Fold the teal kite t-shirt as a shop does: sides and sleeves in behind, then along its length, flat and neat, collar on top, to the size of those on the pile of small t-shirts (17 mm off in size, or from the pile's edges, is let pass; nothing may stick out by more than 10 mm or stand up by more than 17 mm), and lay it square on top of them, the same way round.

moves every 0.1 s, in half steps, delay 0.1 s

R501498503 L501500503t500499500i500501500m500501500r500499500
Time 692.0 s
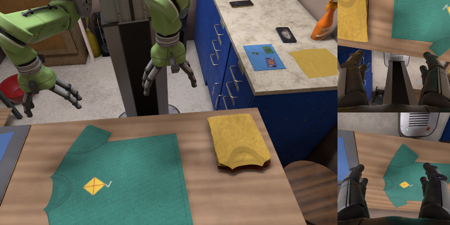C550 R407633370500600500598500520126t518426647i518574647m482574647r482426647e419586444 L497622379500600500402500479126t518574647i518426647m482426647r482574647e513576453

Rt500506500i500494500m500494500r500506500 Lt500494500i500506500m500506500r500494500
R500500500500502500500t500512500i500489500m500489500r500511500 L500500500500498500500t500488500i500512500m500512500r500488500
R501502498500506500500t500511500i500489500m500489500r500511500 L501502498500494500500t500489500i500511500m500512500r500489500
R502502497500510500500t500509499i500490499m500490499r500510499 L499504497500490500500t500491500i500511500m500511500r500489500
R501502494500514500500t500506500i500489500m500489500r500511500 L500506496500488500500t500494500i500511500m500511500r500489500
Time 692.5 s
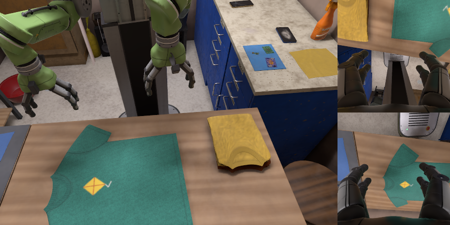C550 R407634369500600500598500518108t518438647i518562647m482562647r482438647e419586444 L498623379500600500403500477107t518562647i518438647m482439647r482562647e513577452

R501502491500518500500t500505500i500489500m500489500r500511500 L500506493500484500500t500495500i500511500m500511500r500489500
R502504489500522500500t500505500i500488500m500488500r500512500 L501508491500480500500t500495500i500511500m500511500r500489500
R502504489500526500500t500507500i500489500m500489500r500511500 L500512488498476499500t500493500i500511500m500511500r500489500
R501506487497530501500t500508500i500489500m500489500r500511500 L501512487498474499500t500492500i500511500m500511500r500489500
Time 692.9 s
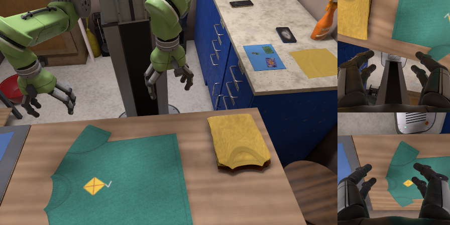C550 R407635367500600501600500503087t518446647i518548647m482548647r482452647e418586441 L497624377500600501407500464087t518554647i518452647m482452647r482548647e513578450

R502506485497534501500t500508500i500488500m500488500r500512500 L499514486499470502500t500492500i500512500m500512500r500489500
R503506483500534500500t500509500i500490500m500490500r500511500 L499516486499468502500t500491500i500510500m500510500r500490500
R503506483500534500500t500509500i500495500m500495500r500505500 L499516486500468500500t500491500i500505500m500505500r500495500
R503506483500534500500t500509500i500496500m500496500r500503500 L499514486500470500500t500491500i500504500m500503500r500496500
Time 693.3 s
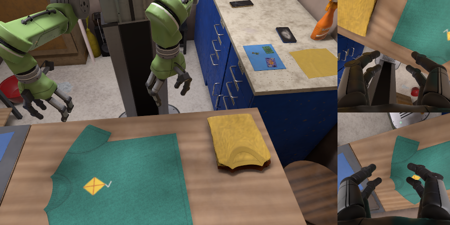C550 R407636363500600500598500479063t518456647i518536647m482536647r482465647e418585438 L497628373500600500417500445063t518544647i518464647m482465647r482536647e512581447

R502506485500536500500t500502500i500498500m500498500 L500514484498470499500t500498500i500502500
R502506485498536499500t500509499i500484497m500484497r500516497 L502514485498468499500t500491499i500516497m500516497r500484497
R502506485498534499500t500503500i500499500m500499500r500501500 L501514487500468500500t500497500i500501500m500501500r500499500
R503506483500534500500t500503500i500499500m500499500r500501500 L499514486499468502500t500492498i500508498m500508498r500492498
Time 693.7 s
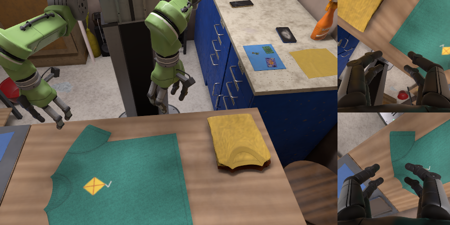C550 R408638360500600500589500455046t518465646i518527646m482527646r482473646e418585435 L497631370500600500432500427046t518535647i518473646m482473646r482527646e512583444

R503506483499534502500t500501500i500507501m500507501r500493501 L499516486499468502500t500499500i500493501m500493501r500507501
R503506483499534502500 L500516484500470500500
R503506483498536499500 L502516485500470500500t500502501r500506501
R502508485498536499500 L501514487498468499500
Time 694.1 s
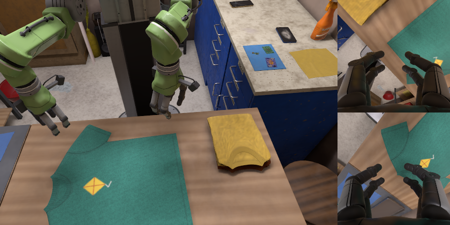C550 R408639356500600500575500434050t518467646i518532647m482532647r482468647e417584431 L497635366500600501450500413048t518533646i518469647m482468647r482532647e511585440

R502506485500534500500 L499514486498468499500
R504506486500534500500 L500514484498468499500
R505506484500534500500 L500516484500468500500
R503506483500534500500 L499514486499470502500
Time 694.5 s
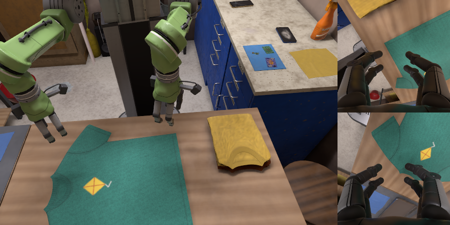C550 R409641352500600500555500416050t518467646i518533647m482533647r482467647e417583428 L497638362500600500472500404050t518533647i518467647m482467647r482533647e511587437

R503506483499534502500 L499514486499470502500
R503506483497534501500 L501514487500470500500
R503506488498530499500 L501514487500472500500
R502504489498526499500 L502512489498476499500
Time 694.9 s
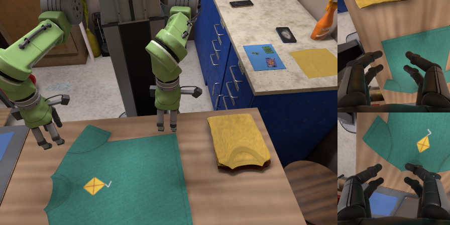C550 R409643348500600500533500405050t518467646i518533647m482533647r482467647e417583424 L497641359500600500494500400050t518533647i518467647m482467647r482533647e510588434

R501504491500524500500 L501508491498478499500
R502502492500520500500 L500506493500482500500
R502502492500514500500 L500506496500486500500
R502502497500510500500 L501506498500492500500
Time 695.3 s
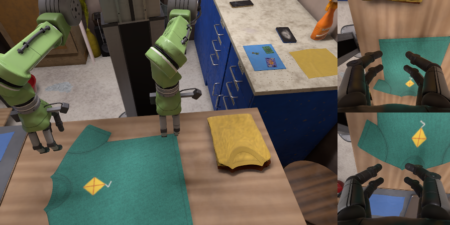C550 R409644345500600500517500401050t518467646i518533647m482533647r482467647e417582422 L497644356500600500509500400050t518533647i518467647m482467647r482533647e510589432

R501500498500508500500 L501502498499494502500
hold
hold
L501498503
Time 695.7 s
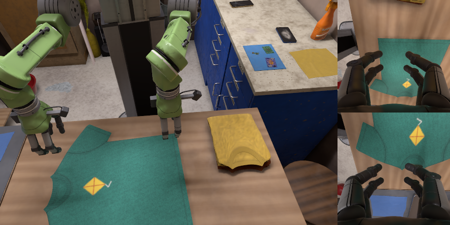C550 R409644345500600500512500401050t518467646i518533647m482533647r482467647e416582421 L497644356500600500513500401050t518533647i518467647m482467647r482533647e510589432

hold
R501498503
R502498504 L501498503
hold
R501498503
L501498503
hold
Re500508500 L501500503
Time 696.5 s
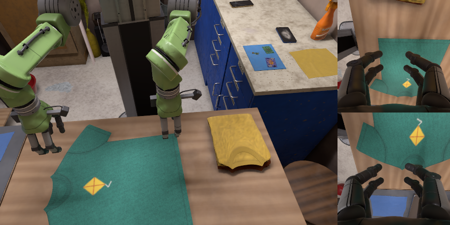C550 R409644345500600500513500401050t518467646i518533647m482533647r482467647e417582422 L497644356500600500513500401050t518533647i518467647m482467647r482533647e510589432

R501506503 L501508503
R501520503e500526500 L501520503e500518500
R501534503e500538500 L501534503e500532500
R501550503e500548500 L501550503e500546500
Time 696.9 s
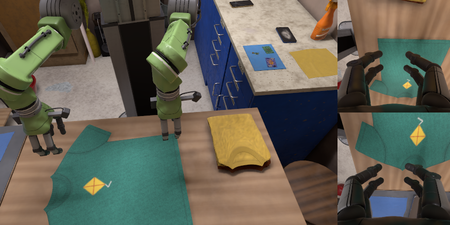C550 R409649345500600500513500401050t518467646i518533647m482533647r482467647e417587422 L497649356500600500513500401050t518533647i518467647m482467647r482533647e510593432

R502552501e500550500 L502552501e500548500
R502550501e500550500 L502550501e500548500
R501546503e500546500 L501546503e500548500
R501544503e500546500 L501544503e498546499
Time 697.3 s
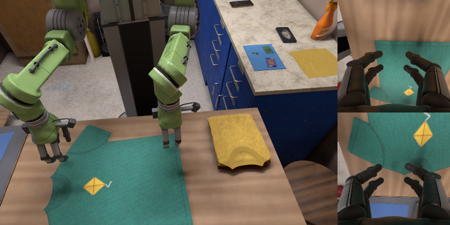C550 R410660345500600500513500401050t518467646i518533647m482533647r482467647e417597422 L497660356500600500513500401050t518533647i518467647m482467647r482533647e510604432

R501544503e500546500 L501544503e498546499
R499542502e500546500 L499544502e498546499
R501546503e500546500 L499546502e498546499
R502542501e500544500 L502542501e498544499
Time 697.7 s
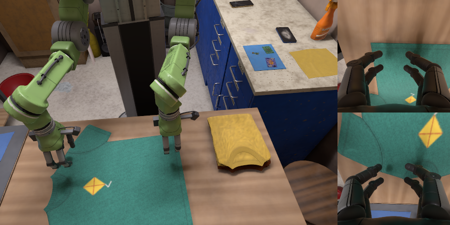C550 R409670345500600500513500401050t518467646i518533647m482533647r482467647e417607422 L497670356500600500513500401050t518533647i518467647m482467647r482533647e510613432

R502532501e500540500 L502532501e499540497
R499516502e500526500 L501516503e499526497
R501502503
hold
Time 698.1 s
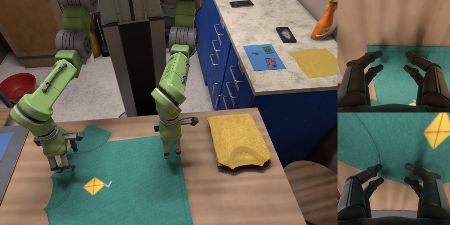C550 R410674345500600500513500401050t518467646i518533647m482533647r482467647e417613422 L497674356500600500513500401050t518533647i518467647m482467647r482533647e510619432

R501500503
hold
hold
R500502500 L500502500
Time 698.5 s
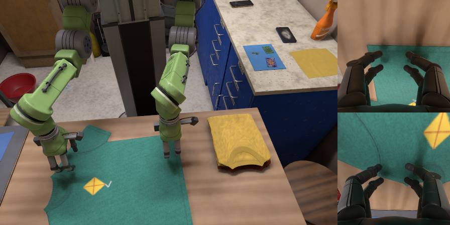C550 R410674345500600500513500401050t518467646i518533647m482533647r482467647e417613422 L497674356500600500513500401050t518533647i518467647m482467647r482533647e510619432

R500506500 L500506500
R500510500 L501510498
R501512498497500501500 L503514499
R501512498 L503514499
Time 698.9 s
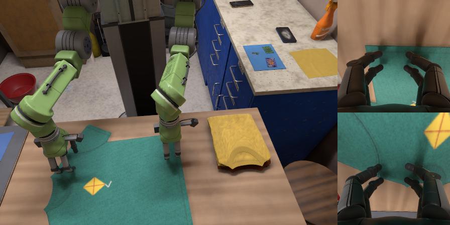C550 R409676344500600500513500401050t518467646i518533647m482533647r482467647e417614421 L497676356500600500513500401050t518533647i518467647m482467647r482533647e510619432

R502510501 L500512500
R502506501 L500506500498500499500
hold
L501500503
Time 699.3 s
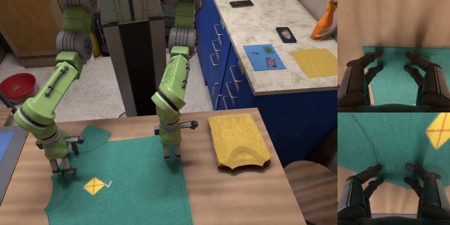C550 R410678344500600499513499401050t518467646i518533647m482533647r482467647e417614422 L497678355500600500513500401050t518533647i518467647m482467647r482533647e510620432

hold
hold
R499500502
R499502502 L502502501
R502504501 L502504501
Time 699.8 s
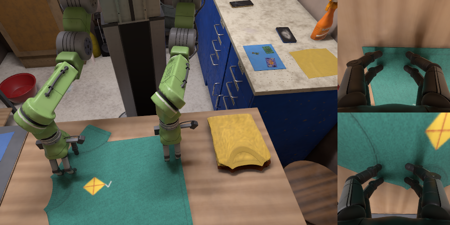C550 R409678344500600499513499401050t518467646i518533647m482533647r482467647e417614422 L497678355500600499513499401050t518533647i518467647m482467647r482533647e510620432

hold
R501502503 L501502503
L501502503
R501502503 L501502503
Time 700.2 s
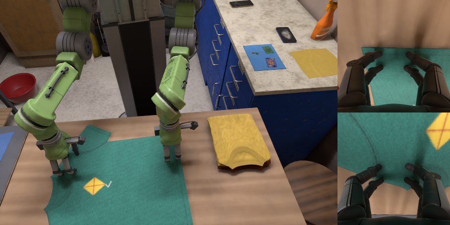C550 R409679344500600499513500401050t518467646i518533647m482533647r482467647e417614422 L497679355500600499513499401050t518533647i518467647m482467647r482533647e510620432

L499502502
R502502501 L499504502
L501504503
hold
R499502502
hold
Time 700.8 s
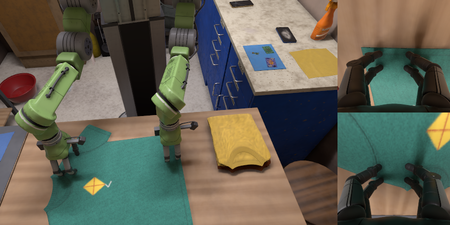C550 R409679344500600499513499401050t518467646i518533647m482533647r482467647e417615421 L497679355500600500513500401050t518533647i518467647m482467647r482533647e510620432

hold
Rt500503500i500497500m500497500r500503500 Lt500496500i500503500m500503500r500497500
Rt500505500i500495500m500495500r500505500 Lt500495500i500505500m500505500r500495500
L501504503t500495500
R501504503t500505500i500495500m500495500r500505500 Lt500495500i500505500m500505500r500495500
Rt500505500i500495500m500495500r500505500 Lt500495500i500505500m500505500r500495500
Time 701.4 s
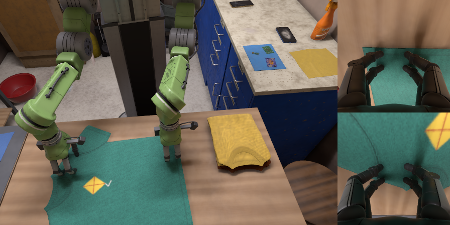C550 R409679344500600499513499401042t518471646i518529647m482529647r482471647e417615421 L497679355500600500513500401042t518529647i518471646m482470646r482529647e510620432

Ri500495500m500495500r500505500 Lt500495500i500505500m500505500r500495500
Rt500505500i500495500m500495500r500505500 Lt500494500i500505500m500505500r500495500
Rt500504500i500495500m500495500r500505500 L501506503t500494500i500505500m500505500r500495500
Rt500504500i500495500m500495500r500504500 Lt500494500i500504500m500505500r500495500
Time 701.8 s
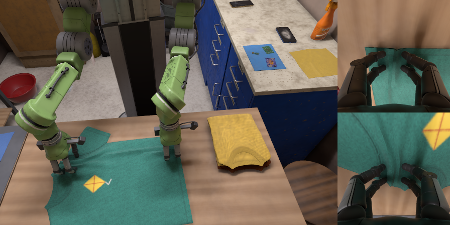C550 R410679344500600499513499401032t518477646i518524646m482524647r482476646e417615421 L497679355500600499513499401030t518522647i518476646m482476646r482523647e510620432

Rt500504500i500495500m500495500r500504500 L501504503t500494500i500504500m500504500r500495500
Rt500504500i500495500m500495500r500504500 Lt500494500i500504500m500504500r500495500
Rt500504500i500495500m500495500r500504500 Lt500494499i500504500m500504500r500495500
Rt500504500i500495500m500495500r500504500 Lt500494499i500504500m500504500r500495500
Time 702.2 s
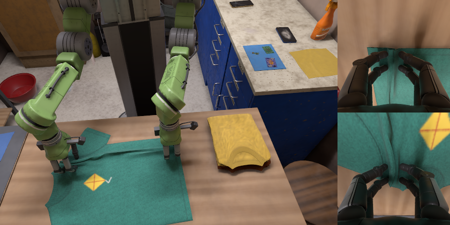C550 R410679344500600499513499401022t518481646i518519646m482519647r482481646e417615421 L497679355500600499513499401018t518515647i518481646m482480646r482518646e510620432

Rt500504500i500495500m500495500r500504500 Lt500495500i500504500m500504500r500495500
Rt500504500i500495500m500495500r500504500 Lt500496500i500504500m500504500r500495500
Rt500504500i500495500m500495500r500504500 Lt500496500i500504500m500504500r500495500
Rt500504500i500495500m500495500r500504500 L501506503t500495500i500504500m500504500r500495500
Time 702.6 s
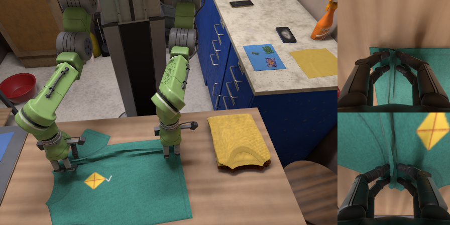C550 R410679344500600499513499401012t518486646i518514646m482513647r482485646e417615421 L497679355500600499513499401009t518510647i518485646m482484646r482512646e510620432

Rt500504500i500495500m500495500r500504500 Lt500495500i500504500m500504500r500495500
Rt500504500i500495500m500495500r500504500 L501504503t500495500i500504500m500504500r500495500
Rt500504500i500495500m500495500r500504500 Lt500499499i500505500m500504500r500495500
Rt500505500i500495500m500494500r500505500 Lm500505500r500494500
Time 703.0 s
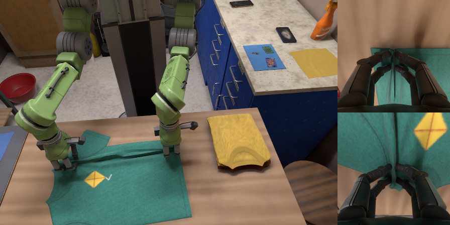C550 R410679344500600499513499401004t518490647i518510647m482509647r482489646e417615421 L497679355500600499513499401005t518507648i518486647m482487647r482509647e510620432

Rt500505500i500494500m500494500r500505500 Li500506500m500506500r500493499
Rt500501499i500498499m500493499r500506499 Li500506500r500497499
Rt500501499m500497499r500507499 Lt500499500i500507500m500502499
R500506504t500504499i500495498m500495498r500504499 L501506503t500498499i500504498m500505498r500495498
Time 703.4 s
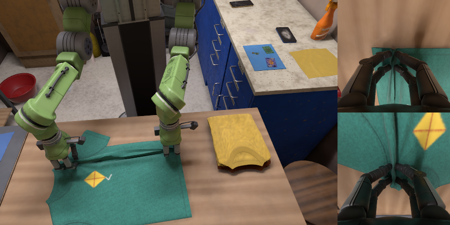C550 R410679344500600499513499401003t518490647i518509647m482508648r482490648e417615421 L497679355500600499513499401004t518509648i518490648m482488648r482508648e510620431

Rt500517492i500477488m500476487r500522488 L501504503t500485493i500522489m500523489r500476488
Rt500528484i500462475m500461473r500537475 Lt500473484i500536476m500538476r500461474
Rt500534476i500454463m500453461r500545464 Lt500467478i500545465m500546465r500453462
Rt500534477i500454464m500453462r500545465
L501504503r500455463
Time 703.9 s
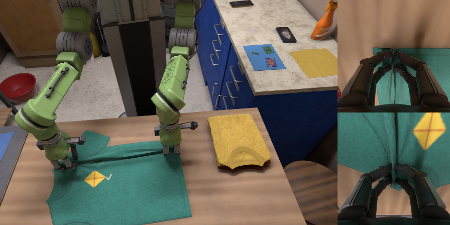C550 R410679344500600499513499401000t518492647i518509647m482507647r482491647e417615421 L497679355500600499513499401001t518507646i518490647m482489647r482506647e510620432

Rt500533478m500454463
hold
hold
hold
L501506503
hold
L501504503
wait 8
L501506503
hold
L501504503
hold
hold
R499500502 L501502503
R499496502 L502496501
R500488500 L503488499
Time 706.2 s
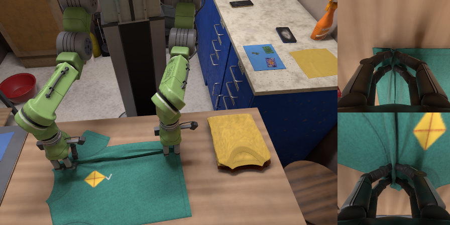C550 R409679344500600499513499401000t518492647i518509647m482507647r482491647e417614421 L497679355500600499513499401001t518507646i518490647m482489647r482506647e510620431

R500478496 L502480497503500499500
R501470494 L503470495500500500500
R501464491 L503462490
R502458489497500498500 L504460489496500500500
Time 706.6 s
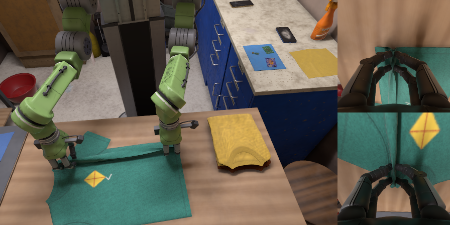C550 R409674343500600499513499401000t518492647i518509647m482507647r482491647e416612420 L497674354500600500513500401001t518507646i518490647m482489647r482506647e510618430

R502454485494500499500 L503456483492500498500
R501456482491500499500 L503456483492500498500
R502456480491500499500 L502456480492500498500
R503458479492500498500 L503458479491500499500
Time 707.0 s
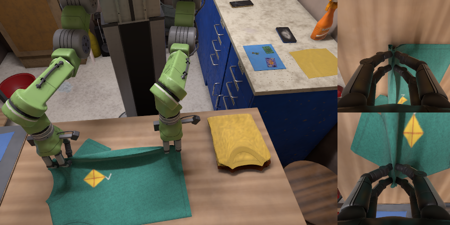C550 R410665339501600494513494401000t518492647i518509647m482507647r482491647e416610419 L498665350501600495513495401001t518507646i518490647m482489647r482506647e510616428

R504460477492500498500 L503460479491502499500
R504462477491500499500 L504462477491500499500
R504462477491500499500 L504462477491500499500
R504462477489500498500 L504464477489500498500
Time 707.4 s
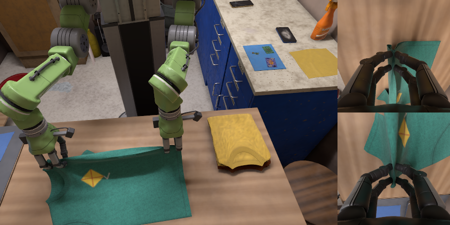C550 R410657333502599489513488401000t518492647i518509647m482507647r482491647e416607416 L499657345502599489513488401001t518508646i518490647m482489647r482506647e509613425

R505462475489500498500 L504464474489500498500
R504464474489500498500 L504466474489500498500i500544466
R505468473489500498500 L505468473489500498500
R505468473488500500500 L506468471488500497500
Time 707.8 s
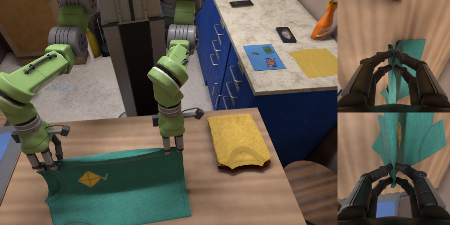C550 R411650327503598481513481403000t518492647i518509647m482508647r482491647e416606414 L499650339503598481512481403001t518508646i518490647m482489647r482506647e509612423

R505468473488500500500 L505468473488500500500
R505472473489500498500 L504472474489500498500
R505476475489500498500 L505476475489500498500
R502480480491500499500 L505482480
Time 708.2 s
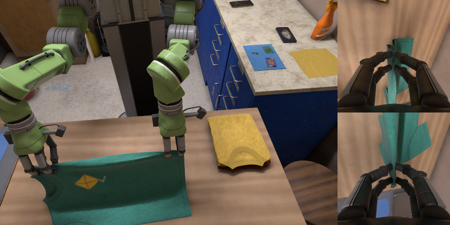C550 R412643321504596474512474404000t518492647i518509647m482508648r482491647e416604411 L500644332504596474512473404001t518508646i518490647m482489647r482506647e509610420

R504484486494500499500 L504486486494500499500
R503488490 L502490492496500500500
R503494495497500501500 L500494496
L501496498
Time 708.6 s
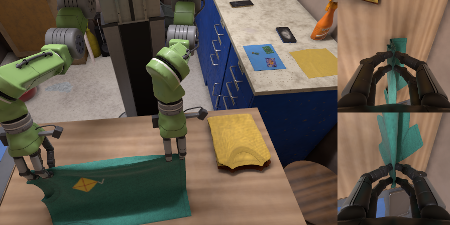C550 R413641317504595470512470405000t518492647i518509647m482508648r482491647e416604410 L501641329504595470512470405001t518508646i518490647m482489647r482506647e509609418

R499498502
hold
hold
hold
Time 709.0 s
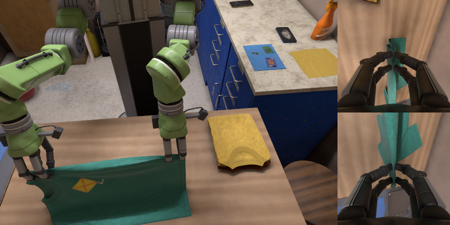C550 R413641317504595470512470406000t518492647i518509647m482508648r482491647e416604410 L501641328504595470512470405001t518508646i518490647m482489647r482506647e509609418

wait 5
R502500504 L502500504
R501502505498500499500 L501502505497500501500
R501506510 L501506510
R500510516498500499500 L501512514496500500500
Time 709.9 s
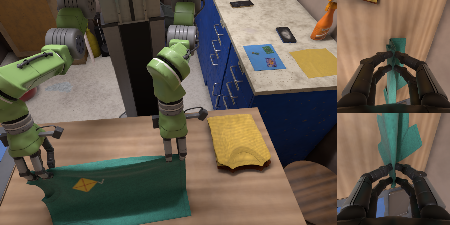C550 R413642318504595469512469406000t518492647i518509647m482508648r482491647e416605411 L501642329504595469512469406001t518508646i518490647m482489647r482506647e509610420

R500514521496500500500 L500516521496500500500
R499518522494500499500 L497518524496500500500m500545466
R497518528494500499500 L497516528494500499500
R497516533494500499500 L497516533494500499500
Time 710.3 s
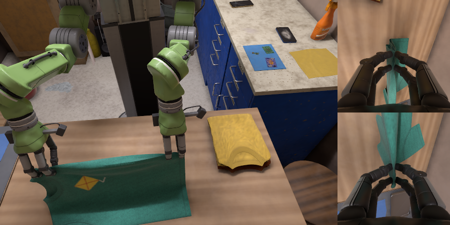C550 R412645322505594466512466407000t518492647i518509647m482508648r482491647e416608417 L500645333504594466512466407001t518508647i518491647m482489647r482506647e509614426

R497514537494502499500 L497516537493500500500
R497514540494502499500e503522546 L497514540493500500500
R496514542493500500500 L496514542494500499500
R496514542 L496514542494500499500
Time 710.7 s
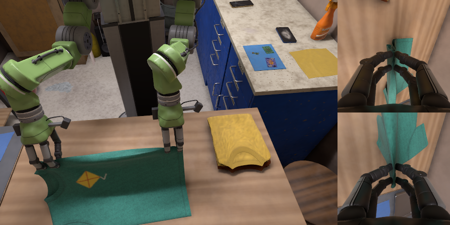C550 R411649330505592461511461409000t518492647i518509647m482508648r482491647e417612428 L499649341505592462512461409001t518508647i518491647m482489647r482506647e510620436

R496514539496500500500 L497514537494500499500
R497520537496500500500 L497520537
R495524536 L498524536498500499500
R496526535498500499500 L496528535497500501500
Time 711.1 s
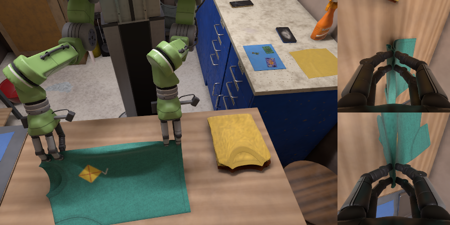C550 R410653338505591459512459410000t518492647i518509647m482508648r482491647e418614437 L498653349505591459512458410001t518508647i518491646m482489647r482506647e511623445

R497528533498500499500 L496530535
R497530533497500501500e507516539 L496530535497500501500e510502543
R501498503500500500500 L501498503500500500500e500498500
Re497492482 Le496500479
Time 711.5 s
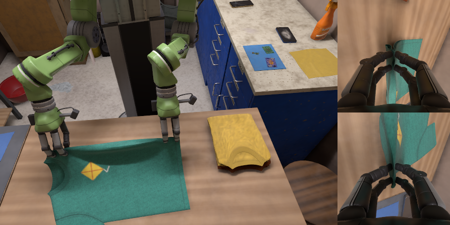C550 R410657342506591458511458410000t518492647i518509647m482508648r482491647e419617443 L498657354505590458512457410001t518508647i518491646m482489647r482506647e512624451

hold
R500502500
hold
hold
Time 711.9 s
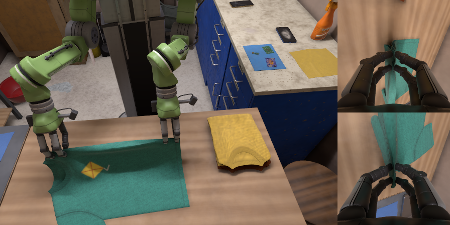C550 R410656341506591459511458410000t518492647i518509647m482508648r482491647e418615441 L498656352505591458512458410001t518508647i518491646m482489647r482506647e512624449

L501498503
hold
hold
hold
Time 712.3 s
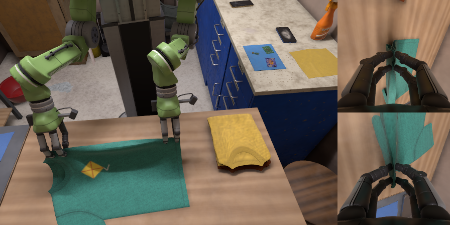C550 R410656341506591459511458410000t518492647i518509647m482508648r482491647e418615441 L498656352505591458512458410001t518508647i518491646m482489647r482506647e512624449

hold
hold
hold
hold
hold
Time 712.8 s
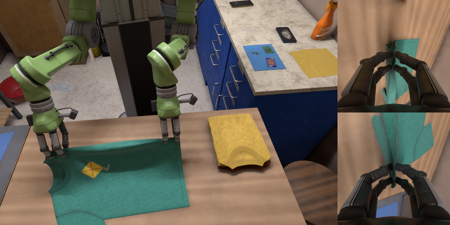C550 R410656341506591459511458410000t518492647i518509647m482508648r482491647e418615441 L498656352505591458512458410001t518508647i518491646m482489647r482506647e512624449

hold
Re499518497 Le500498500
hold
hold
hold
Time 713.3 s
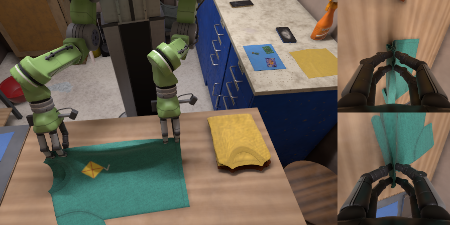C550 R410656341506591459511458410000t518492647i518509647m482508648r482491647e418618441 L498656352505591458512458410001t518508647i518491646m482489647r482506647e512624449

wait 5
R500500504 L500500504
R500502507 L500502507
R499504513502500501500 L500506512503500499500
R497508517504500500500 L499508518504500500500
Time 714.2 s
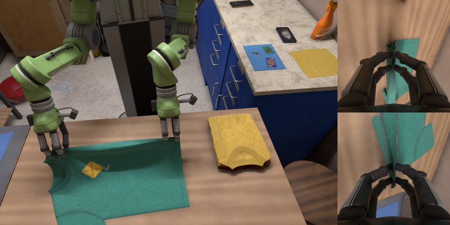C550 R410657342506591459512459410000t518492647i518509647m482508648r482491647e418618442 L498657353505591459512458410001t518508647i518491646m482489647r482506647e512624450

R497512521506500501500 L496512523506500501500
R496516526508500502500 L496516526508500502500
R501498503500500500500 L501498503500500500500
hold
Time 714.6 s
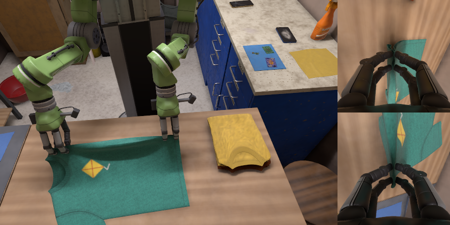C550 R409659345505592462512462408000t518492647i518509647m482508648r482491647e419618443 L497659356505592462512461409001t518508647i518491646m482489647r482506647e513625451

hold
hold
hold
hold
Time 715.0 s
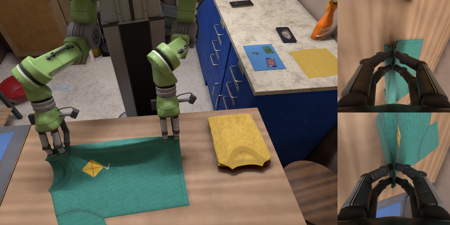C550 R409658344505592461512461409000t518492647i518509647m482508648r482491647e419617443 L497658355505592461512461409001t518508647i518491646m482489647r482506647e512624451

hold
hold
hold
hold
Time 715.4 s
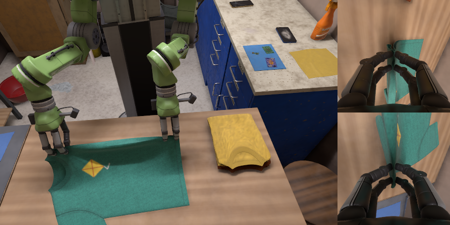C550 R409658344505592461512461409000t518492647i518509647m482508648r482491647e419617443 L497658356505592461512461409001t518508647i518491646m482489647r482506647e512624451

hold
hold
hold
hold
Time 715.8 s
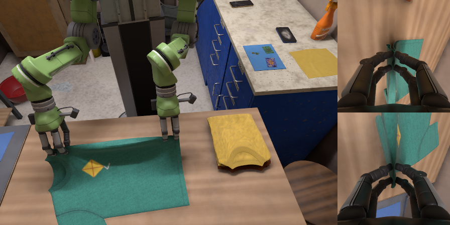C550 R409658344505592461512461409000t518492647i518509647m482508648r482491647e419617443 L497658355505592461512461409001t518508647i518491646m482489647r482506647e512624451

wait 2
R502498501 L502500501
R506498501 L506500501 B500497500
R512498503 L512498503 B499494500
R511500504 L512498503 B499493500
R507500504 L507498504 B499494500
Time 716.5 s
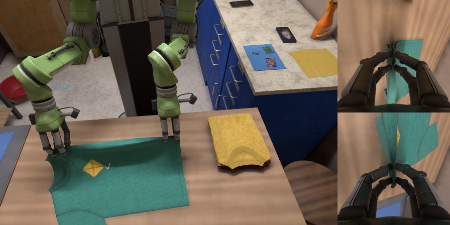C550 R410658344505592461512461409000t518492647i518509647m482508648r482491647e417617443 L498658355505592461512461409001t518508647i518491646m482489647r482506647e511625451

hold
hold
hold
hold
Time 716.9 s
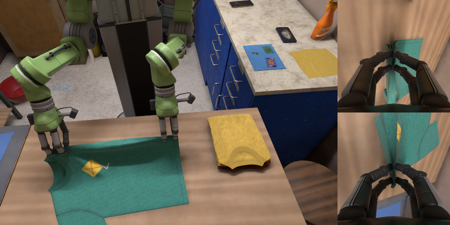C550 R409658344505592461512461409000t518492647i518509647m482508648r482491647e416617443 L497658355505592461512460409001t518508647i518491646m482489647r482506647e510625451

hold
hold
L499498502
hold
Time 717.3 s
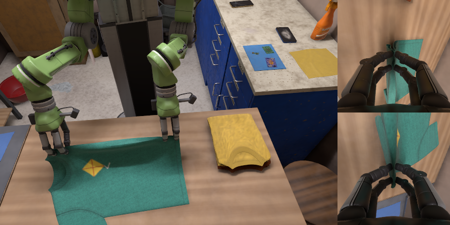C550 R409658344505592461512461409000t518492647i518509647m482508648r482491647e416617443 L497658356505592461512461409001t518508647i518491646m482489647r482506647e510625451

hold
hold
hold
hold
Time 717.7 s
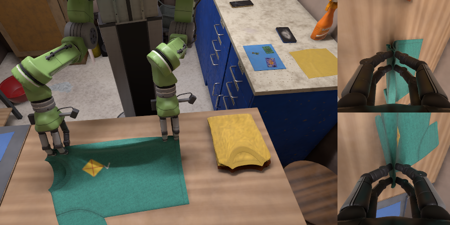C550 R409658344505592461512461409000t518492647i518509647m482508648r482491647e416617443 L497658355505592461512461409001t518508647i518491646m482489647r482506647e510625451

L501500503
R501500503502500501500 L500502504
R501504505503500502500 L499506506
R500508507506500501500 L499508509
R499512509509500501500 L500512512
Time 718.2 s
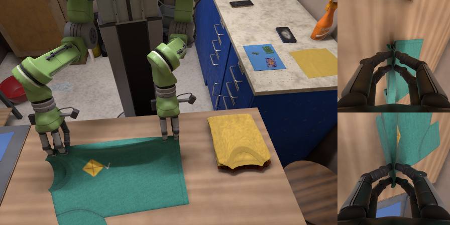C550 R409659345505593463512463408000t518492647i518509647m482508648r482491647e416617442 L497659356505592461512460409001t518508647i518491646m482489647r482506647e510625452

R498514511511500502500 L499516513502500501500
R498518515513502501500 L498518515
R499520518515502502500 L499518518
R499520518515500502500 L500520521501500498500
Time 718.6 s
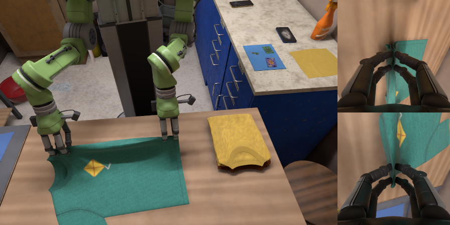C550 R409663347504596471512471405000t518492647i518509647m482508648r482491647e416617440 L497663358504592462512461409001t518508647i518491646m482489647r482506647e511626455

R499518518515500502500 L500520521
R498516520512500503500 L500518521502500501500
R498516520511500502500 L500518521
R499518522511500502500 L499516522502500501500
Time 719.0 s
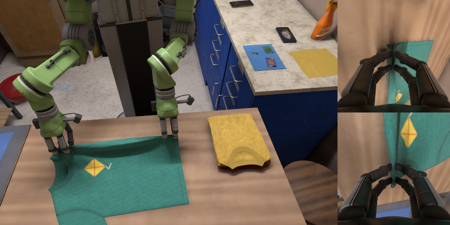C550 R409667351502598481512481403000t518492647i518509647m482508647r482491647e415616439 L496667362505593463512463408001t518508647i518491646m482489647r482506647e512627459

R497514524511500502500 L497514524503500499500
R497514524511500502500 L497514524503500499500
R496514523511500502500 L497514524503500499500
R497514524511500502500 L497512524503500502500
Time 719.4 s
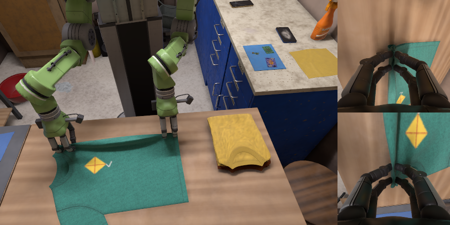C550 R408670356501599489512489401000t518492647i518509647m482508647r482491647e415616439 L496670367505593465512464407001t518508647i518491646m482489647r482506647e513627463

R499514522511500502500 L497512524503500502500
R499514522511500502500 L499514522504500500500
R497512521509500501500 L497514521504500500500
R497514521509500501500 L497514521506500501500
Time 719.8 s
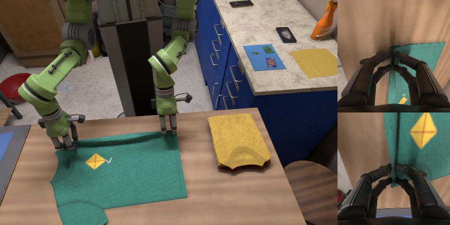C550 R408674360500600496513497401000t518492647i518509647m482508647r482491647e415616439 L495673372504594467512467406001t518508647i518491647m482489647r482506647e514627465

R498514520509500501500 L499512522506500501500
R499512518509500501500 L499512518504500500500
R498510515506500501500 L498510515504502500500
R497508512504500500500 L497508512
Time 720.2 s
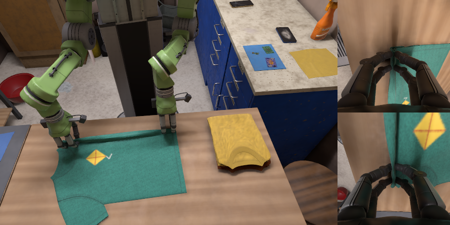C550 R407677364500600503513503401000t518492647i518509647m482507647r482491647e415616439 L495676376504596471512471405001t518508646i518491647m482489647r482506647e514627467

R498506511504500500500 L498506511503500499500
L500504507
R500502504
L501500503
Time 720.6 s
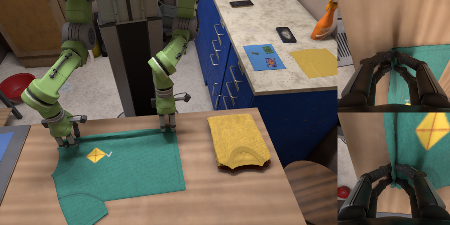C550 R407678366499600505513505401000t518492647i518509647m482507647r482491647e415616439 L495677377504596473512472405001t518508646i518491647m482489647r482506647e514627468

R501500503
hold
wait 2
Rt500532478i500455465m500454464r500544466 L501498503502500501500t500469479i500543467m500545467r500456464
R501498503t500521486i500468478m500467477r500531479 L502498501503500502500t500480488i500531480m500532480r500469478
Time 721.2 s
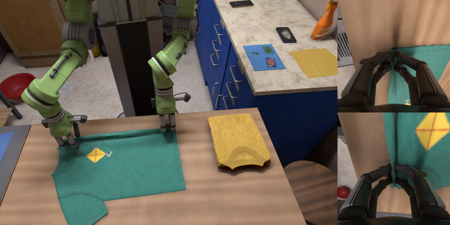C550 R407678366499600505513505401000t518492647i518509647m482507647r482491647e415616439 L495677377504596473512472405001t518508646i518491647m482489647r482506647e514627468

Rt500496497i500498495m500498495r500502495 L500496500506500501500t500505498i500502496m500503496r500500495
R500496500t500477500i500522500m500523499r500479500 Lt500523500i500479500m500481500r500524499
R500494500t500475501i500527501m500528500r500475501 L500496500504500500500t500525500i500474500m500476500r500528499
Rt500479501i500525502m500526501r500476502 L502496501504500500500t500521501i500475502m500476501r500526501
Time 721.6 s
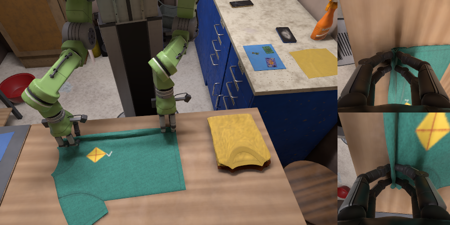C550 R407677366499600505513505401022t518479646i518517645m482517646r482482646e415616439 L495677377503597476512476404023t518522646i518482646m482482646r482517646e514627465

R501496503t500493500i500511500m500511500r500489500 L502494501504500500500t500507500i500489500m500489500r500511500
R499494502i500503500r500498500 L499494502504500500500i500498500m500498500
R499492502t500501500m500499500 L499494502504500500500t500498500r500499500
L499494502504500500500
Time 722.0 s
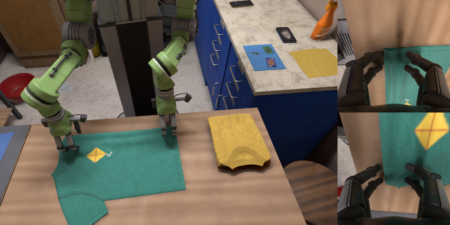C550 R407676366499600505513505401052t518466647i518534646m482534646r482466647e415615439 L494676377503598479512479403052t518534646i518466646m482466646r482534646e513626463

R502494501 L502492501504500500500
R502492501 L502492501506500501500
R499490502 L500490500
R499488502 L500488500503500502500
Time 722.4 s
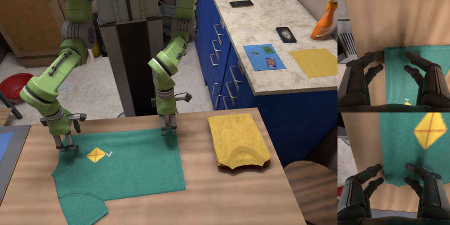C550 R407675366499600505513505401051t518466646i518534647m482533646r482467647e416615439 L495675377502599483513483402050t518533646i518467646m482467647r482534646e512626461

R500486500 L500488500504500500500
R501484498 L500486500
R502478497e500500493 L500480496504500500500
R502468492e499500490 L500472493506500501500
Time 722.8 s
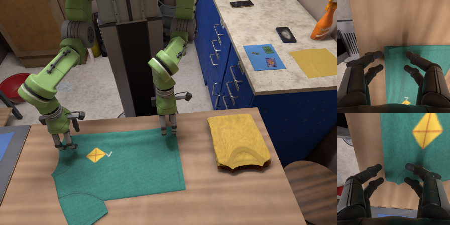C550 R407672366499600505513505401051t518466646i518534647m482533646r482467647e415614439 L495672377502599486513486402050t518533646i518467646m482467647r482534646e512625459

R504462486497500501500 L501466487509500501500
R504460481 L502462480509500501500
R504462474498500499500 L505460473506500501500
R504462465497500498500 L506462466506500501500
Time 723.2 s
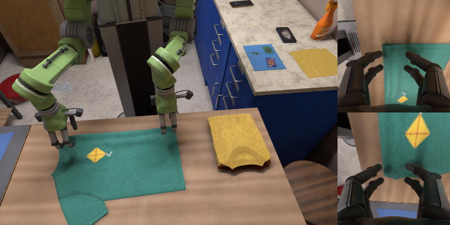C550 R407664362499600504513504401051t518466646i518534647m482533646r482467647e415612435 L495665374501600491513491401050t518533647i518467646m482467647r482533646e510621451

R506464462 L505464459
R506468457497500501500 L506466455504500500500
R507474453497500501500 L507472453
R507480453496500500500 L508478451503500499500
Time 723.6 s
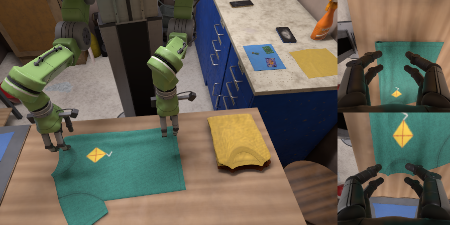C550 R409658353499600502513502401051t518466646i518534647m482533646r482467647e415609426 L496658364500600495513495401050t518533647i518467646m482467647r482533646e509616439

R507488453 L508488451503500499500
R507496453 L506494450502500501500
R505498452 L506498450502500501500
R506498450 L508498451502500501500
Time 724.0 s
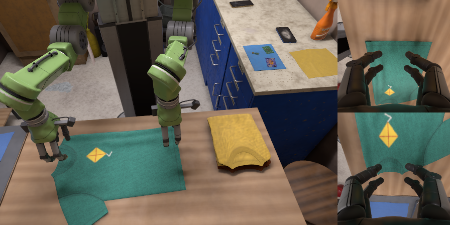C550 R410656342500600501513501401051t518466646i518534647m482533646r482467647e414607416 L497656354500600498513498401050t518533647i518467646m482467647r482533646e508612428

R509498449 L509498449502500501500
R509498449 L506500450
R506498455 L506498455500500500500
R505498464 L506498462
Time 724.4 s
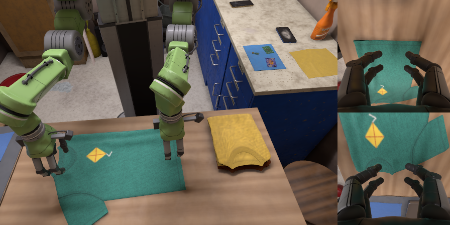C550 R411656331500600501513501401051t518466646i518534647m482533646r482467647e414605406 L499656343500600500513500401050t518533647i518467646m482467647r482533646e507609417

R505498475 L506498474500500500500
R504496486 L504498486
R500496496
hold
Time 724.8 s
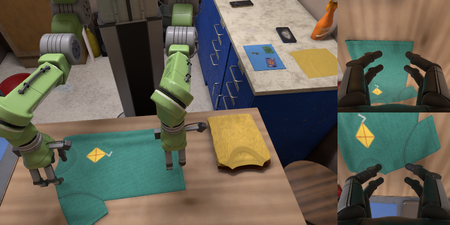C550 R412656326500600501513501401051t518466646i518534647m482533646r482467647e414604402 L500656337500600501513501401050t518533647i518467646m482467647r482533646e507607413

R501498503
hold
hold
R507500500 L507500504500498500500 B500500498
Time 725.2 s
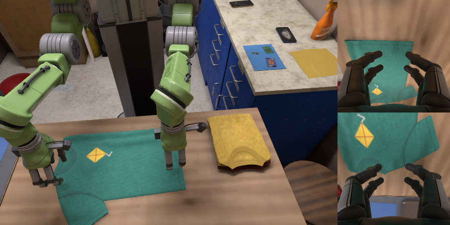C550 R412656326500600500513500401051t518466646i518534647m482533646r482467647e414604402 L500656337500600500513500401050t518533647i518467646m482467647r482533646e507607413

R514498499500498500500 L515498506 B500499495
R523498497500496500500 L523498509500496500500 B500498491
R531498495500494500500 L529498510500494500500 B500498487
R536498493500494500500 L534500513500494500500 B500497484
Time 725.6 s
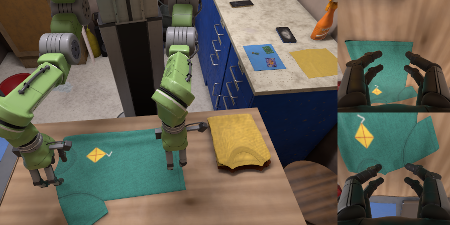C550 R412656326500600501513501401051t518466646i518534647m482533646r482467647e414604402 L500656337500600500513500401050t518533647i518467646m482467647r482533646e507608413

R543498493500492500500 L540498514500492500500 B500497482
R549498492498492499500e517504487 L545498515500492500500 B500496480
R553498489498492499500 L546500516500492500500 B500496479
R553498489500492500500 L550500518500490500500 B500496478
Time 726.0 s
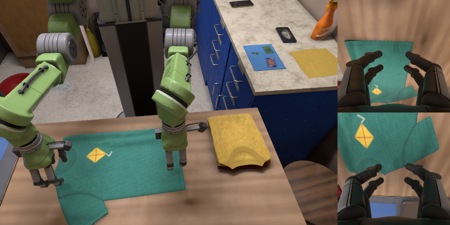C550 R412656326500600500513500401051t518466646i518534647m482533646r482467647e412604402 L500656337499600500513500401050t518533647i518467646m482467647r482533646e506609413

R552498491500490500500 L548498517500490500500 B500496478
R552498491500490500500 L548498517501492498500 B500496478
R549498492498492499500 L545500517501492498500 B500496480
R543498493498494499500 L540498514500492500500 B500497482
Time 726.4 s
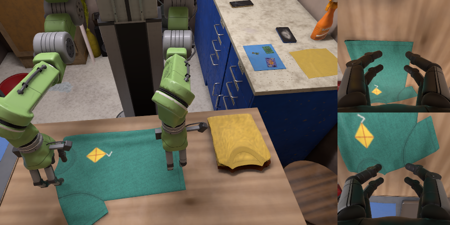C550 R412656326500600500513500401051t518466646i518534647m482533646r482467647e410602402 L500656337500600500513500401050t518533647i518467646m482467647r482533646e504610412

R538498494500494500500 L534498513500494500500 B500497484
R531498495500494500500 L529498510500496500500 B500497487
R521500496 L521500508 B500498490
R513498498 L511500504500498500500 B500499494
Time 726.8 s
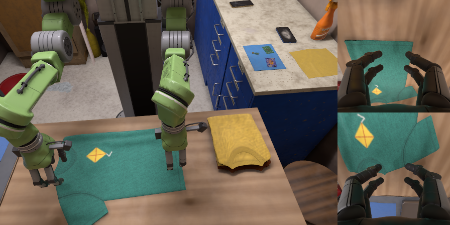C550 R412656326499600500513500401051t518466646i518534647m482533646r482467647e408602402 L500656337499600500513500401050t518533647i518467646m482467647r482533646e503611412

hold
R503498502
L501498503
hold
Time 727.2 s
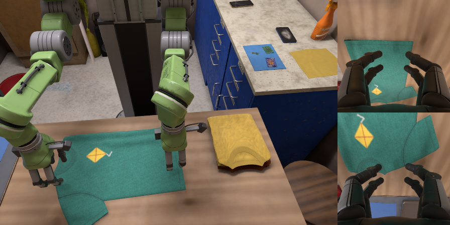C550 R412656326500600500512500401051t518466646i518534647m482533646r482467647e408602402 L500656337499600500513500401050t518533647i518467646m482467647r482533646e503611412

hold
hold
R501504503 L499504502
R501510503 L499510502
R500518504 L501518503
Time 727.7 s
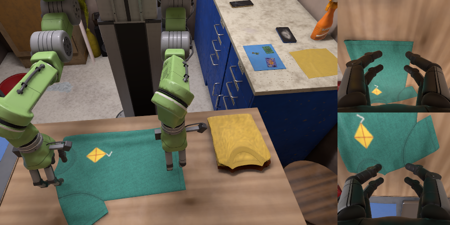C550 R412657326500600500512500401051t518466646i518534647m482533646r482467647e408602403 L500657337499600500513500401050t518533647i518467646m482467647r482533646e503611412

R498526503 L501526503
R500534504 L501534503
R500536504 L499536502
R499538506 L499538502
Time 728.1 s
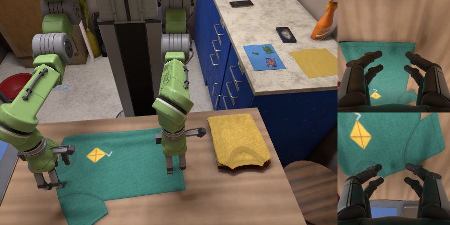C550 R412664326500600500512500401051t518466646i518534647m482533646r482467647e408605403 L500664337499600500513500401050t518533647i518467646m482467647r482533646e503614413

R499538506 L499538502
R499538506 L499538502
R500536504 L499538502498500499500
R500534504 L498536503
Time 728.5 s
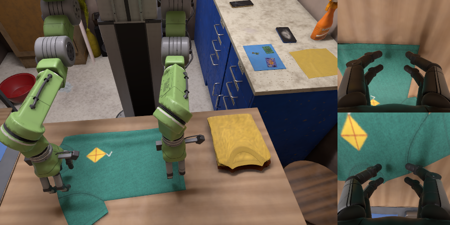C550 R412672327500600500512500401051t518466646i518534647m482533646r482467647e408608404 L500672337500600500513500401050t518533647i518467646m482467647r482533646e503617414

R500532504 L498532503
R500522504 L501522503
R500514504 L501512503500500500500
L502504501
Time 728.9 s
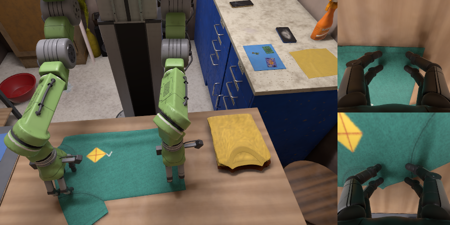C550 R412677327500600500512500401051t518466646i518534647m482533646r482467647e408610404 L499677337500600500513500401050t518533647i518467646m482467647r482533646e503619414

hold
L499498502
hold
hold
hold
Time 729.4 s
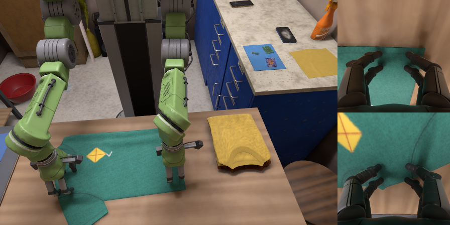C550 R412678327500600500512500401051t518466646i518534647m482533646r482467647e408610405 L499678337500600500513500401050t518533647i518467646m482467647r482533646e503619414

R501500503 L502500501
R501502503 L502504501
L501504503
R500500500 L499504502
R500500500 L499506502
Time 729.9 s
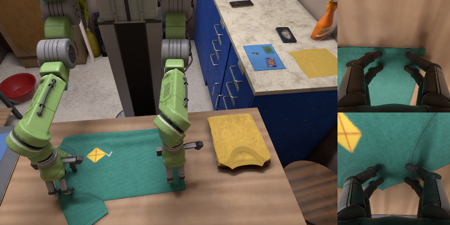C550 R412678327500600500512500401051t518466646i518534647m482533646r482467647e408610404 L499679337500600500513500401050t518533647i518467646m482467647r482533646e503619414

R499502502 L499506502
R501502503 L501506503
hold
R500500500
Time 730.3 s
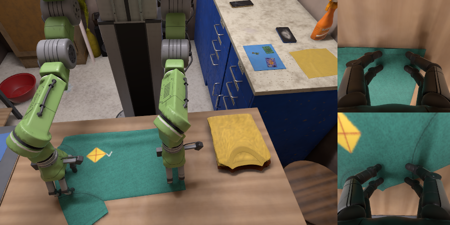C550 R412679328500600500512500401051t518466646i518534647m482533646r482467647e408610404 L499679337500600500513500401050t518533646i518467646m482467646r482533646e503619414

R500502500 Lr500500501
Li500500501
L500506504t500501500
hold
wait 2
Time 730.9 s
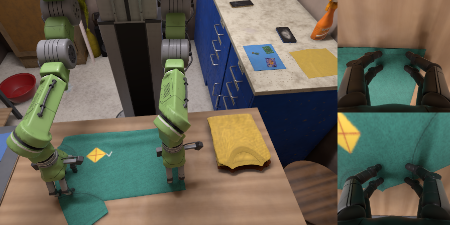C550 R412679327500600500512500401051t518466646i518533646m482533646r482467647e408610404 L499679337500600500513500401050t518533646i518467647m482467646r482533647e503619414

R499502502i500499500
hold
hold
R499504502
hold
Lm500500501
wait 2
Li500501500m500501500r500499500
Rt500505500i500495500m500496500r500505500 Lt500495500i500505500m500506500r500495500
R501502503
Rt500505500m500496500r500505500 Lt500495500i500505500r500495500
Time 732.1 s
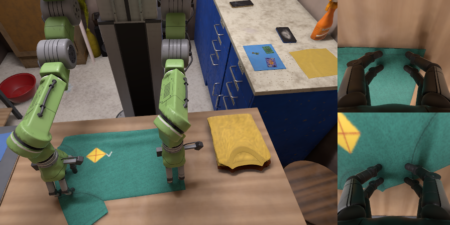C550 R412679328500600500512500401045t518470647i518530646m482531646r482469647e408610404 L499679337500600500513500401044t518530646i518469647m482470647r482531647e503619414

Rt500505500i500495500m500496500r500505500 L501506503t500495500i500505500m500506500r500495500
Rt500505500i500495500m500496500r500505500 Lt500495500i500505500m500506500r500495500
Rt500505500i500495500m500496500r500505500 Lt500495500i500505500r500495500
R499504502t500505500i500495500m500496500r500505500 Lt500495500i500505500m500506500r500495500
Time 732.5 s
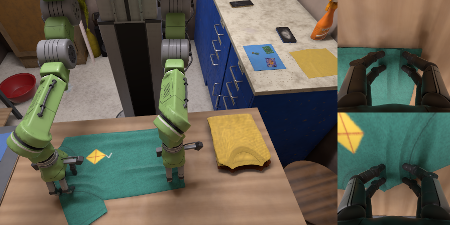C550 R412679328500600500512500401034t518475647i518526646m482527646r482474647e408610404 L499679337500600500513500401034t518524646i518474647m482475647r482526647e503619414

Rt500505500i500495500m500496500r500505500 Lt500495500i500505500m500505500r500495500
Rt500505500m500496500r500505500 Lt500495500i500505500m500505500r500495500
Rt500505500i500496500m500496500r500505500 Lt500495500i500505500m500505500r500495500
Rt500505500i500496500m500496500r500505500 Lt500495500i500505500m500505500r500495500
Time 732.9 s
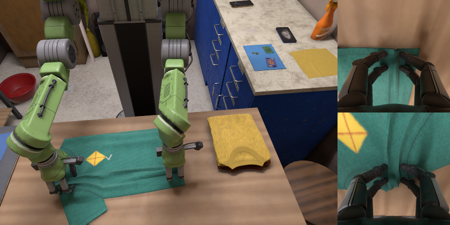C550 R412679327500600500512500401024t518481647i518521646m482522646r482480646e408610404 L499679337500600500513500401022t518518646i518480646m482481647r482521647e503619414

Rt500505500i500496500m500496500r500505500 Lt500495500i500504500m500505500r500495500
Rt500505500i500496500m500496500r500505500 Lt500495500i500504500m500505500r500495500
Rt500505500i500496500m500496500r500504500 Lt500495500i500504500m500505500r500495500
Rt500505500i500496500m500496500r500504500 Lt500495500i500504500m500505500r500495500
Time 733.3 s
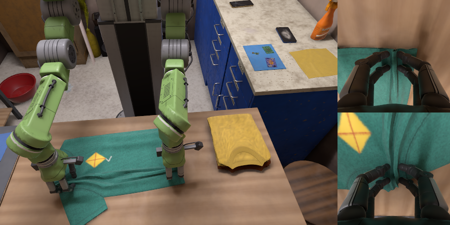C550 R412679327500600500512500401014t518487647i518517646m482518646r482485646e408610404 L499679337500600500513500401012t518512647i518484646m482486647r482515647e503619414

Rt500505500i500496500m500496500r500504500 L500508504t500495500i500504500m500505500r500495500
Rt500505500i500496500m500496500r500504500 Lt500495500i500504500m500505500r500495500
Rt500505500i500495500m500496500r500504500 Lt500494500i500504500m500505500r500494500
Rt500506499i500495500m500496500r500505500 L501506505t500494500i500505500m500506500r500494500
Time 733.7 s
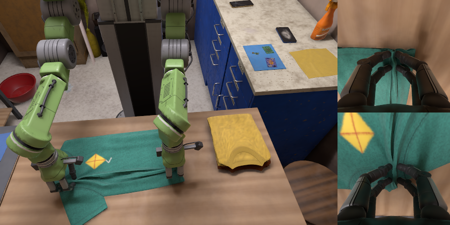C550 R412679327500600500512500401007t518491647i518514647m482513646r482489646e408610404 L499679337500600499513499401005t518508648i518487647m482490647r482512647e503619414

Rt500506499i500495500m500496500r500505500 Lt500495499i500505500m500506499r500493499
Rt500501499i500494499m500496500r500505500 Lt500499499i500506500m500507499r500492499
R501504503i500499500m500495500r500506500 Lt500496498i500503499m500504498r500495498
R501504503i500499499m500494499r500507499 Lt500483491i500521489m500522488r500477488
Rm500493499r500505499 L501508503t500471483i500536476m500537475r500462474
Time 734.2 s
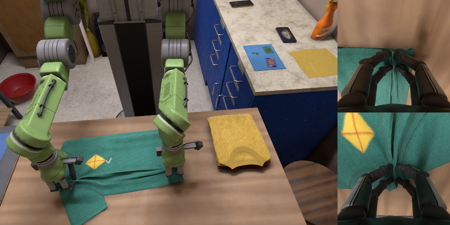C550 R412679327500600500512500401005t518492647i518513647m482512648r482492648e408610404 L499679337500600499513499401003t518507648i518488648m482491648r482511648e503619414

R501504503i500497499m500496498r500505498 L501506503t500466476i500544466m500545464r500455464
Rt500514493i500478490m500478489r500523488 Li500544467m500544466r500455465
Rt500525485i500463478m500463476r500538474
R499502502t500530479i500458468m500455465r500545463
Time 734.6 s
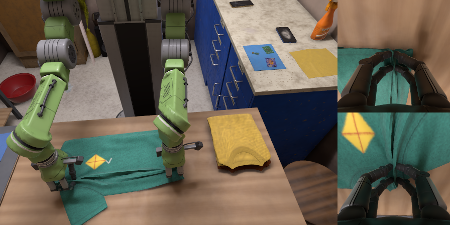C550 R412679327500600500512500401001t518493646i518510646m482511647r482493648e408610404 L499679337500600500513500401001t518505647i518489647m482492646r482509647e503619414

R499502502i500458469 Lt500467477
Rm500455466
L501506503
Rt500529480r500544464
hold
R499504502
hold
hold
R501502503
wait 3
R499504502
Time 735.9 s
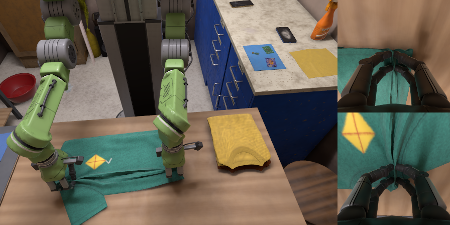C550 R412679327500600500512500401000t518494645i518510646m482511647r482494647e408610404 L499679337500600500513500401000t518505647i518489647m482492646r482509647e503619414

hold
R499502502
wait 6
L501504505
R499492502e500490500 L501494505e500490500
R499476502e500474500 L501478503e500474500
R499462502e500462500 L502466501e501462498
R501464503e500464500 L501466503e501464498
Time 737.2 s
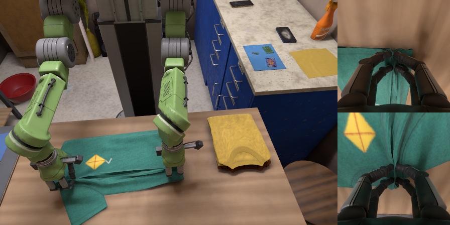C550 R412676327500600500512500401000t518494645i518510646m482511647r482494647e408606404 L499676337500600500513500401000t518505647i518489647m482493646r482509647e503615414

R501476503e499476497 L500478504e501478498
R501492503
hold
hold
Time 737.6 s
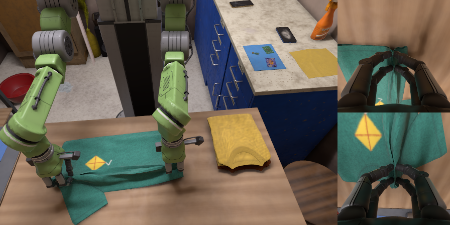C550 R412672328500600500512500401000t518494645i518510646m482511647r482494647e408603404 L499672337500600500513500401000t518505647i518489647m482493646r482509647e503612414

hold
hold
R500494504 L501494505
R499490506 L500492507
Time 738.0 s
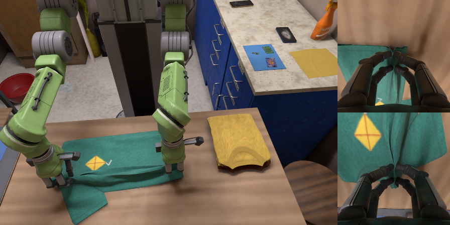C550 R412672327500600500512500401000t518494645i518510646m482511647r482494647e408603405 L499672337500600500513500401000t518505647i518489647m482493646r482509647e503612414

R499486509 L499486509
R497480512 L498478511
R498472515 L497472517
R498466520 L499468522
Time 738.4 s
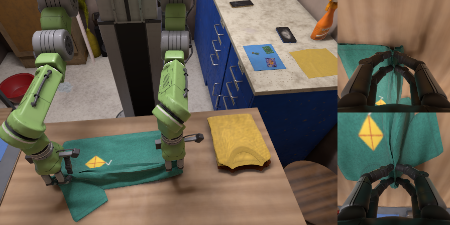C550 R412669329500600500512500401000t518494645i518510646m482511647r482494647e408603407 L499669339500600500513500401000t518505647i518489647m482493646r482509647e503612417

R496462526500498500500 L498462527
R494458529 L497460533
R494458534 L498460536
R494460534 L497460537
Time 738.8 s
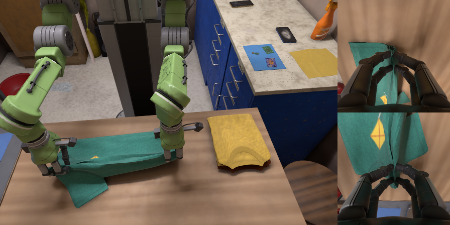C550 R411661334500600500513500401000t518494645i518510646m482511647r482494647e407601413 L498661345500600500513500401000t518505647i518489647m482493646r482509647e503611422

R495464536501500498500 L496462539
R496464539 L495464541
R495464544 L494464543
R494466545 L494466545
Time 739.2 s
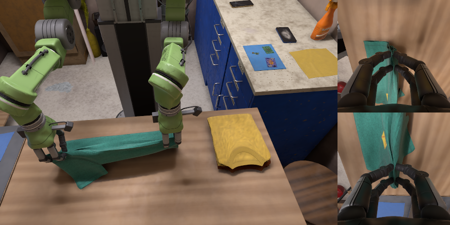C550 R410653342501600499513499401000t518494645i518510646m482511647r482494647e407600420 L497653353500600500513500401000t518505647i518489647m482493646r482509647e503609429

R493470547 L495468548
R492472549 L494472550
R494476550 L494476550
R493482552e499496522 L494480550e503480546
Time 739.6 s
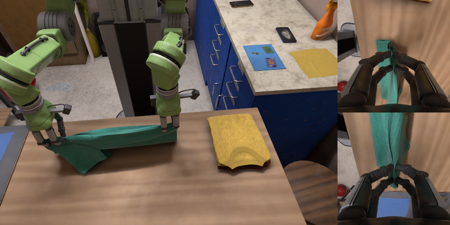C550 R408646352501600499513499401000t518494645i518510646m482511647r482494647e406598429 L496647363500600499513499401000t518505647i518489647m482493646r482509647e503607438

R493486552 L494484550
R493486552 L495486553
R495490553e499506546 L494490554
R494488550e499508541 L495490553
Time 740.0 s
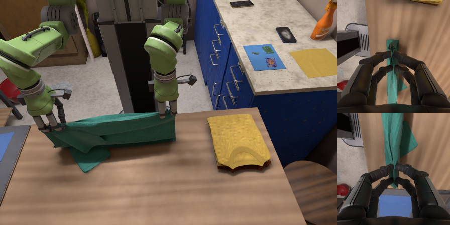C550 R407643362501600499513499401000t518494645i518510646m482511647r482494647e406599439 L495644373500600500513500401000t518505647i518489647m482493646r482509647e504604448

R493492547e500508539 L495492548
R495494541e500508535 L495494541
R496498535e500508516 L496496535e508484535
R496498526e500502523 L498498527e503486518
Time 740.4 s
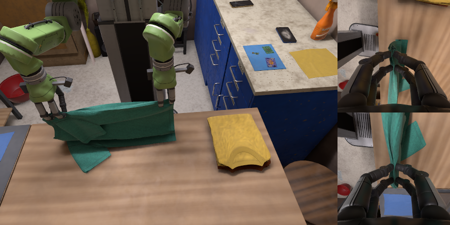C550 R406642372501600499513499401000t518494645i518510646m482511647r482494647e406601446 L494642383500600500513500401000t518505647i518489647m482493646r482509647e506603456

R496500519 L498498520e505494519
R497502512 L499502513e504500514
Le500498507
R501498503
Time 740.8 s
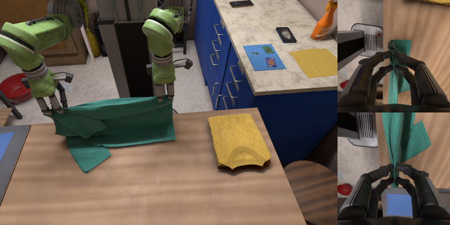C550 R405642375501600500513500401000t518494645i518510646m482511647r482494647e406600449 L493642386500600500513500401000t518505647i518489647m482493646r482509647e506602459

hold
hold
hold
hold
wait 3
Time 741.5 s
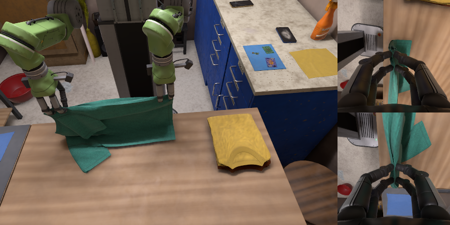C550 R405642375500600500513500401000t518494645i518510646m482511647r482494647e406600449 L493642386500600500513500401000t518505647i518489647m482493646r482509647e506602459

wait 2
L499498502
R500498504502500501500 L499496506
R499498509503500502500 L498496511503500499500
R499500513506500501500 L497498512506500501500
R498502515508502502500 L496502514509500501500
R499506513508502502500e499504497 L498506511507500500500
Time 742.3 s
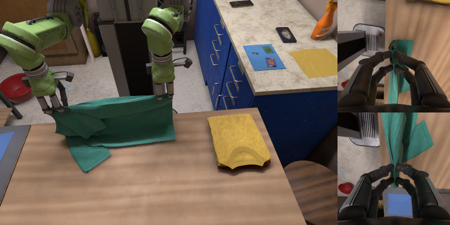C550 R405642377499600503513503401000t518494645i518510646m482511647r482494647e406599449 L493642388500600503513503401000t518505647i518489647m482493646r482509647e506600459

R499508506504500500500 L499510509504500500500
R500506500 L501506503
R500502496502500501500 L502502497502500501500
R502500492502500501500 L502500489
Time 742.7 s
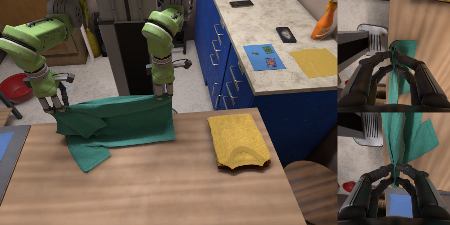C550 R405643378499600506513506401000t518494645i518510646m482511647r482494647e406600448 L493643389500600506513506401000t518505647i518489647m482493646r482509647e506600458

R502500485 L502500485502500501500
R503502479503500499500 L503502479502502501500
R504504474504500500500 L504504474503502499500
R504504470504500500500 L504506470504500500500
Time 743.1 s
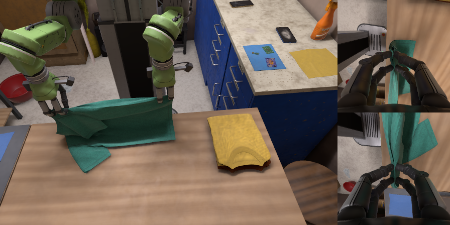C550 R406644374499600509513509401000t518494645i518510646m482511647r482494647e406599443 L493644385499600508512508401000t518505647i518489647m482493646r482509647e505600453

R504506465504500500500 L504506465504500500500
R504510465504500500500 L505508464504500500500
R503512467504500500500 L504510465504500500500
R504512470504500500500 L505514468506500501500
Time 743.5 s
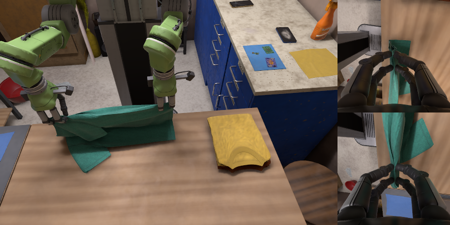C550 R406646367498599513513513402000t518494645i518510646m482511647r482494647e406598433 L494646378499599512512512402000t518505647i518489647m482493646r482509647e504599444

R505514473506500501500 L505516473506500501500
R504518474506500501500 L505520475504500500500
R503522476504500500500e501496466 L504522477504500500500
R503526479504500500500e502494469 L503526479504500500500e498502468
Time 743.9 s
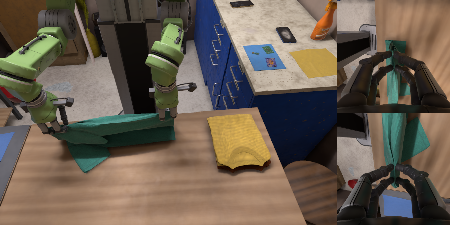C550 R407650361498598518512518402000t518494645i518510646m482511647r482494647e406598425 L495650372498598517512517402000t518505647i518489647m482492646r482509647e503600436

R502528480503500502500e502500469 L503528479504500500500e499500469
R502530480506500501500 L502530480506500501500e499502469
R502530480506500501500 L502530480506500501500
R502528480504500500500 L503528479504500500500
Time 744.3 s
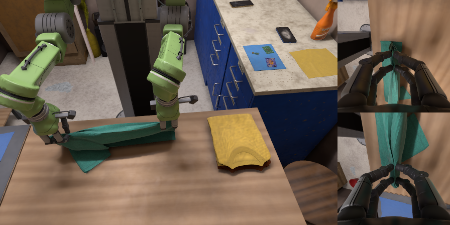C550 R408656356497597522512523403000t518494645i518510646m482511647r482494647e407598418 L495656367498597522512522403000t518505647i518489647m482492646r482509647e503600429

R504528481504500500500 L503528479504500500500
R504528481504500500500 L504528481504500500500
R504528481504500500500 L504528481503500502500
R502528480504500500500 L502528480503500502500
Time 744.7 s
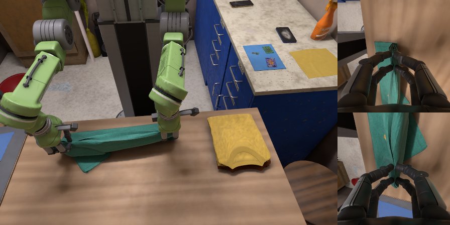C550 R408662352497596527512527404000t518494645i518510646m482511647r482494647e407599411 L496662362497596526512527404000t518505647i518489647m482492646r482509647e503602422

R503528479504500500500 L503528479504500500500
R501528478503500502500 L504526477504500500500r500456466
R503526476 L504526474
R503524472500500500500 L504524470
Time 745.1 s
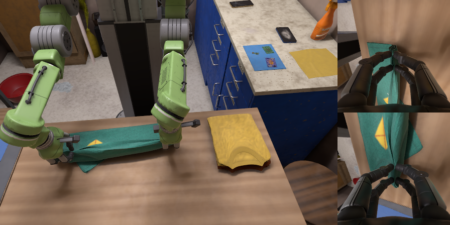C550 R409669347496595530512531406000t518494645i518510646m482511647r482494647e408600404 L497669357496595530511530405000t518505647i518489647m482492646r482509647e503604415

R505522468 L505522468
R505520468 L505520468
R505518468497500501500 L505518468
R503514472496500500500 L504514470496500500500
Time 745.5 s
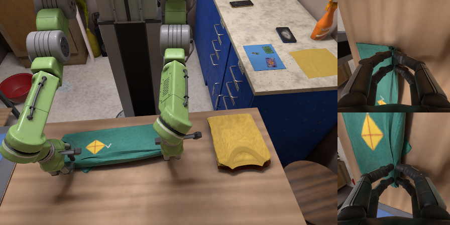C550 R410674340496595531512531406000t518494645i518510646m482511647r482494647e409599395 L498674350496595530511530405000t518505647i518489647m482492646r482509647e503604407

R503512476494500499500 L503512476494500499500
R501508482 L503508483
R503506488496500500500 L503506488496500500500
R502504492 L501504491
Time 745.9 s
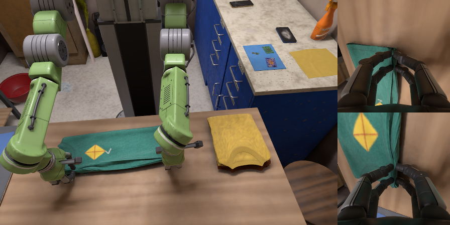C550 R410677334496596528512528405000t518494645i518510646m482511647r482494647e409598392 L498676345497596528512528405000t518505647i518489647m482492646r482509647e503604404

R500502496 L501502494
hold
hold
R501498503
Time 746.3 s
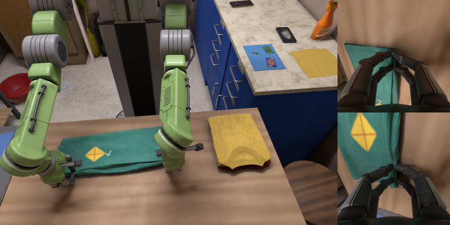C550 R411677333496596527512527405000t518494645i518510646m482511647r482494647e409598391 L498677343497596527512527404000t518505647i518489647m482492646r482509647e503604403

hold
Rt500529481i500459470m500456467r500544465 Lt500468478i500544468m500543467r500457467
R499498502497500501500t500517489i500471482m500468480r500531478 L501498503498498499500t500480487i500532480m500530480r500469479
R499496502496500500500t500493498i500499496m500497495r500500495 L501496503497498498500t500507497i500503495m500500495r500499495
R500494504496500500500t500475501i500521501m500520500r500476499 L501496503496500500500t500526500i500481500m500478500r500521500
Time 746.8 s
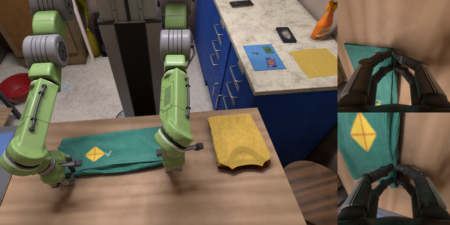C550 R411677333496597526512526404001t518492645i518509645m482510646r482493646e409599392 L498677343497597526513526404001t518507646i518490646m482492646r482509646e503604404

R500494504496500500500t500473502i500526502m500524501r500472500 L499494502496500500500t500528501i500476501m500473501r500526501
R500496504496500500500t500479502i500524503m500524502r500474501 L500496504496500500500t500523501i500476502m500474502r500526501
R502494501494500499500t500493500i500510500m500511500r500489500 L501494503494500499500t500508500i500490500m500489500r500511500
R501494503494500499500i500503500m500503500r500498500 L501494503t500501500m500498500r500502500
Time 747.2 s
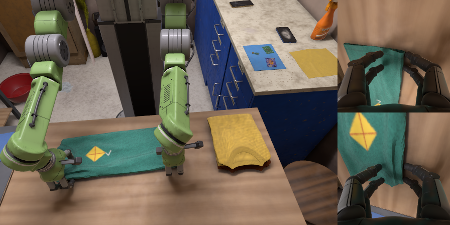C550 R411676333497597522512523403052t518466647i518533647m482534647r482466646e409600395 L498676344497597522513522403053t518535646i518466647m482465646r482535646e503605407

Rt500501500m500499500 L499494502496500500500t500498500
R500494504496500500500 L499494502496500500500
R499494502496500500500i500499500 L501494503496500500500
R501492503496500500500 L501492503494500499500
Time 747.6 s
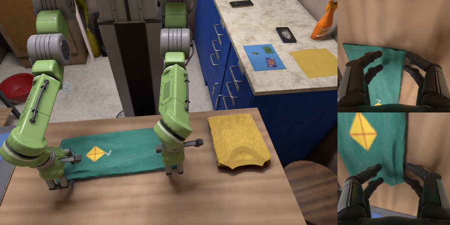C550 R411675333497598519512519403051t518466647i518534647m482533647r482467646e408601398 L498675344498598519513520403051t518534646i518466646m482467646r482534647e503606409

R501492503496500500500 L499492502494500499500
R500490504496500500500 L498490503496500500500
R499486502494500499500 L501486503496500500500
R501486503 L501488503
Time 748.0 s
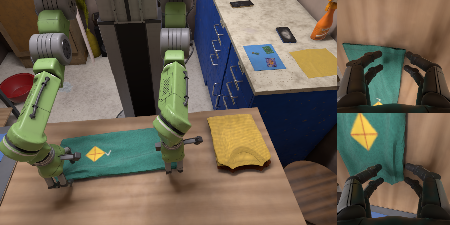C550 R411673333498599515512516402051t518467647i518533647m482533647r482467646e408602400 L498673343498599515513516402051t518533646i518466646m482467647r482533647e503607411

R501484503496500500500 L501486503496500500500
R500478504494500499500 L499478502494500499500
R500466504492500498500 L497470505491500499500
R500458507491500499500 L496460507491500499500
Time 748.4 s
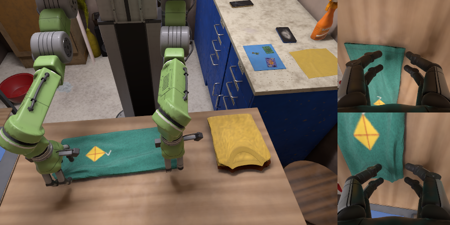C550 R411669333499599511513511401051t518467647i518533647m482533647r482467646e408602404 L498669343499599511513511401051t518533646i518466646m482467647r482533647e503607414

R503456511491500499500 L498458508491500499500
R503456515493500500500 L496456507494500499500
R502456517494500499500 L494458510494500499500
R504456521494500499500 L491458511494500499500
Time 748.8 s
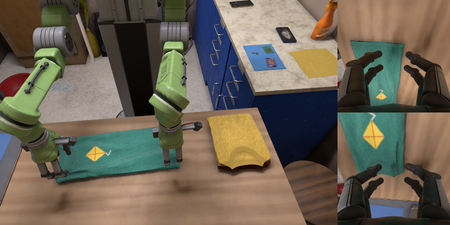C550 R411659336499600505513505401051t518467647i518533647m482533647r482467646e408602410 L497660345500600505513505401051t518533646i518466646m482467647r482533647e502606418

R504458525496500500500 L492458514494500499500
R503460530496500500500e500502528 L491458516496500500500
R504464528496500500500 L491462516496500500500
R503474523 L491472511
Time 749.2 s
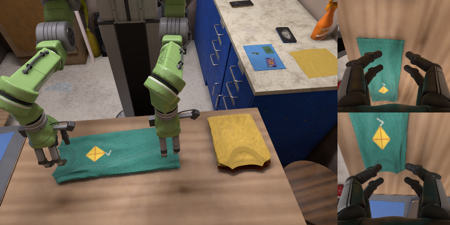C550 R412651341499600500513500401051t518467647i518533647m482533647r482467646e408602417 L495651347500600501513501401051t518533646i518466646m482467647r482533647e502604422

R501484514498500499500 L495484509498500499500
R500494507 L498492503
R501498503
hold
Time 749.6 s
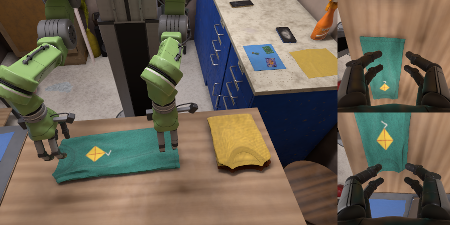C550 R412649343500600499513499401051t518467647i518533647m482533647r482467646e408601419 L495649348501600500513500401051t518533646i518466646m482467647r482533647e502603423

hold
R501498503500498500500t500497500i500503500m500503500r500497500 L499500502499502502500t500503500i500497500m500497500r500503500
R502498504500496500500t500494500i500506500m500506500r500494500 Lt500506500i500494500m500494500r500506500
R505500503500494500500t500495500 L497500501500504500500t500505500i500495500
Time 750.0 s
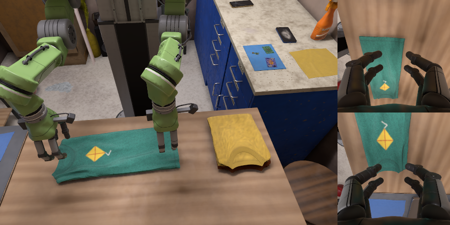C550 R412649343500600500514500401056t518464647i518535647m482536647r482464646e408601419 L494649348500600500512500401056t518536646i518464646m482464647r482536647e502603423

R508500502499490502500 L497498498500506500500
R511500504497486501500 L496498495500508500500
R513500505497482501500 L494500494501510503500
R515500506497480501500 L492500493501512503500
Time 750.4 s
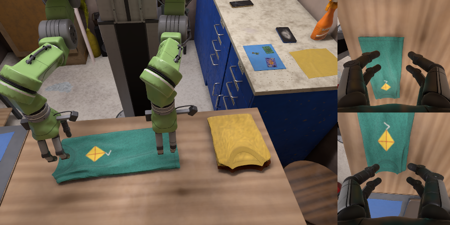C550 R415649343499600498524499403061t518461647i518539647m482539647r482461646e408602419 L493649347499600500507500400061t518539646i518461646m482461646r482539647e502603422

R518500506497476501500 L491500492501514503500
R522500506497472501500 L489500491501516503500
R525500505497468501500 L488500488501518503500
R526500506497466501500 L489500487501518503500
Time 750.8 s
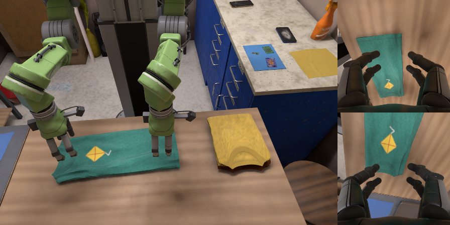C550 R419650344499600496543497410061t518461647i518539647m482539647r482461646e409604421 L491650344498600501495501400061t518539646i518461646m482461646r482539647e501602419

R527500509496466502500 L489500487501520503500
R527500509496464502500 L486500487501520503500
R527500509497464501500 L486500487501520503500
R528500507497464501500 L486500487501520503500
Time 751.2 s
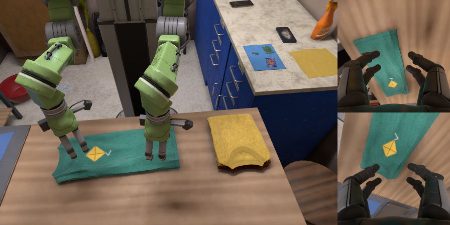C550 R425650345499600494565496424061t518461647i518539647m482539647r482461646e411605423 L488650341496600503480502402061t518539646i518461646m482461646r482539647e500600415

R526502506497464501500 L486500487501520503500
R526500506496464502500 L486500487500520504500
R527500509496464502500 L486500487500520504500
R527500509497464501500 L488498486501520503500
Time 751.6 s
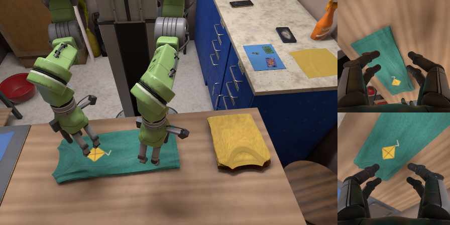C550 R431650346500600491583495444061t518461647i518539647m482539647r482461646e412607424 L485650338494600504466502406061t518539646i518461646m482461646r482539647e499599411

R525500508497464501500 L488500486501520503500
R528500507497464501500 L485500486501520503500
R528502507496464502500 L486500487501520503500
R526500506496464502500 L488498486501520503500
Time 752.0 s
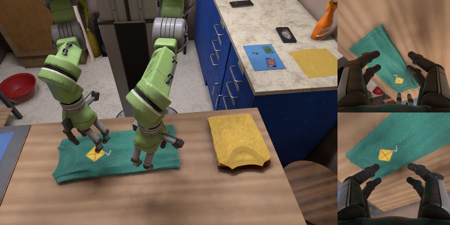C550 R437651347501599489595495468061t518461647i518539647m482539647r482461646e413608425 L483651335493600506452502412061t518539646i518461646m482461646r482539647e498597407

R525500508497464501500 L488500486502520504500
R527500509497464501500 L486500487501522505500
R528500507497466501500 L486500487500520504500
R526502506497466501500 L486500487501520503500
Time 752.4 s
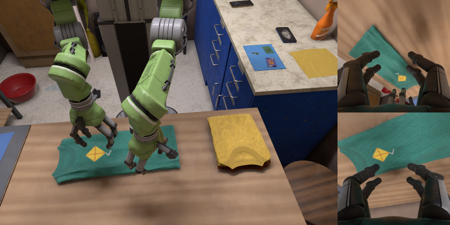C550 R442651348503599487600496494061t518461647i518539647m482539647r482461646e414610426 L480651332491599509439502421061t518539646i518461646m482461646r482539647e497594402

R528500507497464501500 L486498487501520503500
R526500506495464501500 L486500487501520503500
R525500508495464501500 L486500487501520503500
R525500508497466501500 L486500487501520503500
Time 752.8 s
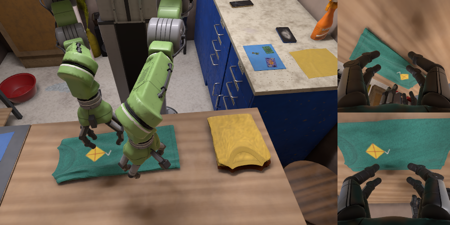C550 R448651350506599486598497520061t518461647i518539647m482539647r482461646e415611427 L477651328491599512428502431061t518539646i518461646m482461646r482539647e495592397

R524500507497468501500 L488500488500518504500
R522502506497470501500 L490500489500516504500
R519500507497474501500 L492498490499514502500
R518498506499478502500 L491498492499512502500
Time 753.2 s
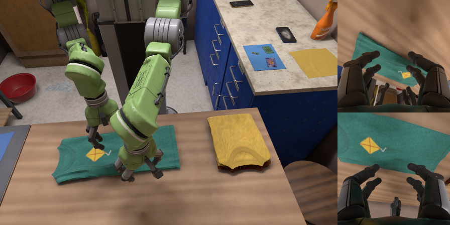C550 R453652350508599485591499541061t518461647i518539647m482539647r482461646e416612427 L475651325490599513420500440061t518539646i518461646m482461646r482539647e494589394

R513500505499480502500 L493500496502512501500
R511500504497484501500 L493498496502510501500
R510500503498488499500 L495498497499506502500
L498500499499504502500
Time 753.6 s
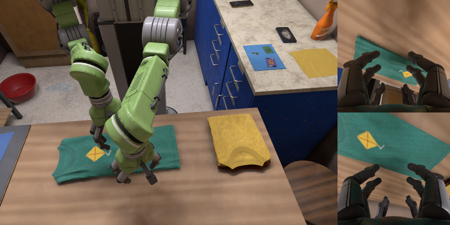C550 R456652351509599485585500552061t518461647i518539647m482539647r482461646e417612427 L473652324490598515416500446061t518539646i518461646m482461646r482539647e493588391

R503498502500496500500 L500498500
R501498503
L499498502
hold
hold
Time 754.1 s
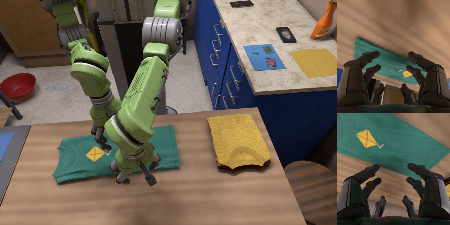C550 R456652351509599486584500554061t518461647i518539647m482539647r482461646e417612426 L473652324490598515415499447061t518539646i518461646m482461646r482539647e493588391

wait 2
B499502496
B496509485
B492520469
B489531454
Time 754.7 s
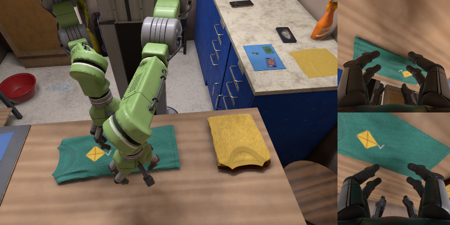C550 R454652352509599486586499551061t518461647i518539647m482539647r482461646e419612430 L470652324491598515414500449061t518539646i518461646m482461646r482539647e494588391

Re503510495 Le499496497 B487538442
B485544434
B484547429
B484547429
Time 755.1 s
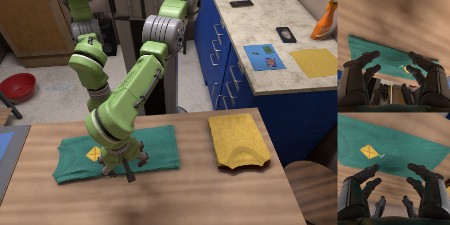C550 R451652360506598484593500536061t518461647i518539647m482539647r482461646e430613442 L463652330493598516406499465061t518539646i518461646m482461646r482539647e496587391

B485543433
B487538441
B489530453
B492521467
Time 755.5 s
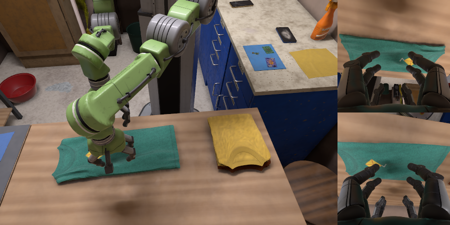C550 R449652368503599483599500517061t518461647i518539647m482539647r482461646e442613453 L454652336496598517401499483061t518539646i518461646m482461646r482539647e498587390

B496510484
hold
hold
hold
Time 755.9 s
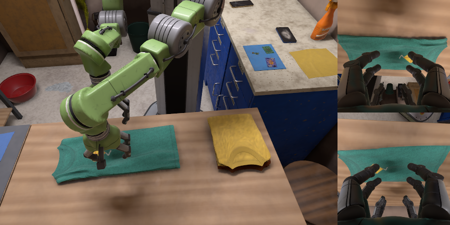C550 R448652370502599483599500513061t518461647i518539647m482539647r482461646e444613454 L452652338497598517401499487061t518539646i518461646m482461646r482539647e499587390

hold
hold
hold
hold
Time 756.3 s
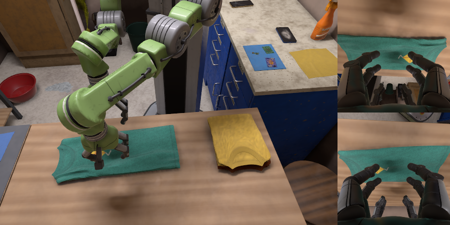C550 R448652370503599483599500513061t518461647i518539647m482539647r482461646e444613454 L452652338497598517401499487061t518539646i518461646m482461646r482539647e499587390

hold
hold
R499502502 L501502503
R501508503 L502508504
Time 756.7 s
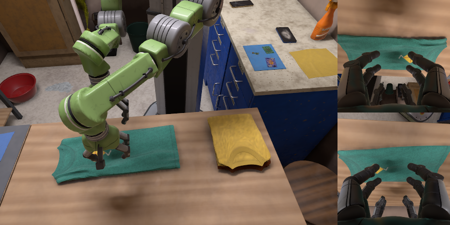C550 R448652370503599483599500513061t518461647i518539647m482539647r482461646e444613454 L452652338497598517401499487061t518539646i518461646m482461646r482539647e499587390

R503516502 L502516504
R503524502502500501500 L501524505497500501500
R502532501 L501532505
R502536501502500501500 L501536505497500498500
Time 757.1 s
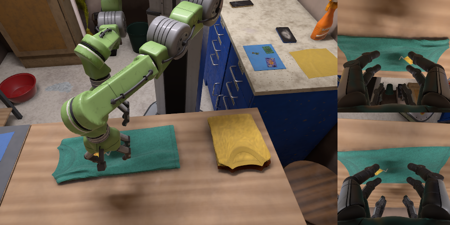C550 R448656370502599484599500513061t518461647i518539647m482539647r482461646e444615455 L452656338497599516401499487061t518539646i518461646m482461646r482539647e499590391

R502538501 L501538505
R502536501502500501500 L500536507497500501500
R502538501503500499500 L502538508497500501500
R504536500 L505538507
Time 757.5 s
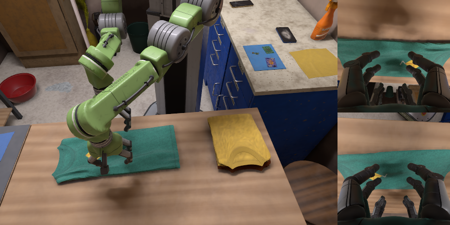C550 R448664370502599486599500513061t518461647i518539647m482539647r482461646e445617455 L452664339498599515401500487061t518539646i518461646m482461646r482539647e499594392

R503538502 L503536506496500500500
R502536501502500501500 L501536505
R502532501 L501534505
R502528501 L502528504497500501500
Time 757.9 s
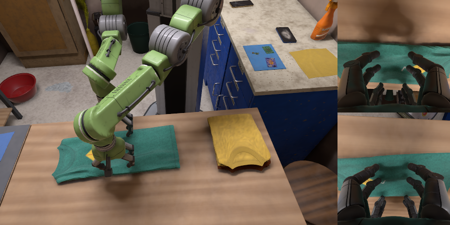C550 R449672370502599487599500513061t518461647i518539647m482539647r482461646e445618454 L453673340498599513401500487061t518539646i518461646m482461646r482539647e499597393

R502522501 L502520504
R502512501500500500500 L502512504
hold
hold
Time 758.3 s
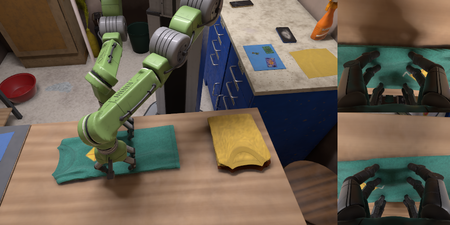C550 R449677369502599488599500513061t518461647i518539647m482539647r482461646e445619454 L453677340498599512401500487061t518539646i518461646m482461646r482539647e499599393

L501498503
hold
L501500503
R502502501 L501502503
L501506503
R501502503 L501508503
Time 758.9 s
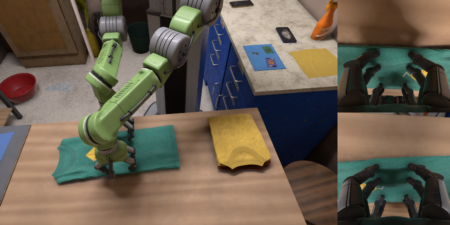C550 R449677369502599488599500513061t518461647i518539647m482539647r482461646e445619454 L453677341498599512401500487061t518539646i518461646m482461646r482539647e499599394

R499502502 L501508503
L501508503
R500502500 L502508504
L502508504i500500501
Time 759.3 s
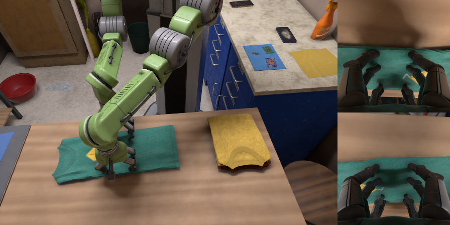C550 R449677369502599488599500513061t518461647i518539647m482539647r482461646e445619454 L453678341498599512401500487062t518539646i518461646m482461646r482539647e499599393

R500502500
R500504500 Lt500501500
R500506500
R500506500 Lt500501501
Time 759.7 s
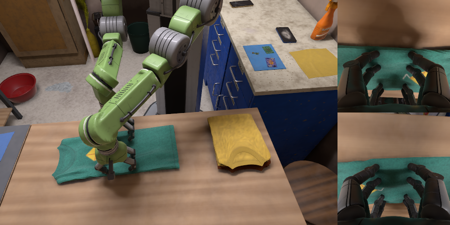C550 R449678369502599488599500513062t518461646i518539646m482539647r482461646e445619454 L453678341498599512401500487062t518539646i518461646m482461646r482539647e499599393

R502508501
R502506501
hold
hold
Rt500505500i500495500m500495500r500505500 L502506504t500495500i500505501m500505500r500495500
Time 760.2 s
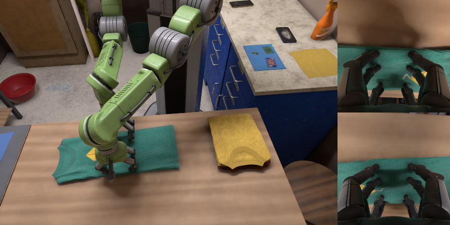C550 R449678369502599488599500513062t519461646i518538646m482539647r482461646e445619454 L453678341498599511401500487061t518539647i518461646m482461646r482539647e499599393

hold
Rt500505500m500495500r500505500 Lt500495499i500505500m500505500r500495500
Rt500505500i500495501m500495500r500505500 Lt500494500i500505500m500505500r500495500
Rt500505500m500495500r500505500 Li500505500m500505500r500495500
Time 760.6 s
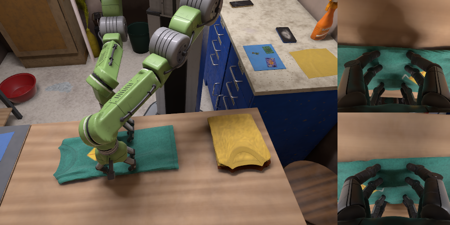C550 R449678369502599488599500513054t519465646i518535646m482534647r482466646e445619454 L453678341499599511401500487054t518533647i518463646m482466647r482534647e499599393

Rt500505500i500496500m500495500r500505500 Lt500495500i500505500m500505500r500495500
Rt500505500i500495500m500495500r500505500 Lt500494500m500505500r500495500
Rt500505500m500495500r500505500 Lt500494500i500505501m500505500r500495500
Rt500505500i500495500m500495500r500505500 L502508504t500494500m500505500r500495500
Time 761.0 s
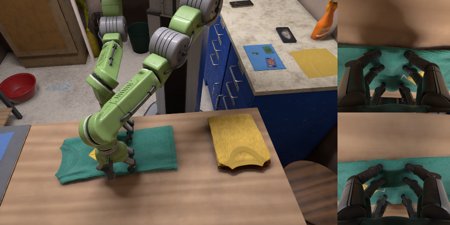C550 R449678369502599487599500513046t518470647i518532646m482528647r482472646e445619454 L453678341498599511401500487046t518527647i518465646m482471647r482528647e499599393

Rt500505500i500495500m500495500r500505500 Lt500494500m500505500r500495500
Rt500505500m500494500r500504500 L502508504t500494500i500505500m500505500r500495500
Rt500505500i500496500m500494500r500504500 Lt500494500i500505500m500505500r500495500
R499508502t500505500i500496500m500494500r500504500 L501506503t500494500m500505500r500495500
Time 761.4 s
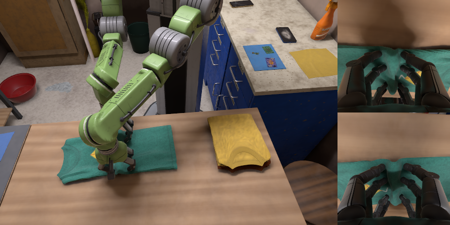C550 R449678369502599487599500513037t518476647i518528646m482522647r482477646e445619454 L453678341499599511401500487038t518520647i518467646m482477647r482522647e499599393

Rt500505500i500496500m500494500r500504500 Lt500494500i500505500m500505500r500495500
R500506504t500505500i500496500m500494499r500504500 Lt500494500i500505500m500505500r500495500
Rt500505500i500496500m500494499r500504500 Lt500494500m500505500r500495500
Rt500505500i500496500m500495500r500504500 L502508504t500494500i500504501m500505500r500495500
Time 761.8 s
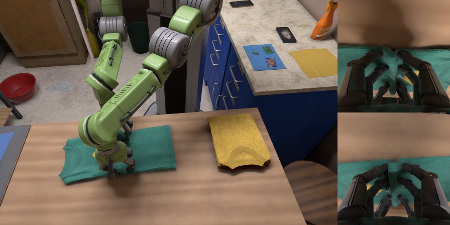C550 R449678369502599487599500513027t518481646i518525646m482515646r482482646e445619454 L453678341498599512401500487028t518513647i518470646m482483647r482517647e499599393

Rt500504500i500496500m500496500r500504500 Lt500494500i500504501m500505500r500495500
R501506503t500504500m500496500r500504500 L502506504t500494500i500505501m500506500r500495500
Rt500504500i500496501m500495500r500504500 Lt500494500i500505500m500506500r500494500
Rt500504500m500495500r500505500 Lt500494500i500505500m500506500r500494500
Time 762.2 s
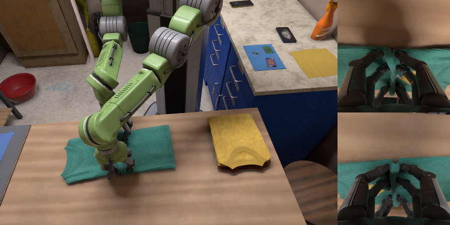C550 R449678369502599487599500513019t518486646i518521646m482511647r482486646e445619454 L453678341498599511401500487019t518506647i518472647m482488647r482512647e499599393

Rt500504500i500496500m500494499r500505500 Lt500494499i500505500m500507499r500494499
Rt500504500i500495500m500493499r500505500 Li500505500m500508499r500493499
Rt500504500i500495500m500493499r500506499 Li500505500m500508499r500492499
Rt500505500m500492499r500507499 Li500505500m500503498r500496498
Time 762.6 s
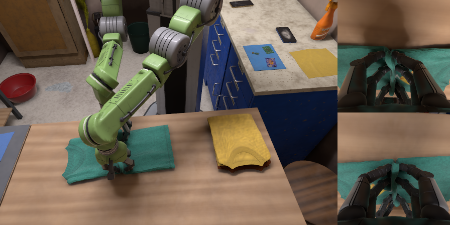C550 R449678369502599487599500513012t518490647i518518647m482509648r482488648e445619454 L453678341498599512401500487011t518502647i518474646m482489649r482510649e499599393

Rt500505500i500495500m500497498r500503499 Lt500498500i500505500
Rt500505500i500495500 Li500505500r500497498
Rt500503500i500494500
Rt500506497i500491497m500488495r500511495 Lt500498499i500501500m500504498r500496498
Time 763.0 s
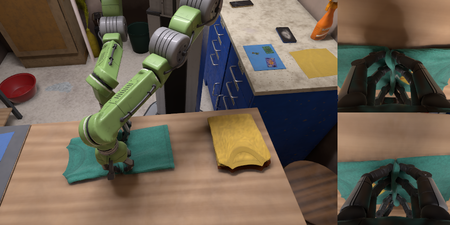C550 R449678369502599487599500513007t518493647i518516648m482510648r482488648e445619454 L453678341498599512401500487008t518501647i518477647m482489648r482510648e499599393

Rt500518490i500473487m500470484r500529485 Lt500486492i500519493m500521489r500478489
R500506504t500528481i500459474m500456469r500542471 Lt500475484i500535483m500537477r500463476
Rt500531478i500456469m500453463r500546465 Lt500471477i500544474m500545466r500455465
Rt500530479i500457470r500545466 Lt500472478
R501506503 L502506504i500542475r500457466
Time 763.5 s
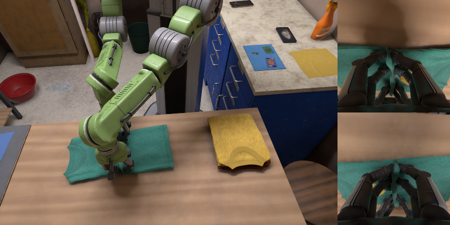C550 R449678369502599487599500513002t518496645i518514646m482509647r482490647e445619454 L453679341498599512401500487002t518497645i518479645m482490646r482507646e499599393

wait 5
L502508504
hold
R499508502 Li500542476
L502506504
R500506504
hold
L501508503
hold
L502506504
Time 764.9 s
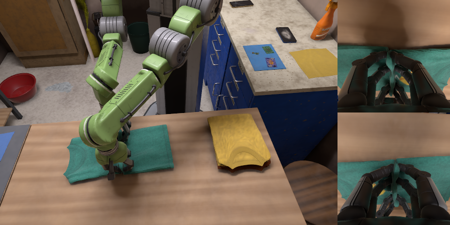C550 R449678369502599487599500513002t518496645i518514646m482509647r482490647e445619454 L453679341498599512401500487002t518497645i518479645m482490646r482507646e499599393

R501508503
hold
R500508504
hold
hold
L502508504
R500506504
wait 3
R500504504 L502504504
R500492504e501486498 L502492504e499486497
R501476503e501468498 L502476504e499468497
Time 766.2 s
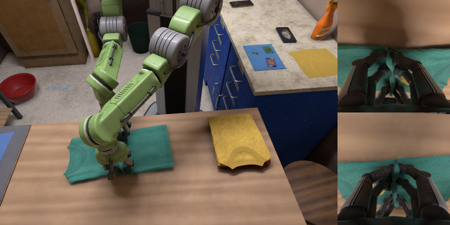C550 R449678369502599487599500513002t518496645i518514646m482509647r482490647e445618454 L453678341498599512401500487002t518497645i518479645m482490646r482507646e499598393

R501456503e501456498 L502456501500500500500e499456497
R501444503e499454497 L501444503e500454500
R501446503e500454496 L502444504e498454499
R501452503e500454496 L502450504e499452497
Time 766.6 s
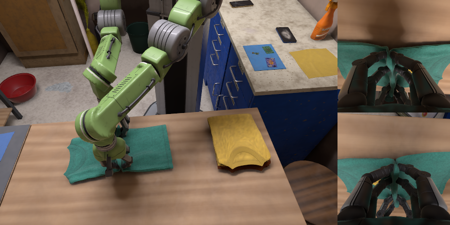C550 R449669369502599488599500513002t518496645i518514646m482509647r482490647e445609454 L453669341498599512401500487002t518497645i518479645m482490646r482507646e499589394

R501454503e500454496 L502454501e498452496
R500454500e500454496 L500454500e498452496
R500456500e500454496 L499456502e498454496
R501462503e500456496 L501462503e498456496
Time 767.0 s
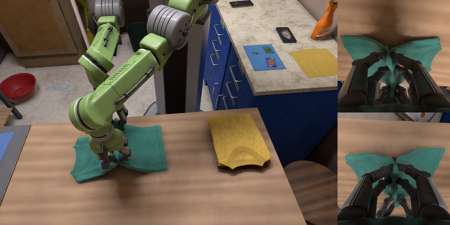C550 R449659369502599488599500513002t518496646i518513645m482509647r482490647e445599454 L453659341498599512401500487002t518497645i518479645m482490646r482507646e499579394

R501474503e499464497 L501474503e496462495
hold
hold
R501500503
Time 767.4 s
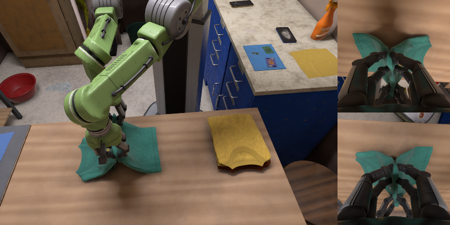C550 R449655369502599488599500513002t518496646i518513645m482509647r482490647e445594454 L453655341499599512401500487002t518497645i518479645m482490646r482507646e499575393

hold
hold
hold
hold
hold
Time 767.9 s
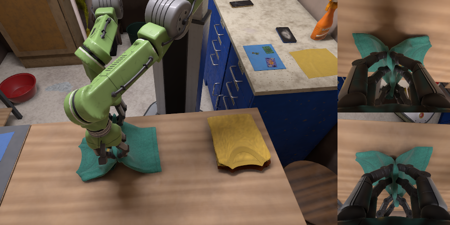C550 R449655369502599488599500513002t518496646i518513645m482509647r482490647e445595454 L453655341498599512401500487002t518497645i518479645m482490646r482507646e499575393

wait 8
L502496501
R501496503502502501500 L502494501
R501492503 L501490503
R502488501499500502500 L501486503
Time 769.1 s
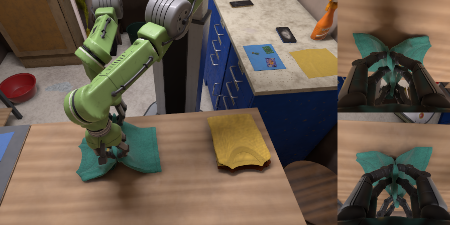C550 R449654369501599488599500512002t518495646i518513645m482509647r482490647e445594454 L453654341498599512401500487002t518497645i518479645m482490646r482507646e499575393

R501484503i500459472 L501482503
R501480503 L502482504
R499476502 L502478504
R500472500498500499500 L502472501503500499500
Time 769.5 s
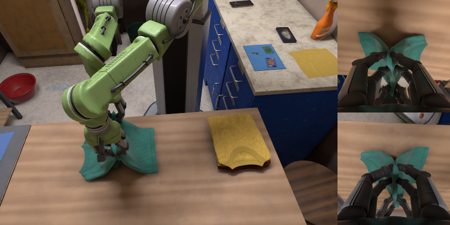C550 R449651369501599488599501513002t518495646i518513645m482509647r482490647e445594454 L453651341498599512401500487002t518497645i518479645m482490646r482507646e500574394

R502470501 L500468500
R501468503 L500466500
R501464503 L501464503
R501462503 L502462504502500501500
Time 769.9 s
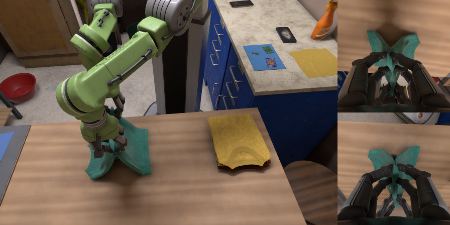C550 R449644369501599487599500513002t518495646i518513645m482509647r482490647e445592454 L453644341499599513401500487002t518497645i518479645m482490646r482507646e500572394

R501460503498500499500 L501460503
R501460503 L502460501
R501460503 L501460503
R500460500 L501462503
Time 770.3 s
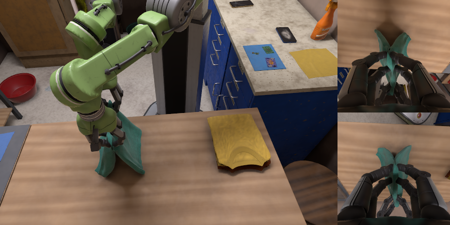C550 R449636369502599486599500513002t518495646i518513645m482509647r482490647e445590454 L453636341498599514401500487002t518497645i518479645m482490646r482507646e500569394

R500462500 L502462501503498499500
R500464500499498502500 L502462501
R499462497499496502500 L502460497500496500500
R496460495500492500500 L504460498500492500500
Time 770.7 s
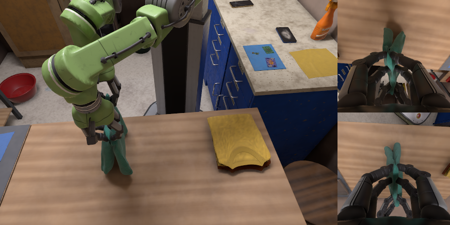C550 R449628369501599485599501514002t518495646i518513645m482509647r482490647e445587452 L453628340498599515401500486002t518497645i518479645m482490646r482507646e500566394

R495462493500490500500 L506460494500488500500
R494464490500488500500 L507464492500488500500
R492470486500486500500 L508470491500486500500
R492476486500484500500 L508476491500486500500
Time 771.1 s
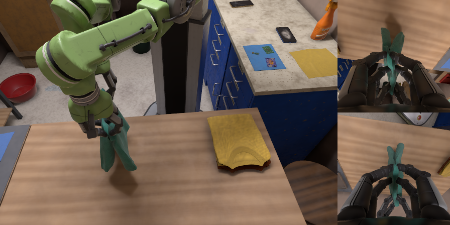C550 R447621366503599486597500523002t518495646i518513645m482509647r482490647e444584448 L454621338496599514403500477002t518497645i518480645m482491646r482507646e501563393

R492482486500486500500 L506482490500486500500
R492488486500486500500 L506488490500486500500
R493492484500486500500 L508490491500486500500
R492490482500484500500 L506492490500484500500
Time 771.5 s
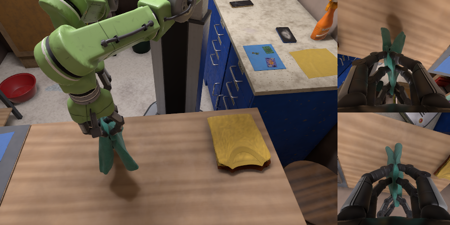C550 R446618362505599486594500533002t518495646i518513645m482509647r482490647e443582444 L455618336495599514406500467002t518497645i518480645m482491646r482507646e502562391

R492490482500484500500 L505490487498484499500
R491492481500484500500 L506492485498484499500
R490494478499482502500 L509492484498482499500
R489492475499482502500 L506494485500480500500
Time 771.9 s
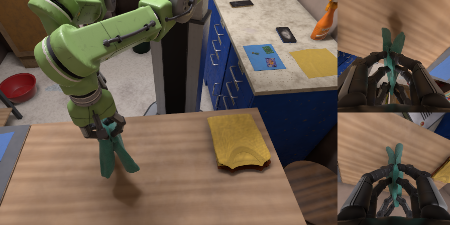C550 R444617358506599487589500545002t519496646i518513645m482509647r482491647e442580439 L457617332494599512411500455002t517498645i518480645m482491646r482507646e502562389

R487494474502480501500 L505492484500480500500
R487492471502480501500 L506492482498480499500
R488494470500480500500 L506494482498480499500
R488494470499478502500 L504494481498480499500
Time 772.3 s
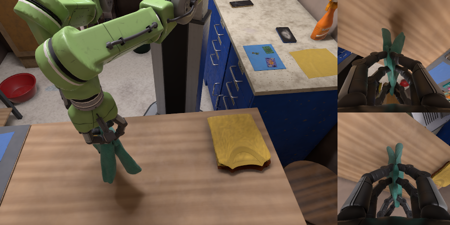C550 R441616351508599490582500557002t519496646i518513645m482509647r482491647e441577431 L457616328493599511418500442002t517498645i518480645m482491646r482507646e502561387

R486496469499478502500 L504496481498478499500
R486494469500480500500 L504494481497478501500
R488494470500480500500 L505496484497480501500
R491496472499480502500 L505496484498482499500
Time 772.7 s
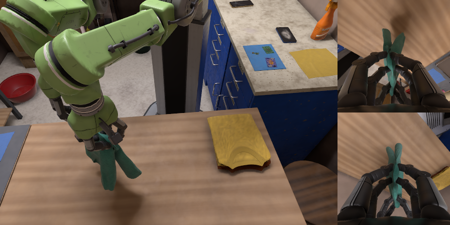C550 R438615344509599492572500569001t519496646i518513645m482509647r482491646e439573424 L458615323491599509428500431002t517498645i518480645m482491646r482507646e502561385

R492496474499484502500 L504496486498484499500t502472479
R493496477499486502500 L503498488498484499500
R492498482500486500500 L502498492498486499500
R493498484500488500500 L501496494500488500500
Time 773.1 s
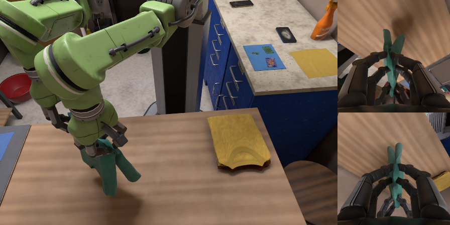C550 R437615338509599493564500577001t519496645i518513645m482509647r482491646e438570418 L459615320491599507436500423001t517497645i518480645m482491646r482507646e502561383

R495498488499490502500 L503498495500490500500
R496498491499492502500 L502498497500494500500
R499498495 L501498498498496499500
R498498499500498500500 L500498500498496499500
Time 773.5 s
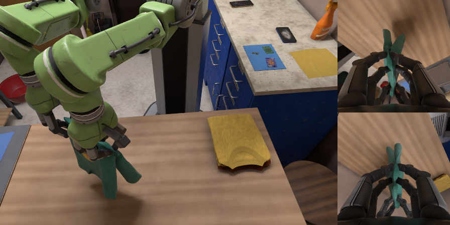C550 R436615336509599493560500580001t520496645i518513645m482509647r482491646e438568416 L459615318491599507440500420001t517497645i518480645m482491646r482507646e502560382

R500496500
R501496503500498500500
hold
hold
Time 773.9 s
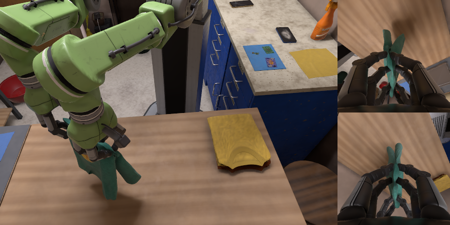C550 R436615335509599494559500581001t519496645i518513645m482509647r482491646e438567415 L459615318491599506441500419001t517497645i518480645m482491646r482507646e502560382

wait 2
R500498504
L501496505
R500498504
R500498504
hold
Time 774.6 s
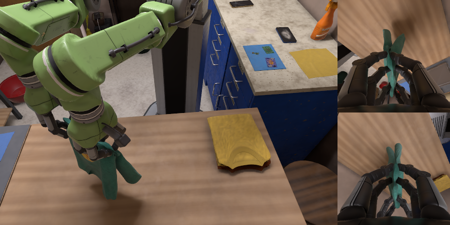C550 R435615335509599494559500581001t519496645i518513645m482509647r482491646e438567415 L459615319491599506441500419001t517497645i518480645m482491646r482507646e502560382

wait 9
B500500502
B500500509
B500500520
B500500533
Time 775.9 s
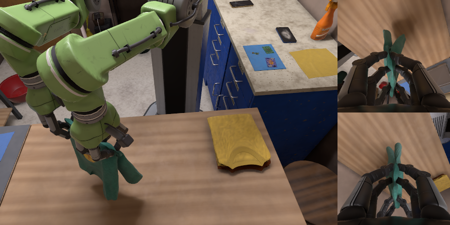C550 R439615334509599494557500582001t519496645i518513645m482509647r482491646e439568414 L463615318491599506443500418001t517498645i518480645m482491646r482507646e505560383

B500500545
B500500555
B500500563
B500500570
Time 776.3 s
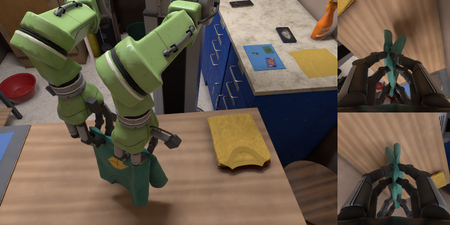C550 R462615327510599495544500590001t519496645i518513645m482509647r482491646e450568406 L488615314490599505457500410001t517498645i518480645m482491646r482507646e519560385

B500500575
L500498504 B500500578
B500500579
B500500579
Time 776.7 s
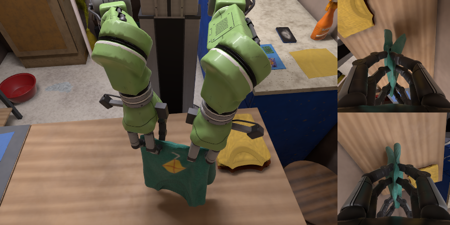C550 R497615323510599498522500597001t520496645i518513645m482509647r482491646e467567397 L525615317489599502478500402001t516498645i518480645m482491646r482507646e539560392

B500500576
R498498503 B500500571
L498498503500500500500 B500500563
B500500555
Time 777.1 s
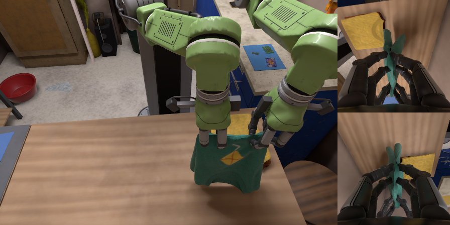C550 R530615326511599500501500600001t520496645i518513645m482509647r482491646e485567393 L558615326489599500499500400001t516498645i518480645m482491646r482507646e556560403

B500500545
B500500534
B500500522
B500500510
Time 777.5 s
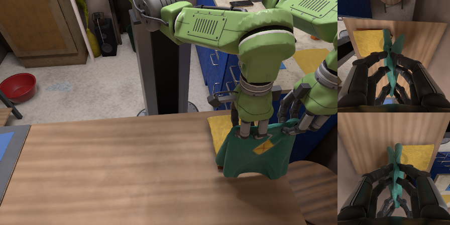C550 R546615331511599501491500600001t520496645i518513645m482509647r482491646e494567392 L574615334489599499510500400001t516498645i518480645m482491646r482507646e564560410

hold
hold
hold
hold
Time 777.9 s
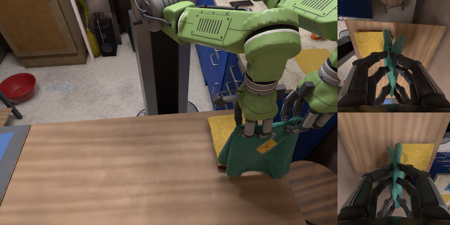C550 R546615331511599501490500600001t520496645i518513645m482509647r482491646e494567392 L574615334489599499510500400001t516498645i518480645m482491646r482507646e564560410

hold
hold
hold
hold
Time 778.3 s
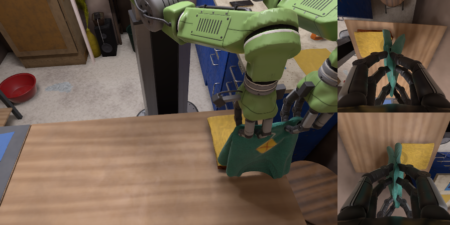C550 R546615331511599501490500600001t520496645i518513645m482509647r482491646e494568392 L574615334489599499510500400001t516498645i518480645m482491646r482507646e564560410

hold
hold
hold
hold
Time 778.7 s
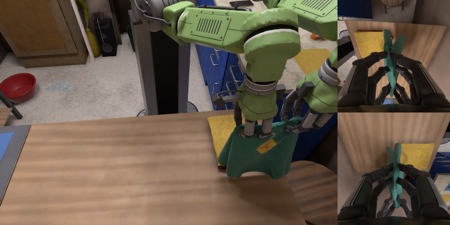C550 R546615331511599501490500600001t520496645i518513645m482509647r482491646e494568392 L574615334489599499510500400001t516498645i518480645m482491646r482507646e564560410

hold
hold
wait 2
R497498501 L497498501
R497500498498498499500 L498500496498498499500
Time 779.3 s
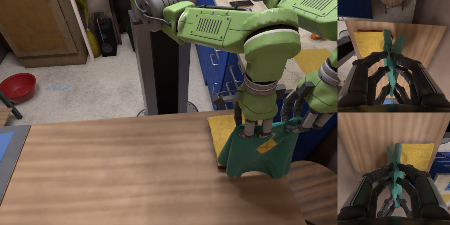C550 R546615331511599501490500600001t520496645i518513645m482509647r482491646e494567392 L574615334489599499510500400001t516498645i518480645m482491646r482507646e564560410

R498502492 L498504492
R497506489496500500500 L497506489496500500500
R497508485494500499500 L497508485493502500500
R497512485491500499500 L497512485491502499500
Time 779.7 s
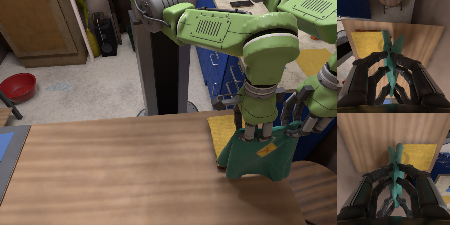C550 R546617328511599498490503599001t520496645i518513645m482509647r482491646e494568391 L574617330489599496510497401001t516498645i518480645m482491646r482507646e564561409

R498520487489500498500 L498520487489500498500
R498528492488500497500 L500526493487500499500m500543467
R498532496487500499500 L499532497487500499500
R499530502487500499500 L500532500488498500500
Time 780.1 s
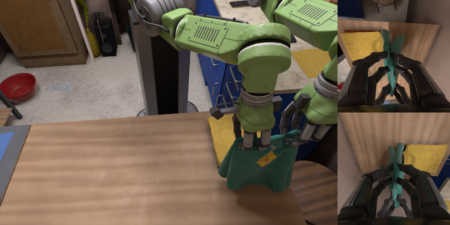C550 R546622325512599490491511599001t520496645i518513645m482509647r482491646e493572393 L574622328490599488509489401001t516498645i518481645m482491646r482507646e564566411

R498528511489500498500 L498528511491500499500
R496520519 L498520520494500499500
R495516532496500500500 L495514532496500500500
R495514541 L496514539496500500500
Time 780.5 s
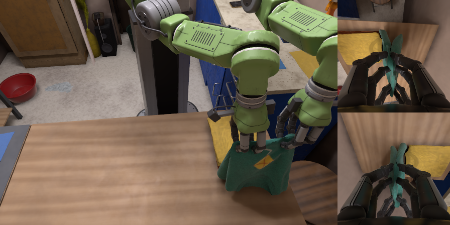C550 R545627328513598485491516598001t520496645i518513645m482509647r482491646e491578398 L574627331490598483509484402001t516498645i518481645m482491646r482507646e563572417

R495514544497498501500 L495514544
R495514541 L494514543
R494518538498500499500 L495516536498498499500
R497518533498500499500 L497520533
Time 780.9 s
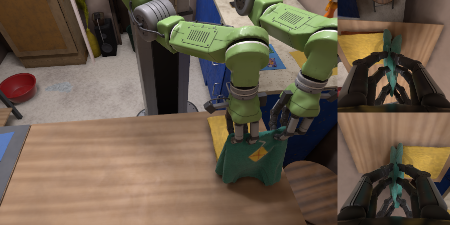C550 R544631336513598484491518598001t520496645i518513645m482509647r482491646e488584405 L573631339491598482509482402001t516498645i518481645m482491646r482507646e561579426

R496520530 L496520530497500501500
R496520530497500501500 L496520530
R495522532 L495522532
R495522532 L495522532
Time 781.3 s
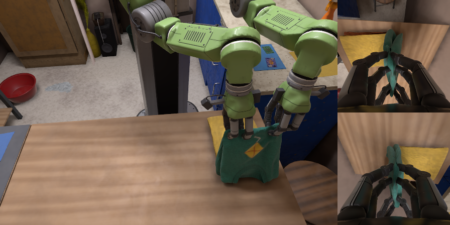C550 R544636343513598482491519598001t520496645i518513645m482509647r482491647e485588411 L572636345490598480509481402001t516498645i518481645m482491646r482507646e560584432

R496522530498498499500 L496522530498500499500
R497522528 L496522530
R496524530 L497524528
R497524528498500499500 L497526528
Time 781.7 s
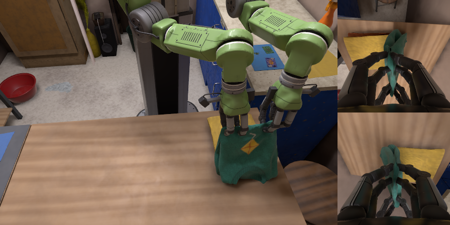C550 R543641349513597482491520598001t520496645i518513645m482509647r482491647e482591416 L572641351491597480509480402001t516498645i518481645m482491646r482507646e559587439

R496526526 L497526528497500501500
R495526527 L496526526
R496522526 L497522524
R497520521 L497520521
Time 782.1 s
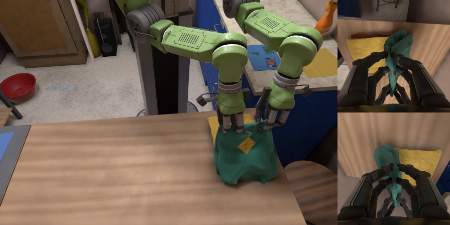C550 R543646354514597481491520597001t520496645i518513645m482509647r482491647e480594420 L572646356491597478509479403001t516498645i518481645m482491646r482507646e558591444

R498518515 L496518519
R497514512 L497512512
R498508508 L498508508
R497504505 L499504506
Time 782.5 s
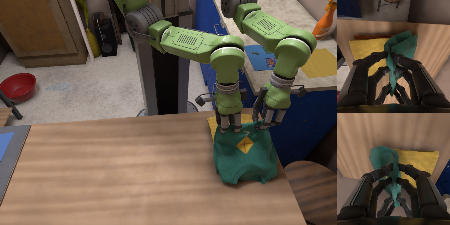C550 R543649356514597481491520597001t520496645i518513645m482509647r482491647e479595422 L571649359490597478509479403001t516498645i518481645m482491646r482507646e557592447

R498502503
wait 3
R499498502
hold
R499498502497500501500 L498500499
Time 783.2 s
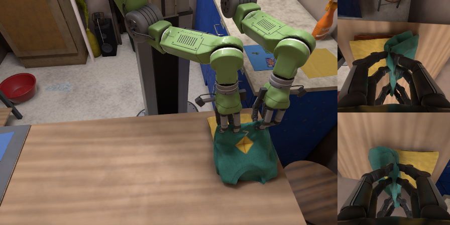C550 R543650356514597481491520597001t520496645i518513645m482509647r482491647e478595422 L571650359490597479509479403001t516498645i518481645m482491646r482507646e557592447

hold
hold
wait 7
R498500503 L500500504
R499502506502500501500 L499502506498500499500
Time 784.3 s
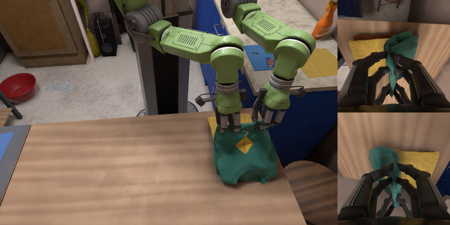C550 R543650357513597480491521597001t520496645i518513645m482509647r482491647e478595422 L571650359490597479509479403001t516498645i518481645m482491646r482507646e557592447

R497506510 L498504508
R497508512500500500500 L497508512
R497514517 L497512517
R496516519498500499500 L497516521
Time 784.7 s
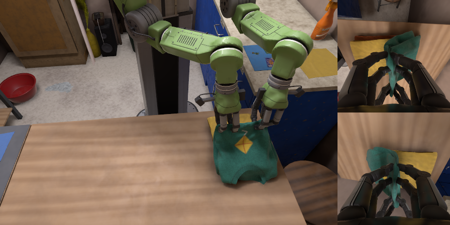C550 R543652359513597481491521597001t520496645i518513645m482509647r482491647e478596423 L571652361491597478509479403001t516498645i518481645m482491646r482507646e556593450

R496518523 L496518523497498501500
R496518526497498501500 L494518526
R495518527 L495518527
R495518527 L497518528
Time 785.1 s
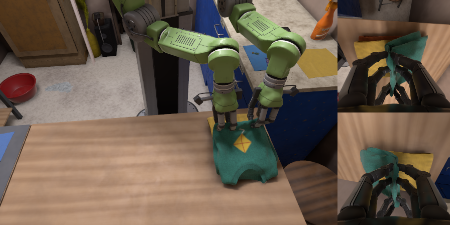C550 R542656364513597480491522597001t520496645i518513645m482509647r482491647e475597427 L570656366491597477509478403001t516498645i518481645m482491646r482507646e555595455

R496518526 L496518526
R495516527 L495518527
R494516529 L495516527
R495516527 L496514530
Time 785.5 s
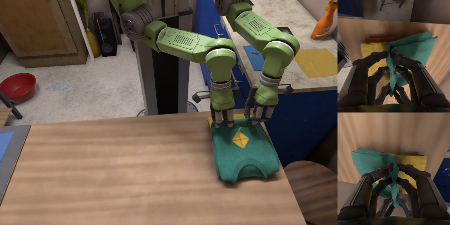C550 R541660369513597479491522597001t520496645i518513645m482509647r482491647e473599430 L570660372491597477509478403001t516498645i518481645m482491646r482507646e554596460

R494514529 L496514530
R496514530 L496514530
R496512530 L494512529
R496514530 L496512530
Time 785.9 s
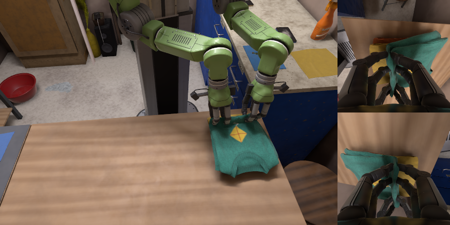C550 R541663375513597479491522597001t520496645i518513645m482509647r482491647e470600433 L569663378491597477509478403001t516498645i518481645m482491646r482507646e552597466

R497510528 L497512528
R496510526 L496510526
R496508523 L496508523
R496506519 L498506520
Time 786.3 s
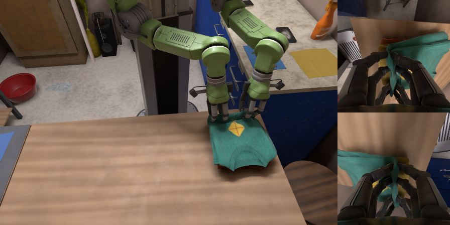C550 R540665380513597479491522597001t520496645i518513645m482509647r482491646e468601436 L569665383491597477509477403001t516498645i518481645m482491646r482507646e551598471

R499502513 L499504513
R499502509 L499502509
hold
hold
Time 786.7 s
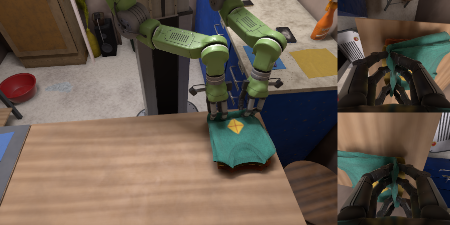C550 R540666382513597479491522597001t520496645i518513645m482509647r482491646e467601436 L569666385491597477509478403001t516498645i518481645m482491646r482507646e550598472

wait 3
R498500503m500453464 L498500503m500543468
R497500505498500499500t499520487i500468481m500463475r500534477 L497500505t503482486i500532484m500533478r500467477
R498498508t499494498i500495496m500494494r500505495 L498498508t502510499i500508497m500504495r500497495
R498498511t499471501i500521501m500524499r500476500 L499498509t502535502i500485502m500476501r500526501
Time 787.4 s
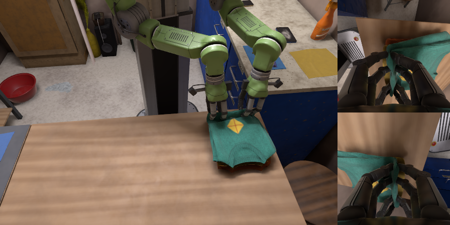C550 R540666383513597479491522597003t519493645i518512645m482509647r482490646e466601437 L568666385491597477509478403002t517502645i518483644m482491646r482508646e550598473

R499496509t499467501i500528501m500531499r500470500 L499498509t501533502i500477503m500469501r500532501
R499496509t500470501i500529502m500532500r500468501 L498496508t501532500i500476503m500468501r500533501
R498496508t500488500i500514501m500515500r500485500 L498496508t500514499i500488500m500485500r500515499
R497496510t500498500i500504500m500504500r500496500 L498496508t500505500i500497500m500496500
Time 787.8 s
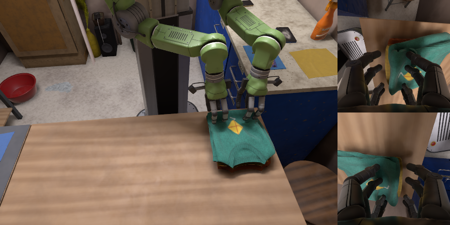C550 R540665384513597479491523597065t519459646i518540647m482540646r482460646e465601437 L568665387491597477509478403063t519540646i518461647m482459646r482540647e550598474

R498496511i500497500m500498500r500503500 L499496509r500499500
R499498509t500507500i500488499m500488499r500512499 L498496511t500497500i500505500m500505500r500495500
R499496509t500501500i500499500m500499500r500501500 L498496511t500492499i500512498m500511499r500489499
R498496508 L497496510t500491498i500514497m500513498r500487498
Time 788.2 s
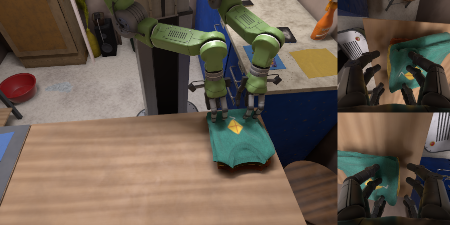C550 R540665386513597479491523597054t519464646i518534646m482534646r482466646e465601438 L568665389491597477509478403055t518536646i518465646m482464646r482536646e549598476

R497496510 L497498510t500503500i500496500m500497500r500503500
R498498511r500497500 L498498511r500508501
R498498511 L499496509
R498496508 L498496508
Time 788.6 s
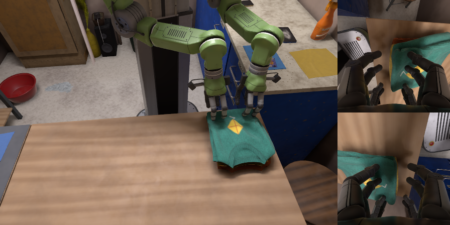C550 R539664388513597479491523597061t519461646i518538647m482538646r482461646e464601439 L568664391491597477509478403060t518539646i518463646m482462646r482538646e548597478

R498496508 L497498510
R498496511 L498498511i500499500
R498498511 L498496511
R498498511 L498496511
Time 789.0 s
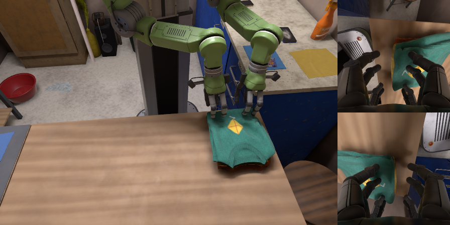C550 R539664390513597479491523597061t519461646i518538647m482538646r482461646e463601439 L568664392491597477509478403062t518539646i518461646m482461646r482539646e548597479

R498498508
L500498504
R498498503
hold
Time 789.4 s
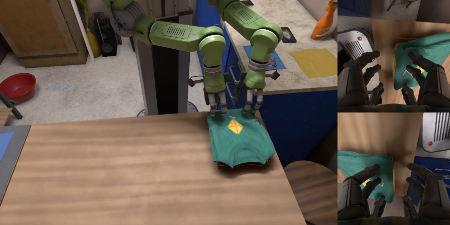C550 R539664391513597479491523597061t519461646i518538647m482538646r482461646e463601440 L568664393491597477509478403062t518539646i518461646m482461646r482539646e548597480

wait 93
R499496502501500498500t500505500i500495500m500495500r500505500 L499496502t500495500i500505500m500505500r500495500
R499494502501502498500 L499494502500498500500
R497490501503504499500t500505500r500505500 L499490502500496500500t500495500i500505500m500505500r500495500
R497484498504504498500t500504499i500494499m500494499r500506499 L499486502502496501500t500496499i500506499m500506499r500494499
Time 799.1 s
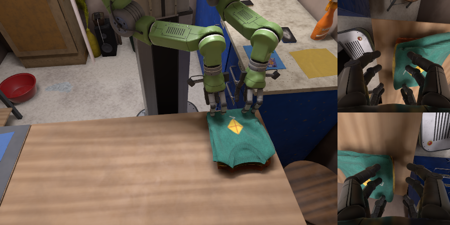C550 R539663391514597479492522597053t519466646i518535647m482535646r482465646e462601440 L568663393491597477510478403054t518535647i518465646m482465646r482535646e548597480

R495478497504506498500t500512498i500483497m500483497r500517497 L502480501502494501500t500487497i500518496m500518496r500482496
R495474497505508496500t500500501i500500501m500500501r500500501 L503476499502492501500t500499500i500500501m500500501r500500501
R495470497507510495500i500505501r500496501 L503474499503490502500t500503501i500495501m500495501r500505501
R494468494509512493500t500494501i500508501m500508501 L505472499505488503500
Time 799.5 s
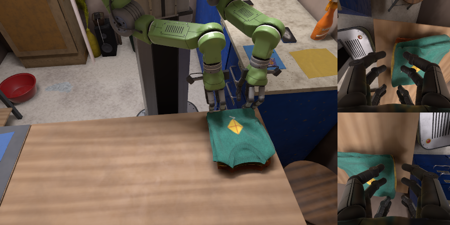C550 R538658390515597482497518598040t519471646i518527646m482527646r482473646e462600440 L569659393491597478515479403039t518529645i518473646m482473646r482527646e548596479

R492470490510514494500 L507470495505486503500
R490474489510518494500 L509470493505484503500
R489480487514522492500 L510474492506480506500
R488486481516524489500 L511478490508476507500
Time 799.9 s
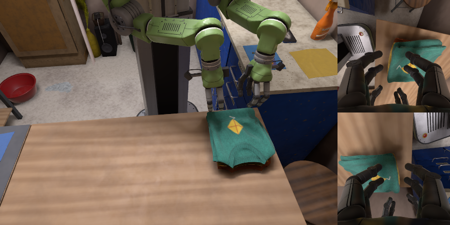C550 R537653388518598488510511599050t519467647i518533646m482533646r482467646e462599439 L570653392491598480527483405049t518533646i518467646m482467646r482533646e549595476

R485490478519526488500 L513480486508472507500
R483492474519528488500 L515480483510472506500
R483492469519528488500 L517482480510472506500
R483494467518526490500 L518484478508472507500
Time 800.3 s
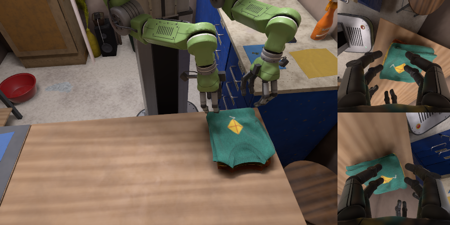C550 R534650383525597497529496596050t519467647i518533646m482533646r482467646e462598437 L573649389489598485546491411050t518533646i518467646m482467646r482533646e552595468

R484494465518526490500 L517486475508472507500
R484496465519528488500 L515486474509472508500
R486496464517528487500 L515488474509472508500
R488498465516528489500e505502480 L515492474509472505500
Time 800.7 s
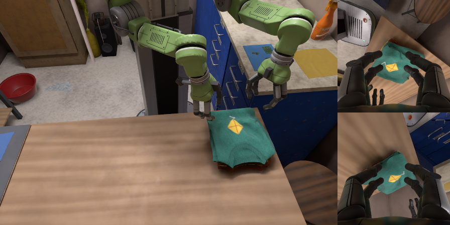C550 R531650375534594504546480586050t519467647i518533646m482533646r482467646e463597433 L577646383487598489563500423050t518533646i518467646m482467646r482533646e556593460

R491498467516526489500e506504478 L513494473509472505500
R492500470518526490500 L511496474509470508500e518488462
R494500471518526490500 L510496476509470508500
R495502469516526489500 L508498475508470507500
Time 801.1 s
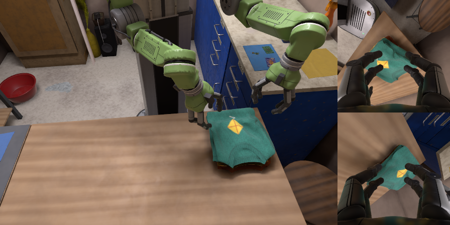C550 R530649368542590509560465572050t519467647i518533646m482533646r482467646e464597429 L580645377484598492578508438050t518533646i518467646m482467646r482533646e560591452

R494506471516526489500 L507500476508470507500
R495506469517526487500 L508498475509470508500
R495508469517526487500 L508498475509470508500
R496510467516526489500 L508498475508470507500
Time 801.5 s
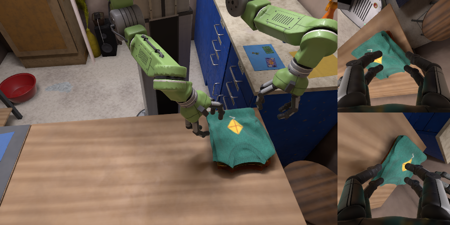C550 R529651361552585511568451554050t519467647i518533646m482533646r482467646e464596424 L582645372480598495589516458050t518533646i518467646m482467646r482533646e563589444

R496512467518526490500 L507500476508470507500
R497512470518526490500 L507500476509470508500
R497512470515526490500 L508500475510470506500
R498512471513524489500 L507500476509472505500
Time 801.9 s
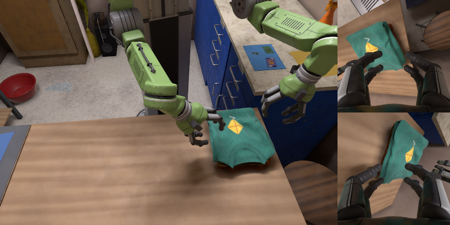C550 R529653354561579511572440534050t519467647i518533646m482533646r482467646e465596419 L583646366475597497595524480050t518533646i518467646m482467646r482533646e567587437

R499512474513522489500 L505500480506476506500
R500512479512518491500 L506500482506478506500
R501510482510516494500 L504500486504482505500
R502508485507514495500 L503500488505484503500
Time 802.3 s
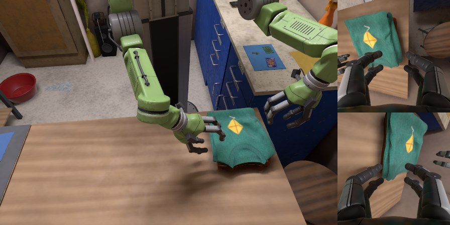C550 R530656349567573509572432517050t519467647i518533646m482533646r482467646e465596415 L585646361472596497596528498050t518533646i518467646m482467646r482533646e569585433

R501506487506512494500 L502502489503486502500
R501506491505508496500 L501500491502490501500
R499502495504506498500 L499500497502494501500
R499500497503504499500 L498498499502496501500
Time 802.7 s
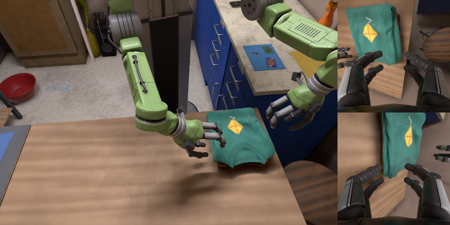C550 R530658346570571507570429508050t519467647i518533646m482533646r482467646e465595413 L585647359470595497595530508050t518533646i518467646m482467646r482533646e571584430

L500498500
hold
hold
hold
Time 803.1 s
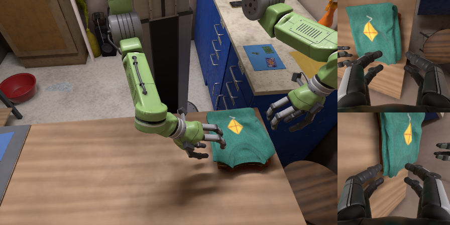C550 R530658345571571507570429506050t519467647i518533646m482533646r482467646e465595413 L585647358470595498595530509050t518533646i518467646m482467646r482533646e571584430

R499500502
R499502502
R499504502
R500508504
R501510505
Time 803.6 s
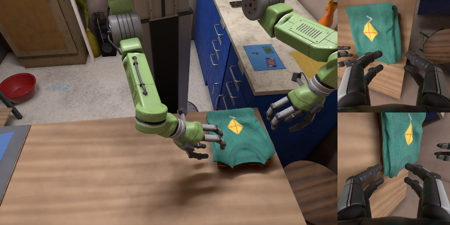C550 R530659345571571507570429506050t519467647i518533646m482533646r482467646e465595413 L585647358470595498595530509050t518533646i518467646m482467646r482533646e571584430

R502510504
R502508504
R505508503
R505508503498500499500
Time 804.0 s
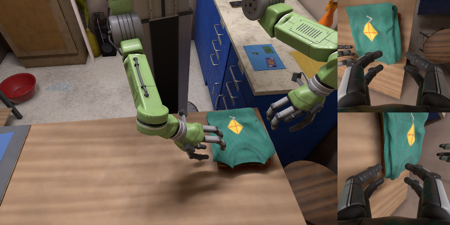C550 R531661346570571507570429506050t519467647i518533646m482533646r482467646e465596413 L585647358470595498595530509050t518533646i518467646m482467646r482533646e571584430

R507506504
R509504505
R510502503
R510500503
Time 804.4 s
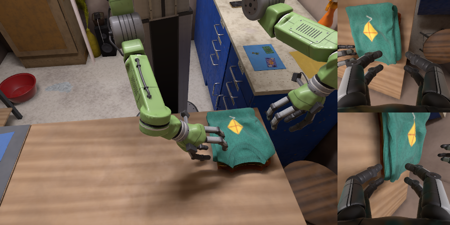C550 R533663346571570507570429507050t519467647i518533646m482533646r482467646e466596413 L585647358470595498595530509050t518533646i518467646m482467646r482533646e571584430

R511500504
R511500504
R510500503
R510498503
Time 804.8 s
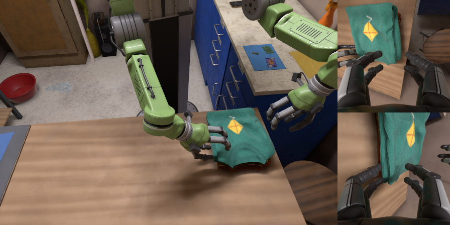C550 R535663347571570507570429507050t519467647i518533646m482533646r482467646e467596412 L585647358470595498595530509050t518533646i518467646m482467646r482533646e571584430

R510498503
R510498503
R510500503
R511500504
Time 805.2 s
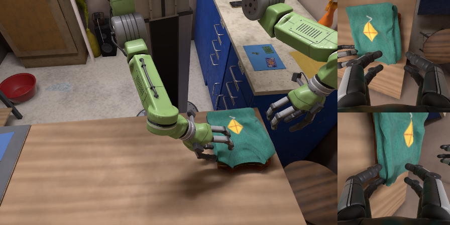C550 R538663347571570507570429507050t519467647i518533646m482533646r482467646e468595412 L585647358470595498595530509050t518533646i518467646m482467646r482533646e571584430

R512498503
R512498503
R510498503
R510500503
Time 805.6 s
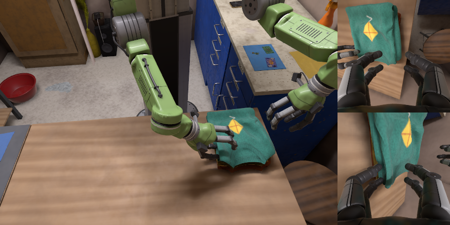C550 R540663347571570507570429507050t519467647i518533646m482533646r482467646e469595412 L585647358470595498595530509050t518533646i518467646m482467646r482533646e571584430

R511498502
R511498502
R508498502
R505500503
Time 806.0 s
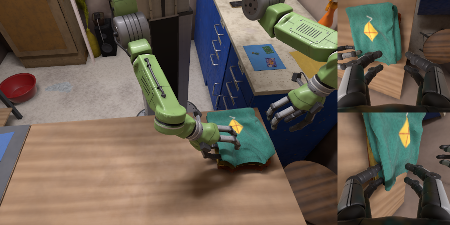C550 R543663347571570507570429507050t519467647i518533646m482533646r482467646e470595411 L585647358470595498595530509050t518533646i518467646m482467646r482533646e571584430

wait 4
R499498502
Rr500499500
hold
hold
hold
R496498502
R495498501
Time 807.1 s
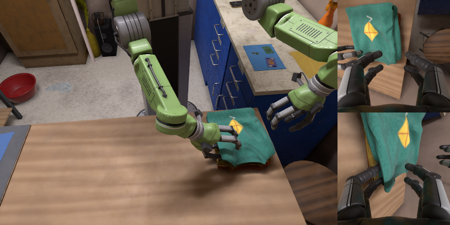C550 R543663347571570507570429507050t519467647i518533646m482533646r482467646e470595411 L585647358470595498595530509050t518533646i518467646m482467646r482533646e571584430

R490498501
R486498501
R481498501
R482496499
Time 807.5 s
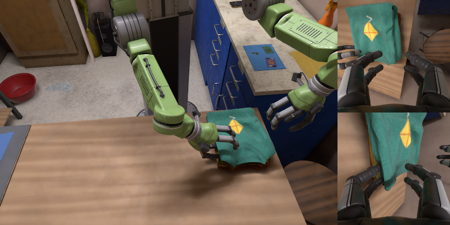C550 R540663347571570507570429507050t519467647i518533646m482533646r482467646e469595412 L585647358470595498595530509050t518533646i518467646m482467646r482533646e571584430

R481496501
R481498501
R479498500
R480496498499500502500
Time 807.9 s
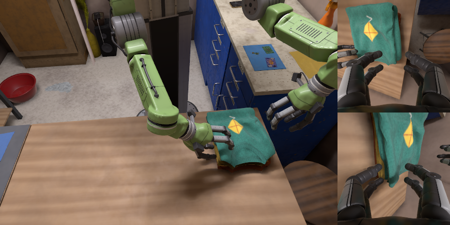C550 R536663347571570507570429507050t519467647i518533646m482533646r482467646e467595412 L585647358470595498595530509050t518533646i518467646m482467646r482533646e571584430

R482498499
R486498501
R487498502
hold
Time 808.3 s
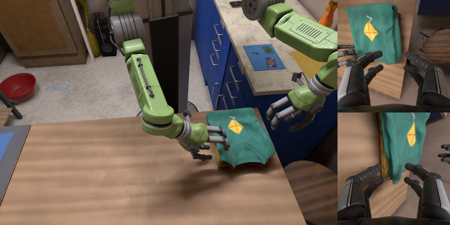C550 R533662346570571506571429507050t519467647i518533646m482533646r482467646e466596413 L585647358470595498595530509050t518533646i518467646m482467646r482533646e571584430

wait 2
R499498502
Re501508498
L498496503
Re499518502 Le501510498
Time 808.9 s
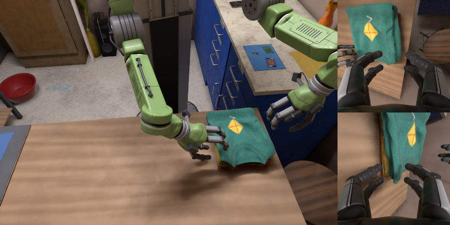C550 R533662346570571506571430507050t519467647i518533646m482533646r482467646e466597413 L585647359470595498595530509050t518533646i518467646m482467646r482533646e571585430

R499496502e499522502 Le501512498
Re499526502 Le502518497
Re500526500 L500496500e502518497
Re500530500 Le502522497
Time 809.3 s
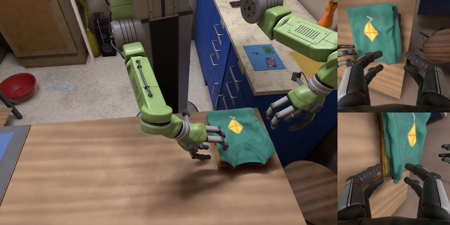C550 R533662346570571506571430507050t519467647i518533646m482533646r482467646e465602415 L585646359470595497595530509050t518533646i518467646m482467646r482533646e571589430

Re500532500 Le502524497
Re500530500 Le503524495
Re499528497 Le503520495
Re500524496 Le503516495
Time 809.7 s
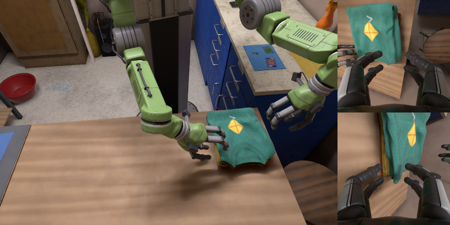C550 R533662346570571506571430507050t519467647i518533646m482533646r482467646e465609416 L585646359470595497595530509050t518533646i518467646m482467646r482533646e571594430

Re500520496 Le503514495
Re500518496 Le503512495
R499498502e500516496 Le502510497
Re500514496 Le502508497
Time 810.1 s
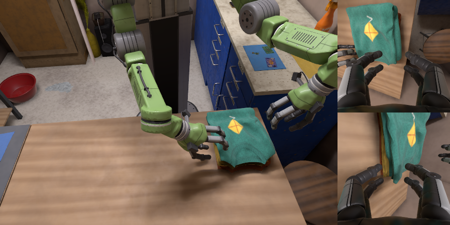C550 R533662346570571506571429507050t519467647i518533646m482533646r482467646e465613416 L585646359470595497595530509050t518533646i518467646m482467646r482533646e571597429

Re500512496 Le502506497
Re503510495 Le502506497
Re501508494 Le502506497
Re503506495 Le502504497
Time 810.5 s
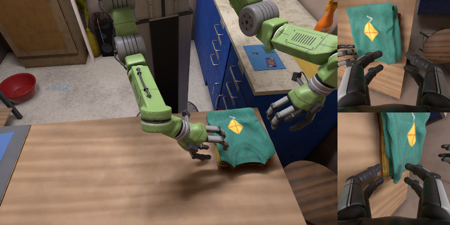C550 R533662346570571506571430507050t519467647i518533646m482533646r482467646e465615416 L585646359470595498595530509050t518533646i518467646m482467646r482533646e571598429

Re500506496 Le502502497
Re500504496 Le502502497
Re500514496
Re500522496
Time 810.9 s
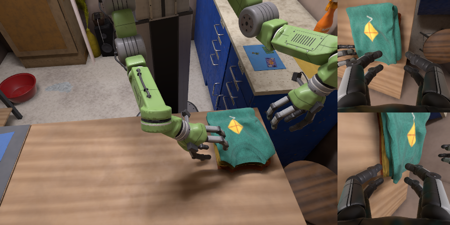C550 R533662346570571506571430507050t519467647i518533646m482533646r482467646e465617416 L585646359470595498595530509050t518533646i518467646m482467646r482533646e571599429

hold
hold
hold
hold
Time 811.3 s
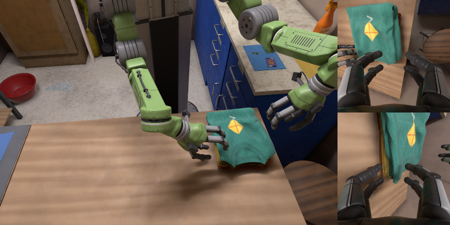C550 R533662346570571506571429507050t519467647i518533646m482533646r482467646e465619416 L585646358470595498595530509050t518533646i518467646m482467646r482533646e571601429

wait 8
R499498502
hold
hold
Lt500494500i500492500m500492500r500493500
Lt500485500i500481500m500481500r500489501
Li500481500m500481500r500489501
Li500484499m500484499r500490500
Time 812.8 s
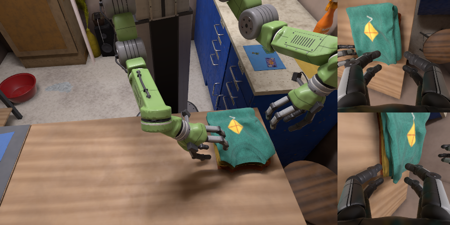C550 R533662346570571506571429507050t519467647i518533646m482533646r482467646e465619416 L585646359470595498595530509051t518523647i518455647m482455647r482526647e571601429

Li500489500m500489500
Li500492500m500492500
Li500495500m500495500
Lm500497500
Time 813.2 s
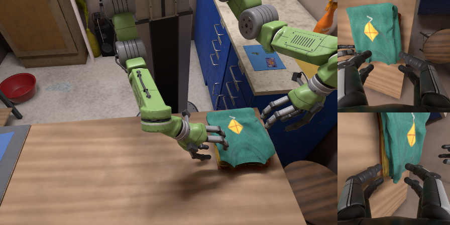C550 R533662346570571506571429507050t519467647i518533646m482533646r482467646e465619416 L585646359470595498595530509061t518518646i518441647m482441647r482518647e571601429

hold
Li500499500
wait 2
L500500500
L499504497499500502500
L499508495500500504500
L498512492499500506500
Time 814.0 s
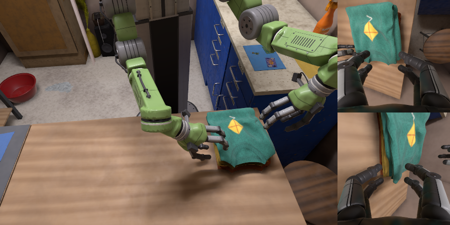C550 R533662346570571506571429507050t519467647i518533646m482533646r482467646e465619416 L585647358469595497595531509062t518518646i518439646m482439647r482518647e572601428

L499518490499500506500
L498520487498500508500
L498522487499498509500
L497524489499498509500
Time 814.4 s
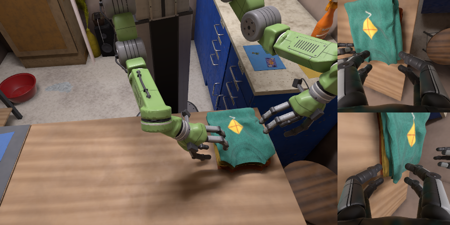C550 R533662346570571506571429507050t519467647i518533646m482533646r482467646e465619416 L585651355464593497593536508062t518518646i518439646m482439647r482518647e574601426

L495524493498500508500
L494524494497500510500
L493524496497500510500
L492524498498500508500
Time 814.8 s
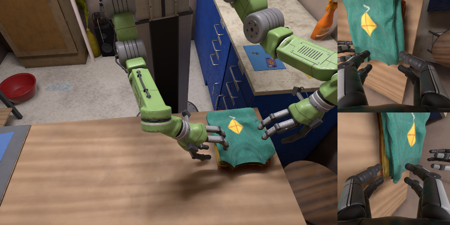C550 R533662346570571506571429507050t519467647i518533646m482533646r482467646e465619416 L584657353457590496590543509062t518518646i518439646m482439647r482518647e575602424

L491526499499500506500
L491526499499500506500
L493522500499500506500
L493518500499500506500
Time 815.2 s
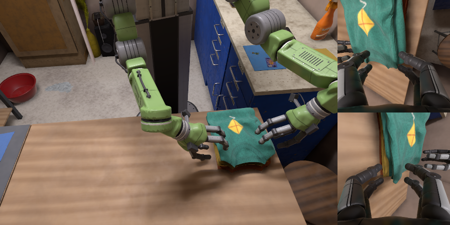C550 R533662346570571506571429507050t519467647i518533646m482533646r482467646e465619416 L582662352453588496588548508062t518518646i518439646m482439647r482518647e576602423

L494514503
L497506501
hold
hold
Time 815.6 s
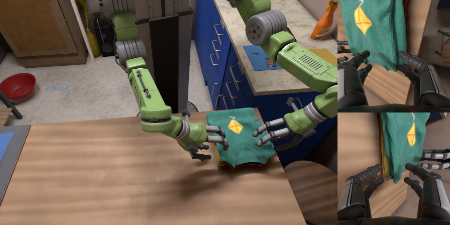C550 R533662346570571506571429507050t519467647i518533646m482533646r482467646e465619416 L581665352451587495586550508062t518518646i518439646m482439647r482518647e576602423

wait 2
L498500503
L496502502
L496502502
L497504501
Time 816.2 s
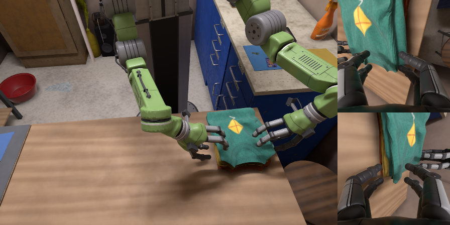C550 R533662346570571506571429507050t519467647i518533646m482533646r482467646e465619416 L581666352451587495586550508062t518518646i518439646m482439647r482518647e576603423

L495506501499498502500
L492504502
Re502498497 L492504502e498510499
L490502501e497508498
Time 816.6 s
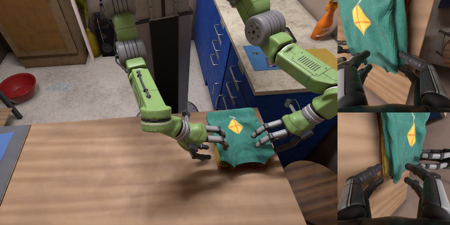C550 R533662346570571506571429507050t519467647i518533646m482533646r482467646e465619416 L580667352450586495586550508062t518518646i518439646m482439647r482518647e576604424

L490500501e497504498
L487498502e497502498
L487500502e497504498
L487500502e496504500
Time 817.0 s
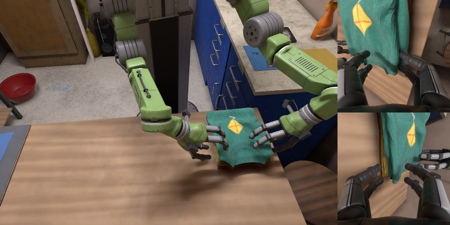C550 R533662346570571506571430507050t519467647i518533646m482533646r482467646e465619416 L578667352450586495586550509062t518518646i518439646m482439647r482518647e575605424

Re502498497 L488498500e497504498
L488498500e497502498
L489498503e497502498
Re502498497 L489498503e497504498
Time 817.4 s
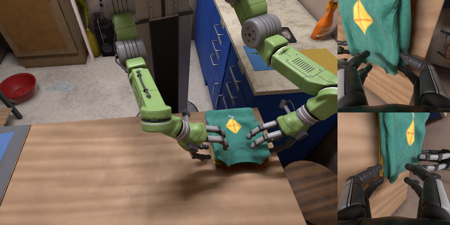C550 R533662346570571506571429507050t519467647i518533646m482533646r482467646e465619416 L576667351450586495586550508062t518518646i518439646m482439647r482518647e574606424

L487500502
L488500500
L488498500
L488498500
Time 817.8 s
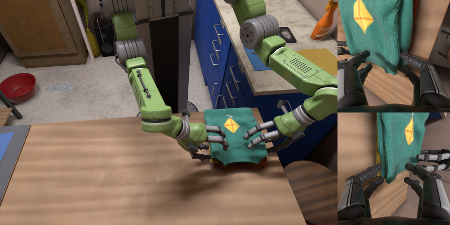C550 R533662346570571506571429507050t519467647i518533646m482533646r482467646e465619416 L574667351450587495586550509062t518518646i518439646m482439647r482518647e573607425

L490498501
hold
L496498502
hold
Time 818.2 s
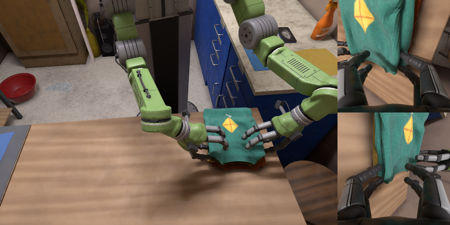C550 R533662346570571506571429507050t519467647i518533646m482533646r482467646e465619416 L573667351450586495586550508063t518518646i518439646m482439647r482518647e572608425

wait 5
Ri500505500m500505500r500501500
Ri500519500m500519500
Ri500519500m500519500
Ri500515500m500515500
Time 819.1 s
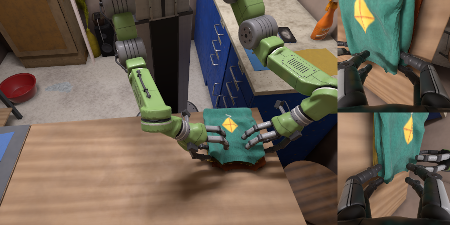C550 R533662346570571506571429507060t519467647i518543647m482543647r482467646e465619416 L572667351450586495586550508063t518518646i518439646m482439647r482518647e572608425

Ri500510500m500510500
Ri500508500m500507500
Ri500507500m500506500
Ri500506500m500506500
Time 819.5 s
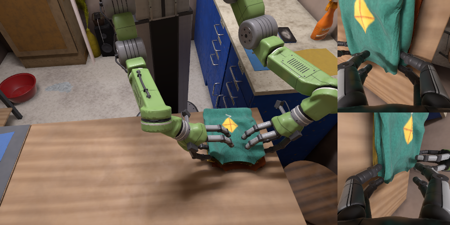C550 R533662346570571506571429507074t519467647i518557647m482557647r482467646e465619416 L572667351450586495586550508063t518518646i518439646m482439647r482518647e572608425

Ri500506500m500505500
Ri500505500m500505500
Ri500505500m500505500
Ri500505500m500505500
Ri500505500m500505500
R497498501i500504500m500505500
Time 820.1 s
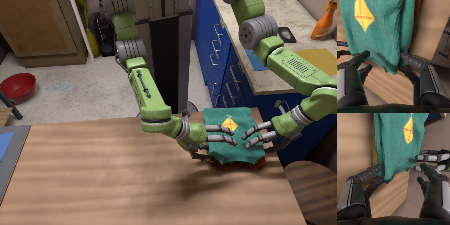C550 R533662346570571506571429507085t519467647i518568647m482567647r482467646e465619416 L572667351450586495586550508063t518518646i518439646m482439647r482518647e572608425

R495498501
R492498502
R489500503 L499498502501500498500
R487500502
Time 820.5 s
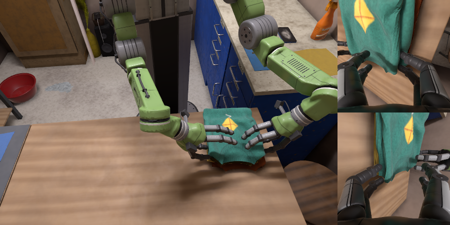C550 R532662346570571506571429507088t519467647i518571647m482571647r482467646e464619416 L573667351450587495586550509063t518518646i518439646m482439647r482518647e572607425

R487500502
R492500502
hold
hold
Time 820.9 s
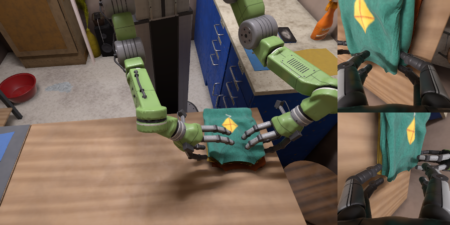C550 R530662346570571506571429507088t519467647i518571647m482571647r482467646e464619417 L573667351451587495586550509063t518518646i518439646m482439647r482518647e572607425

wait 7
R496500502
R493500505
R491500507
R491502507 L499496502
R490504508
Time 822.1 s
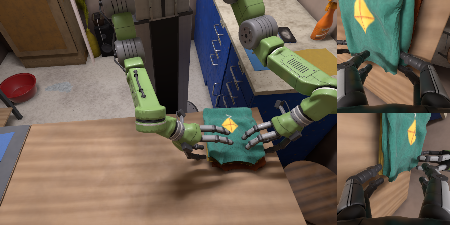C550 R529663347570571506571429507088t519467647i518571647m482571647r482467646e463619418 L573667351451587495586550509063t518518646i518439646m482439647r482518647e572607425

R490506508 L499496502499500497500
R492506509
R495506509
R497506510 L498498503
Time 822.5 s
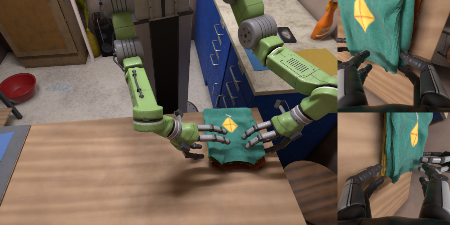C550 R527664349570571506571429507088t519467647i518571647m482571647r482467646e462620419 L573667351452587495587549509063t518518646i518439646m482439647r482518647e571608425

R498508508
R498508508 L499496502
R497508510 L499496502501500498500
R497508510
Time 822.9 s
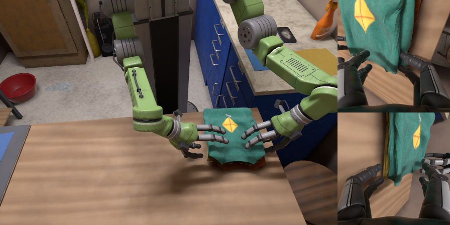C550 R527666350570571506571429507088t519467647i518571647m482571647r482467646e462621421 L573666351452587495587548509063t518518646i518439646m482439647r482518647e571607425

R497510510
R498510508
R500508507 L499496502
R504506505 L499496502499502497500
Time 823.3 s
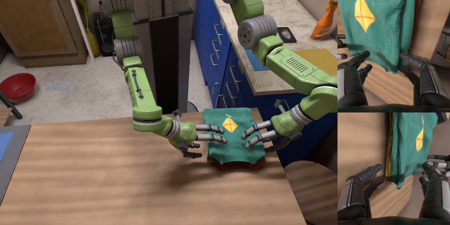C550 R526668351570571506571429507088t519467647i518571647m482571647r482467646e462621422 L572666351452588495587548509062t518518646i518439646m482439647r482518647e571607425

R509504505
R509504505 L498498503
R507502504
R505500503 L499496502
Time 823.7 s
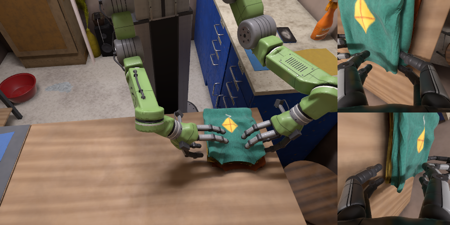C550 R528670352570571507571430507088t519467647i518571647m482571647r482467646e462621422 L572666351453588496588547508062t518518646i518439646m482439647r482518647e571608425

hold
hold
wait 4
R501498503501500498500
hold
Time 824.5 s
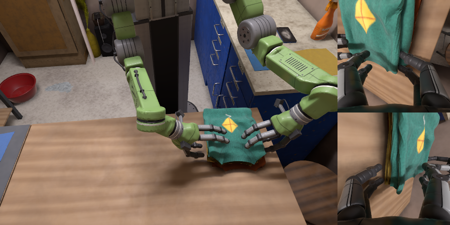C550 R529669352571571507570429507088t519467647i518571647m482571647r482467646e462621422 L572666351453588496588547508062t518518646i518439646m482439647r482518647e571608425

R503498502502500497500
R506498501500500496500
R506498501500500496500
R505498503500500496500
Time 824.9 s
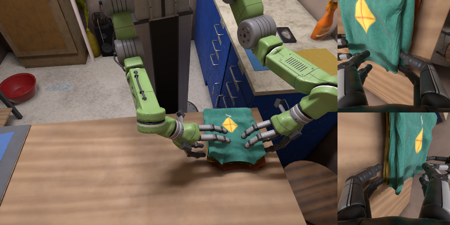C550 R530669352572569507568427506088t519467647i518571647m482571647r482467646e462621422 L572666351453588496588547508062t518518646i518439646m482439647r482518647e571608425

R506498501501500494500
R506498501
R506498501500500496500r500500501
R509498501499500495500r500501501
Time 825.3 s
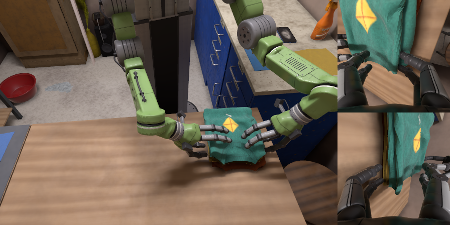C550 R531669352575566508566425506088t519467647i518571647m482571647r482466647e462622421 L572666351453588496588547508062t518518646i518439646m482439647r482518647e571608425

R507498500499500495500
R507498500500500496500r500502500
R508498498500502496500r500503499
R508498498500500496500 L499500502
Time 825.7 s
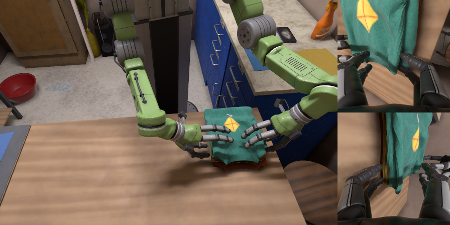C550 R533669352577564507563423506088t519467647i518571647m482571647r482467647e463622421 L572666351453588496588547508062t518518646i518439646m482439647r482518647e571608425

R507498500500500496500r500503498
R505498499500500496500
Rr500502499
R502498501r500501500
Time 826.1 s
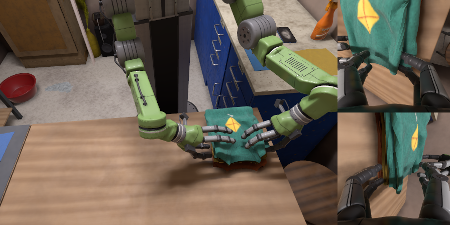C550 R535669351578562507561421505088t519467647i518571647m482571647r482468646e463622420 L572666351453588496588547508062t518518646i518439646m482439647r482518647e571608425

Rr500500501
Rr500499502
hold
Rr500502501
Rr500503500
Rr500504499
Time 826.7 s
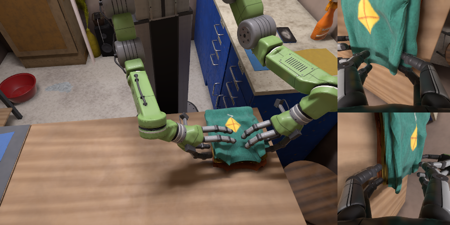C550 R535669351578562507561421505088t519467647i518571647m482571647r482467647e463622420 L572666351453588496588547508062t518518646i518439646m482439647r482518647e571608425

Rr500505498
hold
Rr500503498
L499500502
Rr500500499
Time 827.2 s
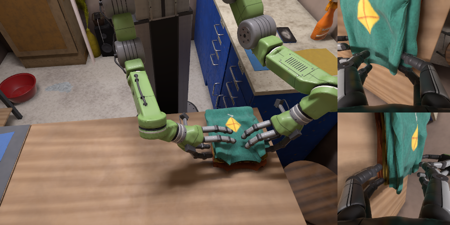C550 R535669351578562507561421505088t519467647i518571647m482571647r482469646e463622420 L572666351453588496588547508062t518518646i518439646m482439647r482518647e571608425

Rr500498501
Rr500497502
Rr500497503 L496500502
L495500501
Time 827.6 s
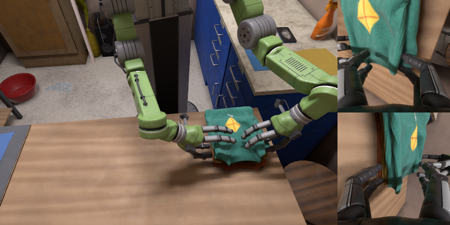C550 R535669351579561507561421505088t519467647i518571647m482571647r482467647e463622420 L572666351453588496588547508062t518518646i518439646m482439647r482518647e571608425

Rr500499502 L493500500
Rr500501501 L492498502
Rr500502499 L492500502
Rr500502497 L490500501
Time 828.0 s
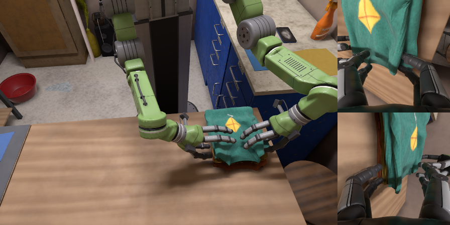C550 R535669351578562507561421505088t519467647i518571647m482571647r482466648e463622420 L571666351453588496588547508062t518518646i518439646m482439647r482518647e570608425

Rr500500497 L490500501
Rr500500497 L490500501
Rr500500499 L490500501
Rr500500501 L490500501
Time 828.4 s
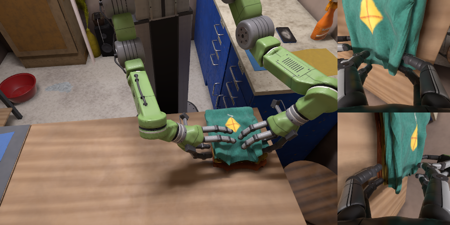C550 R535669351578562507561421505088t519467647i518571647m482571647r482467645e463622420 L569666351454588496588547508062t518518646i518439646m482439647r482518646e569608425

L488500500
L490500501
L492500502
Rr500501501 L494500503
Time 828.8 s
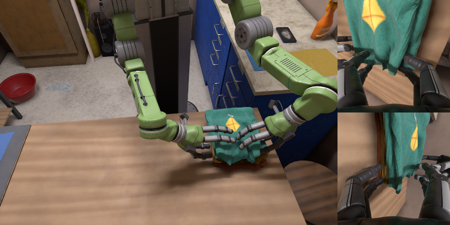C550 R535669351579561507561421505088t519467647i518571647m482571647r482467646e463622420 L568666351454588496588547508062t518518646i518439646m482439647r482518646e569609425

Rr500501502 L495500501
hold
hold
hold
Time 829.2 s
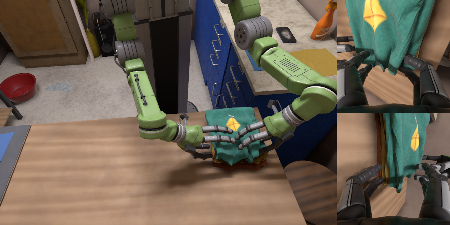C550 R535669351578562507561421505088t519467647i518571647m482571647r482468647e463622420 L567666350454588496588547508062t518518646i518439646m482439647r482518646e568609425

Rr500500499
Rr500500498
Rr500498497
Rr500499497
Rr500499499
Rr500500501
L498498503
Rr500501502 L498496503
Rr500501501 L499492502
L502490501
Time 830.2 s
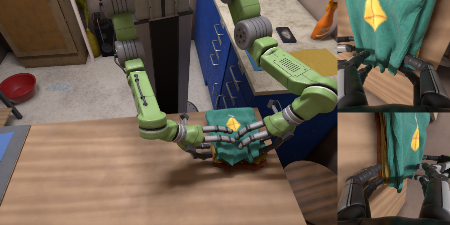C550 R535669351579561507561421505088t519467647i518571647m482571647r482467646e463622420 L567666351453588496588547508062t518518646i518439646m482439647r482518646e568609426

L503488502
Rr500501500 L505490503500498500500
L507492504
Rr500502501 L510492503
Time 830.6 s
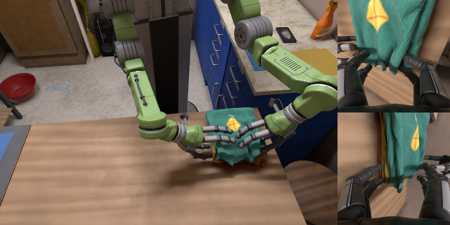C550 R535669351579561507561421505088t519467647i518571647m482571647r482467646e463622420 L568664351453588495588547509062t518518646i518439646m482439647r482518646e569608426

L512494503
L512496503
Rr500501500 L512498503
Rr500501499 L512498503
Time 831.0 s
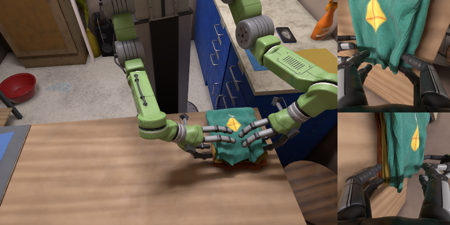C550 R535669351578562507561421505088t519467647i518571647m482571647r482468647e463622420 L570663351453588495588547509062t518518646i518439646m482439647r482518646e570608425

Rr500500498 L512498503
Rr500499498 L512498503
Rr500499499 L512498503
Rr500499501 L511500504
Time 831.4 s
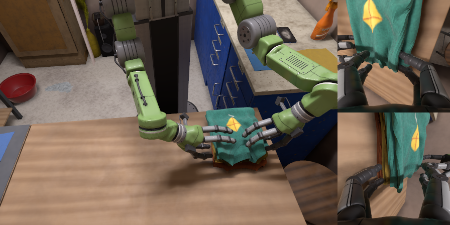C550 R535669351579561507561421505088t519467647i518571647m482571647r482468646e463622420 L573663351453588495588547509062t518518646i518439646m482439647r482518646e571607425

L511500504
L510498503
L505498503
L503498502
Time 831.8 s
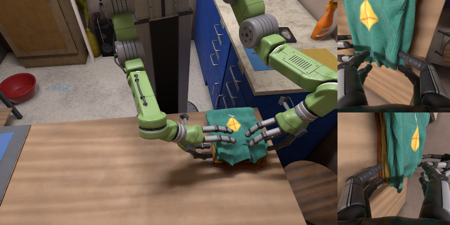C550 R535669351579561507561421505088t519467647i518571647m482571647r482467647e463622420 L576663351453588495588547509062t518518646i518439646m482439647r482518646e572607425

hold
hold
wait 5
L498500503
L496502502
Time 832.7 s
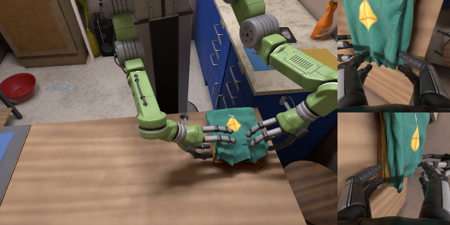C550 R535669351579561507561421505088t519467647i518571647m482571647r482467647e463622420 L576663351453588495588547509062t518518646i518439646m482439647r482518646e573607425

L494504503
L491506504
L490506506
L489504503
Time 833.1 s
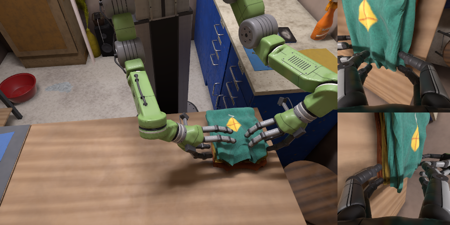C550 R535669351579561507561421505088t519467647i518571647m482571647r482467647e463622420 L574665352453588495588547509062t518518646i518439646m482439647r482518646e572607425

L489500503
L492500502
hold
hold
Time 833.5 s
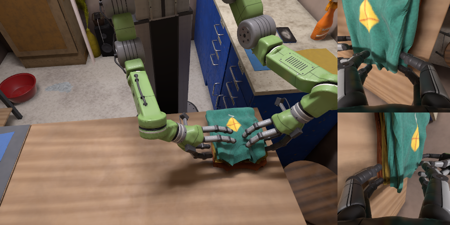C550 R535669351579561507561421505088t519467647i518571647m482571647r482467647e463622420 L573665352453588495588547509062t518518646i518439646m482439647r482518646e571608426

hold
Lt500499500i500502500m500502500r500498500
Lt500494500i500517501m500517501r500493500
Li500519502m500519502r500494500
Li500519501m500519501
Li500516500m500517500
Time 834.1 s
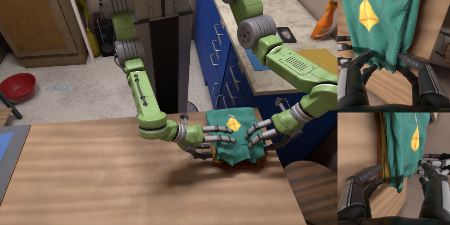C550 R535669351579561507561421505088t519467647i518571647m482571647r482467647e463622420 L573665352453588495588547509039t518512646i518457648m482457648r482512647e571608426

Li500516500m500516500
Li500514499m500515499
Li500513499m500514499
Li500513499m500513499
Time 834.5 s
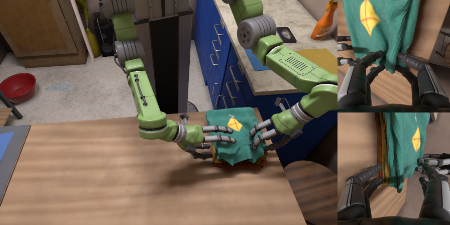C550 R535669351579561507561421505088t519467647i518571647m482571647r482467647e463622420 L573665352453588495588547509022t518512646i518474647m482475647r482512646e571608426

Li500512499m500513499
Li500512498m500513498
Li500513498m500513497
Li500511498
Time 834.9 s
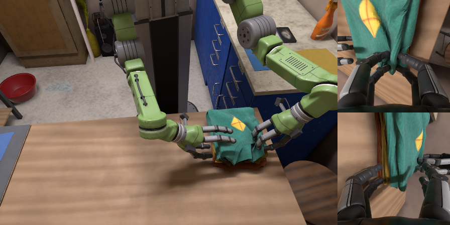C550 R535669351579561507561421505088t519467647i518571647m482571647r482467647e463622420 L573665352453588495588547509008t518512646i518488646m482489646r482512647e571608426

hold
hold
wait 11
Li500489501m500489501
hold
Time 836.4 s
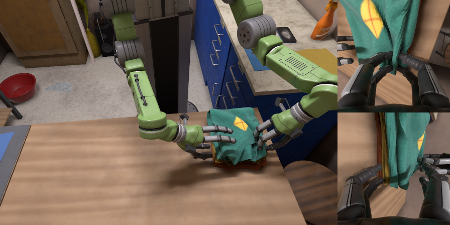C550 R535669351579561507561421505088t519467647i518571647m482571647r482467647e463622420 L573665352453588495588547509005t518512647i518491646m482491646r482513647e571608426

Li500489501m500489501
Li500491500m500492501
Li500494500
hold
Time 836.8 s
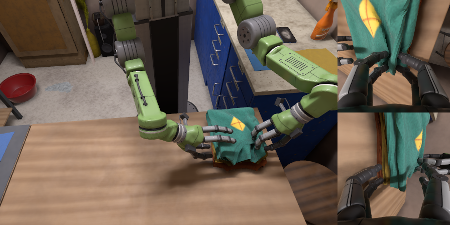C550 R535669351579561507561421505088t519467647i518571647m482571647r482467647e463622420 L573665352453588495588547509017t518512646i518479646m482479647r482512647e571608426

hold
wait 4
R499498502499500502500
R497496501500500504500
R495496501499500506500
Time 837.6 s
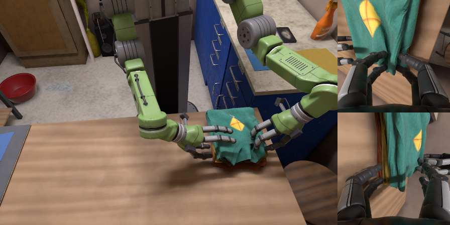C550 R535668351578563507562422505088t519467647i518571647m482571647r482467647e463621420 L573665352453588495588547509019t518512646i518477646m482478647r482512647e571608426

R495496501499500509500
R493496500498500511500
R494494499497500512500
R495494501499500513500
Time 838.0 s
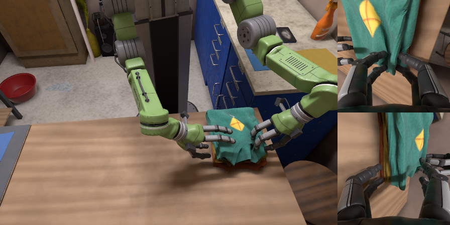C550 R533668351573568506568427506088t519467647i518571647m482571647r482467647e463621420 L573665352453588495588547509019t518512646i518477646m482478647r482512647e571608426

R495494501499500513500
R494492499498500515500
R494492499498500515500
R496494500499498513500
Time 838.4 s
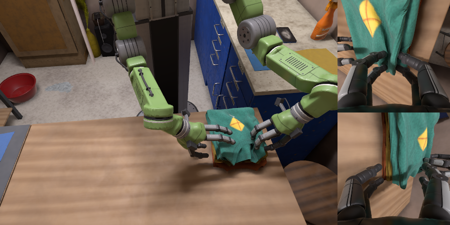C550 R532667350565576506575435507088t519467647i518571647m482571647r482467647e465620420 L573665352453588495588547509019t518512646i518477646m482478647r482512647e571608426

R497496501498498515500
R498494499497500517500
R499494502499500518500
R500494500499500518500
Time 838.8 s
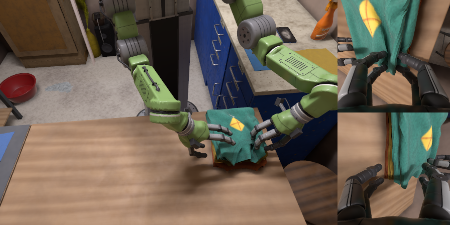C550 R531666350556583505582444508088t519467647i518571647m482571647r482467647e466619418 L573665352453588495588547509019t518512646i518477646m482478647r482512647e571608426

R498496499498500520500
R498496499498500520500
R500496500499500518500
R500496500499500518500
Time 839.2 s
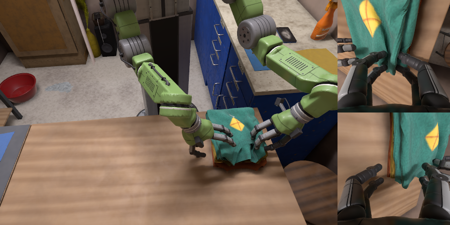C550 R531666350544590504589456509088t519467647i518571647m482571647r482467647e469617416 L573665352453588495588547509019t518512646i518477646m482478647r482512647e571608426

R499500502498500515500
R497504501498500511500
R497508501499500506500
R497510501500500504500
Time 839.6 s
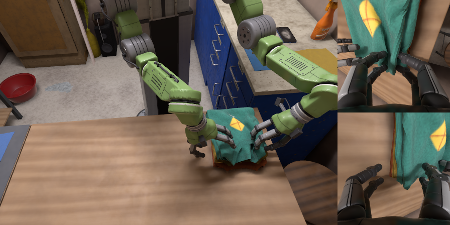C550 R531667349536593503593464509088t519467647i518571647m482571647r482467647e471616415 L573665352453588495588547509019t518512646i518477646m482478647r482512647e571608426

R499510502
R497510501499500502500
R495508501499500502500
R491504499
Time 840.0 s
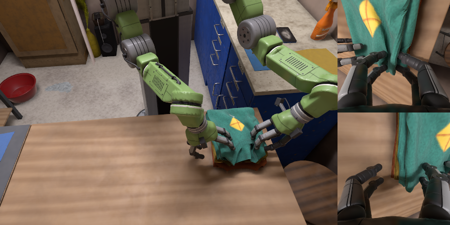C550 R530669349534594503593466509088t519467647i518571647m482571647r482467647e471616415 L573665352453588495588547509019t518512646i518477646m482478647r482512647e571608426

R488502500
R486500501
R486498501
R488498500
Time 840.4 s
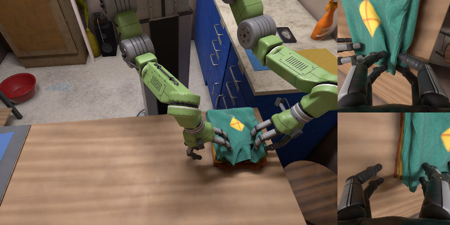C550 R528670349534594503594466509088t519467647i518571647m482571647r482467647e470617416 L573665352453588495588547509019t518512646i518477646m482478647r482512647e571608426

R488500500
R488500500
R486498501
R486498501
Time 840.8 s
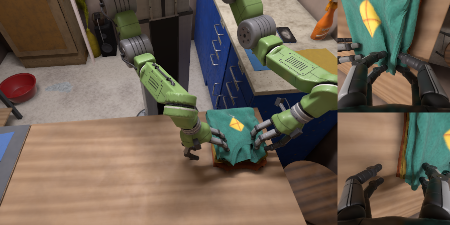C550 R525670349534594503593466509088t519467647i518571647m482571647r482467647e469617416 L573665352453588495588547509019t518512646i518477646m482478647r482512647e571608426

R487500502
R488498500
R488498500
R488498500
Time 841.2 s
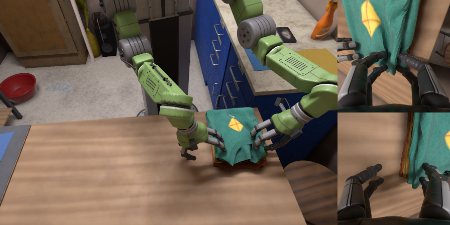C550 R523670348534594503593466509088t519467647i518571647m482571647r482467647e469617416 L573665352453588495588547509019t518512646i518477646m482478647r482512647e571608426

R490500501
R493498500
hold
hold
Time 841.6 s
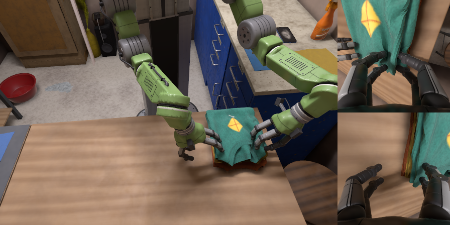C550 R522670348534594503593466509088t519467647i518571647m482571647r482467647e468617417 L573665352453588495588547509019t518512646i518477646m482478647r482512647e571608426

Li500503500m500503500
Li500511500m500512499
hold
Li500512498m500512498
Li500511497m500510498
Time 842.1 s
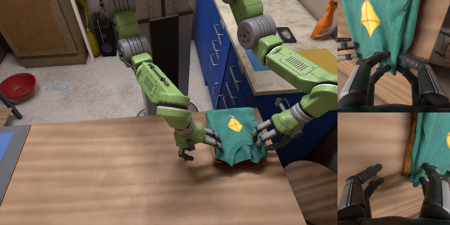C550 R522670348534594503594466509088t519467647i518571647m482571647r482467647e468617417 L573665352453588495588547509008t518512646i518488646m482489646r482512647e571608426

Li500508498m500507498
hold
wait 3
L499496502
L501494503
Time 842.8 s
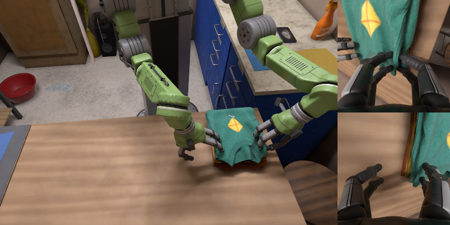C550 R522670348534594503594466509088t519467647i518571647m482571647r482467647e468617417 L573665352453588495588547509003t518512647i518493645m482493645r482513647e571608426

L503494502
L505494503
L505494503
L507496504
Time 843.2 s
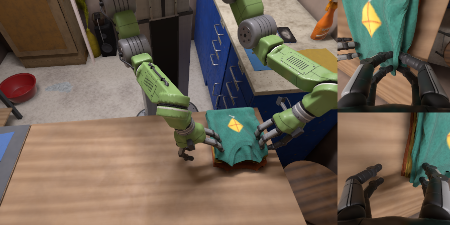C550 R522670348534594503593466509088t519467647i518571647m482571647r482467647e468617417 L574664352453588495588547509003t518512647i518493645m482493645r482513647e571608426

L508498502
L508498502
L508498502
L508498502
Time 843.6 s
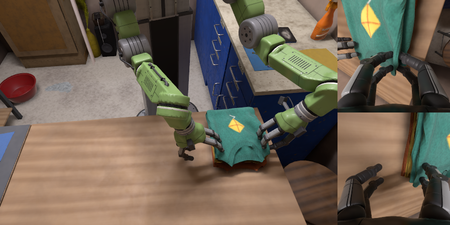C550 R522670348534594503593466509088t519467647i518571647m482571647r482467647e468617417 L576664352453588495588547509003t518512647i518493645m482493645r482513647e572607425

L508498502
L505498503
L505498503
hold
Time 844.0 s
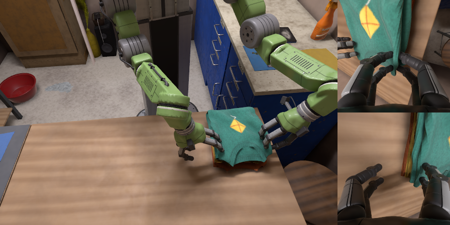C550 R522670348534594503593466509088t519467647i518571647m482571647r482467647e468617417 L577664352453588495588547509003t518512647i518493645m482493645r482513647e573607425

L501498503
L501498503
hold
hold
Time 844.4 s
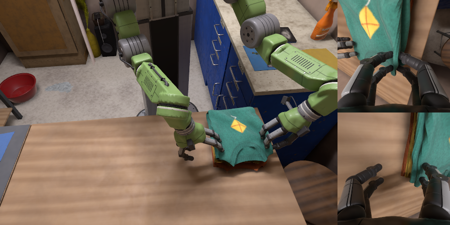C550 R522670348534594503593466509088t519467647i518571647m482571647r482467647e468617417 L578664352453588495588547509003t518512647i518493645m482493645r482513647e573607425

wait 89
Lt500507500i500489501m500489501r500507500
Li500488502m500488502
Li500481505m500482505
Li500481504m500481504
Li500481503m500481503
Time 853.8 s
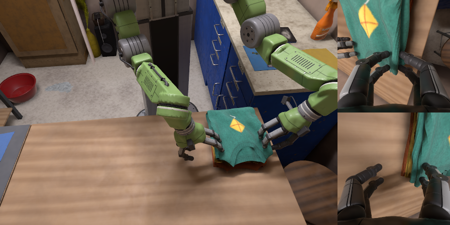C550 R522670348534594503594466509088t519467647i518571647m482571647r482467647e468617417 L578664352453588495588547509025t518519647i518478649m482478649r482519647e573607425

Li500481501m500481501
Li500480500m500480500
Li500480499m500480499
Li500480498m500480498
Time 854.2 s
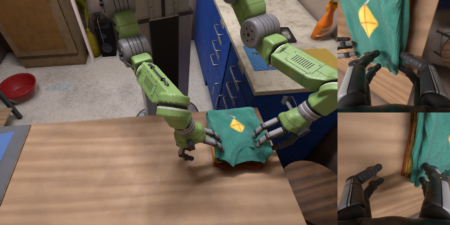C550 R522670348534594503593466509088t519467647i518571647m482571647r482467647e468617417 L578664352453588495588547509049t518519647i518454651m482454651r482520647e573607425

Li500480496m500480496
Li500481495m500481495
Li500484495m500485496
Li500489497m500489497
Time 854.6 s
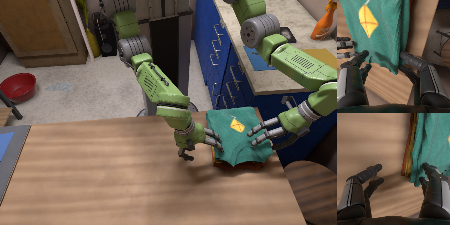C550 R522670348534594503594466509088t519467647i518571647m482571647r482467647e468617417 L578664352453588495588547509073t518519647i518430647m482431647r482520647e573607425

L501498503i500492498m500492498
L503498502i500493498m500492497
L507496504i500494497m500493497
L509496505500502500500i500496498m500495498
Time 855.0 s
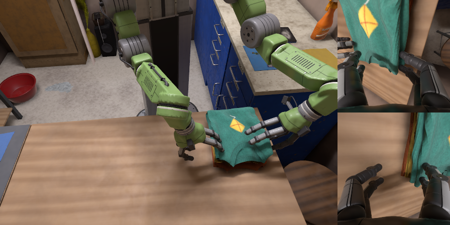C550 R522670348534594503593466509088t519467647i518571647m482571647r482467647e468617417 L578664352453588495588547509084t518519647i518419643m482419643r482520647e574606425

L510498506
L512498507
L512498512
L510500515499500502500
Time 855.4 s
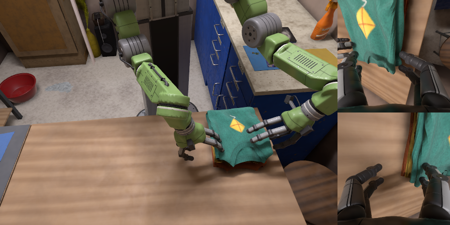C550 R522670348534594503593466509088t519467647i518571647m482571647r482467647e468617417 L581664353453588496588547508087t518519647i518416642m482415642r482520647e575606425

L505502519498500503500
L504502521500500504500
L501504522
L500504521501500503500
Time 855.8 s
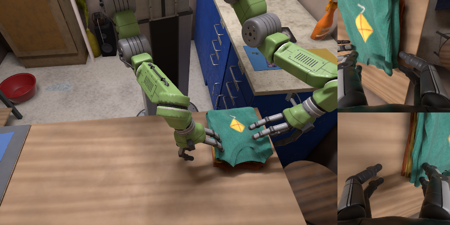C550 R522670348534594503593466509088t519467647i518571647m482571647r482467647e468617417 L583664357451587495587549508087t518519647i518416642m482415642r482520647e575608428

L499506522500500504500
L500504521500500504500
L498506520500500504500
L498508520
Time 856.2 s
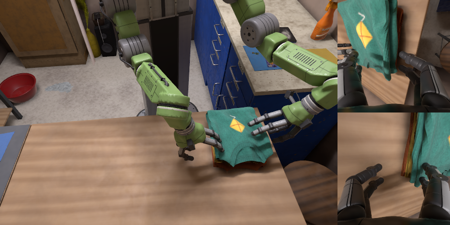C550 R522670348534594503593466509088t519467647i518571647m482571647r482467647e468617417 L582666361449586495585552508087t518519647i518416642m482415642r482520647e575610431

L498508520500500504500
L496506519
L494508518
L495508516499500502500
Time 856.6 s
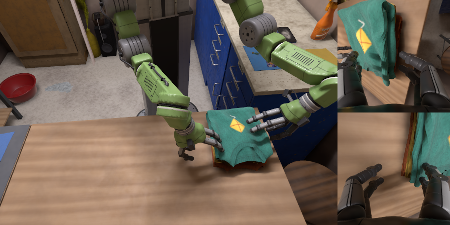C550 R522670348534594503594466509088t519467647i518571647m482571647r482467647e468617417 L582668365447584495584554508087t518519647i518416642m482415642r482520647e574612434

L493508512
L493504508
L493504505
L495502504
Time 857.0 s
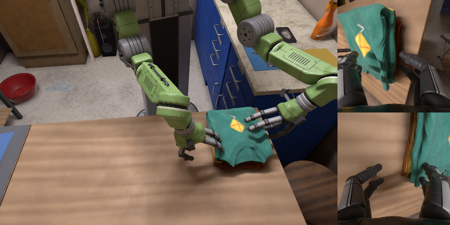C550 R522670348534594503594466509088t519467647i518571647m482571647r482467647e468617417 L581669367446584495584554508087t518519647i518416642m482415642r482520647e574613436

hold
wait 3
L496496502
L495492501
L492490502
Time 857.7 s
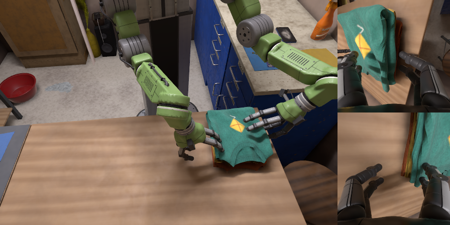C550 R522670348534594503594466509088t519467647i518571647m482571647r482467647e468617417 L580669367446584495584554508087t518519647i518416642m482415642r482520647e573613436

L490492501
L490492501
L490490501
L490490501
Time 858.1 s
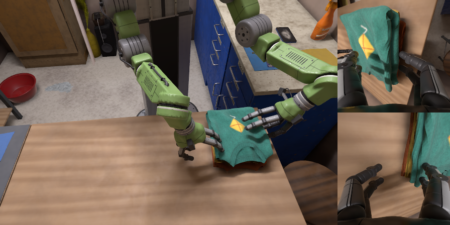C550 R522670348534594503594466509088t519467647i518571647m482571647r482467647e468617417 L579668367446584495584554508087t518519647i518416642m482415642r482520647e572613437

L490492501
L488494500
L488494500
L488494500
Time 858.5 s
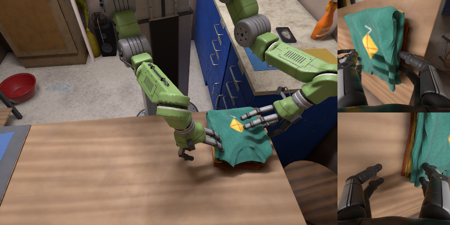C550 R522670348534594503594466509088t519467647i518571647m482571647r482467647e468617417 L576666367446584495584554508087t518519647i518416642m482415642r482520647e571614437

L488496500
L487498502
L487498502
L488498500
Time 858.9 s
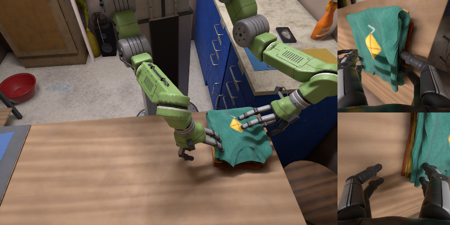C550 R522670348534594503594466509088t519467647i518571647m482571647r482467647e468617417 L574666367446584495584554508087t518519647i518416642m482415642r482520647e570614437

L490498501
hold
L496498502
hold
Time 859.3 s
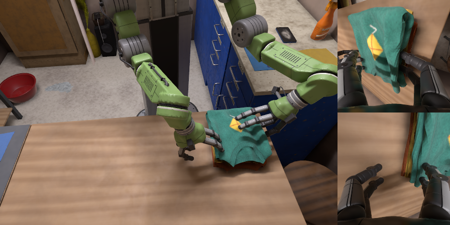C550 R522670348534594503594466509088t519467647i518571647m482571647r482467647e468617417 L573666367446584495584554508087t518519647i518416642m482415642r482520647e569614438

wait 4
L502498501
L506498501
L512498503
L516500505
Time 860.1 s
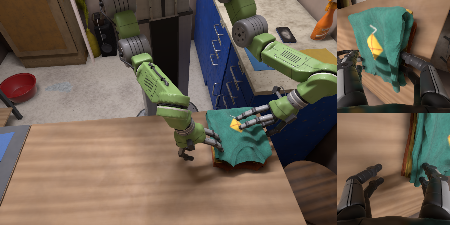C550 R522670348534594503593466509088t519467647i518571647m482571647r482467647e468617417 L574666366446584495584554508087t518519647i518416642m482415642r482520647e570614437

L517500503501500498500
L516500500
L515498497
L511498497
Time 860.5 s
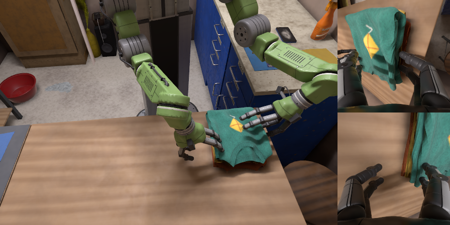C550 R522670348534594503594466509088t519467647i518571647m482571647r482467647e468617417 L577666366446584495584554508087t518519647i518416642m482415642r482520647e572613436

L504498500
hold
hold
hold
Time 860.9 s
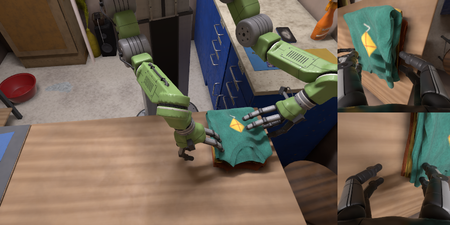C550 R522670348534594503594466509088t519467647i518571647m482571647r482467647e468617417 L579666366446584495584554508087t518519647i518416642m482415642r482520647e573612436

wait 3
L500500500
hold
L502500497
L504500493
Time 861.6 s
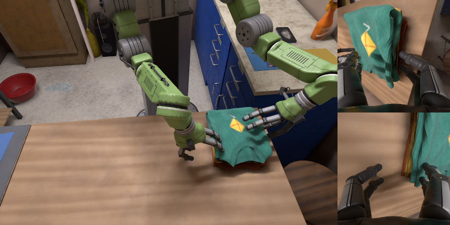C550 R522670348534594503594466509088t519467647i518571647m482571647r482467647e468617417 L579666366446584495584554508087t518519647i518416642m482415642r482520647e573612435

L503500490
L502502492501500498500
L502502492499500497500
L502502492499500497500
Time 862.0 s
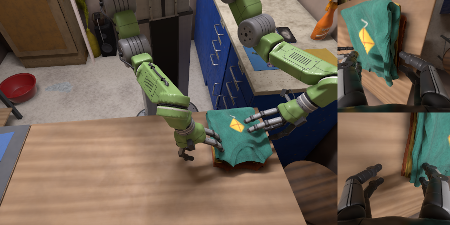C550 R522670348534594503594466509088t519467647i518571647m482571647r482467647e468617417 L580667363447585495584553508087t518519647i518416642m482415642r482520647e574611433

L503500490
L503500490
L502502492
L502502492499500497500
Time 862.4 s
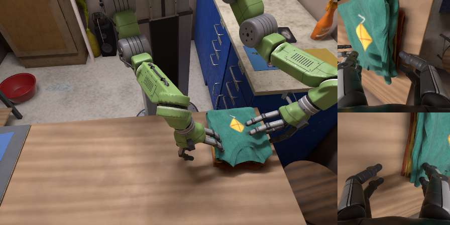C550 R522670348534594503594466509088t519467647i518571647m482571647r482467647e468617417 L581668361447585495585553508087t518519647i518416642m482415642r482520647e575610431

L502500489
L501500491
L501500491
L501502491501500498500
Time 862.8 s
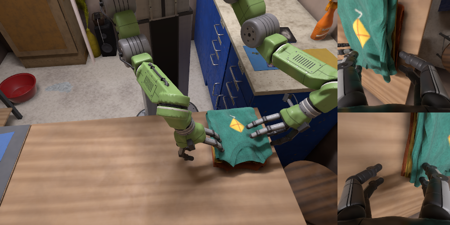C550 R522670348534594503594466509088t519467647i518571647m482571647r482467647e468617417 L581668359448585495585552508087t518519647i518416642m482415642r482520647e575609429

L501502491
L499500490
L498502492
L499502490499500497500
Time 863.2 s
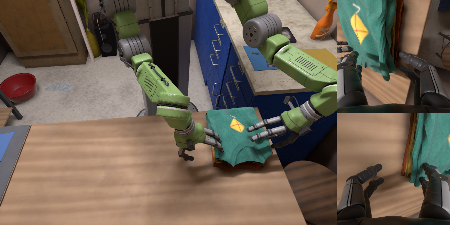C550 R522670348534594503594466509088t519467647i518571647m482571647r482467647e468617417 L581669356449586496585551508087t518519647i518416642m482415642r482520647e576607426

L499500490
L497500494
L493498496
L489496498
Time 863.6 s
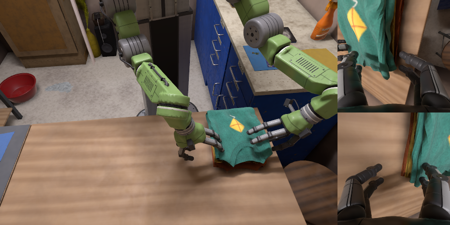C550 R522670348534594503594466509088t519467647i518571647m482571647r482467647e468617417 L581669354450586496586550508087t518519647i518416642m482415642r482520647e576606425

L489494498
L488492500
L488490500
L490490501
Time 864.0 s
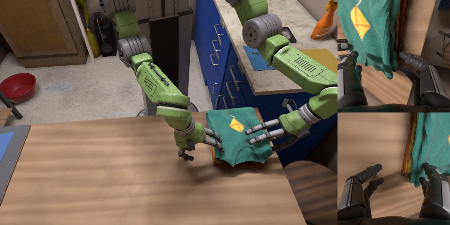C550 R522670348534594503594466509088t519467647i518571647m482571647r482467647e468617417 L579668354450586496586550508087t518519647i518416642m482415642r482520647e575607425

L490490501
L489492503
L487492502
L488492500
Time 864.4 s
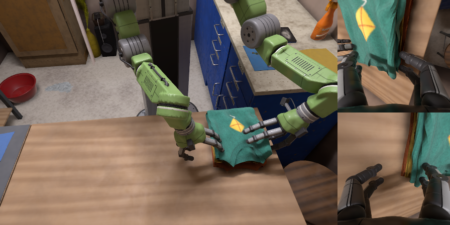C550 R522670348534594503594466509088t519467647i518571647m482571647r482467647e468617417 L577666354450586496586550508087t518519647i518416642m482415642r482520647e574607426

L488494500
L488498500
L490498501
L492498502
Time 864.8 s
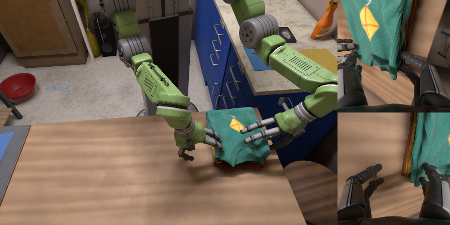C550 R522670348534594503594466509088t519467647i518571647m482571647r482467647e468617417 L575666353450586496586550508087t518519647i518416642m482415642r482520647e573608426

hold
hold
hold
R499496502 L502498501
R499494502 L503498502
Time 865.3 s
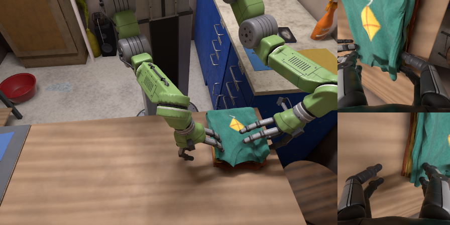C550 R522670348534594503594466509088t519467647i518571647m482571647r482467647e468617417 L574666353450586496586550508087t518519647i518416642m482415642r482520647e573608426

R499490502 L510498503
R499486502 L516498505499498497500
R499482502 L521498503
R498482503 L523496504499500497500
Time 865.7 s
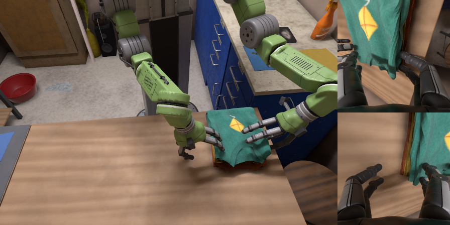C550 R522667348534594503593466509088t519467647i518571647m482571647r482467647e468616416 L578666354451587495586550508087t518519647i518416642m482415642r482520647e574607426

R498482503 L522494506500500496500
R498482503501500503500 L522490506501500494500
R499482506500500504500 L519490507501500494500
R499486509 L516490505500500496500
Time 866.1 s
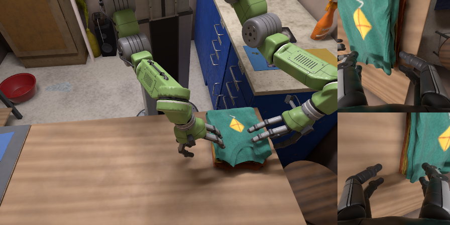C550 R521664349533595503594467509088t519467647i518571647m482571647r482467647e468615416 L583664355454589496588546509087t518519647i518416642m482415642r482520647e575606426

hold
hold
hold
R499498502 L501498503
R500496504 L502496504499500497500
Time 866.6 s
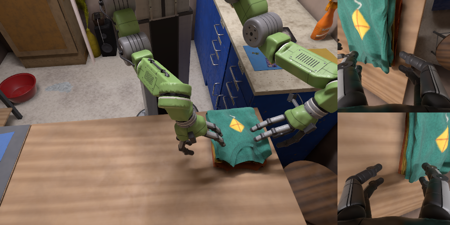C550 R522663349532595503594468509088t519467647i518571647m482571647r482467647e468615417 L584664355455589496589546509087t518519647i518416642m482415642r482520647e576606426

R499494509 L505494503500500496500
R498492511499500502500 L507494504501500494500
R498490511 L509494505501500494500
R498488511501500503500 L509494505500500493500
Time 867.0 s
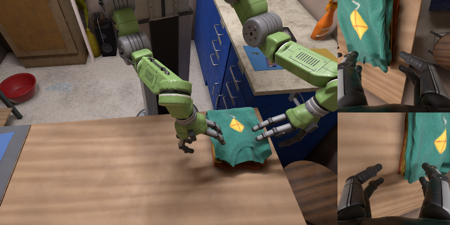C550 R522661351531595502594468509088t519467647i518571647m482571647r482467647e468615418 L586663355458591496590542509087t518519647i518416642m482415642r482520647e575606426

R500490512501500503500 L510492506501500491500
R500492512 L509492505501500491500
R500492512 L510492503501500491500
R498490511499500502500 L509494505501500494500
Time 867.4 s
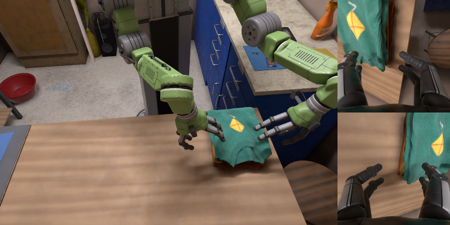C550 R522660353530595503595470509088t519467647i518571647m482571647r482467647e468615419 L588662356464593496593537509087t518519647i518416642m482415642r482520647e575606427

R499492509 L507496504500502496500
R499496506502500501500 L502496504
L501498503501500498500
R499498502 L499498502
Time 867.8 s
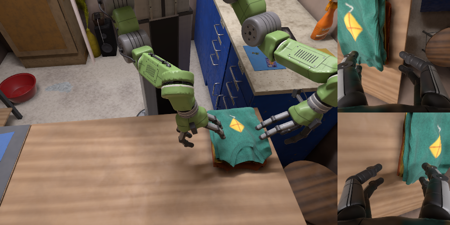C550 R522659354529596503595471509088t519467647i518571647m482571647r482467647e468615420 L589662356466594497593535509087t518519647i518416642m482415642r482520647e575606427

hold
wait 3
L499500502
L499504502499500497500
L499506502
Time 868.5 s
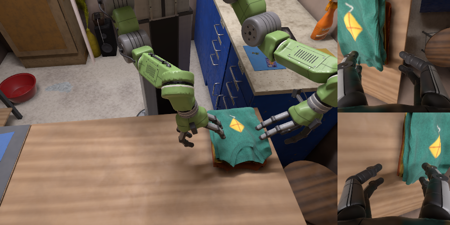C550 R522659354529596503595471509088t519467647i518571647m482571647r482467647e468615420 L589662356466594497594534509087t518519647i518416642m482415642r482520647e574606427

L500508504500500496500
L500508504500500496500
L500508504500500496500
L501508503500500496500
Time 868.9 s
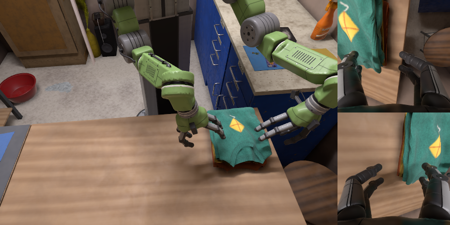C550 R522659354529596503595471509088t519467647i518571647m482571647r482467647e468615420 L590664357469595497595531509087t518519647i518416642m482415642r482520647e574607427

L501510503500500496500
L501510503500500496500
L501510503500500496500
L501510503499500495500
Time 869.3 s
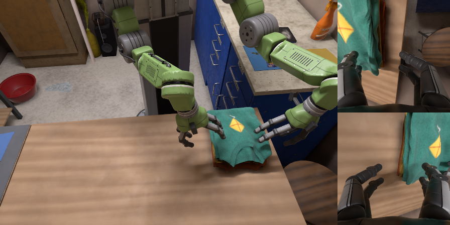C550 R522659354529596503595471509088t519467647i518571647m482571647r482467647e468615420 L590666357472596498595528509087t518519647i518416642m482415642r482520647e573608428

L501508503499500495500
L502508504500500496500
L503510502
L503510502499500497500
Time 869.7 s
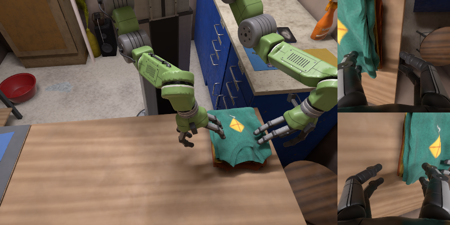C550 R522659354529596503595471509088t519467647i518571647m482571647r482467647e468615420 L591669357475597498596525509087t518519647i518416642m482415642r482520647e572609428

L507506504
L509504505501500498500
L510502503
L510500503
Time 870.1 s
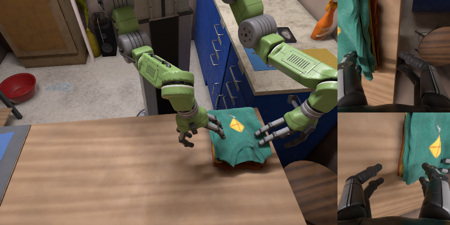C550 R522659354529596503595471509088t519467647i518571647m482571647r482467647e468615420 L593671358476597498597524509087t518519647i518416642m482415642r482520647e573608428

L508498502
L505498503
L502498501
hold
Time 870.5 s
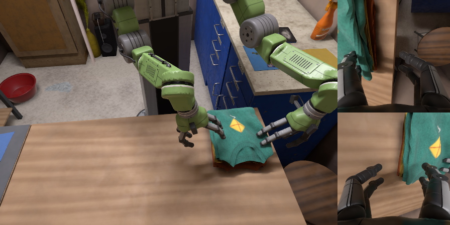C550 R522659354529596503595471509088t519467647i518571647m482571647r482467647e468615420 L594671358476597498597524509088t518519647i518416642m482415642r482520647e574608428

L499498502
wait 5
L499494502
L497490501
L496488502
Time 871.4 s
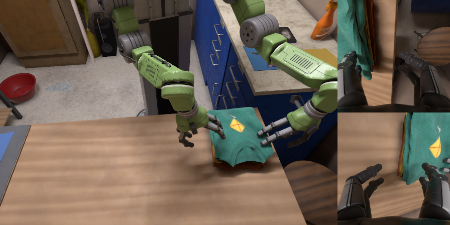C550 R522659354529596503595471509088t519467647i518571647m482571647r482467647e468615420 L594670357476597498597524509088t518519647i518416642m482415642r482520647e574608428

L498488503
L498488503
L498486503
L498486503498500499500
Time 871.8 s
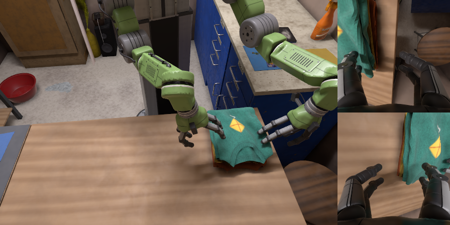C550 R522659354529596503595471509088t519467647i518571647m482571647r482467647e468615420 L594668358476597498597524509088t518519647i518416642m482415642r482520647e573608428

L500488507
L499490509501500498500
L502490508
L505490507499500497500
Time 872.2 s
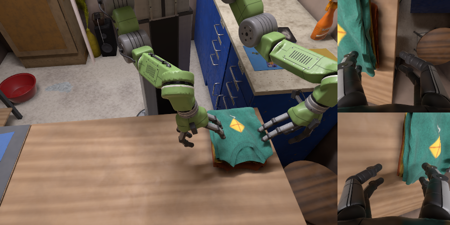C550 R522659354529596503595471509088t519467647i518571647m482571647r482467647e468615420 L595665359477597498597523509088t518519647i518416642m482415642r482520647e573608429

L506494510
L504498509501500498500
L505504507501500498500
L504506505
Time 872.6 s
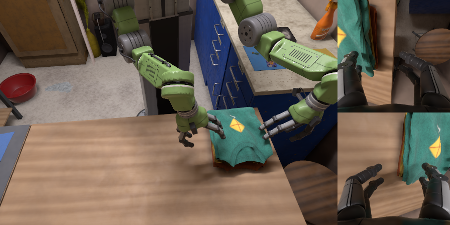C550 R522659354529596503595471509088t519467647i518571647m482571647r482467647e468615420 L596665360478598498597522509088t518519647i518416642m482415642r482520647e573609430

L504508505499500497500
L502508504
L499510502
L499510502
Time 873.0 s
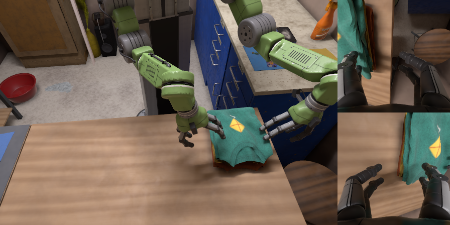C550 R522659354529596503595471509088t519467647i518571647m482571647r482467647e468615420 L597667361479598497597521509088t518519647i518416642m482415642r482520647e573609431

L499510502
L499510502
L499510502
L499510502
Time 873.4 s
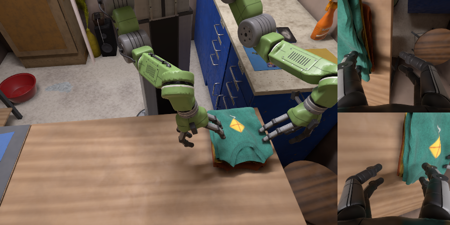C550 R522659354529596503595471509088t519467647i518571647m482571647r482467647e468615420 L597670361479598497597521509088t518519647i518416642m482415642r482520647e573610431

L499510502
L499508502
hold
hold
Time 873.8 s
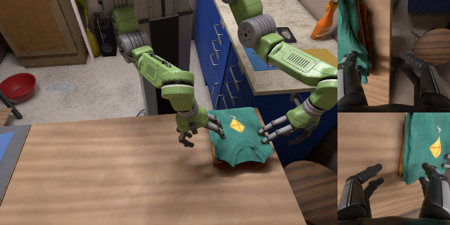C550 R522659354529596503595471509088t519467647i518571647m482571647r482467647e468615420 L597672361479598497597521509088t518519647i518416642m482415642r482520647e573610431

L499500502
hold
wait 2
R499500502
R499502502499500502500
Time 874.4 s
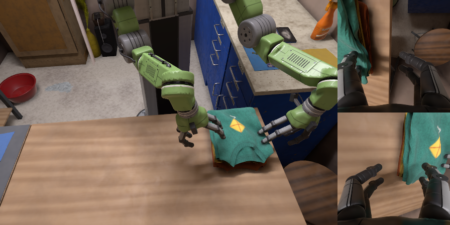C550 R522659354529596503595471509088t519467647i518571647m482571647r482467647e468615420 L597672361479598497597521509088t518519647i518415642m482415642r482520647e573610431

R500506500498500503500
R502510501500500504500
R502512501499500506500
R502514501499500506500
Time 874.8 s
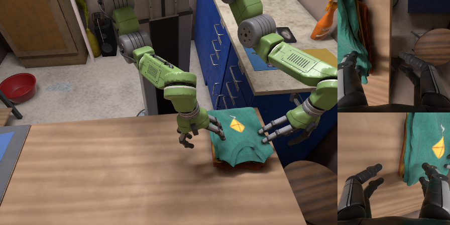C550 R522661354526597502596474509088t519467647i518571647m482571647r482467647e469615419 L597672361479598497597521509088t518519647i518415642m482415642r482520647e573610431

R502514501499500506500
R500514500499500506500
R500516500
R500518500499500502500
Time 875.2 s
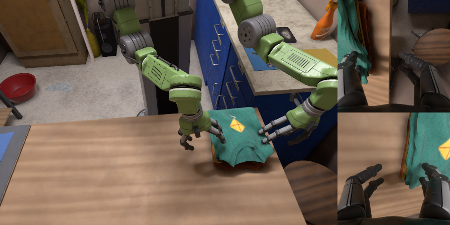C550 R522664354522598502597478509088t519467647i518571647m482571647r482467647e470615419 L597672361479598497597521509088t518519647i518415642m482415642r482520647e573610431

R500518500499500502500
R500514500
R501510503
R499506502
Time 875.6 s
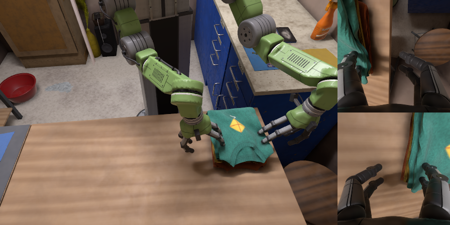C550 R523668354521598502597479509088t519467647i518571647m482571647r482467647e470616419 L597672361479598497597521509088t518519647i518415642m482415642r482520647e573610431

hold
R499500502
R499500502
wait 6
R499500502 L496500502
hold
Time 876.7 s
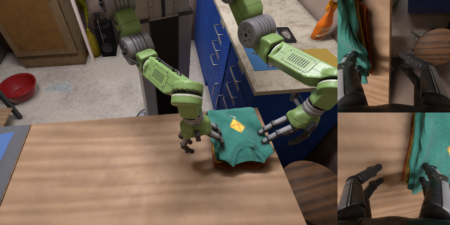C550 R523668354521598502597479509088t519467647i518571647m482571647r482467647e470616419 L597672361479598497597521509088t518519647i518415642m482415642r482520647e573610431

hold
hold
R499500502 L499500502
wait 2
L497500501
R496500502 L496500502
R495500501 L495500501
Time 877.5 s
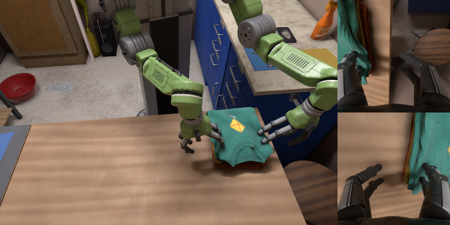C550 R523669354521598502597479509088t519467647i518571647m482571647r482467647e470616419 L596672361479598497597521509088t518519647i518415642m482415642r482520647e573610431

R495500501 L492500502
R495500501 L492498502
R495500501 L492498502
R495500501 L492500502
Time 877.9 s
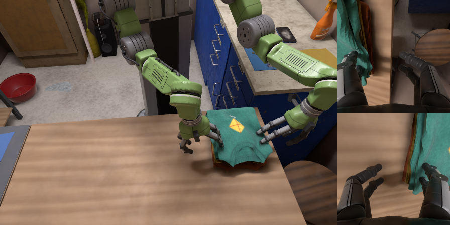C550 R522669354521598502597479509088t519467647i518571647m482571647r482467647e470616419 L595672361479598497597521509088t518519647i518415642m482415642r482520647e572611431

R495500501 L492502502
R495500501 L493500500
R495498501 L493498500
R495500501
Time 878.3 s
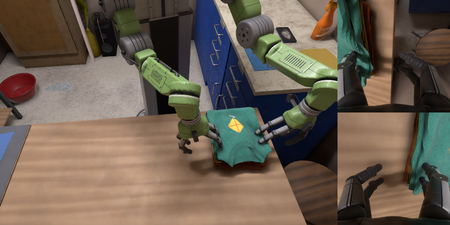C550 R521669354521598502597479509088t519467647i518571647m482571647r482467647e469617420 L594673361479598497597521509088t518519647i518415642m482415642r482520647e572611431

L496500502
hold
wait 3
R499494502501500503500 L499494502501500498500
R499490502 L497488501
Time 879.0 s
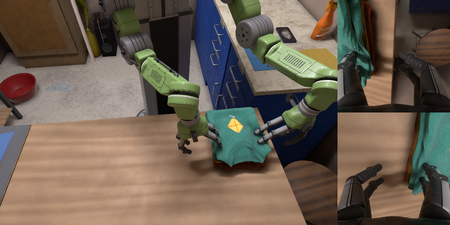C550 R520669354521598502597479509088t519467647i518571647m482571647r482467647e469616419 L594673361479598497597521509088t518519647i518415642m482415642r482520647e571611431

R499480502 L497480501
R497474501 L498472499
R499468502 L497466501501500498500
R502468501501500503500 L497466501
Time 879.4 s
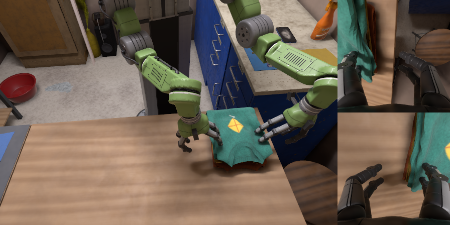C550 R520665354520598502598480509088t519467647i518571647m482571647r482467647e470615419 L594668361480598498597520509088t518519647i518415642m482415642r482520647e571610431

R504470500501500505500 L496466500502500497500
R508470498500500504500 L495466497500500496500
R511470497500500504500 L492468493501500494500
R514470496500500504500 L491468492501500494500
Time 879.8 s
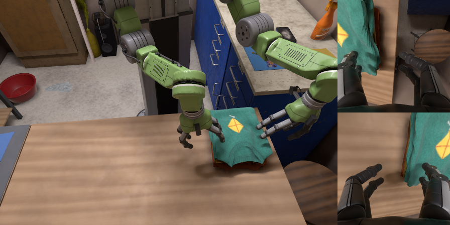C550 R522659353517598502598483509088t519467647i518571647m482571647r482467647e472612417 L593661360483598498598518509088t518519647i518415642m482415642r482520647e570608430

R515472495500500504500 L490470494500500496500
R516478496500500504500 L490474494500500496500
R513484498 L491480495
R508488498499500502500 L495488497
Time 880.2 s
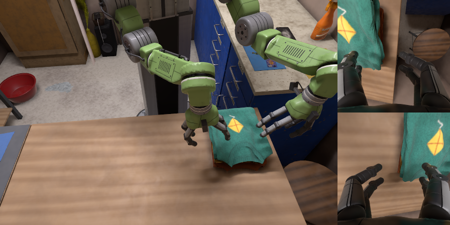C550 R525654352514599502599486509088t519467647i518571647m482571647r482467647e475609414 L591656358486599499599514510088t518519647i518415642m482415642r482520647e569607429

L497494501
hold
hold
hold
R499500502501500498500
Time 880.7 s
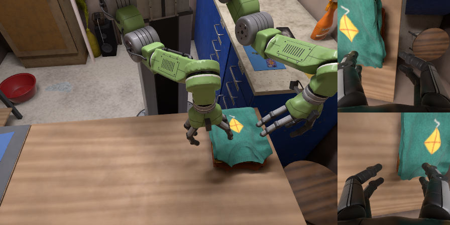C550 R526653352513599501599487509088t519467647i518571647m482571647r482467647e476609413 L591655358486599499599514509088t518519647i518415642m482415642r482520647e569606428

R500502500500500496500 L497500501499500502500
R501502498501500491500 L495504501500500504500
R501504498501500487500 L493506500500500507500
R501504498502500485500 L493506500499500509500
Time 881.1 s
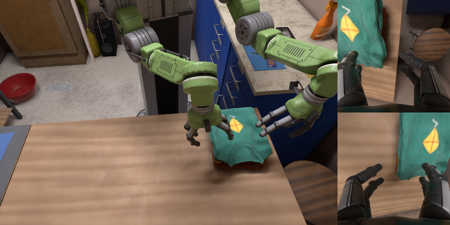C550 R527654351519598502598481509088t519467647i518571647m482571647r482467647e475610414 L590656358483599499598517510088t518519647i518415642m482415642r482520647e570606428

R502506497500500484500 L493506500497500510500
R502506497501500482500 L493506500497500510500
R502508497501500482500 L493508500498500511500
R502506497501500482500 L492508502498500511500
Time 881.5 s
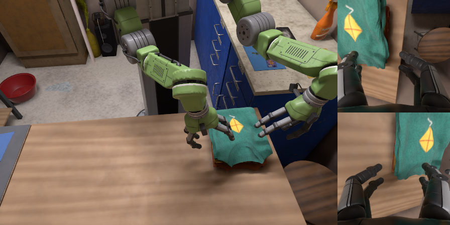C550 R528655350531595503595469509088t519467647i518571647m482571647r482467647e472612414 L588657357476597498597524509088t518519647i518415642m482415642r482520647e571607428

R502508497501500482500 L495508501499500509500
R502508497501500482500 L495508501499500509500
R502506497500500484500 L493508500498500511500
R501508498500500484500 L493508500498500511500
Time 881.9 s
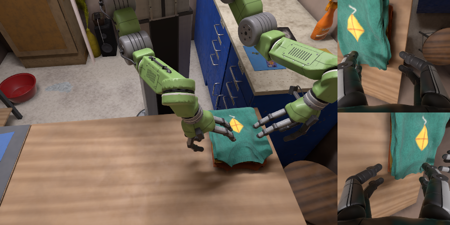C550 R529657349542590504590457509088t519467647i518571647m482571647r482467647e469614415 L587660357469595497595531509088t518519647i518415642m482415642r482520647e572607428

R499508497500500484500 L495508501499500509500
R499508497502500485500 L496508500498500508500
R500508496502500485500 L496510500498500508500
R500508496502500485500 L495510501500500507500
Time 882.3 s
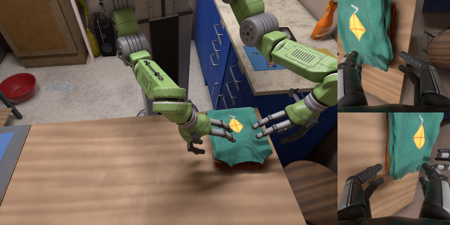C550 R529659348552585505585447508088t519467647i518571647m482571647r482467647e467615416 L586662357463593496592537509088t518519647i518415642m482415642r482520647e574607428

R500508496502500485500 L496510500500500507500
R500508496500500484500 L496510500499498506500
R501510498500500484500 L496510500498498508500
R499510497502502485500 L497508501498500508500
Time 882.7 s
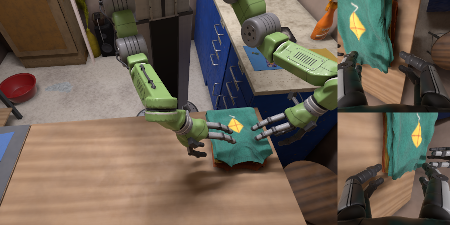C550 R530661347562579506578438508088t519467647i518571647m482571647r482467647e466617416 L585664356458591496590542509088t518519647i518415642m482415642r482520647e575607427

R499508497501502487500 L497508501499500506500
R501508498501500487500 L496508500499500506500
R501506498501500487500 L493510500499500506500
R501506498501500487500 L493510500499500506500
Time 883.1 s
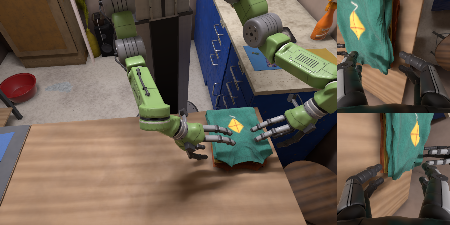C550 R531662346569572507572430506088t519467647i518571647m482571647r482467647e464618416 L584666356453588495588547509088t518519647i518415642m482415642r482520647e576607426

R503506499500500488500 L493508500499500506500
R505506499502500489500 L495508501500500504500
R506504501501500491500 L492508502
R506502501500500493500 L490506501
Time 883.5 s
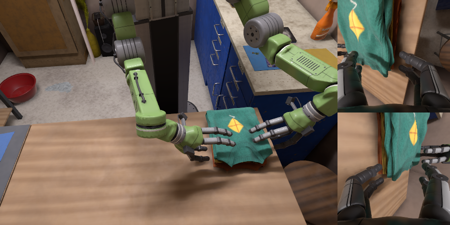C550 R532664346575566507566425506088t519467647i518571647m482571647r482467647e464618415 L583669356450587495586550509088t518519647i518415642m482415642r482520647e576607426

R505502503500500496500 L490504501
R505502503 L492502502
L495500501
R503498502 L495498501
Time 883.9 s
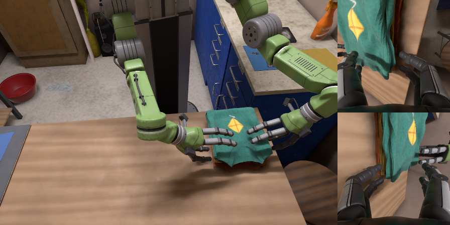C550 R533664346576565508564424506088t519467647i518571647m482571647r482467647e464618415 L582669355451587495586550508088t518519647i518415642m482415642r482520647e576607426

R504498500 L492496502
R506496501 L490496501
R505496503 L490496501
R508496502 L490494501
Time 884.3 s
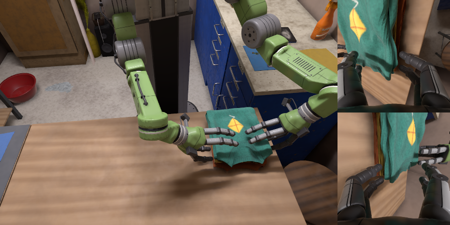C550 R535664346576565508564424506088t519467647i518571647m482571647r482467647e464618415 L580669355451587495586550509088t518519647i518415642m482415642r482520647e575608427

R508496502 L490492501
R505494503 L491490499
R505494503 L490492501
R508496502 L490492501
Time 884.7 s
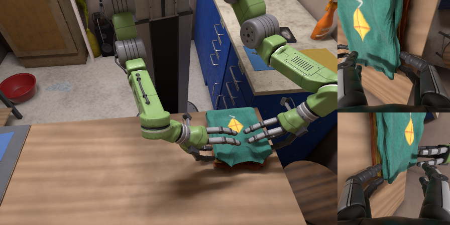C550 R536663346576565508565424506088t519467647i518571647m482571647r482467647e465618415 L578668355451587495586550509088t518519647i518415642m482415642r482520647e574608427

R508496502 L492492502
R506496501 L492492502
R506496501 L490494501
R507498504 L490494501
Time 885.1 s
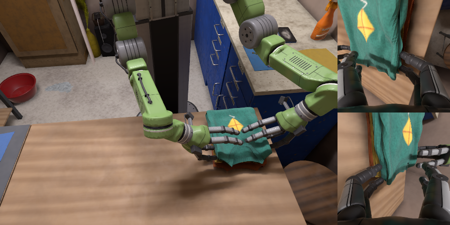C550 R538663346576565508565424506088t519467647i518571647m482571647r482467647e466618415 L576666355451587495586550508088t518519647i518415642m482415642r482520647e573609427

R505498503 L492496502
R503498502 L493498500
L495498501
hold
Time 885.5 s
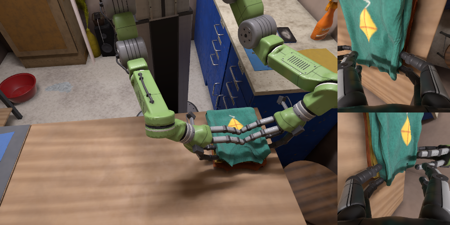C550 R539663346576565508565424506088t519467647i518571647m482571647r482467647e466618415 L575666355451587495586550509088t518519647i518415642m482415642r482520647e572609427

hold
R497498501 L502498501
R495498501499500497500 L505498503
R490498501 L510498503
R488500500 L514498504
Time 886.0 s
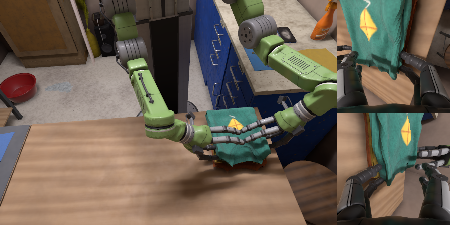C550 R538663346576564507564423506088t519467647i518571647m482571647r482467647e465618415 L576666355451587495586550509088t518519647i518415642m482415642r482520647e573609427

R485498498 L519498504
R484498500 L520496505
R485498505 L519492507500502496500
R488500509 L518488508500502493500
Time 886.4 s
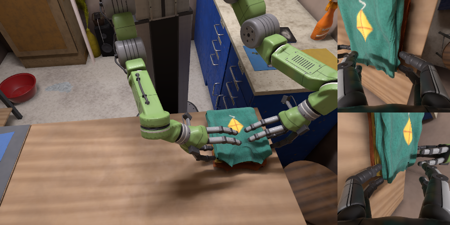C550 R535662346577564507564423506088t519467647i518571647m482571647r482467647e464618415 L580666355451587495586550509088t518519647i518415642m482415642r482520647e575608427

L512492507500500493500
hold
L499498502
hold
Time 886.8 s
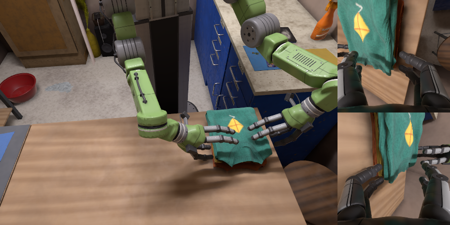C550 R534663347577564507564423506088t519467647i518571647m482571647r482467647e464619416 L582665356454589495588546508088t518519647i518415642m482415642r482520647e575608428

R497500505 L502496504501500498500
R492500514 L508490510500500496500
R490500522 L514486513501500491500
R489498526 L514486515502500489500
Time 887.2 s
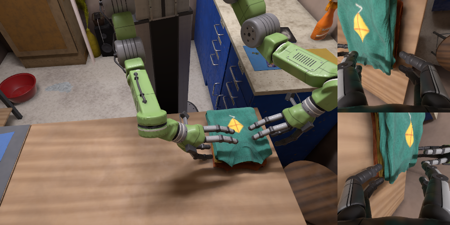C550 R533663348577564507564423506088t519467647i518571647m482571647r482467647e463619419 L584664357456590496589544508088t518519647i518415642m482415642r482520647e574608429

R492500525 L512486514502500489500
R495502525 L510490518501500491500
R496502523 L511490516502500489500
R496500523 L512490519502500489500
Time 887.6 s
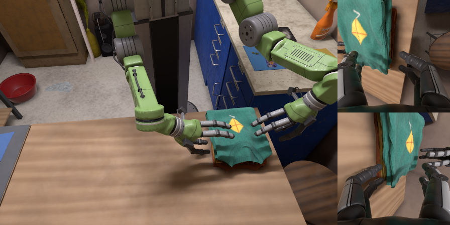C550 R532663353577564507564423506088t519467647i518571647m482571647r482467647e462620423 L587661360463593496592538509088t518519647i518415642m482415642r482520647e573609431

R496500523 L512490519502500489500
R499500522 L510490522501500491500
R499502522 L508492521501500491500
R500502521 L507492520501500491500
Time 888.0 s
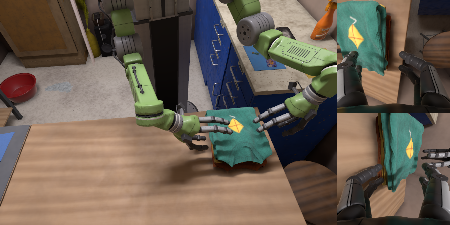C550 R532664358577564507564423506088t519467647i518571647m482571647r482467647e461621428 L589660364470595497595531509088t518519647i518415642m482415642r482520647e571610434

R501502519 L504494516502500492500
R501500514 L503496515501500494500
R500500512 L503496511500502496500
L502498508
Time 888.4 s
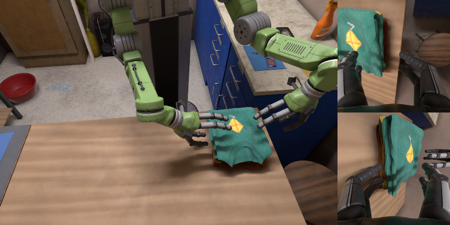C550 R532664361577564507564423506088t519467647i518571647m482571647r482467647e460622430 L591659367475597497596525509088t518519647i518415642m482415642r482520647e570611436

R500500504 L500498504501500498500
hold
L499498502
hold
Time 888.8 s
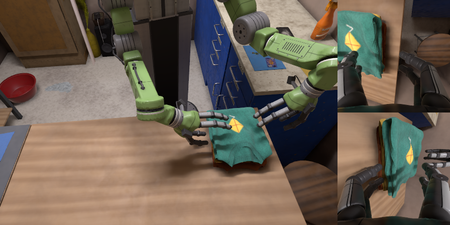C550 R532664362577564507564423506088t519467647i518571647m482571647r482467647e460622430 L591659368476597498597524509088t518519647i518415642m482415642r482520647e570611436

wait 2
L500498504
L499498509
L497498512499500497500
R499498502 L496500514
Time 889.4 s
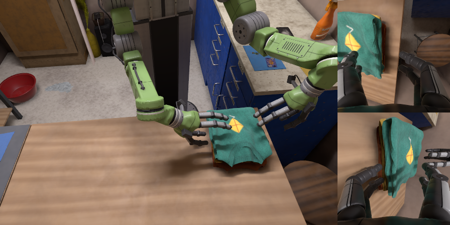C550 R532664362577564507564423506088t519467647i518571647m482571647r482467647e460622430 L591659369476597498597524509088t518519647i518415642m482415642r482520647e569611438

L499500513
L499500513
L499500513
L500500512501500498500
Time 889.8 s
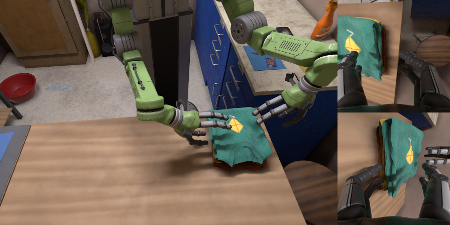C550 R532664362577564507564423506088t519467647i518571647m482571647r482467647e460622430 L591659372477597497597523509088t518519647i518415642m482415642r482520647e569612440

L499502513
L499502513
L499500513499500497500
L499500513
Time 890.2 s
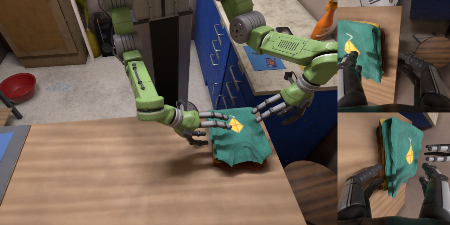C550 R532664362577564507564423506088t519467647i518571647m482571647r482467647e460622430 L591659374478598498597522509088t518519647i518415642m482415642r482520647e568613442

L499502513
R501498503 L500502512
R503498502499500502500 L499502513501500498500
R503498502 L499502513
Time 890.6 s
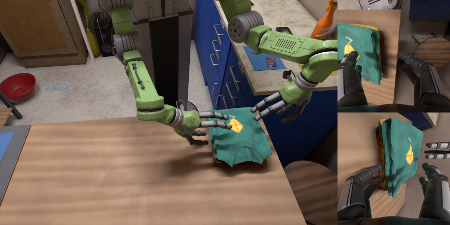C550 R532664362576564507564423506088t519467647i518571647m482571647r482467647e460622430 L591660377479598498597521509088t518519647i518415642m482415642r482520647e567614444

R503498502 L499502513
L500502512
R502498501 L500504512
R503496502 L500506512499500497500
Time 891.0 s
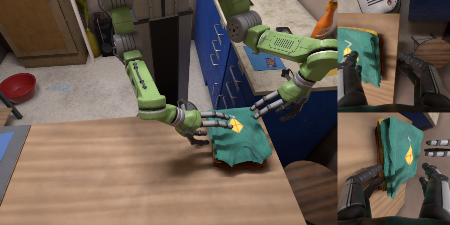C550 R533664362576565507564424506088t519467647i518571647m482571647r482467647e460622430 L591661379479598498597521509088t518519647i518415642m482415642r482520647e566614446

L498506511
R502498504 L498506511
R503498502 L499506509
R503496502 L501508510
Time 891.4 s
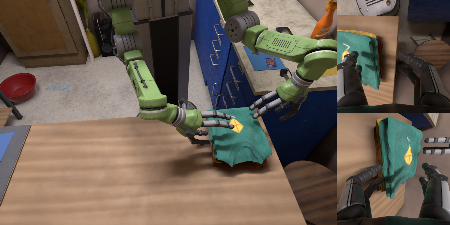C550 R534664362576565507564424506088t519467647i518571647m482571647r482467647e460622430 L591663381480598498598520509088t518519647i518415642m482415642r482520647e565615447

R502496501 L501508510
R502496501 L499508509501500498500
R503496502 L500508504
L500510504
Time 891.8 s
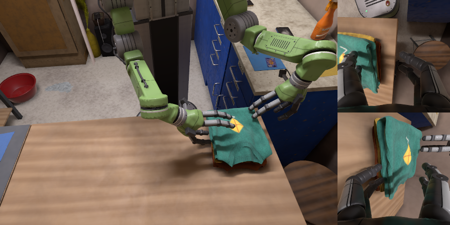C550 R535663362576565507564424506088t519467647i518571647m482571647r482467647e461621430 L592665382481598498598519509088t518519647i518415642m482415642r482520647e565616449

R503498502 L500510504
R503498502 L498510503
R503498502 L499510502
R502498501 L501510503
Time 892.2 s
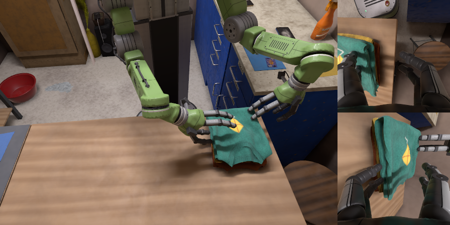C550 R536663362576565507564424506088t519467647i518571647m482571647r482467647e461621430 L592667382481598498598519509088t518519647i518415642m482415642r482520647e564617449

R502498501 L501510503
R503498502 L499510502
R505498503 L499510502
R505498503 L499510502
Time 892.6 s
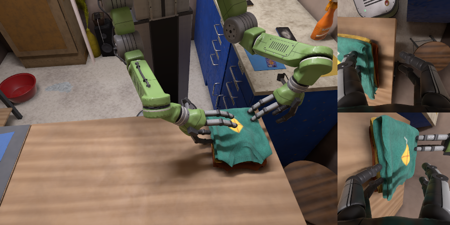C550 R536663362576565507564424506088t519467647i518571647m482571647r482467647e461621430 L592670383481598498598519509088t518519647i518415642m482415642r482520647e564618449

R503498502 L501506503
R502498501 L501504503
hold
hold
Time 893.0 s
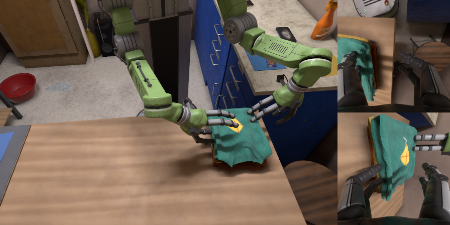C550 R537662362576565507564424506088t519467647i518571647m482571647r482467647e461621429 L592671383481598498598519509088t518519647i518415642m482415642r482520647e564618449

hold
R496500502 L499496502
R492500502 L497492501
R483498502 L497486501
R478496501 L497480501
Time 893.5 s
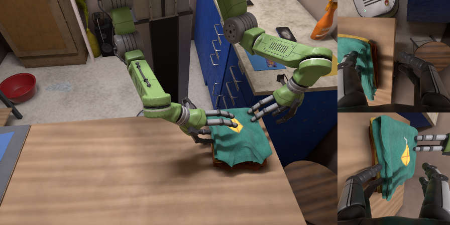C550 R535663362576565507564424506088t519467647i518571647m482571647r482467647e461621430 L592669383481598498598519509088t518519647i518415642m482415642r482520647e564618449

R476496497500502504500 L498474499498500499500
R477494496498502511500 L498472499
R480488495499500518500 L497470494
R488490497 L499480495501500498500
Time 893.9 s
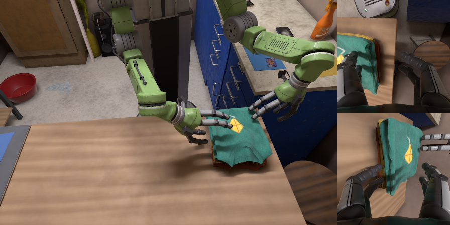C550 R531662361571570506570428506088t519467647i518571647m482571647r482467647e460621430 L592664382482598497598519509088t518519647i518415642m482415642r482520647e565616449

L499492497
hold
hold
R496496500500500504500 L498494499
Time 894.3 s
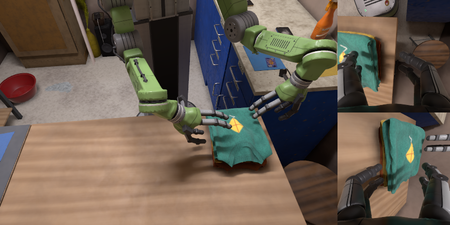C550 R530661361570571507571430506088t519467647i518571647m482571647r482467647e461620430 L592663381482598498598518509088t518519647i518415642m482415642r482520647e565616448

R491492499499500509500 L498488496
R490486497498500515500 L497480489
R491484495497498521500 L498474480501500498500
R494482494496500526500 L496472472
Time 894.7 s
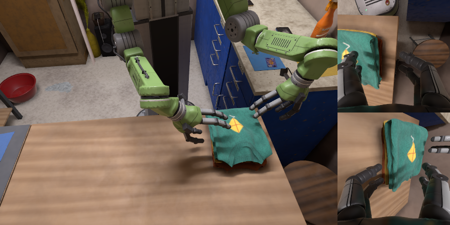C550 R528659360562578506578438507088t519467647i518571647m482571647r482467647e462619428 L592659379483598498598518510088t518519647i518415642m482415642r482520647e566614446

R495480493498500527500 L494474471500500496500
R495478493498500527500 L496476472
R498478492498500527500 L496478472499500497500
R498478492495500527500 L496478472500500496500
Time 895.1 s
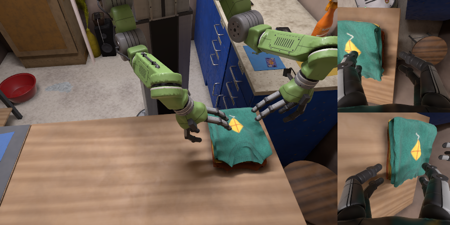C550 R527655358546589504589454508088t519467647i518571647m482571647r482467647e466615423 L591655372485599499598515510088t518519647i518415642m482415642r482520647e567611440

R498480492495500527500 L495480474500500496500
R499478490498500527500 L496480472500500496500
R501478491498500527500 L497482470500500496500
R502476489496500526500 L497484470500500496500
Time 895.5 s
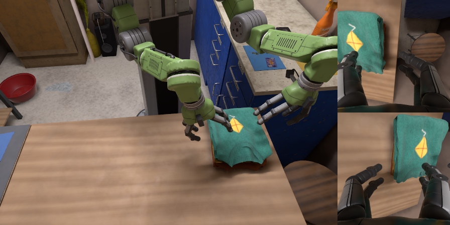C550 R527651356527596502596473509088t519467647i518571647m482571647r482467647e471611418 L590651366488599499599512510088t518519647i518415642m482415642r482520647e567608434

R502480492497500524500 L497488473500500496500
R502482492500500521500 L497490477
R501484494500500516500 L497490482499500497500
R499490497498500511500 L495494488
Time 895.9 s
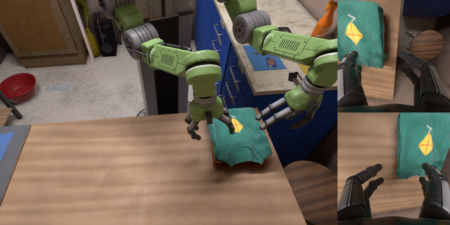C550 R527648353512599501599488509088t519467647i518571647m482571647r482467647e477606414 L590649360490600500599509510088t518519647i518415642m482415642r482520647e568606430

R498494499499500506500 L497496494
R500496500 L498496499498502499500
hold
R499498502 L499498502
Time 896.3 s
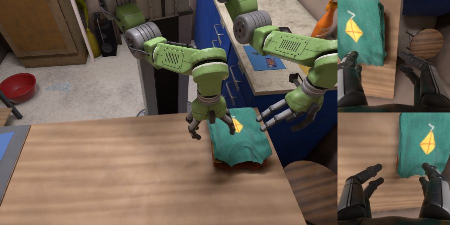C550 R527647353509600501599491509088t519467647i518571647m482571647r482467647e478605413 L590649359491600499599509509088t518519647i518415642m482415642r482520647e568605429

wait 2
R498500503
L498500503
R498502508500500496500 L496502507501498503500
R498504511500500493500 L496504511500498504500
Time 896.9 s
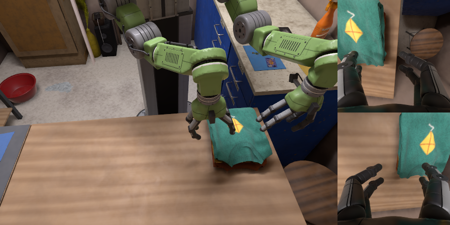C550 R527647353509600501599490509088t519467647i518571647m482571647r482467647e477605414 L590649359491600499599509509088t518519647i518415642m482415642r482520647e568606430

R496506514501500491500 L496506514499500506500
R497508517502500489500 L495508516498500508500
R498512520502500485500 L494512518499500509500
R497514521501498482500 L494514522498500511500
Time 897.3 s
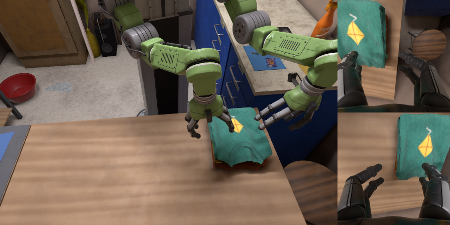C550 R527649356517599502598483509088t519467647i518571647m482571647r482467647e473608417 L589651362486599498599514510088t518519647i518415642m482415642r482520647e568607432

R496514523502500480500 L491514523499500513500
R496514526502500480500 L491516523499500513500
R497514524502500480500 L493516524500500512500
R499514522502500480500 L493518524498500511500
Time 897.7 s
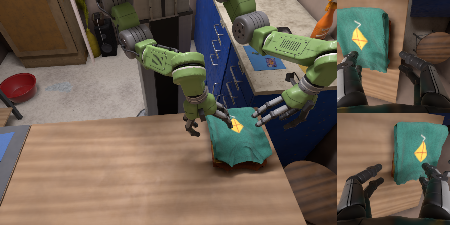C550 R527652361530595503595470509088t519467647i518571647m482571647r482467647e468613423 L587654366477597498597523509088t518519647i518415642m482415642r482520647e568610436

R499514522502500480500 L492516521497500512500
R497516524502500480500 L492516521499500513500
R497516524500500479500 L492516521499500513500
R497516524500500479500 L492518521499498513500
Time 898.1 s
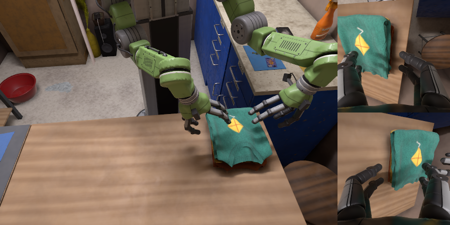C550 R527655366544590504589456509088t519467647i518571647m482571647r482467647e463616430 L586658370468595497594532509088t518519647i518415642m482415642r482520647e569612440

R497514524503500479500 L491518520499500513500
R497516524503500479500 L491518520499500513500
R499516522501500478500 L491518520498500511500
R499516522501500478500 L491520520498500511500
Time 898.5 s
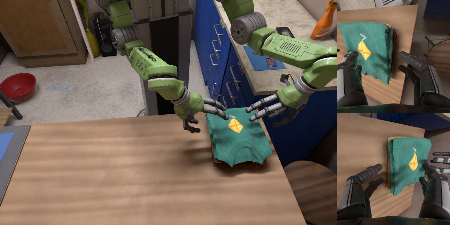C550 R527658370557582506582443508088t519467647i518571647m482571647r482467647e459619437 L584662374459591496591541509088t518519647i518415642m482415642r482520647e569615443

R501514522501500478500 L489518519499500513500
R503514518500500479500 L490516517499500513500
R504514516501500482500 L488516512498500511500
R506512513502500485500 L488514509498500508500
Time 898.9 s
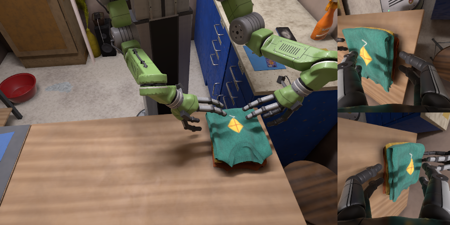C550 R528661374569572506572431507088t519467647i518571647m482571647r482467647e456621442 L581666378451587495587549509088t518519647i518415642m482415642r482520647e569616445

R508510510502500489500 L485510505500500504500
R510508506501500491500 L485508505500500504500
R509506505 L489506503
R504504505499498497500 L494502503
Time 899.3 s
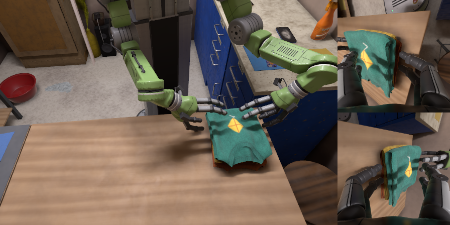C550 R530663376574567507566425506088t519467647i518571647m482571647r482467647e456622443 L579668379448585495585553508088t518519647i518415642m482415642r482520647e568617446

R502500504 L495500501
R501500503501500498500
hold
hold
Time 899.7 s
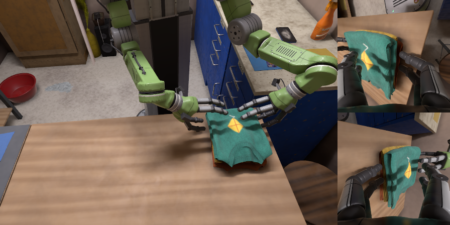C550 R531664376575566508565425506088t519467647i518571647m482571647r482467647e456622443 L578669379448585495585553508088t518519647i518415642m482415642r482520647e568618446

hold
L499498502
L498496503501500503500
R499498502500502500500 L495494501
L493494500
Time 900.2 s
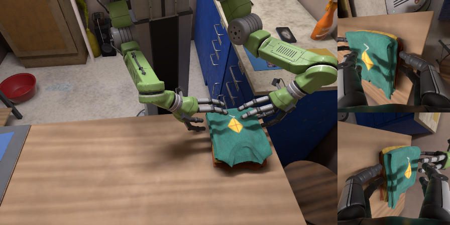C550 R531664376575566507565425506088t519467647i518571647m482571647r482467647e456622444 L578668379447584495584554509088t518519647i518415642m482415642r482520647e568617446

L490494501
L490492501
L490492501
L490492501
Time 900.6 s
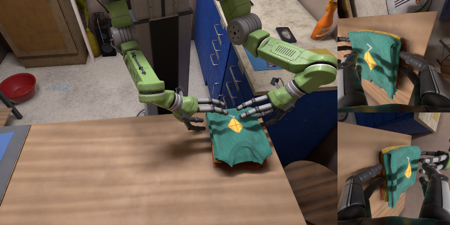C550 R531664376575566507565425506088t519467647i518571647m482571647r482467647e456622444 L576667379447584495584553509088t518519647i518415642m482415642r482520647e567618447

L490494501
L491494499
R500498500 L490494501
R502498501 L490496501
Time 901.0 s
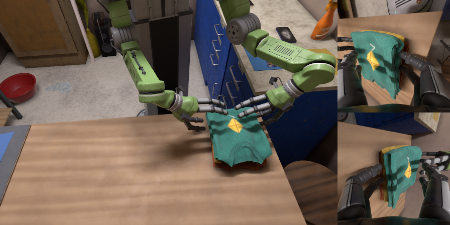C550 R531664376575566507565425506088t519467647i518571647m482571647r482467647e456622444 L574666379447584495584554509088t518519647i518415642m482415642r482520647e566618447

R503496502 L490498501
R508494502 L493498500
R508494502
R508496502 L502500501
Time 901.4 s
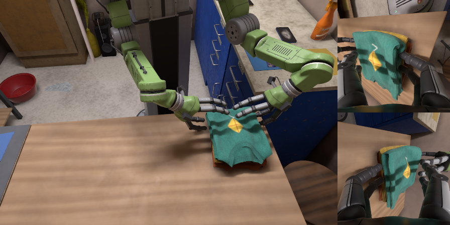C550 R533663376575566507566425506088t519467647i518571647m482571647r482467647e456622443 L573666378447584495584554509088t518519647i518415642m482415642r482520647e566618447

R508496502 L506500501
R511498502 L508500502
R510498503 L511498502
R508498502 L511498502
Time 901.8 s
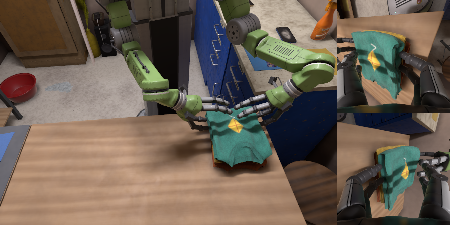C550 R535663377575566507566425506088t519467647i518571647m482571647r482467647e456622442 L574666378447584495584554509088t518519647i518415642m482415642r482520647e567618447

R508498502 L511498502
R508498502 L511500502
R508498502 L511498502
R506498501 L509498501
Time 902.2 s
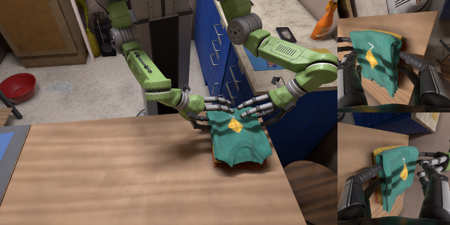C550 R537662377575566507566425506088t519467647i518571647m482571647r482467647e456622442 L577666378447584495584554508088t518519647i518415642m482415642r482520647e568617446

R503500502 L506498501
L503500502
R496498500
R491498499
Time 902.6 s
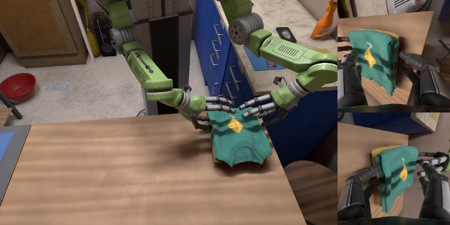C550 R537663377575566507566425506088t519467647i518571647m482571647r482467647e457622442 L578666378447584495584554509088t518519647i518415642m482415642r482520647e569617446

R488498500
R488498500
R488498500
R487500499
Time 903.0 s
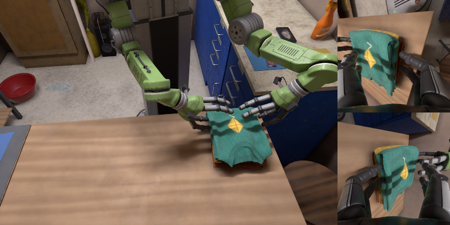C550 R535662376575566507565425506088t519467647i518571647m482571647r482467647e456621442 L578666378447584495584554509088t518519647i518415642m482415642r482520647e569617446

R487500499
R487500499
R488498500
R490498501
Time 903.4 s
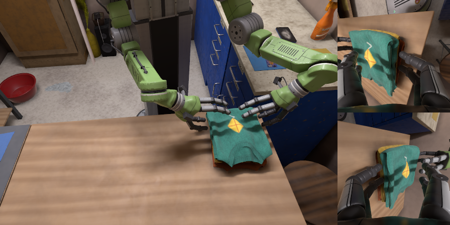C550 R533662376575566507565425506088t519467647i518571647m482571647r482467647e456621443 L578666378447584495584554509088t518519647i518415642m482415642r482520647e569617446

R493500500
hold
hold
R499498502
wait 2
R498500496 L498498499
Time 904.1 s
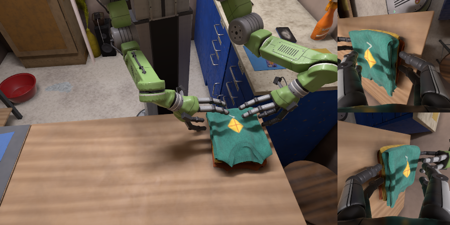C550 R532662376575566507566425506088t519467647i518571647m482571647r482467647e456621443 L578666378447584495584554509088t518519647i518415642m482415642r482520647e569617446

R498500492 L500498496
R500500488 L501500494501502498500
R500498488498500499500 L500500496
R497498489 L500498496
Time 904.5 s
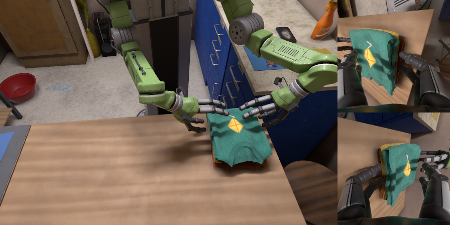C550 R532663374575566507565425506088t519467647i518571647m482571647r482467647e457621441 L578666377447585496584553508088t518519647i518415642m482415642r482520647e569616444

R496500491 L500498496498500499500
R499500490 L499498495
R499500490 L499498495
R499500490 L500500493
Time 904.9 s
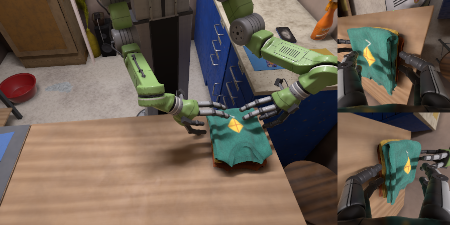C550 R532663371575565507565424506088t519467647i518571647m482571647r482467647e457621439 L578666376447585495585553508088t518519647i518415642m482415642r482520647e569616443

R499500490 L502500492
R499500490 L502500492499500497500
R499500490 L500500493
R499500490 L500498493
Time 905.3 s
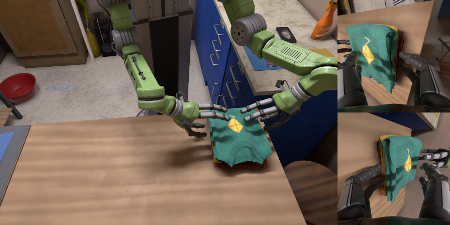C550 R532663369575565507565424506088t519467647i518571647m482571647r482467647e458621437 L579666374448585495585552508088t518519647i518415642m482415642r482520647e570616442

R499500490 L500498493
R501500491 L502500492
R502498489 L502500492
R502498489 L501500491501500498500
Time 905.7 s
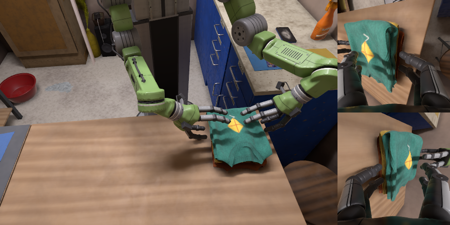C550 R532663366575565507565424506088t519467647i518571647m482571647r482467647e459621435 L579667372448586495585552508088t518519647i518415642m482415642r482520647e571615440

R501500491 L500500493
R499500490 L500500493
R500498488 L501498491498500499500
R502498489 L501498491
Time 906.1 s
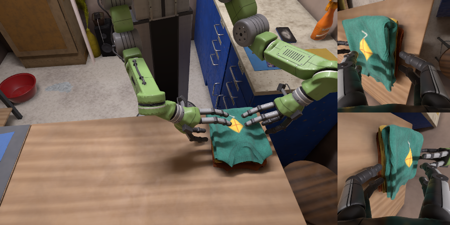C550 R532663364575565507565424506088t519467647i518571647m482571647r482467647e460621432 L580667370449586496586551508088t518519647i518415642m482415642r482520647e571614438

R501500491 L500500493
R501500491 L501500491
R502500489 L501500491
R500500488 L501498491
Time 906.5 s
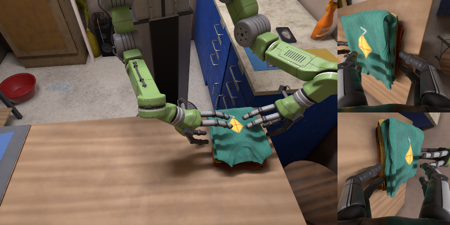C550 R533663361575565507565424506088t519467647i518571647m482571647r482467647e460621430 L580667368449586495586551508088t518519647i518415642m482415642r482520647e572613437

R499500490 L501500491
R499498495 L501500491499500497500
R499498497 L501500491
R501498498 L501500491
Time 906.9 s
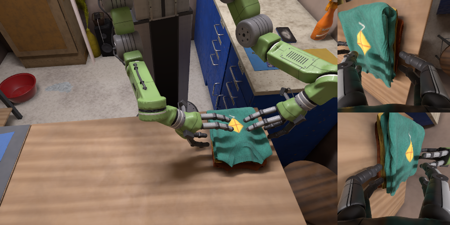C550 R533664359575565507565424506088t519467647i518571647m482571647r482467647e461621428 L580667365450586495586550508088t518519647i518415642m482415642r482520647e573612435

R501500498 L501500491
R499500497 L500498488
R499498497 L499500490
R500498500 L499500490
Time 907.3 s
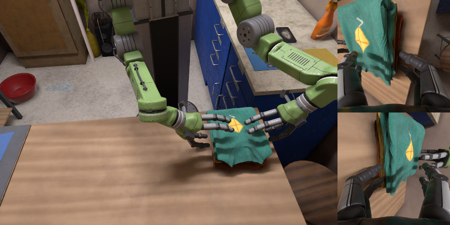C550 R533664358575565507565424506088t519467647i518571647m482571647r482467647e461620427 L581668363450586495586550508088t518519647i518415642m482415642r482520647e573611432

L501500491
R501498503 L501500491
L499500490
R502496501 L499500490
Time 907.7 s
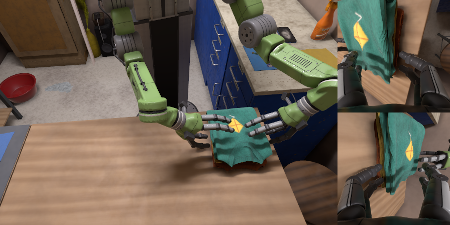C550 R533663358575565507565424506088t519467647i518571647m482571647r482467647e461620427 L581668360450586495586550508088t518519647i518415642m482415642r482520647e574610430

R503496502 L496500491501500498500
R503496502 L496498491
R503498502 L496500491
R506496501 L497500494
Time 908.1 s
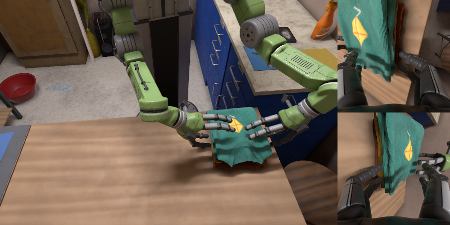C550 R534663358575566507565424506088t519467647i518571647m482571647r482467647e461620427 L580668358451587496586550508088t518519647i518415642m482415642r482520647e574609428

R508496502 L496498495
R510496503 L497498498
R510496503
R508496502
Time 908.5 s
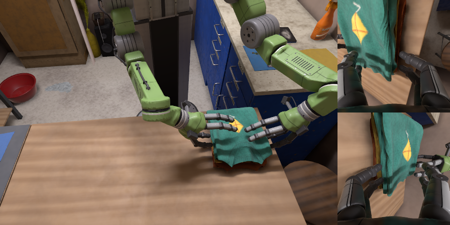C550 R536663359575566507565425506088t519467647i518571647m482571647r482467647e462620427 L580669357451587496586550508088t518519647i518415642m482415642r482520647e574608427

R508498502
R510500503
R510500503 L496496502
R505498503 L492494502
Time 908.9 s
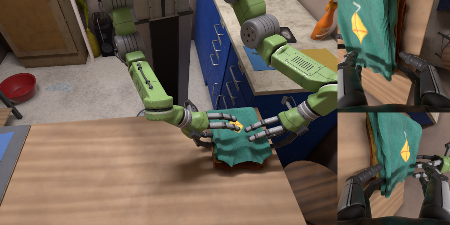C550 R538662359575566507565424506088t519467647i518571647m482571647r482467647e463620427 L580669357451587496586550508088t518519647i518415642m482415642r482520647e574609428

R503498502 L490494501
R499498502 L490494501
R495500501 L490492501
R488500500 L490492501
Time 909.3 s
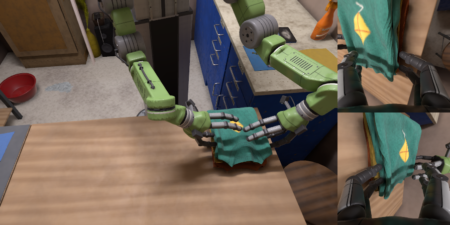C550 R539662359575566507565424506088t519467647i518571647m482571647r482467647e463620427 L578668357451587496587550508088t518519647i518415642m482415642r482520647e573609428

R487498502 L491494499
R487498502 L493494500
R488498500 L493494500
R487498499 L492494502
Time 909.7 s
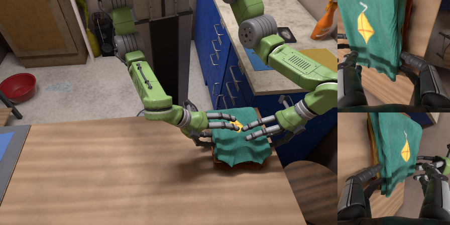C550 R536662359575566507565424506088t519467647i518571647m482571647r482467647e462620427 L577666356451587496587550508088t518519647i518415642m482415642r482520647e573609428

R487498499 L492496502
R488498500 L492496502
R490498501 L492498502
R490500501 L493498500
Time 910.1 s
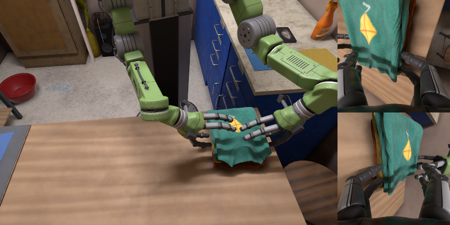C550 R534662358575565507565424506088t519467647i518571647m482571647r482467647e461620427 L575666356451587496587549508088t518519647i518415642m482415642r482520647e572610429

hold
L499498502
L505498503
L510498503
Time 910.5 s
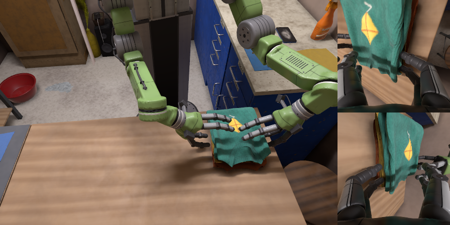C550 R533662358575565507565424506088t519467647i518571647m482571647r482467647e461620428 L575666356451587496587550508088t518519647i518415642m482415642r482520647e572610428

L510498503
L510500503
L512498503
L512498503
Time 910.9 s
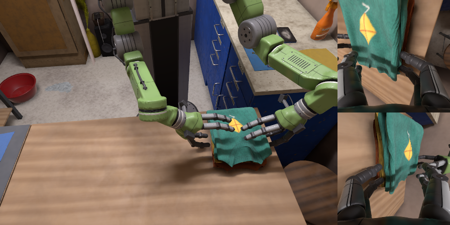C550 R533662358575565507565424506088t519467647i518571647m482571647r482467647e461620428 L577666357451587496586550508088t518519647i518415642m482415642r482520647e573609428

L511498502
L508500502
L505498503
L503498502
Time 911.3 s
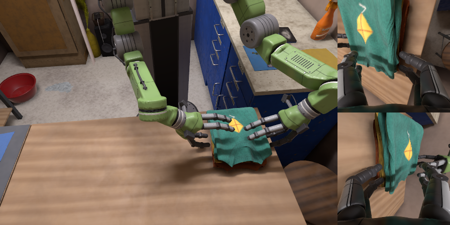C550 R533662358575565507565424506088t519467647i518571647m482571647r482467647e461620428 L579666357451587496586550508088t518519647i518415642m482415642r482520647e574608428

hold
hold
R497498501
R497496501499498502500 L501496503
R496496500500498504500 L502494504499500497500
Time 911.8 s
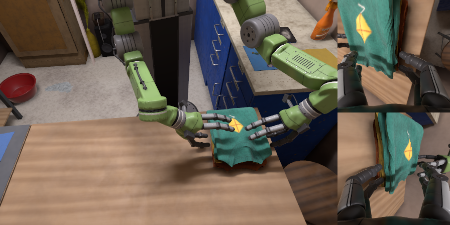C550 R533662358575566507565425506088t519467647i518571647m482571647r482467647e461620427 L580666357451587496586550508088t518519647i518415642m482415642r482520647e574608428

R493494500500500507500 L507492504
R489490498498500511500 L511492504500500496500
R485488498498500515500 L516488505500500493500
R485486498499500518500 L516484505501498491500
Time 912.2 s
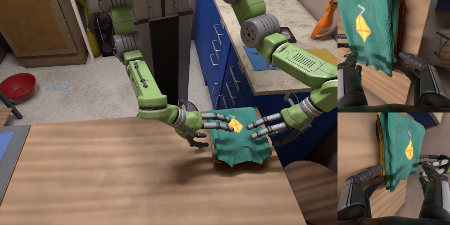C550 R531661358571570507570429507088t519467647i518571647m482571647r482467647e462619427 L582665357453588496588547508088t518519647i518415642m482415642r482520647e575608428

R486482496500500521500 L516482505502498489500
R490480497499500522500 L514482504500500488500
R493480496497500524500 L511480504501500487500
R495482497496500526500 L509480505502500485500
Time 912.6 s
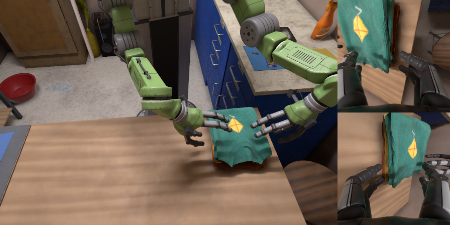C550 R528658357559580506580440508088t519467647i518571647m482571647r482467647e464617424 L586661358460592495591540509088t518519647i518415642m482415642r482520647e574608429

R495480497497500528500 L507478504502500485500
R497480498498500527500 L507478504502502485500
R498478496498500527500 L507478504503500483500
R499478495496498526500e526486476 L507478504501500482500
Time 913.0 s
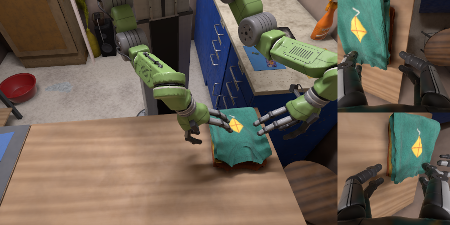C550 R527654356543590504590457508088t519467647i518571647m482571647r482467647e468613420 L588657358471596497595529509088t518519647i518415642m482415642r482520647e572607429

R500480496496498526500e530488473 L504478505502500485500
R500478496498500527500e529480475 L502476504502500485500e495496497
R500478496498500527500e518484485 L502476504502500485500e490492497
R500480496497500524500 L500478504501500487500
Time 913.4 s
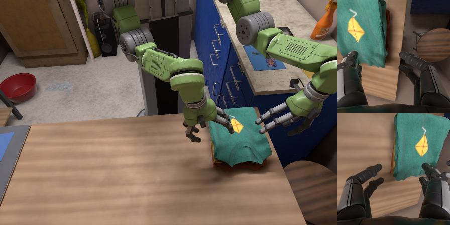C550 R527650354524597502597476510088t519467647i518571647m482571647r482467647e473610416 L589652359482598498598518510088t518519647i518415642m482415642r482520647e569607429

R502484497498500520500 L498480503502500489500
R501486498500500516500 L499484502502500489500
R500490500498500511500 L499490502
R498494499499500506500 L498492503500500496500
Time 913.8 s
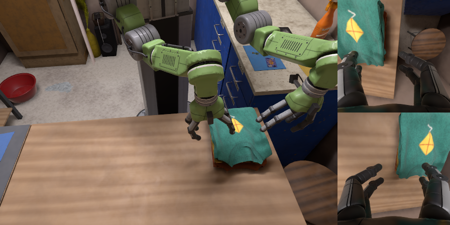C550 R527647353511599501599489510088t519467647i518571647m482571647r482467647e477606413 L590649359490600499599510510088t518519647i518415642m482415642r482520647e568606429

hold
R499496502
hold
hold
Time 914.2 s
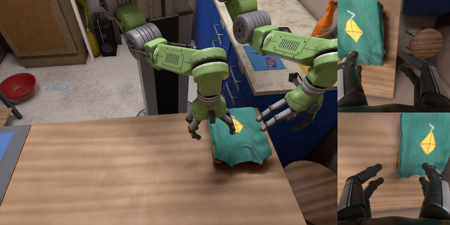C550 R527647353509600501599491510088t519467647i518571647m482571647r482467647e478606413 L590648359492600499599509510088t518519647i518415642m482415642r482520647e567606430

L498500503
L499500506
L500502512499500502500
L502504517
L502506524501500503500
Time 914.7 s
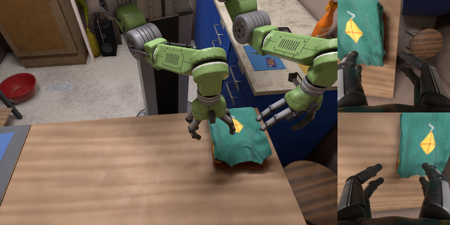C550 R527647353509600501599491510088t519467647i518571647m482571647r482467647e478606413 L590649361491600498599509510088t518519647i518415642m482415642r482520647e567607431

L503508527501500503500
L502510529500500504500
L503512527
L503514527501500503500
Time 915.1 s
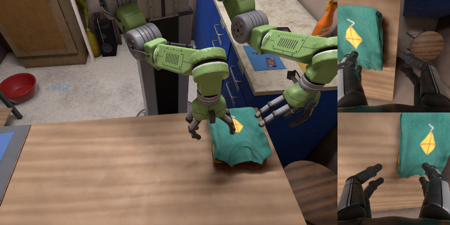C550 R527647353509600501599491510088t519467647i518571647m482571647r482467647e478606413 L591651366488599498599512509088t518519647i518415642m482415642r482520647e567609436

L502514529500500504500
L503512527500502504500
L503514527501502503500
L503514527501500503500
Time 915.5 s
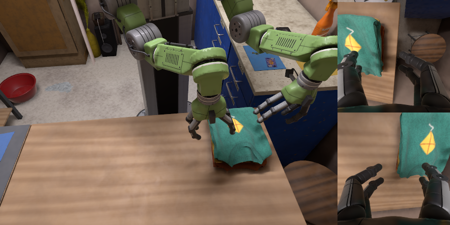C550 R527647353509600501599491510088t519467647i518571647m482571647r482467647e478606413 L591654371486599498599514509088t518519647i518415642m482415642r482520647e567611440

L501516526500500504500
L502518524
L500518523501500503500
L500510516
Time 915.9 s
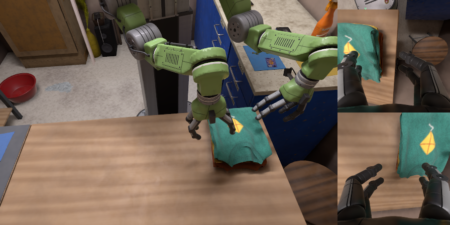C550 R527647353509600501599491510088t519467647i518571647m482571647r482467647e478606413 L592658377483599498598517509088t518519647i518415642m482415642r482520647e566613444

hold
hold
hold
L498500503
L498504508
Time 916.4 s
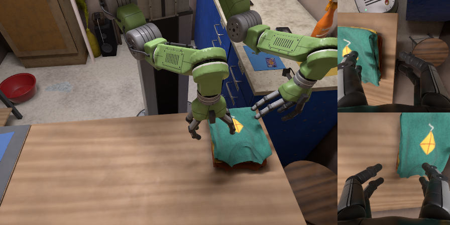C550 R527647353509600501599491510088t519467647i518571647m482571647r482467647e478606413 L592659378483598499598517509088t518519647i518415642m482415642r482520647e566614445

L498506511
L500506512499498502500
L499506509
L499506509
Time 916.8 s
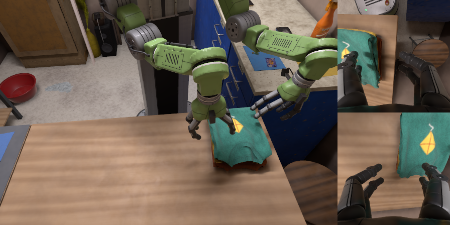C550 R527647353509600501599491510088t519467647i518571647m482571647r482467647e478606413 L592661380482598498598518510088t518519647i518415642m482415642r482520647e565615446

L500508507
L500508507
L500508507
L498510508499500502500
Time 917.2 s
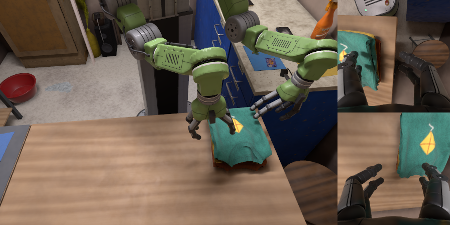C550 R527647353509600501599491510088t519467647i518571647m482571647r482467647e478606413 L592663381482598498598518510088t518519647i518415642m482415642r482520647e565616448

L498510508
L499510506
L500510504
L499510502
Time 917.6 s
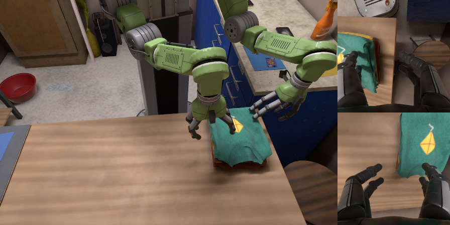C550 R527647353509600501599491510088t519467647i518571647m482571647r482467647e478606413 L592666382481598498598519510088t518519647i518415642m482415642r482520647e565617449

L499508502
L499508502
L498510503
L498510503
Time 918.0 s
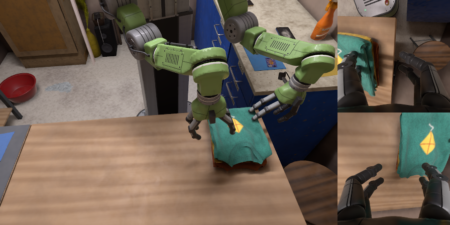C550 R527647353509600501599491510088t519467647i518571647m482571647r482467647e478606413 L592668382481598498598519510088t518519647i518415642m482415642r482520647e565617449

L499510502
L500508500
L499508502
hold
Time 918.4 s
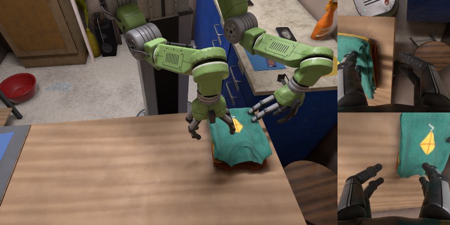C550 R527647353509600501599491510088t519467647i518571647m482571647r482467647e478606413 L593670382481598498598519509088t518519647i518415642m482415642r482520647e565618449

hold
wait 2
L499496502
L499490502
L499482502
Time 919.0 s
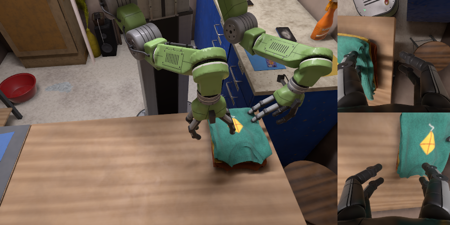C550 R527647353509600501599491510088t519467647i518571647m482571647r482467647e478606413 L593670382481598498598519510088t518519647i518415642m482415642r482520647e565618449

L498474499
L498468496501502498500
L497464494
L495462485501500498500
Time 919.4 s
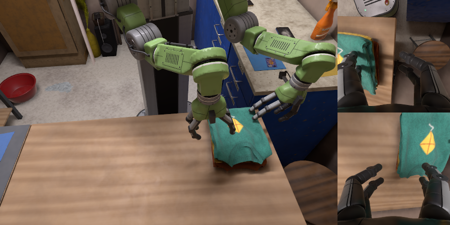C550 R527647353509600501599491510088t519467647i518571647m482571647r482467647e478606413 L593664382482598498598518509088t518519647i518415642m482415642r482520647e565616448

L492464474501500498500
L491468467500500496500
L491468464500500496500
L491472467500500496500
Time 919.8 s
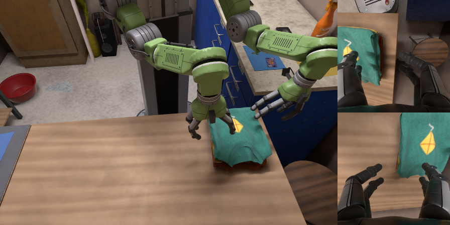C550 R527647353509600501599491510088t519467647i518571647m482571647r482467647e478606413 L591657376484599499598516509088t518519647i518415642m482415642r482520647e566612442

L494474466500500496500
L494478466500500496500
L494478466500500496500
L495480465500500496500
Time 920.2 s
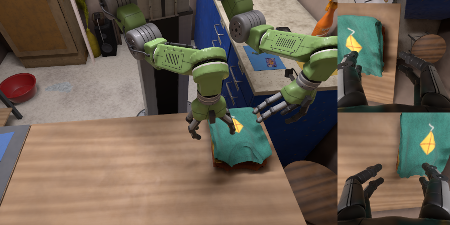C550 R527647353509600501599491510088t519467647i518571647m482571647r482467647e478606413 L590653368487599499599513509088t518519647i518415642m482415642r482520647e567609436

L495482465499500495500
L495486469499500495500
L495488476
L497492485499500497500
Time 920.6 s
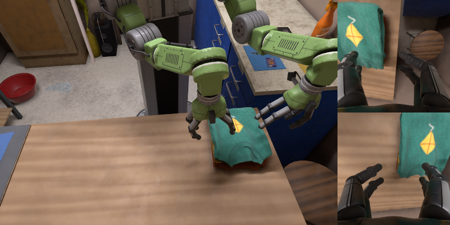C550 R527647353509600501599491510088t519467647i518571647m482571647r482467647e478606413 L590649361490600499599510509088t518519647i518415642m482415642r482520647e567606430

L498494492
L499496497
hold
hold
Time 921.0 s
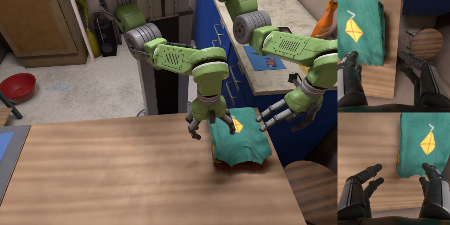C550 R527647353509600501599491510088t519467647i518571647m482571647r482467647e478606413 L590649359491600499599509509088t518519647i518415642m482415642r482520647e567606429

R499500502
R498502499501500498500
R500504496501500494500
R500506493501500491500
R499508490500500488500
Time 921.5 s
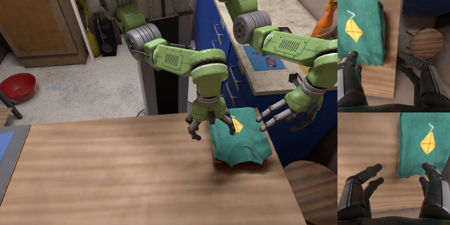C550 R527648352512599501599488510088t519467647i518571647m482571647r482467647e477607412 L590649359491600499599509509088t518519647i518415642m482415642r482520647e567606429

R500512488500500484500
R501514487501500482500
R499514486502502480500
R500516484502502480500
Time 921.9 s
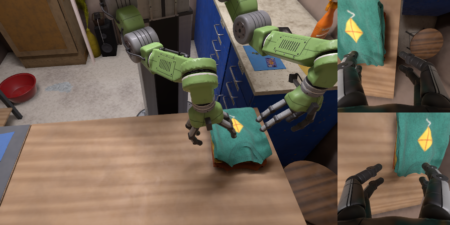C550 R528650349523597502597477510088t519467647i518571647m482571647r482467647e474609412 L590649359491600499599509509088t518519647i518415642m482415642r482520647e567606429

R500516484500500479500
R502514485501500478500
R503516488501500478500
R501516487501500478500
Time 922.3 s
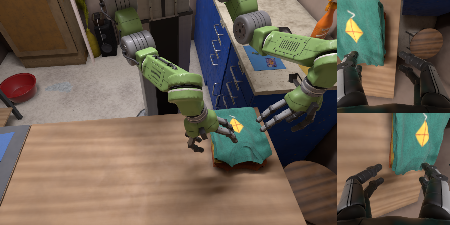C550 R529654346537593504592462509088t519467647i518571647m482571647r482467647e471612411 L590649359491600499599509509088t518519647i518415642m482415642r482520647e567606429

R501516487501500478500
R501516487501500478500
R503516488501500478500
R503516488501502475500
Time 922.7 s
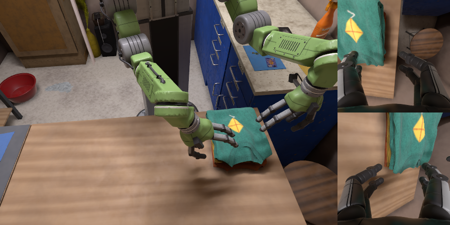C550 R530657343552585505585448508088t519467647i518571647m482571647r482467647e469614410 L590649359491600499599509509088t518519647i518415642m482415642r482520647e567606429

R503516488501502475500
R503518490501500478500
R505516491501500478500
R507514492500500479500
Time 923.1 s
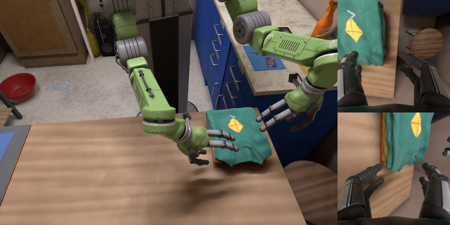C550 R531661340566575506575434507088t519467647i518571647m482571647r482467647e466615409 L590649359491600499599509509088t518519647i518415642m482415642r482520647e567606429

R509512496500500484500
R510510499500500488500
R511506502501500491500
R508504502
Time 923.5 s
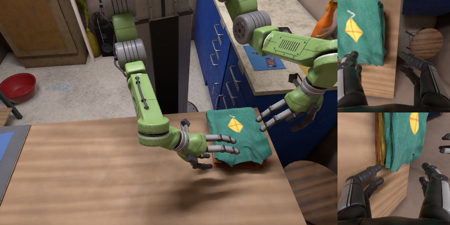C550 R534663339574567507567426507088t519467647i518571647m482571647r482467647e466616408 L590649359491600499599509509088t518519647i518415642m482415642r482520647e567606429

R506502501499500497500
hold
hold
hold
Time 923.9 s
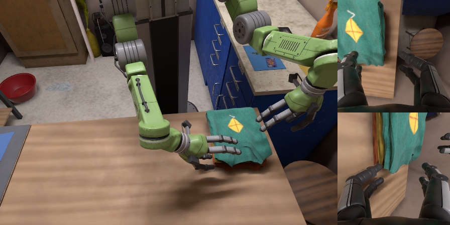C550 R535664339575566507566425507088t519467647i518571647m482571647r482467647e466616408 L590649359491600499599509509088t518519647i518415642m482415642r482520647e567606429

R501498503
R503496502501502498500
R505494503
R506494501
R508494502
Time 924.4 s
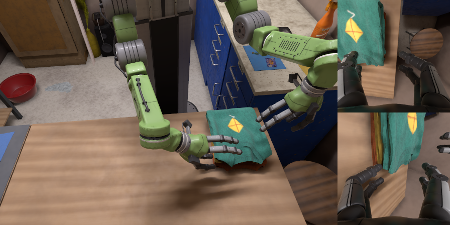C550 R536663339575565507565424506088t519467647i518571647m482571647r482467647e466616408 L590649359491600499599509509088t518519647i518415642m482415642r482520647e567606429

R508494502
R510494503
R510496503
R510498503
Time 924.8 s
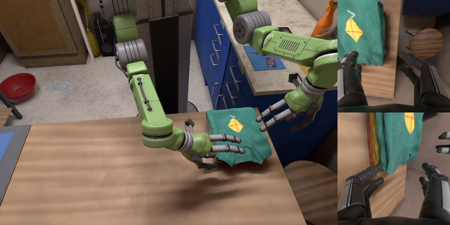C550 R538663339575565507565424506088t519467647i518571647m482571647r482467647e467616408 L590649359491600499599509509088t518519647i518415642m482415642r482520647e567606429

R510498503
R510498503
R508498502
R508498502
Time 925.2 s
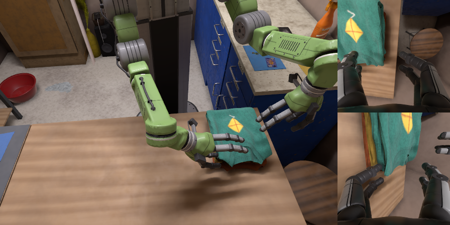C550 R540662339575565507565424506088t519467647i518571647m482571647r482467647e468615408 L590649359491600499599509509088t518519647i518415642m482415642r482520647e567606429

R506498501
hold
R496498502
R492498502
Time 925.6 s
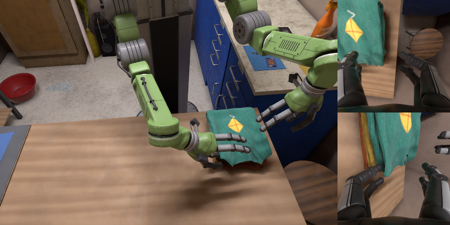C550 R541662339575565507565424506088t519467647i518571647m482571647r482467647e468615408 L590649359491600499599509509088t518519647i518415642m482415642r482520647e567606429

R490500501
R488500500
R487498502
R487498502
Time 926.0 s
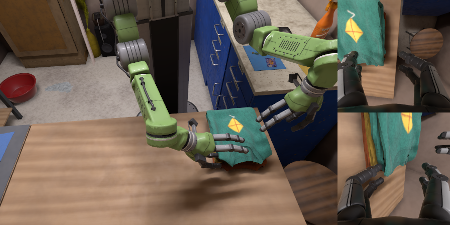C550 R539662339575565507565424506088t519467647i518571647m482571647r482467647e467616408 L590649359491600499599509509088t518519647i518415642m482415642r482520647e567606429

R487498502
R487498499
R488498500
R488498500
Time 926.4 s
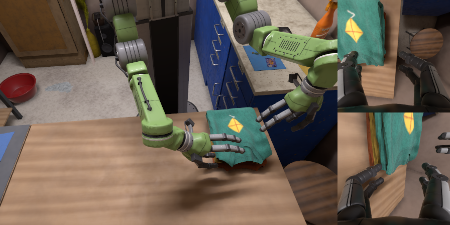C550 R536662339575565507565424506088t519467647i518571647m482571647r482467647e466616408 L590649359491600499599509509088t518519647i518415642m482415642r482520647e567606429

R490498501
hold
hold
R499498502
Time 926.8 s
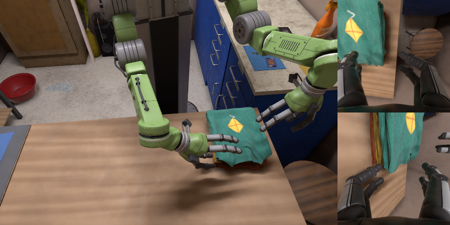C550 R535662339575565507565424506088t519467647i518571647m482571647r482467647e466616409 L590649359491600499599509509088t518519647i518415642m482415642r482520647e567606429

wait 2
R496498502501500503500t500482500i500480500m500480500r500482500 Lt500523500i500540506m500541506r500522500
R495496501t500476500i500486500m500486500r500476500 Lt500528500i500537505m500537505r500528500
R492492502499500506500t500475499i500496499m500496499r500474499 Lt500529500i500522502m500522502r500529500
R488488505499500509500t500480499i500511499m500511499r500478499 Lt500521500i500497499m500496499r500523499
R484486507499498513500t500483500i500516499m500516499r500481499 Lt500518499i500486499m500486499r500520499
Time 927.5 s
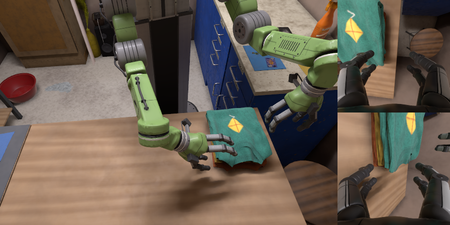C550 R534661339573568507568427506102t519441647i518559647m482559647r482442647e466615409 L590649359491600499599509509085t518550647i518448647m482448647r482548648e567606429

R482484508498498515500t500491501i500512500m500512500r500487500 L499496502t500516499i500483499m500483499r500519499
R482480508498500520500t500495501 Lt500515500i500484500m500484500r500517500
R482480510500500521500t500497500 L499496502m500490500
R488478512499500522500 L498496503t500505500i500496500r500504500
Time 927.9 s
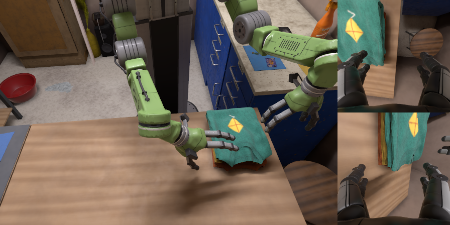C550 R530658340564576506576436507126t519428647i518574647m482574646r482426647e466614410 L590648359491600499599509509126t518571647i518428647m482428647r482572647e567605429

R492480514497500524500 L498496503
R492480514497498524500 L499496502
R491480516497498524500 L499496502
R492480518497500524500 L499496502
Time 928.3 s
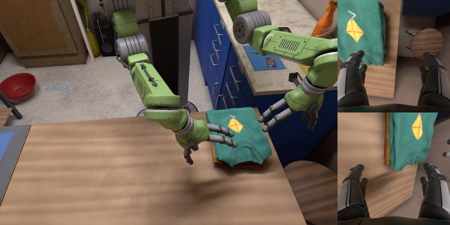C550 R527655342550586505586449508126t519426647i518574647m482574647r482426647e469612411 L590648359491600499599509509126t518574647i518426647m482426647r482574647e567605429

R493480519497500524500
R493480519499500525500 L498496503
R493480519499500525500
R493480519497500524500 L499496502
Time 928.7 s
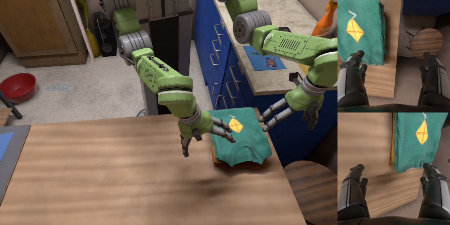C550 R525651346534594503594466509126t519426647i518574647m482574647r482426647e472610412 L589647359491600499599509509126t518574647i518426647m482426647r482574647e567605429

R495480520497500524500 L499496502
R496482523499498522500
R497484521500498521500 L499496502
R496488519500500516500
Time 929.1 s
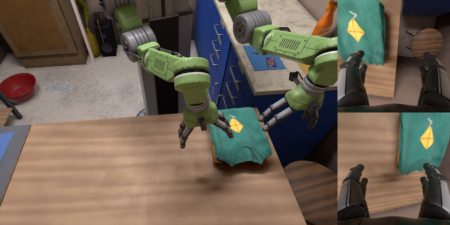C550 R524647350518598502598482510126t519426647i518574647m482574647r482426647e475607413 L589647359491600499599509509126t518574647i518426647m482426647r482574647e567605429

R497490512499500513500
R497494510499500509500
R499494506500500504500
R499498506501500503500
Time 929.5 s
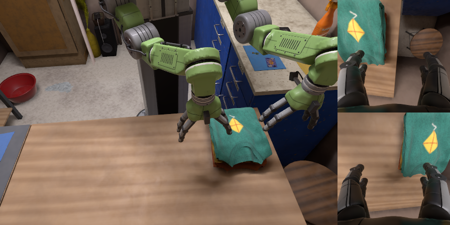C550 R523646352509600501599491509126t519426647i518574647m482574647r482426647e476605413 L589647359491600499599509509126t518574647i518426647m482426647r482574647e567605429

hold
R499498502
hold
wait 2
R497494501 L496494502
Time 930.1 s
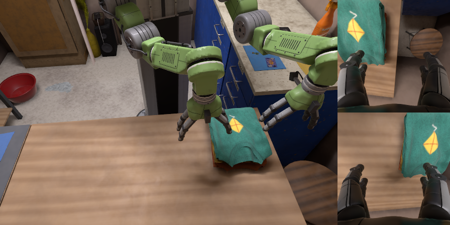C550 R523645353508600501599492509126t519426647i518574647m482574647r482426647e476605413 L589647359491600499599509509126t518574647i518426647m482426647r482574647e567605429

R497482501e501486498 L496482502e500482496
R499468502e501470498 L499466502e500464496
R501452503e501454498 L499452502e502450497
R498444503e501448498 L498444503e502446497
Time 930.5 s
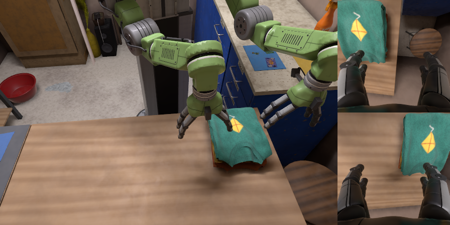C550 R523639352508600501599492510126t519426647i518574647m482574647r482426647e477599413 L589641359491600499599509509126t518574647i518426647m482426647r482574647e567598429

R498438503e502446497 L498438503e501444494
R499446502e502450497 L498446503e501450494
R499452502e501452498 L499452502e500454496
R499456502e501456498 L499456502e502454497
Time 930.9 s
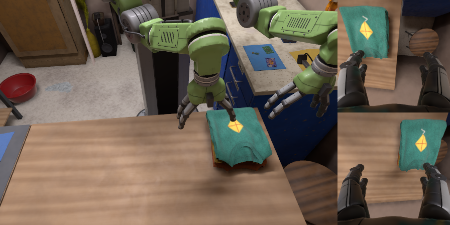C550 R523628353508600501599492509126t519426647i518574647m482574647r482426647e477588413 L589629359491600499599509509126t518574647i518426647m482426647r482574647e567588429

R497464501e500460500 L499462502e501458498
R497480501e500474500 L498480503e501474498
hold
hold
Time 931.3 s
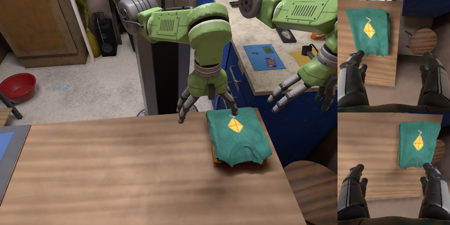C550 R523623353508600501599492509126t519426647i518574647m482574647r482426647e476583413 L589624359491600499599509509126t518574647i518426647m482426647r482574647e567582429

hold
hold
hold
hold
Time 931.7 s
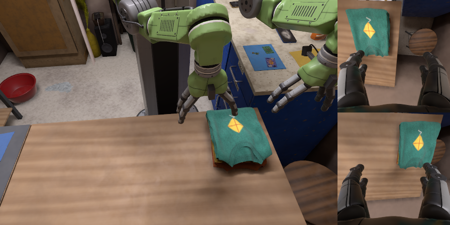C550 R523623352508600501599492509126t519426647i518574647m482574647r482426647e476583413 L589624359491600499599509509126t518574647i518426647m482426647r482574647e567582429

hold
hold
hold
hold
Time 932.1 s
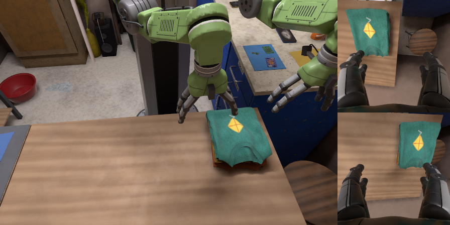C550 R523623353508600501599492510126t519426647i518574647m482574647r482426647e476583413 L589624359491600499599509509126t518574647i518426647m482426647r482574647e567582429

hold
hold
hold
hold
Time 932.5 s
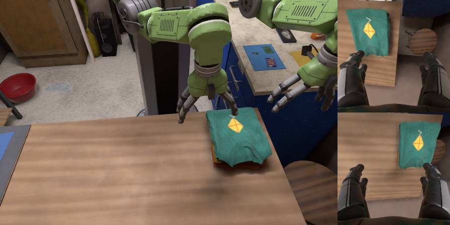C550 R523623353508600501599492510126t519426647i518574647m482574647r482426647e476583413 L589624359491600499599509509126t518574647i518426647m482426647r482574647e567582429

done
